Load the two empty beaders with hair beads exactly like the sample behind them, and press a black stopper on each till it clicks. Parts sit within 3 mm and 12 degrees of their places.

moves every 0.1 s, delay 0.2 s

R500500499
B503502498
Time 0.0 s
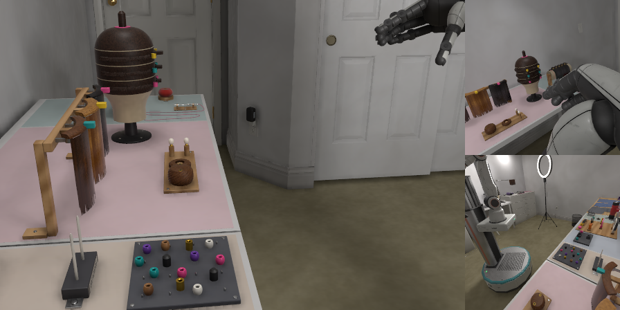C521 R606535536429561464438471573136t521485675i530648677m506649678r482650673l460647646e671452453

B509506493
B518512487
B528519481
B537524475
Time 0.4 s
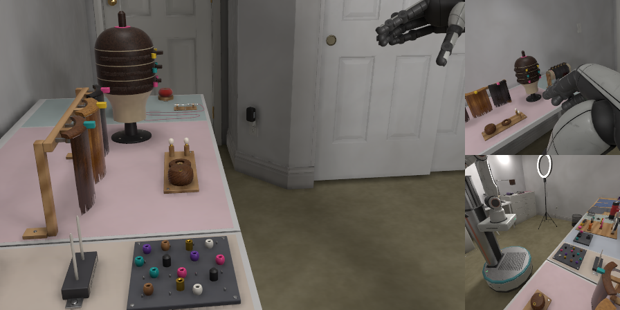C521 R606536534429561465439471574136t521485675i530648677m506649678r482650673l460647646e670452449

B543528469
R499499499 B548531466
B551533464
B554534462
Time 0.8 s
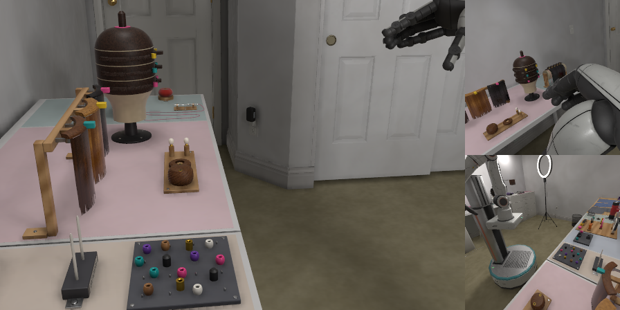C521 R605535519426561472446471579136t521485675i530648677m506649678r482650673l460647646e661452429

B556535460
B555535461
B552534463
B546530467
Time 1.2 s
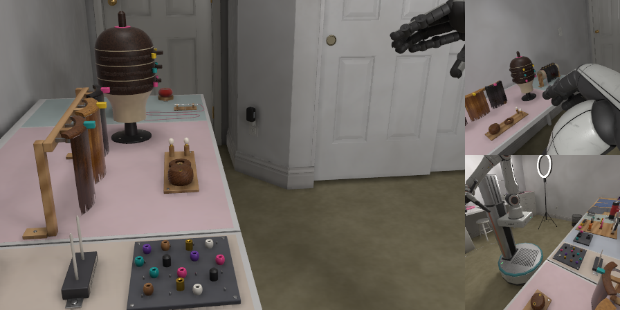C521 R603535501423561481456471585136t521485675i530648677m506649678r482650673l460647646e648452405

B541526470
B533521476
B524516482
B516511488
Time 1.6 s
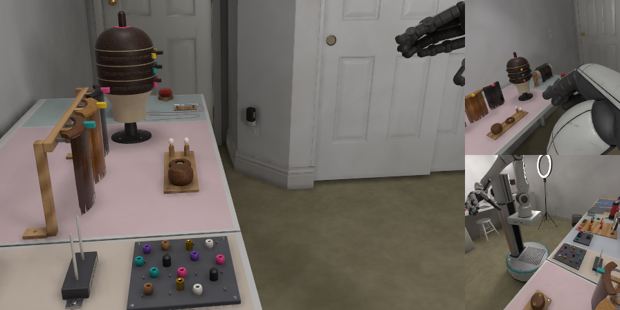C521 R599535487422561488464471589136t521484675i530648677m506649678r482650673l460647646e635452388

B506505495
hold
hold
hold
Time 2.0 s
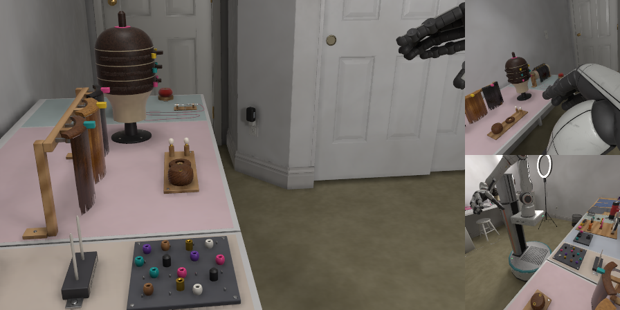C521 R599535484421561490466471589136t521484675i530648677m506649678r482650673l460647646e632452384

hold
hold
Ri499500500m500493500r500499500
Ri496500500m500459494r500474501l501492504
Ri493500500m501425465r501432485l504456509
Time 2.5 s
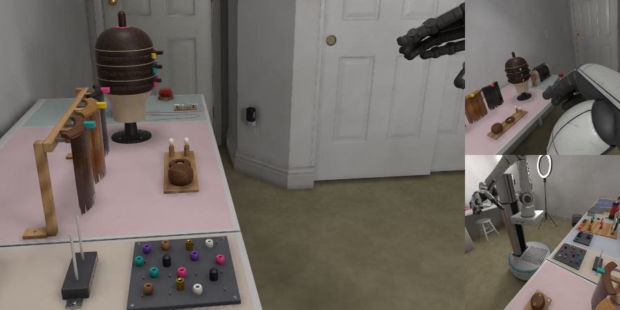C521 R599535484421561489466471589136t521485675i530648677m506648678r482650673l460647646e633452384

Ri493500499m503428440r503413443l509416484
Rm504458438r503440428l509420443
Rm502487462r502476445l506458435
Rr501497479l501494460
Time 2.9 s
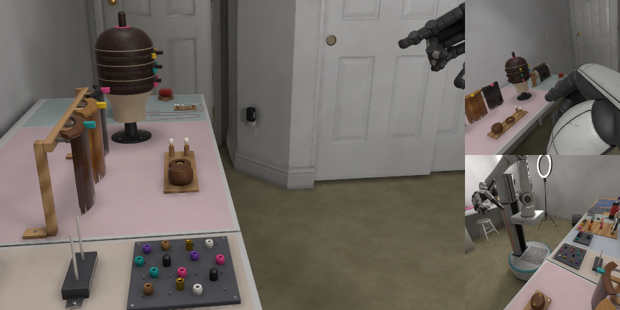C521 R599535484421561489466471589099t521484675i522644678m508565621r485559621l469562630e632452384

Rr501499496l500502485
R498500499t500502500i500499500r500501494l501500494
R493502495498499497500t500507501i500494500r500501494
R486506490495499494500t500512501i500491500l500500498
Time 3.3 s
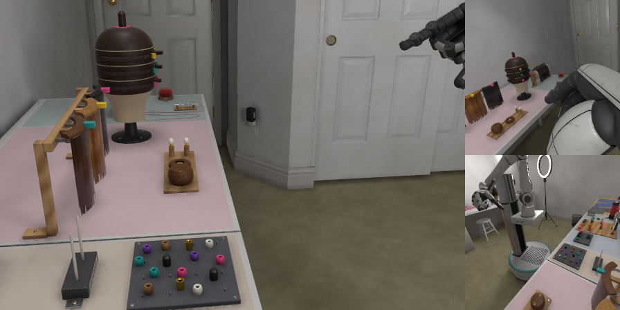C521 R599535484421561489466471589096t522485675i522642678m509562606r486556599l470555586e632452384

R475510484493498491500t500516501i500492499
R467513479492497488500t500513500i500491499
R463514475492498486500t500512500i500489500
R462515474494498486500t500512500i500488500
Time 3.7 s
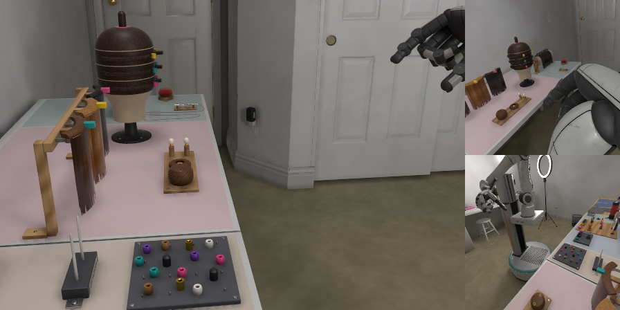C521 R589540478430569480460485590073t522502677i522630678m509562606r486557594l470555584e631452376

R462515473496498487500t500513500i500488500
R462515474497499489500t500511500i500489500
R462516473498499490500t500510500i500488500
R462517473499499491500t500510500i500488500
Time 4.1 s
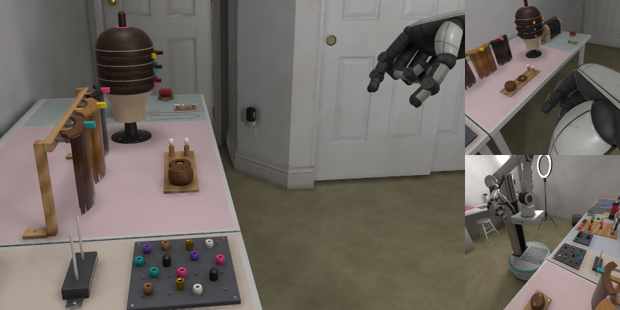C521 R573548466445579472456502590051t522516677i522615678m509562606r486557594l470555584e636455364

R463516473500499492500t500509500i500488500
R462516472501499494500t500509500i500488500
R463516473502499496500t500509500i500488500
R462517473502500496500t500510500i500487500
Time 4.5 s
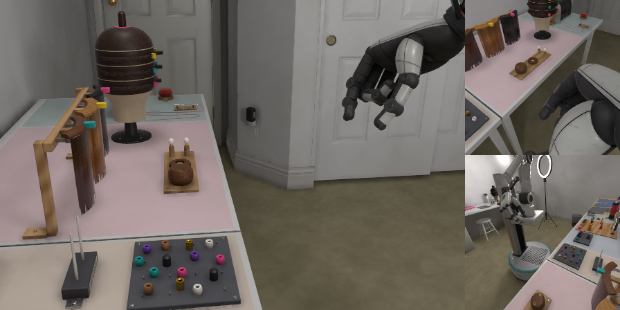C521 R557556454456584469455509589032t522528677i522601678m509562606r486557594l470555584e645456363

R463515475501500497500t500511500i500493500
R476508484t500511500i500494500
R492502494501500501500t500506500i500498500
Rt500509497i501485496m500500498r500501498l501500499
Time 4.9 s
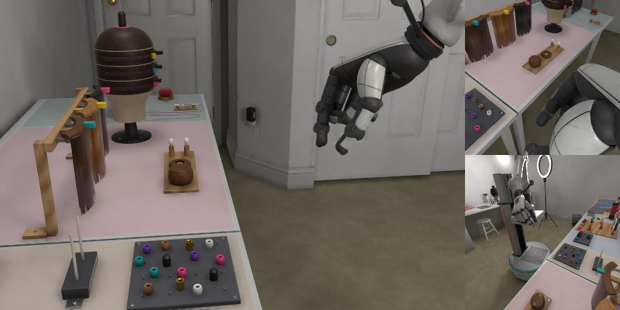C521 R543562444461587470455510589014t522540677i522589678m509562606r486557594l470555584e649454370

Rt499500500i500498500m500500499r500500499l501500500
R499500500t500501500i500498500
R499500500t501517496i502486495m500500498r500500498l500500498
R499501500t500502500i499503500m500500501r500500501l500500501
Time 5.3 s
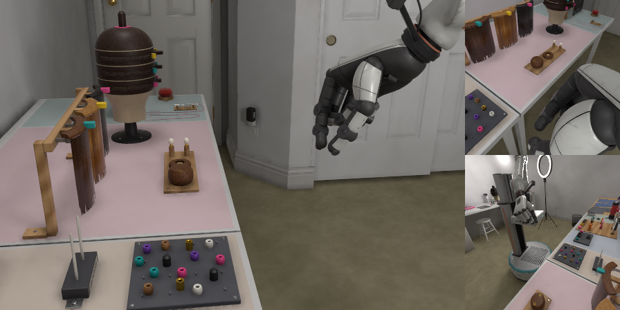C521 R543562444460587471455509589007t521545676i523583678m509562605r486557593l470555584e649455370

R497502500r500500501l500500501
R493506500500501499500
R489510499500503499500t500497501
R486512499500503500500
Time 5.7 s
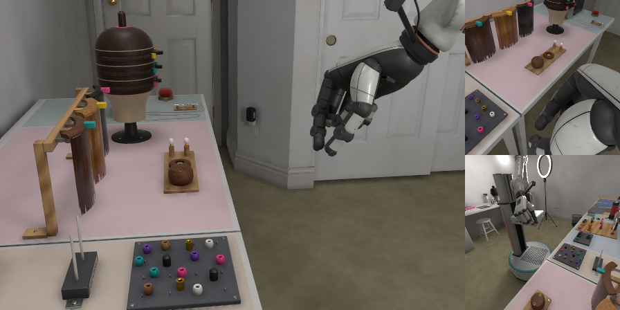C521 R541563444460587471455509589005t521547676i522584677m509562606r486557594l470555585e648454372

R483514498501503500500
R478516496501504500500
R474517492501503502500
R471517489502503503500
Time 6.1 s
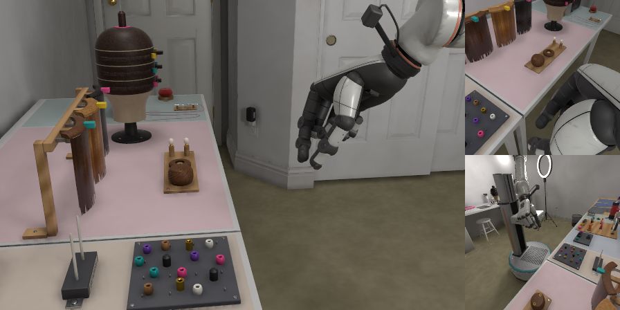C521 R533570443459587474460509591006t521547676i522585678m509562606r486557594l470555585e642452380

R469516485502502504500
R467515480501501506500
R465514475501500507500
R464513469500499509500
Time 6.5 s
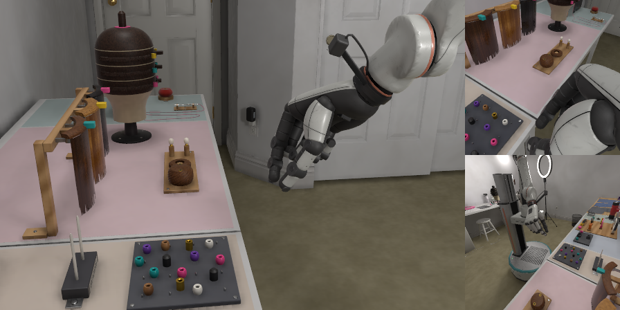C521 R520578438455586477462505592005t521547676i522585678m509562606r486557594l470555585e631452388

R466512466499498509500
R470510465498497509500
R474509465498496509500
R479507467497496508500
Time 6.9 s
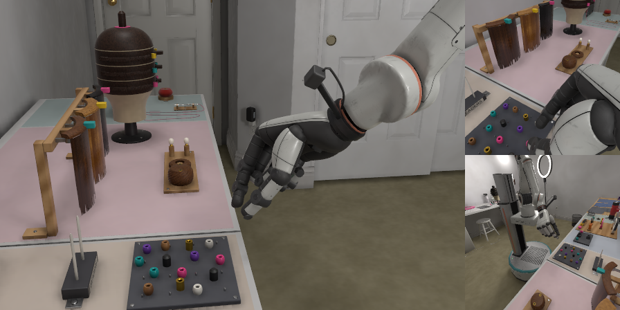C521 R504583424445580475459501591005t521547676i522585678m509562606r486557594l470555585e617453392

R483506469497496506500
R488504475497497505500
R492503481498497504500
R496501490498498503500
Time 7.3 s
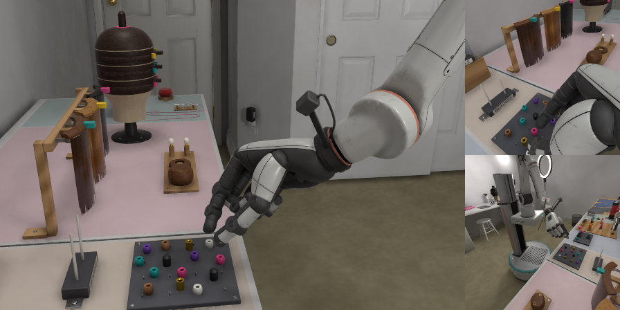C521 R496586410440574470455500589005t521547676i522585678m509562606r486557594l470555585e608455392

R499500496
hold
hold
hold
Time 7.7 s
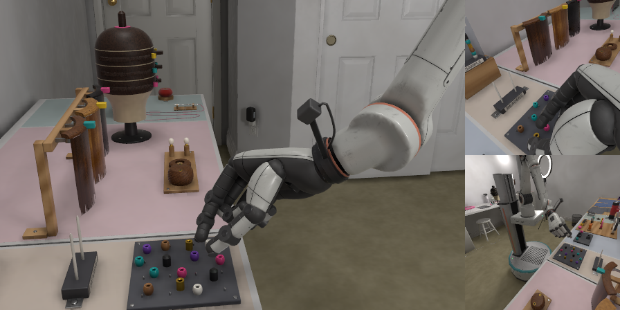C521 R495587407438572467453500588005t521547676i522585678m509562606r486557594l470555585e606456392

hold
hold
R501499501
hold
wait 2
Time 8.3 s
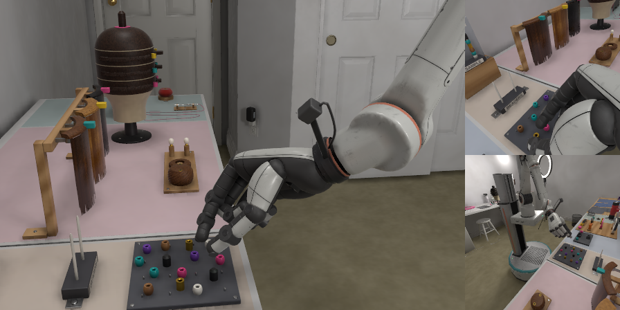C521 R495586408438572467453500588005t521547676i522585678m509562606r486557594l470555585e606456392

R498501507501502499500
R495504515501504498500
R491508524501506496500
R488510532502508496500
R486513538503509495500
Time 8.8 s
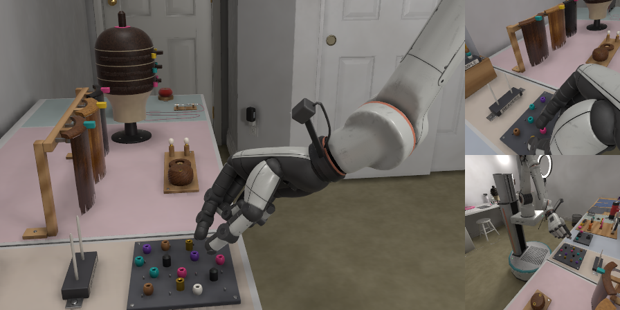C521 R494588412439573470457501590005t521547676i522585678m509562606r486557594l470555585e603457393

R485513540503510494500
R486512538502510495500
R487511536502510495500
R490509528503508496500
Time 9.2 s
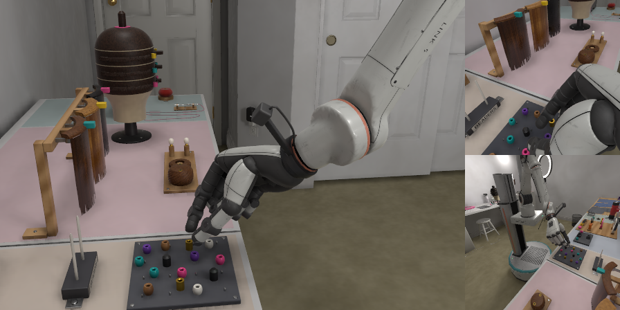C521 R487594429442579480469501595005t521547676i522585678m509562606r486557594l470555585e594462398

R493506519503505497500
R497502509502503499500
hold
hold
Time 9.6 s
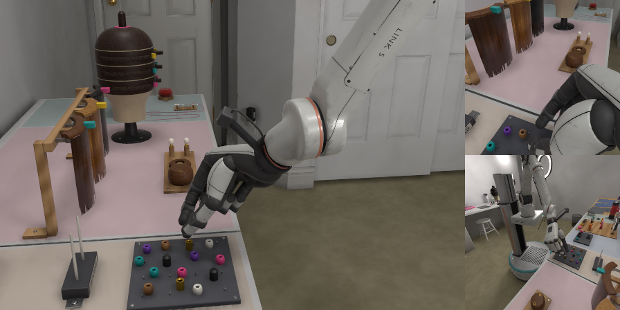C521 R483598441445582487478500597005t521547676i522585678m509562606r486557594l470555585e589465400

hold
hold
hold
R494500498
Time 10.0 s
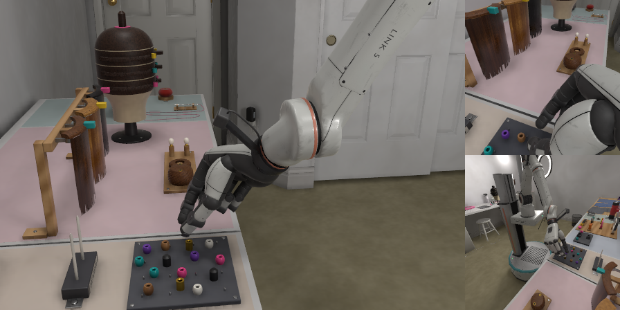C521 R483598441444582488479500598005t521547676i522585678m509562606r486557594l470555585e589465400

R487501496
R484504495
R485506496
R489507497
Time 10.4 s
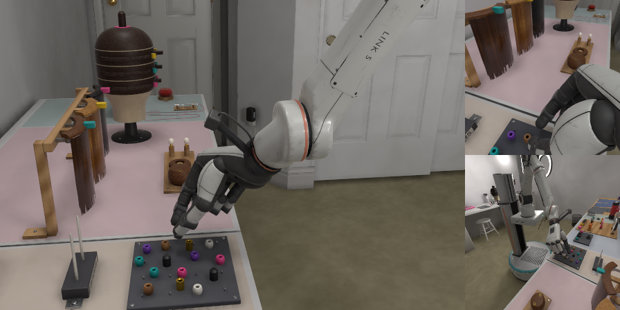C521 R478599439444582488479500598005t521547676i522585678m509562606r486557594l470555585e585467400

R495509498
R500510499
R501510500
R501506500
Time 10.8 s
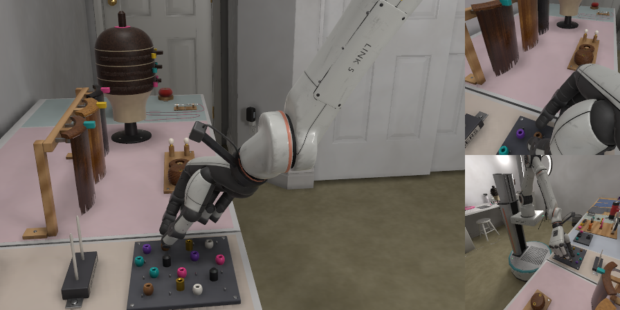C521 R475603438444582488479500598005t521547676i522585678m509562606r486557594l470555585e581470400

hold
hold
hold
hold
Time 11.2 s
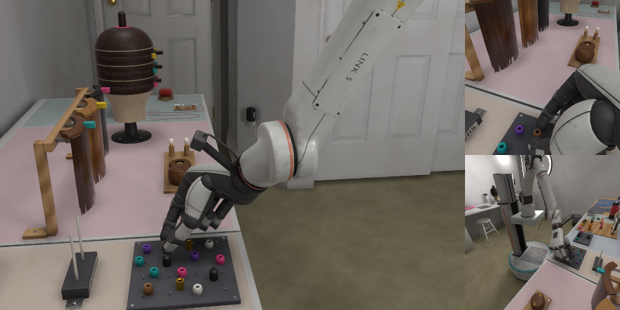C521 R475605438444582488479500598005t521547676i522585678m509562606r486557594l470555585e580471400

hold
R501500500
hold
R500500500
hold
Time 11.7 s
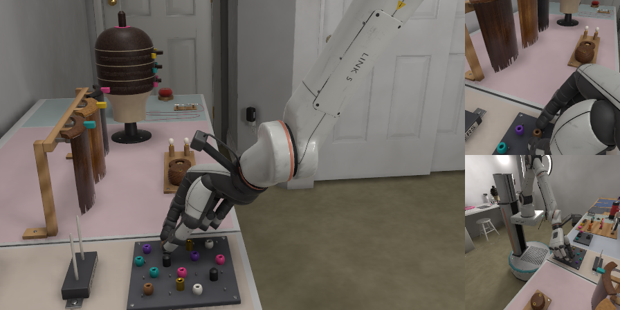C521 R475605438444582488479500598005t521547676i522585678m509562606r486557594l470555585e579471400

hold
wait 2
R501500500
R501501500
hold
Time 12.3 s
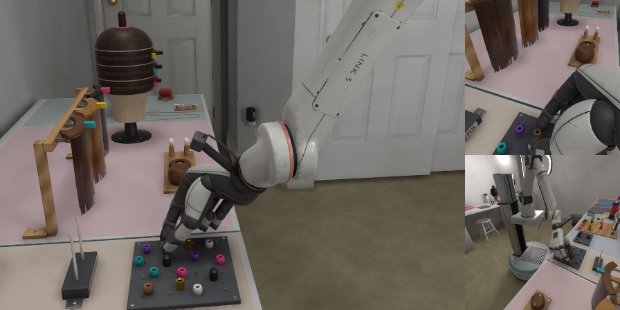C521 R475606439444582488479500598005t521547676i522585678m509562606r486557594l470555585e579471400

hold
hold
R501500500
R501501500
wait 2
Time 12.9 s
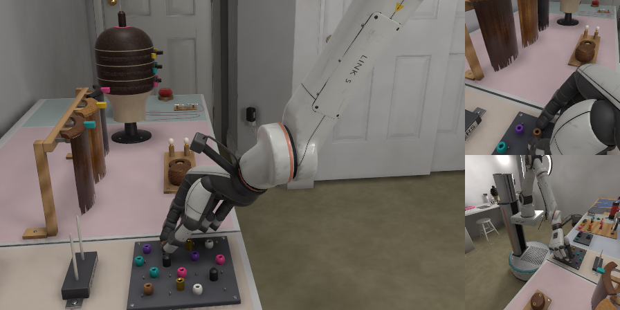C521 R475606439444582488479500598005t521547676i522585678m509562606r486557594l470555585e579472401

R501501499
hold
hold
R501501500t499499501
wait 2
R499501500t498499500
R498500500t499503500i500499501
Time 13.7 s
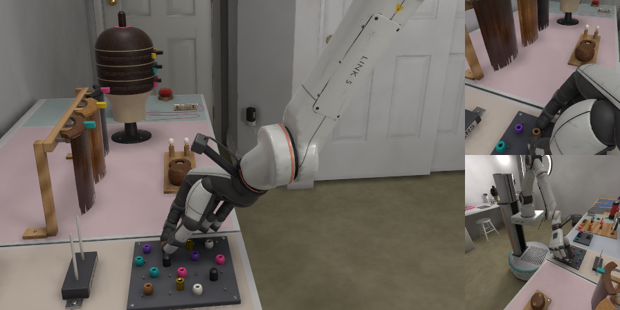C521 R475606439444582488479500598005t522547677i522585678m509562606r486557594l470555585e579472401

Rt499506500i500497501
Ri501496500
Rt500506500i501494500
Rt499503499i500497499
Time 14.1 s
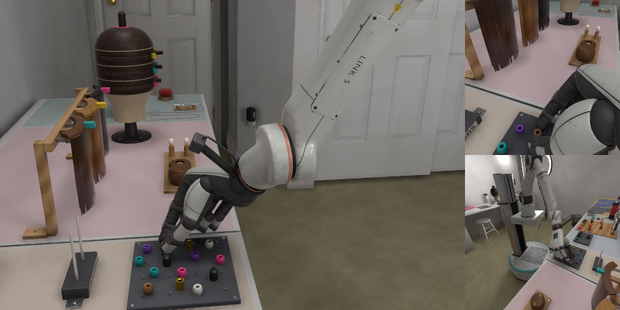C521 R474606439444582488479500598001t522551677i522583679m509562606r486557594l470555585e579472401

Rt499504498i500496498m500500497r500501497l500500498
Rm500500495r500500496l501501497
R500499500r500500496l501500496
R500498500i500497500m500500496r500501496l501501497
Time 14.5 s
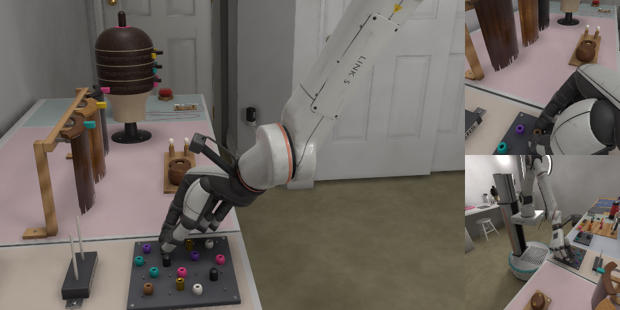C521 R474606439444582488479500598000t522551677i523581678m509562603r486557592l470556583e579472401

R501497500
R501496500
R501495500
R501495500
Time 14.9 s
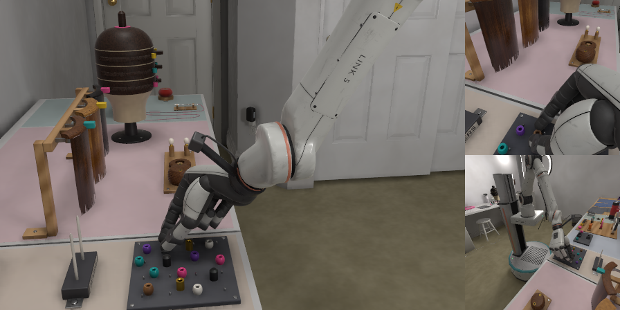C521 R474606439444582488479500598000t521552676i523581678m509562599r486558588l470557580e579471400

Rt501503500m500500499l500500499
Rt500502500i500498499
hold
hold
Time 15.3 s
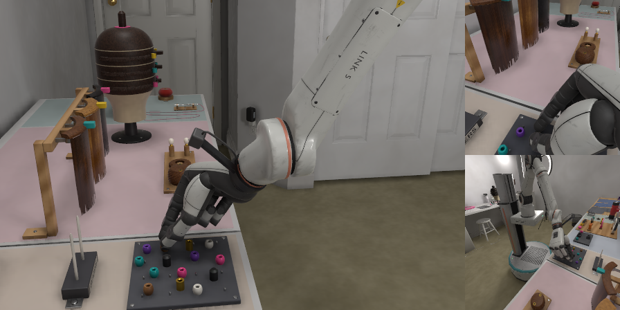C521 R474604439444582488479500598000t522555676i523579678m509562599r486558588l470557579e580471400

R500493500
R502487500t501500500i500501501
R508486501t500496500i499505501m500500502r500500502l500500502
R515490503t500492501i499508501m500500503r500500503
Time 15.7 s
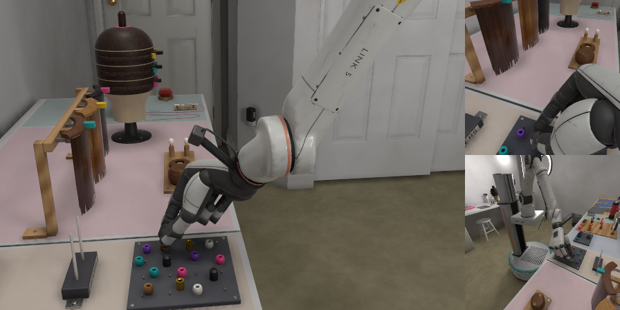C521 R475602439444582488479500598000t522555676i523578677m509562599r486558588l470557579e582469400

R518496504i499507500m500499505l501499504
R515500503m500500503r500500503l501499503
R509502502t500498500m500500503l500500502
Rm500500502r500499502l500500502
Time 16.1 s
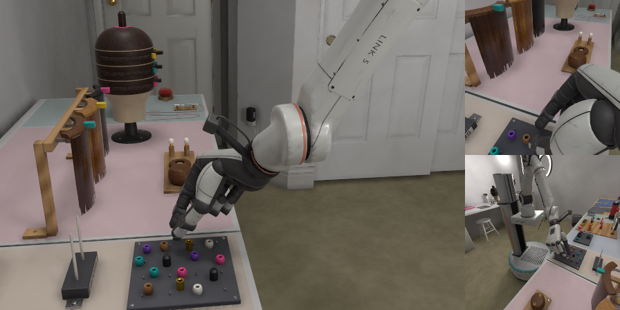C521 R481600440444582488479500598004t521548677i522585678m509562603r486558591l470556583e586466400

Rr500499502
hold
R501499498
R500499490
R499499480
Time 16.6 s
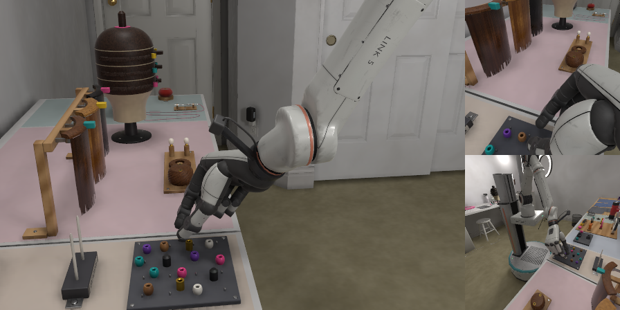C521 R482600440444582488479500598006t521547677i522586678m509562605r486557594l470556585e586466400

R498499467
R498499457
R498499452
R498500455
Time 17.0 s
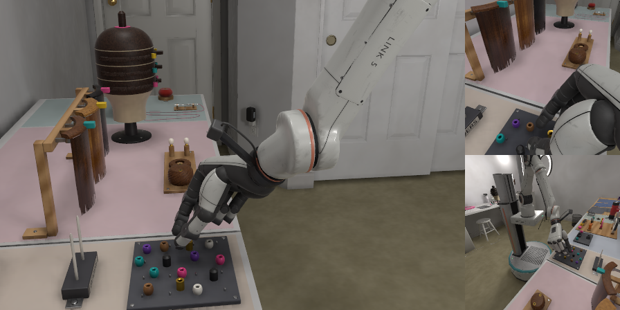C521 R481600429444582488479500598006t521547677i522586678m509562605r486557594l470556585e586466394

R498500465
R499500475
R499499487
R500499496
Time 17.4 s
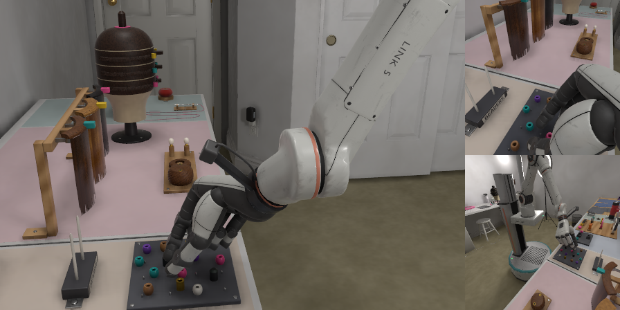C521 R480600412444582489479499598006t521547677i522586678m509562605r486557594l470556585e585466387

hold
hold
R495500499
R488501498
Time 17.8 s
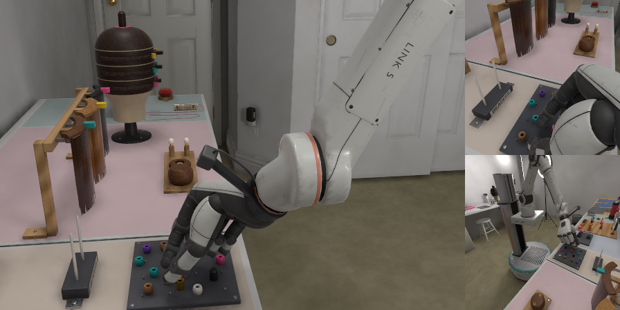C521 R480600409444582488479500598006t521547677i522586678m509562605r486557594l470556585e586466386

R484503497
R485504497
R490507497
R495509499
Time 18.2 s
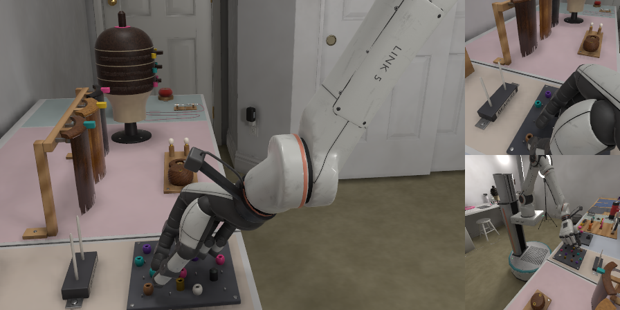C521 R474601408444582488479500598006t521547677i522586678m509562605r486557594l470556585e581469386

R499510500
R501509500
R501505500
hold
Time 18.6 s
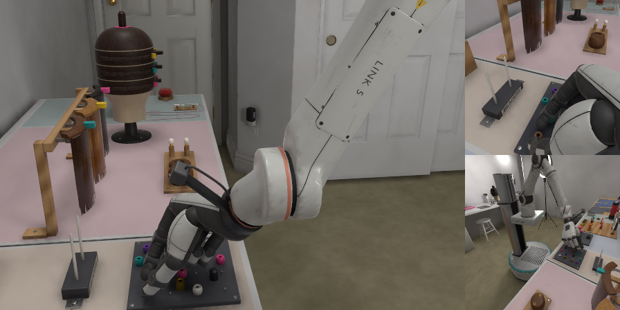C521 R472606408445582488479500598006t521547677i522586678m509562605r486557594l470556585e577471385

hold
Rt499505500i500496500
hold
Rt499505500i500495500
hold
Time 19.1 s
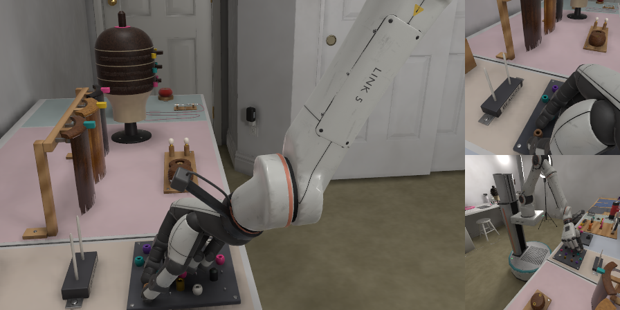C521 R472606408444582488479500598003t522549677i522584678m509562605r486557594l470556585e577472385

R501500500t500503499i501497499m500500499r500500498l500500499
Rm500500496r500501496l500500497
Rt500505499i501496499m500499495r500500496l501500496
R501498500t499505499m500500495r499501496
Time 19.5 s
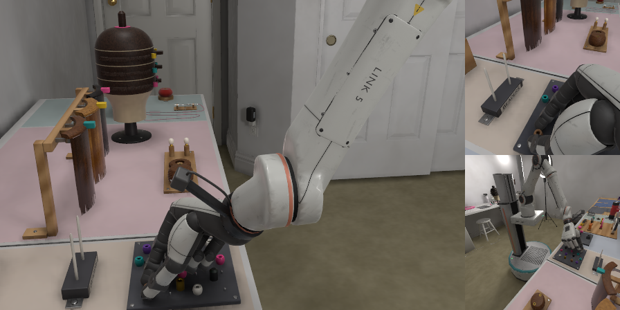C521 R472606408444582488479500598000t522550677i523582678m509562605r486557593l470556584e577472385

R500497500l501501497
R500496500
R501495500
R501495500
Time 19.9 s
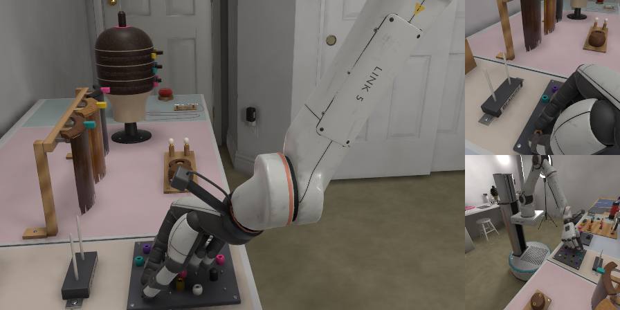C521 R472606408444582488479500598000t521552677i523581678m509562599r486558588l470557580e578471385

R501496500t501503499m500500499r500500499
Rt500502500
Rt500501500i500499500
Rt499499501i499500501m500500507r500499506l500499505
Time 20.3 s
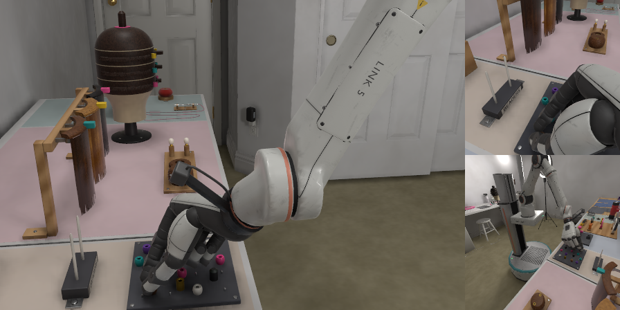C521 R472604408444582488479500598000t522555676i523578678m509562599r486558588l470557579e579470385

Rt500503501i500498501
R500496501t500492500i499507500m500499505r500499504l500498504
R500489501t500491500i499508500m500500502r500500502l500500502
R505486501
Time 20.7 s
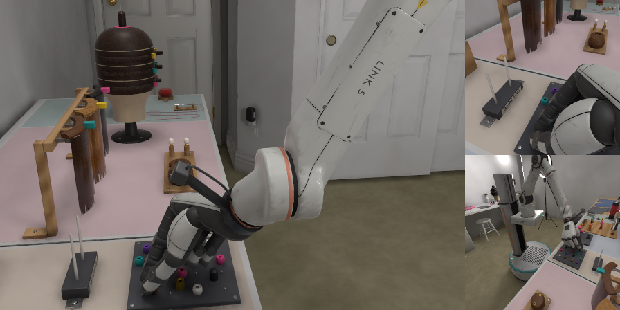C521 R472604408444582488479500598000t522556677i523578678m509562605r486557593l469556584e579470385

R513489502l501500500
R517493503t500499500
R517498504
R512502503
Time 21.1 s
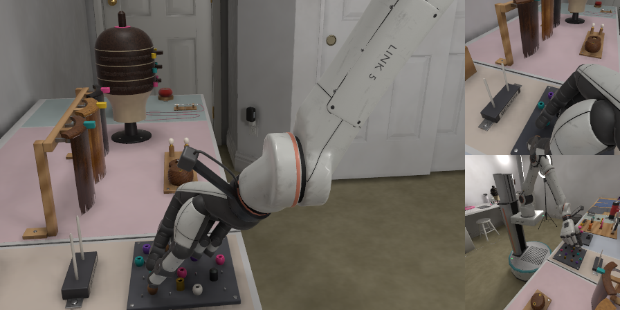C521 R476599409444582488479500598006t521547677i522586678m509562606r486557594l470555585e584466386

hold
hold
R501499500
hold
hold
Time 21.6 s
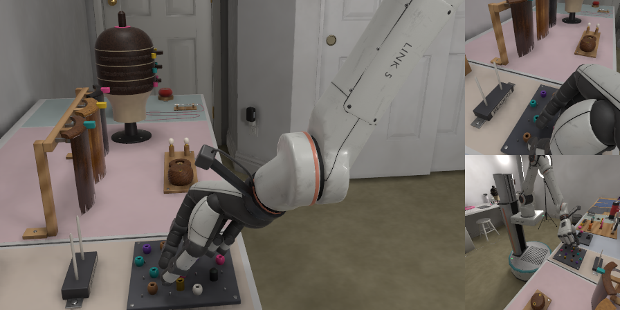C521 R479600409444582488479500598006t521547677i522586678m509562606r486557594l470555585e585466386

R501499499500503500500
R502499498500507500500
R502499497500511500500
R502499495500514500500
R503499494501516500500
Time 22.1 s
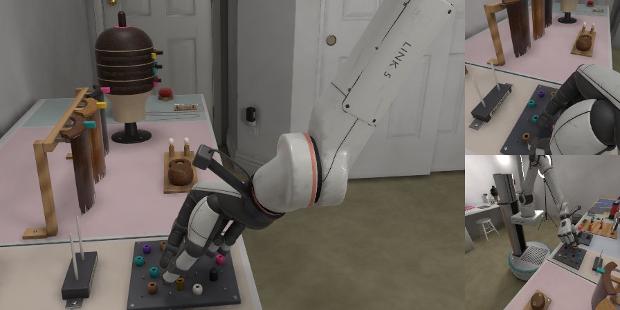C521 R480600409444582492486500599006t521547677i522586678m509562606r486557594l470555585e584466384

R503500494501515500500
R502500496500512500500
R501500497500508500500
R501500499500504500500
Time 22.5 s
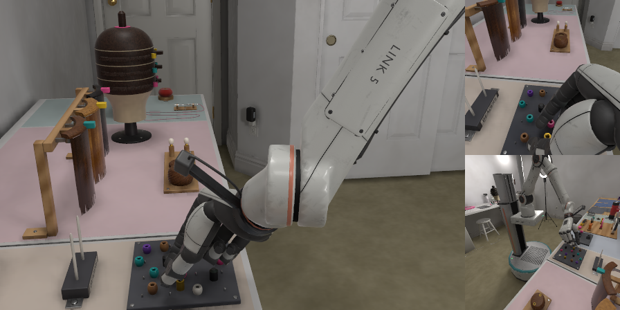C521 R480600407443582505508500600006t521547677i522586678m509562606r486557594l470555585e581469379

hold
hold
R492500501
R484502502
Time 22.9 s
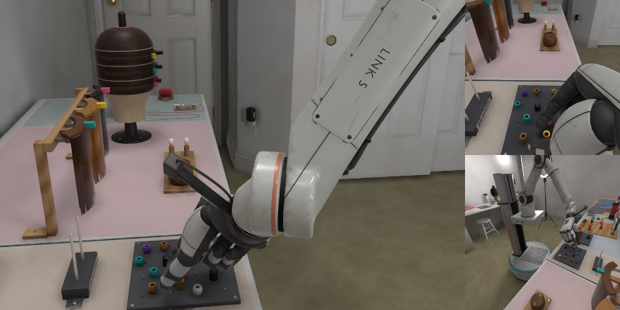C521 R481600407443582508514500599006t521547677i522586678m509562606r486557594l470555585e580470378

R483507502
R488510501
R495512501
R499512501
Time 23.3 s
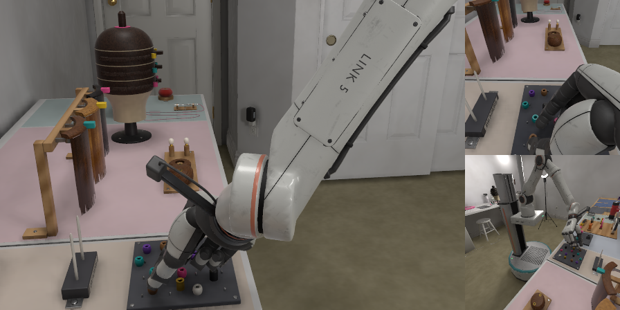C521 R474602407444582508513500599006t521547677i522586678m509562606r486557594l470555585e575474378

R501507500
R501501500500500500500
hold
hold
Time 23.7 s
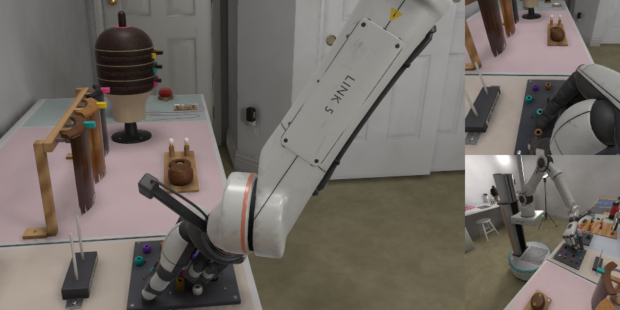C521 R474607407443582508513500599006t522547677i522586678m509562606r486557594l470555585e573476378

hold
Rt500505500i501494500
hold
Rt500506500i501493500
Rt499502499i500497499
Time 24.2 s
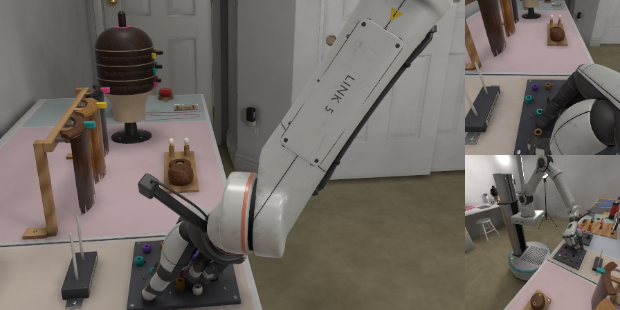C521 R474607408444582508513500599003t522549677i523583679m509562606r486557594l470555585e573476378

Rt499503498i500495498m500500497r500501497l500501498
Rm500499495r500500496l500501497
R501499500i501497499r500500496l500500496
R501497500m500500496r500501497l500500497
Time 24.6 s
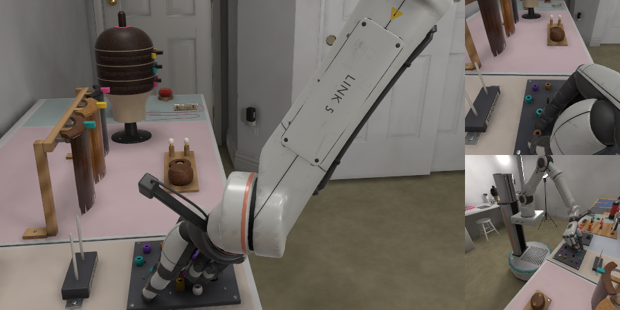C521 R474607408444582508513500599000t522550676i523580678m509562604r486557592l470556583e573476378

R501496500
R501496500
R500496500t501503500m500500498r500500499
R500495500l501501499
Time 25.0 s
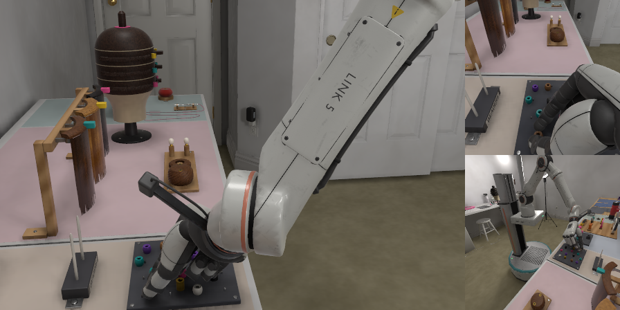C521 R474606407444582508513500599000t521551676i523579678m509562600r486558589l469556580e574475378

hold
R501498501i500499500
Rt499500500
Rt499502501i500498501m499500508r500499506l500498506
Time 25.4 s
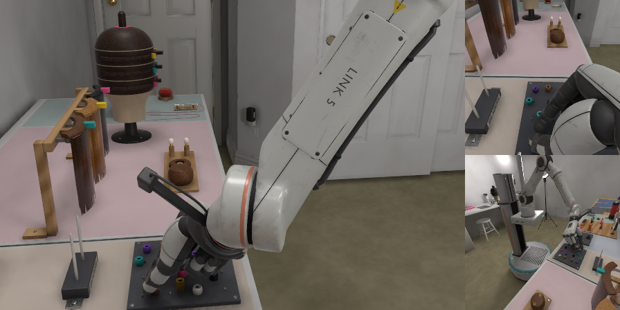C521 R474605408444582508513500599000t522553676i524578678m509562598r486558588l470557579e574475378

Ri500497501
Rt500503500i500496500m500500506
R501495500t500493500i499509499
R501489500t500490500i498513499
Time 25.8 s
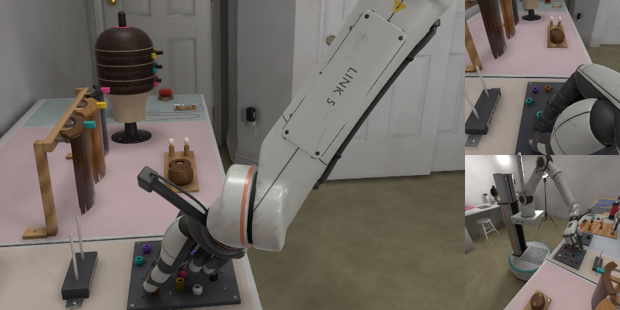C521 R474604408444582508513500599000t521555677i523575679m509562606r486557594l470555585e574475378

R505487500t500491500i499512499
R512489499t500497500i499504500
R517493498
R517498498
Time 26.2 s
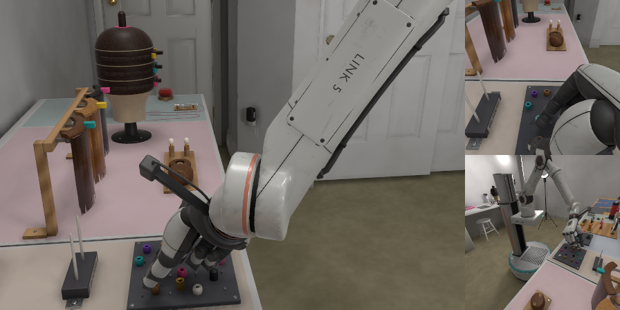C521 R476600407444582508513500599007t521546677i522587678m509562606r486557594l470555585e578471379

R512501498
R506502499
R502500500
hold
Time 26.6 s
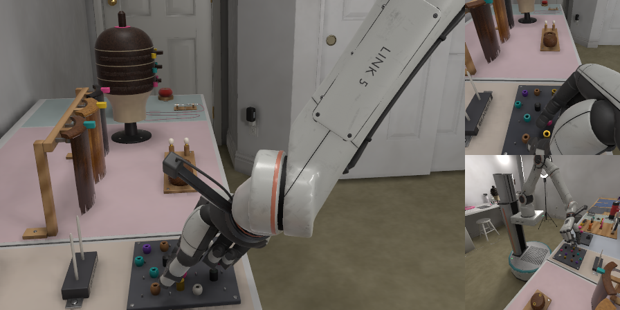C521 R481600407443582508513500599007t521546677i522586678m509562606r486557594l470555585e580470378

hold
R492501501
R485503502
R486507502
R491510501
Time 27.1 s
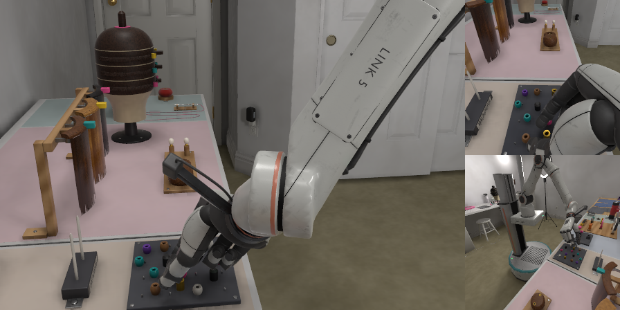C521 R478600407444582508513500599007t521546677i522586678m509562606r486557594l470555585e578471378

R496512501
R499511501
R501506500
hold
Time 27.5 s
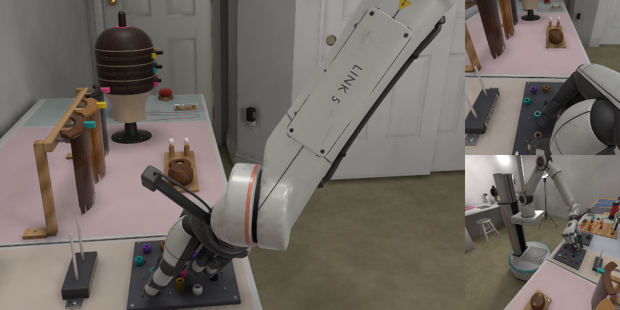C521 R475606407444582508514500599007t521546677i522586678m509562606r486557594l470555585e574475378

hold
Rt500504500i500498500
Rt500506500i501496500
hold
Rt500505500i501496500
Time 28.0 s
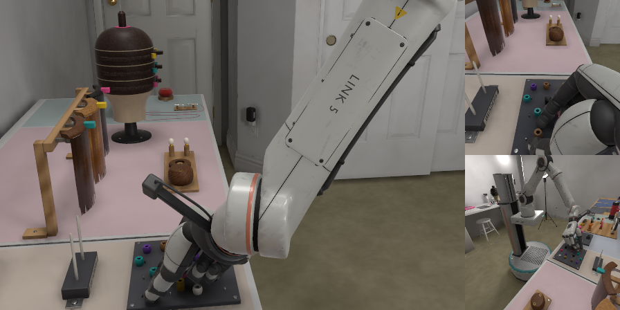C521 R475606407444582508513500599004t522548677i522585678m509562606r486557594l470555585e574475378

Rt499500500i499500500
Rt500502499i500498499m500500498r500500498l501501498
Rm500500496r500501496l501501497
Rt500504499i500496499m500500495r500500496l501501496
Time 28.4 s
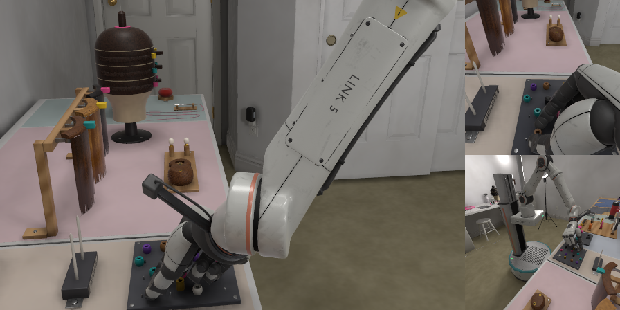C521 R475606407444582508513500599000t522551677i522583678m509562605r486557594l470555585e574475378

R501497501i500497500m500500496r500501496l500501497
R501496501m500500497l500501498
R501495500m500500498l500500498
R501496500
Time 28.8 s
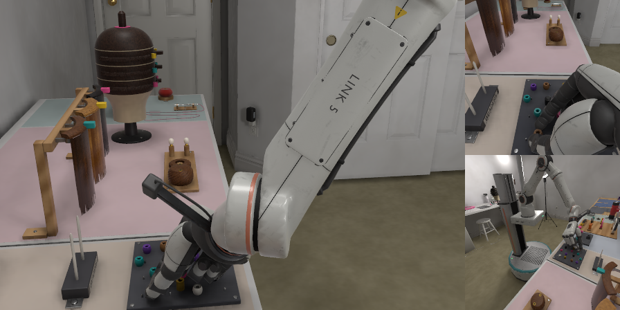C521 R475606407444582508513500599000t522553676i522582678m509562600r486558589l470557580e574475378

R501496500
R500497500i500498499m500500499r499500499
Rt500502500
hold
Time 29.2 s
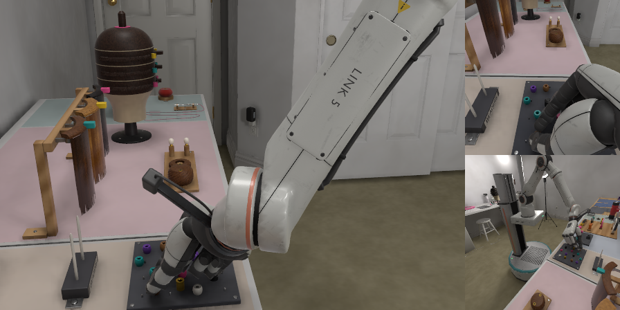C521 R475605407444582508513500599000t522555676i523580678m509562599r486558588l470556579e575474378

Rt500500501i500502501m499500507r500499506l500499506
R501498501t499493500i499506501m500500503r500500503l500500502
R501492501t500491500i499507501m500500503r500500503l500500502
R503487500t500492500m500500503r500500502l501500502
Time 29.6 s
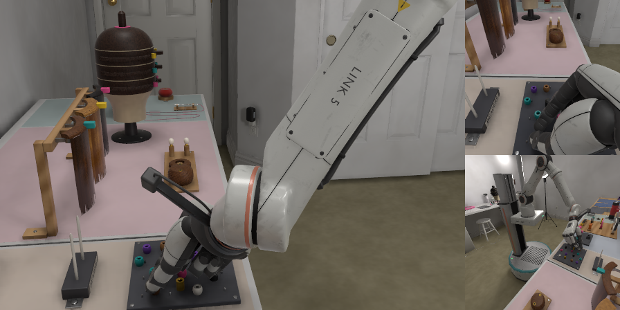C521 R475604407444582508513500599000t522556677i523579678m509562602r486557591l469556582e575474378

R509487499m500500503l501500502
R515491498r500500502l501500502
R517496498i500501500
R515501498
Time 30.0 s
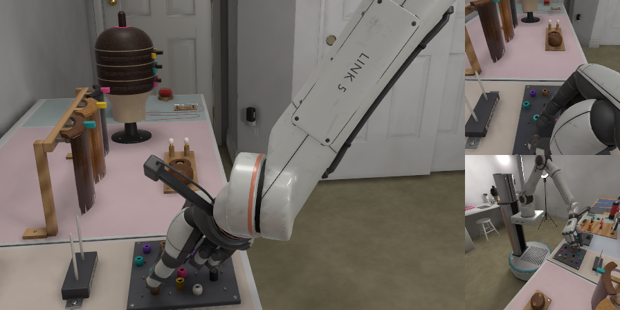C521 R477600407444582508513500599006t521547677i522585678m509562605r486557593l470556584e579470378

R509502499
hold
hold
hold
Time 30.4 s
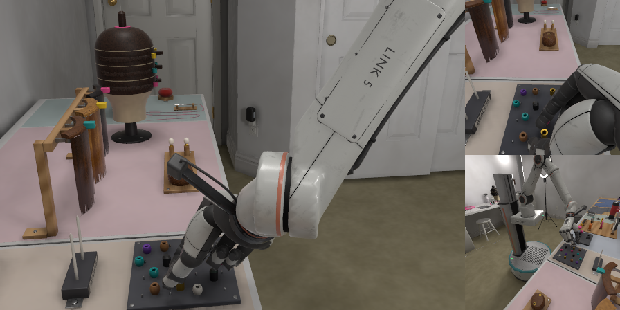C521 R482600406443582508513500599006t522547677i522586678m509562605r486557594l470556584e581469378

R492500502
R483502503
R482507503
R488510502
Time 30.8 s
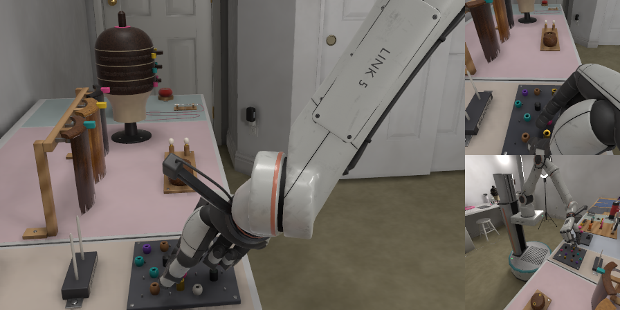C521 R478601407444582508513500599006t522547677i522586678m509562605r486557594l470556584e579471378

R494512501
R499512500
R501507500
R501501500
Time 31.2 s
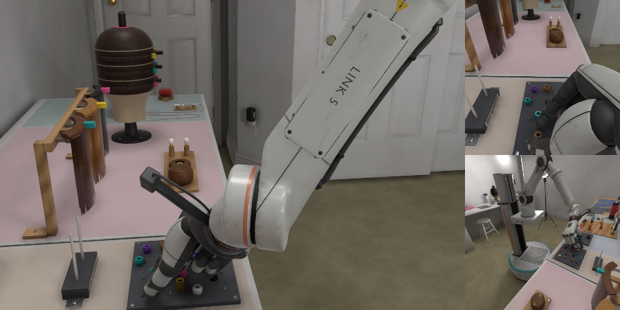C521 R474606407444582508514500599006t522547677i522586678m509562605r486557594l470556584e574475378

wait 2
Rt499503500i500497500
Rt499505500i500495500
hold
Rt500505500i501495500
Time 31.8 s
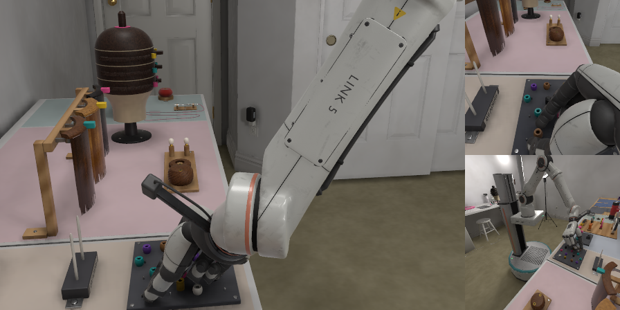C521 R474607407444582508513500599005t522548677i522585678m509562605r486557594l470556584e573475378

Rt499501500i500498500
Rt500503499i501497499m500500498r500500498l500500498
Rm500500496r500500496l500500497
R501498500t500505499i501495499m500499495r500500496l501500496
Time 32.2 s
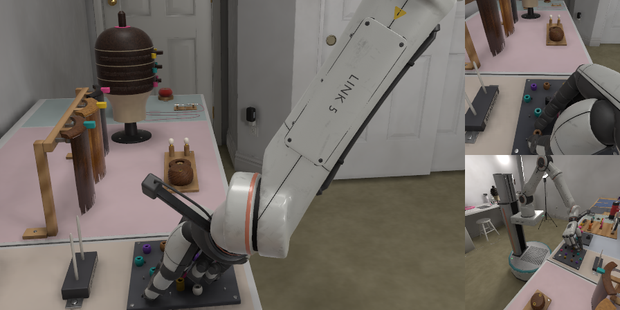C521 R475606407444582508513500599000t522550677i523581679m509562605r486557593l470556584e573475378

R501497500m500500496r500501496l501501497
R500496500
R500496501
R500495501
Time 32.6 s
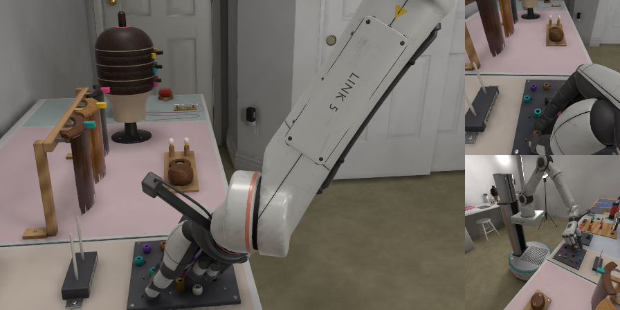C521 R475606407444582508513500599000t522552677i523580679m509562600r486558588l470557580e574475378

R501496500
R501497500t500503499m500500499r500500499l500500499
Ri500498499
hold
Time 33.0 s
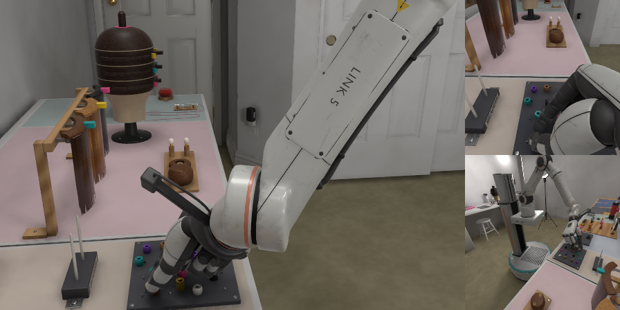C521 R474604407444582508513500599000t522555676i524577678m509562599r486558588l470557580e575474378

Rt499501500
Rt499495501i499507501m500500503r500501505l500500504
Rt499491501i498511501
Rm500500503r500500503l500500502
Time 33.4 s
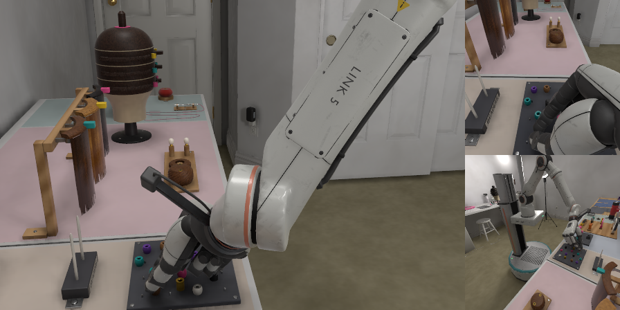C521 R474604407444582508513500599000t522555676i523577677m509562599r486558588l469557580e575474378

Rm499500503r500499502l500499502
hold
Rm500500502r500499502
R501498500m500499502l501500501
R502494500
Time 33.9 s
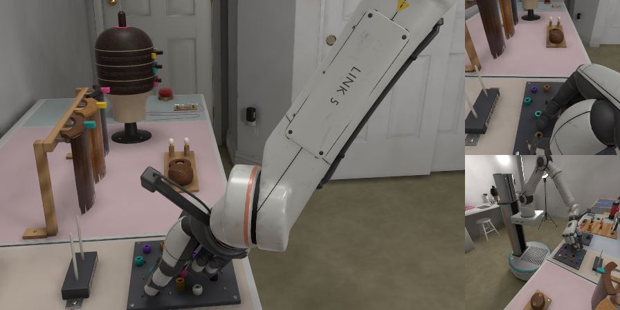C521 R474604407444582508513500599006t521547677i522586678m509562604r486557593l469556584e575474378

R504491500
R509492499
R514495499
R515496498
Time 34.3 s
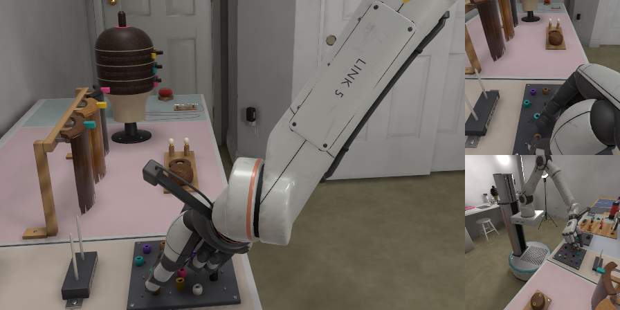C521 R476602407444582508513500599006t521547677i522586678m509561606r486557594l470556584e577472378

R514498498
R508499499
hold
hold
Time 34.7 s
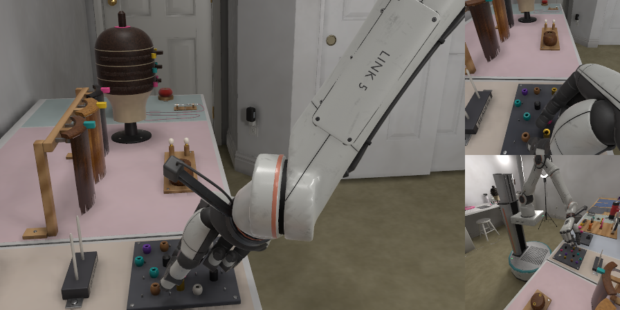C521 R481601406443582508513500599006t521547677i522586678m509561606r486557594l470556584e580470378

R492501501
R484503502
R485506502
R489509501
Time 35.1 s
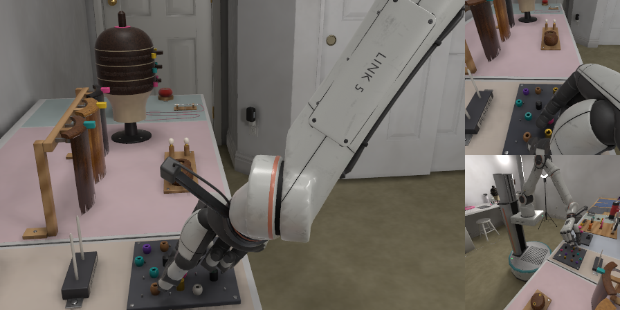C521 R478602407444582508513500599006t521547677i522586678m509561606r486557594l470556584e578472378

R495512501
R500511501
R501506500
hold
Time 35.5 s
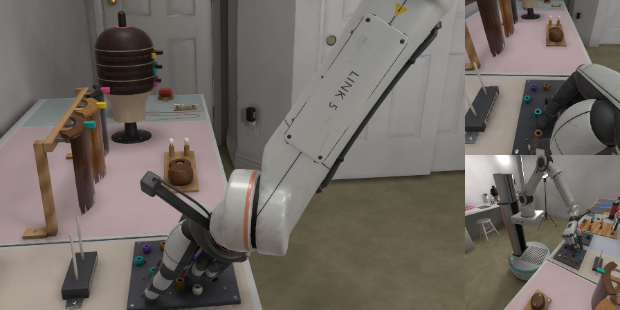C521 R475607407444582508513500599006t522547677i522586678m509561606r486557594l470556584e573475378

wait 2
R501501501
R501500501t498502500i500497500
Rt499504500i501495500
R501500501t499505500i501495500
Rt499505500i500495500
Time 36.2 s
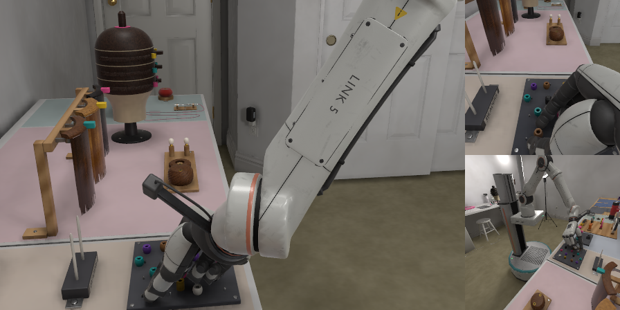C521 R475607407443582507513500599003t522548677i522584678m509561606r486557594l470556584e574475378

Rt499501500i500499500
Rt499503499i500497499m500500498r500500498l500500498
Rm500500496r500500496l500500497
R501499501t499506499i500495499m500500495l500500496
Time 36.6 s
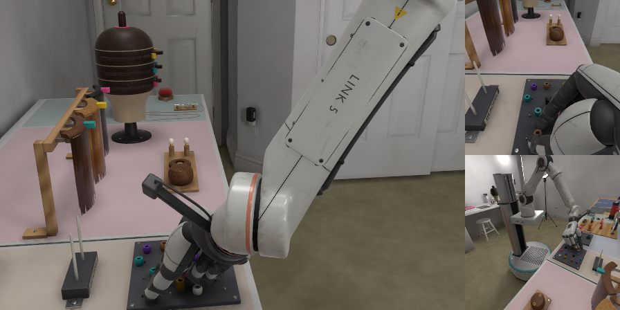C521 R475607407443582508513500599000t522550677i523582678m509562605r486557593l470556584e573475378

R501497501m500500496r500501497
R501496500
R501496500i501496499m500500497r499501498l501501499
R501496500
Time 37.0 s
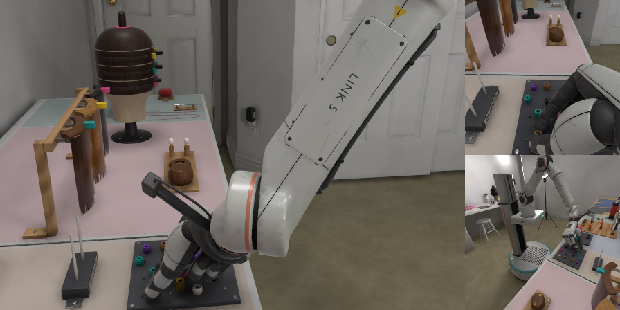C521 R475606407444582508513500599000t521552677i523580679m509562600r486558589l469556580e574475378

R501496500
R501497500
Rt501503499i500498500r500500499l500500499
Rt500502499
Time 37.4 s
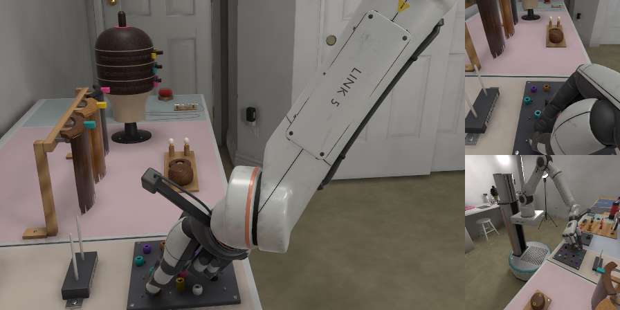C521 R475605407444582508513500599000t521555677i524577678m509562598r486558588l470557580e575474378

hold
Rl501500500
Rt500499500i500501499m500500502r500500501l501499502
Rt499494501i499506500m500500503r500500503l500500502
Rt500491501i499509501m500500507r500498504l500500502
Ri499509501m500499505r500499504l500500502
Ri499505500m500500503r500500503l500500502
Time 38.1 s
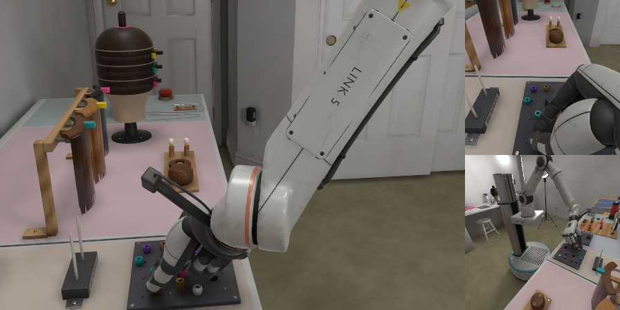C521 R475605407444582508513500599000t521553676i523579678m509562601r486558589l469556580e575474378

Rt500498500m500500501r500501502l501500502
Rl501500502
Rr500500501
Rl500499501
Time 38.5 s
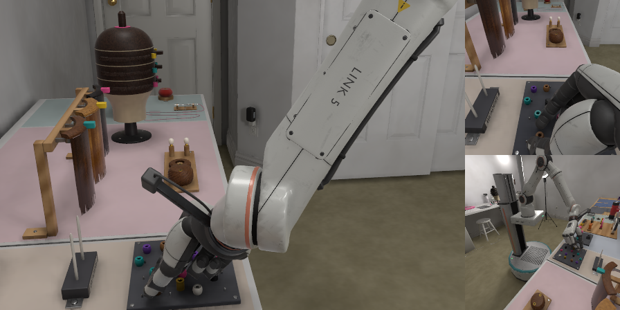C521 R475605407444582508513500599006t522547677i522586678m509562606r486557594l469556584e575474378

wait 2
R503501500
R504502500
R504503500
R502503500
R501503500
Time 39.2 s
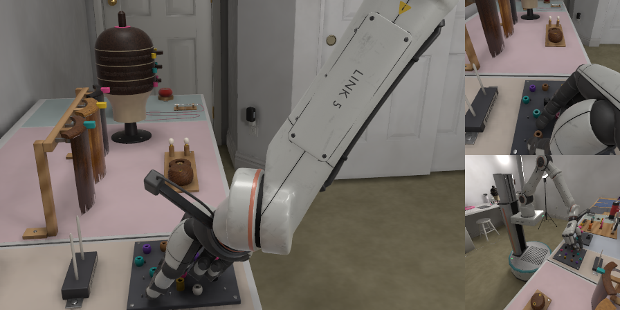C521 R476606407444582508513500599006t522547677i522586678m509562606r486557594l469556584e574475378

hold
R501500501
Rt499503500i500498500
Rt499505500i500496500
Rt499506500
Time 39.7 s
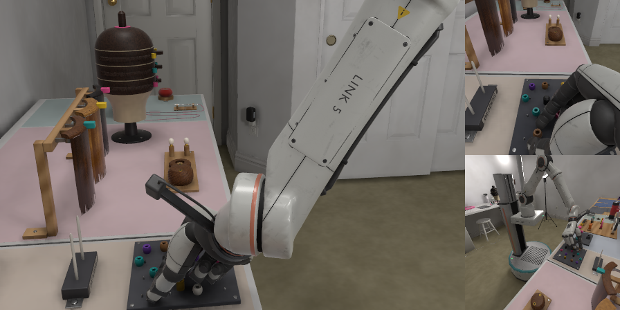C521 R476607407444582508513500599006t522547677i522585678m509562606r486557594l469556584e574475378

Rt499506499i500496500
Rt499503499i500498500
Rt499503499i500497499m500500498r500500498l501500499
R501500500m500500496r500501496l501501497
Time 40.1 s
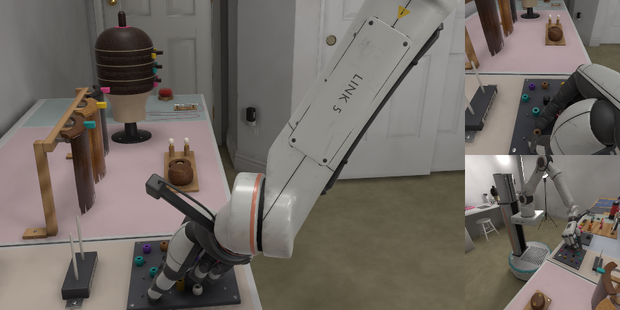C521 R476607407444582508513500599000t522551677i522582679m509562606r486557594l469556584e574475378

Rt500504499i501496499m500500496r500500496
Rm500500496r500501496l500501497
hold
hold
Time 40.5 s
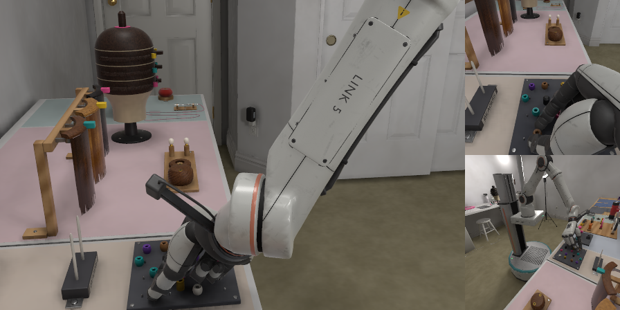C521 R476607407444582508513500599000t522551677i523582678m509562601r486558589l470557581e574475378

Rt499504499i500497499m500500498l501500499
Rt499503499i500498499m500500499
hold
R501499500l500500501
R501498500m500500501
Rr500500501
R500497501
R500496501
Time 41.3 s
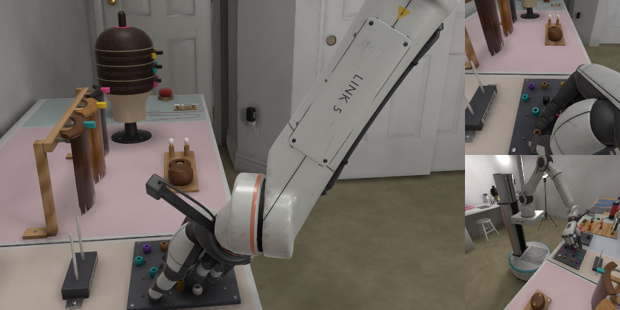C521 R476606407444582508513500599000t522551677i523582678m509562600r486558588l469557580e574475378

Rt500502500l501499500
R501499500m500500501
hold
hold
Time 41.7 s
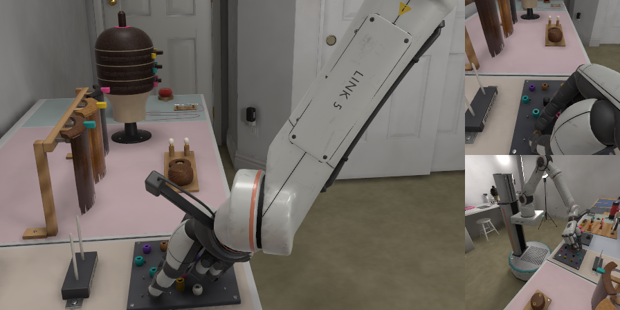C521 R476606407444582508513500599000t522552677i523581678m509562600r486558589l470556581e574475378

Ri500499500
Rt500501500
Rt500499500i500501500
Rt500498500
Rt500497500i500502500
Rt500497500i500503500
Rt500497500i499504500
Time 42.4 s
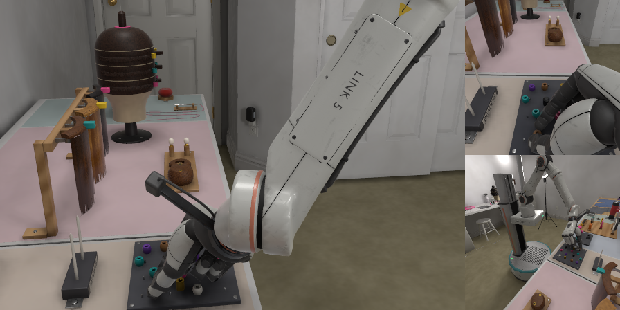C521 R476606407444582508513500599000t522551677i523582678m509562601r486558589l470556581e574475378

Rt500497500i499502500m500500502r500500502l500500502
Ri499502500m500500503r500500503
Rl500500503
Rm500500502r500500503
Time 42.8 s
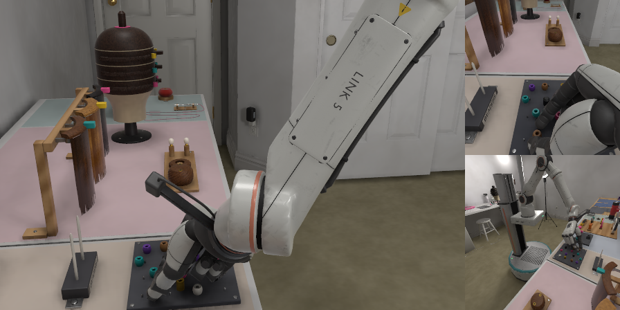C521 R476606407444582508513500599005t521547677i522585678m509562603r486558591l470556582e574475378

hold
Rm499500501r500499501
Rl500500501
hold
R501498500m500500501
R501491500
R502485500
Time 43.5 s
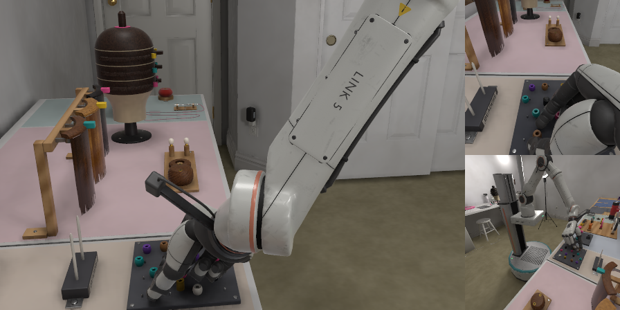C521 R476606407444582508513500599006t521547677i522586678m509562605r486557593l469556585e574475378

R505483501500498500500
R509485502500495500500
R516492504500491500500
R524498506500487500500
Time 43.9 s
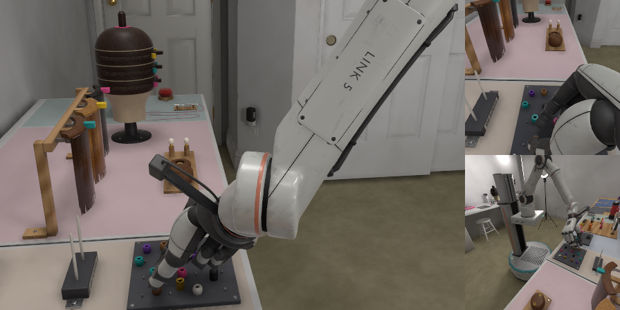C521 R478599407443582506510500600006t521547677i522586678m509562606r486557593l469556585e580470379

R528501506500485500500
R529501506499485500500
R529502506499485500500
R526502505500486500500
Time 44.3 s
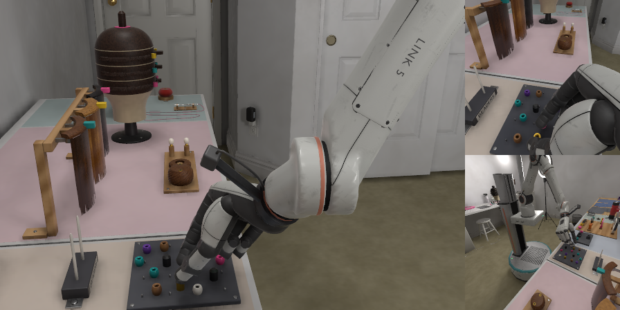C521 R489599409444582494488500599006t521547677i522586678m509562606r486557593l469556585e590463384

R520501503500489500500
R513500502500493500500
R507500501
R503500501500499500500
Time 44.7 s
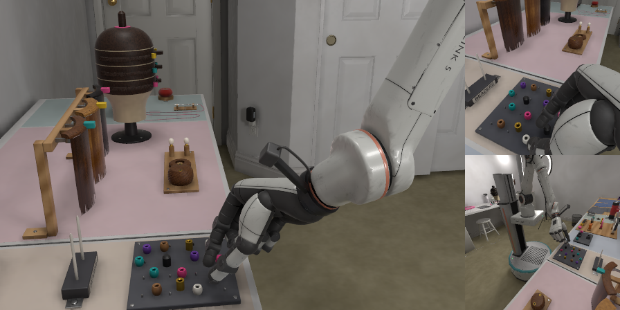C521 R497600410445582484472500596006t521547677i522586678m509562606r486557593l469556585e596460388

hold
hold
R494500498
R488502496
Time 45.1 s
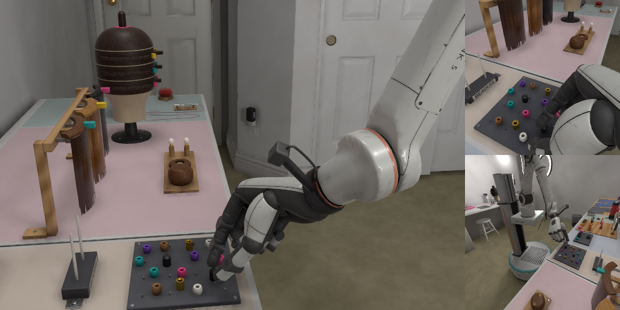C521 R498600411445582484471500596006t521547677i522586678m509562606r486557593l469556585e596460388

R484504495i501500500
R484505496
R489507498
R496510499i499500500
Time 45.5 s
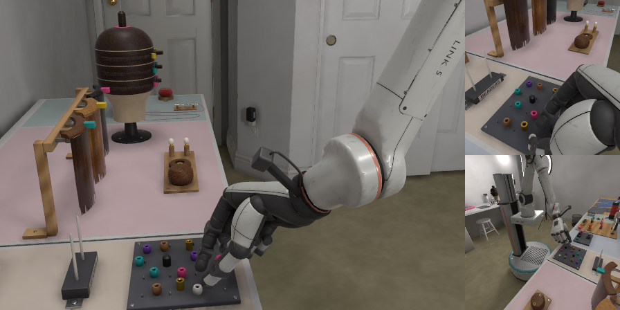C521 R492602409446582484471500596006t521547677i523586678m509562606r486557593l469556585e591462388

R500510499
R500509500
R501506500
hold
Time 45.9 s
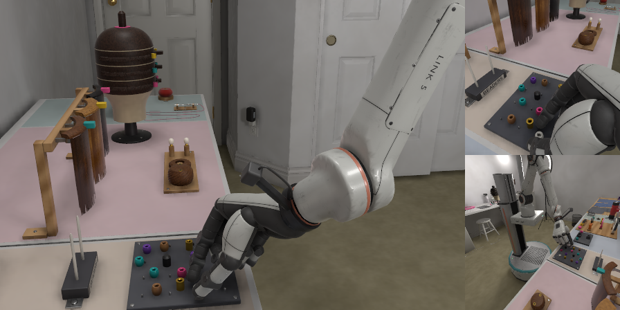C521 R490606408446582484471500596006t522547677i522586678m509562606r486557593l469556585e586465387

R501501500t498505500i500496500
Rt498505500
Rt498505500i500496500
Rt498506499i500496500
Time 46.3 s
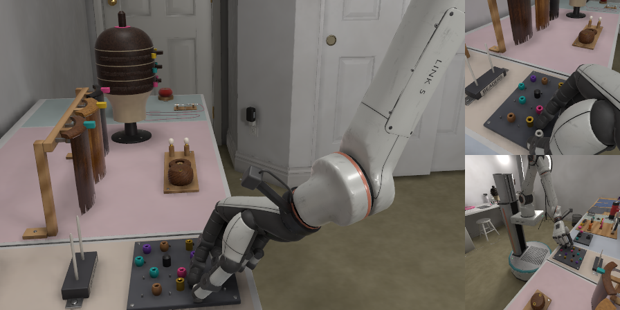C521 R490607408445582484471500596002t523549677i522583678m509562606r486557593l469556585e586465387

Rt498506499i500496500
Rt498502499i500499500
Rt498503499i500498499m500500498r500501499l501500499
Rm500500496r500501497l501500497
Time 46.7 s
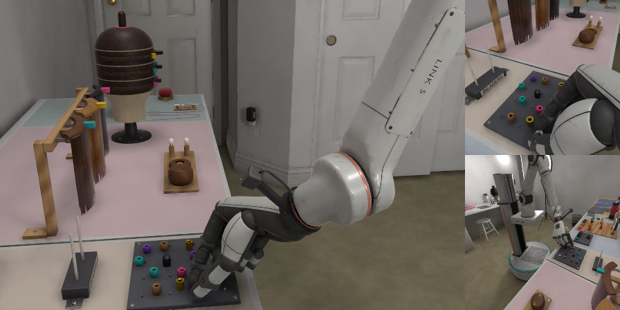C521 R490607408445582484471500596000t523552677i523581679m509562606r486557593l469556585e586465387

Rm500500496
Rm500499496r499500497l500500497
hold
hold
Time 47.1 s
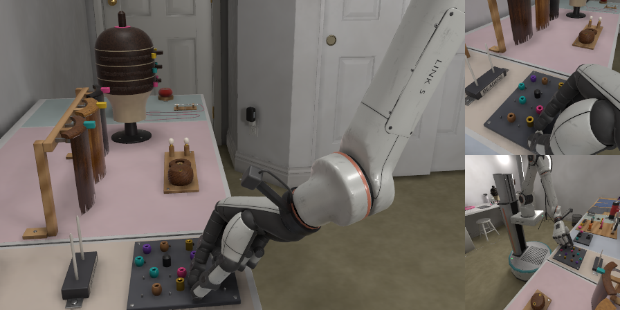C521 R490607408445582484471500596000t523552677i523581678m509562602r486558590l470556582e586465387

R501499501
R501496501
R500489500
R499483501t501503499m500500499r500501499l501500499
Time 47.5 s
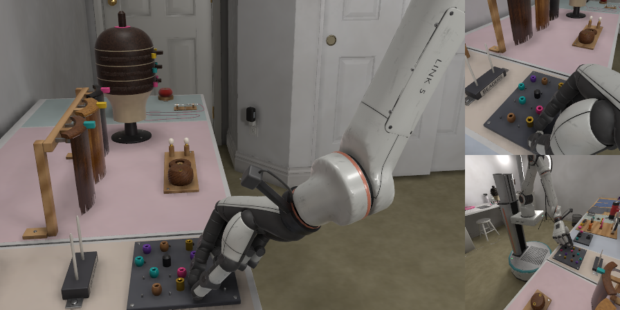C521 R490606408445582484471500596000t522552677i523581678m509562600r486557589l469556581e587465388

R494479504t500502500
R486479507t500501500
R473480513500499500500t499503501i500498501m500500506r500499505l500499504
R464481518t500504500
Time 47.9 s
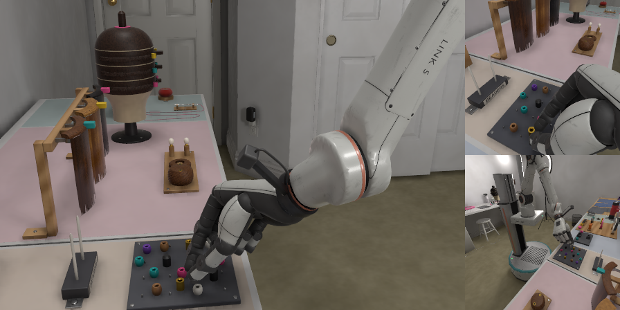C521 R487598410445582484471500596000t522555676i523579677m509562600r486558589l470556580e592462388

R460483520500499500500t500504500i500496500
R459483519500498500500t500502499i500498499
R462483518t500502499i500497499m500500498r500501498l501501499
R479490511t500503499m500500496r500501497l501501497
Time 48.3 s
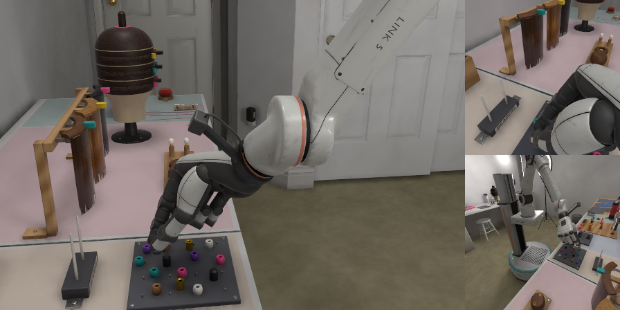C521 R470591418446582482469500595000t521558677i523577678m509562606r486557594l469555584e588464392

Rm500500496r500501496
Rm500500497l500500498
Rm500500498l500500499
R504500499500500500500t500501499
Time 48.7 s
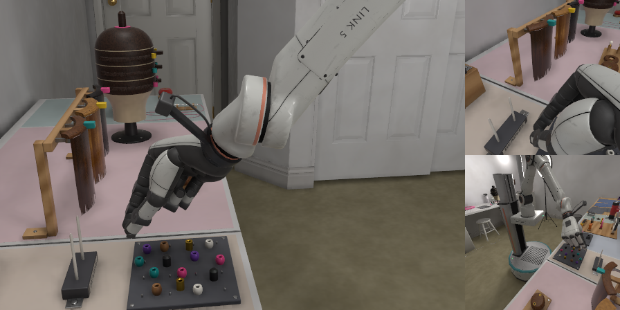C521 R464588421446582482468500595000t521559676i523577678m509562601r486558590l470556581e586466393

R510503497t500496500i500502500m500500501r500500501l501500501
R520506494t500491500i499507500m500500503r500500503l500500502
R531509491t500489500i499509500l500500503
R538512489500501501500m500500503r500500503
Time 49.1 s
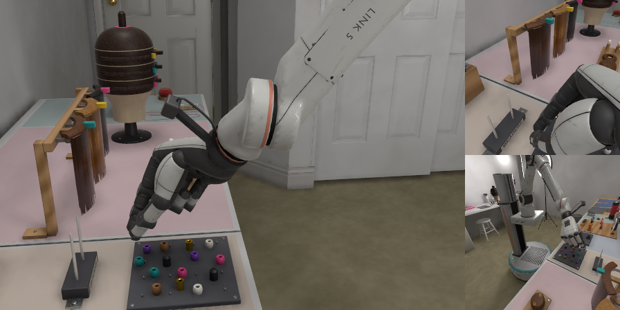C521 R468590419447583482468500595000t521555676i523579678m509562602r486558591l470556582e588464392

R542514487m500500502r500499502
R543515486499501500500m500500502l501499501
R541514487499501500500
R534512490500501500500
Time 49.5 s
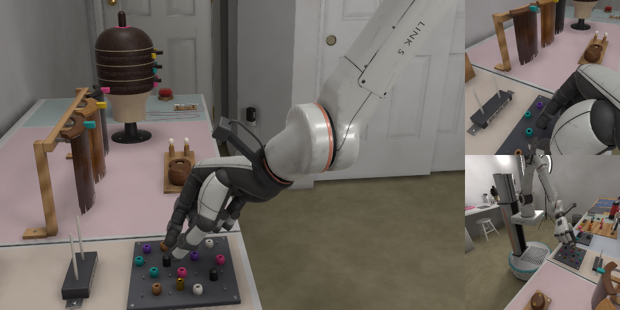C521 R486596414445582483470500595006t521547676i522585678m509562605r486557594l469556584e593461390

R525509493
R516505496
R508503498
hold
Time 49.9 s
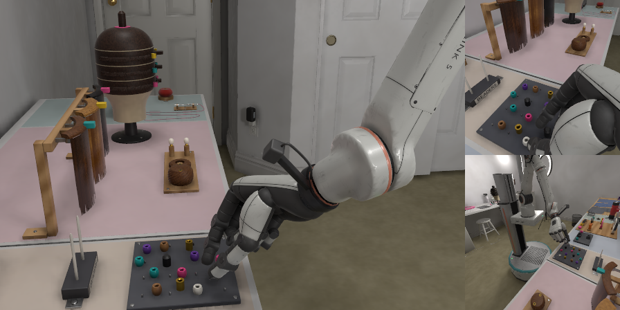C521 R497600411445582484471499596006t521547676i522586678m509562606r486557594l470555585e596460389

R500500500
hold
R498499500
R492500498
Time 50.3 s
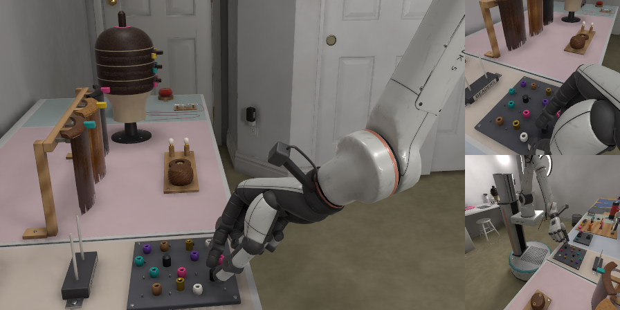C521 R498600410445582483471500596006t521547676i522586678m509562606r486557594l470555585e596460388

R487502496
R484505496
R487507496
R493509498
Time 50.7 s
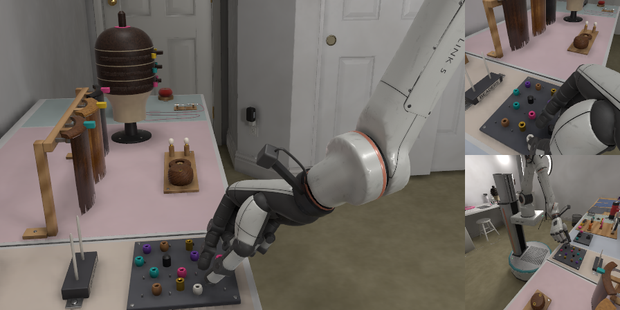C521 R493601409445582483471500596006t521547676i522586678m509562606r486557594l470555585e592462388

R497509499
R500510500
R501508500
hold
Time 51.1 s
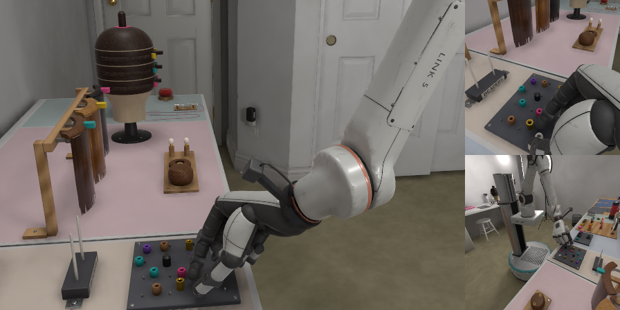C521 R490606408445582483471500596006t521547676i522586678m509562606r486557594l470555585e587465388

R501501500
Rt499501501i500498500
Rt499503501i500495500
Rt499504500
Rt499506500i500495500
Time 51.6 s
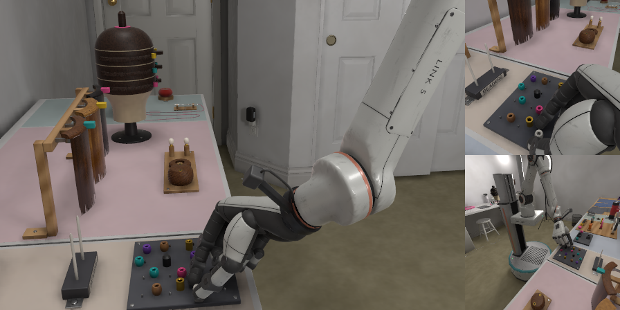C521 R490607408445582483470500596004t522548677i522584678m509562606r486557594l470555585e586465388

Rt499506500i501494500
Rt499505500i500499500
Rt499503499i501496499m500500499
Rt499503498m500500497r500501497l500501498
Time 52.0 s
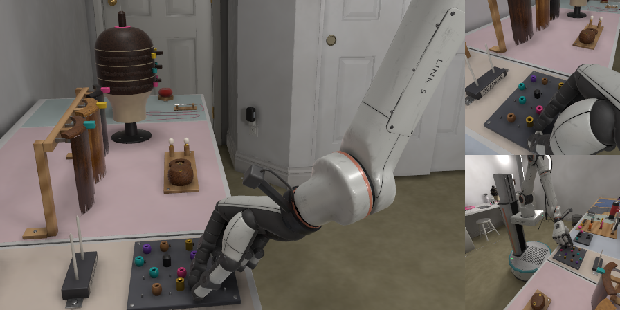C521 R490606408445582483470500596000t523551678i523580679m509562606r486557594l470555585e586465388

Rm500500496l500501497
Rm500500496r500501496
Rl501500498
hold
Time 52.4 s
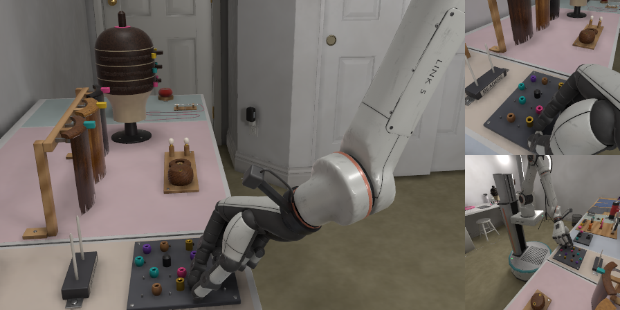C521 R490607408445582483471500596000t523551677i523580679m509562601r486558590l469556582e586465388

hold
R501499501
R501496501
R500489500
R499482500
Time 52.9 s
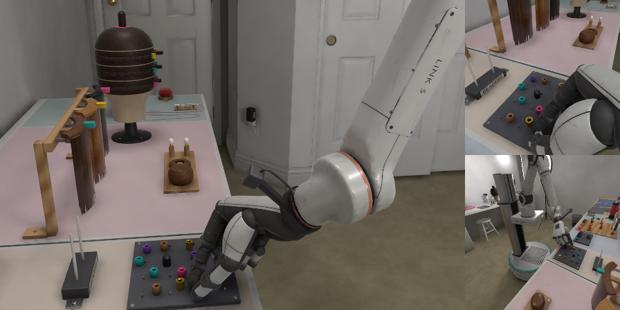C521 R490606409445582483471500596000t522551677i523580679m509562601r486558590l470556581e587465388

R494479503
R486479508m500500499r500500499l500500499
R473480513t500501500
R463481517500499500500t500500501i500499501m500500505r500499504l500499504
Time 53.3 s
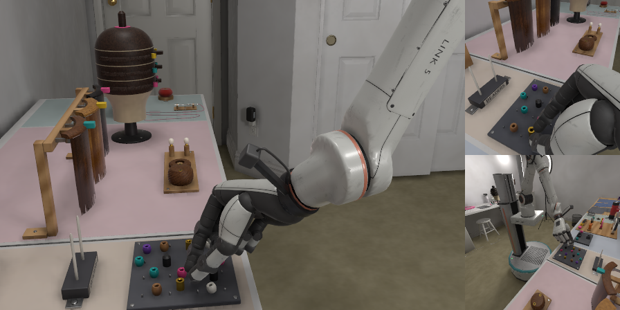C521 R487598410445582483471500596000t522553676i524577678m509562600r486558589l470556581e592462388

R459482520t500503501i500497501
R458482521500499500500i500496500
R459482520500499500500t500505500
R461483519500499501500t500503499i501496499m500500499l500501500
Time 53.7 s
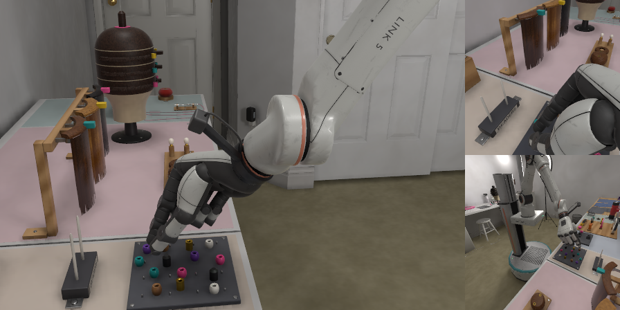C521 R470590418446582482469500595000t522555677i523575679m509562605r486557593l470555584e588464392

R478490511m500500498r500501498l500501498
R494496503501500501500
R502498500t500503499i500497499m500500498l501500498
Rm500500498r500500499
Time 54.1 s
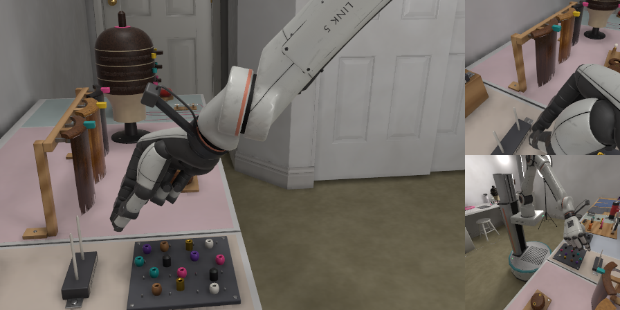C521 R459586423446582481468500595000t522556677i524574679m509562604r486557592l469556583e584467394

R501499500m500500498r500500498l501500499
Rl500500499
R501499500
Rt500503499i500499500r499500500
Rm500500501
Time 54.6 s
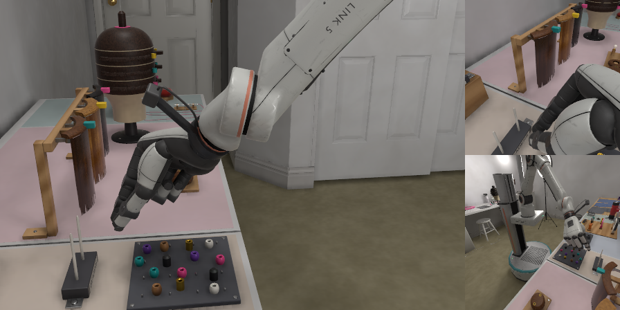C521 R459586423446582482468500595000t522555677i524572678m509562601r486557590l470556581e584467394

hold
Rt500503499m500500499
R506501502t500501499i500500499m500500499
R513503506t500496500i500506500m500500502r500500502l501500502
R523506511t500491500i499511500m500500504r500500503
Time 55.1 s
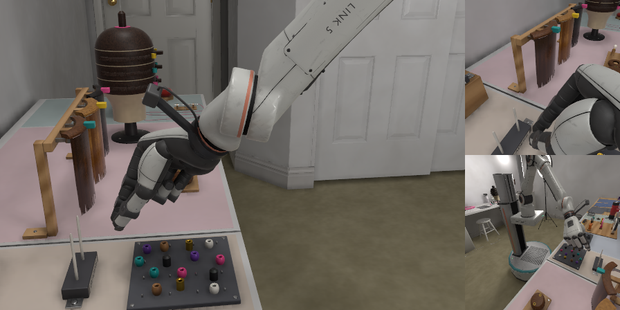C521 R459586423446582482468500595000t522556677i523574679m509562601r486557590l469556581e585467394

R532509515500501500500t500491500i499512500r500500503l500500502
R538511517i499507500r500500502l500500502
R541513518t500498500
R543514519500501500500
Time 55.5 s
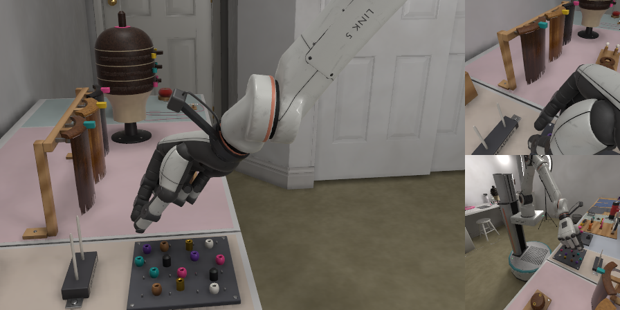C521 R470590429445582482469500595005t521548676i523585678m509562605r486557593l469556584e589464396

R543514520
R539513519
R537512517499501500500
R531510514
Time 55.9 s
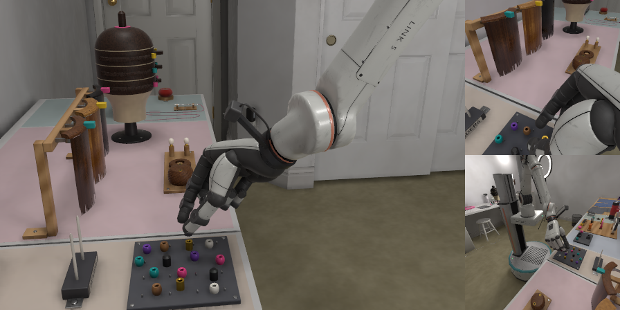C521 R489596438445582483470499595006t521546676i522586678m509562605r486557594l469556585e595462400

R522507510
R512504505
R504501502
hold
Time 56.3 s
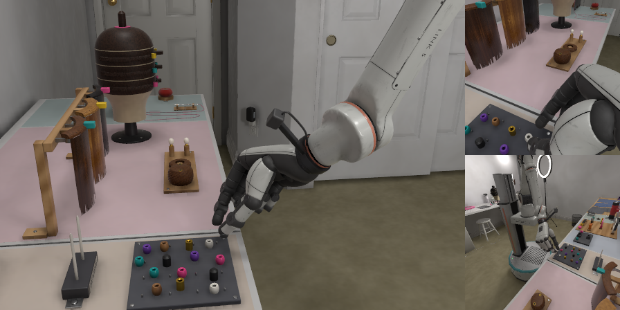C521 R500600443444581483470500596006t521547676i522586678m509562605r486557594l469556585e597461403

hold
R495500498
R489501497
R485504496
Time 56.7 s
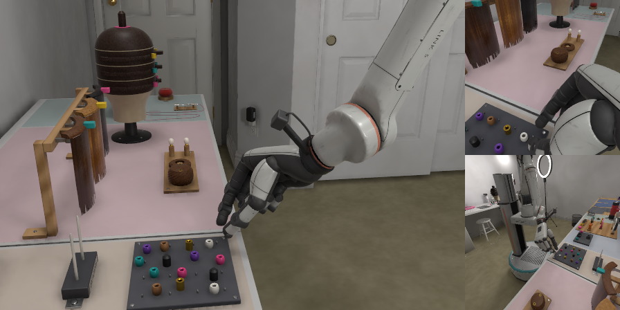C521 R501600444445582483470500596006t521547676i522586678m509562605r486557594l469556585e596461403

R484505496
R490508497
R495510498
R499511499
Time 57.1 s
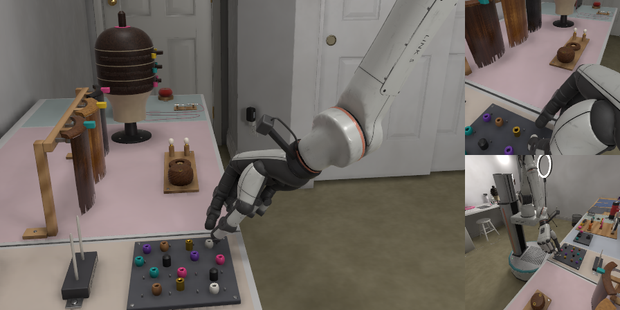C521 R494602442445582483470500596006t521547676i522586678m509562605r486557594l469556585e591464403

R500509499
R501505500
hold
hold
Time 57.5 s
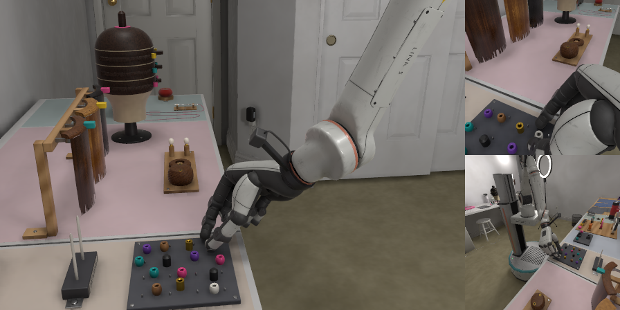C521 R493607442445582483470500595006t522547676i522586678m509562605r486557594l469556585e588466405

Rt498500500
Rt499505500i500495500
hold
Ri500494500
Rt499505500i501494500
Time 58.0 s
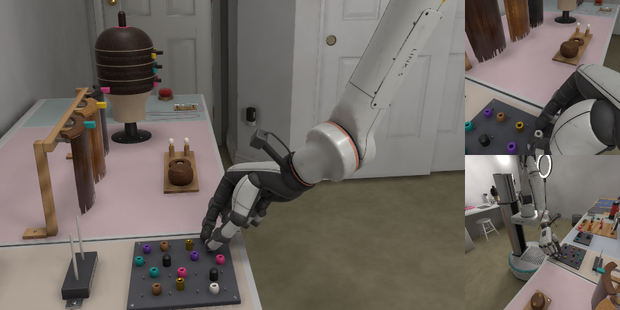C521 R493607442445582483470500596002t523549677i522582678m509562605r486557594l469556585e588466405

Ri501496500
R501501499t499502499i501497499m500500499r500500499l501500499
Rm500500497r500500497l501500497
Rm500500496r500501496
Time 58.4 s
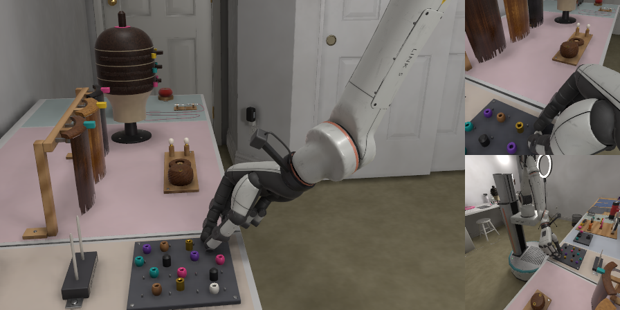C521 R493607442445582483470500596000t523551677i523580679m509562605r486557594l470556585e588466405

Rl500500497
hold
hold
R501498500
R501495500m500500499r500500499
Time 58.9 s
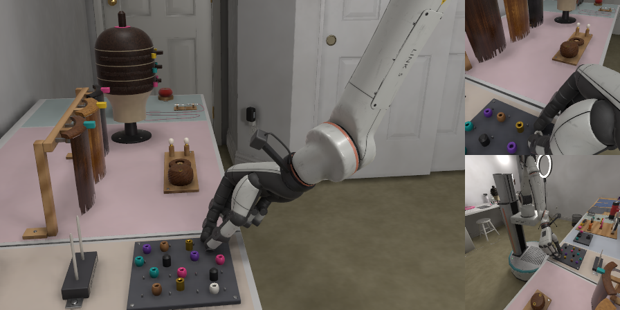C521 R493607442445582483470500596000t523550676i523580679m509562601r486558590l469556581e588466405

R501489500
R499483499i500498499l501501499
R493479498t500501500m500500499
R484478496t499500501i499499501m500500505r500499505l501499504
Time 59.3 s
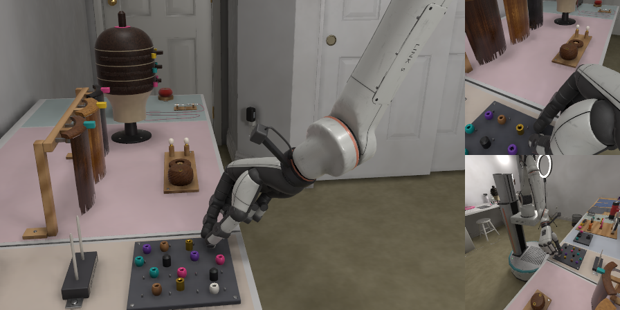C521 R493603442445582483470500596000t522552676i524577678m509562600r486558589l470556581e591464403

R472480492t500503501i500498501
R462483489500499499500t499504500i500496500l500499504
R457484488t500506500
R456482488501498500500i500499500
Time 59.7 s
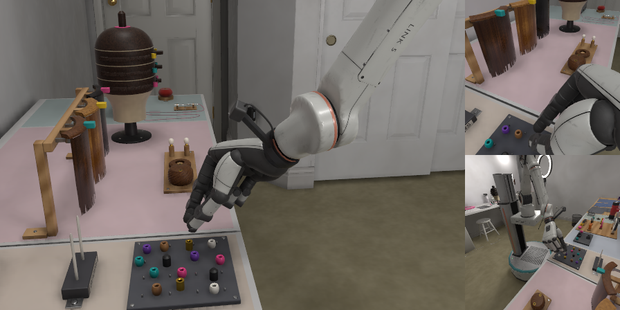C521 R481594438445582483470500595000t522554677i523575678m509562605r486557594l470555584e591463400

R471487491t500503499i500497499m500500499r500500498l500501498
Rt500503499i501496499m500500497r500501497l501501497
Rm500500496r500501496l501501497
R501499500500500500500l501500498
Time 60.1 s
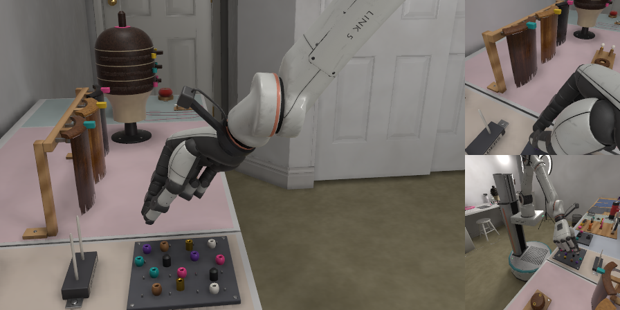C521 R469589435446582482468500595000t521556677i523574678m509562604r486557592l470556583e588465398

R504500501500499500500t500502499i500498499l500500499
R511503504500497500500t500497499i499504500m500499502r500500501l500500501
R518505507500495501500t500492500i498510500m500500504r500500503l500500503
R521505508500494501500t500491500i499511500
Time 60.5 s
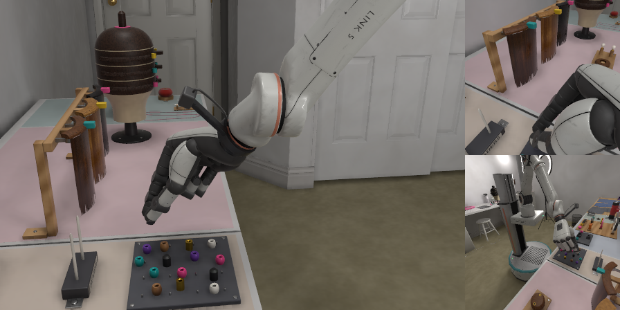C521 R471590435447583481466500594000t521556677i523575678m509562602r486558590l470556581e588465399

R523506508499494500500r500500503
R523507509499493500500l500499501
R524507509500493500500
R524507508500493500500
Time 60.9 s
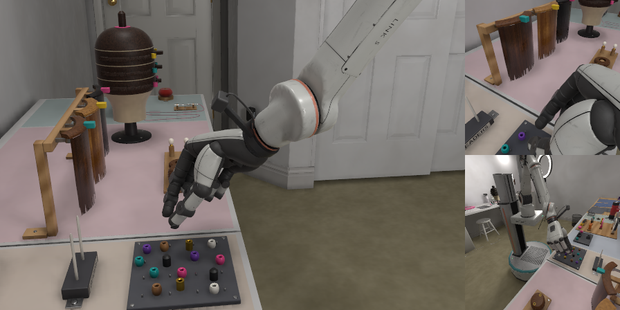C521 R480593439448582476458500591006t521547677i522585678m509562605r486557594l470556584e592463403

R524507509500493500500
R527509510500492500500
R531510511499490500500
R528509509499491500500
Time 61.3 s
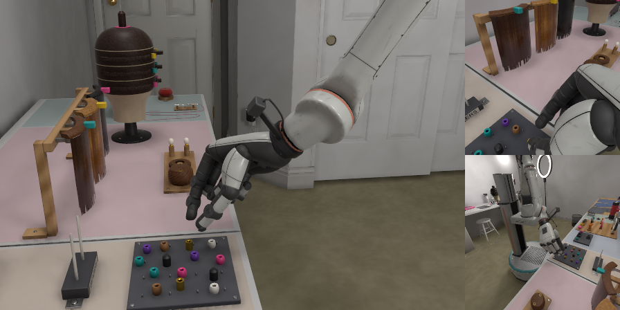C521 R491597443451582471448499585006t521547676i522585678m509562605r486557594l469555585e596463407

R520506506499494500500
R511503503500497500500
hold
hold
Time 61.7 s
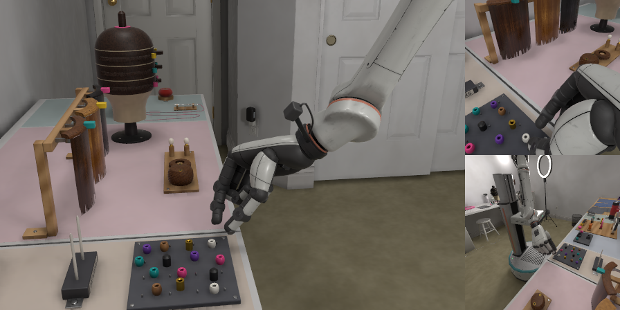C521 R500600446454582465440500580006t521547676i522585678m509562605r486557594l469555585e598463412

hold
hold
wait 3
R495500496
R490501493
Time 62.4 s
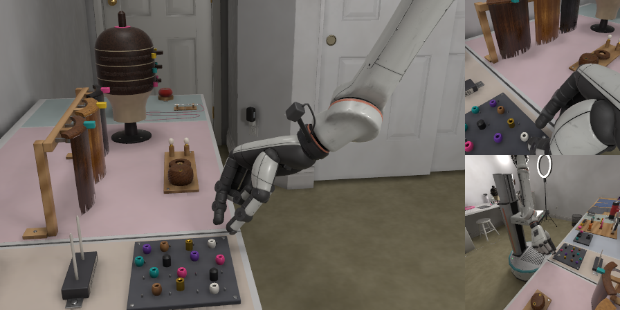C521 R500600446454582466440500580006t521547676i522585678m509562605r486557594l469555585e598463412

R487503491
R488506491
R492508494
R496510497
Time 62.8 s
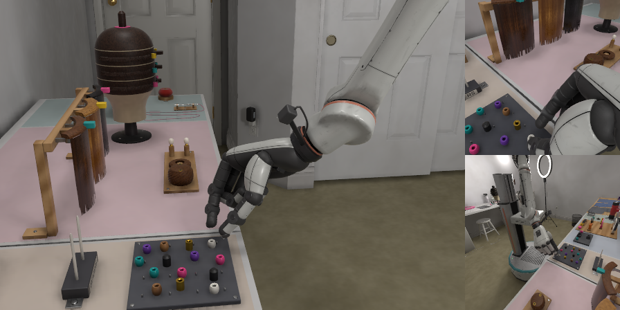C521 R496601443454582466440500580006t521547676i522585678m509562605r486557594l469555585e594465412

R500510499
R501510500
R501505500
hold
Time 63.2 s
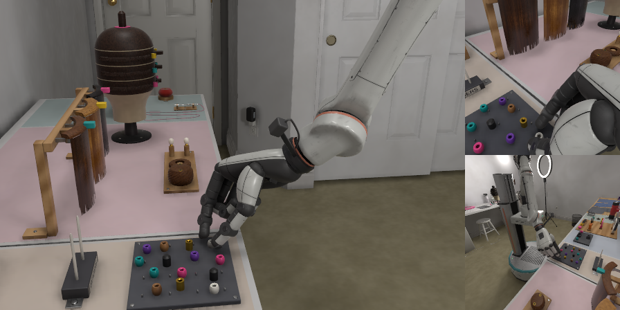C521 R494606442454582466440500580006t521547676i522585678m509562605r486557594l469555585e591467413

hold
Rt499503500i500497500
Rt499505500i500495500
hold
Rt499505500i501495500
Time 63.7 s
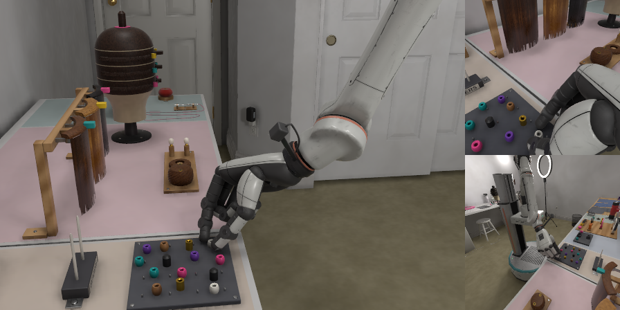C521 R494607442454582466440500580004t522548677i522584678m509562605r486557594l469555585e590467413

Rt499505500i501495500
Rt499502499i501498499r500500499
Ri500498499m500499498r500500497l501501498
Rm500499496r500500496l501501497
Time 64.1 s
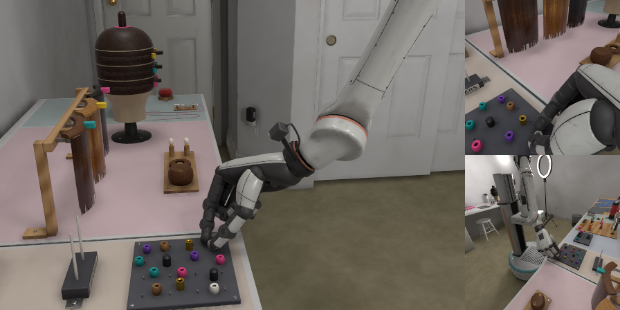C521 R494606442454582465440500580000t523551677i523580679m509562605r486557594l469555585e590467413

Rt499503499r500500496l501501497
Rm500500497l500500498
hold
hold
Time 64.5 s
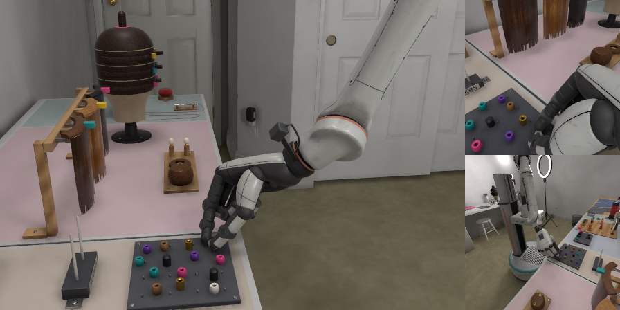C521 R494607442454582466440500580000t523550677i523580678m509562601r486557589l470556581e590467413

R500498500
R500495500
R500489500
R500483499
R493478497500502500500
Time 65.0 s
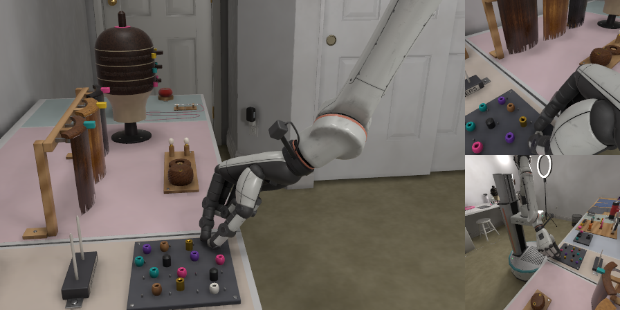C521 R494605442454582466440500580000t522551676i523580678m509562601r486557589l470556581e592466413

R484478494500504500500
R475481492500505500500
R469485491501507500500
R469487490501507500500
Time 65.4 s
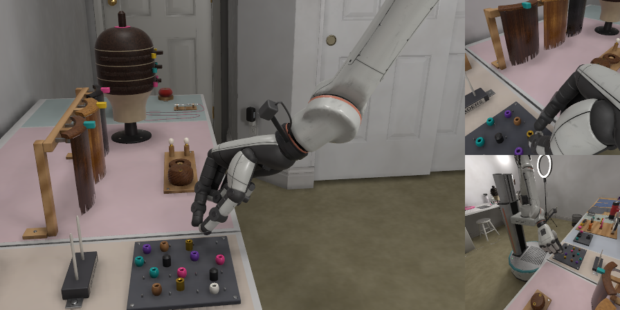C521 R487596440452582468444500583000t522551676i523580678m509562601r486557589l470556581e594463407

R473489490500506500500
R477491493500506500500
R479491494501506500500
R478491493501505501500
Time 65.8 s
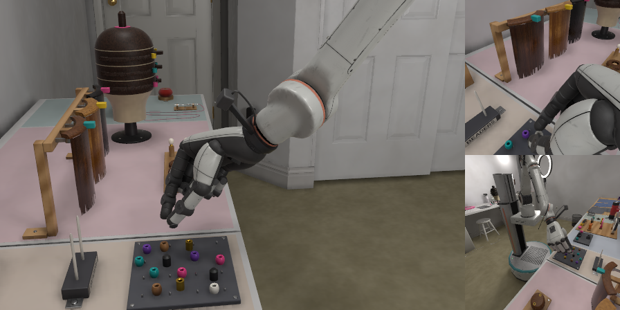C521 R475591437450582473453501588000t522551676i523580678m509562601r486557589l470556581e591464403

R479491493500505501500
R479491493500505500500
R480491493501505500500
R479491493501505500500
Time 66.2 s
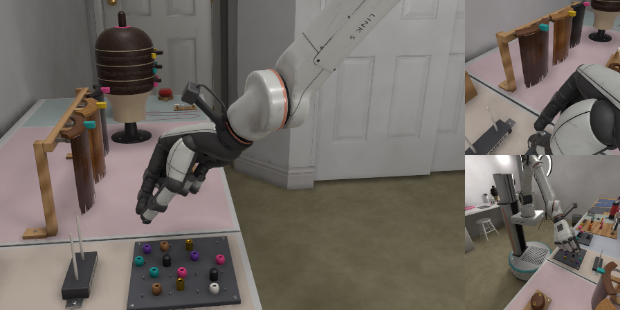C521 R465588434448582477459500591000t522551676i523580678m509562601r486557589l470556581e587466400

R475489493500505500500
R472487491500505500500
R474488491
R479490493
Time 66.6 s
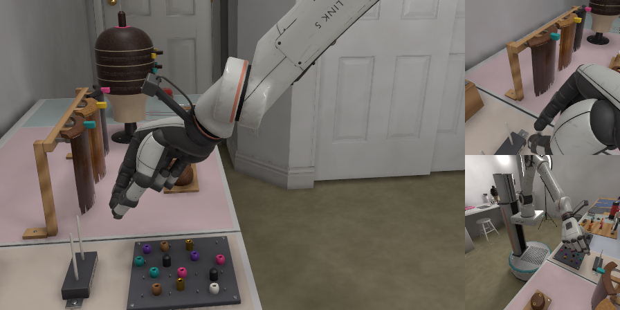C521 R453583431446582481466500594000t522551676i523580678m509562601r486557589l470556581e582469397

R487493496500501501500
hold
hold
hold
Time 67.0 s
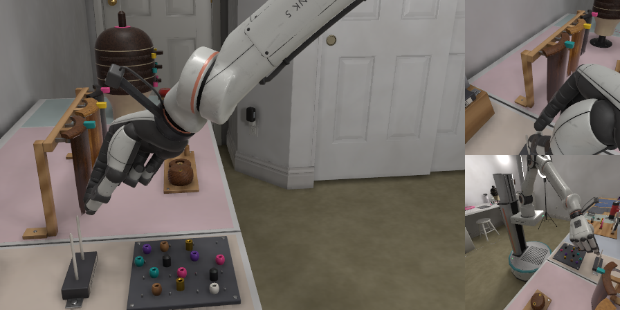C521 R447581428446582482468500595000t522551676i523580678m509562601r486557589l470556581e579471396

hold
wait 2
R502498501
hold
hold
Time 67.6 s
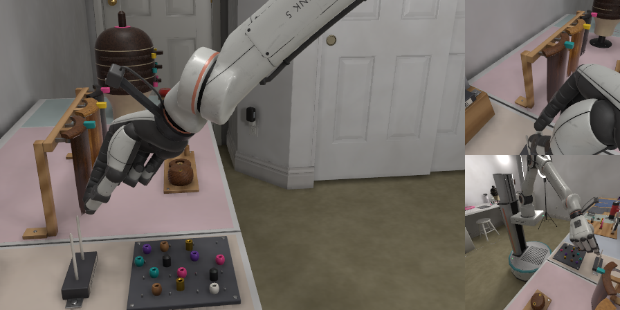C521 R447581429446582482468500595000t522551676i523580678m509562601r486557589l470556581e579471396

hold
R495500498
R489501496
R487501495
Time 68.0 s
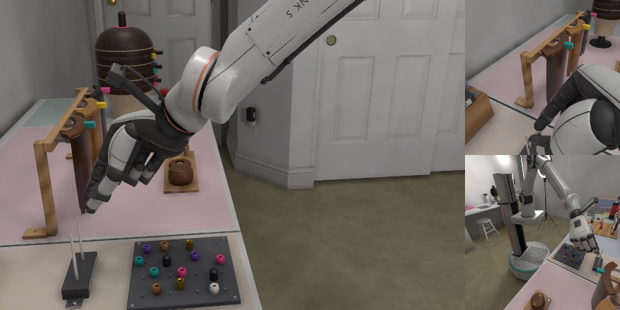C521 R446581429446582482468500595000t522551676i523580678m509562601r486557589l470556581e579471396

R488500495
R493500496
R497501498
R500502500
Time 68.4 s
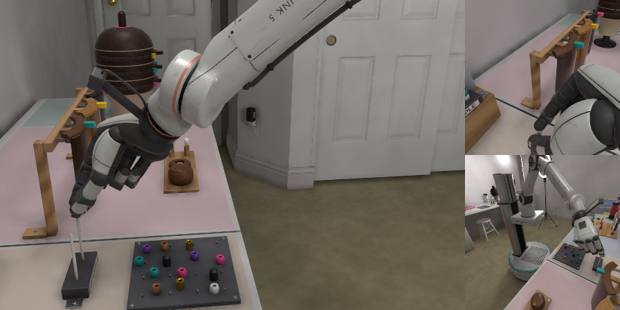C521 R441582427446582482468500595000t522551676i523580678m509562601r486557589l470556581e575474396

R501503500
R501504500
R501505500
R501509500
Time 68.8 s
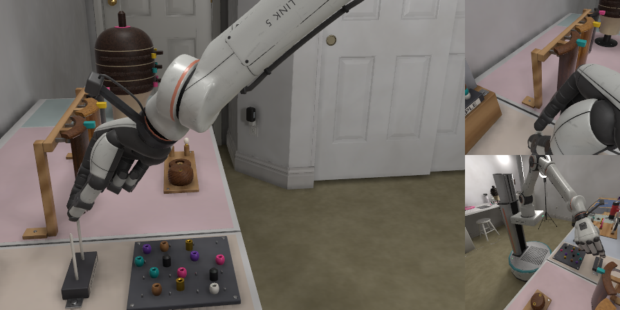C521 R441584427446582482468500595000t522551676i523580678m509562601r486557589l470556581e574475396

R501515500
R501520500
R501522500i500499500m500500499r500501499l501500499
R501524500
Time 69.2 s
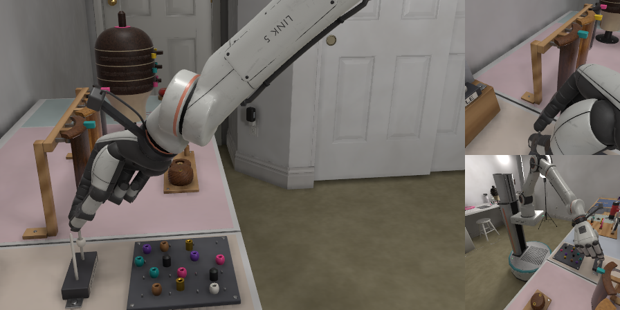C521 R441590427446582482468500595000t522553676i523578678m509562600r486557589l470556581e571478396

R501524499t499503501i500496501m499500505r500500505l500499504
R501521499
R501516500t500503500i501495499
R501509500500500500500t500501500i501495499
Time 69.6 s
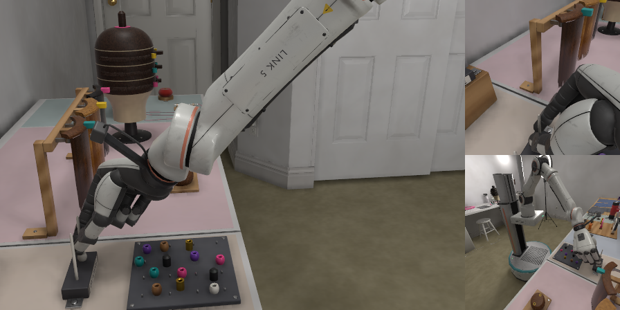C521 R441601426446582481468500595000t521555677i523577679m509561604r486557593l470555584e567483397

Rt500503499r500500499l500500499
Rt499502499i499501500
Rt499500500i499502501r500500499l500500499
Rt499499500i499503501r500500501l500500501
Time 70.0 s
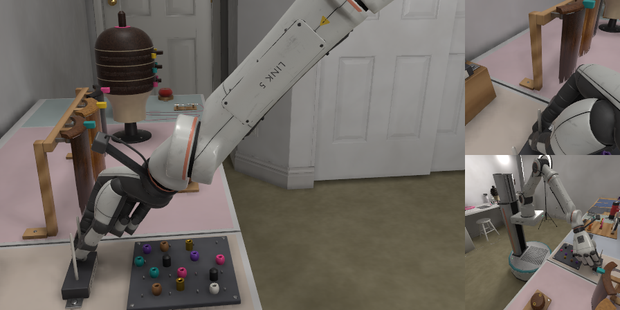C521 R440602427445582481467500595000t522554677i523575679m508562605r486557593l469555584e566484397

Rt499498500r500500501l500500501
R502502500t500498500i500502500
Rt499495500i499506499
Rt499490499i498513498l501500500
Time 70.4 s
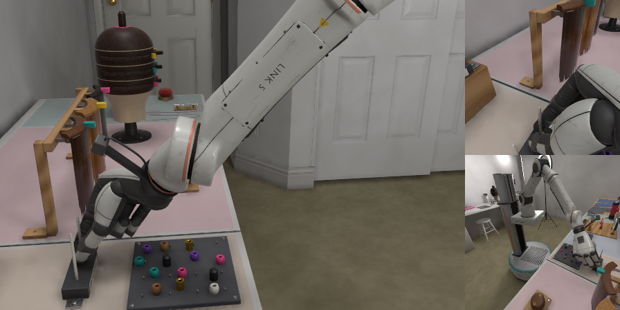C521 R440603427446582481467500595000t522552677i523579680m508562605r486557594l469555585e566484397

Rt499489499i499512497
Rt498490499i499505499
Ri500499501
hold
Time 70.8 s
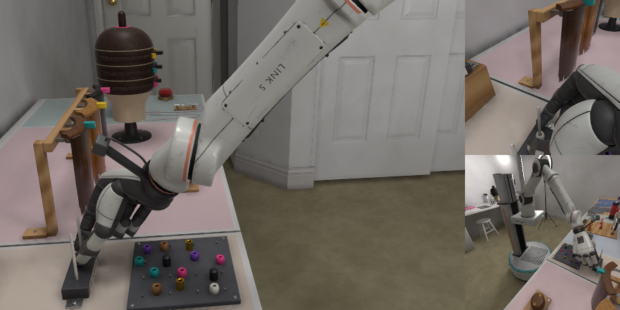C521 R441603427446582481468500595012t522542676i522589677m509562605r486557594l470555585e566484397

Rt499498501
hold
Rt500502501
Rt500504501i500499500
Rt500505500
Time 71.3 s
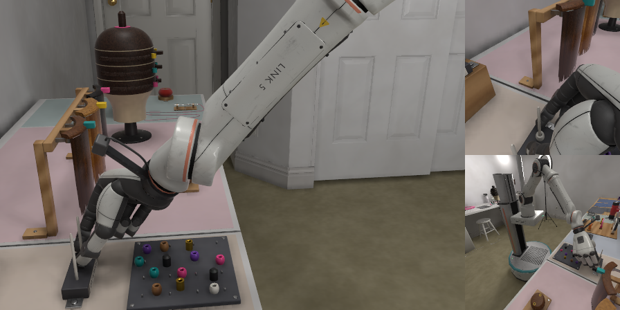C521 R441603427446582481468500595013t521540676i522587678m509562605r486557594l470555585e566484397

R502499500t500502500
R507496502t500503499i500497499m500500499r499500498l500501498
R514492504t499504500i500500499m500500501r499500500l500501500
R521488503500501500500t500503500i500501500
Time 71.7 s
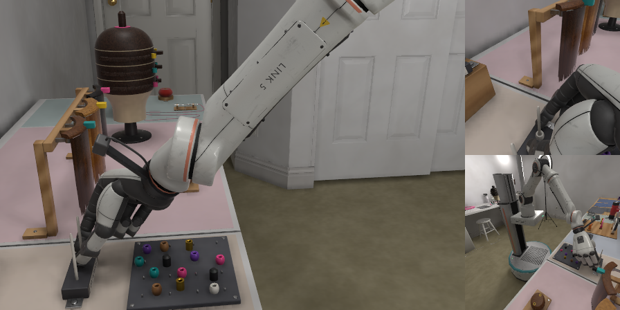C521 R442603427446582481468500595008t522544677i522585678m509562605r486557593l470555584e567483397

R526487500500502499500m500500501r500500501
R527490493501506497500
R527494485501510494500
R529497478501512492500
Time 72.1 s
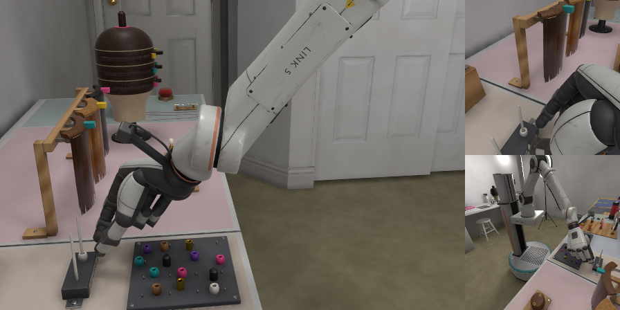C521 R452598427446583484472500596006t522547677i522586678m509562606r486557594l469556585e573476396

R530498476501513491500
R532499474501514491500
R532499474501514491500
R532500475500514491500
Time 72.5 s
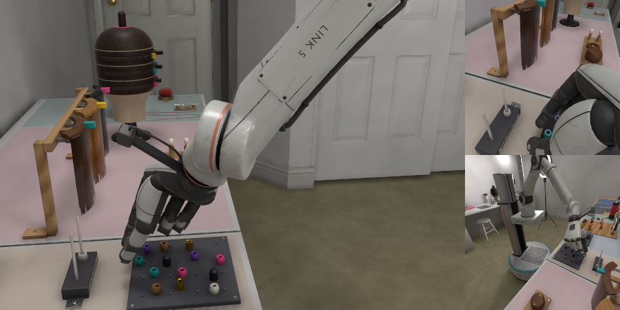C521 R465598418453588495492501600006t522547677i522586678m509562606r486557594l469556585e577472387

R528499477500512491500
R522499482500509493500
R515500487500507495500
R509500493500504496500
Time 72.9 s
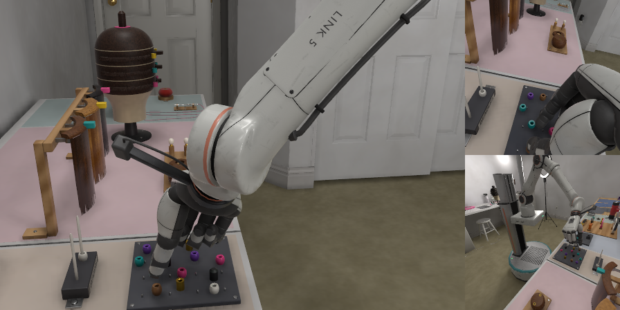C521 R478598409463593504510500599006t522547677i522586678m509562606r486557594l469556585e579470381

hold
hold
hold
R501499500
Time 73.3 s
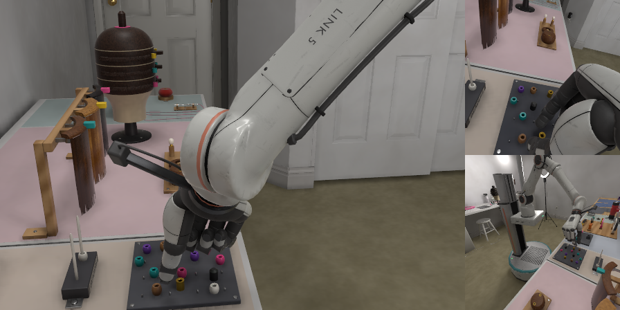C521 R480598407466594505514500599006t522547677i522586678m509562606r486557594l469556585e579471380

Rt500495501i499506501
Rt499479504i499516503
Rt499464503i498536503
Rt500453499i498551498
Rt501463497i500532498
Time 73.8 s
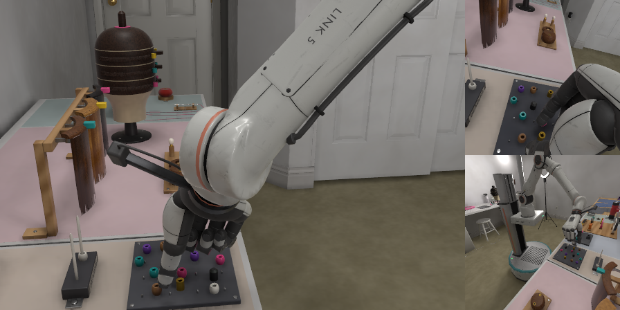C521 R480598407466594505514500599034t521528680i521604681m509562606r486557594l469556585e579471380

Rt501476496i501515498
Rt500488497i501512497
Rt500493498
hold
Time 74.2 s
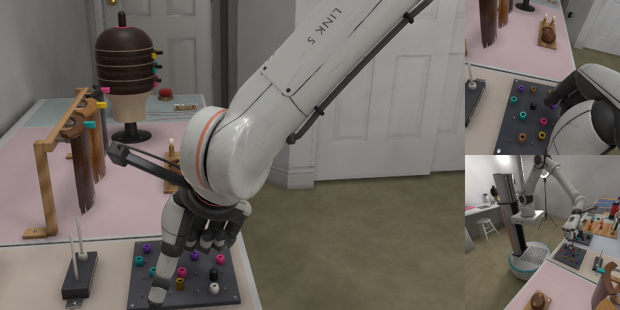C521 R480598407466594505514500599091t522489676i521640679m509562606r486557594l469556585e579471380

hold
Rt500499500
Rt500503501i500499500
Rt500511501i500494501
Rt500513501i500489501
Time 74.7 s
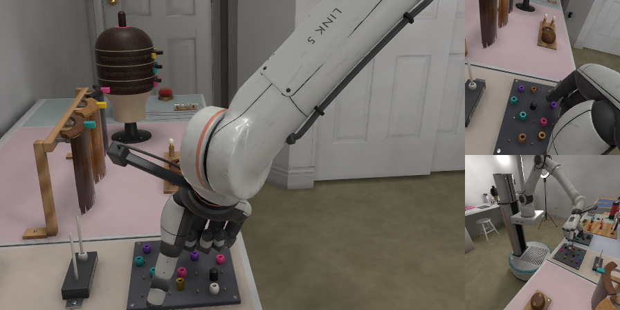C521 R480598407466594505514500599099t522484675i521647677m509562606r486557594l469556585e579471380

Rt500512500i500492500
Rt499511500i500493499
Rt500513500i500492499
Rt500513500i500490500
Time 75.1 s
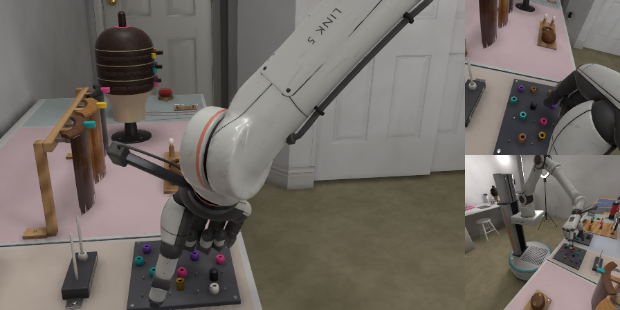C521 R480598407466594505514500599077t522499677i521634679m509562606r486557594l469556585e579471380

Rt500511500i500490500
Rt500510500i500489500
Rt500510496i500489499
Rt500509491i500489492
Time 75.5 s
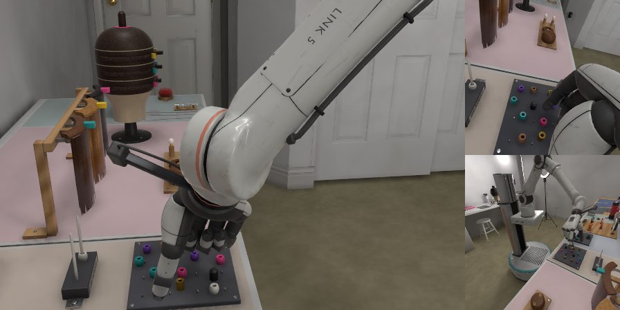C521 R480598407466594505514500599056t521514677i521622678m509562606r486557594l469556585e579471380

Rt501510484i501488483
Rt501506486i502489480
Rt501504491i502490487
Rt501507493i502490495
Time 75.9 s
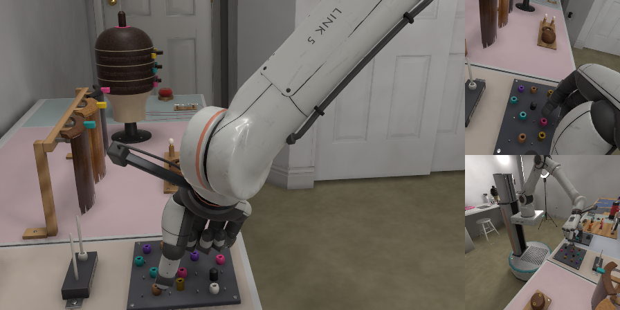C521 R480598407466594505514500599034t522528664i522604666m509562606r486557594l469556585e579471380

Rt501512495i501490499
Ri500494500
Rt501506499i501495500
Rt501503500
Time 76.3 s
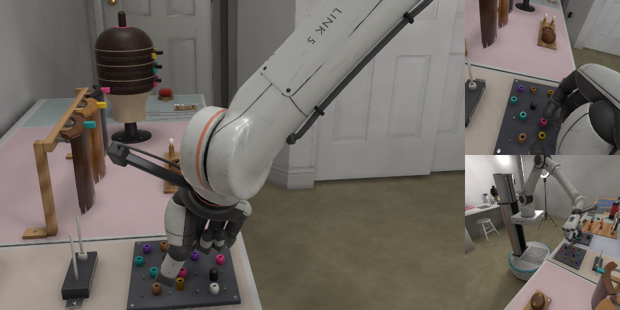C521 R480598407466594505514500599018t523538655i524592657m509562606r486557594l469556585e579471380

hold
Rt500502500i500499500
Rt500499500
Rt500504498i500494497m500500498r500500498l501500499
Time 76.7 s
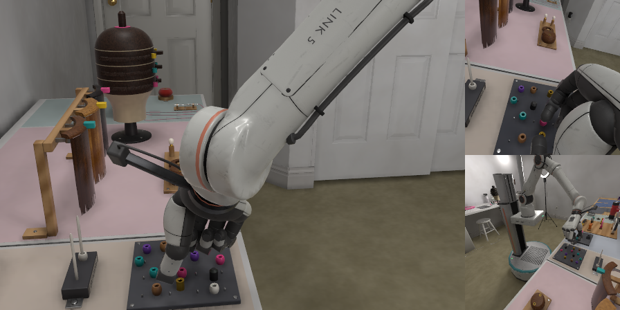C521 R480598407466594505514500599011t524543655i525589657m509561606r486557594l469556585e579471380

Rt500502500i500499500m500501500r500499500l501500500
Rt500505498i500496498m500500499r500500499l501500499
Rt500500501i500502501m500500501r500500501l500500501
Rm500500501
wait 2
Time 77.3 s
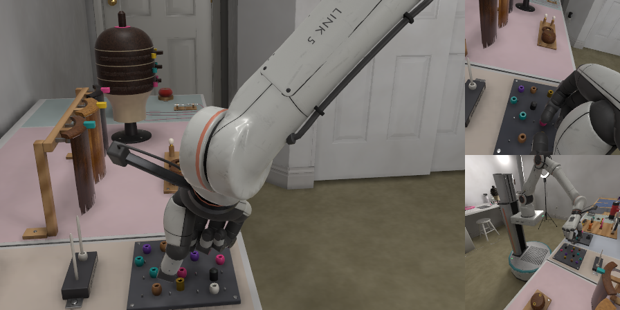C521 R480598407466594505514500599007t524546654i525587656m509561605r486557593l470556584e579471380

R501500500
R501501500
R501501500
R501501500
R501502500
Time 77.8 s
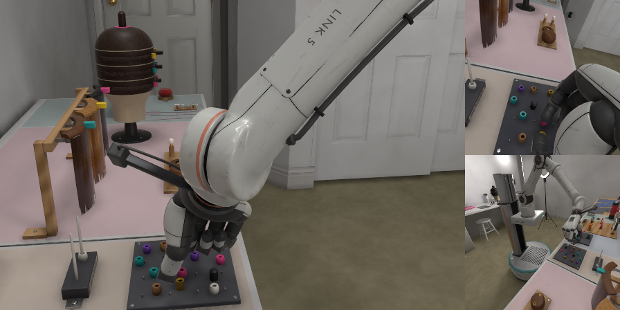C521 R480599407467594505513500599009t524545655i525588656m509562605r486557594l470556585e578471380

R501502500
R501502500
R501502500
R501503501
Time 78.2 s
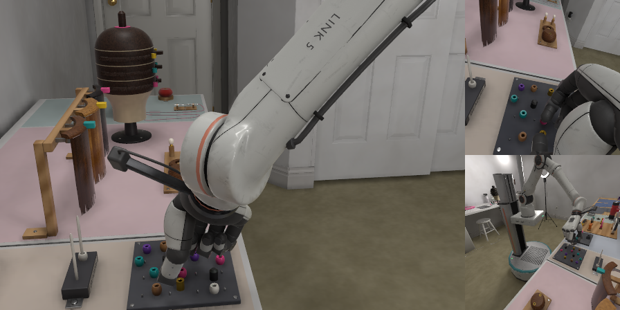C521 R480600407466594505513500599009t524545655i525588656m509562605r486557594l470556585e578472380

R501503501
R501503500
R501503500
R501504500
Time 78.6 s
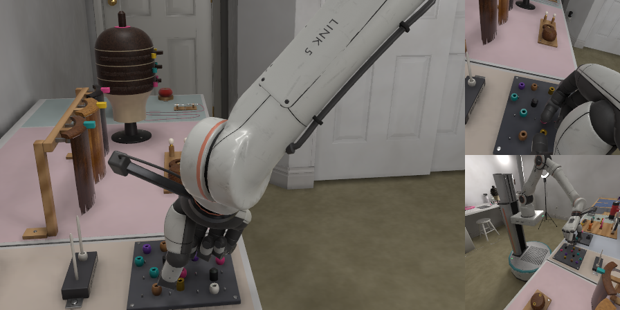C521 R480601407466594505514500599009t524545655i525588656m509562605r486557594l470556585e577472380

R501504500
R500503500
R500503500
R501503501
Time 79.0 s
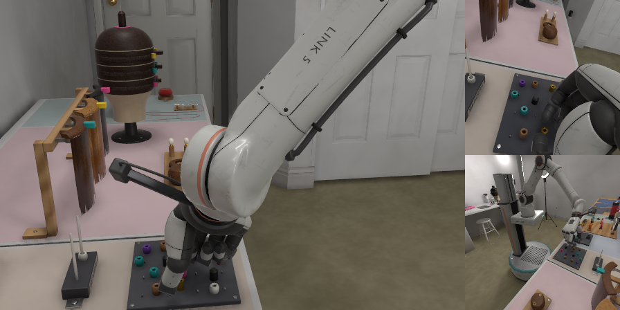C521 R480603407467594505514500599009t524545655i525588656m509562605r486557594l470556585e576473379

hold
R502501500
hold
hold
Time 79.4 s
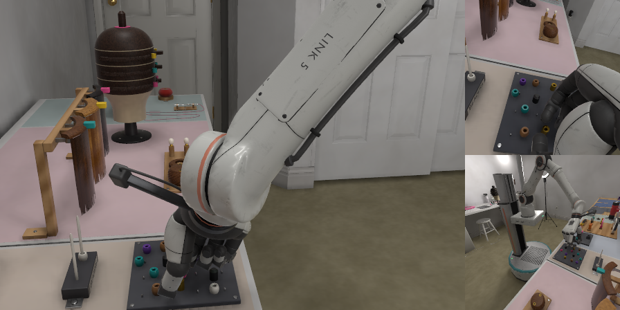C521 R480605407466594505514500599009t524545655i525588656m509562605r486557594l470556585e575474379

hold
R494500501
R488502501
R486505501
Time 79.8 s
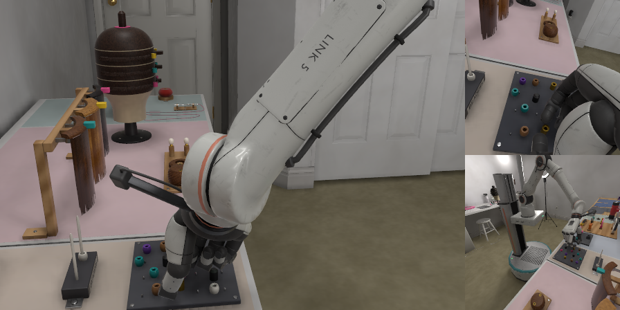C521 R479605407466594505513500599009t524545655i525588656m509562605r486557594l470556585e574474379

R487506501
R492508501
R497510501
R500510500
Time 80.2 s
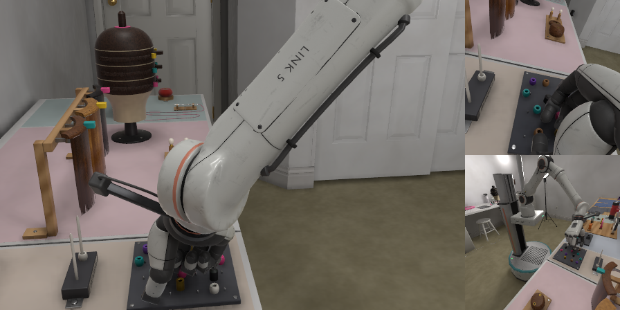C521 R474608407467594505514500599009t524545655i525588656m509562605r486557594l470556585e570479379

R501509500
R501505500
R501501500
hold
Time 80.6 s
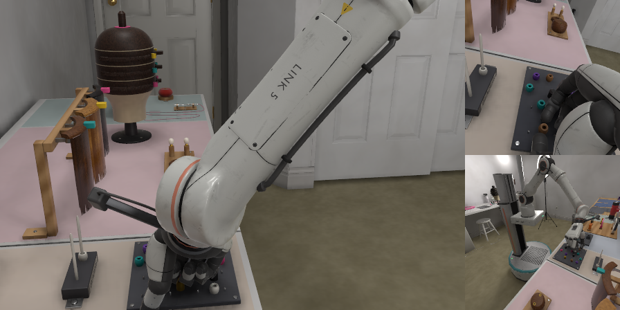C521 R473612407467594505514500599008t524545654i525588656m509562605r486557594l470556585e568481379

hold
R501500500
R501501500
Rt499499500
Ri499500500
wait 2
R501500500
R500500501t499502501i500498500
Rt500504500i501495500
hold
R501500500t500504500i500495500
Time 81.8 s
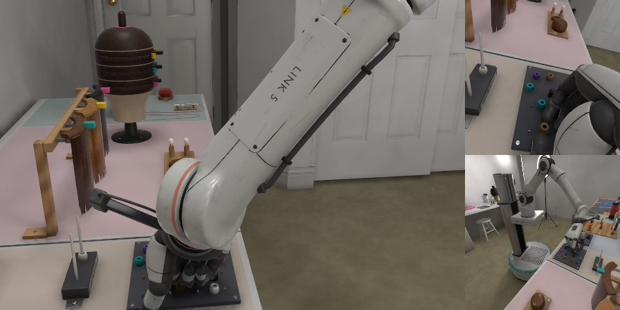C521 R473612407466594505513500599008t524546654i525588657m509562605r486557594l470556585e568481379

Ri500495500
Ri500495500
Rt500499500i500499499l501500499
Rm500500497r500500498l501500498
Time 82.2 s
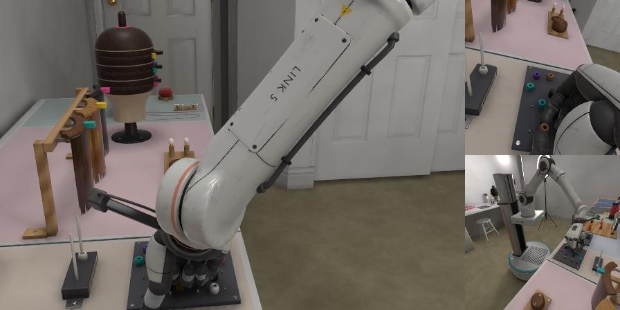C521 R473612407466594505514500599001t524550654i525582657m509562605r486557594l470556585e568481379

Rm500500496r500500496l501500497
R501498500t500501500i500498500m500500496l500500497
R501497500m500500497r500501497
R500496500l500500498
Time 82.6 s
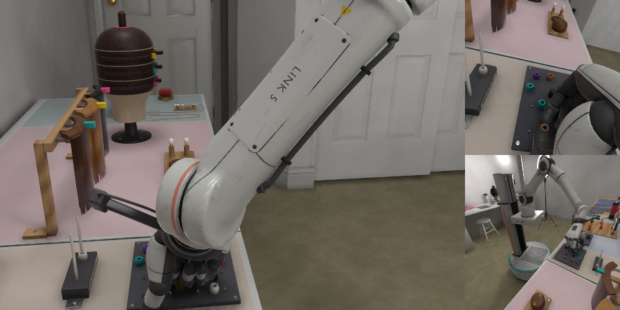C521 R473613407466594505514500599002t525549654i526582656m509562602r486557591l470556582e568481379

R500496500
R501495500t500502499
R501495500
hold
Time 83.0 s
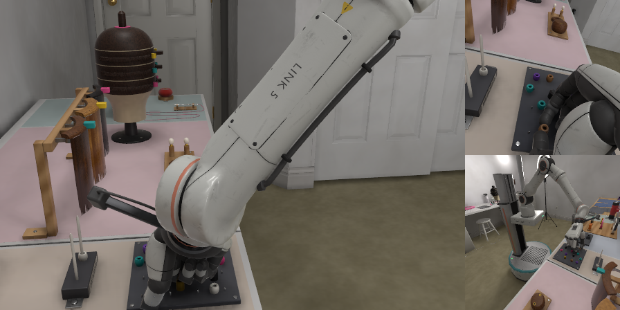C521 R473611407466594505513500599002t525549654i526581657m509562600r486558589l470556580e569480379

hold
R501499501
hold
hold
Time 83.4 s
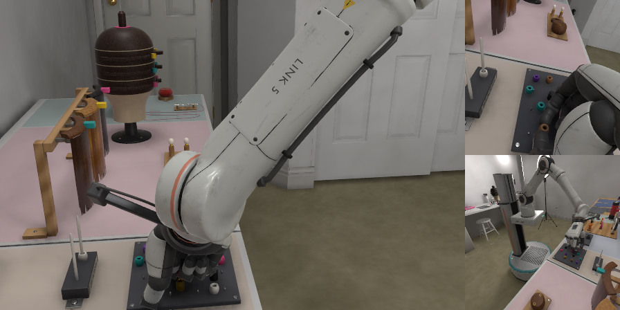C521 R473610407466594505514500599001t525549654i526581657m509562600r486558589l470556580e569480379

R501498500
R501495500
R500488500
R498483500
R489478502500502500500
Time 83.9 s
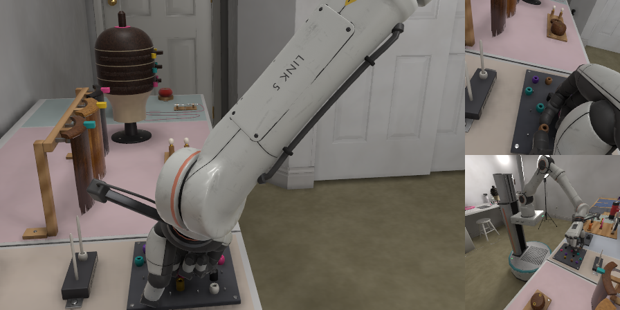C521 R473608407466594505514500599001t525549654i526581657m509562600r486558589l470556580e570479379

R480475503500505500500
R470472504500506500500
R465471505500506500500
R464474506500505500500
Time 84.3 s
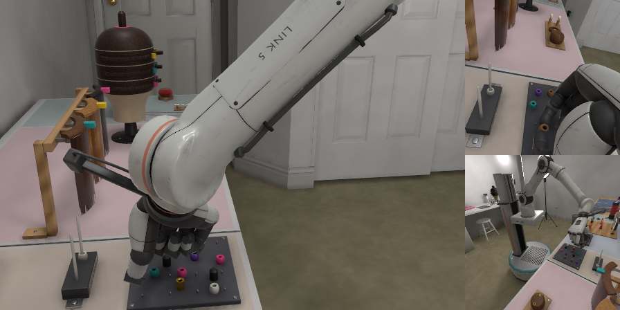C521 R465597408467594507519500598001t525549654i526581657m509562600r486558589l470556580e569480380

R466477505500504501500
R473484504
R481490503
R491495502
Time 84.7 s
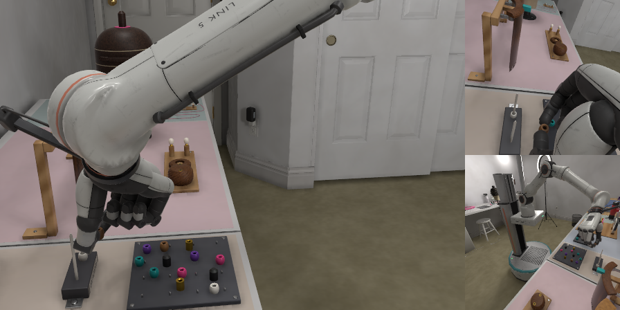C521 R450588410468594508525500597001t525549654i526582657m509562600r486558589l470556580e562488380

R498498500500500501500
R501499500
hold
R500499500
R495499501
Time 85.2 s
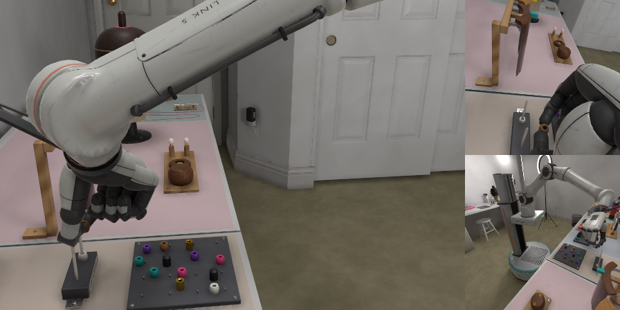C521 R448587411467594508525500597001t525549654i526582657m509562600r486558589l470556580e561490380

R490499503
R489500504
R490501503
R493502502
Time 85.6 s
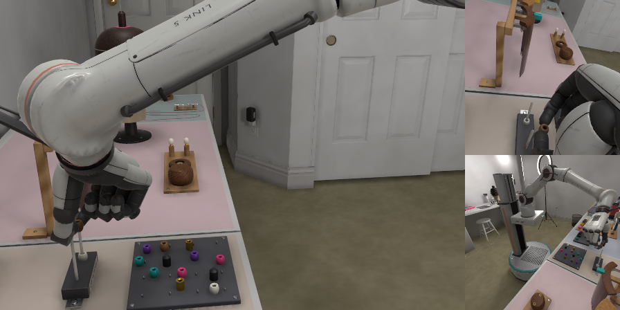C521 R444587412467594508525500597001t525549654i526582657m509562600r486558589l470556580e558493381

R497502501
R500503501
R501503500
R501504500
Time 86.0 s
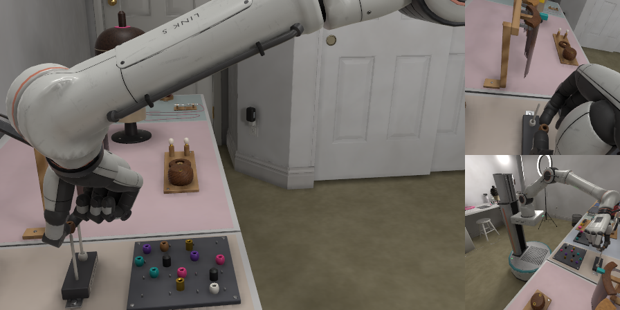C521 R442588412467594508525500597001t525549654i526582657m509562600r486558589l470556580e557496381

R501505500
R501510500
R501515500
R501520500
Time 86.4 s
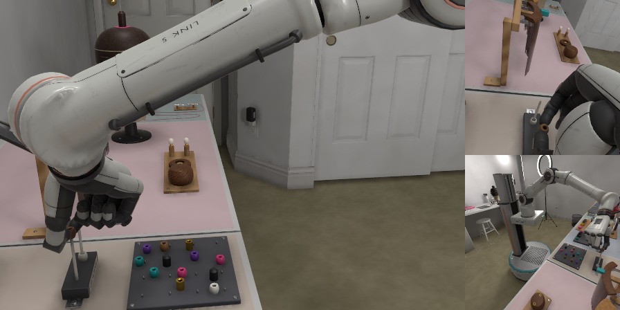C521 R442592412467594508525500597001t525549654i526582657m509562600r486558589l470556580e556497381

R501523500
R501524500
R501524500
R501521500
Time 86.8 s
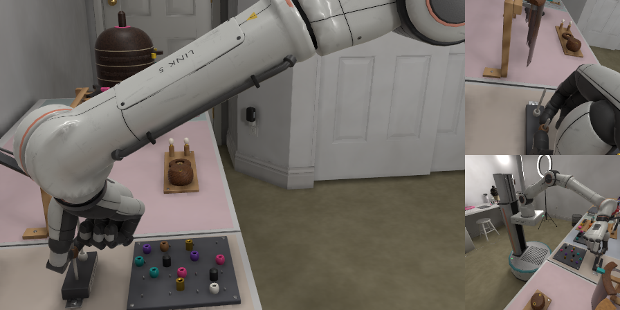C521 R442602412467594509525500597001t525549654i526582657m509562600r486558589l470556580e554502381

R501516500
R501508500
Rt500501500
Ri500499500
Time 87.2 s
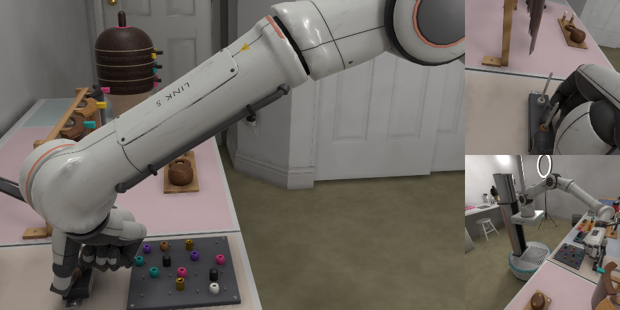C521 R441609412467594509525500597001t525549654i526581657m509562600r486558589l470556580e552506381

Rt500499500i500501500
Rt500499500i500502500
Rt500498500i500503500
Rt500497500i499503500
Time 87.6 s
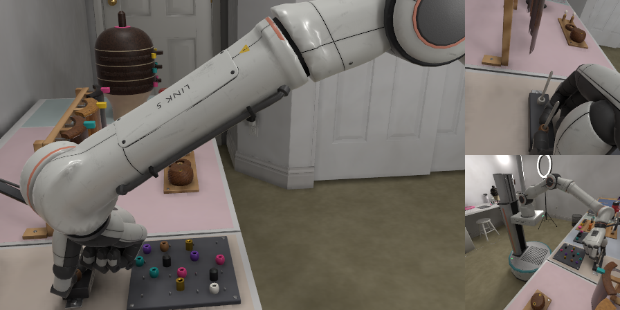C521 R442609412467594509525500597003t524548654i526582657m509562600r486558589l470556580e552505381

Rt500496500i499506500m500500501r500500501l500500501
Rt500498500i499504500m500500503r500500503l500500502
Rt500499500i500504499
Rm500500503r500500503l501500502
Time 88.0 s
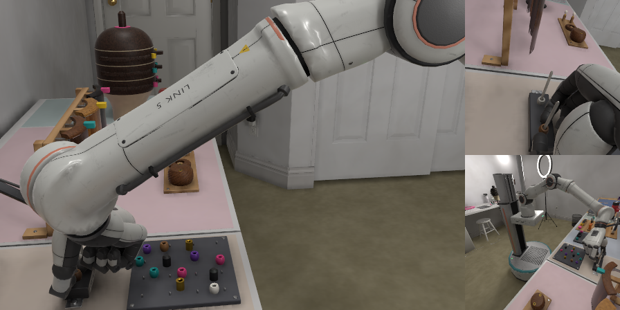C521 R442609412467594509525500597009t524545654i525588657m509562601r486558590l469556581e552505381

Ri500501500m500500503r500499502l501500502
Ri500499500r500499502
Rl500500501
Ri500499500
hold
R502498500
R508494498
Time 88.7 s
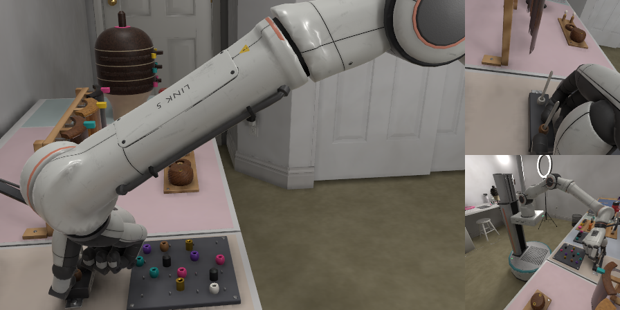C521 R442609412467594509525500597009t524545654i525589656m509561605r486557594l469556584e552505381

R516489496l501500501
R525486496501502501500
R533487498501505501500
R541492503501509502500
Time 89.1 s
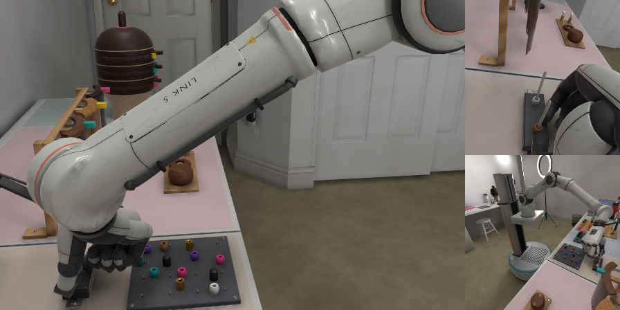C521 R446606411467594509526500597009t524545654i525589657m509561605r486557594l470556584e556497380

R549497508502514503500
R552500511503517503500
R552501512503517503500
R552501512503517503500
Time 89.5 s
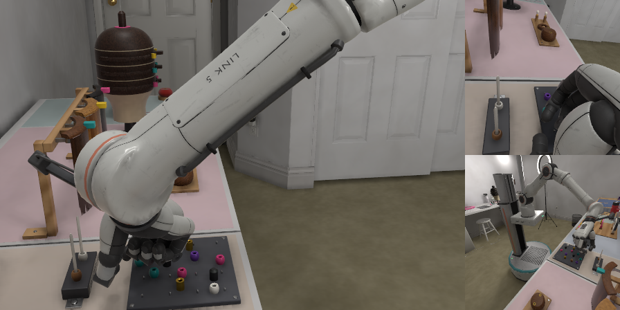C521 R465604414464592517541499591009t524545654i525589657m509561605r486557594l470556585e564486379

R552501512503517503500
R550501511502517503500
R546502510502516502500
R537501508502512501500
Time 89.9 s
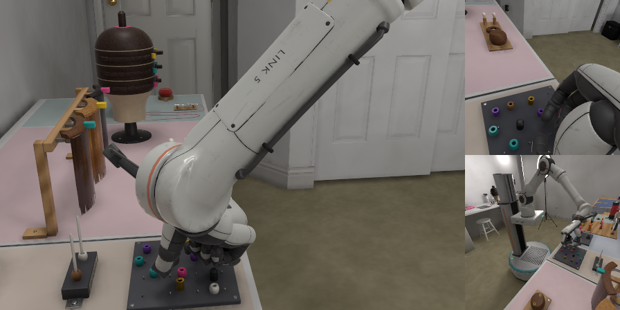C521 R488604419463588529562500578009t524545654i525589657m509562605r486557594l470556585e570479380

R525500506502508501500
R513500504501505500500
hold
hold
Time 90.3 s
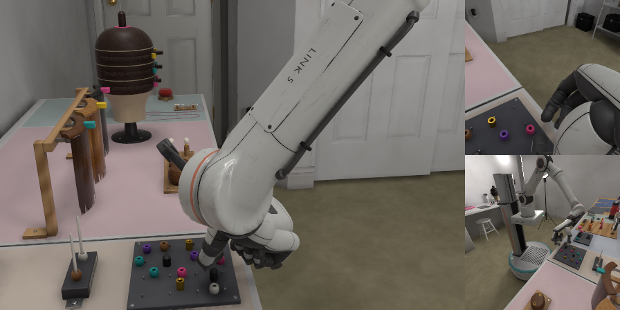C521 R502605423465586537573500568009t524545654i525589657m509562605r486557594l470556585e572476381

hold
R497501505
R493503509
R490505512
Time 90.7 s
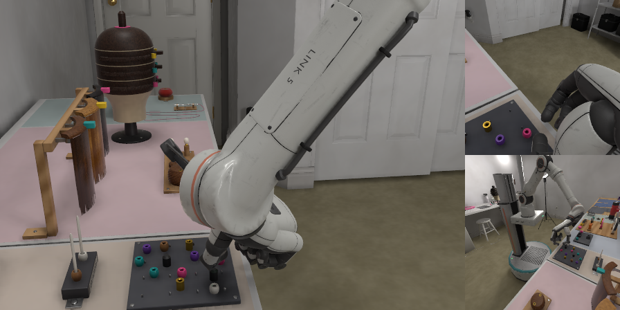C521 R502605423466587537574500567009t524545654i525589657m509562605r486557594l470556585e571477381

R491506511
R495508507
R498510503
R500511500
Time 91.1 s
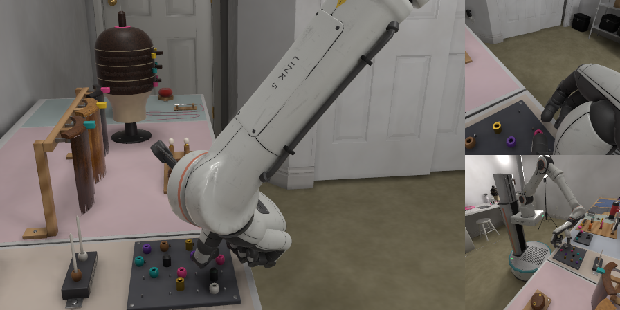C521 R497608428467587537574499567009t524545654i525589657m509562605r486557594l470556585e568481383

R501510500
R501505500
hold
hold
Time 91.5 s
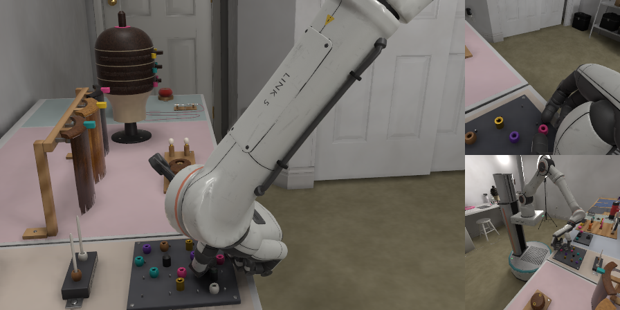C521 R497612428467587537574499567009t524545654i525589657m509562605r486557594l470556585e566483383

Rt500502501i500497500
Rt500504501i500495500
hold
R501500500t500504500i501495500
Ri501495500
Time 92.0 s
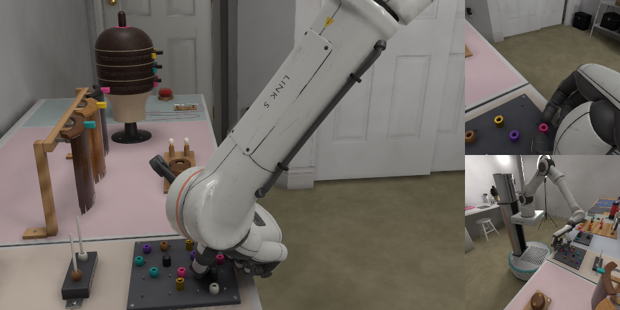C521 R497612428467587537574500567005t525547655i525586657m509561605r486557594l470556585e566483383

Rt499503500i500495500
Rt499499500i500499500
Rt499499499i500499499m500500498r500500498l500500498
Rm500500497r500501497l500500497
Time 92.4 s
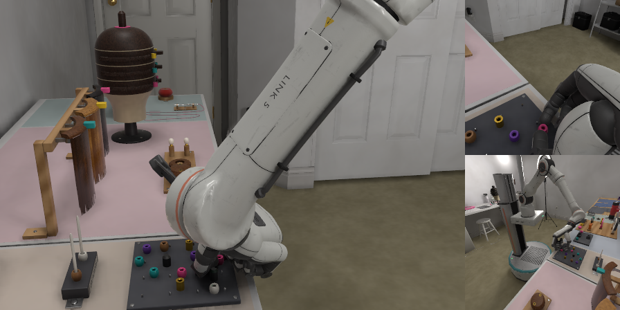C521 R497612428466587537574500567001t525550655i526582657m509561605r486557594l470556585e566483383

Rt499502499i500497499m500500496r500501496l500500497
Rt500502500l500500498
Rm500500498r500500498l500500498
Ri500499499
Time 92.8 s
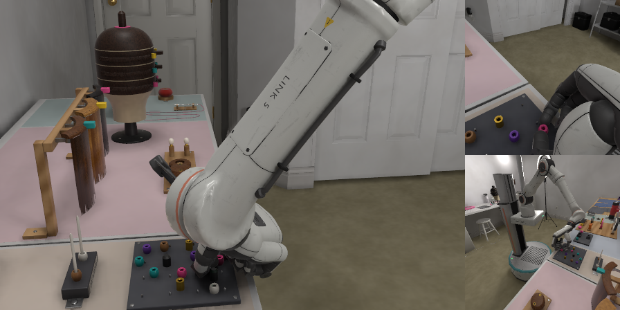C521 R497612428467587537574500567001t525549654i526581657m509562602r486558590l470556582e566483383

hold
R501498500m500500499
R501495500
R501487500
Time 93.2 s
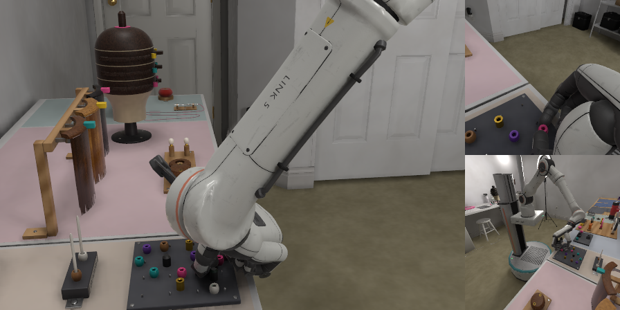C521 R497612428467587537574500567001t525549654i526581657m509562600r486557589l469556580e566483383

R499481500
R494479498500497500500
R486481496500493500500
R476484493500489500500
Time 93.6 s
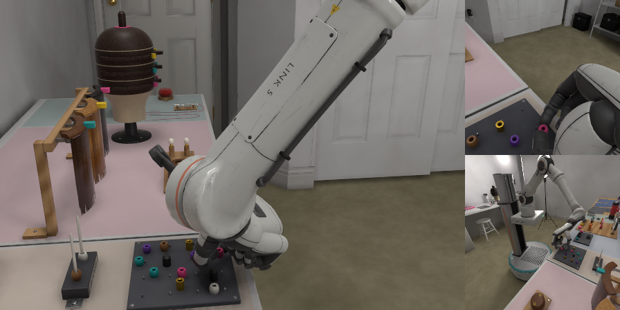C521 R496607428466587537573500568001t525549655i526581656m509562600r486557589l469556580e569479383

R468485490500485500500
R464486489500482500500
R464487489500482501500
R464487489500482501500
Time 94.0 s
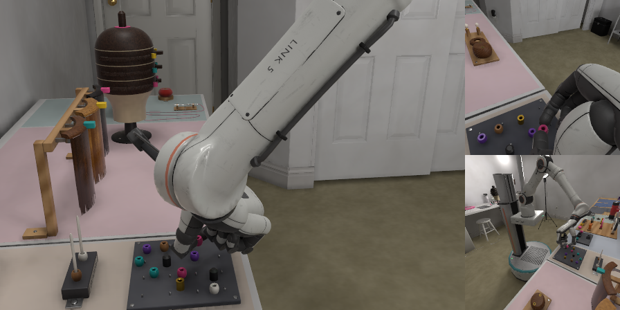C521 R484600424461587530559499581001t525549655i526581656m509562600r486557589l469556580e571478382

R464486488500482501500
R463486488499482501500
R463486489499482501500
R464486489500484501500
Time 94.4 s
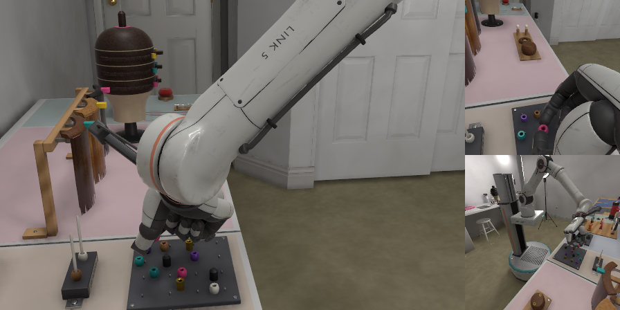C521 R467594418454587518535499593001t525549655i526581656m509562600r486557589l469556580e571478381

R466486489500488501500
R472488491500493501500
R479491494
R490495497
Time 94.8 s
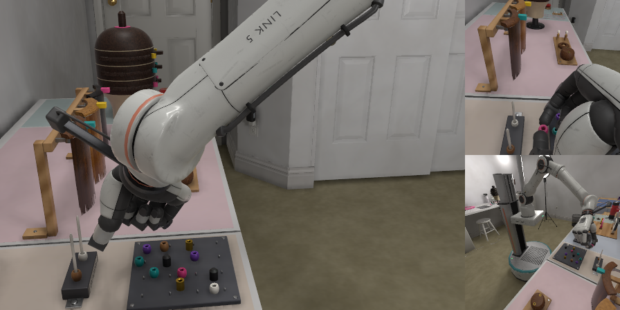C521 R452588413452587508515499599001t525549655i526581656m509562600r486557589l469556580e568480381

hold
R501499500
hold
R501499500500500501500
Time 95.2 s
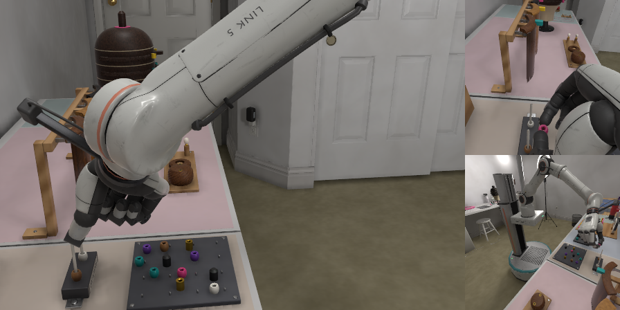C521 R447587412451587507514500599001t525549655i526581656m509562600r486557589l469556580e567481381

R501499500
R498499500
R492499501
R488500502
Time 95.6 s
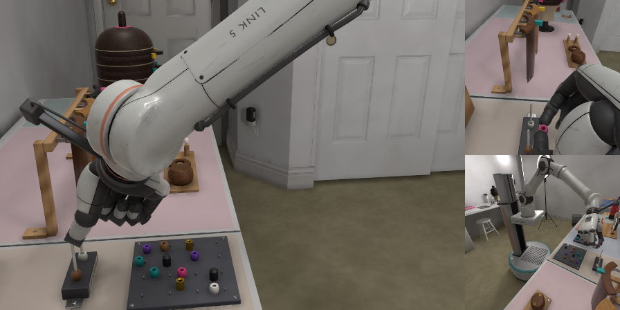C521 R447587412450587507514500599001t525549655i526581656m509562600r486557589l469556580e567481381

R488500503
R491501502
R495502501
R499502500
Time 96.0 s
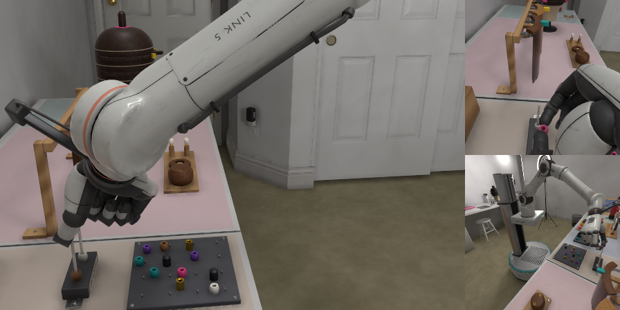C521 R442587412451587507514500599001t525549655i526581656m509562600r486557589l469556580e564485381

R500502500
R501504500
R501505500
R501507500
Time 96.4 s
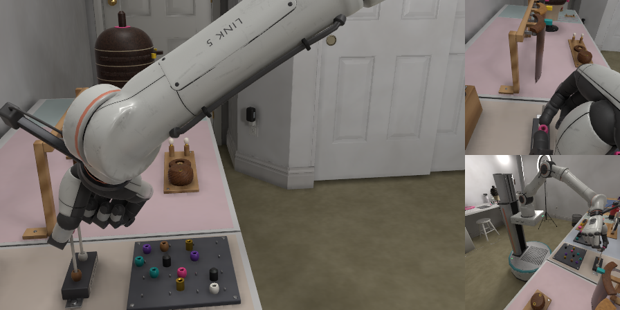C521 R441589412451587507514500599001t525549655i526581656m509562600r486557589l469556580e563487381

R501510500
R501514500
R501517500
R501519500
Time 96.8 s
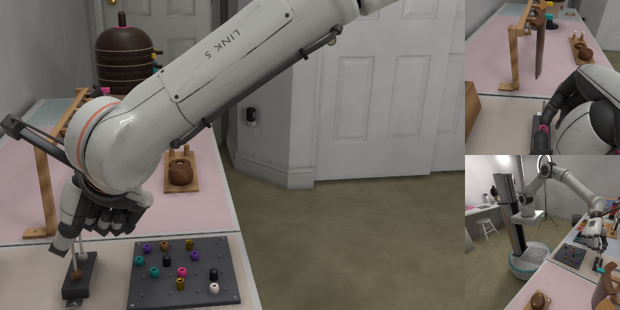C521 R441593413451587507514500599001t525549655i526581656m509562600r486557589l469556580e561489381

R501519500
R501517500
R501515500
R501510500i500499500
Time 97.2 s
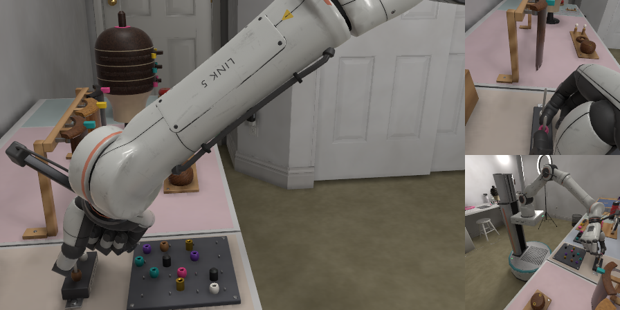C521 R441602413451587507514500599000t525550654i526580656m509562600r486557589l469556580e559493381

R502505500
Ri500499500
Ri500500499
Rt500499500i500501500
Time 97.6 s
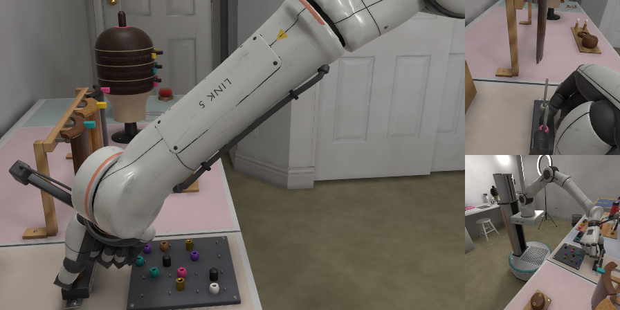C521 R441605413450587507514500599000t525550654i526581656m509562600r486557589l469556580e558494381

Rt500498500i500502500
Rt500497500i500502500
Rt500497500i499503500
Rt500496500i499506500m500500502r500500502l500500502
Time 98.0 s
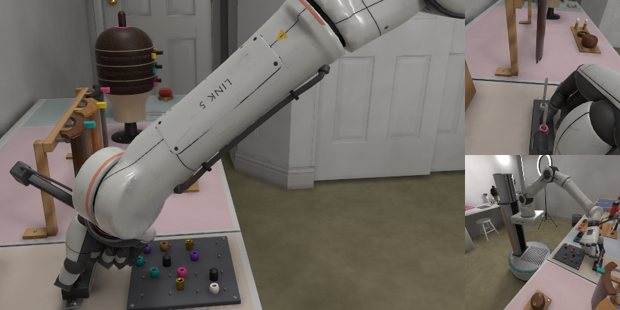C521 R441606413451587507514500599003t525548655i526583656m509562600r486557589l469556580e558494381

Rt500498500m500500503r500500503
Rl500500502
Rm499500503r500500503l501500502
Rm499500503
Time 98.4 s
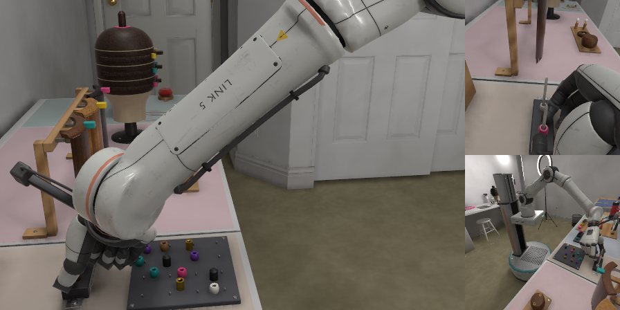C521 R441606413451587507514500599009t525545654i525589656m509562603r486557592l469556583e558494381

Rl501500502
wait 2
R509497499
R518495498
R523493501500497500500
R524495505500494500500
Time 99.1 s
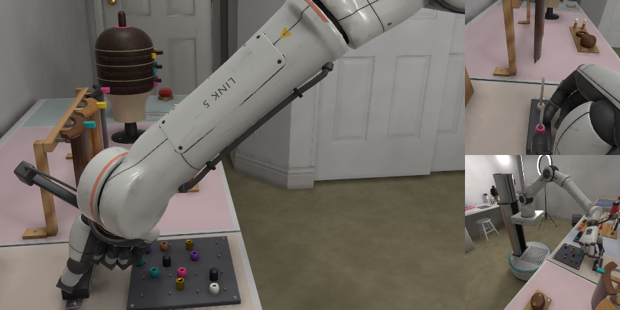C521 R445605412450586507514500599009t525545654i525589656m509561605r486557594l470556585e560491381

R524497511500489500500
R522499515499485500500
R521500518499483499500
R521500519500483500500
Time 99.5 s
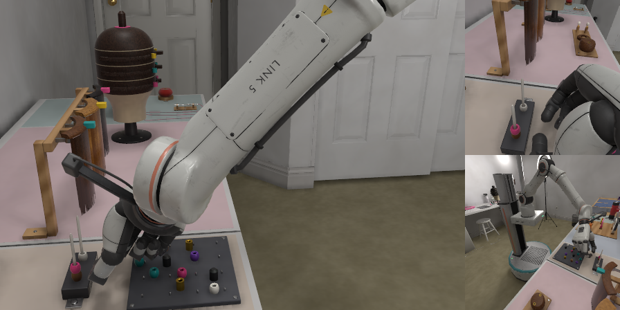C521 R454604416450586500499500600009t525545654i525589656m509561605r486557594l470556585e568481385

R520500518500484500500
R520500517499484500500
R517499515499486500500
R516500514500487500500
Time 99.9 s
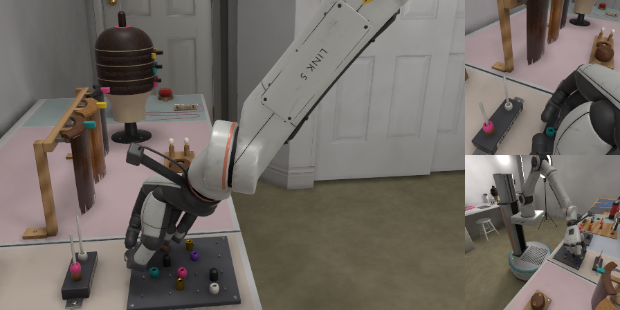C521 R463604423452586487473500596009t525545654i525589656m509561605r486557594l470556585e575474393

R513499512500488500500
R512500511500490500500
R511499510500491501500
R510499509500491501500
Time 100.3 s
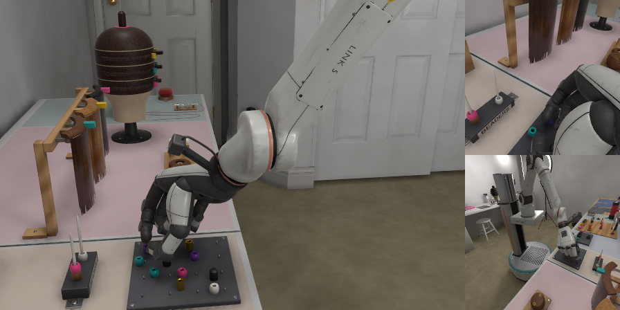C521 R469604428455587478456500590009t525545654i525589656m509561605r486557594l470556585e580471400

R511499509500491500500
R510499509500491500500
R509499509500492500500
R510500508500492500500
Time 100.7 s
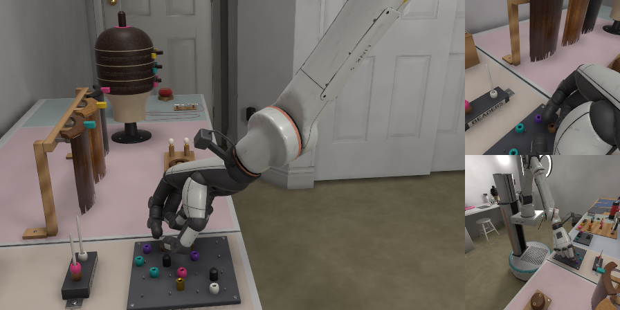C521 R473604432458587473445499583009t525545654i525589656m509561605r486557594l470556585e582470404

R510499508499491500500
R510499509499491500500
R511499510500490500500
R512500509500489500500
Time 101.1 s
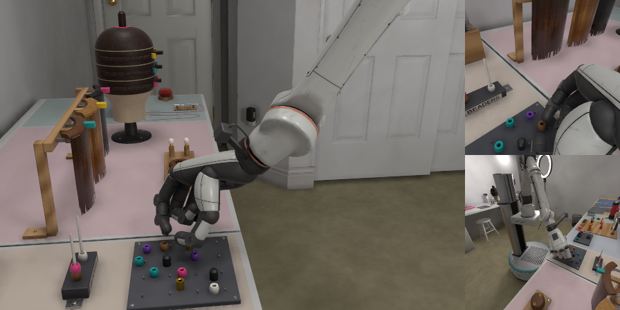C521 R478604436462587467434500576009t525545654i525589656m509561605r486557594l470556585e585470409

R513500511500488500500
R516500514499486500500
R515500513499487500500
R512500509500490500500
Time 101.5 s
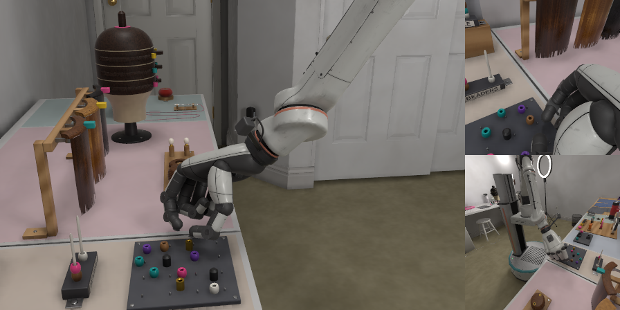C521 R484605441469587461422500562009t525545654i525589656m509561605r486557594l470556585e587470416

R507500504500494500500
hold
R501499500
hold
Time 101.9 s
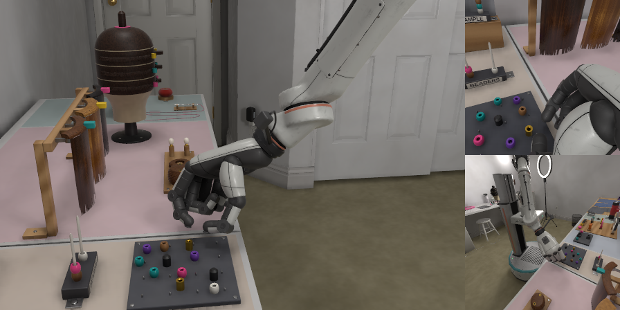C521 R487605444473587458416500554009t525545654i525589656m509561605r486557594l470556585e588472419

hold
R498500497
R494501492
R491503489
R491506488
R493509491
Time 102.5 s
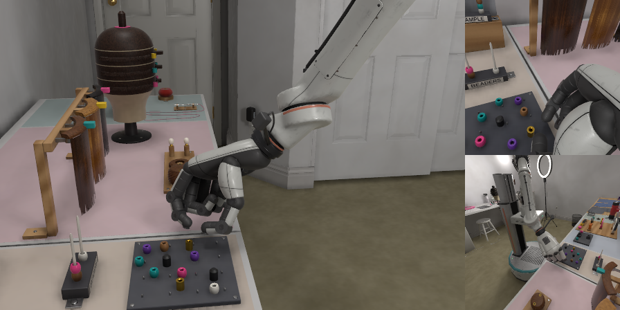C521 R485606442473587458416500554009t525545654i525589656m509561605r486557594l470556585e586472418

R497510495
R500510498
R501510499
R500506500
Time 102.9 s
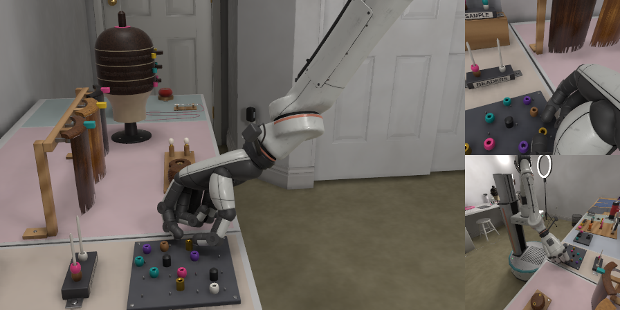C521 R483610439473587458416500554009t525545654i525589656m509561605r486557594l470556585e583475419

hold
R501501500
Rt499503501i500498501
Rt499505501i500496501
Rt499504500
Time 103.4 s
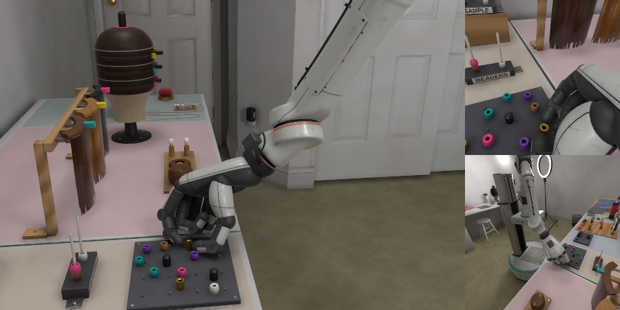C521 R482612439473587458416500554009t525545654i525588656m509561605r486557594l470556585e582476419

Rt499503500i500495500
Rt499503500i500495500
Ri500495500
Rt499503500i500495500
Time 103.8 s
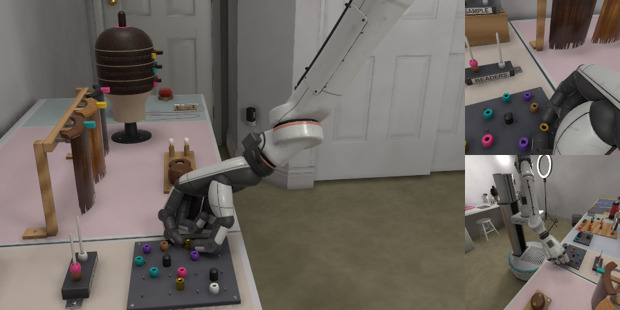C521 R482612439473587458416500554003t525549655i525584657m509561605r486557594l470556585e582476419

Rt499499500i500499500
Rt499500499i500499499m500501499r500500498l500500499
Rm500501497r499500497l500500497
Rt499501500i500498500m500500496r499500496
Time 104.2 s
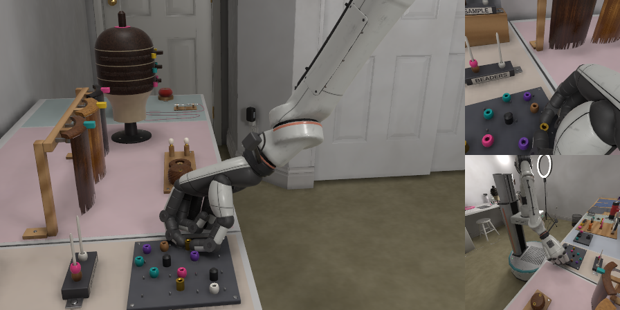C521 R482612439473587458416500554000t525550655i526581657m509561605r486557594l470556585e582476419

Rm500500497l500500497
hold
hold
R502499499
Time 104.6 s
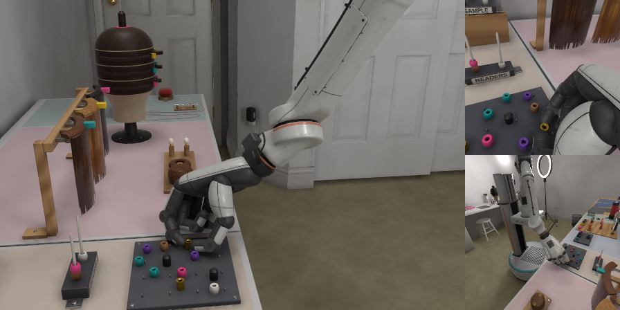C521 R482612439473587458416500554000t525550654i526581657m509562601r486557590l469556581e582476419

R502496499
R501489499t500501500i500499499m500500499r500501499
R500482499
R498481498500502500500t501502499
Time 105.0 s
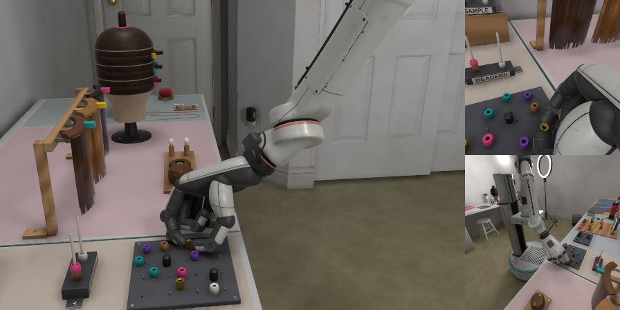C521 R483611439473587458416500554000t524550655i526581657m509562601r486557590l469556581e583475419

R496484496500505500500
R493487493500509500500
R492491491500511500500
R491493490501512500500
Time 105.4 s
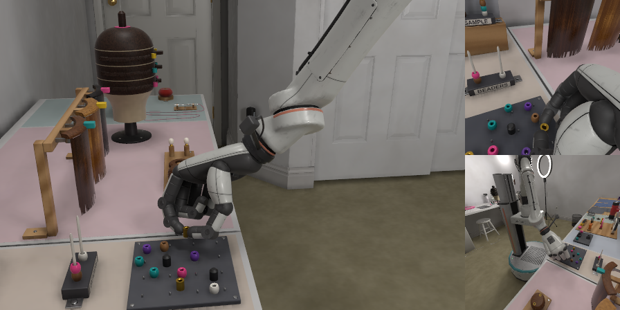C521 R481604438470587460419500559000t524550654i526581657m509562600r486558589l469556581e586470414

R491494490501512500500
R492494492501511500500
R493495493500509500500
R494496493500508500500
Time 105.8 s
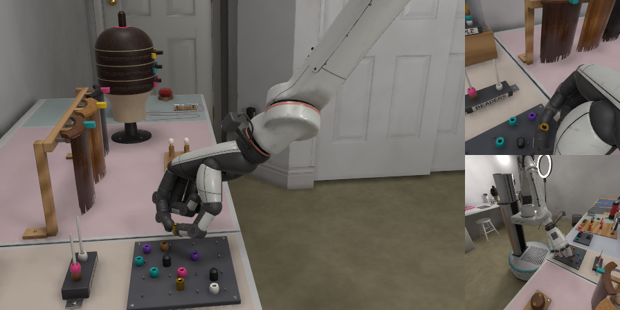C521 R476601434464587466431500573000t525550654i526581657m509562600r486558589l469556581e586468408

R494495494500508500500
R494495494500507501500
R495496495501507501500
R495496495501508500500
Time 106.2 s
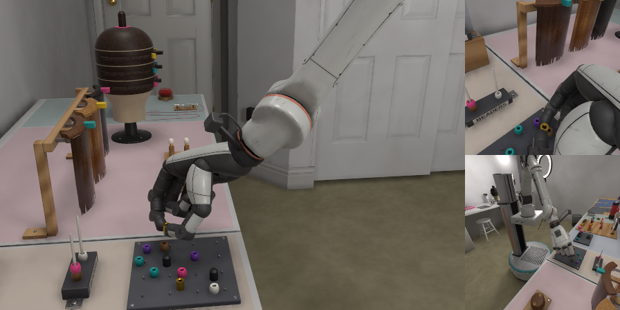C521 R473599432460586470441500581000t525550654i526581657m509562600r486558589l469556581e585468404

R494495494500508500500
R494496494500508500500
R494496494500508500500
R494496494501509500500
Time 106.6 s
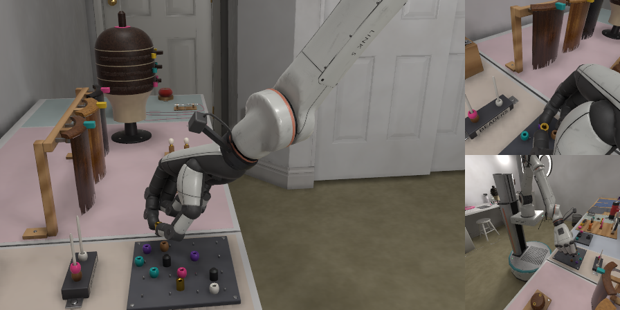C521 R470598429456586475450500587000t525550654i526581657m509562600r486558589l469556581e584467400

R493495493501510500500
R491494491500511500500
R490493490500513500500
R490494490500514500500
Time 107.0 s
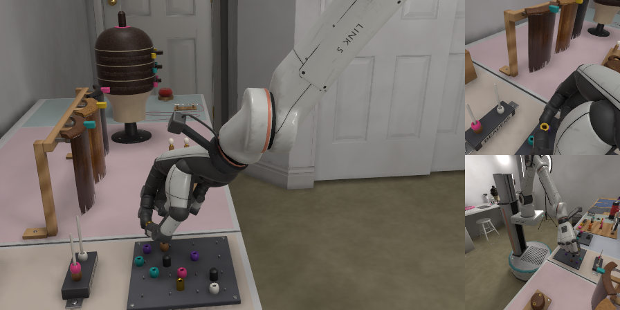C521 R467596427453586482463500593000t525550654i526581657m509562600r486558589l469556581e582468396

R489494489500514500500
R489494490500513500500
R489493489500513500500
R489493489500513500500
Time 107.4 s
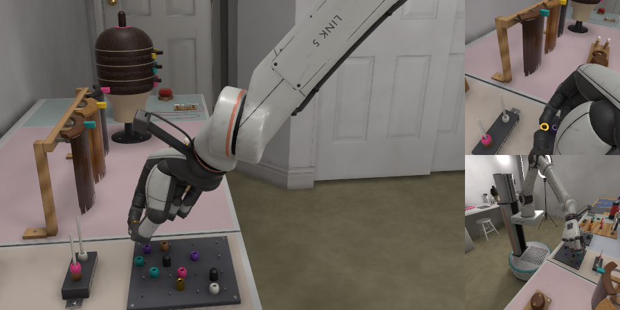C521 R461593422450586491483500599000t525550654i526581657m509562600r486558589l469556581e578471390

R488493490501514500500
R487493490501514500500
R485492488500511500500
R483490486500508500500
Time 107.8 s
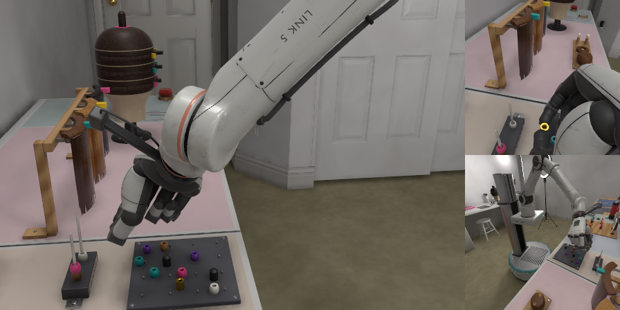C521 R456591418450587502504500600000t525550654i526581657m509562600r486558589l469556581e573476385

R484491487500505500500
R486492488
R491494493
hold
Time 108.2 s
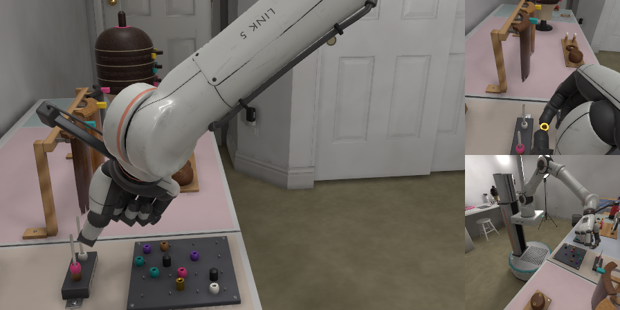C521 R449587413451587508515500599000t525550654i526581657m509562600r486558589l469556581e568481381

hold
hold
R494499502
R488499502
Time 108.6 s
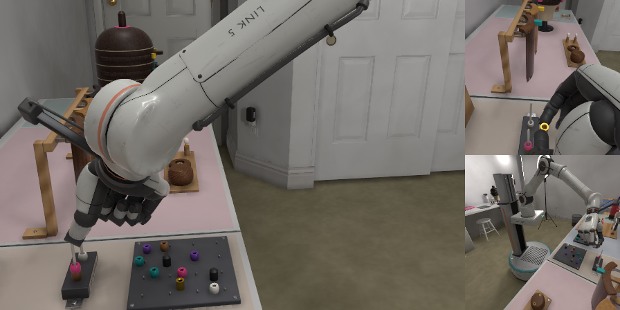C521 R447587411451587508515500599000t525550654i526581657m509562600r486558589l469556581e567481381

R487501502
R489501502
R493501502
R497501501
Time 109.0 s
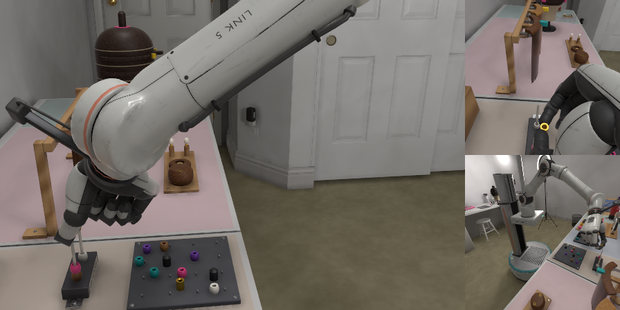C521 R442587412451587507515500599000t525550654i526581657m509562600r486558589l469556581e564485381

R500503500
R501504500
R501505500
R501505500
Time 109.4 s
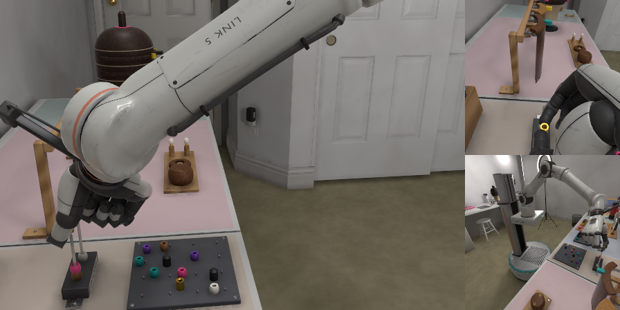C521 R441588412451587507515500599000t525550654i526581657m509562600r486558589l469556581e563487381

R501509500
R501513500
R501518500
R501520500
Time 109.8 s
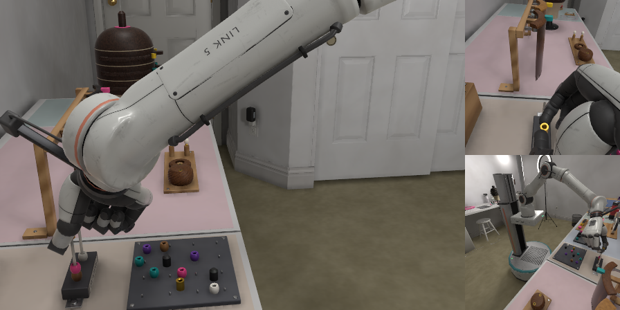C521 R441592412451587507515500599000t525550654i526581657m509562600r486558589l469556581e561489381

R501518500
R501514500
R501507500
Rt500501500
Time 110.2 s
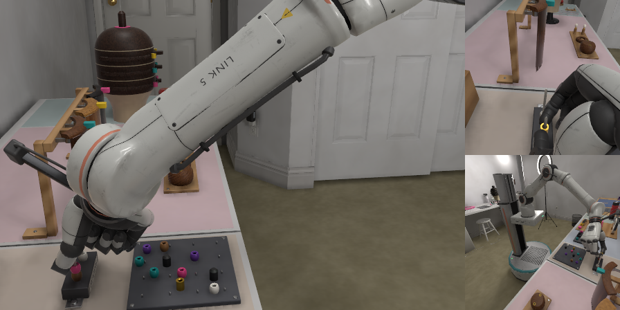C521 R441601412451587507515500599000t525551654i526581657m509562600r486558589l469556581e559492381

Rt500501500i500499500
Rt500499500i500501500
Rt500498500i500502500
Ri500502500
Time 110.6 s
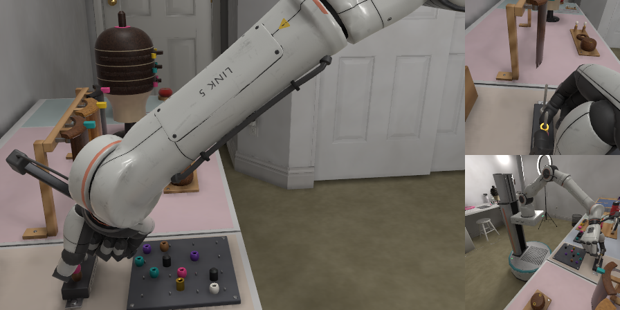C521 R441602412451587507515500599000t524550654i526581657m509562600r486558589l469556581e559493381

Rt500497500i499503500
Rt500495500i499506500m500500502r500500502l500500501
Rt500497500m500500503r500500503l500500502
Rt500498500m500500503
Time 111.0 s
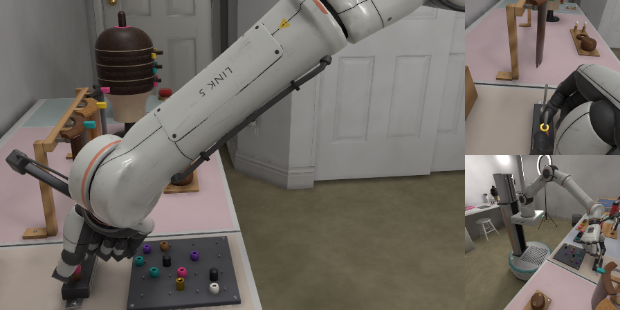C521 R441602412451587507515500599004t524548654i525584657m509562600r486558589l469556581e559493381

Rm500500503r500500503l501500502
Rm500500503l501500502
hold
hold
R509499499
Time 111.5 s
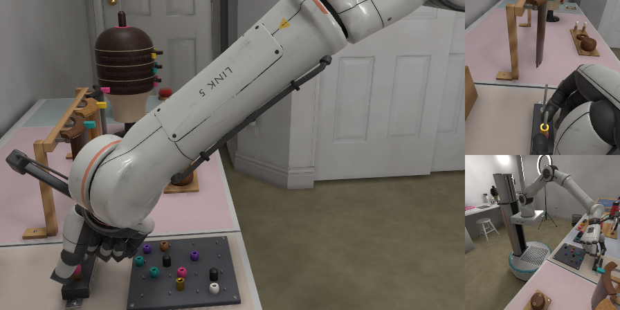C521 R441602412451587507515500599010t524545654i525589657m509562605r486558593l470556584e559493381

R517498498
R523496499500498499500
R527497501500496497500
R528500505500492494500
R527501509501489491500
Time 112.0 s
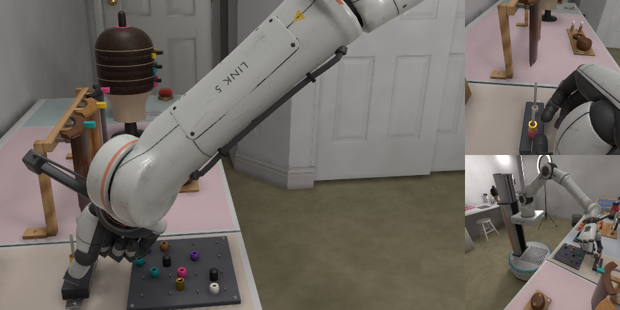C521 R449601412451587507513500599010t524545654i525589657m509562605r486558593l470556584e564485381

R527501511501488490500
R527502511500487490500
R527502511500487490500
R527502511501487490500
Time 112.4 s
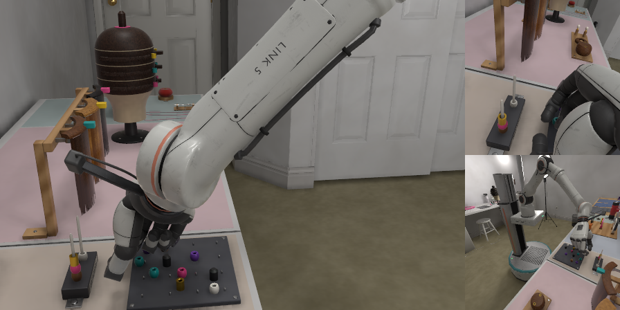C521 R461603415462593500496498600010t524545654i525589657m509562605r486558593l470556584e571478385

R526502510501488491500
R523502509500489492500
R518502508500492494500
R512500505501495496500
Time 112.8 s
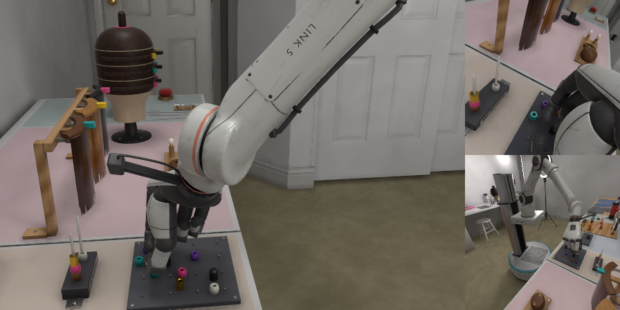C521 R473604420476597495476499597010t524545654i525589657m509562605r486558593l470556584e577472389

R507500502501497497500
R503499500500499499500
R501499500
hold
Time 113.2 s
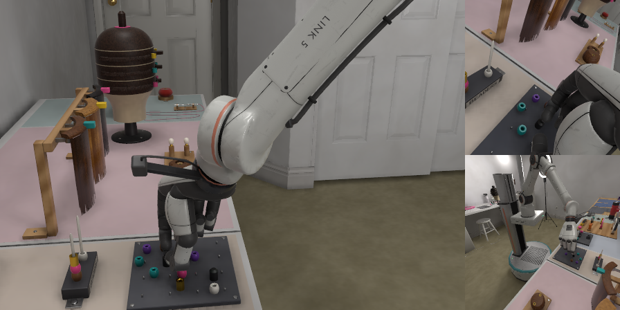C521 R478605421482598494468500595010t524545654i525589657m509562605r486558593l470556584e578471390

R499499500
R495501498
R490502495
R487503494
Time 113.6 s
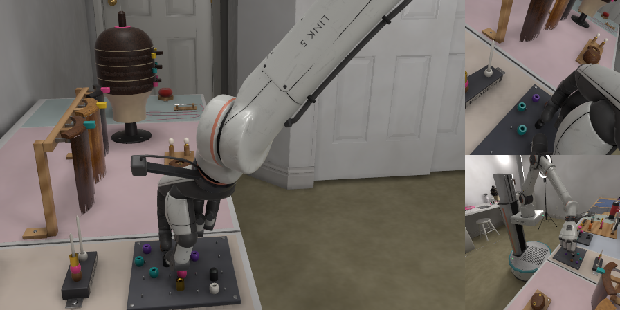C521 R476605421482598494469500595010t524545654i525589657m509562605r486558593l470556584e577471390

R487506495
R491508497
R497510498
R500510499
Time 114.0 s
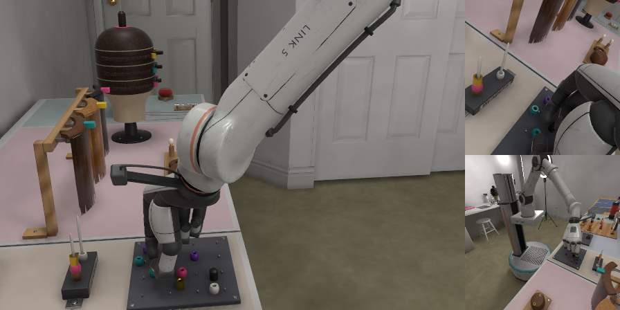C521 R471608419482598494469500595010t524545654i525589657m509562605r486558593l470556584e573475389

R501510500
R501505500
R501501500
hold
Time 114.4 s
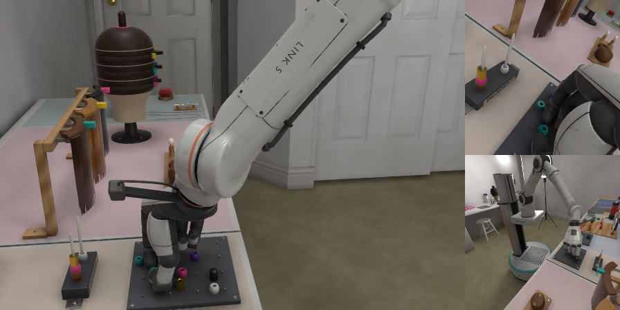C521 R471612419482598494469500595009t524545654i525589657m509562605r486558593l470556584e571477390

hold
Rt500503500i500497500
Rt500505500i500495500
hold
Rt500503500i501495500
Rt500502500i501495500
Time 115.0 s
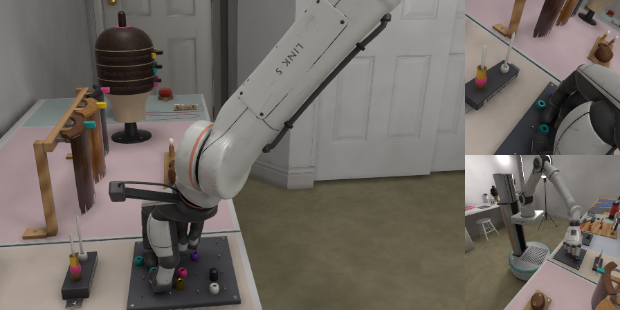C521 R471612419482598494469500595004t524548654i525586657m509562605r486558593l470556584e571477389

Rt500502500i501495500
Rt500499499i500499499
Rm500500497r500500498l501500498
Rm500500496r500500497l501500497
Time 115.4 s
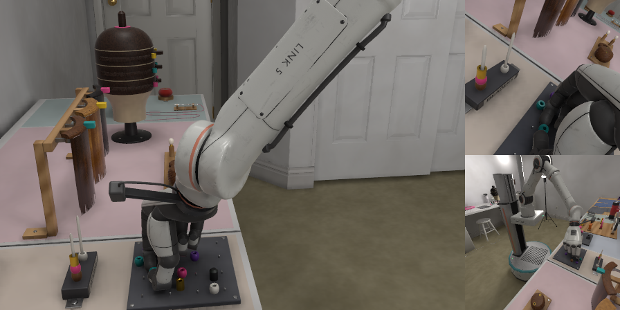C521 R471612419482598494469500595001t524550655i526582657m509562605r486558593l470556584e571477389

Rt500502500i500498500m500500496r500500496
Rl500500498
Rm500500498
hold
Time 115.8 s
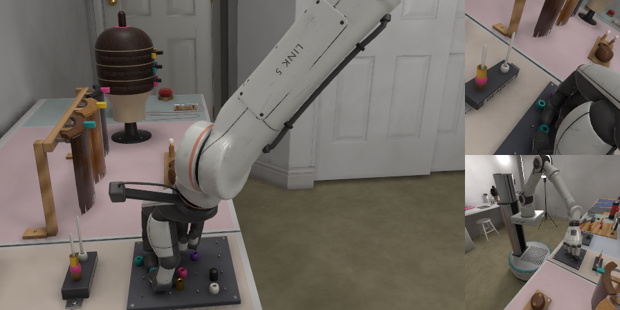C521 R471612419482598494469500595002t524549654i526582657m509562601r486558590l470556581e571477389

R501499500
R501497500
R501494500
R501487500
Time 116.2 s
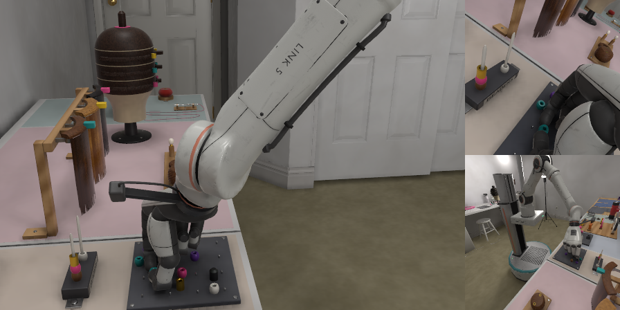C521 R471612419482598494469500595002t524549654i526581657m509562600r486557589l470556581e571477389

R499481501
R493475504500498500500
R485473507500495500500
R473470512500491500500
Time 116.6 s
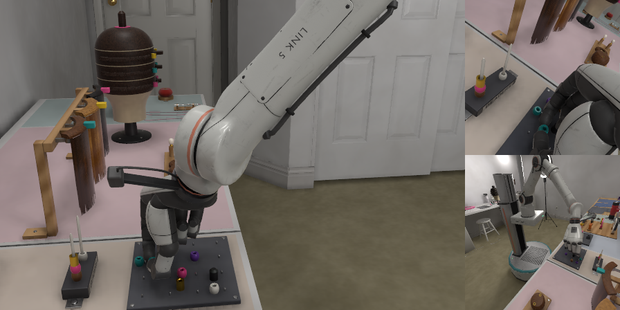C521 R470605419482598494468500595001t524549654i526581657m509562600r486557589l470556581e574474390

R465471516500489499500
R461472518500490500500
R463474517499492501500
R471480513500495501500
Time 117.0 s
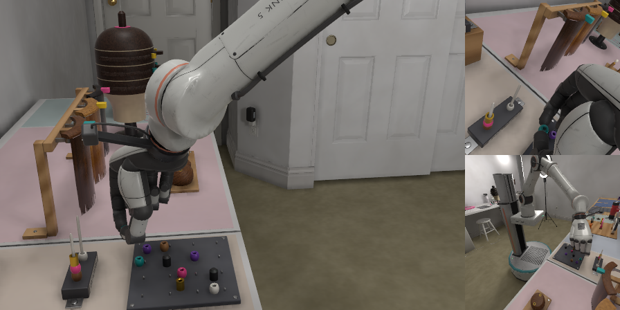C521 R455593426484598492454500589001t524549654i526581657m509562600r486557589l470556581e573476394

R480487509
R490494505
hold
hold
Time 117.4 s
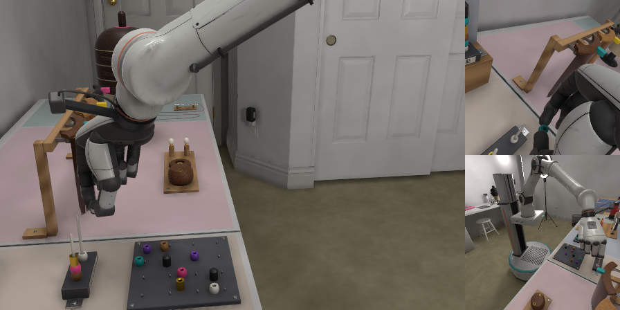C521 R445587430484598491450500587001t524549654i526581657m509562600r486557589l470556581e569480396

hold
R495499496
R490500493
R489500492
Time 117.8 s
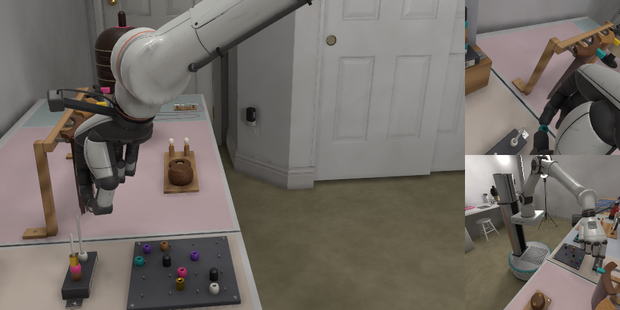C521 R444587429483598491450500587001t524549654i526581657m509562600r486557589l470556581e569480396

R490500493
R494501495
R497502498
R500503499
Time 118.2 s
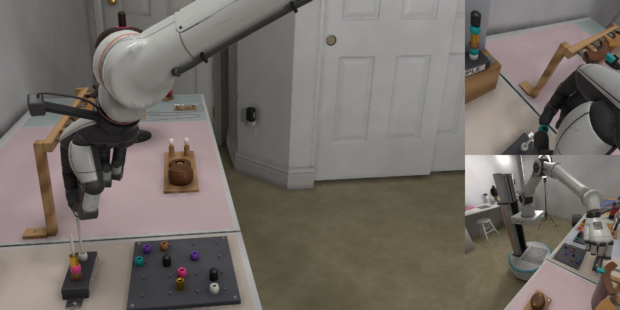C521 R440587427484598491450500587001t524549654i526581657m509562600r486557589l470556581e566484395

R501504499
R501504500
R501505500
R501508500
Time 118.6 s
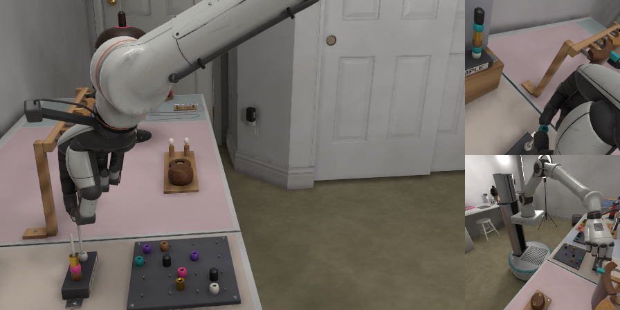C521 R440590426484598491450500587001t524549654i526581657m509562600r486557589l470556581e565485395

R501512500
R501517500
R501520500
R501520500
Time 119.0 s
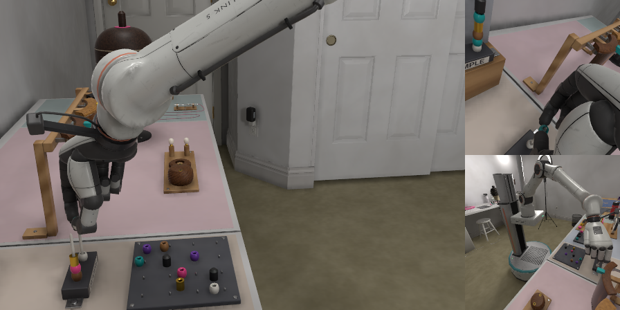C521 R440595426484598491450500587001t524549654i526581657m509562600r486557589l470556581e563487395

R501519500
R501517500
R501514500
R501507500
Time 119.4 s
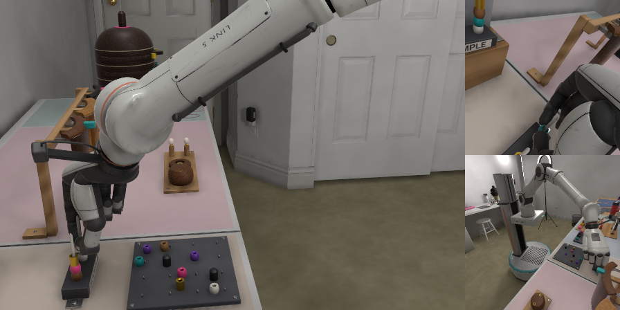C521 R440604426484598491450500587001t524549654i526581657m509562600r486557589l470556581e560491395

Rt501501500
Ri500499500
Rt500499500i500501500
Rt500498500i500502500
Rt500498500i500503500
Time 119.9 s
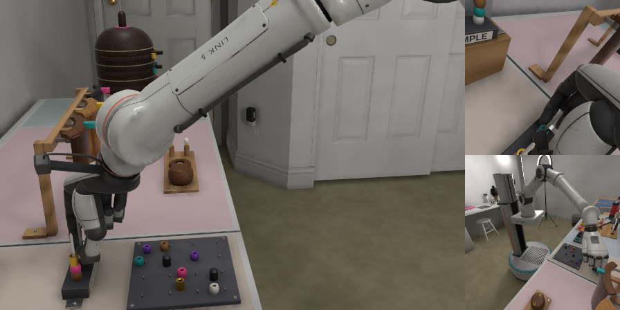C521 R440606427483598491450500587003t524548655i526582657m509562600r486557589l470556581e560492396

Rt500497500i500503500
Rt500496500i499506500m500500501r500500501l500500501
Rt500498500m500500503r500500503l500500502
hold
Rm500500503r500500503l501500502
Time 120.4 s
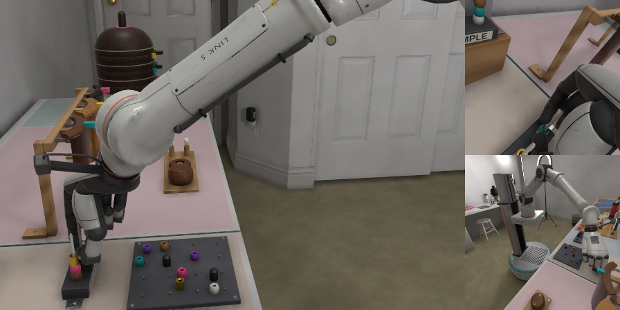C521 R440606427484598491450500587009t524545655i525587657m509562600r486557590l469556581e560492396

Rm500500503l501500502
Ri500499499
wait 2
R509496504
R517493508
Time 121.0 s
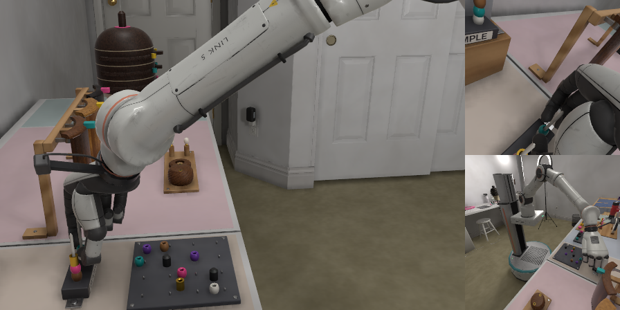C521 R440606427484598491450500587010t524544655i525589656m509562605r486557593l470556584e560492396

R522492511499500501500
R525494511498500502500
R526497511497499504500
R526499510496499506500
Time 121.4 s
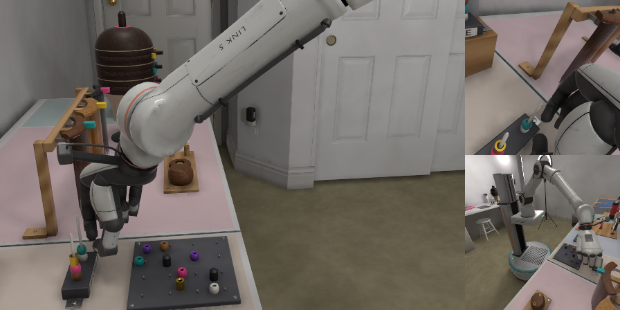C521 R448604431482598490451500587010t524544655i525589656m509562605r486557593l470556584e565484398

R525501509496499506500
R526501508496499506500
R522500507497499505500
R519500506497499504500
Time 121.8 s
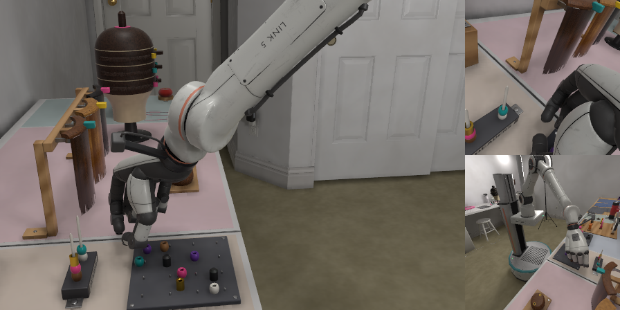C521 R458604435473595484449500586010t524544655i525589656m509562605r486557593l470556584e573477401

R517501505497500504500
R516501505498500504500
R514500504498499504500
R513500504498499503500
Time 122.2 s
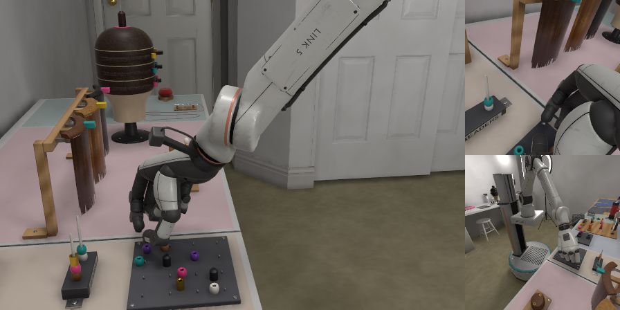C521 R466604437467592480448500586010t524544655i525589656m509562605r486557593l470556584e577473403

R513500505498500503500
R513500504498500503500
R514501504498500503500
R514500505498499504500
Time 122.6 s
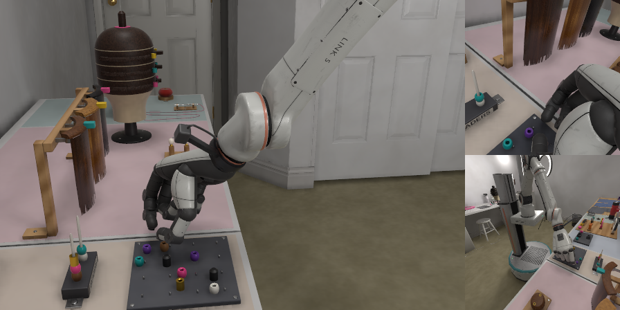C521 R471605439463590477448500585010t524544655i525589656m509562605r486557593l470556584e580472405

R513499504497499504500
R513499503497500503500
R510500502498500502500
hold
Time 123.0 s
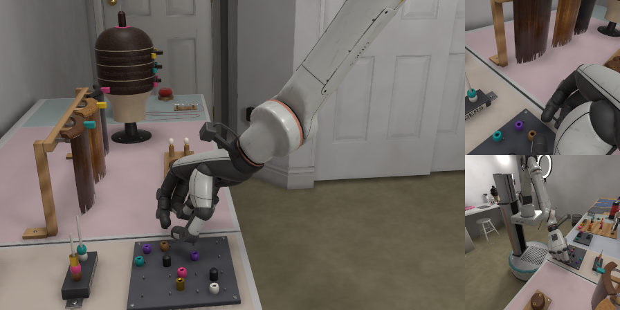C521 R476605441459587474447500585010t524544655i525589656m509562605r486557593l470556584e583470407

hold
hold
hold
hold
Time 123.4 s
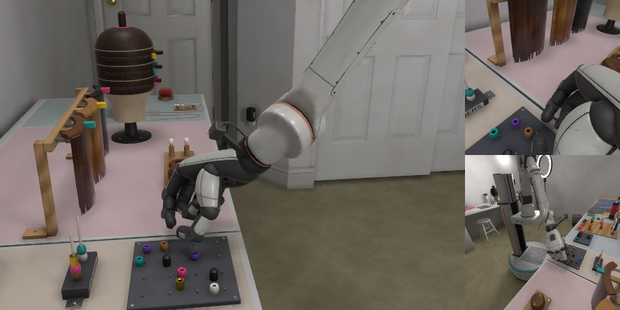C521 R477605441458587473447500585010t524544655i525589656m509562605r486557593l470556584e584470408

R496500497
R491502494
R488505493
R488506493
R493508495
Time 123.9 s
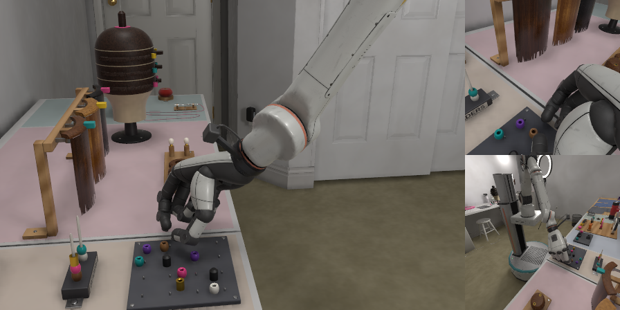C521 R474606439458587473447501585010t524544655i525589656m509562605r486557593l470556584e581472407

R498510498
R500510499
R501509499
R501504500
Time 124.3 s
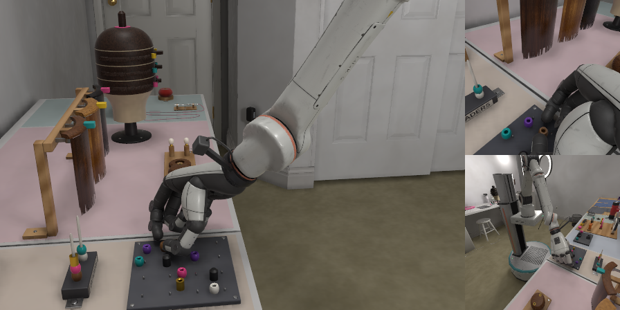C521 R471611438458587473447501585010t524544655i525589656m509562605r486557593l470556584e577475408

hold
R501501500
Rt500504500i501496500
hold
Ri500496500
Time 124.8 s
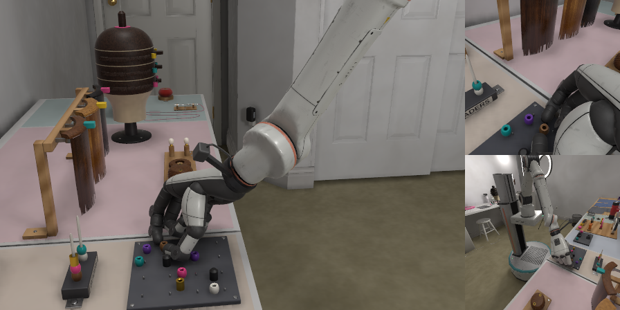C521 R471612438458587473447500585009t525545654i525588656m509562605r486557593l470556584e577475408

Rt499503500i500496500
Ri500496500
Rt499503500i500496500
Rt499499500i499500500
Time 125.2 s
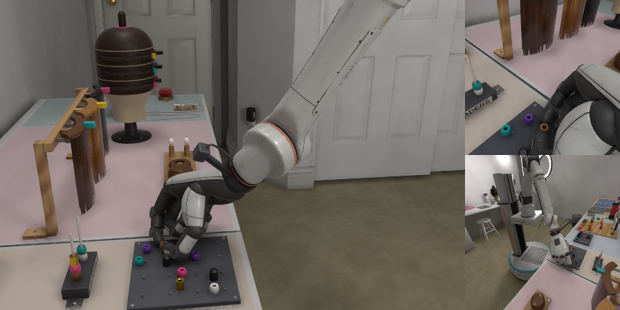C521 R471612438458587473447500585002t525549654i526583656m509562605r486557593l470556584e577475408

Ri500500499m500500498r500500498l500500499
Rt499501499i500499499m500500497r500500497l500500497
Rm500500496r500500496
Rt500501500
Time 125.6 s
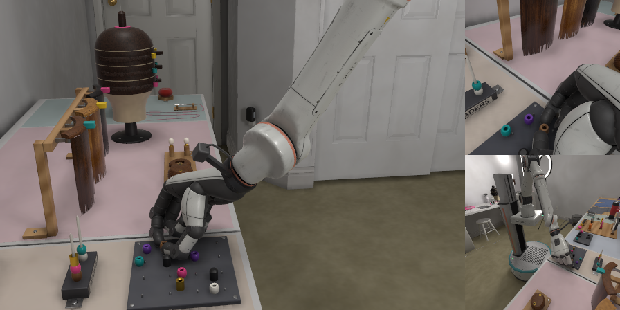C521 R471612438458587473447500585002t525549654i526582656m509562603r486557592l469556583e577475408

Rl501500499
hold
R501499500i500499500m499500499r500501499l501501499
R501497500
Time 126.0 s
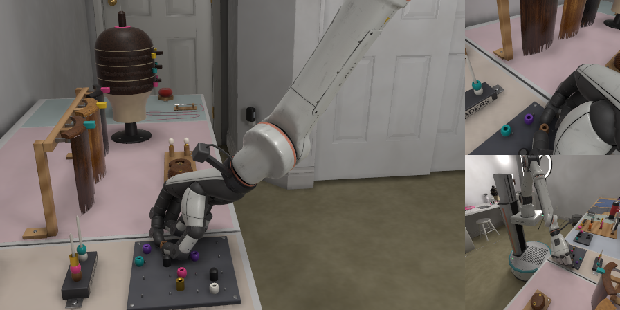C521 R471612438458587473447500585002t525549654i526582656m509562601r486557589l470556581e577475408

R501492500
R501485500
R498479498
R493476496500501500500
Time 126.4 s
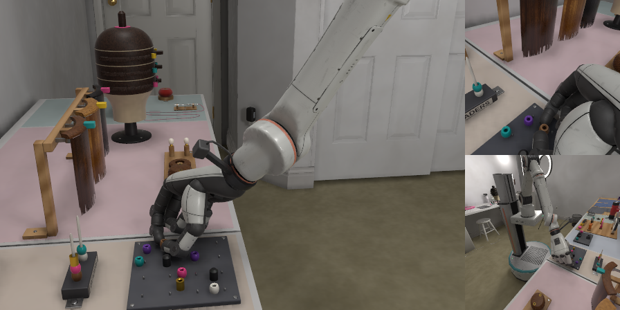C521 R471609438458587473447500585002t525549654i526582656m509562600r486558589l470557580e579474407

R487478495500502500500
R484483494501502500500
R483485494501503500500
R483486494500503500500
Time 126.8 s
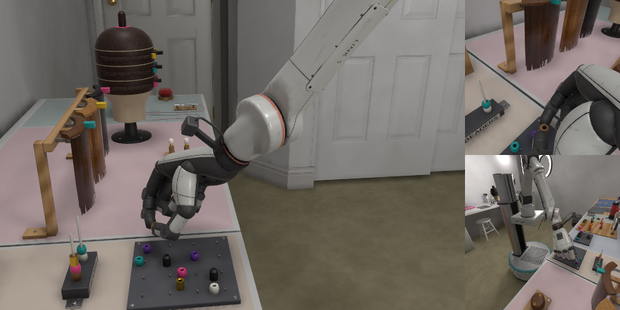C521 R466600436457587475449500586002t525549654i526582656m509562600r486558589l470557580e581471404

R483486494500503500500
R483486494500503501500
R482485493500503501500
R481486493501503500500
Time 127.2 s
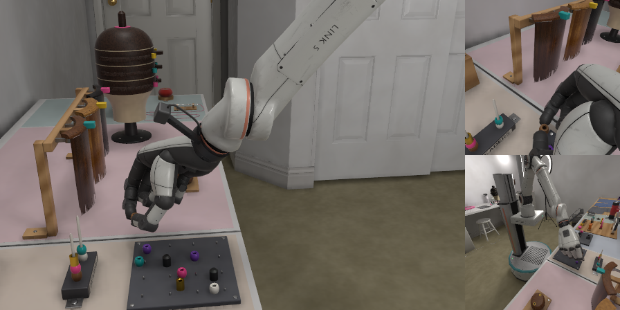C521 R458594434456586476453500588002t525549654i526582656m509562600r486558589l470557580e579471401

R477485491501502500500
R477486491500502500500
R481488492
R486491494
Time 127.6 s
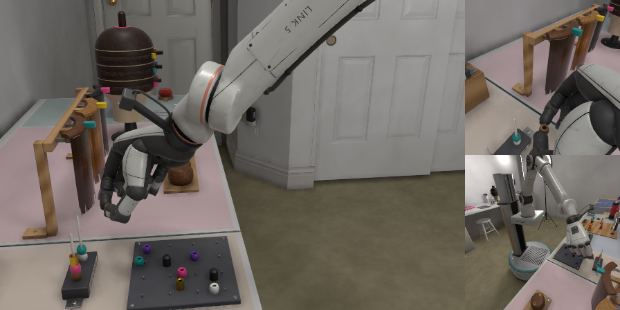C521 R448589430455587478457500590002t525549654i526582656m509562600r486558589l470557580e577473399

R494495497
hold
hold
hold
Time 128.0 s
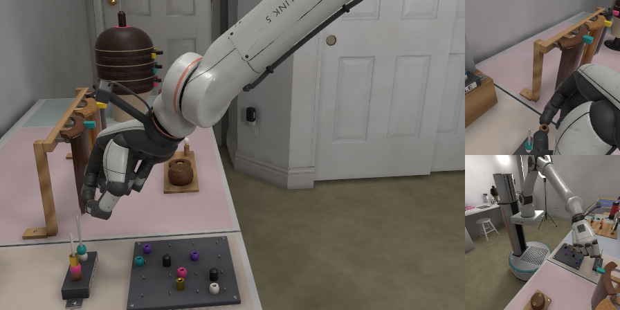C521 R445587429455587479457500590002t525549654i526582656m509562600r486558589l470557580e575474398

R495499498
R489499495
R488500494
R491501495
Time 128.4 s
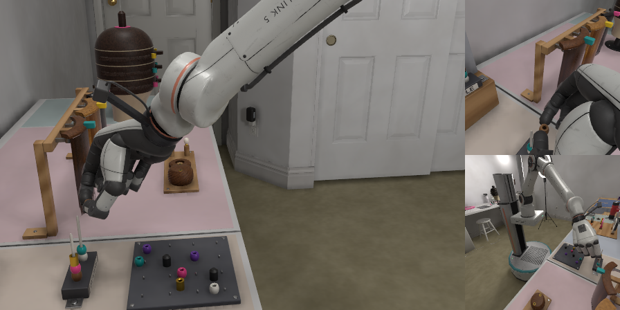C521 R442587428455587478457500590002t525549654i526582656m509562600r486558589l470557580e574476398

R494501497
R497501499
R500502500
R501503500
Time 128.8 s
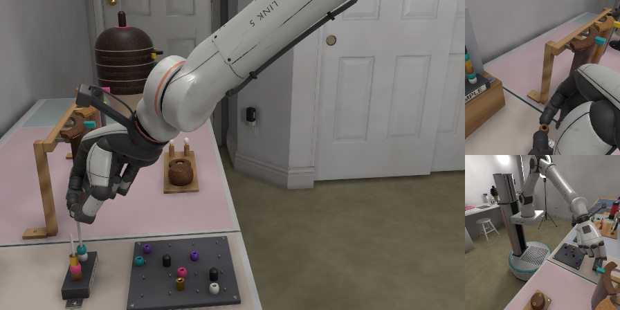C521 R439588426455587478457500590002t525549654i526582656m509562600r486558589l470557580e571478397

R501504500
R501506500
R501510500
R501514499i500499500
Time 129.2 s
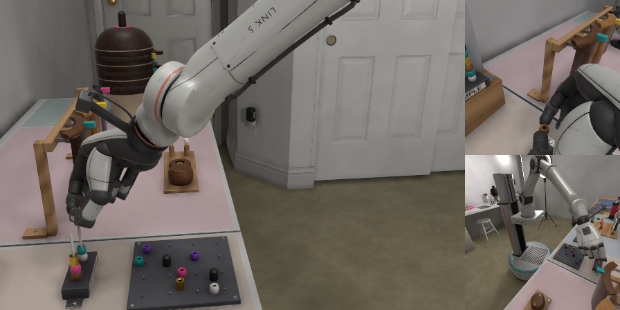C521 R439590426455587478457500590002t525549654i526582656m509562600r486558589l470557580e570479398

R501519499
R501521500i500499500
R501518500t499501500
R501515500t499505501i500496501m500500506r500499505l500499504
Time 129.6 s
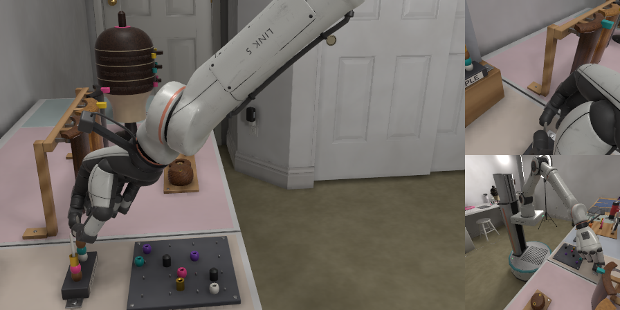C521 R439598426455587478457500590001t525549654i526581656m509562600r486558589l470557580e567483398

R501508500
Rt500498500i499505500m500500503r500500503l500500503
Rt500493499i499510498m500501502r500500501l500500501
Rt500493499i499511498
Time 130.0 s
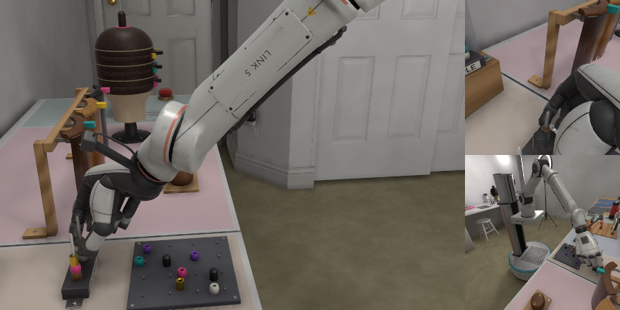C521 R438603426455586478457500590000t525550656i525581658m509561605r486557593l470556584e565485398

Ri500506499
Rt500499500i500500501
Rt500501500i500498501
hold
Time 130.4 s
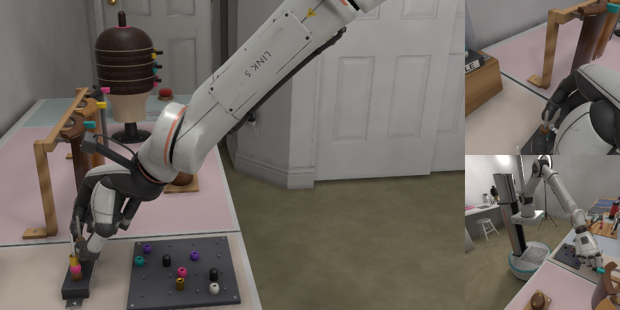C521 R439603426455587478457500590011t524544655i525590657m509562606r486557593l470556584e565485399

hold
R509498503
R519497506500499500500
R528496505501498498500
R536498500503496496500
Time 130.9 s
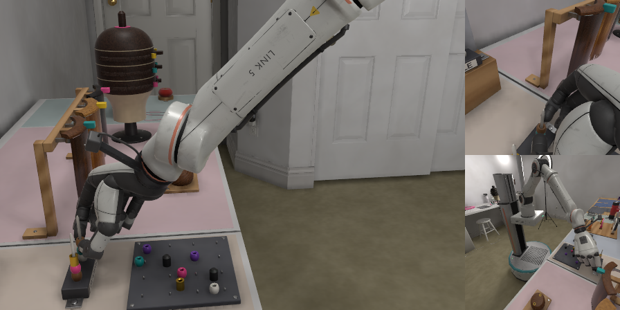C521 R442603428455587478456500590010t524545655i525589657m509562606r486557593l470556584e567482399

R543500492505492493500
R547502486506490490500
R549502482506489489500
R549503481506488489500
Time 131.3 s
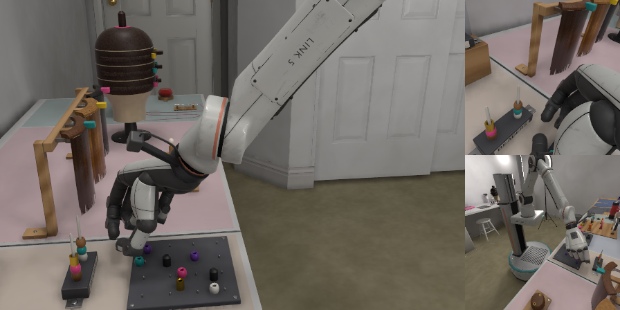C521 R460602425465592481448498585010t524545655i525589657m509562606r486557593l470556584e576473398

R548504482506488490500
R545504484506490490500
R535503488505492492500
R524503491503494494500
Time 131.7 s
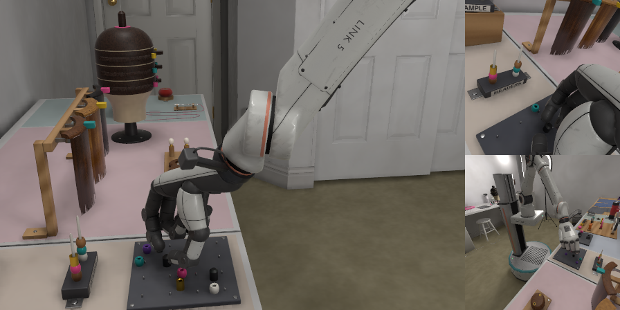C521 R481604418481597486435498576010t524545655i525589657m509562606r486557593l470556584e586466394

R513503495501497496500
hold
hold
hold
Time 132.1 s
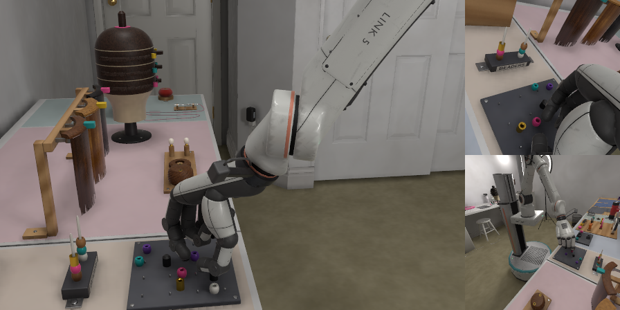C521 R488605416487598488431500572010t524545655i525589657m509562606r486557593l470556584e589464393

hold
hold
R494500494
R488502488
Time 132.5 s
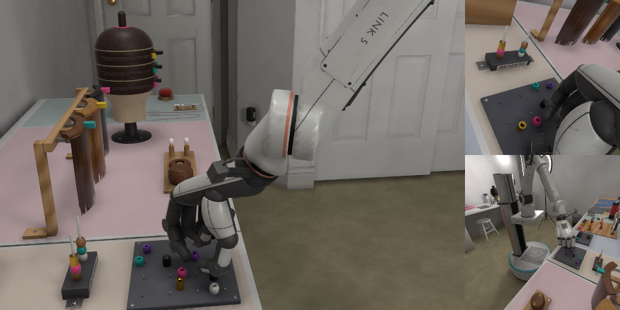C521 R488605416488598488431500572010t524545655i525589657m509562606r486557593l470556584e589464393

R488506487
R490509490
R495511495
R498511498
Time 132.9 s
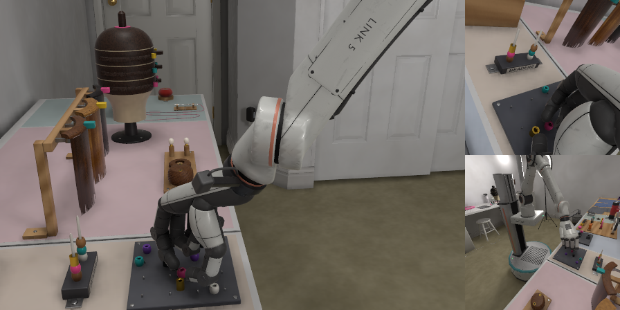C521 R483608411488599488431500572010t524545655i525589657m509562606r486557593l470556584e584467392

R501507499
R501501500
hold
hold
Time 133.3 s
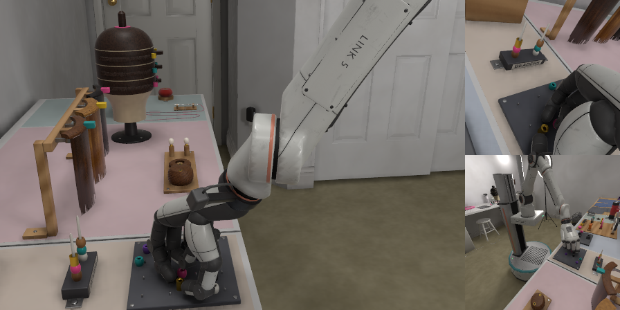C521 R482611410488599488431500572010t524545655i525589657m509562606r486557593l470556584e581469392

Rt500502500i500497500
Rt500504500i500494500
hold
Rt500503500i501494499
Rt500503500i501494499
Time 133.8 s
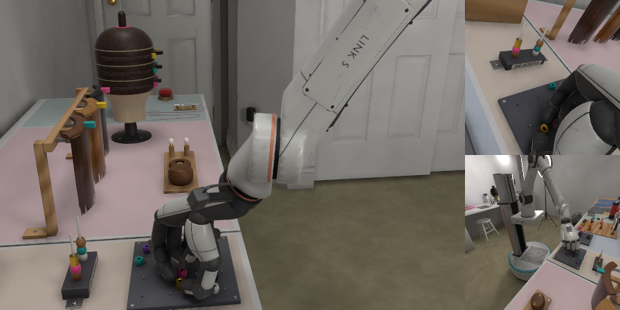C521 R482611411488598488431500572005t524548655i525585657m509562606r486557593l470556584e582468392

Ri501494500
Rt500503500i500495500
Rt500500499i500499499m500500499
Rm500500497r500500498l501500498
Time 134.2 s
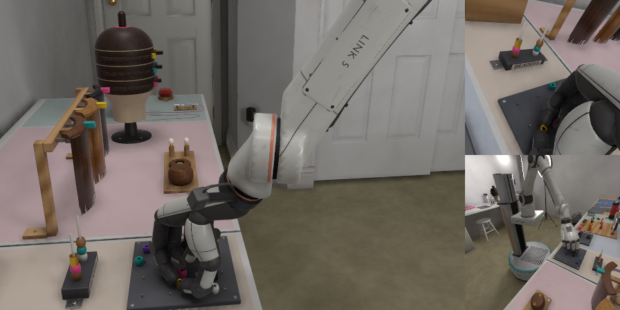C521 R482611411488598488431500572000t524550655i526580657m509562606r486557593l470556584e582468392

Rm500500496r500500497l501500497
Rt500503499i500498499m500500496r500501496
Ri500498500l500500498
Rm500500498
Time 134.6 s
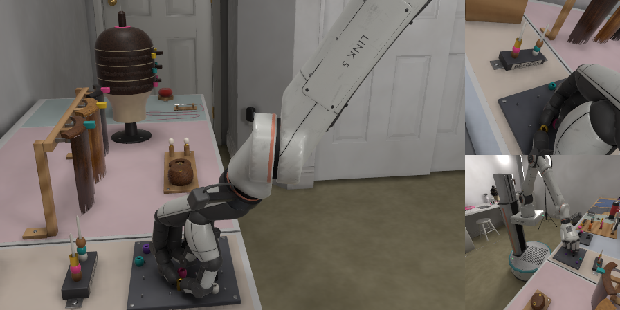C521 R482611411488599488431500572001t524549654i526580656m509562602r486557591l470556582e582468392

Rt500501500
R501497500
R501494500r499500499
R501487500
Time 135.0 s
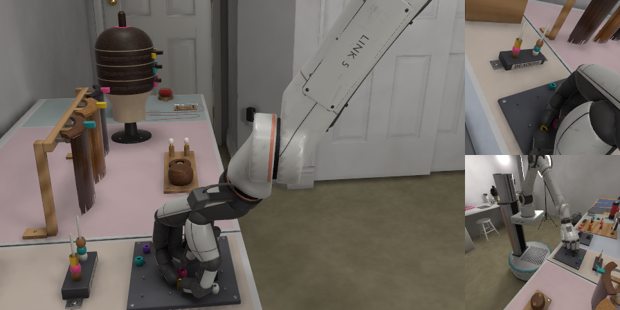C521 R482611411488599488431500572000t524550654i526580657m509562600r486558589l470556581e582468392

R499481501
R492477505500503500500
R483477510500506500500
R471478515500510500500
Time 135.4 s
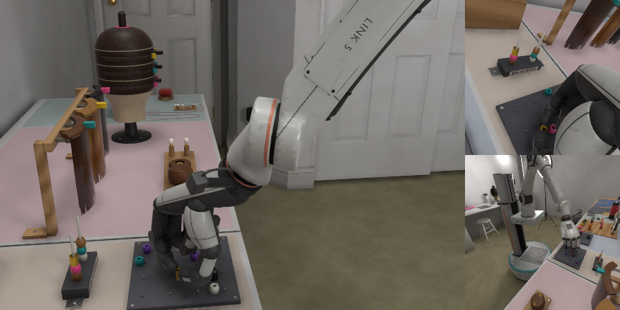C521 R481604412487598488432500573000t524550655i526580657m509562600r486558589l470556581e585466391

R461479520501514500500
R457480522501515500500
R458479522500515500500
R459479521500513500500
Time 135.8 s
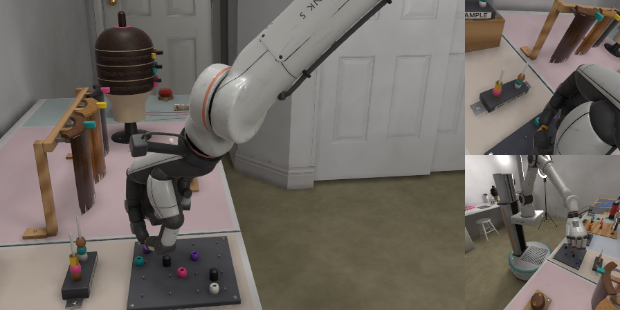C521 R465595420486599491447500585000t524550655i526580657m509562600r486558589l470556581e579470392

R462481520501510501500
R470485516501506501500
R480489511
R490494506
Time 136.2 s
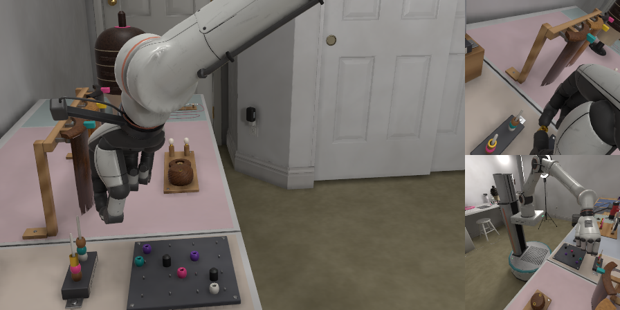C521 R449587428485599492460501592000t524550655i526580657m509562600r486558589l470556581e569480394

hold
hold
hold
R495498497
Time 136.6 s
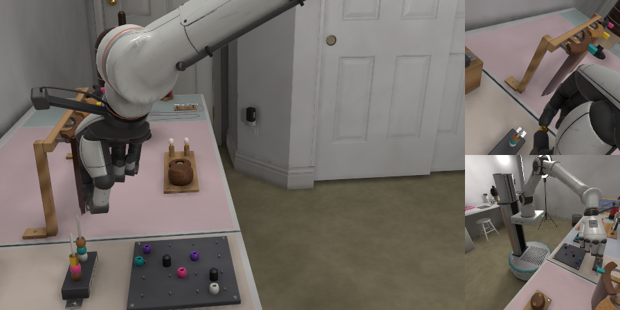C521 R446586430485599493460501592000t524550655i526580657m509562600r486558589l470556581e568481395

R489498495
R488500494
R490501495
R494501496
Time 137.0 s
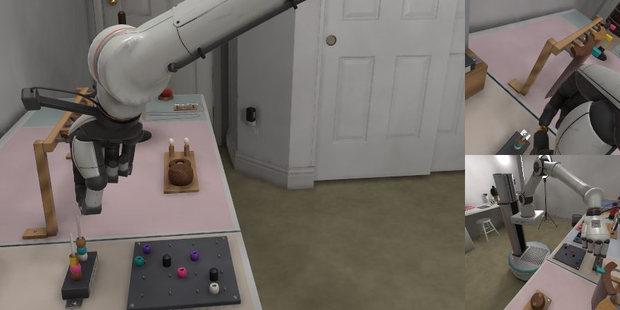C521 R442586428484599493460500592000t524550655i526580657m509562600r486558589l470556581e565484394

R497502498
R500502499
R501503499
R501504499
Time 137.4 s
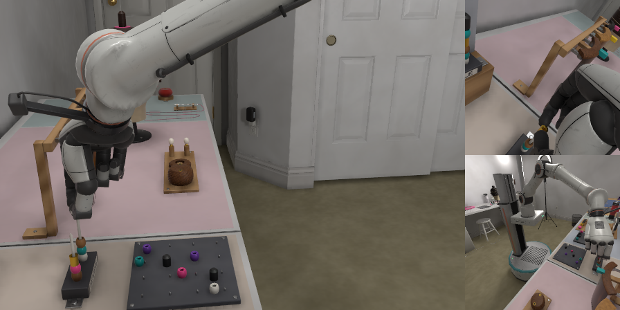C521 R440587427484599493460500592000t524550655i526580657m509562600r486558589l470556581e563486394

R501506500
R501508500
R501510500
R501512500
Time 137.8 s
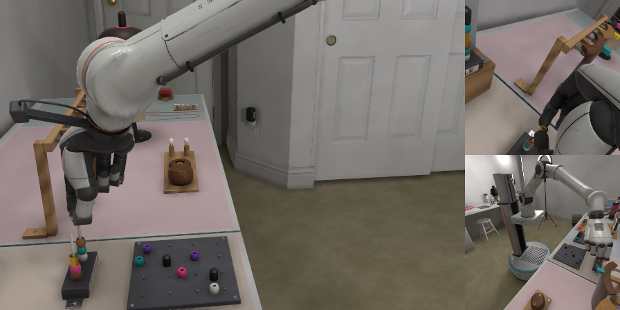C521 R440590427484599493460500592000t524550655i526580657m509562600r486558589l470556581e563487394

R501514500
R501514500
R501511500
R501505500
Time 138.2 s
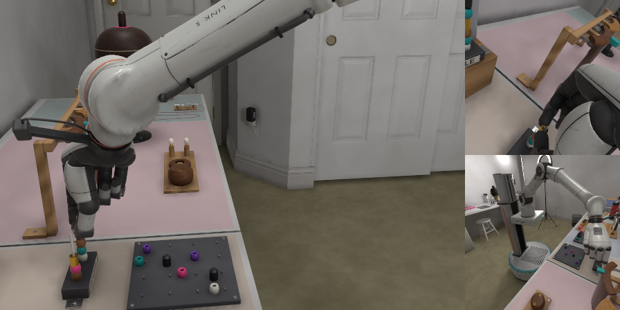C521 R440597427484599493460500592000t524549655i526579657m509562600r486558589l470556581e561490394

hold
Rt500501500i500499500
Rt500499500i500501500
Rt500498500i500502500
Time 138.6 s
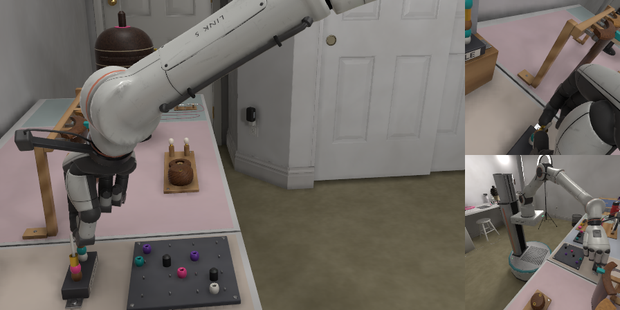C521 R440598427484598493460500592000t524549655i526579657m509562600r486558589l470556581e560490394

Rt500498500i500503500
R501499500t500497500i499503500
Rt500495500i499507500m500500501r500500501l500500501
Rt500496500m500500503r500500503l500500502
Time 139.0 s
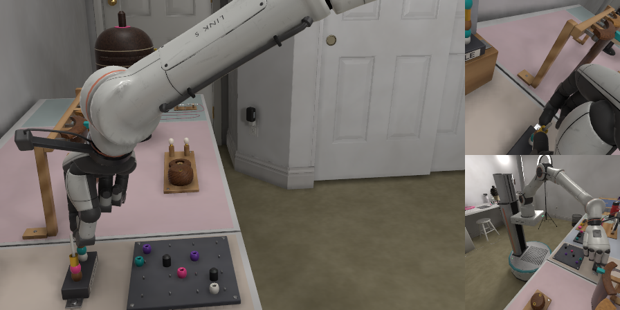C521 R440598427484598493460500592004t524547655i526582657m509562600r486558589l470556581e560490394

Rt500499500
Rm500500503r500500503l501500502
Rm500500503l501500502
Rr500499502
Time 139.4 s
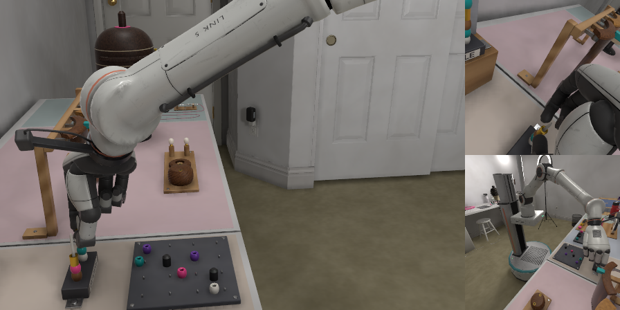C521 R440598427484598493460500592010t524544655i525588657m509562604r486558593l470556584e560490394

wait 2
R509498503
R519497506
R529497506500502501500
R536500502499503502500
R544505495499505503500
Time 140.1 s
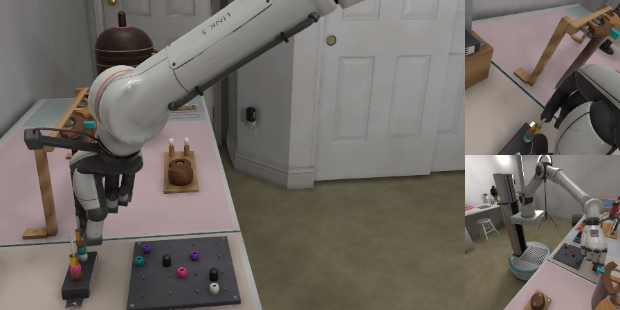C521 R445598429484598493461500592010t524544655i525588657m509562605r486557594l470556584e565484394

R550507490499506504500
R551509486499507504500
R550509487499507503500
R549509487498507503500
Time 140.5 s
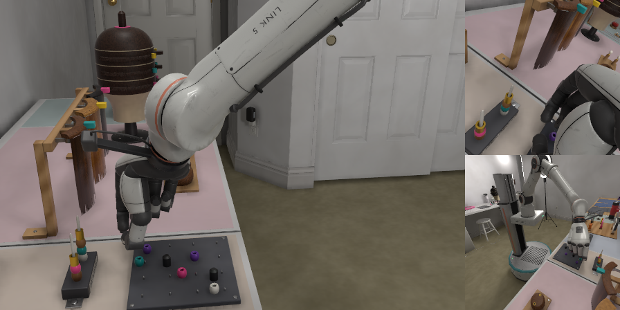C521 R464600426477597493468499595010t524544655i525588657m509562605r486557594l470556584e576473392

R547508488498506503500
R537507491499505502500
R525505494499503501500
R512502497
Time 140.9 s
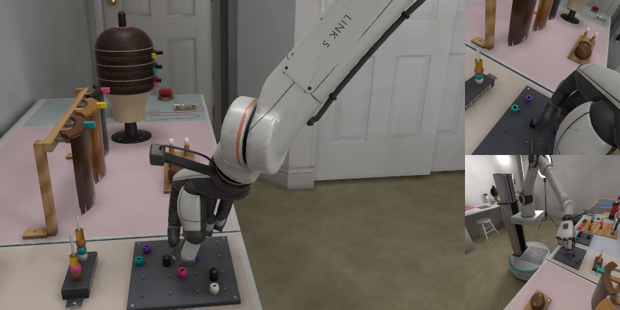C521 R484604421470595494478500597010t524544655i525588657m509562605r486557594l470556584e584467389

R504500499500501500500
hold
R500500500500500499500
hold
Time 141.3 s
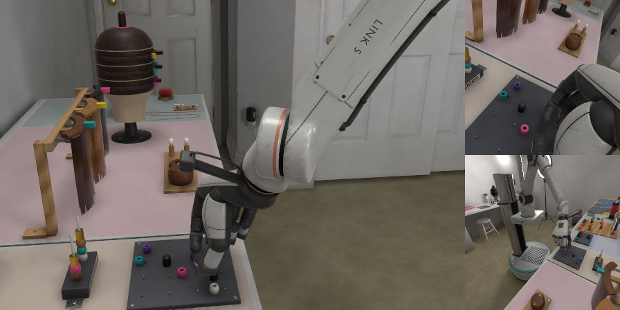C521 R489605419469595494480500598010t524544655i525588657m509562605r486557594l470556584e585466389

hold
R495500500
R489501499
R486504498
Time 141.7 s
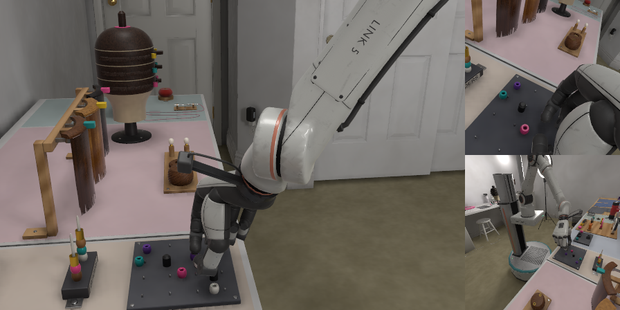C521 R488605419470595494480500598010t524544655i525588657m509562605r486557594l470556584e585466389

R486507498
R491509498
R497510499
R500510500
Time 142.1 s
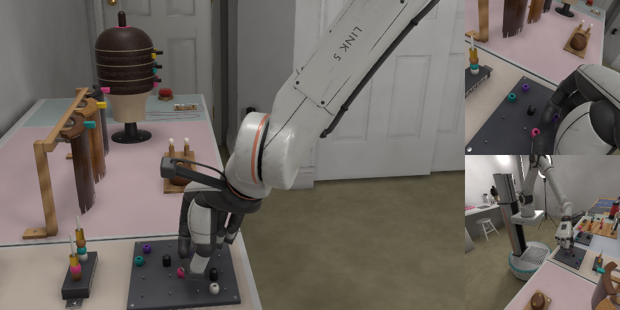C521 R482608419470595494480500598010t524544655i525588657m509562605r486557594l470556584e579470389

R501509500
R501505500
hold
hold
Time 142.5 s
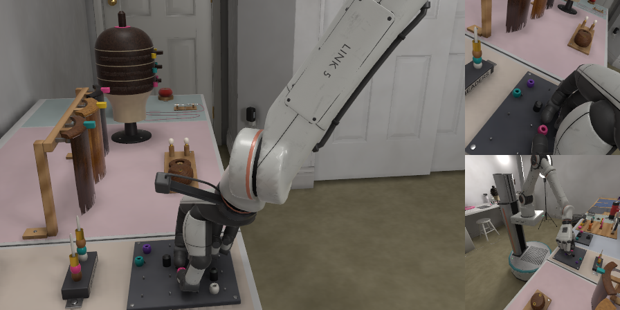C521 R482612419470595494480500598010t524544655i525588657m509562605r486557594l470556584e577472389

Rt500503500i500497500
Rt500505500i500494500
hold
Ri501495500
Rt501503500i501495500
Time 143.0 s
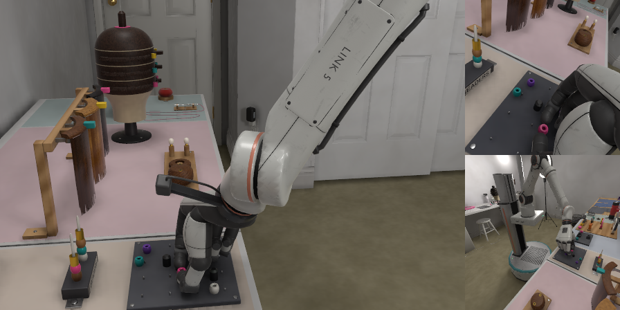C521 R482612419470595494480500598004t524548655i525584657m509562605r486557594l470556584e577472389

Rt500498500i500499500
Rt500499499i500499499m500500498r500501498l500500499
Rm500500497r500501497l500500497
Rt500503499i500497499m500500496r500501497
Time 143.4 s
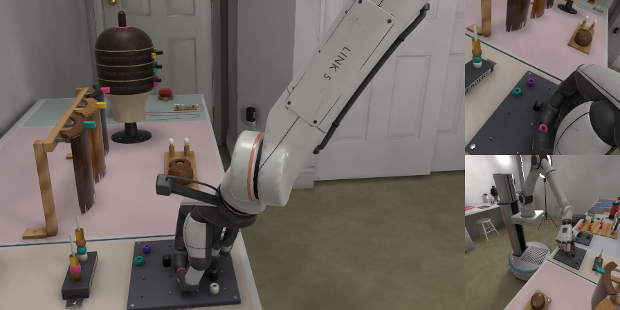C521 R482612419470595494480500598002t524548655i526582657m509562605r486557594l470556584e577472389

Rr500500497l501500497
Rm500500498
Rt500501500
R500497500
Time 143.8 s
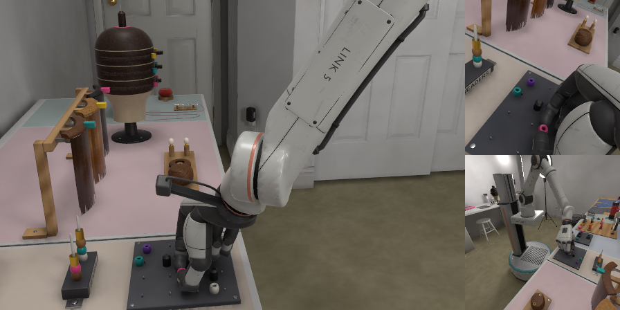C521 R482612419470595494480500598001t524549654i526581657m509562601r486557590l470556581e577472389

R500494500
R501487500
R500481500
R493478498500503500500
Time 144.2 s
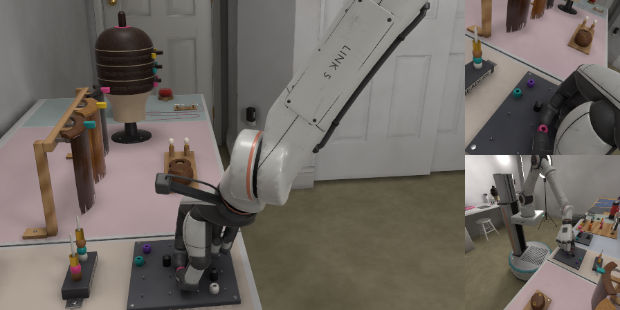C521 R482611419470595494480500598002t524548654i526580657m509562600r486557589l470556580e579471389

R485477496500507500500
R474477494500512500500
R466478493500516500500
R462479490501518500500
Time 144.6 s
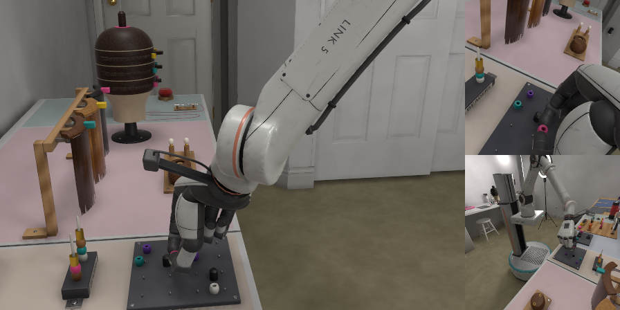C521 R477601418469595496487500599002t524548654i526580657m509562600r486557589l470556580e579470387

R462480490501517500500
R462480490500515500500
R464481492500512500500
R470486493
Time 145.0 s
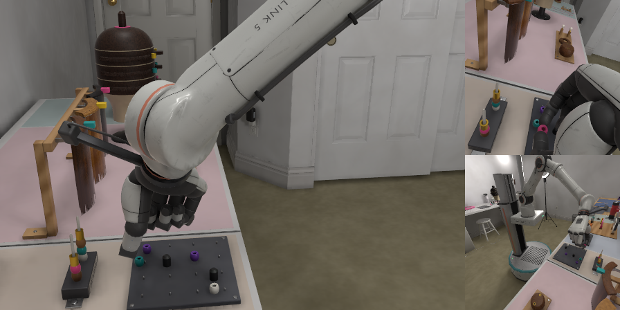C521 R460592414469595504514500599002t524548654i526580657m509562600r486557589l470556580e567481382

R479490496500501501500
R489494499500500501500
hold
hold
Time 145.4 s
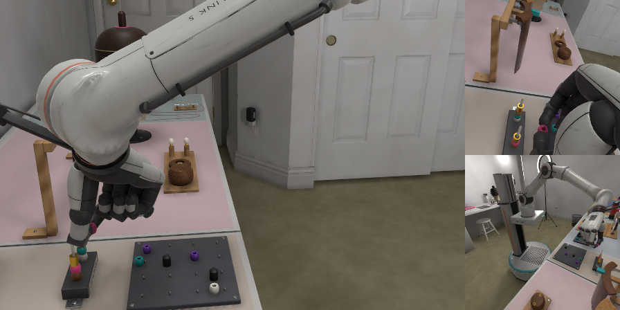C521 R449587411470595507522500598002t524548654i526580657m509562600r486557589l470556580e561489381

hold
R495499501
R488499503
R487500504
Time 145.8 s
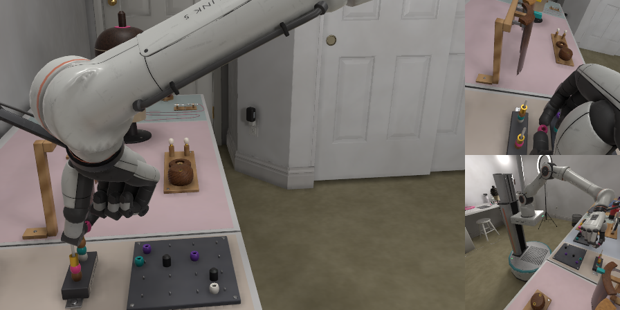C521 R448587411470595507522500598002t524548654i526580657m509562600r486557589l470556580e561490381

R489501503
R494502502
R497502501
R499503500
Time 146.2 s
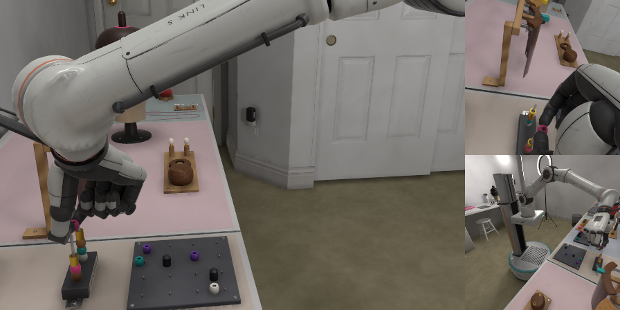C521 R443587413470595507522500598002t524548654i526580657m509562600r486557589l470556580e557495382

R500504500
R501504500
R501505500
R501510500
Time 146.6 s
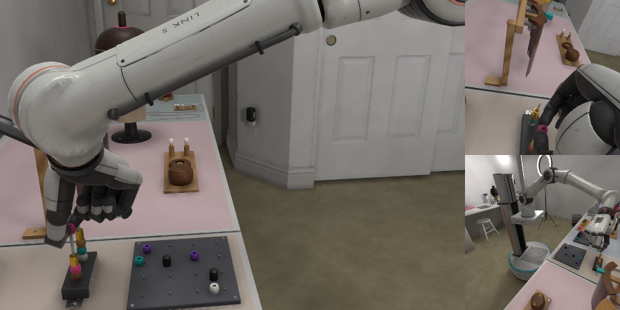C521 R442589413470595507521500598002t524548654i526580657m509562600r486557589l470556580e557496382

R501515500
R501517500
R501516500
R502509500
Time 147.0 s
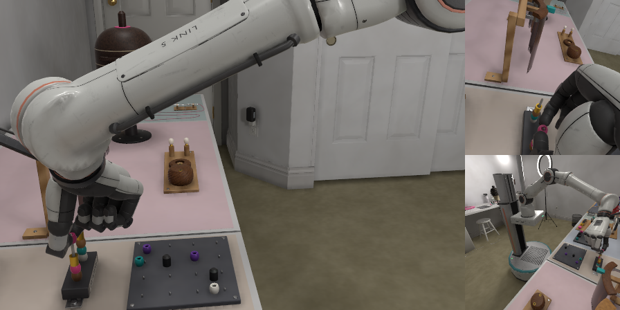C521 R442595413470595507521500598002t524548654i526580657m509562600r486557589l470556580e555499381

Ri500499500
Rt500501500
Rt500499500i500501500
Rt500498500
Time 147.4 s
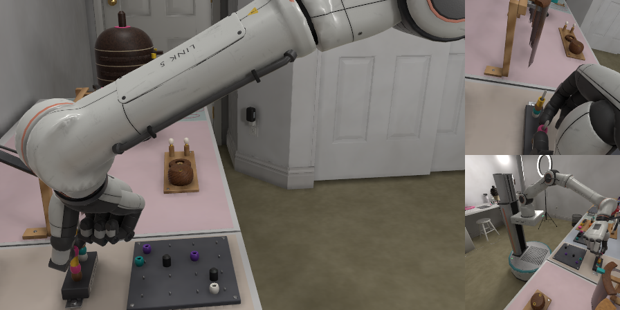C521 R442598413470595507522500598002t524548655i526580657m509562600r486557589l470556580e555500381

Rt500497500i500502500
Rt500497500i500503500
Rt500496500i499507500m500500501r500500501l500500501
Rt500499500m500500503r500500503l500500502
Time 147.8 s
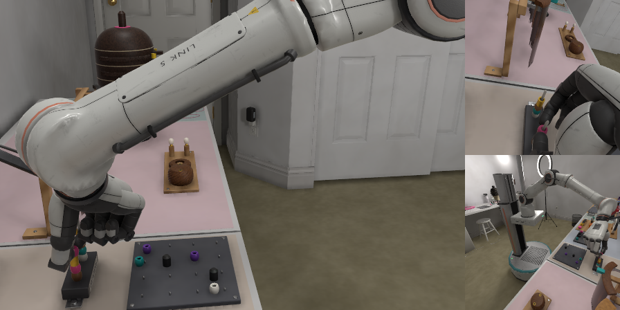C521 R442598413470595507521500598005t524546655i526582657m509562600r486557589l470556580e555500381

Rl500500503
Rm499500503r500500503
Rt500501500m499500502r500500502l501500502
hold
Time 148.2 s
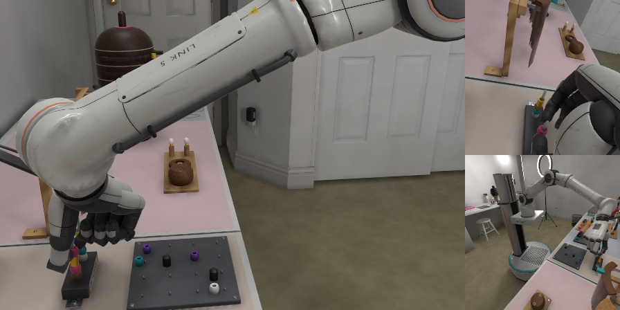C521 R442598413470595507521500598010t524544655i525588657m509562603r486557592l469556583e555500381

Rm500500501r500500501
Rm500500501
hold
R502499500
R509498498
R518497496
R527497495500501501500
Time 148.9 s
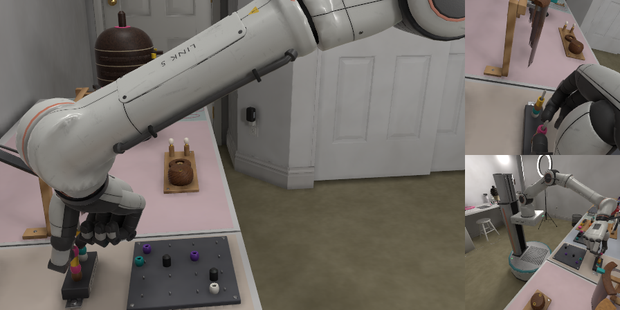C521 R443598412470595507521500598009t524545655i525589657m509562605r486557594l470556584e556498381

R534499494500503501500
R542502494501505501500
R549505493501507502500
R551507494501508502500
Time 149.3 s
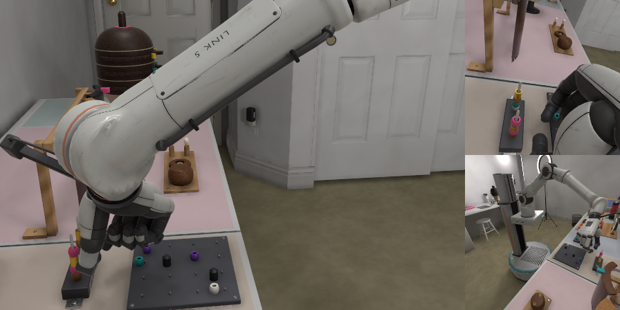C521 R458598410468594508525500597009t524545655i525589657m509562605r486557594l470556584e563486380

R551507494501509501500
R550507494501509501500
R550507494501508502500
R548507494501508502500
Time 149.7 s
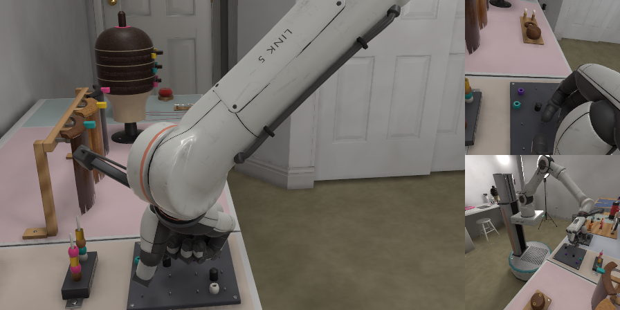C521 R480602408465593514537500593009t524545655i525589657m509562605r486557594l470556584e572477378

R544507495501508501500
R535505496501506500500
R524503497500504499500
R512501499500503499500
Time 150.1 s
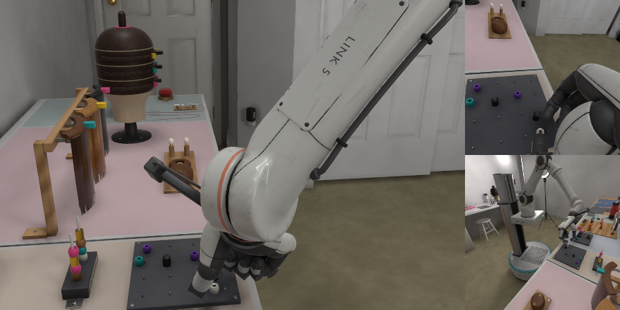C521 R498604405463591519546500589009t524545655i525589657m509562605r486557594l470556584e579471376

hold
hold
hold
hold
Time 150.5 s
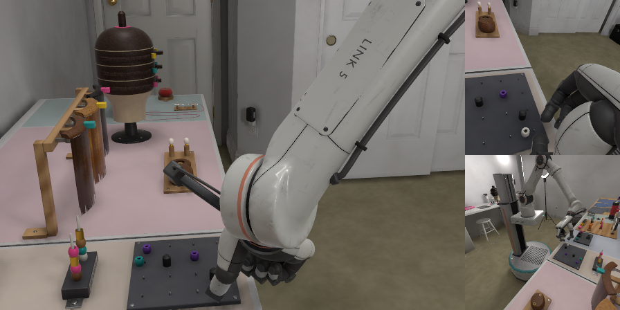C521 R501605405464591520549500587009t524545655i525589657m509562605r486557594l470556584e579471375

hold
R496501503
R490503506
R487505508
R489506508
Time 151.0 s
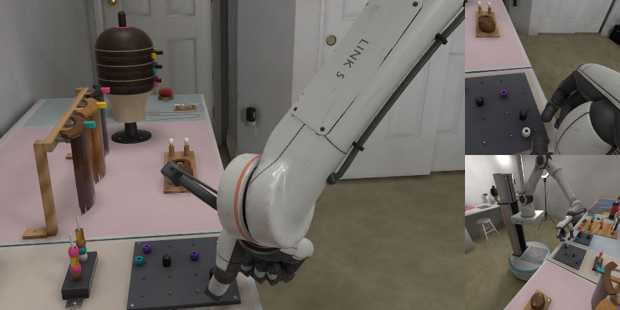C521 R500605406465591520549500587009t524545655i525589657m509562605r486557594l470556584e577472376

R493508505
R498511502
R500510500
R501509500
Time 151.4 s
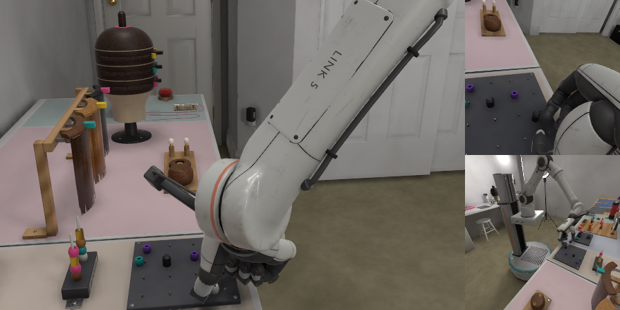C521 R495609409465591520549500587009t524545655i525589657m509562605r486557594l470556584e573476376

R501505500
hold
hold
Rt500502500i500497499
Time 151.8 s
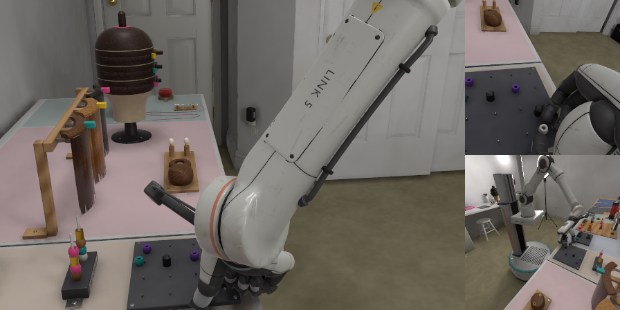C521 R495612409465591520549500587009t524545655i525589657m509562605r486557594l470556584e572477376

Rt500505500i500494500
hold
Ri501495500
Rt500502500i501494500
Rt500502500
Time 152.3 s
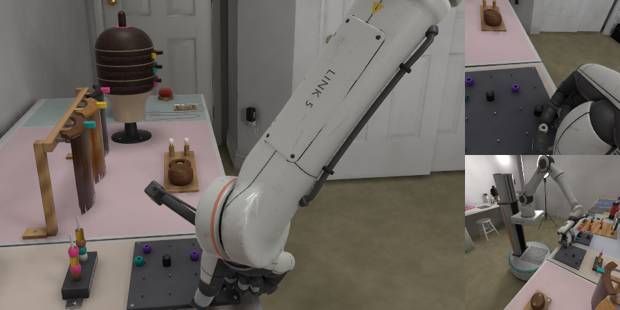C521 R495612408465591520549500587002t524549654i525584657m509562605r486557594l470556584e572477376

Rt500499500i500499499
Rt500499499m500500498r500500498l500500498
Rm500500497r500500497l500500497
Rt500502500i500498500m500500496r500500496
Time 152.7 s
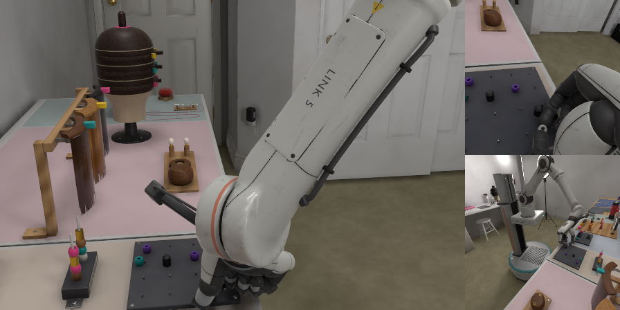C521 R495612408465591520549500587001t524549655i526581657m509562605r486557594l470556584e572477376

Rm500500497r500501497
Ri500498500m500500498l501501499
hold
Rm500500499
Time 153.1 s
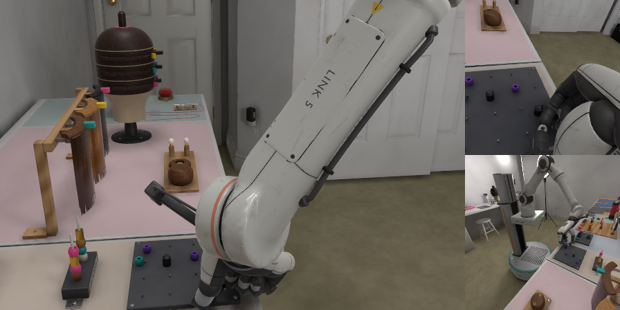C521 R495612408465591520549500587000t524550655i526581657m509562601r486558590l470556581e572477376

Rl500500499
R501499501
R500497501
R500492501
R501485500
R497480500500499500500
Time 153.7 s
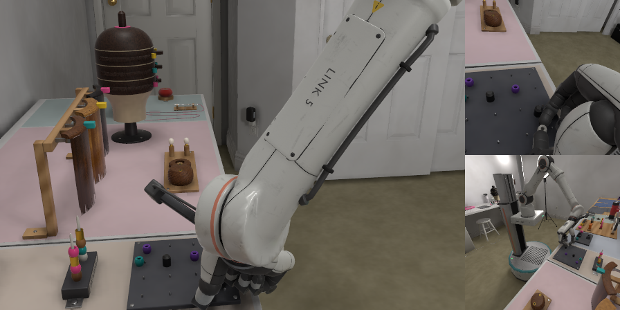C521 R495611409465591520549500587000t524550655i526580657m509562600r486558589l470556580e573477376

R489478501500497500500
R478479503500494500500
R466481504500491500500
R459483504500489500500
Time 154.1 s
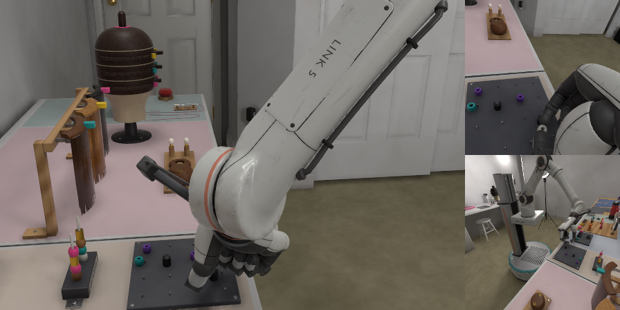C521 R490602409464591518544500590000t524550655i526580657m509562600r486558589l470556580e576474377

R455483504500487500500
R456483504500488501500
R455482504500488501500
R455482504500488501500
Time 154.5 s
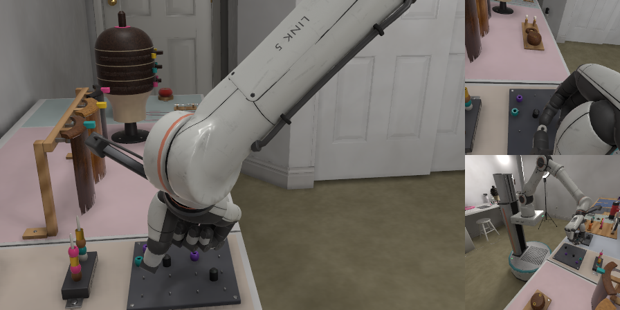C521 R471595410462592511528500596000t524550655i526580657m509562600r486558589l470556580e572476380

R458483504500491502500
R466486503500495502500
R475489501
R486493501
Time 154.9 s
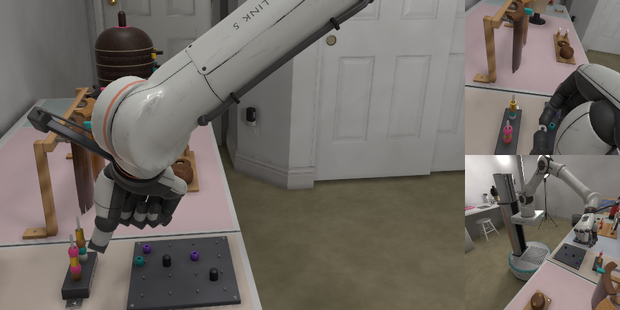C521 R452588412461592506515500599000t524550655i526580657m509562600r486558589l470556580e567481381

R495497500
hold
R501499500500499501500
hold
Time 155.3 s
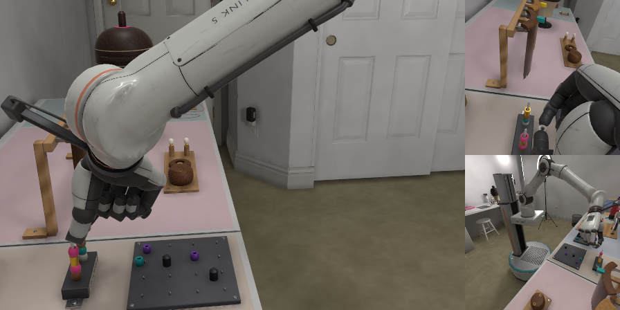C521 R448587412460592506515500599000t524550655i526580657m509562600r486558589l470556580e566483382

hold
R495499501
R489499502
R487500502
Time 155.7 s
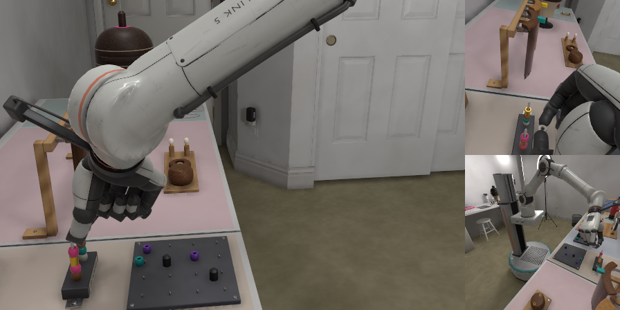C521 R447586412460591506514500599000t524550655i526580657m509562600r486558589l470556580e565483382

R489501502
R493501501
R497503500
R500503500
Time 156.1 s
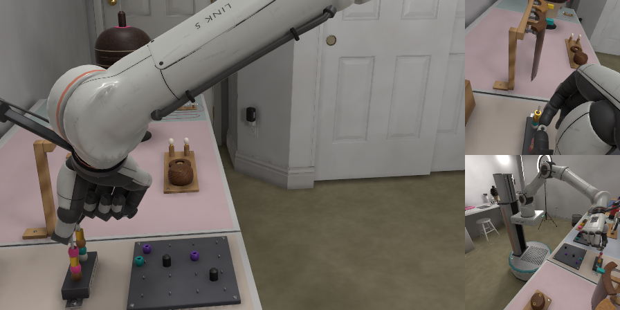C521 R442587413460592506514500599000t524550655i526580657m509562600r486558589l470556580e562488382

R501504500
R501504500
R501505500
R501507500
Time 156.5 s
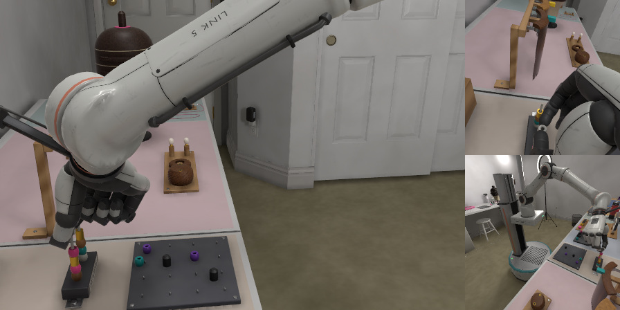C521 R442589413460591506514500599000t524550655i526580657m509562600r486558589l470556580e561489382

R501508500
R501509500
R501509500
R501505500
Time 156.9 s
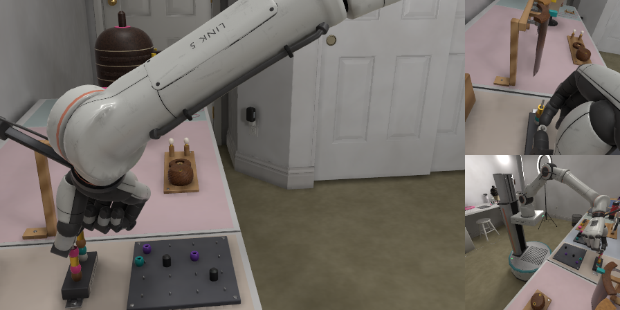C521 R442593413460591506514500599000t524550655i526580657m509562600r486558589l470556580e560490382

hold
Rt500501500i500499500
Rt500499500i500501500
R501499500t500498500i500502500
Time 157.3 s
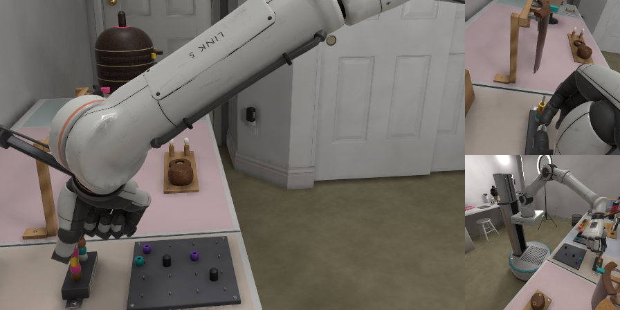C521 R442595413460591506514500599001t524549655i526581657m509562600r486558589l470556580e560491382

Rt500497500i500502500
Rt500497500i499503500
Rt500495500i499507500m500500502r500500502l500500502
Rt500498500m500500503r500500503
Rm500500503l500500502
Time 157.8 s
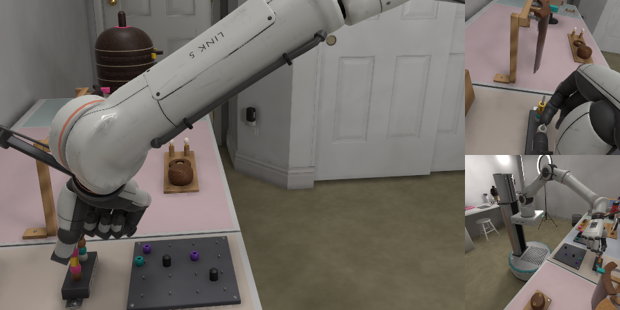C521 R442595413460591506514500599007t524546655i525585657m509562600r486558589l470556580e560491382

Rm500500503r500499502l500500502
Rm500500503r500499502
Ri500499499l501499502
Ri500499499
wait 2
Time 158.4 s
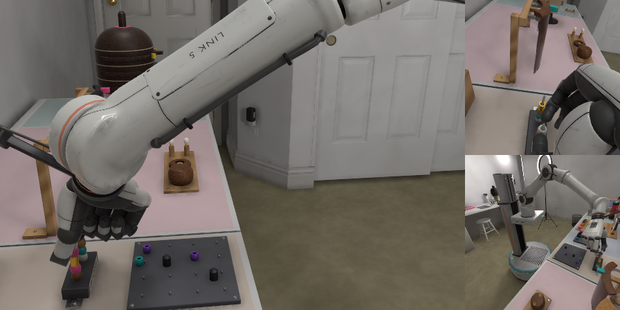C521 R442595413460591506514500599009t524545655i525589656m509562605r486557593l470555584e560491382

R510498499
R518497498
R523498500500497499500
R523501505500494498500
R520504511501489497500
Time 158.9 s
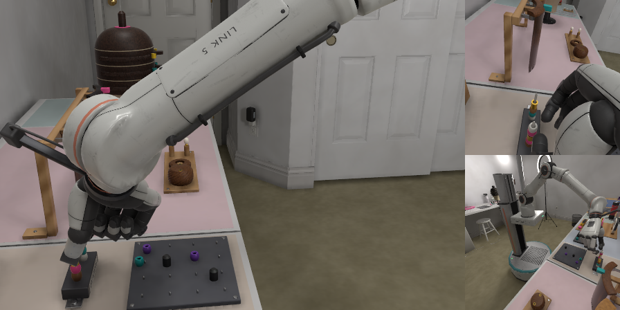C521 R448594412460591505512500599009t524545655i525589656m509562605r486557594l470555584e564486382

R518506513501485496500
R517507515501484495500
R516507516501484495500
R515507516500483496500
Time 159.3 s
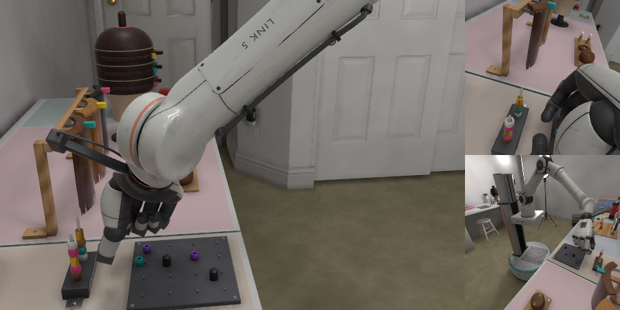C521 R456597417465594499492498600009t524545655i525589656m509562605r486557594l470555585e570478386

R515507515500483496500
R516507516501484496500
R516508516501484496500
R515507515501484496500
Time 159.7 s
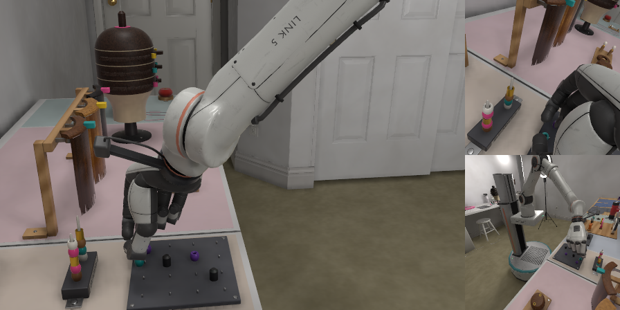C521 R463601424473596492466498594009t524545655i525589656m509562605r486557594l470555585e574474392

R514506514501486496500
R510504510500490497500
R507503507500493498500
R504501504500496500500
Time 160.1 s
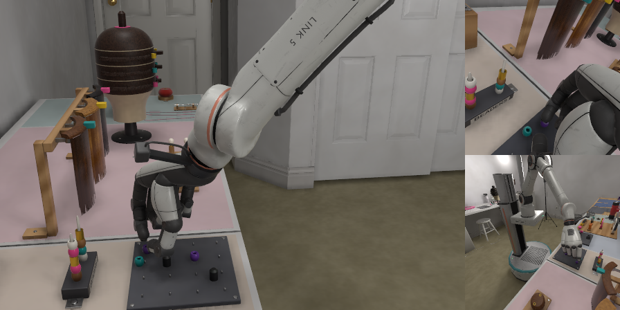C521 R469605430481597488447500585009t524545655i525589656m509562605r486557594l470555585e577473398

hold
hold
hold
R495500496
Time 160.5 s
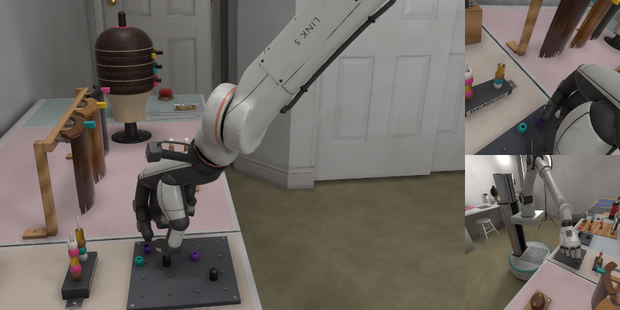C521 R470605431481597487444500583009t524545655i525589656m509562605r486557594l470555585e578472399

R490502493
R487504491
R488506492
R492508495
R497510498500500500500
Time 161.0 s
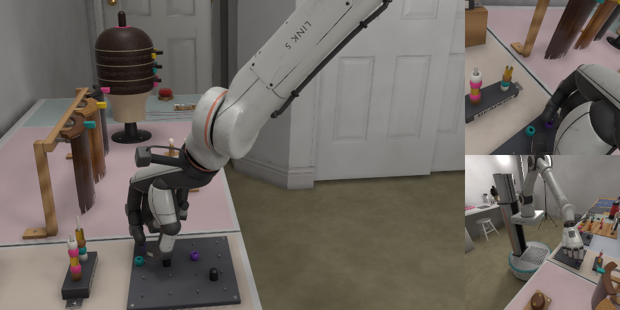C521 R465607428481597487444500583009t524545655i525589656m509562605r486557594l470555585e574476398

R500510499
R501509500
R501505500
hold
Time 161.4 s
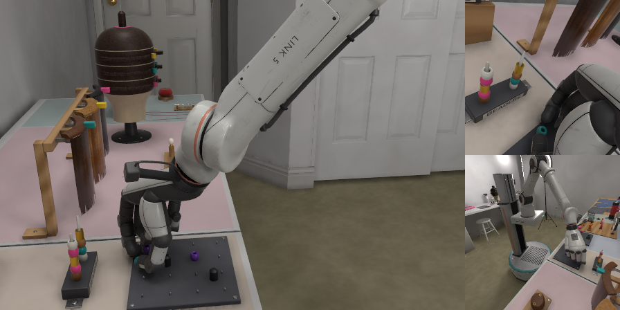C521 R463612427482597487444500583009t524545655i525589656m509562605r486557594l470555585e571478398

hold
Rt500502500i500498500
Rt500504500i500495500
hold
Rt500503500i500495500
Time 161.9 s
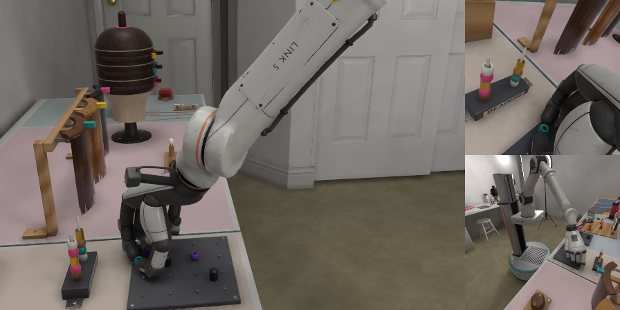C521 R463612427481597487444500583007t524547654i525587656m509562605r486557594l470555585e571479398

Rt500502500i500495500
Rt500502500
Rt500498500i500500501
Rt500499500i500500499m500500498r500500498l500500499
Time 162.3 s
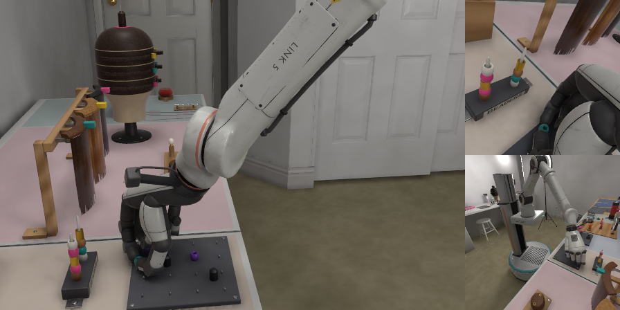C521 R463612427481597487444500583001t524549654i526582657m509562605r486557594l470555585e571479398

Rm500500497r500501497l500501497
Rt500502500i500499500m500500496r500501497
Rm500500497r499501497l500501497
hold
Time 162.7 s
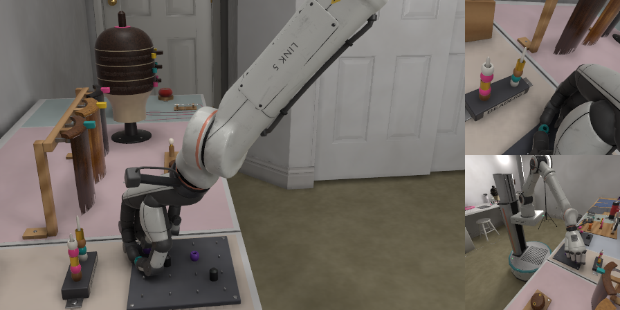C521 R463612427481597487444500583002t524549654i526582656m509562602r486558591l470556582e571479398

Rm500500499
Ri500498500
R501498500m500500499
R501495500
R501489500
R501483500
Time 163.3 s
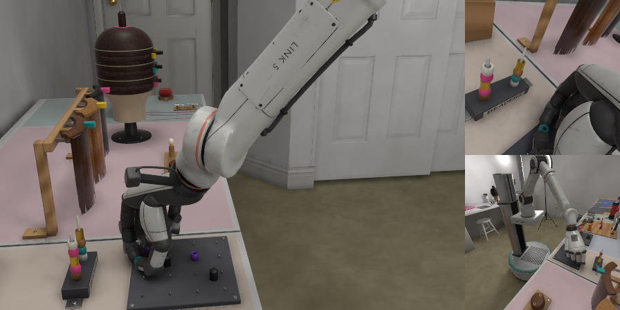C521 R463612427482597487444500583001t524549654i526581657m509562600r486558589l469557580e571478398

R498478500500501500500
R493473501500502500500
R485468502500503500500
R477465504500504500500
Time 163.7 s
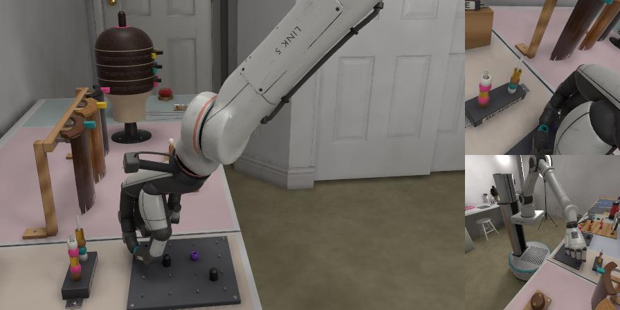C521 R462604427481597487445500583001t524549654i526581657m509562600r486558589l469557580e574475397

R473468504500504500500
R472473504500503500500
R476481503500502500500
R483488503
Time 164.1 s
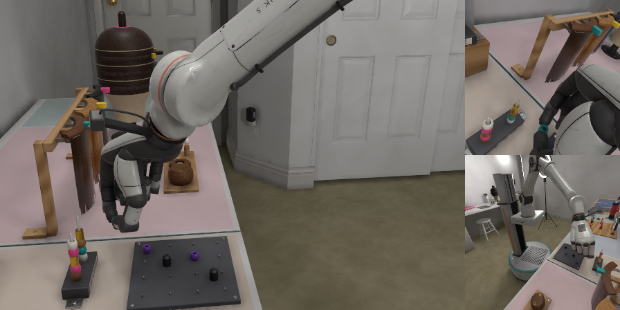C521 R452591429480597488450500586001t524549654i526581657m509562600r486558589l469557580e572476396

R492495502
R498497501501500501500
hold
hold
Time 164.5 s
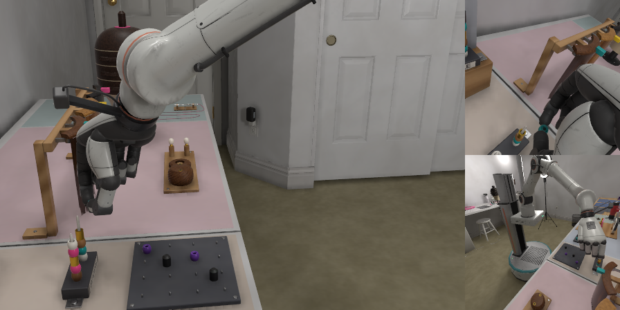C521 R445587430481598488451501587001t524549654i526581657m509562600r486558589l469557580e570479397

R496499497
R490500494
R489500493
R491501494
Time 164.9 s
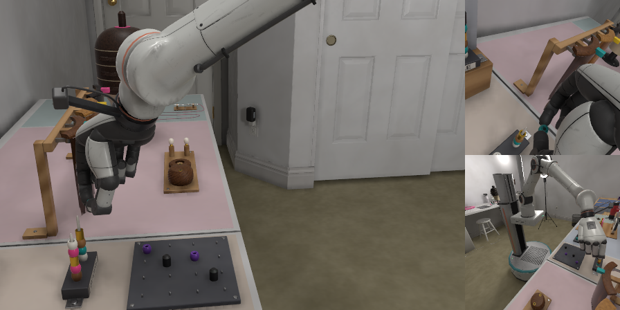C521 R444586429480597489451500587001t524549654i526581657m509562600r486558589l469557580e569480396

R494501495
R497503497
R500503499
R501502500
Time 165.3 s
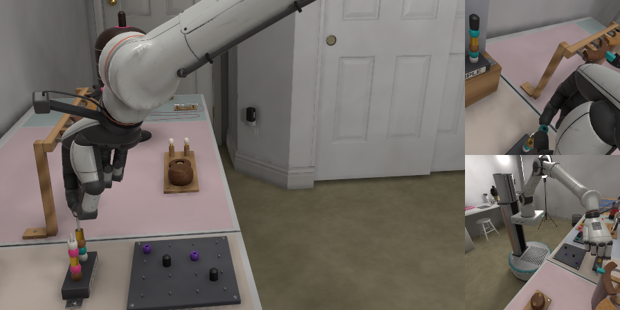C521 R440588426481598489451500587001t524549654i526581657m509562600r486558589l469557580e566483395

R501504500
R501505500
R501507500
R501509500
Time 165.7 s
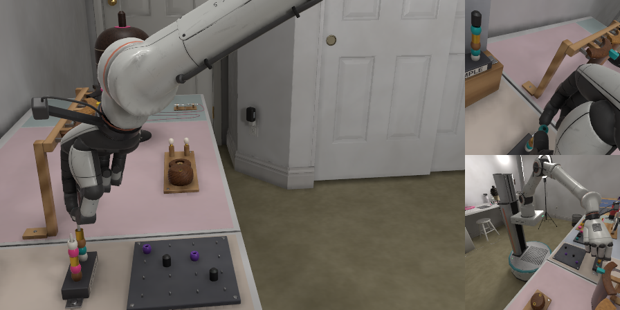C521 R440590426480597489451500587001t524549654i526581657m509562600r486558589l469557580e566484395

R501511500i500499499
R501510499
hold
R501500500
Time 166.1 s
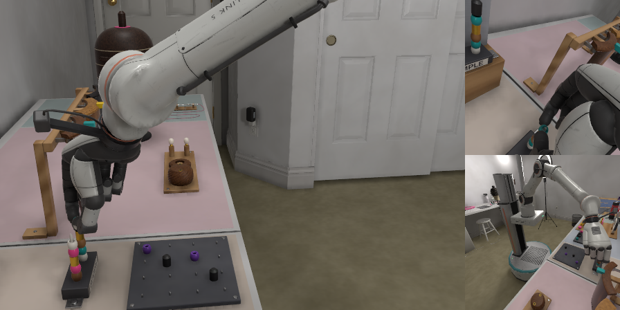C521 R440594426481597489451500587001t524549655i526581657m509562600r486558589l469557580e564486396

R501499500t500501500
Rt500499500i500501500
Rt500498500
Rt500497500i500502500
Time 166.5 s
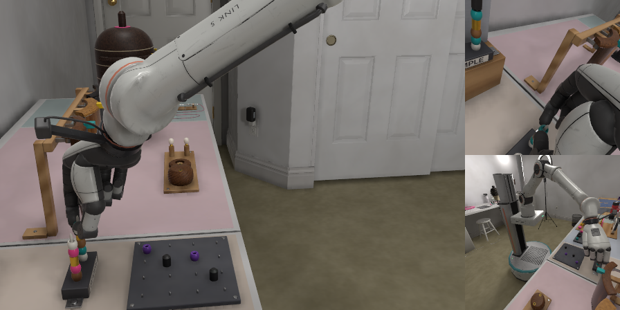C521 R440595426480597489451500587002t524549655i526581657m509562600r486558589l469557580e564486396

Rt500497500i499503500
Rt500496500i499506500m500500501r500500501l500500501
Rt500498500m500500503r500500503l500500502
hold
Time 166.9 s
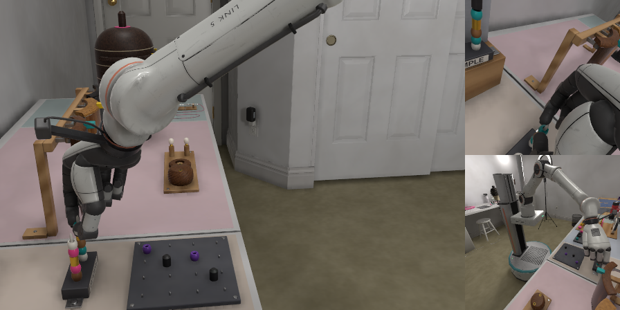C521 R440595426480597489451500587006t524546655i525584657m509562600r486558589l469557580e564486396

Rt500501500m499500503r500500503l501500502
Rm499500503r500499502l501499501
Rl501499501
Rl501499501
hold
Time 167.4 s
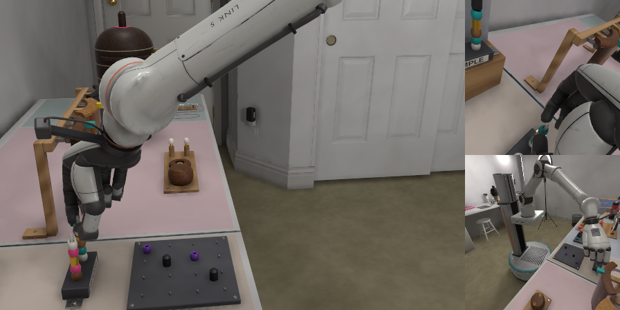C521 R440595426480597489451500587009t524545655i525589657m509561605r486557593l470555584e564486396

hold
R508498503
R515497507
R522496510
R529497509499500501500
R537499506498501502500
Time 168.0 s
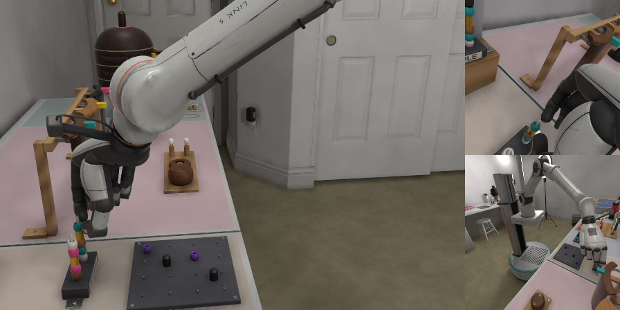C521 R445595429480597489451500587009t524545655i525589657m509561605r486557593l470555584e567482397

R543501502498501503500
R547503500498501504500
R548503500498502504500
R545503499498502503500
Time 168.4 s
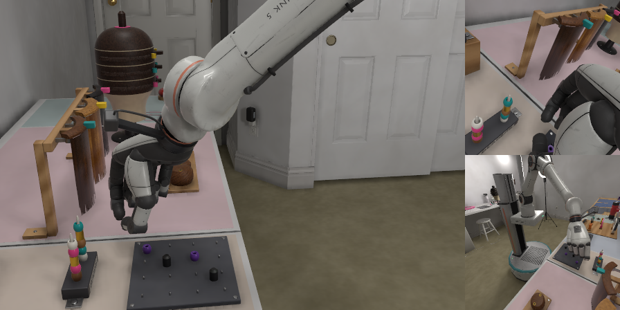C521 R463595431475596487452499588009t524545655i525589657m509561605r486557593l470555584e579471397

R540503499498501502500
R531503499498500502500
R522502500
R511501500499500500500
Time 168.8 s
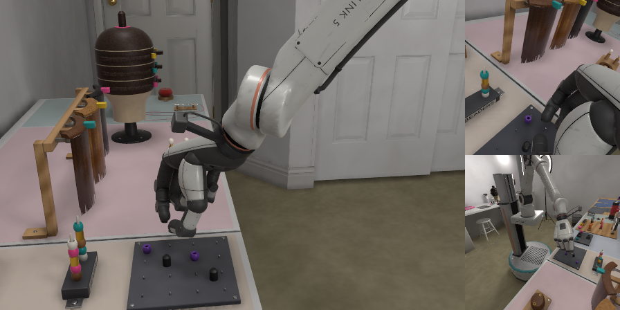C521 R480596430470594485454499589009t524545655i525589657m509561605r486557593l470555584e589464397

hold
hold
hold
hold
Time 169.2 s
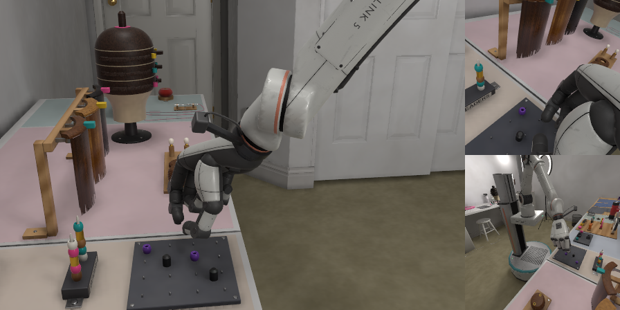C521 R482597430469594484454500589009t524545655i525589657m509561605r486557593l470555584e591463397

Rt500495505i498506507
Rt500480518i496524519
Rt501462522i496546520
Rt500450515i498545511
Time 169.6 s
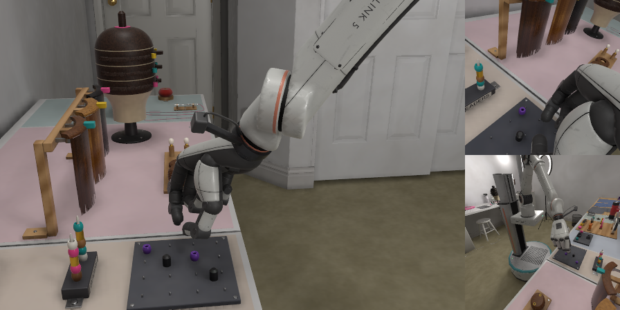C521 R482597430470594484454500589020t524538662i523598667m509562605r486557593l470555584e591463397

Rt498459503i501528501
Rt497477497i502514497
Ri501507498
hold
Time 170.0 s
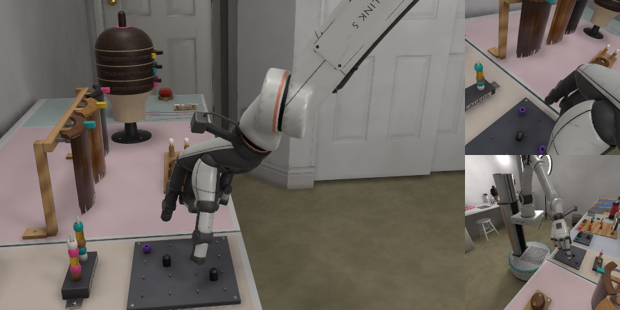C521 R482597430470594484454500589095t523486676i521644677m508562605r486557593l470555584e591463397

hold
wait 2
Rt500507502i500492502
Rt500514502i500486502
Rt500518502i500482502
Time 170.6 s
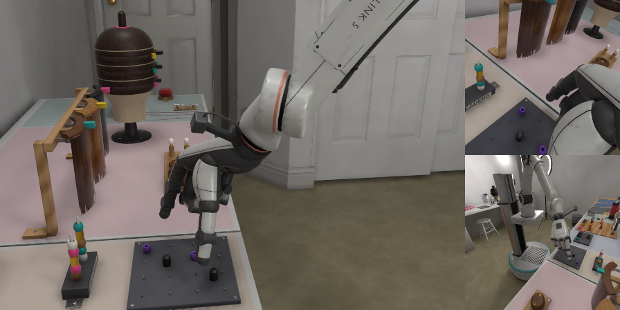C521 R482597430470594484454500589098t521485675i522647676m508562605r486557593l470555584e591463397

Ri500487500
Rt500511500i500489500
Rt500511500i500489500
Rt500511500i500488500
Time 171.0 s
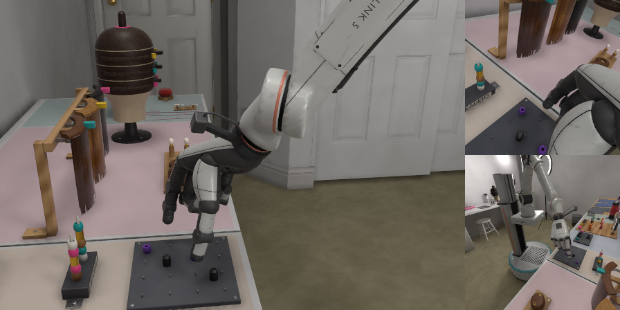C521 R482597430470594484454500589069t522504677i522627678m508562605r486557593l470555584e591463397

Rt500510500i500488500
Rt500509500i500488500
Rt500509500i500488500
Rt500509500i500488500
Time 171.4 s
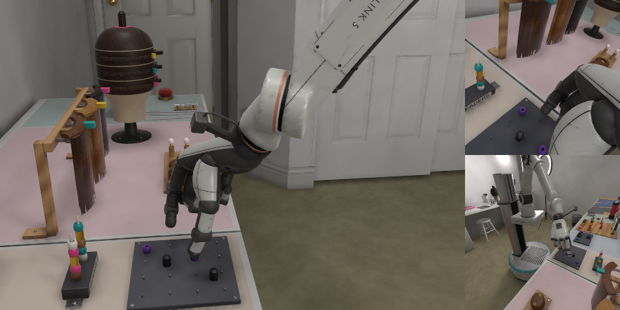C521 R482597430470594484454500589048t522517677i522612678m508562605r486557593l470555584e591463397

Rt500509500i500488500
Rt500510500i500488500
Rt500511500i500487500
Rt500512500i500489500
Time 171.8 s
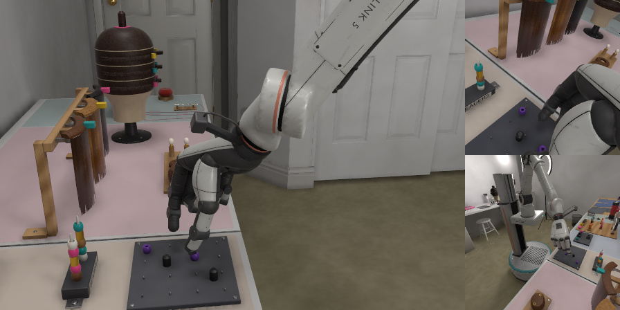C521 R482597430470594484454500589030t521528677i522597678m508562605r486557593l470555584e591463397

Rt500512500i500494500
hold
Rt500507498i501491498m500500499r500501499l500500499
Rt500501500i500499500m500500501r500500501l500500501
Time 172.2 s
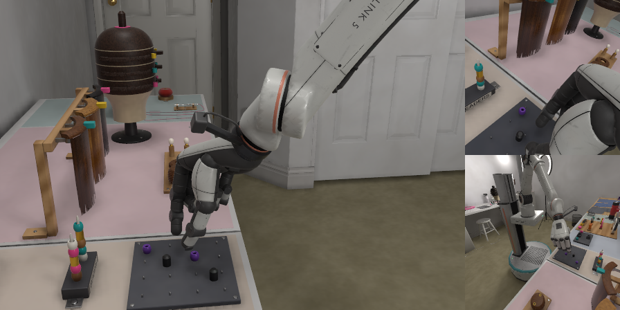C521 R482597430470594484454500589011t522542677i522587679m509562605r486557593l470555584e591463397

Rt500503499i500497499r500500501
Rt501513496i502490496m500500498r500500498l501500498
Rt499502500i499502500m500501500r500501500l501500500
Rm500500501
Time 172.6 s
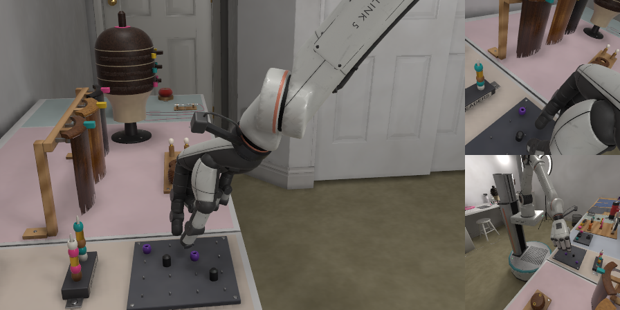C521 R482597430470594484454500589002t522548675i523581677m509562605r486557594l470555584e591463397

Rm500500502r500500501
Rt500498501
hold
R501501500
R501502500
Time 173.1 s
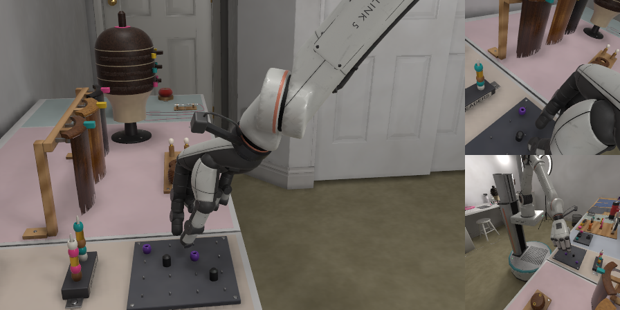C521 R482597430470594484454500589006t521547677i522585678m509562606r486557594l470555584e591463397

R501504500
R501504500
R501504500
R501504500
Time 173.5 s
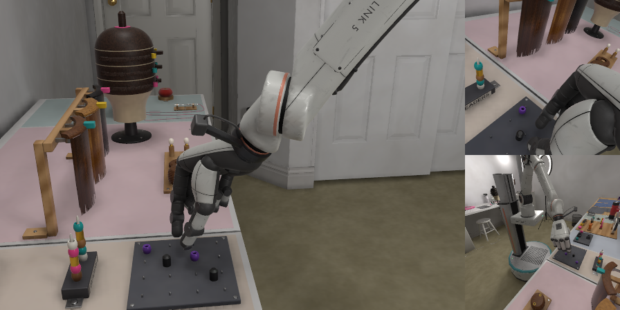C521 R482598430470594484454500589005t521547677i522585678m509562606r486557594l470555584e589464397

hold
hold
hold
R493500495
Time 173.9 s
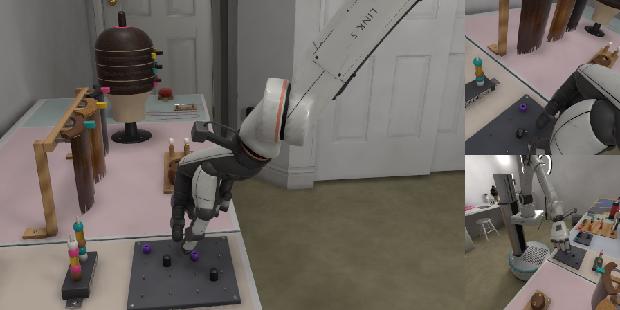C521 R482600430470594484454500589005t521547677i522585678m509562606r486557594l470555584e589464398

R485501492
R484505492
R489509494
R494511496
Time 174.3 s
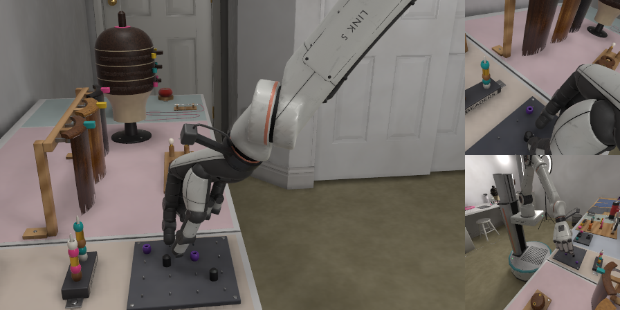C521 R477601428470594484453500589005t521547677i522585678m509562606r486557594l470555584e585467397

R498511498
R500506499
hold
hold
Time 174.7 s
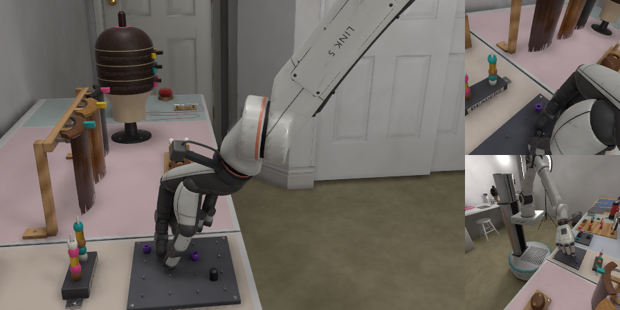C521 R475606427470594484454500589005t521547677i522585678m509562606r486557594l470555584e581469397

hold
Rt500504500i500499501
Rt500506500i500497501
Rt500506500i500495500
Rt500505500i501493500
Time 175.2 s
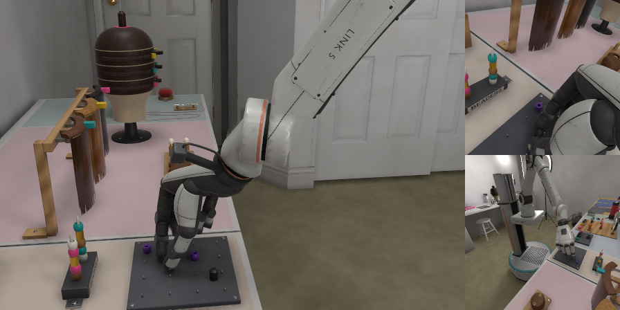C521 R475606427470594484454500589002t521550677i522584679m509562606r486557594l470555584e581469397

Rt500503499i501495499m500500499r500500499l500500499
Rt501504498i501495498m500500496r500501496l500501497
Rm500499495r500500496l500500496
Rm500500495r500500496l501501496
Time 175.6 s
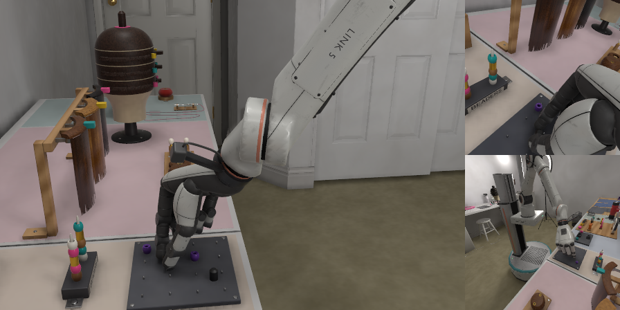C521 R475606427470594484454500589000t521550677i523582679m509562605r486557592l470556583e581469397

Rt500504499m500500496r500501496
hold
Rm500500497l500500498
hold
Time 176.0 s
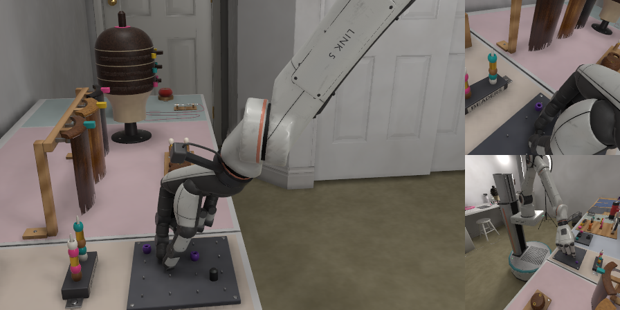C521 R475606427470594484454500589000t521550677i523581678m509562599r486558587l470557579e581469397

R501497500
R501494500
R501487500
R499481500
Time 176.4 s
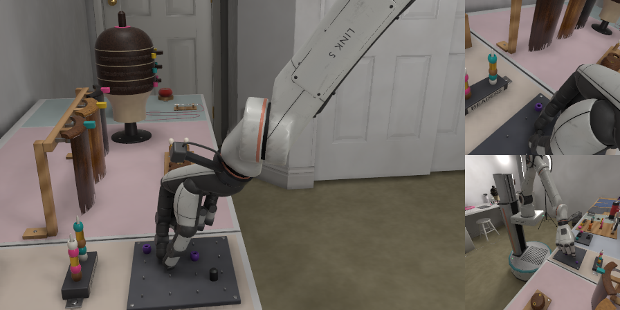C521 R475605427470594484454500589000t521550677i523581678m509562597r486558587l470557578e582469397

R491476501501502500500
R482473501501505500500
R470472501500508500500
R461472502500509500500
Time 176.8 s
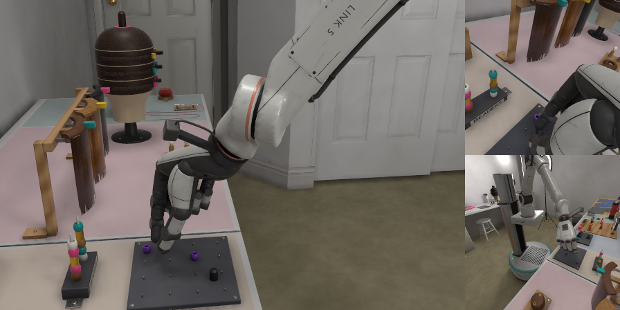C521 R471595427469594486457499590000t521550677i523581678m509562597r486558587l470557578e585467395

R456473501500509499500
R459476501500507500500
R468482501500504501500
R478488501
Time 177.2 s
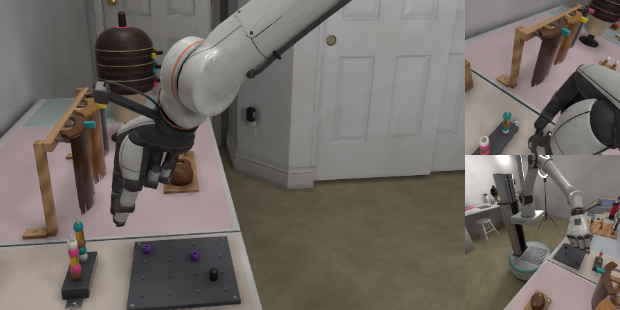C521 R453584428468594489469500595000t521550677i523581678m509562597r486558587l470557578e577472394

R490494501
R497497500
hold
Rt502505499i500497499r500500499
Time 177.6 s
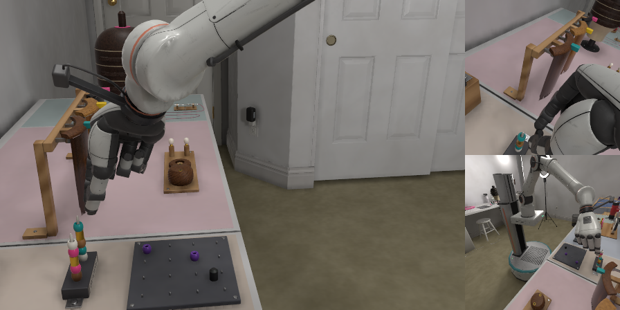C521 R446581428468594490470500595000t521550677i523581678m509562597r486558587l470557578e574475394

R500499500
R495499499
R490499497
R488500495
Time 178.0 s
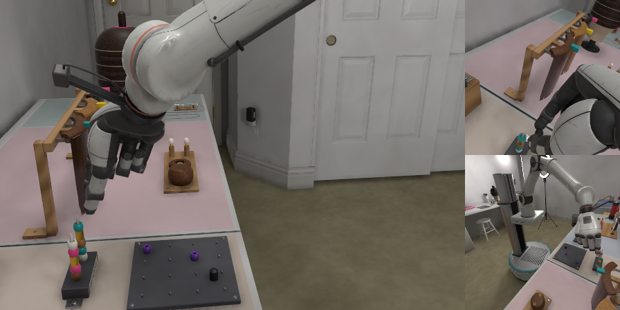C521 R445581428467594490470500595000t522551677i522582678m509562597r486558586l470557578e573476394

R489500496
R493500497
R497502499
R500502500
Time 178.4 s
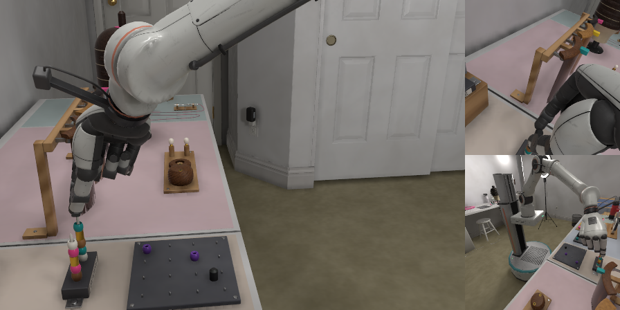C521 R441581426467594490470500595000t522551677i522582678m509562597r486558586l470557578e570479393

R501503500
R501504499t499504499
R501505499
R501504500
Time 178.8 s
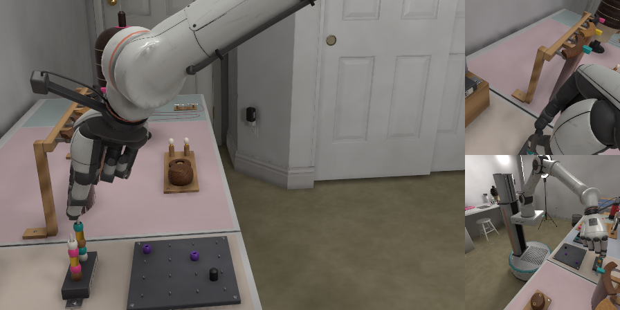C521 R440583426467594490470500595000t522551677i522582678m509562597r486558586l470557578e569480393

R501503500
hold
Rt500503499i500497499
Rt500501500i500499500
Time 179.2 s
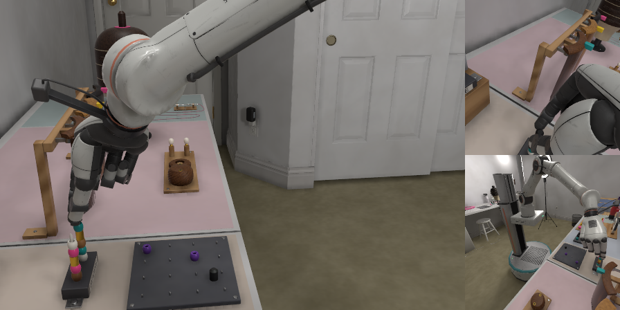C521 R440585426467594490470500595000t521551677i522582678m509562597r486558586l470557578e568480393

Rt500499500i500501500
Rt500499500i500502500
Rt500498500i500502500
Rt500497500i499503500
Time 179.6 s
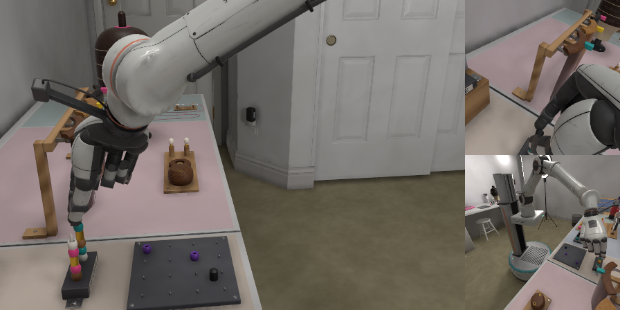C521 R440585426467594490470500595002t521549677i523583678m509562597r486558586l470557578e568480393

Rt500497500i499503500
Rm500500503r500500503l500500502
Rr500498504l500500504
Rm500500503r500499506
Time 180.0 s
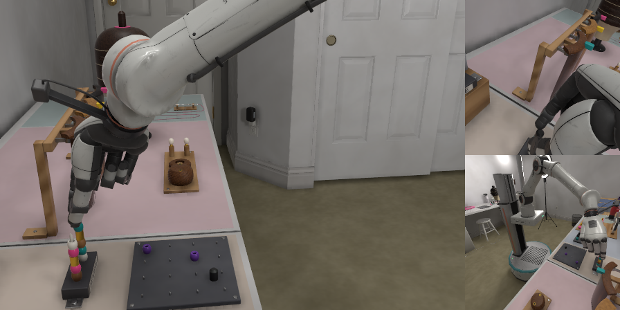C521 R440585426467594490470500595006t521546677i522585678m509562598r486558586l469556578e568480393

Rm500500503r500500503
R501496500m500500503r500500503l500500502
R501494500m500500503l500500502
R501493500m500500503r499500502
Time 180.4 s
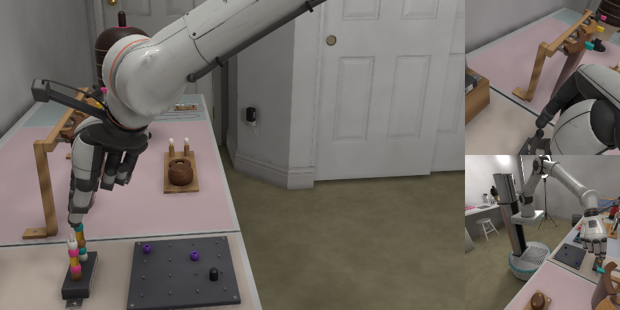C521 R440584426467594490470500595007t521546677i522586678m509562602r486557592l469556582e568480393

R501494500l501499501
Rl501499501
hold
hold
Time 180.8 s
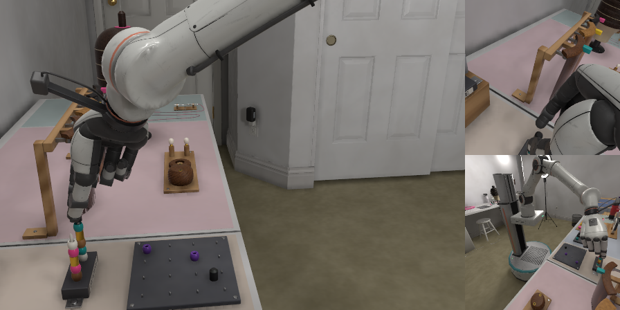C521 R440582426467594490470500595007t521546677i522586678m509562605r486557594l470556584e569479393

hold
R502499500t500504500i500496500
Rt500506500i501494500
Rt500506500i501494500
Rt500506500i501494500
Rt500505500i500494500
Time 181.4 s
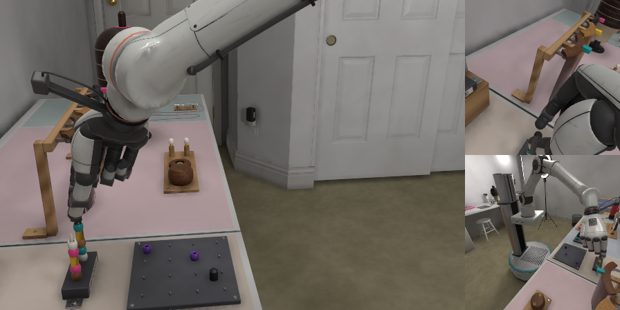C521 R440582426467594490470500595000t521551677i523582679m509562605r486557594l470556584e569479393

Rt500501500i501494500
Rt501504498i501496498
Rt501507497i501494497m500500496r500501496l500500497
Rr500500496l501500496
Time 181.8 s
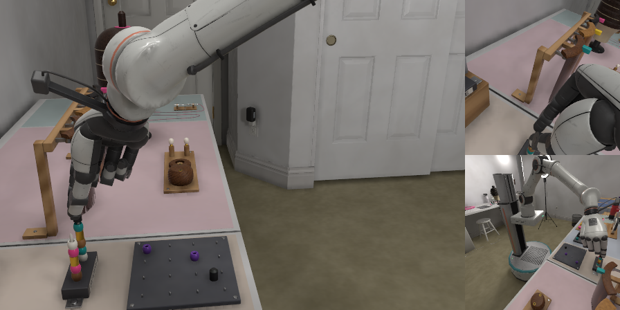C521 R440582426467594490470500595000t521553677i523577679m509562605r486557594l470556584e569479393

R502502500t500506499i501495499m500500495r500500496
R502504500m500500495r500501496l501501497
R502505500t499504499
R503507500500500499500r500501497l500501498
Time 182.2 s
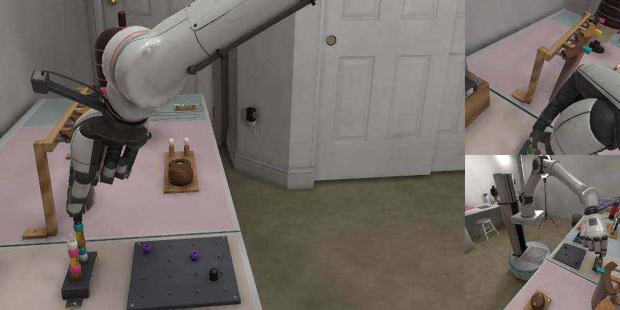C521 R440582426467594490470500595000t523558676i524574678m509562600r486557590l470556580e569479393

hold
R502507500
hold
hold
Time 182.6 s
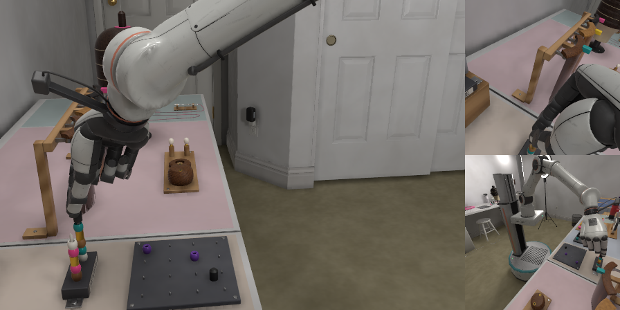C521 R440582426467594490470500595000t523558676i524573678m509562597r486558586l469557578e569479393

R503510500
R504514500
R505517500l501500501
R505520500m500500501r500500501
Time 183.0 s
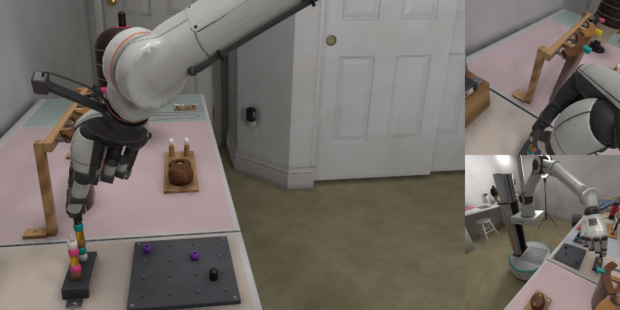C521 R440582426466594490470500595000t523558676i524573678m509562597r486558586l469557578e569479393

R506522500
R506524500
R507523500
hold
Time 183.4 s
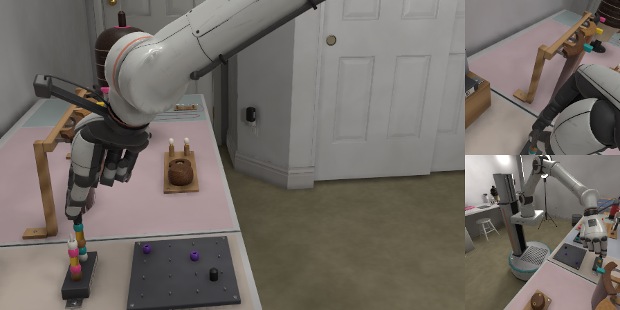C521 R440584426465593490470499595000t525557676i524576679m509562598r486558587l470557579e569480393

Rt495507498i501489496
R505502501t496509497i501487495m500500499r500501499l500500499
Rt498508498i501489497
Rt499503499i500496499r500500499
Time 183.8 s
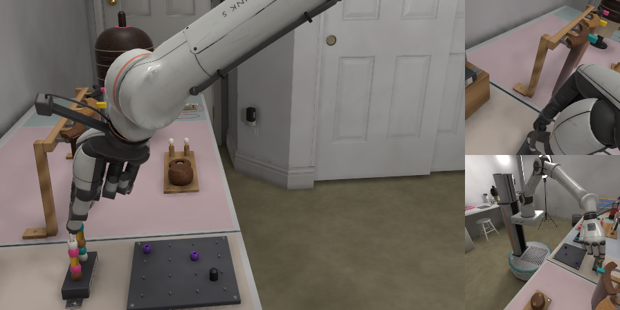C521 R441589426467594489470500595000t526555677i524581680m509562598r486558587l470557579e567481393

Rt500499500i500501500m500500501r500499501l500500501
Ri500501500m500500501
Rt499498500i500501500
Rt499498500i500501500
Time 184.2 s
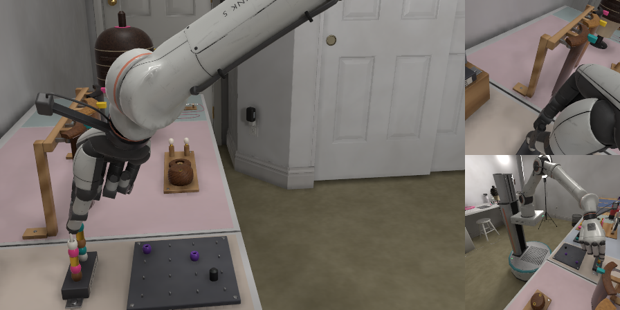C521 R441589426467594490470500595000t527553677i523583680m509562598r486558587l469557579e567481393

Rt498495500i499505499m500500501r500500501l501500501
Rt496489499i499509498m500500503r500500503l501500502
Rt496491499i499507498l501499504
Rt497496500i499502499m500500503r500500503
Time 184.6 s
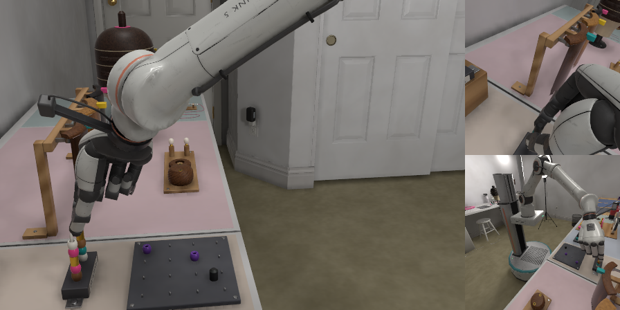C521 R442590426468594490470500595004t526549677i523586679m509562599r486558588l469557580e568481394

Rt498501500m500500503r500500503
R498498500m500500503l500500502
R496497501m499500503r500500502
Ri500499500
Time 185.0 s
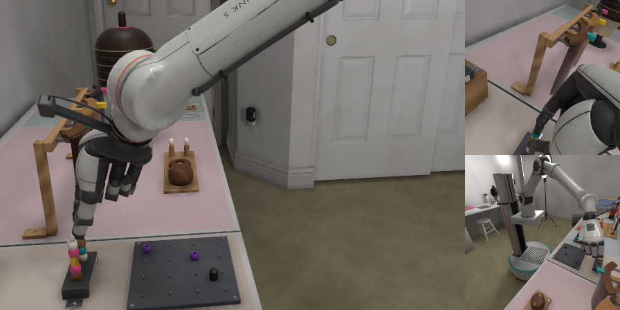C521 R441589426468594490470500595012t522543677i522590678m509562603r486558592l470556583e567482393

R500499500
Rm500500501
hold
R501498500
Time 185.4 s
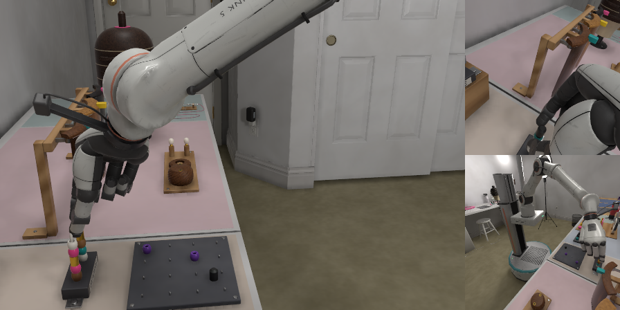C521 R440589426468594490470500595010t522544676i522589678m509562605r486558594l470556585e567482394

R501496500
R501493500
R501491500
R501489500
R501489500
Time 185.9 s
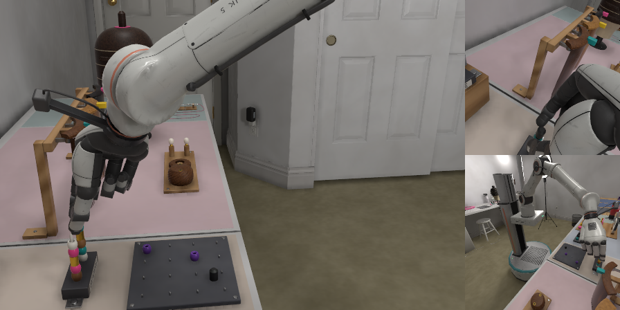C521 R440587426467594490470500595010t522544676i522589678m509562606r486558594l470556585e567481394

R501489500
R500491500
R500493500m499500500
hold
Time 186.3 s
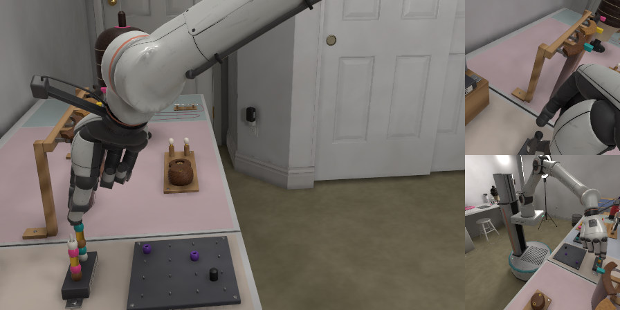C521 R440583426467594490470500595010t522544676i522589678m509562606r486558594l470556585e569480393

hold
hold
R502502499i501499500
R503505499t500504499i501496499m499500499r500500499l501500499
R503507500t500502500i501498500m499500500r499500500l501500500
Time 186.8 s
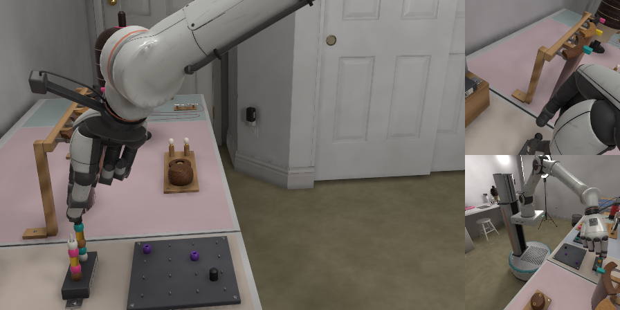C521 R440583426468594490470500595010t522544676i523589678m508562605r486558594l470556585e569480393

R503507500
R502505500t500505499i501495499m500500498r500500498l500500498
Rt499500500i500499500m499500500r500500501l500499500
Rt500504499i501496499m500500499r500500499l500500499
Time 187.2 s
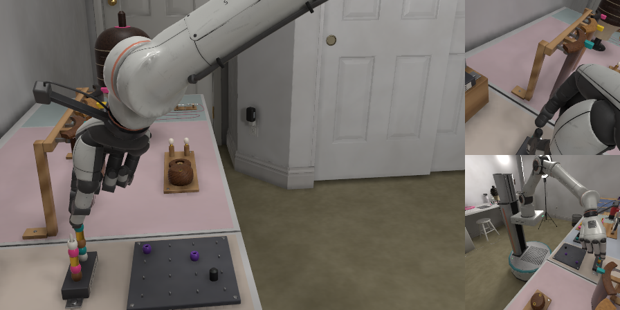C521 R441586426468594490470500595006t522547676i524586678m507562605r486557593l470556584e568480393

Rt500498501i500502501m499500502r500500502l500500501
Rt500502500i500498500m499500500r500500499
Rt501506498i501494498m500500496r500500496l501501497
Rt500501500i500499500m500500501r500500501l501500501
Rt500498501i499503501r500500502
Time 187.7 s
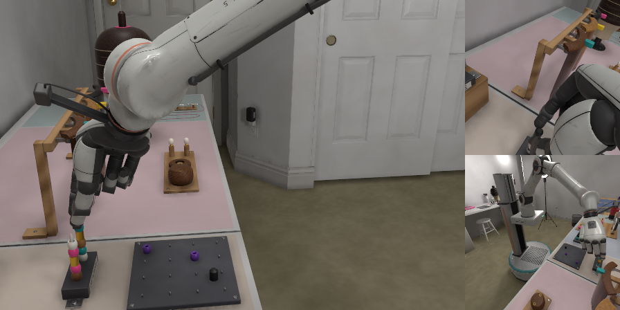C521 R441586426468594490470500595001t522549676i525582677m506562604r486557592l469556583e568480393

Rt500501500i499500500m501500502r500500502l500499501
Rt501506498i500494498m501500496r500500496l500500496
Rt501507498i500493498l501500496
Rm501500495r500500496l501501496
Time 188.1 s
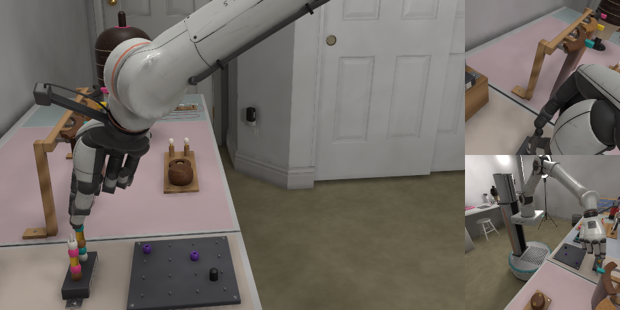C521 R441586426468594490470500595001t522550676i524582677m508562604r486557592l470555583e568480393

Rt500505499m501500495r500500496l501501496
R501498500i500496499r500500496
R501497500i499496499m501500496r500501496l501501497
R501497500m501500496r500501496l500501497
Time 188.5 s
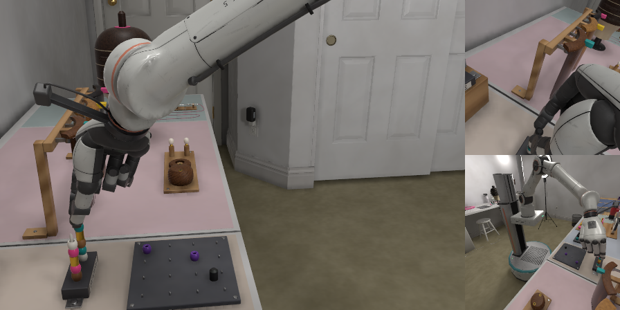C521 R441586426468594490470500595000t522550676i524581677m509562598r486557586l470557578e568480393

R501496500
Rt501506499i501495499m500500496r499501496l500501497
Rm500500496
hold
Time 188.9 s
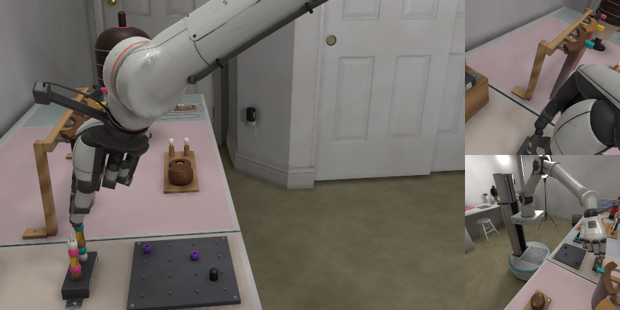C521 R441585426468594490470500595000t521550676i523581678m510562594r486558582l470558575e568480393

Rt501507498i501493498m500501497r500502498l500501499
Rt500506499i500495499m500501499r500501499
Rt500502500i500498500m500500501
Rt500499500i500501500r500499501l500499501
Rt500499500i500501500
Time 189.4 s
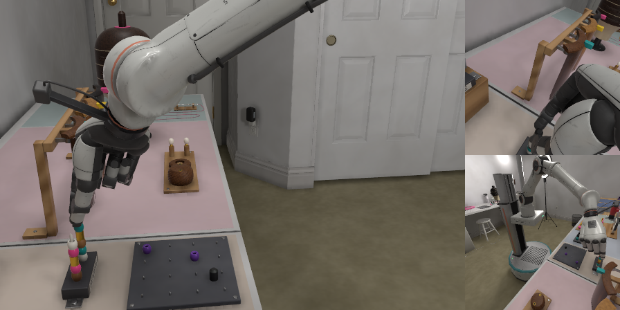C521 R441585426467594490470500595002t521549677i523582679m510562591r486559580l469559573e568480393

Rt500498499i500502499
Ri500502500l501500500
Ri500502500
Ri500502500m500499502r500500502l501499502
R503499500i499502500m500500503r500500505l501497504
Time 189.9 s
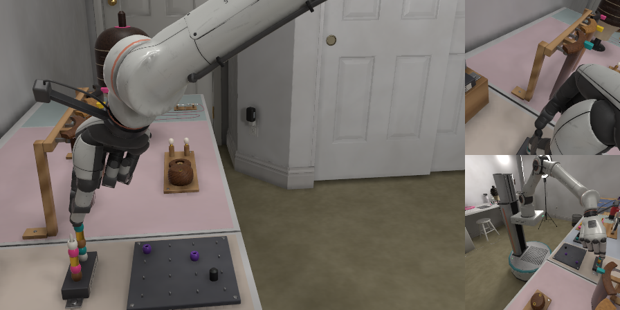C521 R441585426467594490470500595004t521548676i523584678m510562591r486558581l469558573e568480393

R510498502t501499501m499499510r500499505l501496505
R520498505r500499509l501499507
R531500504500502500500m499500505l500500505
R538503500500503500500m500500503r500500506l500501504
R546508494500505500500m500500503l500500503
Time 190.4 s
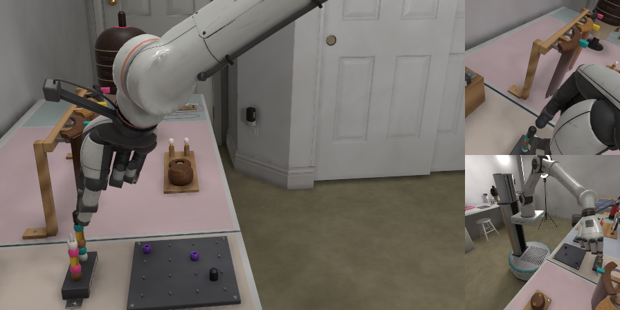C521 R447585428467594490470500595006t521547677i522586678m509561601r486557589l470555581e573475394

R550512490500506500500
R552514488500507499500m500501503
R550514488500507499500
R552515488500507499500
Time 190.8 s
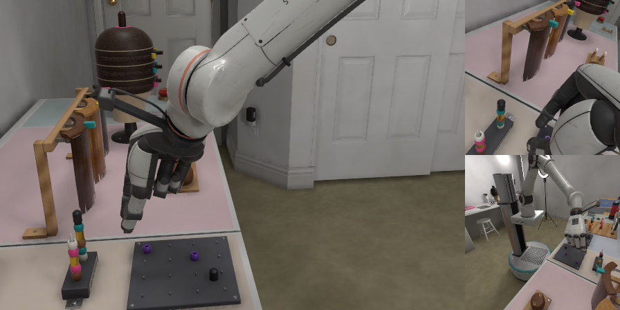C521 R467589425465594492478500598006t522547677i522586678m509561604r486557593l469555584e584467391

R552514488500507499500
R550513489500507499500
R548513490500507498500
R537511492500505498500
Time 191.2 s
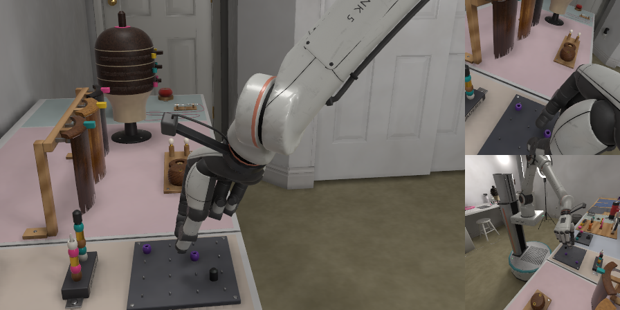C521 R489595420465593496489500599006t522546677i522586678m509562605r486557593l469555584e592462388

R525508494500503499500
R512504497
R505501499
hold
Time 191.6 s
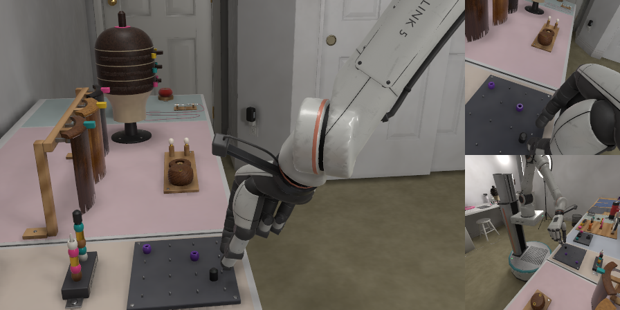C521 R503600417465594499495499600006t522546677i522586678m509562605r486557593l469555584e595460386

hold
hold
hold
hold
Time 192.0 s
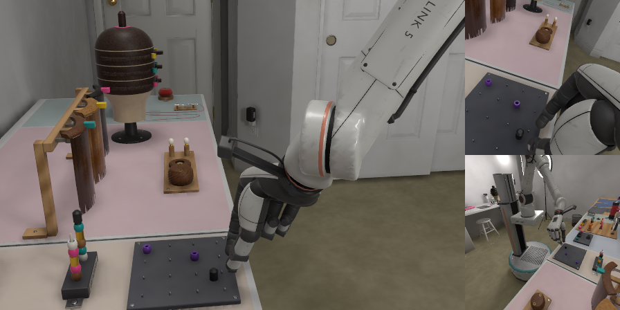C521 R503600417465594499495500600006t522546677i522586678m509562605r486557593l469555584e596460386

R500500500
hold
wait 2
R492500500
R483502499
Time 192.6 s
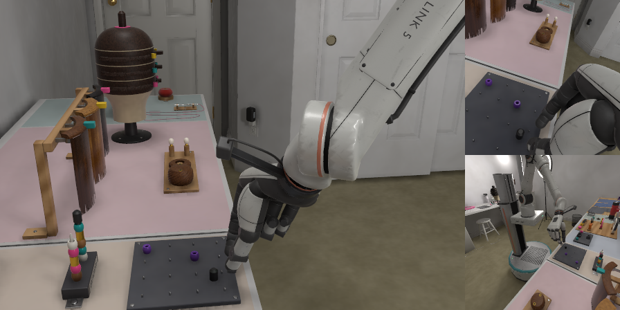C521 R503600417466594499495500600006t522546677i522586678m509562605r486557593l469555584e595460386

R483506499
R487509499
R494511499
R499512499
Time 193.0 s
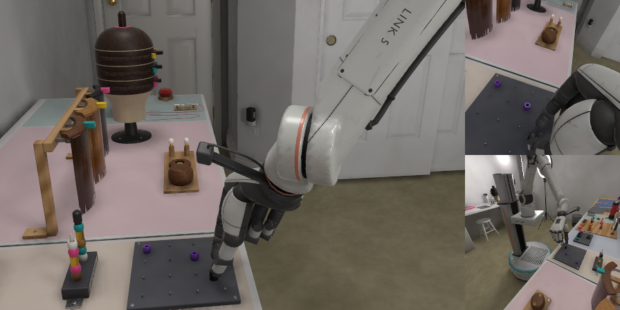C521 R496603417466594499495500600006t522546677i522586678m509562605r486557593l469555584e589463386

R501507500
hold
R501499500
Rt500504500i500497500
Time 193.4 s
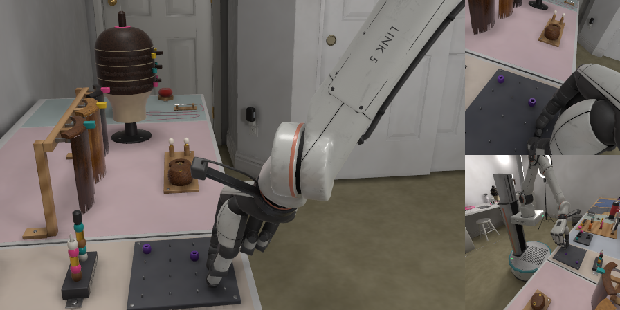C521 R496606417466594499495500600006t522546677i522586678m509562605r486557593l469555584e586465386

Rt500506500i501495500
Rt500506500
Rt500506500i501495500
Rt500503499i500496499m500500499r500500499l501500499
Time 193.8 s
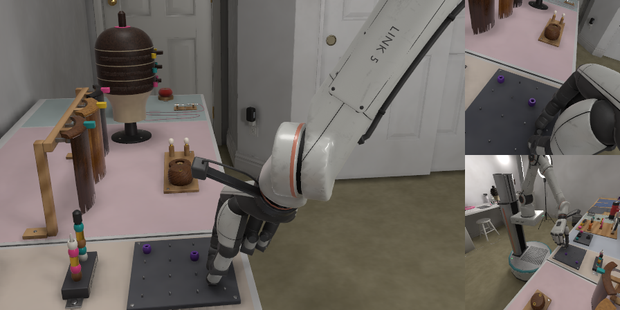C521 R496606417466594499495500600001t522551677i523583679m509562605r486557593l469555584e586465386

Rt500503498i500496498m500500496r500501497l501501497
Rm500499495r500500496l501501496
Rm500500495r500500496
Rt500504499m500500496r499501496l500501497
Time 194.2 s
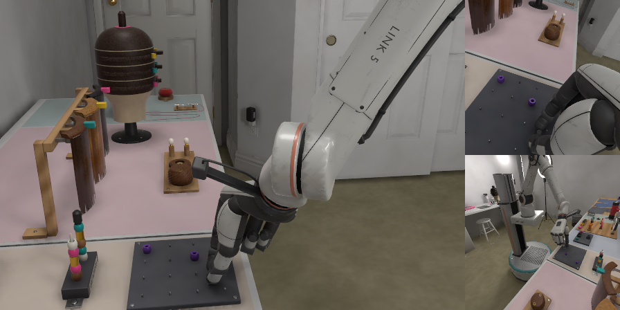C521 R496606417466594499495500600000t522550677i523582678m509562602r486558591l470556582e586465386

hold
hold
R500497500
R500494500m500500498r500500499l501500499
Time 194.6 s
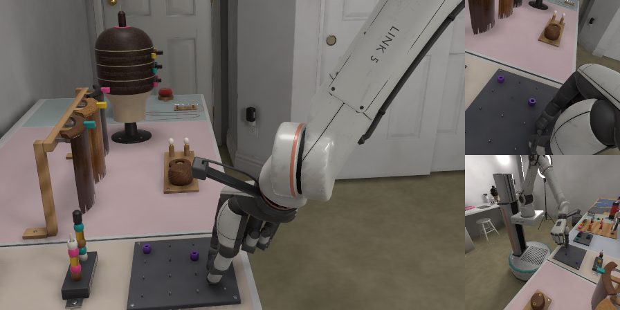C521 R496606417466594499495500600000t521551677i523582678m509562598r486558587l470557579e586465386

R501489500
R500483500
R493479500
R484479499
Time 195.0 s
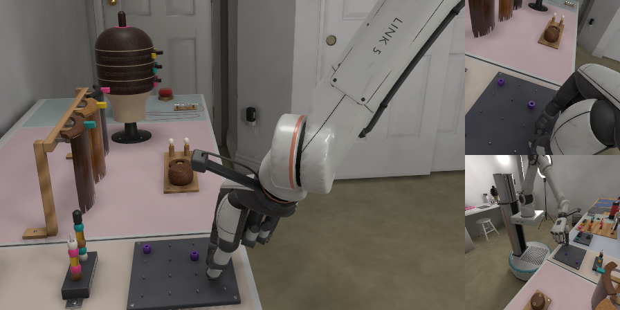C521 R496602416465594499495500600000t521551677i523582678m509562597r486558586l470557578e589463386

R472481498
R462483497
R455484496
R454484496500499500500
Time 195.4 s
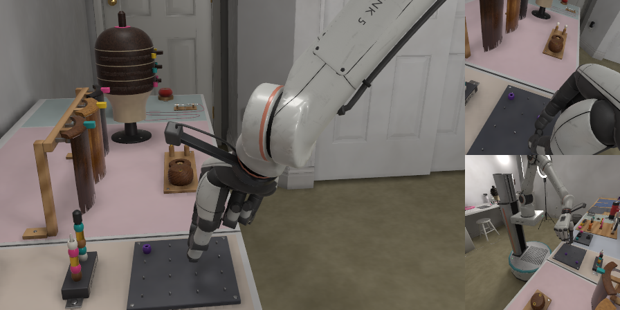C521 R484593416466594498495500600000t521551677i523582678m509562597r486558586l470557578e588464386

R456483496
R455482496
R458483496
R461484497
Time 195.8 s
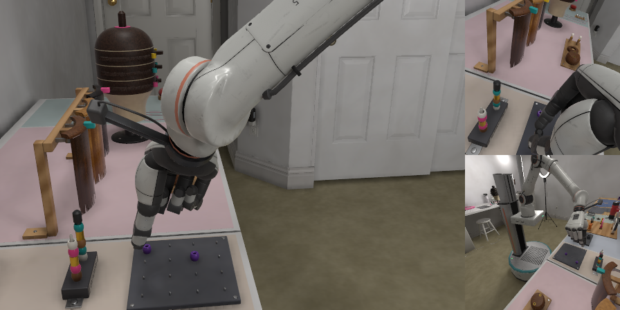C521 R464586414467594498495500600000t521551677i523582678m509562597r486558586l470557578e578471385

R471488498
R481491499
R491495500
R497497500
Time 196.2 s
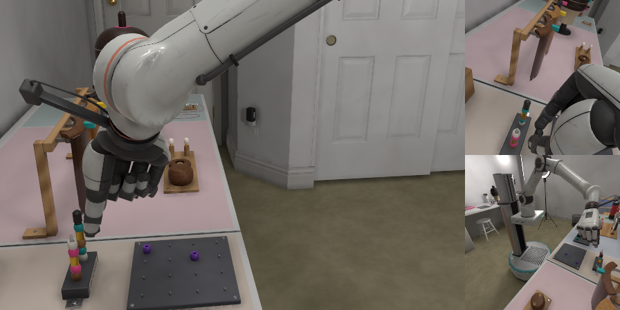C521 R450581412467594498494500600000t521551677i523582678m509562597r486558586l470557578e571477384

hold
hold
R495499500
R489499499
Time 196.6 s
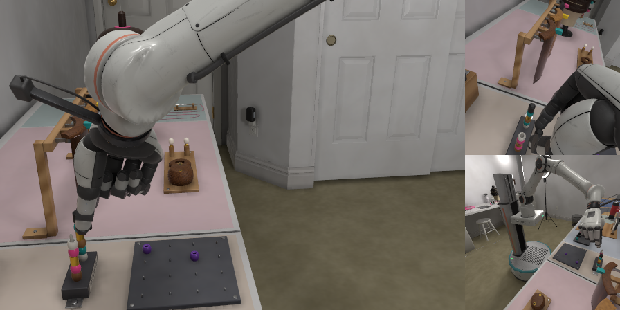C521 R449581412466594498494500600000t521551677i523582678m509562597r486558586l470557578e571477384

R487500499
R488500499
R493501500
R497502500
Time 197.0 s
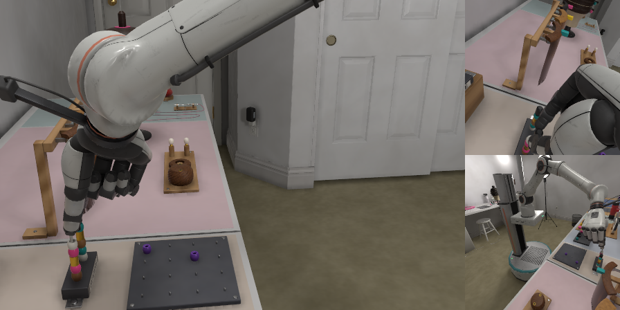C521 R443581412466594498494500600000t521551677i523582678m509562597r486558586l470557578e567482384

R499503500
R500503500
R501504500
R502504500
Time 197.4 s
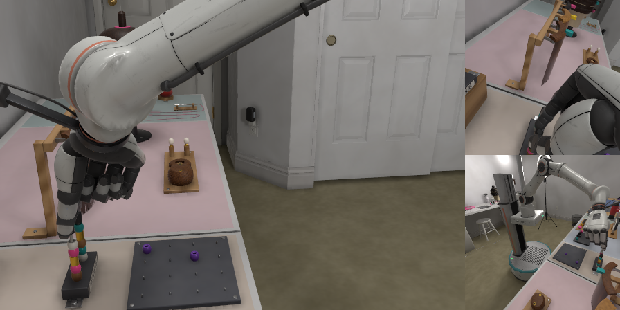C521 R442583412466594498494500600000t521551677i523582678m509562597r486558586l470557578e566483384

R502504500
R501502500
R501501500
Rt501503499i500498499
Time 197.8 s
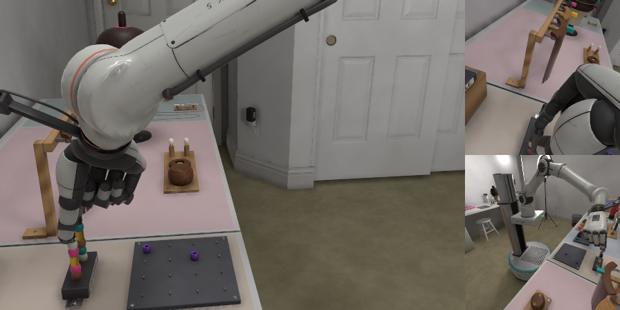C521 R442585412466594498494500600000t521551677i523582678m509562597r486558586l470557578e565483384

Rt500501500i500499500
Rt500499500i500501500
Rt500498500i500501500
Rt500498500i500502500
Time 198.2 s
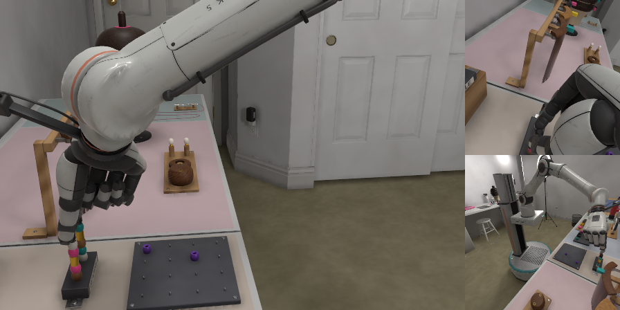C521 R442585412466594498494500600001t522550677i522583678m509562597r486558586l470557578e565483384

Rt500498500
hold
Rm500500503r500500502l500499502
Rt500499500i499502500r500500503l500498503
R500496500m500500503l501498504
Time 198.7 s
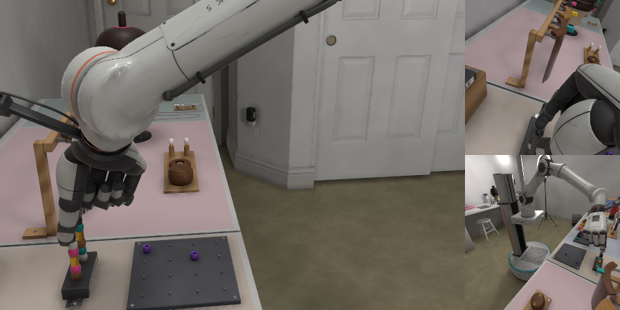C521 R442585412466594498494500600004t521548677i523584678m509562597r486558586l470557578e565483384

R500493500m499500503r500500503l501499503
R501493500m499500503r500500503l500500503
R501495500m500500503r500500503l500500502
R501497500m500500503r500500503l500500502
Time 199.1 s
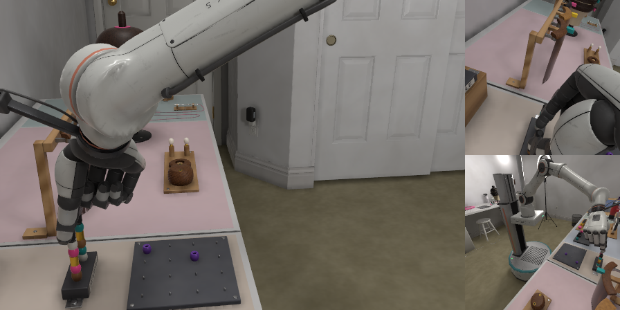C521 R442583412466594498494500600006t521547677i522586678m509562601r486558590l470555582e566483384

Rm500500503r500499502
hold
hold
R501494499500499500500
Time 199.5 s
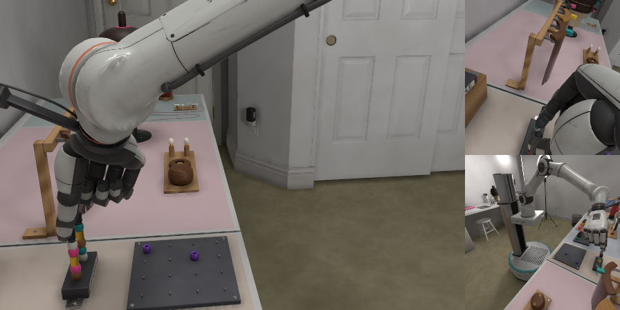C521 R442583412466594498494500600006t521547677i522586678m509562605r486557594l469555585e566483384

R502489498500498499500
R502490497500496497500
R501495497501493496500
R501499497501492496500
R502499496501492496500
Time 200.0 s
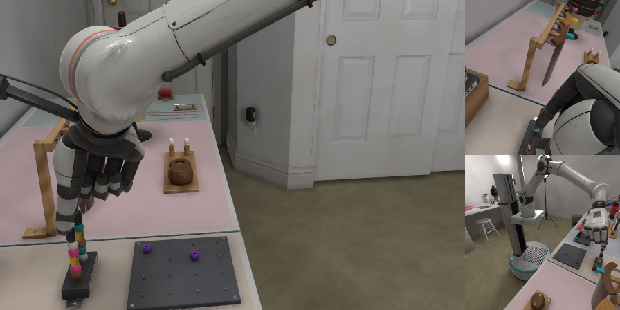C521 R443580411469595497489500599006t521547677i522586678m509562605r486557594l469555585e567481384

R502498496501492496500
R502498495500493496500
R502498496500493496500
R501498497501494497500
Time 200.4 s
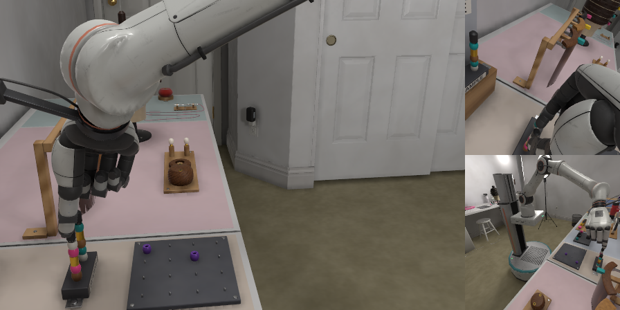C521 R443580409476597495477499597006t521547677i522586678m509562605r486557594l469555585e568481385

R501498498500497498500
hold
hold
hold
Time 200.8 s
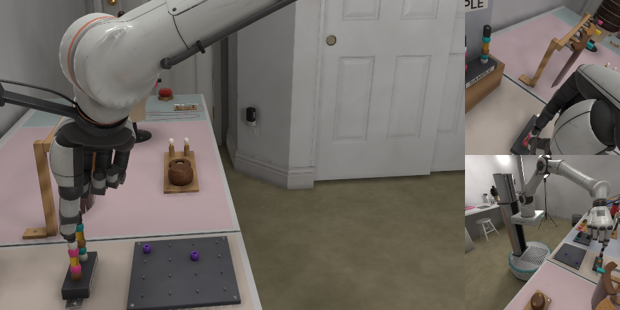C521 R444579408480598494471500596006t521547677i522586678m509562605r486557594l469555585e568481385

R501499500501497498500
R502499500502495496500
R501500500502495496500
R501500499501495497500
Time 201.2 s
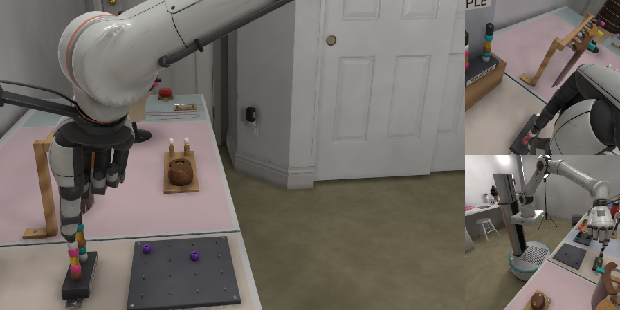C521 R444579408484598494467500594006t521547677i522586678m509562605r486557594l469555585e568481385

R501501499500497498500
R501501500
R501503500
R502503500
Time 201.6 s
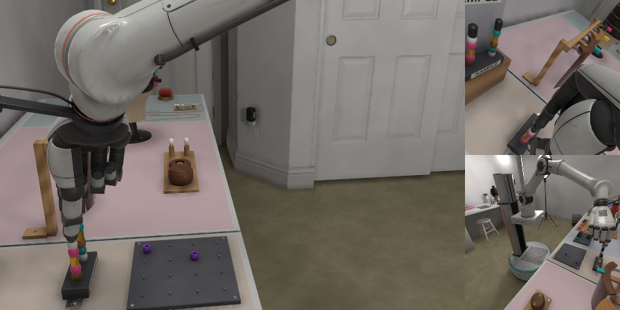C521 R444580408487599495463500593006t521547677i522586678m509562605r486557594l469555585e567482385

R502504500
R502506500
hold
hold
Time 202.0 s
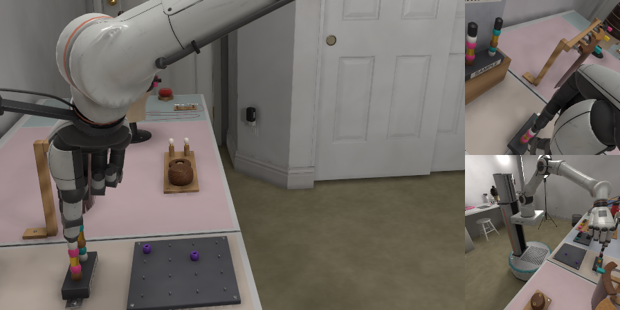C521 R444581408486599495463500593005t521547677i522585678m509562605r486557594l469555585e567482385

R503507499i500502501
R503509499
R503510498
R503512498i499503501
R503513498
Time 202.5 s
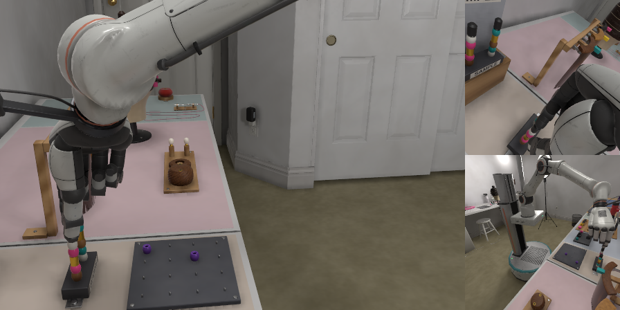C521 R444581408486599495463499593005t521547677i523585678m509562605r486557594l469555585e567481385

R503514498
Ri499504501
R504514499
Ri499504502
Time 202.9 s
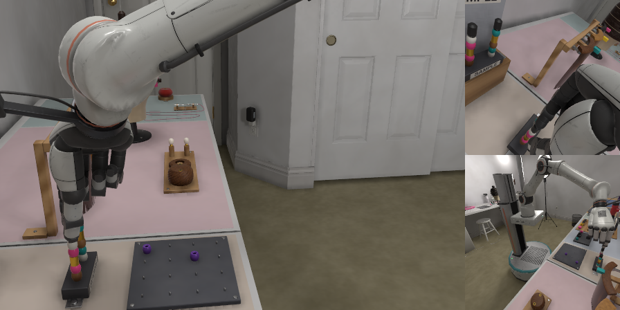C521 R444581408485599496463498593005t521547677i522585678m509562605r486557594l469555585e567481385

Ri499504502
R503515499i499505502
R504516498
R504519498
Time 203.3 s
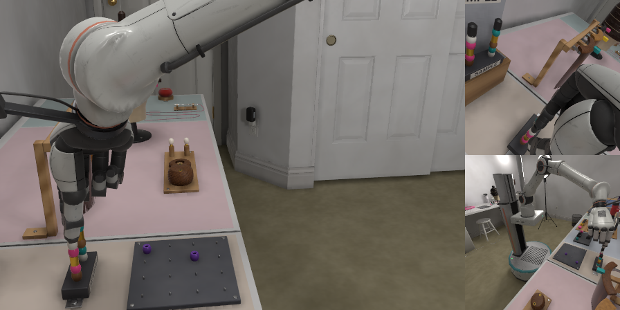C521 R444581408485599496463498593005t521547677i522585678m509562605r486557594l469555585e567481385

R504521498
R505523498i499505501
R505525498
R505527498i499506501
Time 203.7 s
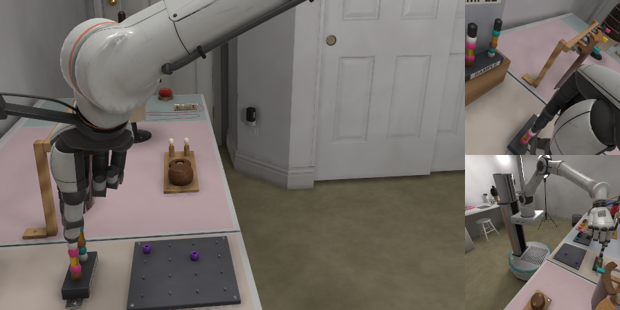C521 R444581408484599497463497593005t521547677i522585678m509562605r486557594l469555585e567481384

hold
hold
Ri498507502
hold
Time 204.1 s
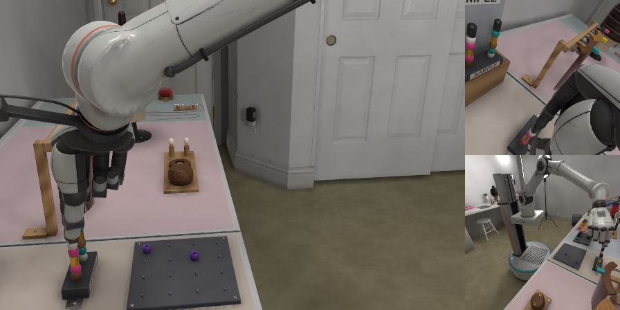C521 R444581408484599497463496593006t521547677i522585677m509562605r486557594l469555585e567481384

R505525498
R504520498i498507503
R503514499
R502509499i498507503
R501504500
R501499501498500498500i499506501
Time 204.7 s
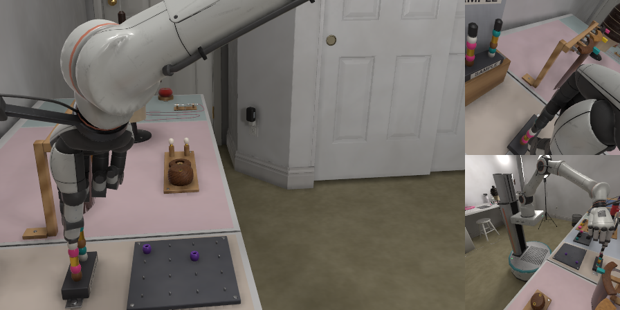C521 R444581408485599497462497593006t521547677i522586679m509562605r486557594l469555585e567481384

R500496502
R498495506
R497496509i500497499
R496501510i501495498
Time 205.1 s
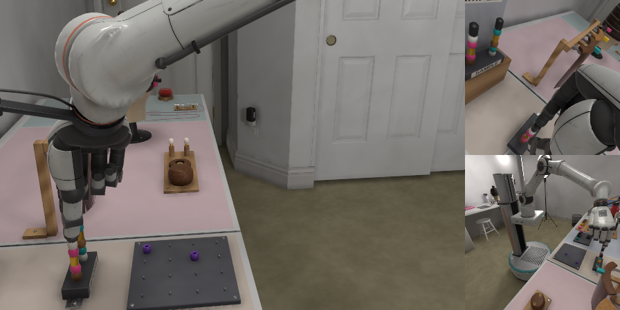C521 R444580408487599495462500593009t521547677i521591680m509562606r486557594l469555585e567482385

R496505509
R498509506
R500509502
R501510500
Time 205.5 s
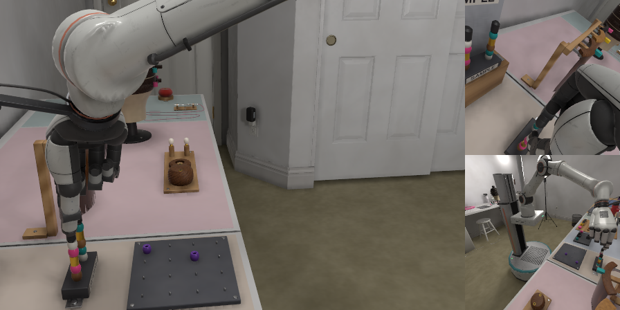C521 R442581412488599495462500593006t521547677i522586678m509562606r486557594l469555585e565484387

R501510499
R501506499
hold
hold
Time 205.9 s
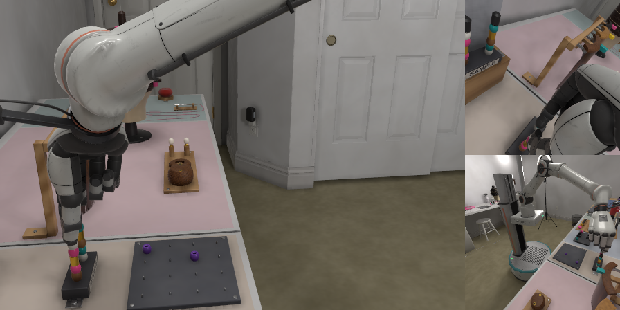C521 R442586412487599495462500593006t521547677i522586678m509562606r486557594l469555585e564485387

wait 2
Rt500505500i500496500
hold
Rt500505500i500496500
Rt500500499i501496500
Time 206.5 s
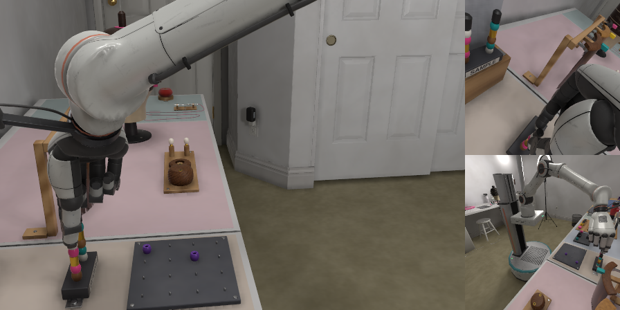C521 R442586412487599495462500593002t521550677i522583678m509562605r486557594l469555585e564485387

Rt500503499i500497499r500500499
Rt501507498i501494498m500500496r500501496l501501497
Rt501509498i501494498r500500496l501501496
R501498500i501494498m500500495r500500496
R501497500m500500495r500500496l501501496
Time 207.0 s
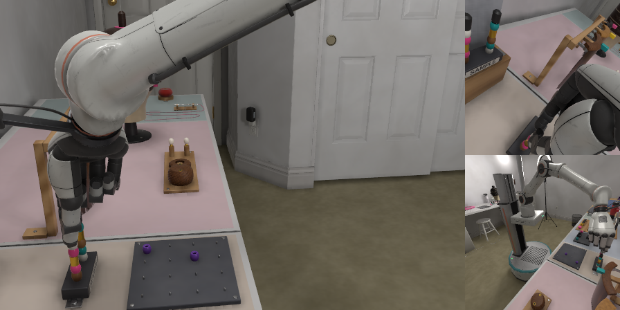C521 R442586412487599495462500593000t521551676i523581678m509562603r486557592l470556583e564485387

Rr500500496
R501497500m500500496r500501496l501501497
Rm500500496r500501496l500501497
hold
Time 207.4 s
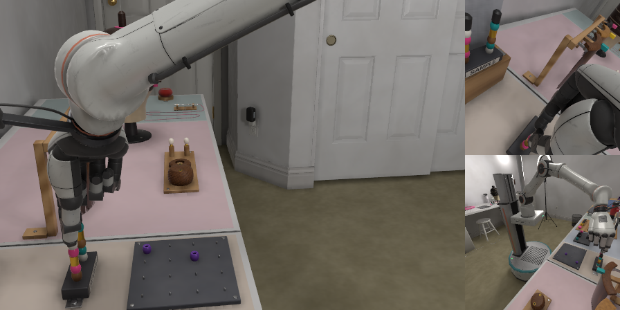C521 R442586412487599495462500593000t521551677i523582678m509563598r486557587l470557578e564485387

Rm500500496r499501496l500501497
Rm500500496l500501497
Rt500504499i500497499m500500499r500500499l500500499
Rt500501500i500500501m500500502r501500502l500499502
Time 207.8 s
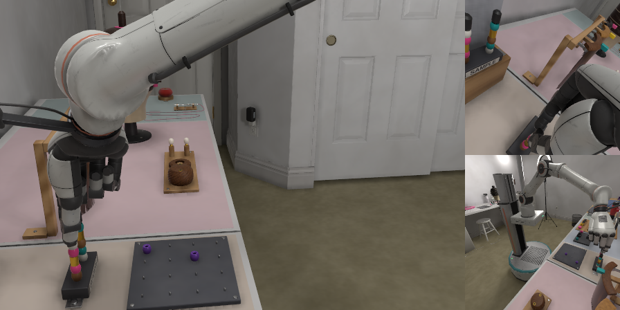C521 R442586412487599495462500593000t521551677i523582678m509563593r486558582l470558575e564485387

Rt500499500i500501500
Rt500498500i500501500
Rt500498500i500502499
Rt500498500
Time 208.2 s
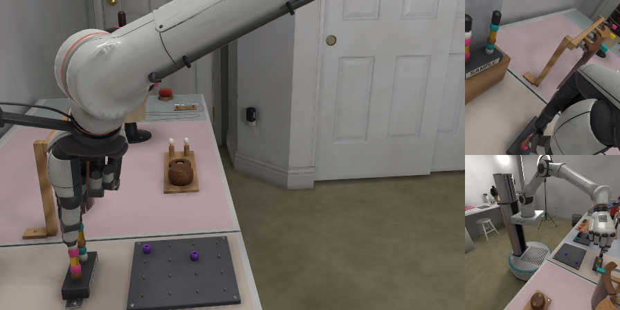C521 R442585412487599495462500593002t521550677i523583679m509563594r487558584l469558576e564485387

hold
R501499500i499502500m500499504r499499503l500500502
R501496500t500499500m500498506r499500505l500500504
R501490500m500498506r499500505
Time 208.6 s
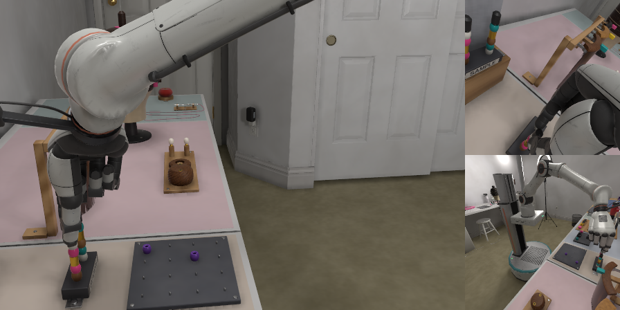C521 R442585412487599495462500593005t521548677i523585678m509563596r487558584l469558576e564485387

R501486502m500499505r500501505
R502486504500499500500r500500503l500500502
R502490511500497500500m499501503r500500503l500500502
R502495518500495500500m499501502r500499502l500500502
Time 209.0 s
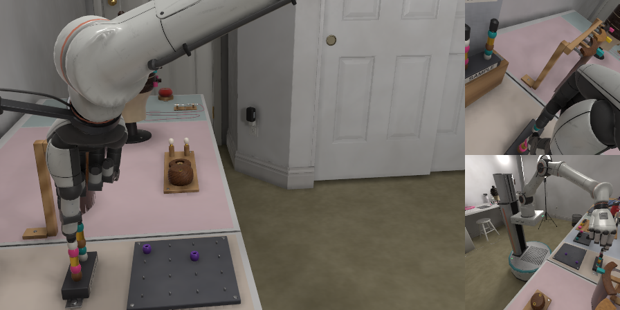C521 R442580413487599495462500592005t521547677i522586678m509561603r486558591l469558580e566483387

R502499521500495500500m499501502r500499502l501499502
R502500518500496500500r500499502
R501499512500497500500
R501499505m500500501l501499501
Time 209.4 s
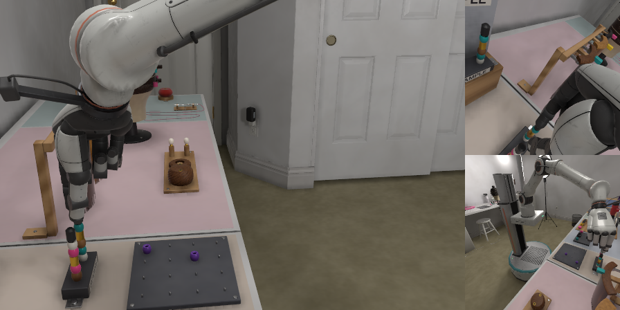C521 R442580421488599494455500590006t521547677i522586678m509562605r486557593l469557583e567482391

Ri501500500
Rl500499501
hold
hold
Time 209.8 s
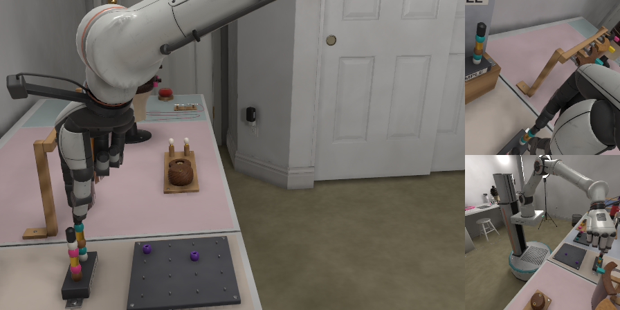C521 R442580422488599494454500589006t521547677i523586678m509562606r486557594l469555584e567481392

hold
Ri499500500
hold
R502498500
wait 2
R500501499
R500502498
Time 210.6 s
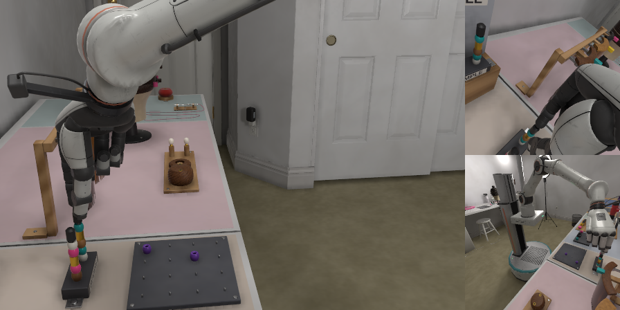C521 R443579422488599494454500589006t521547677i522586678m509562606r486557594l469555584e567481392

R500503498
R501503499
R502504500
R502506499
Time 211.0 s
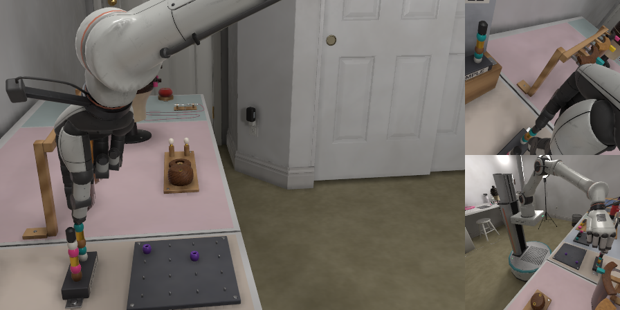C521 R442581422488599494454500589006t521547677i522586678m509562606r486557594l469555584e567482392

R503509499
R504513499i499501501
R504516498i499502501
R505520498
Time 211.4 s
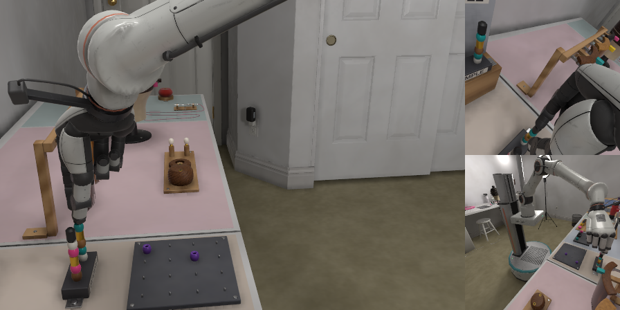C521 R442581422486599495454498589005t521547677i522584677m509562606r486557594l469555584e567482392

R506523497
R506526497i499504502
hold
Ri499505502
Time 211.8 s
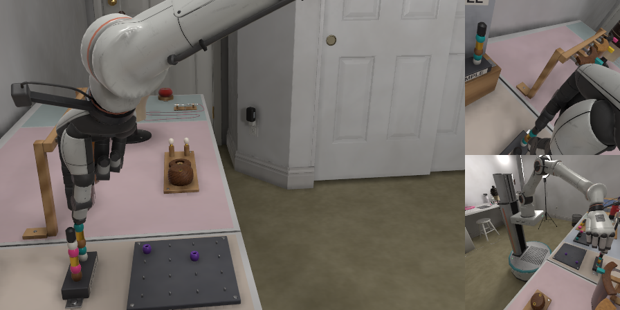C521 R442581422485599496455497589005t521547677i522584677m509562606r486557594l469555584e567481391

Ri499506502
Ri499507502
hold
R504521498i498507502
R503515498i498508502
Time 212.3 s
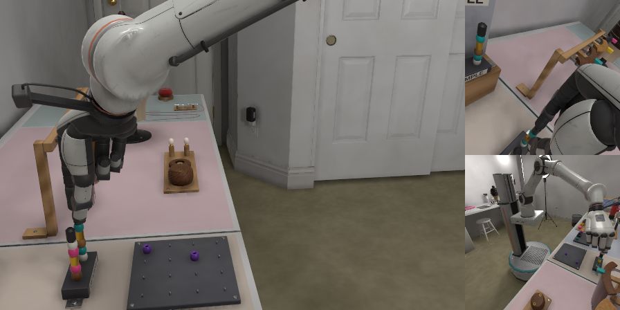C521 R442581422484599496454496589005t521547677i522584678m509562606r486557594l469555584e567481391

R503509499
R502504500
R501499501i498507502
R500496502
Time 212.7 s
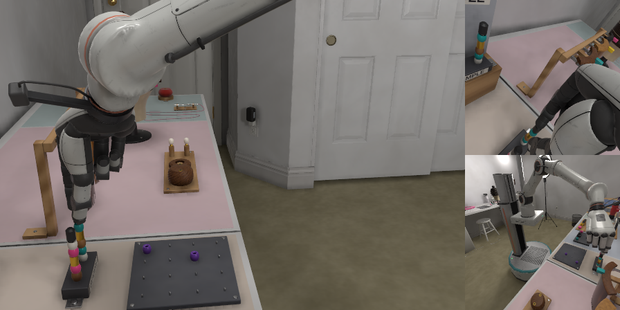C521 R442581422487599495454498589006t521547677i522586678m509562606r486557594l469555584e567482391

R499495505i499505501
R497496508i500497499
R496500510i501495498
R497504509
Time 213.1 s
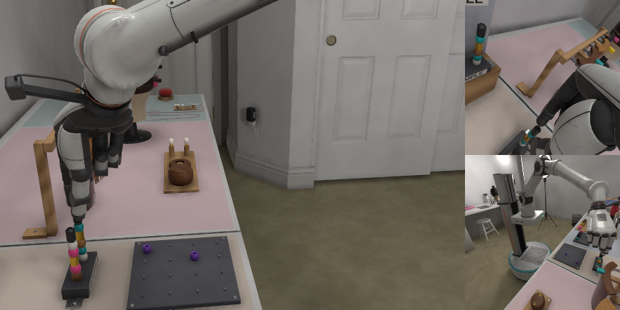C521 R441579423488599494454500589008t521547677i521591680m509562606r486557594l469555584e566482392

R498507505i501498499
R500509501
R501511500
R502509500
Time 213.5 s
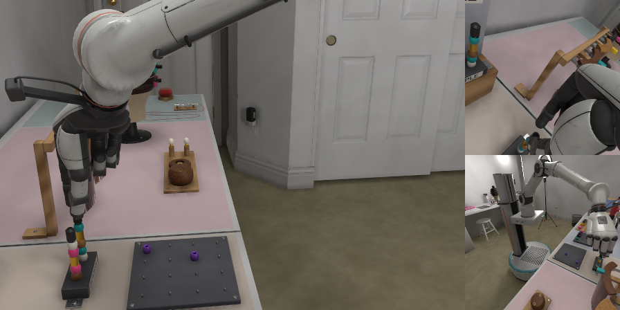C521 R440583426488599494454500589006t521547677i523586678m509562606r486557594l469555584e564485394

R502505500i499501500
hold
R500499499
hold
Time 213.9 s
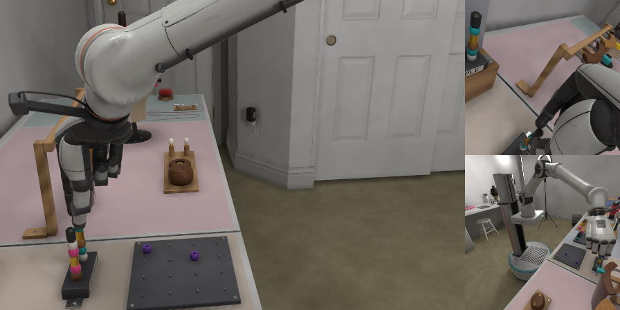C521 R440586426488599494454500589006t521547677i522586678m509562606r486557594l469555584e564485394

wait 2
Rt500506500i500496500
hold
Rt500506500i500496500
Rt500500499i500495500
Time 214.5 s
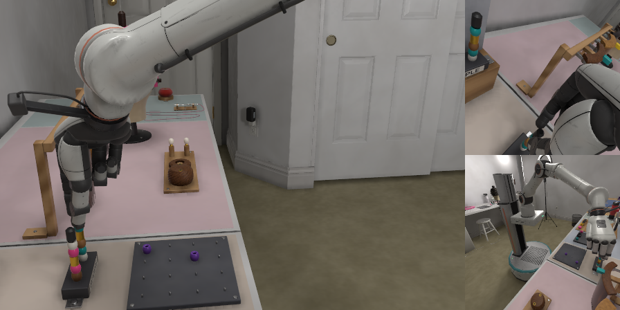C521 R440586426488599494454500589003t521549677i522584678m509562606r486557594l469555584e564486394

Rt500503499i500499500
Rt501507498i501495498m500500497r500501498l501500499
Rt501511497i501494497m500499495r500500496l501501496
Rr500500496
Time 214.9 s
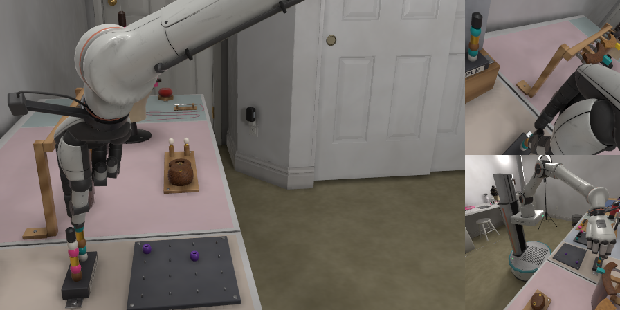C521 R440586426488599494454500589001t521550677i522582679m509562606r486557594l469555584e564486394

Ri501494498m500500495r500500496l501501496
R501497501m500500495r500500496l501501497
Rr500500496l501501497
R501496500m500500496r500501496l500501497
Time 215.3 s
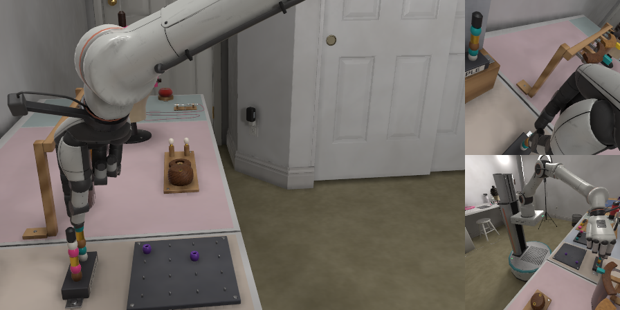C521 R440586426488599494454500589000t521552677i523582678m509562600r486557589l470557580e564486394

Rm500500496r500501496l500501497
hold
Rt501508498m500500496r499501496l500501497
Rm500500496l500501497
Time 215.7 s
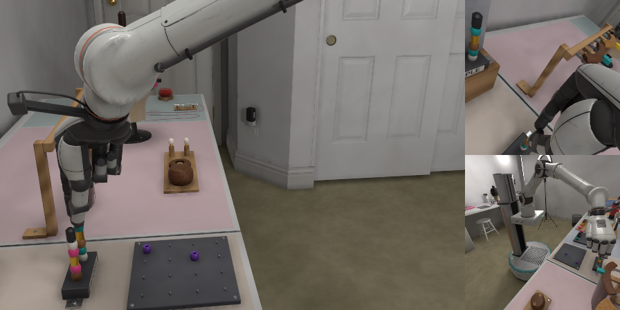C521 R440586426488599494454500589000t521552677i523582678m509562595r486558584l470558576e564485393

hold
Rt500504499i500497499m500500499l501500500
Rt500501500i500501500m500500502r500500502l500499502
Rt500499500
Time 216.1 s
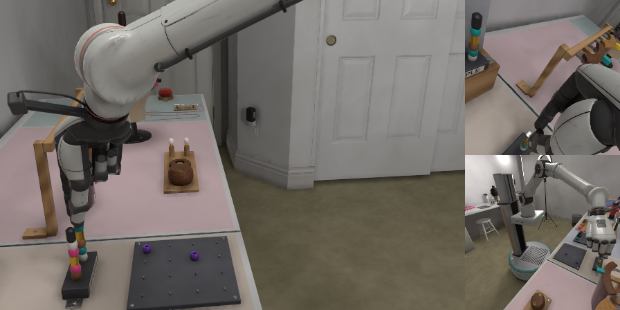C521 R440585426488599494454500589000t521551677i523582678m509562591r486558581l469559573e564485393

Rt500499500i500502500m500500502
Rt500498499i499502500l501500500
Ri499503500
Rt500498499i500501500
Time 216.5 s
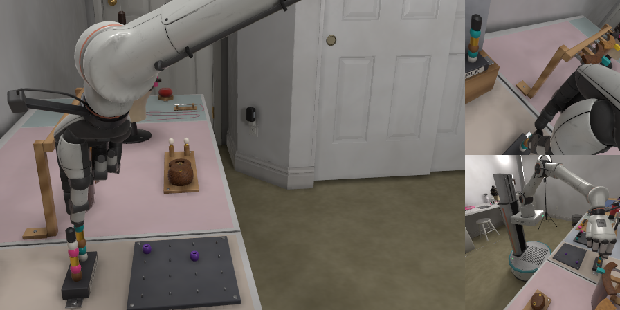C521 R440585426488599494454500589002t521549677i523583678m509562593r486558583l469558575e564485394

Rm500500501l500500501
R505498502t500499500i500501500m500498504r500498504l500499502
R512496506m500497506r500497505
R519494508499500501500t500494500i498507500m500498506r500499508l501497505
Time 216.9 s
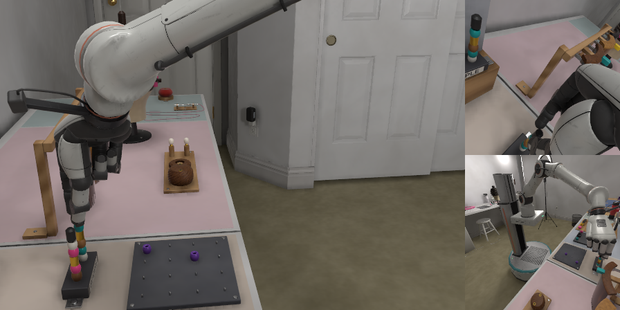C521 R441585426488599494454500589005t521547676i523585678m509561595r486558584l469558576e565485394

R525493507499501503500t500488500i499512500m500500503r500501505l501498505
R527493505498502506500t500484500i499516500m500500503r500501505l500499503
R528493501496503511500t500482500i499518500m500501503l500500503
R528494498494503514500t500482500i499518500r500500502
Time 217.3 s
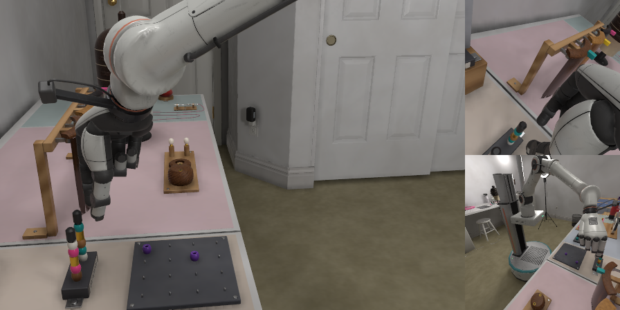C521 R450582429482598492456499590021t521536676i522597678m509560600r486557592l470556581e573476395

R529494496493503515500t500482500i500517500m500501502l501500503
R527495497494504513500t500482500i500517500m499502503
R523496496495503511500t500482500i500517500
R519496497496502510500t500482500i500517500
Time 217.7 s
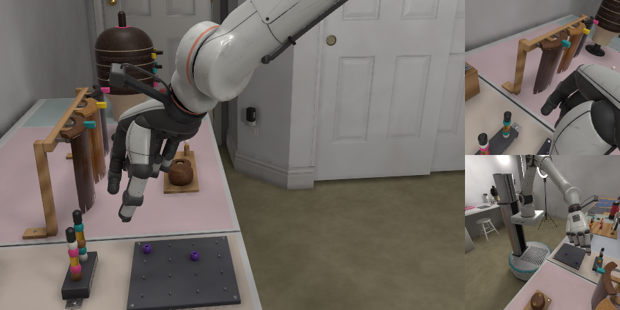C521 R461579428461591485461498592055t521514676i521619678m509561604r486557593l470555584e587465395

R518496498496503509500t500482500i500517500
R519497497496503509500t501483499i501517498
R518497497496502509500t501488499i501511498
R517497497496502509500
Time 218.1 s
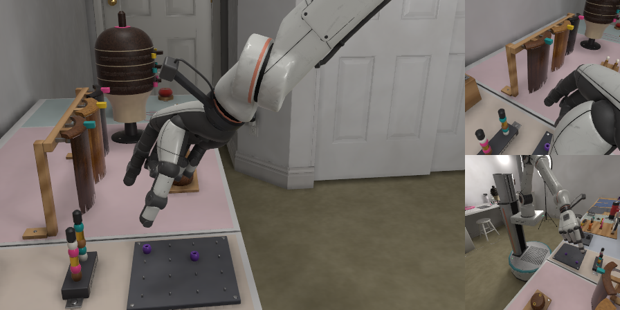C521 R468578427447583482465498594091t521490676i521643678m508562606r486557594l470556584e595461394

R517497497495502509500
R518497497495502510500
R518497497496502510500
R514497497496502508500
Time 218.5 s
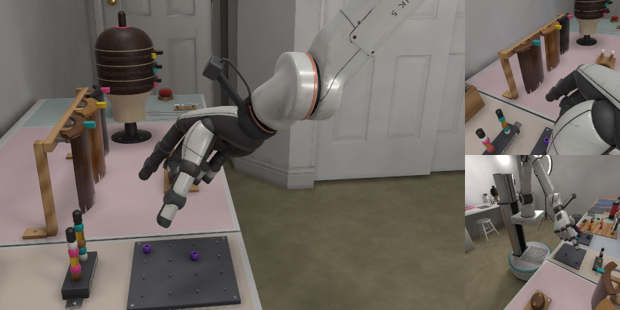C521 R475576425436574479468499595099t522484675i522648676m508562606r486557594l470556584e600458394

R510498497497502506500
hold
hold
R500499500
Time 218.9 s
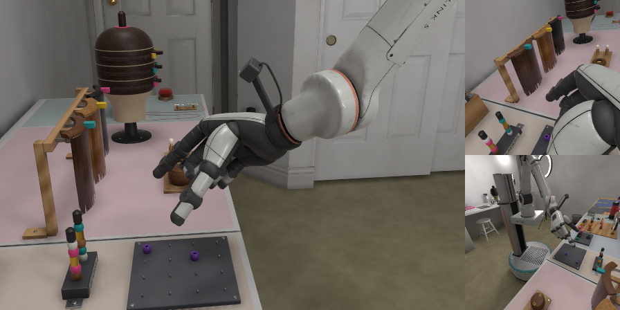C521 R479575424429567478470500595100t522484675i522648676m508562606r486557594l470556584e603457393

hold
hold
hold
hold
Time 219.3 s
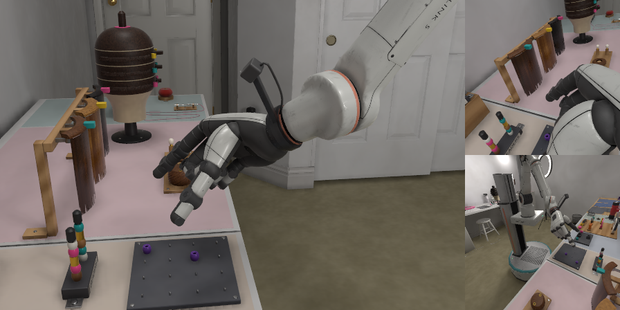C521 R479575424429567478470500595100t522484675i522648676m508562606r486557594l470556584e603457393

hold
hold
hold
hold
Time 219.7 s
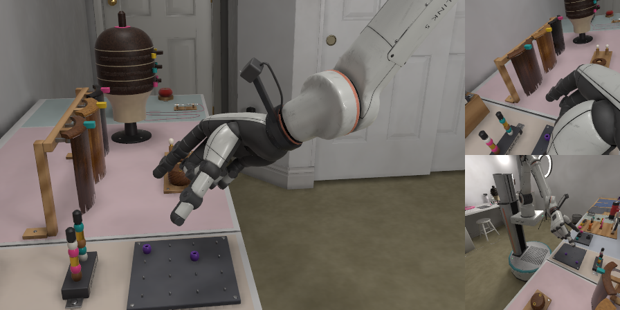C521 R479575424429567478470500595100t522484675i522648676m508562606r486557594l470556584e603457393

hold
hold
hold
hold
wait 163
done
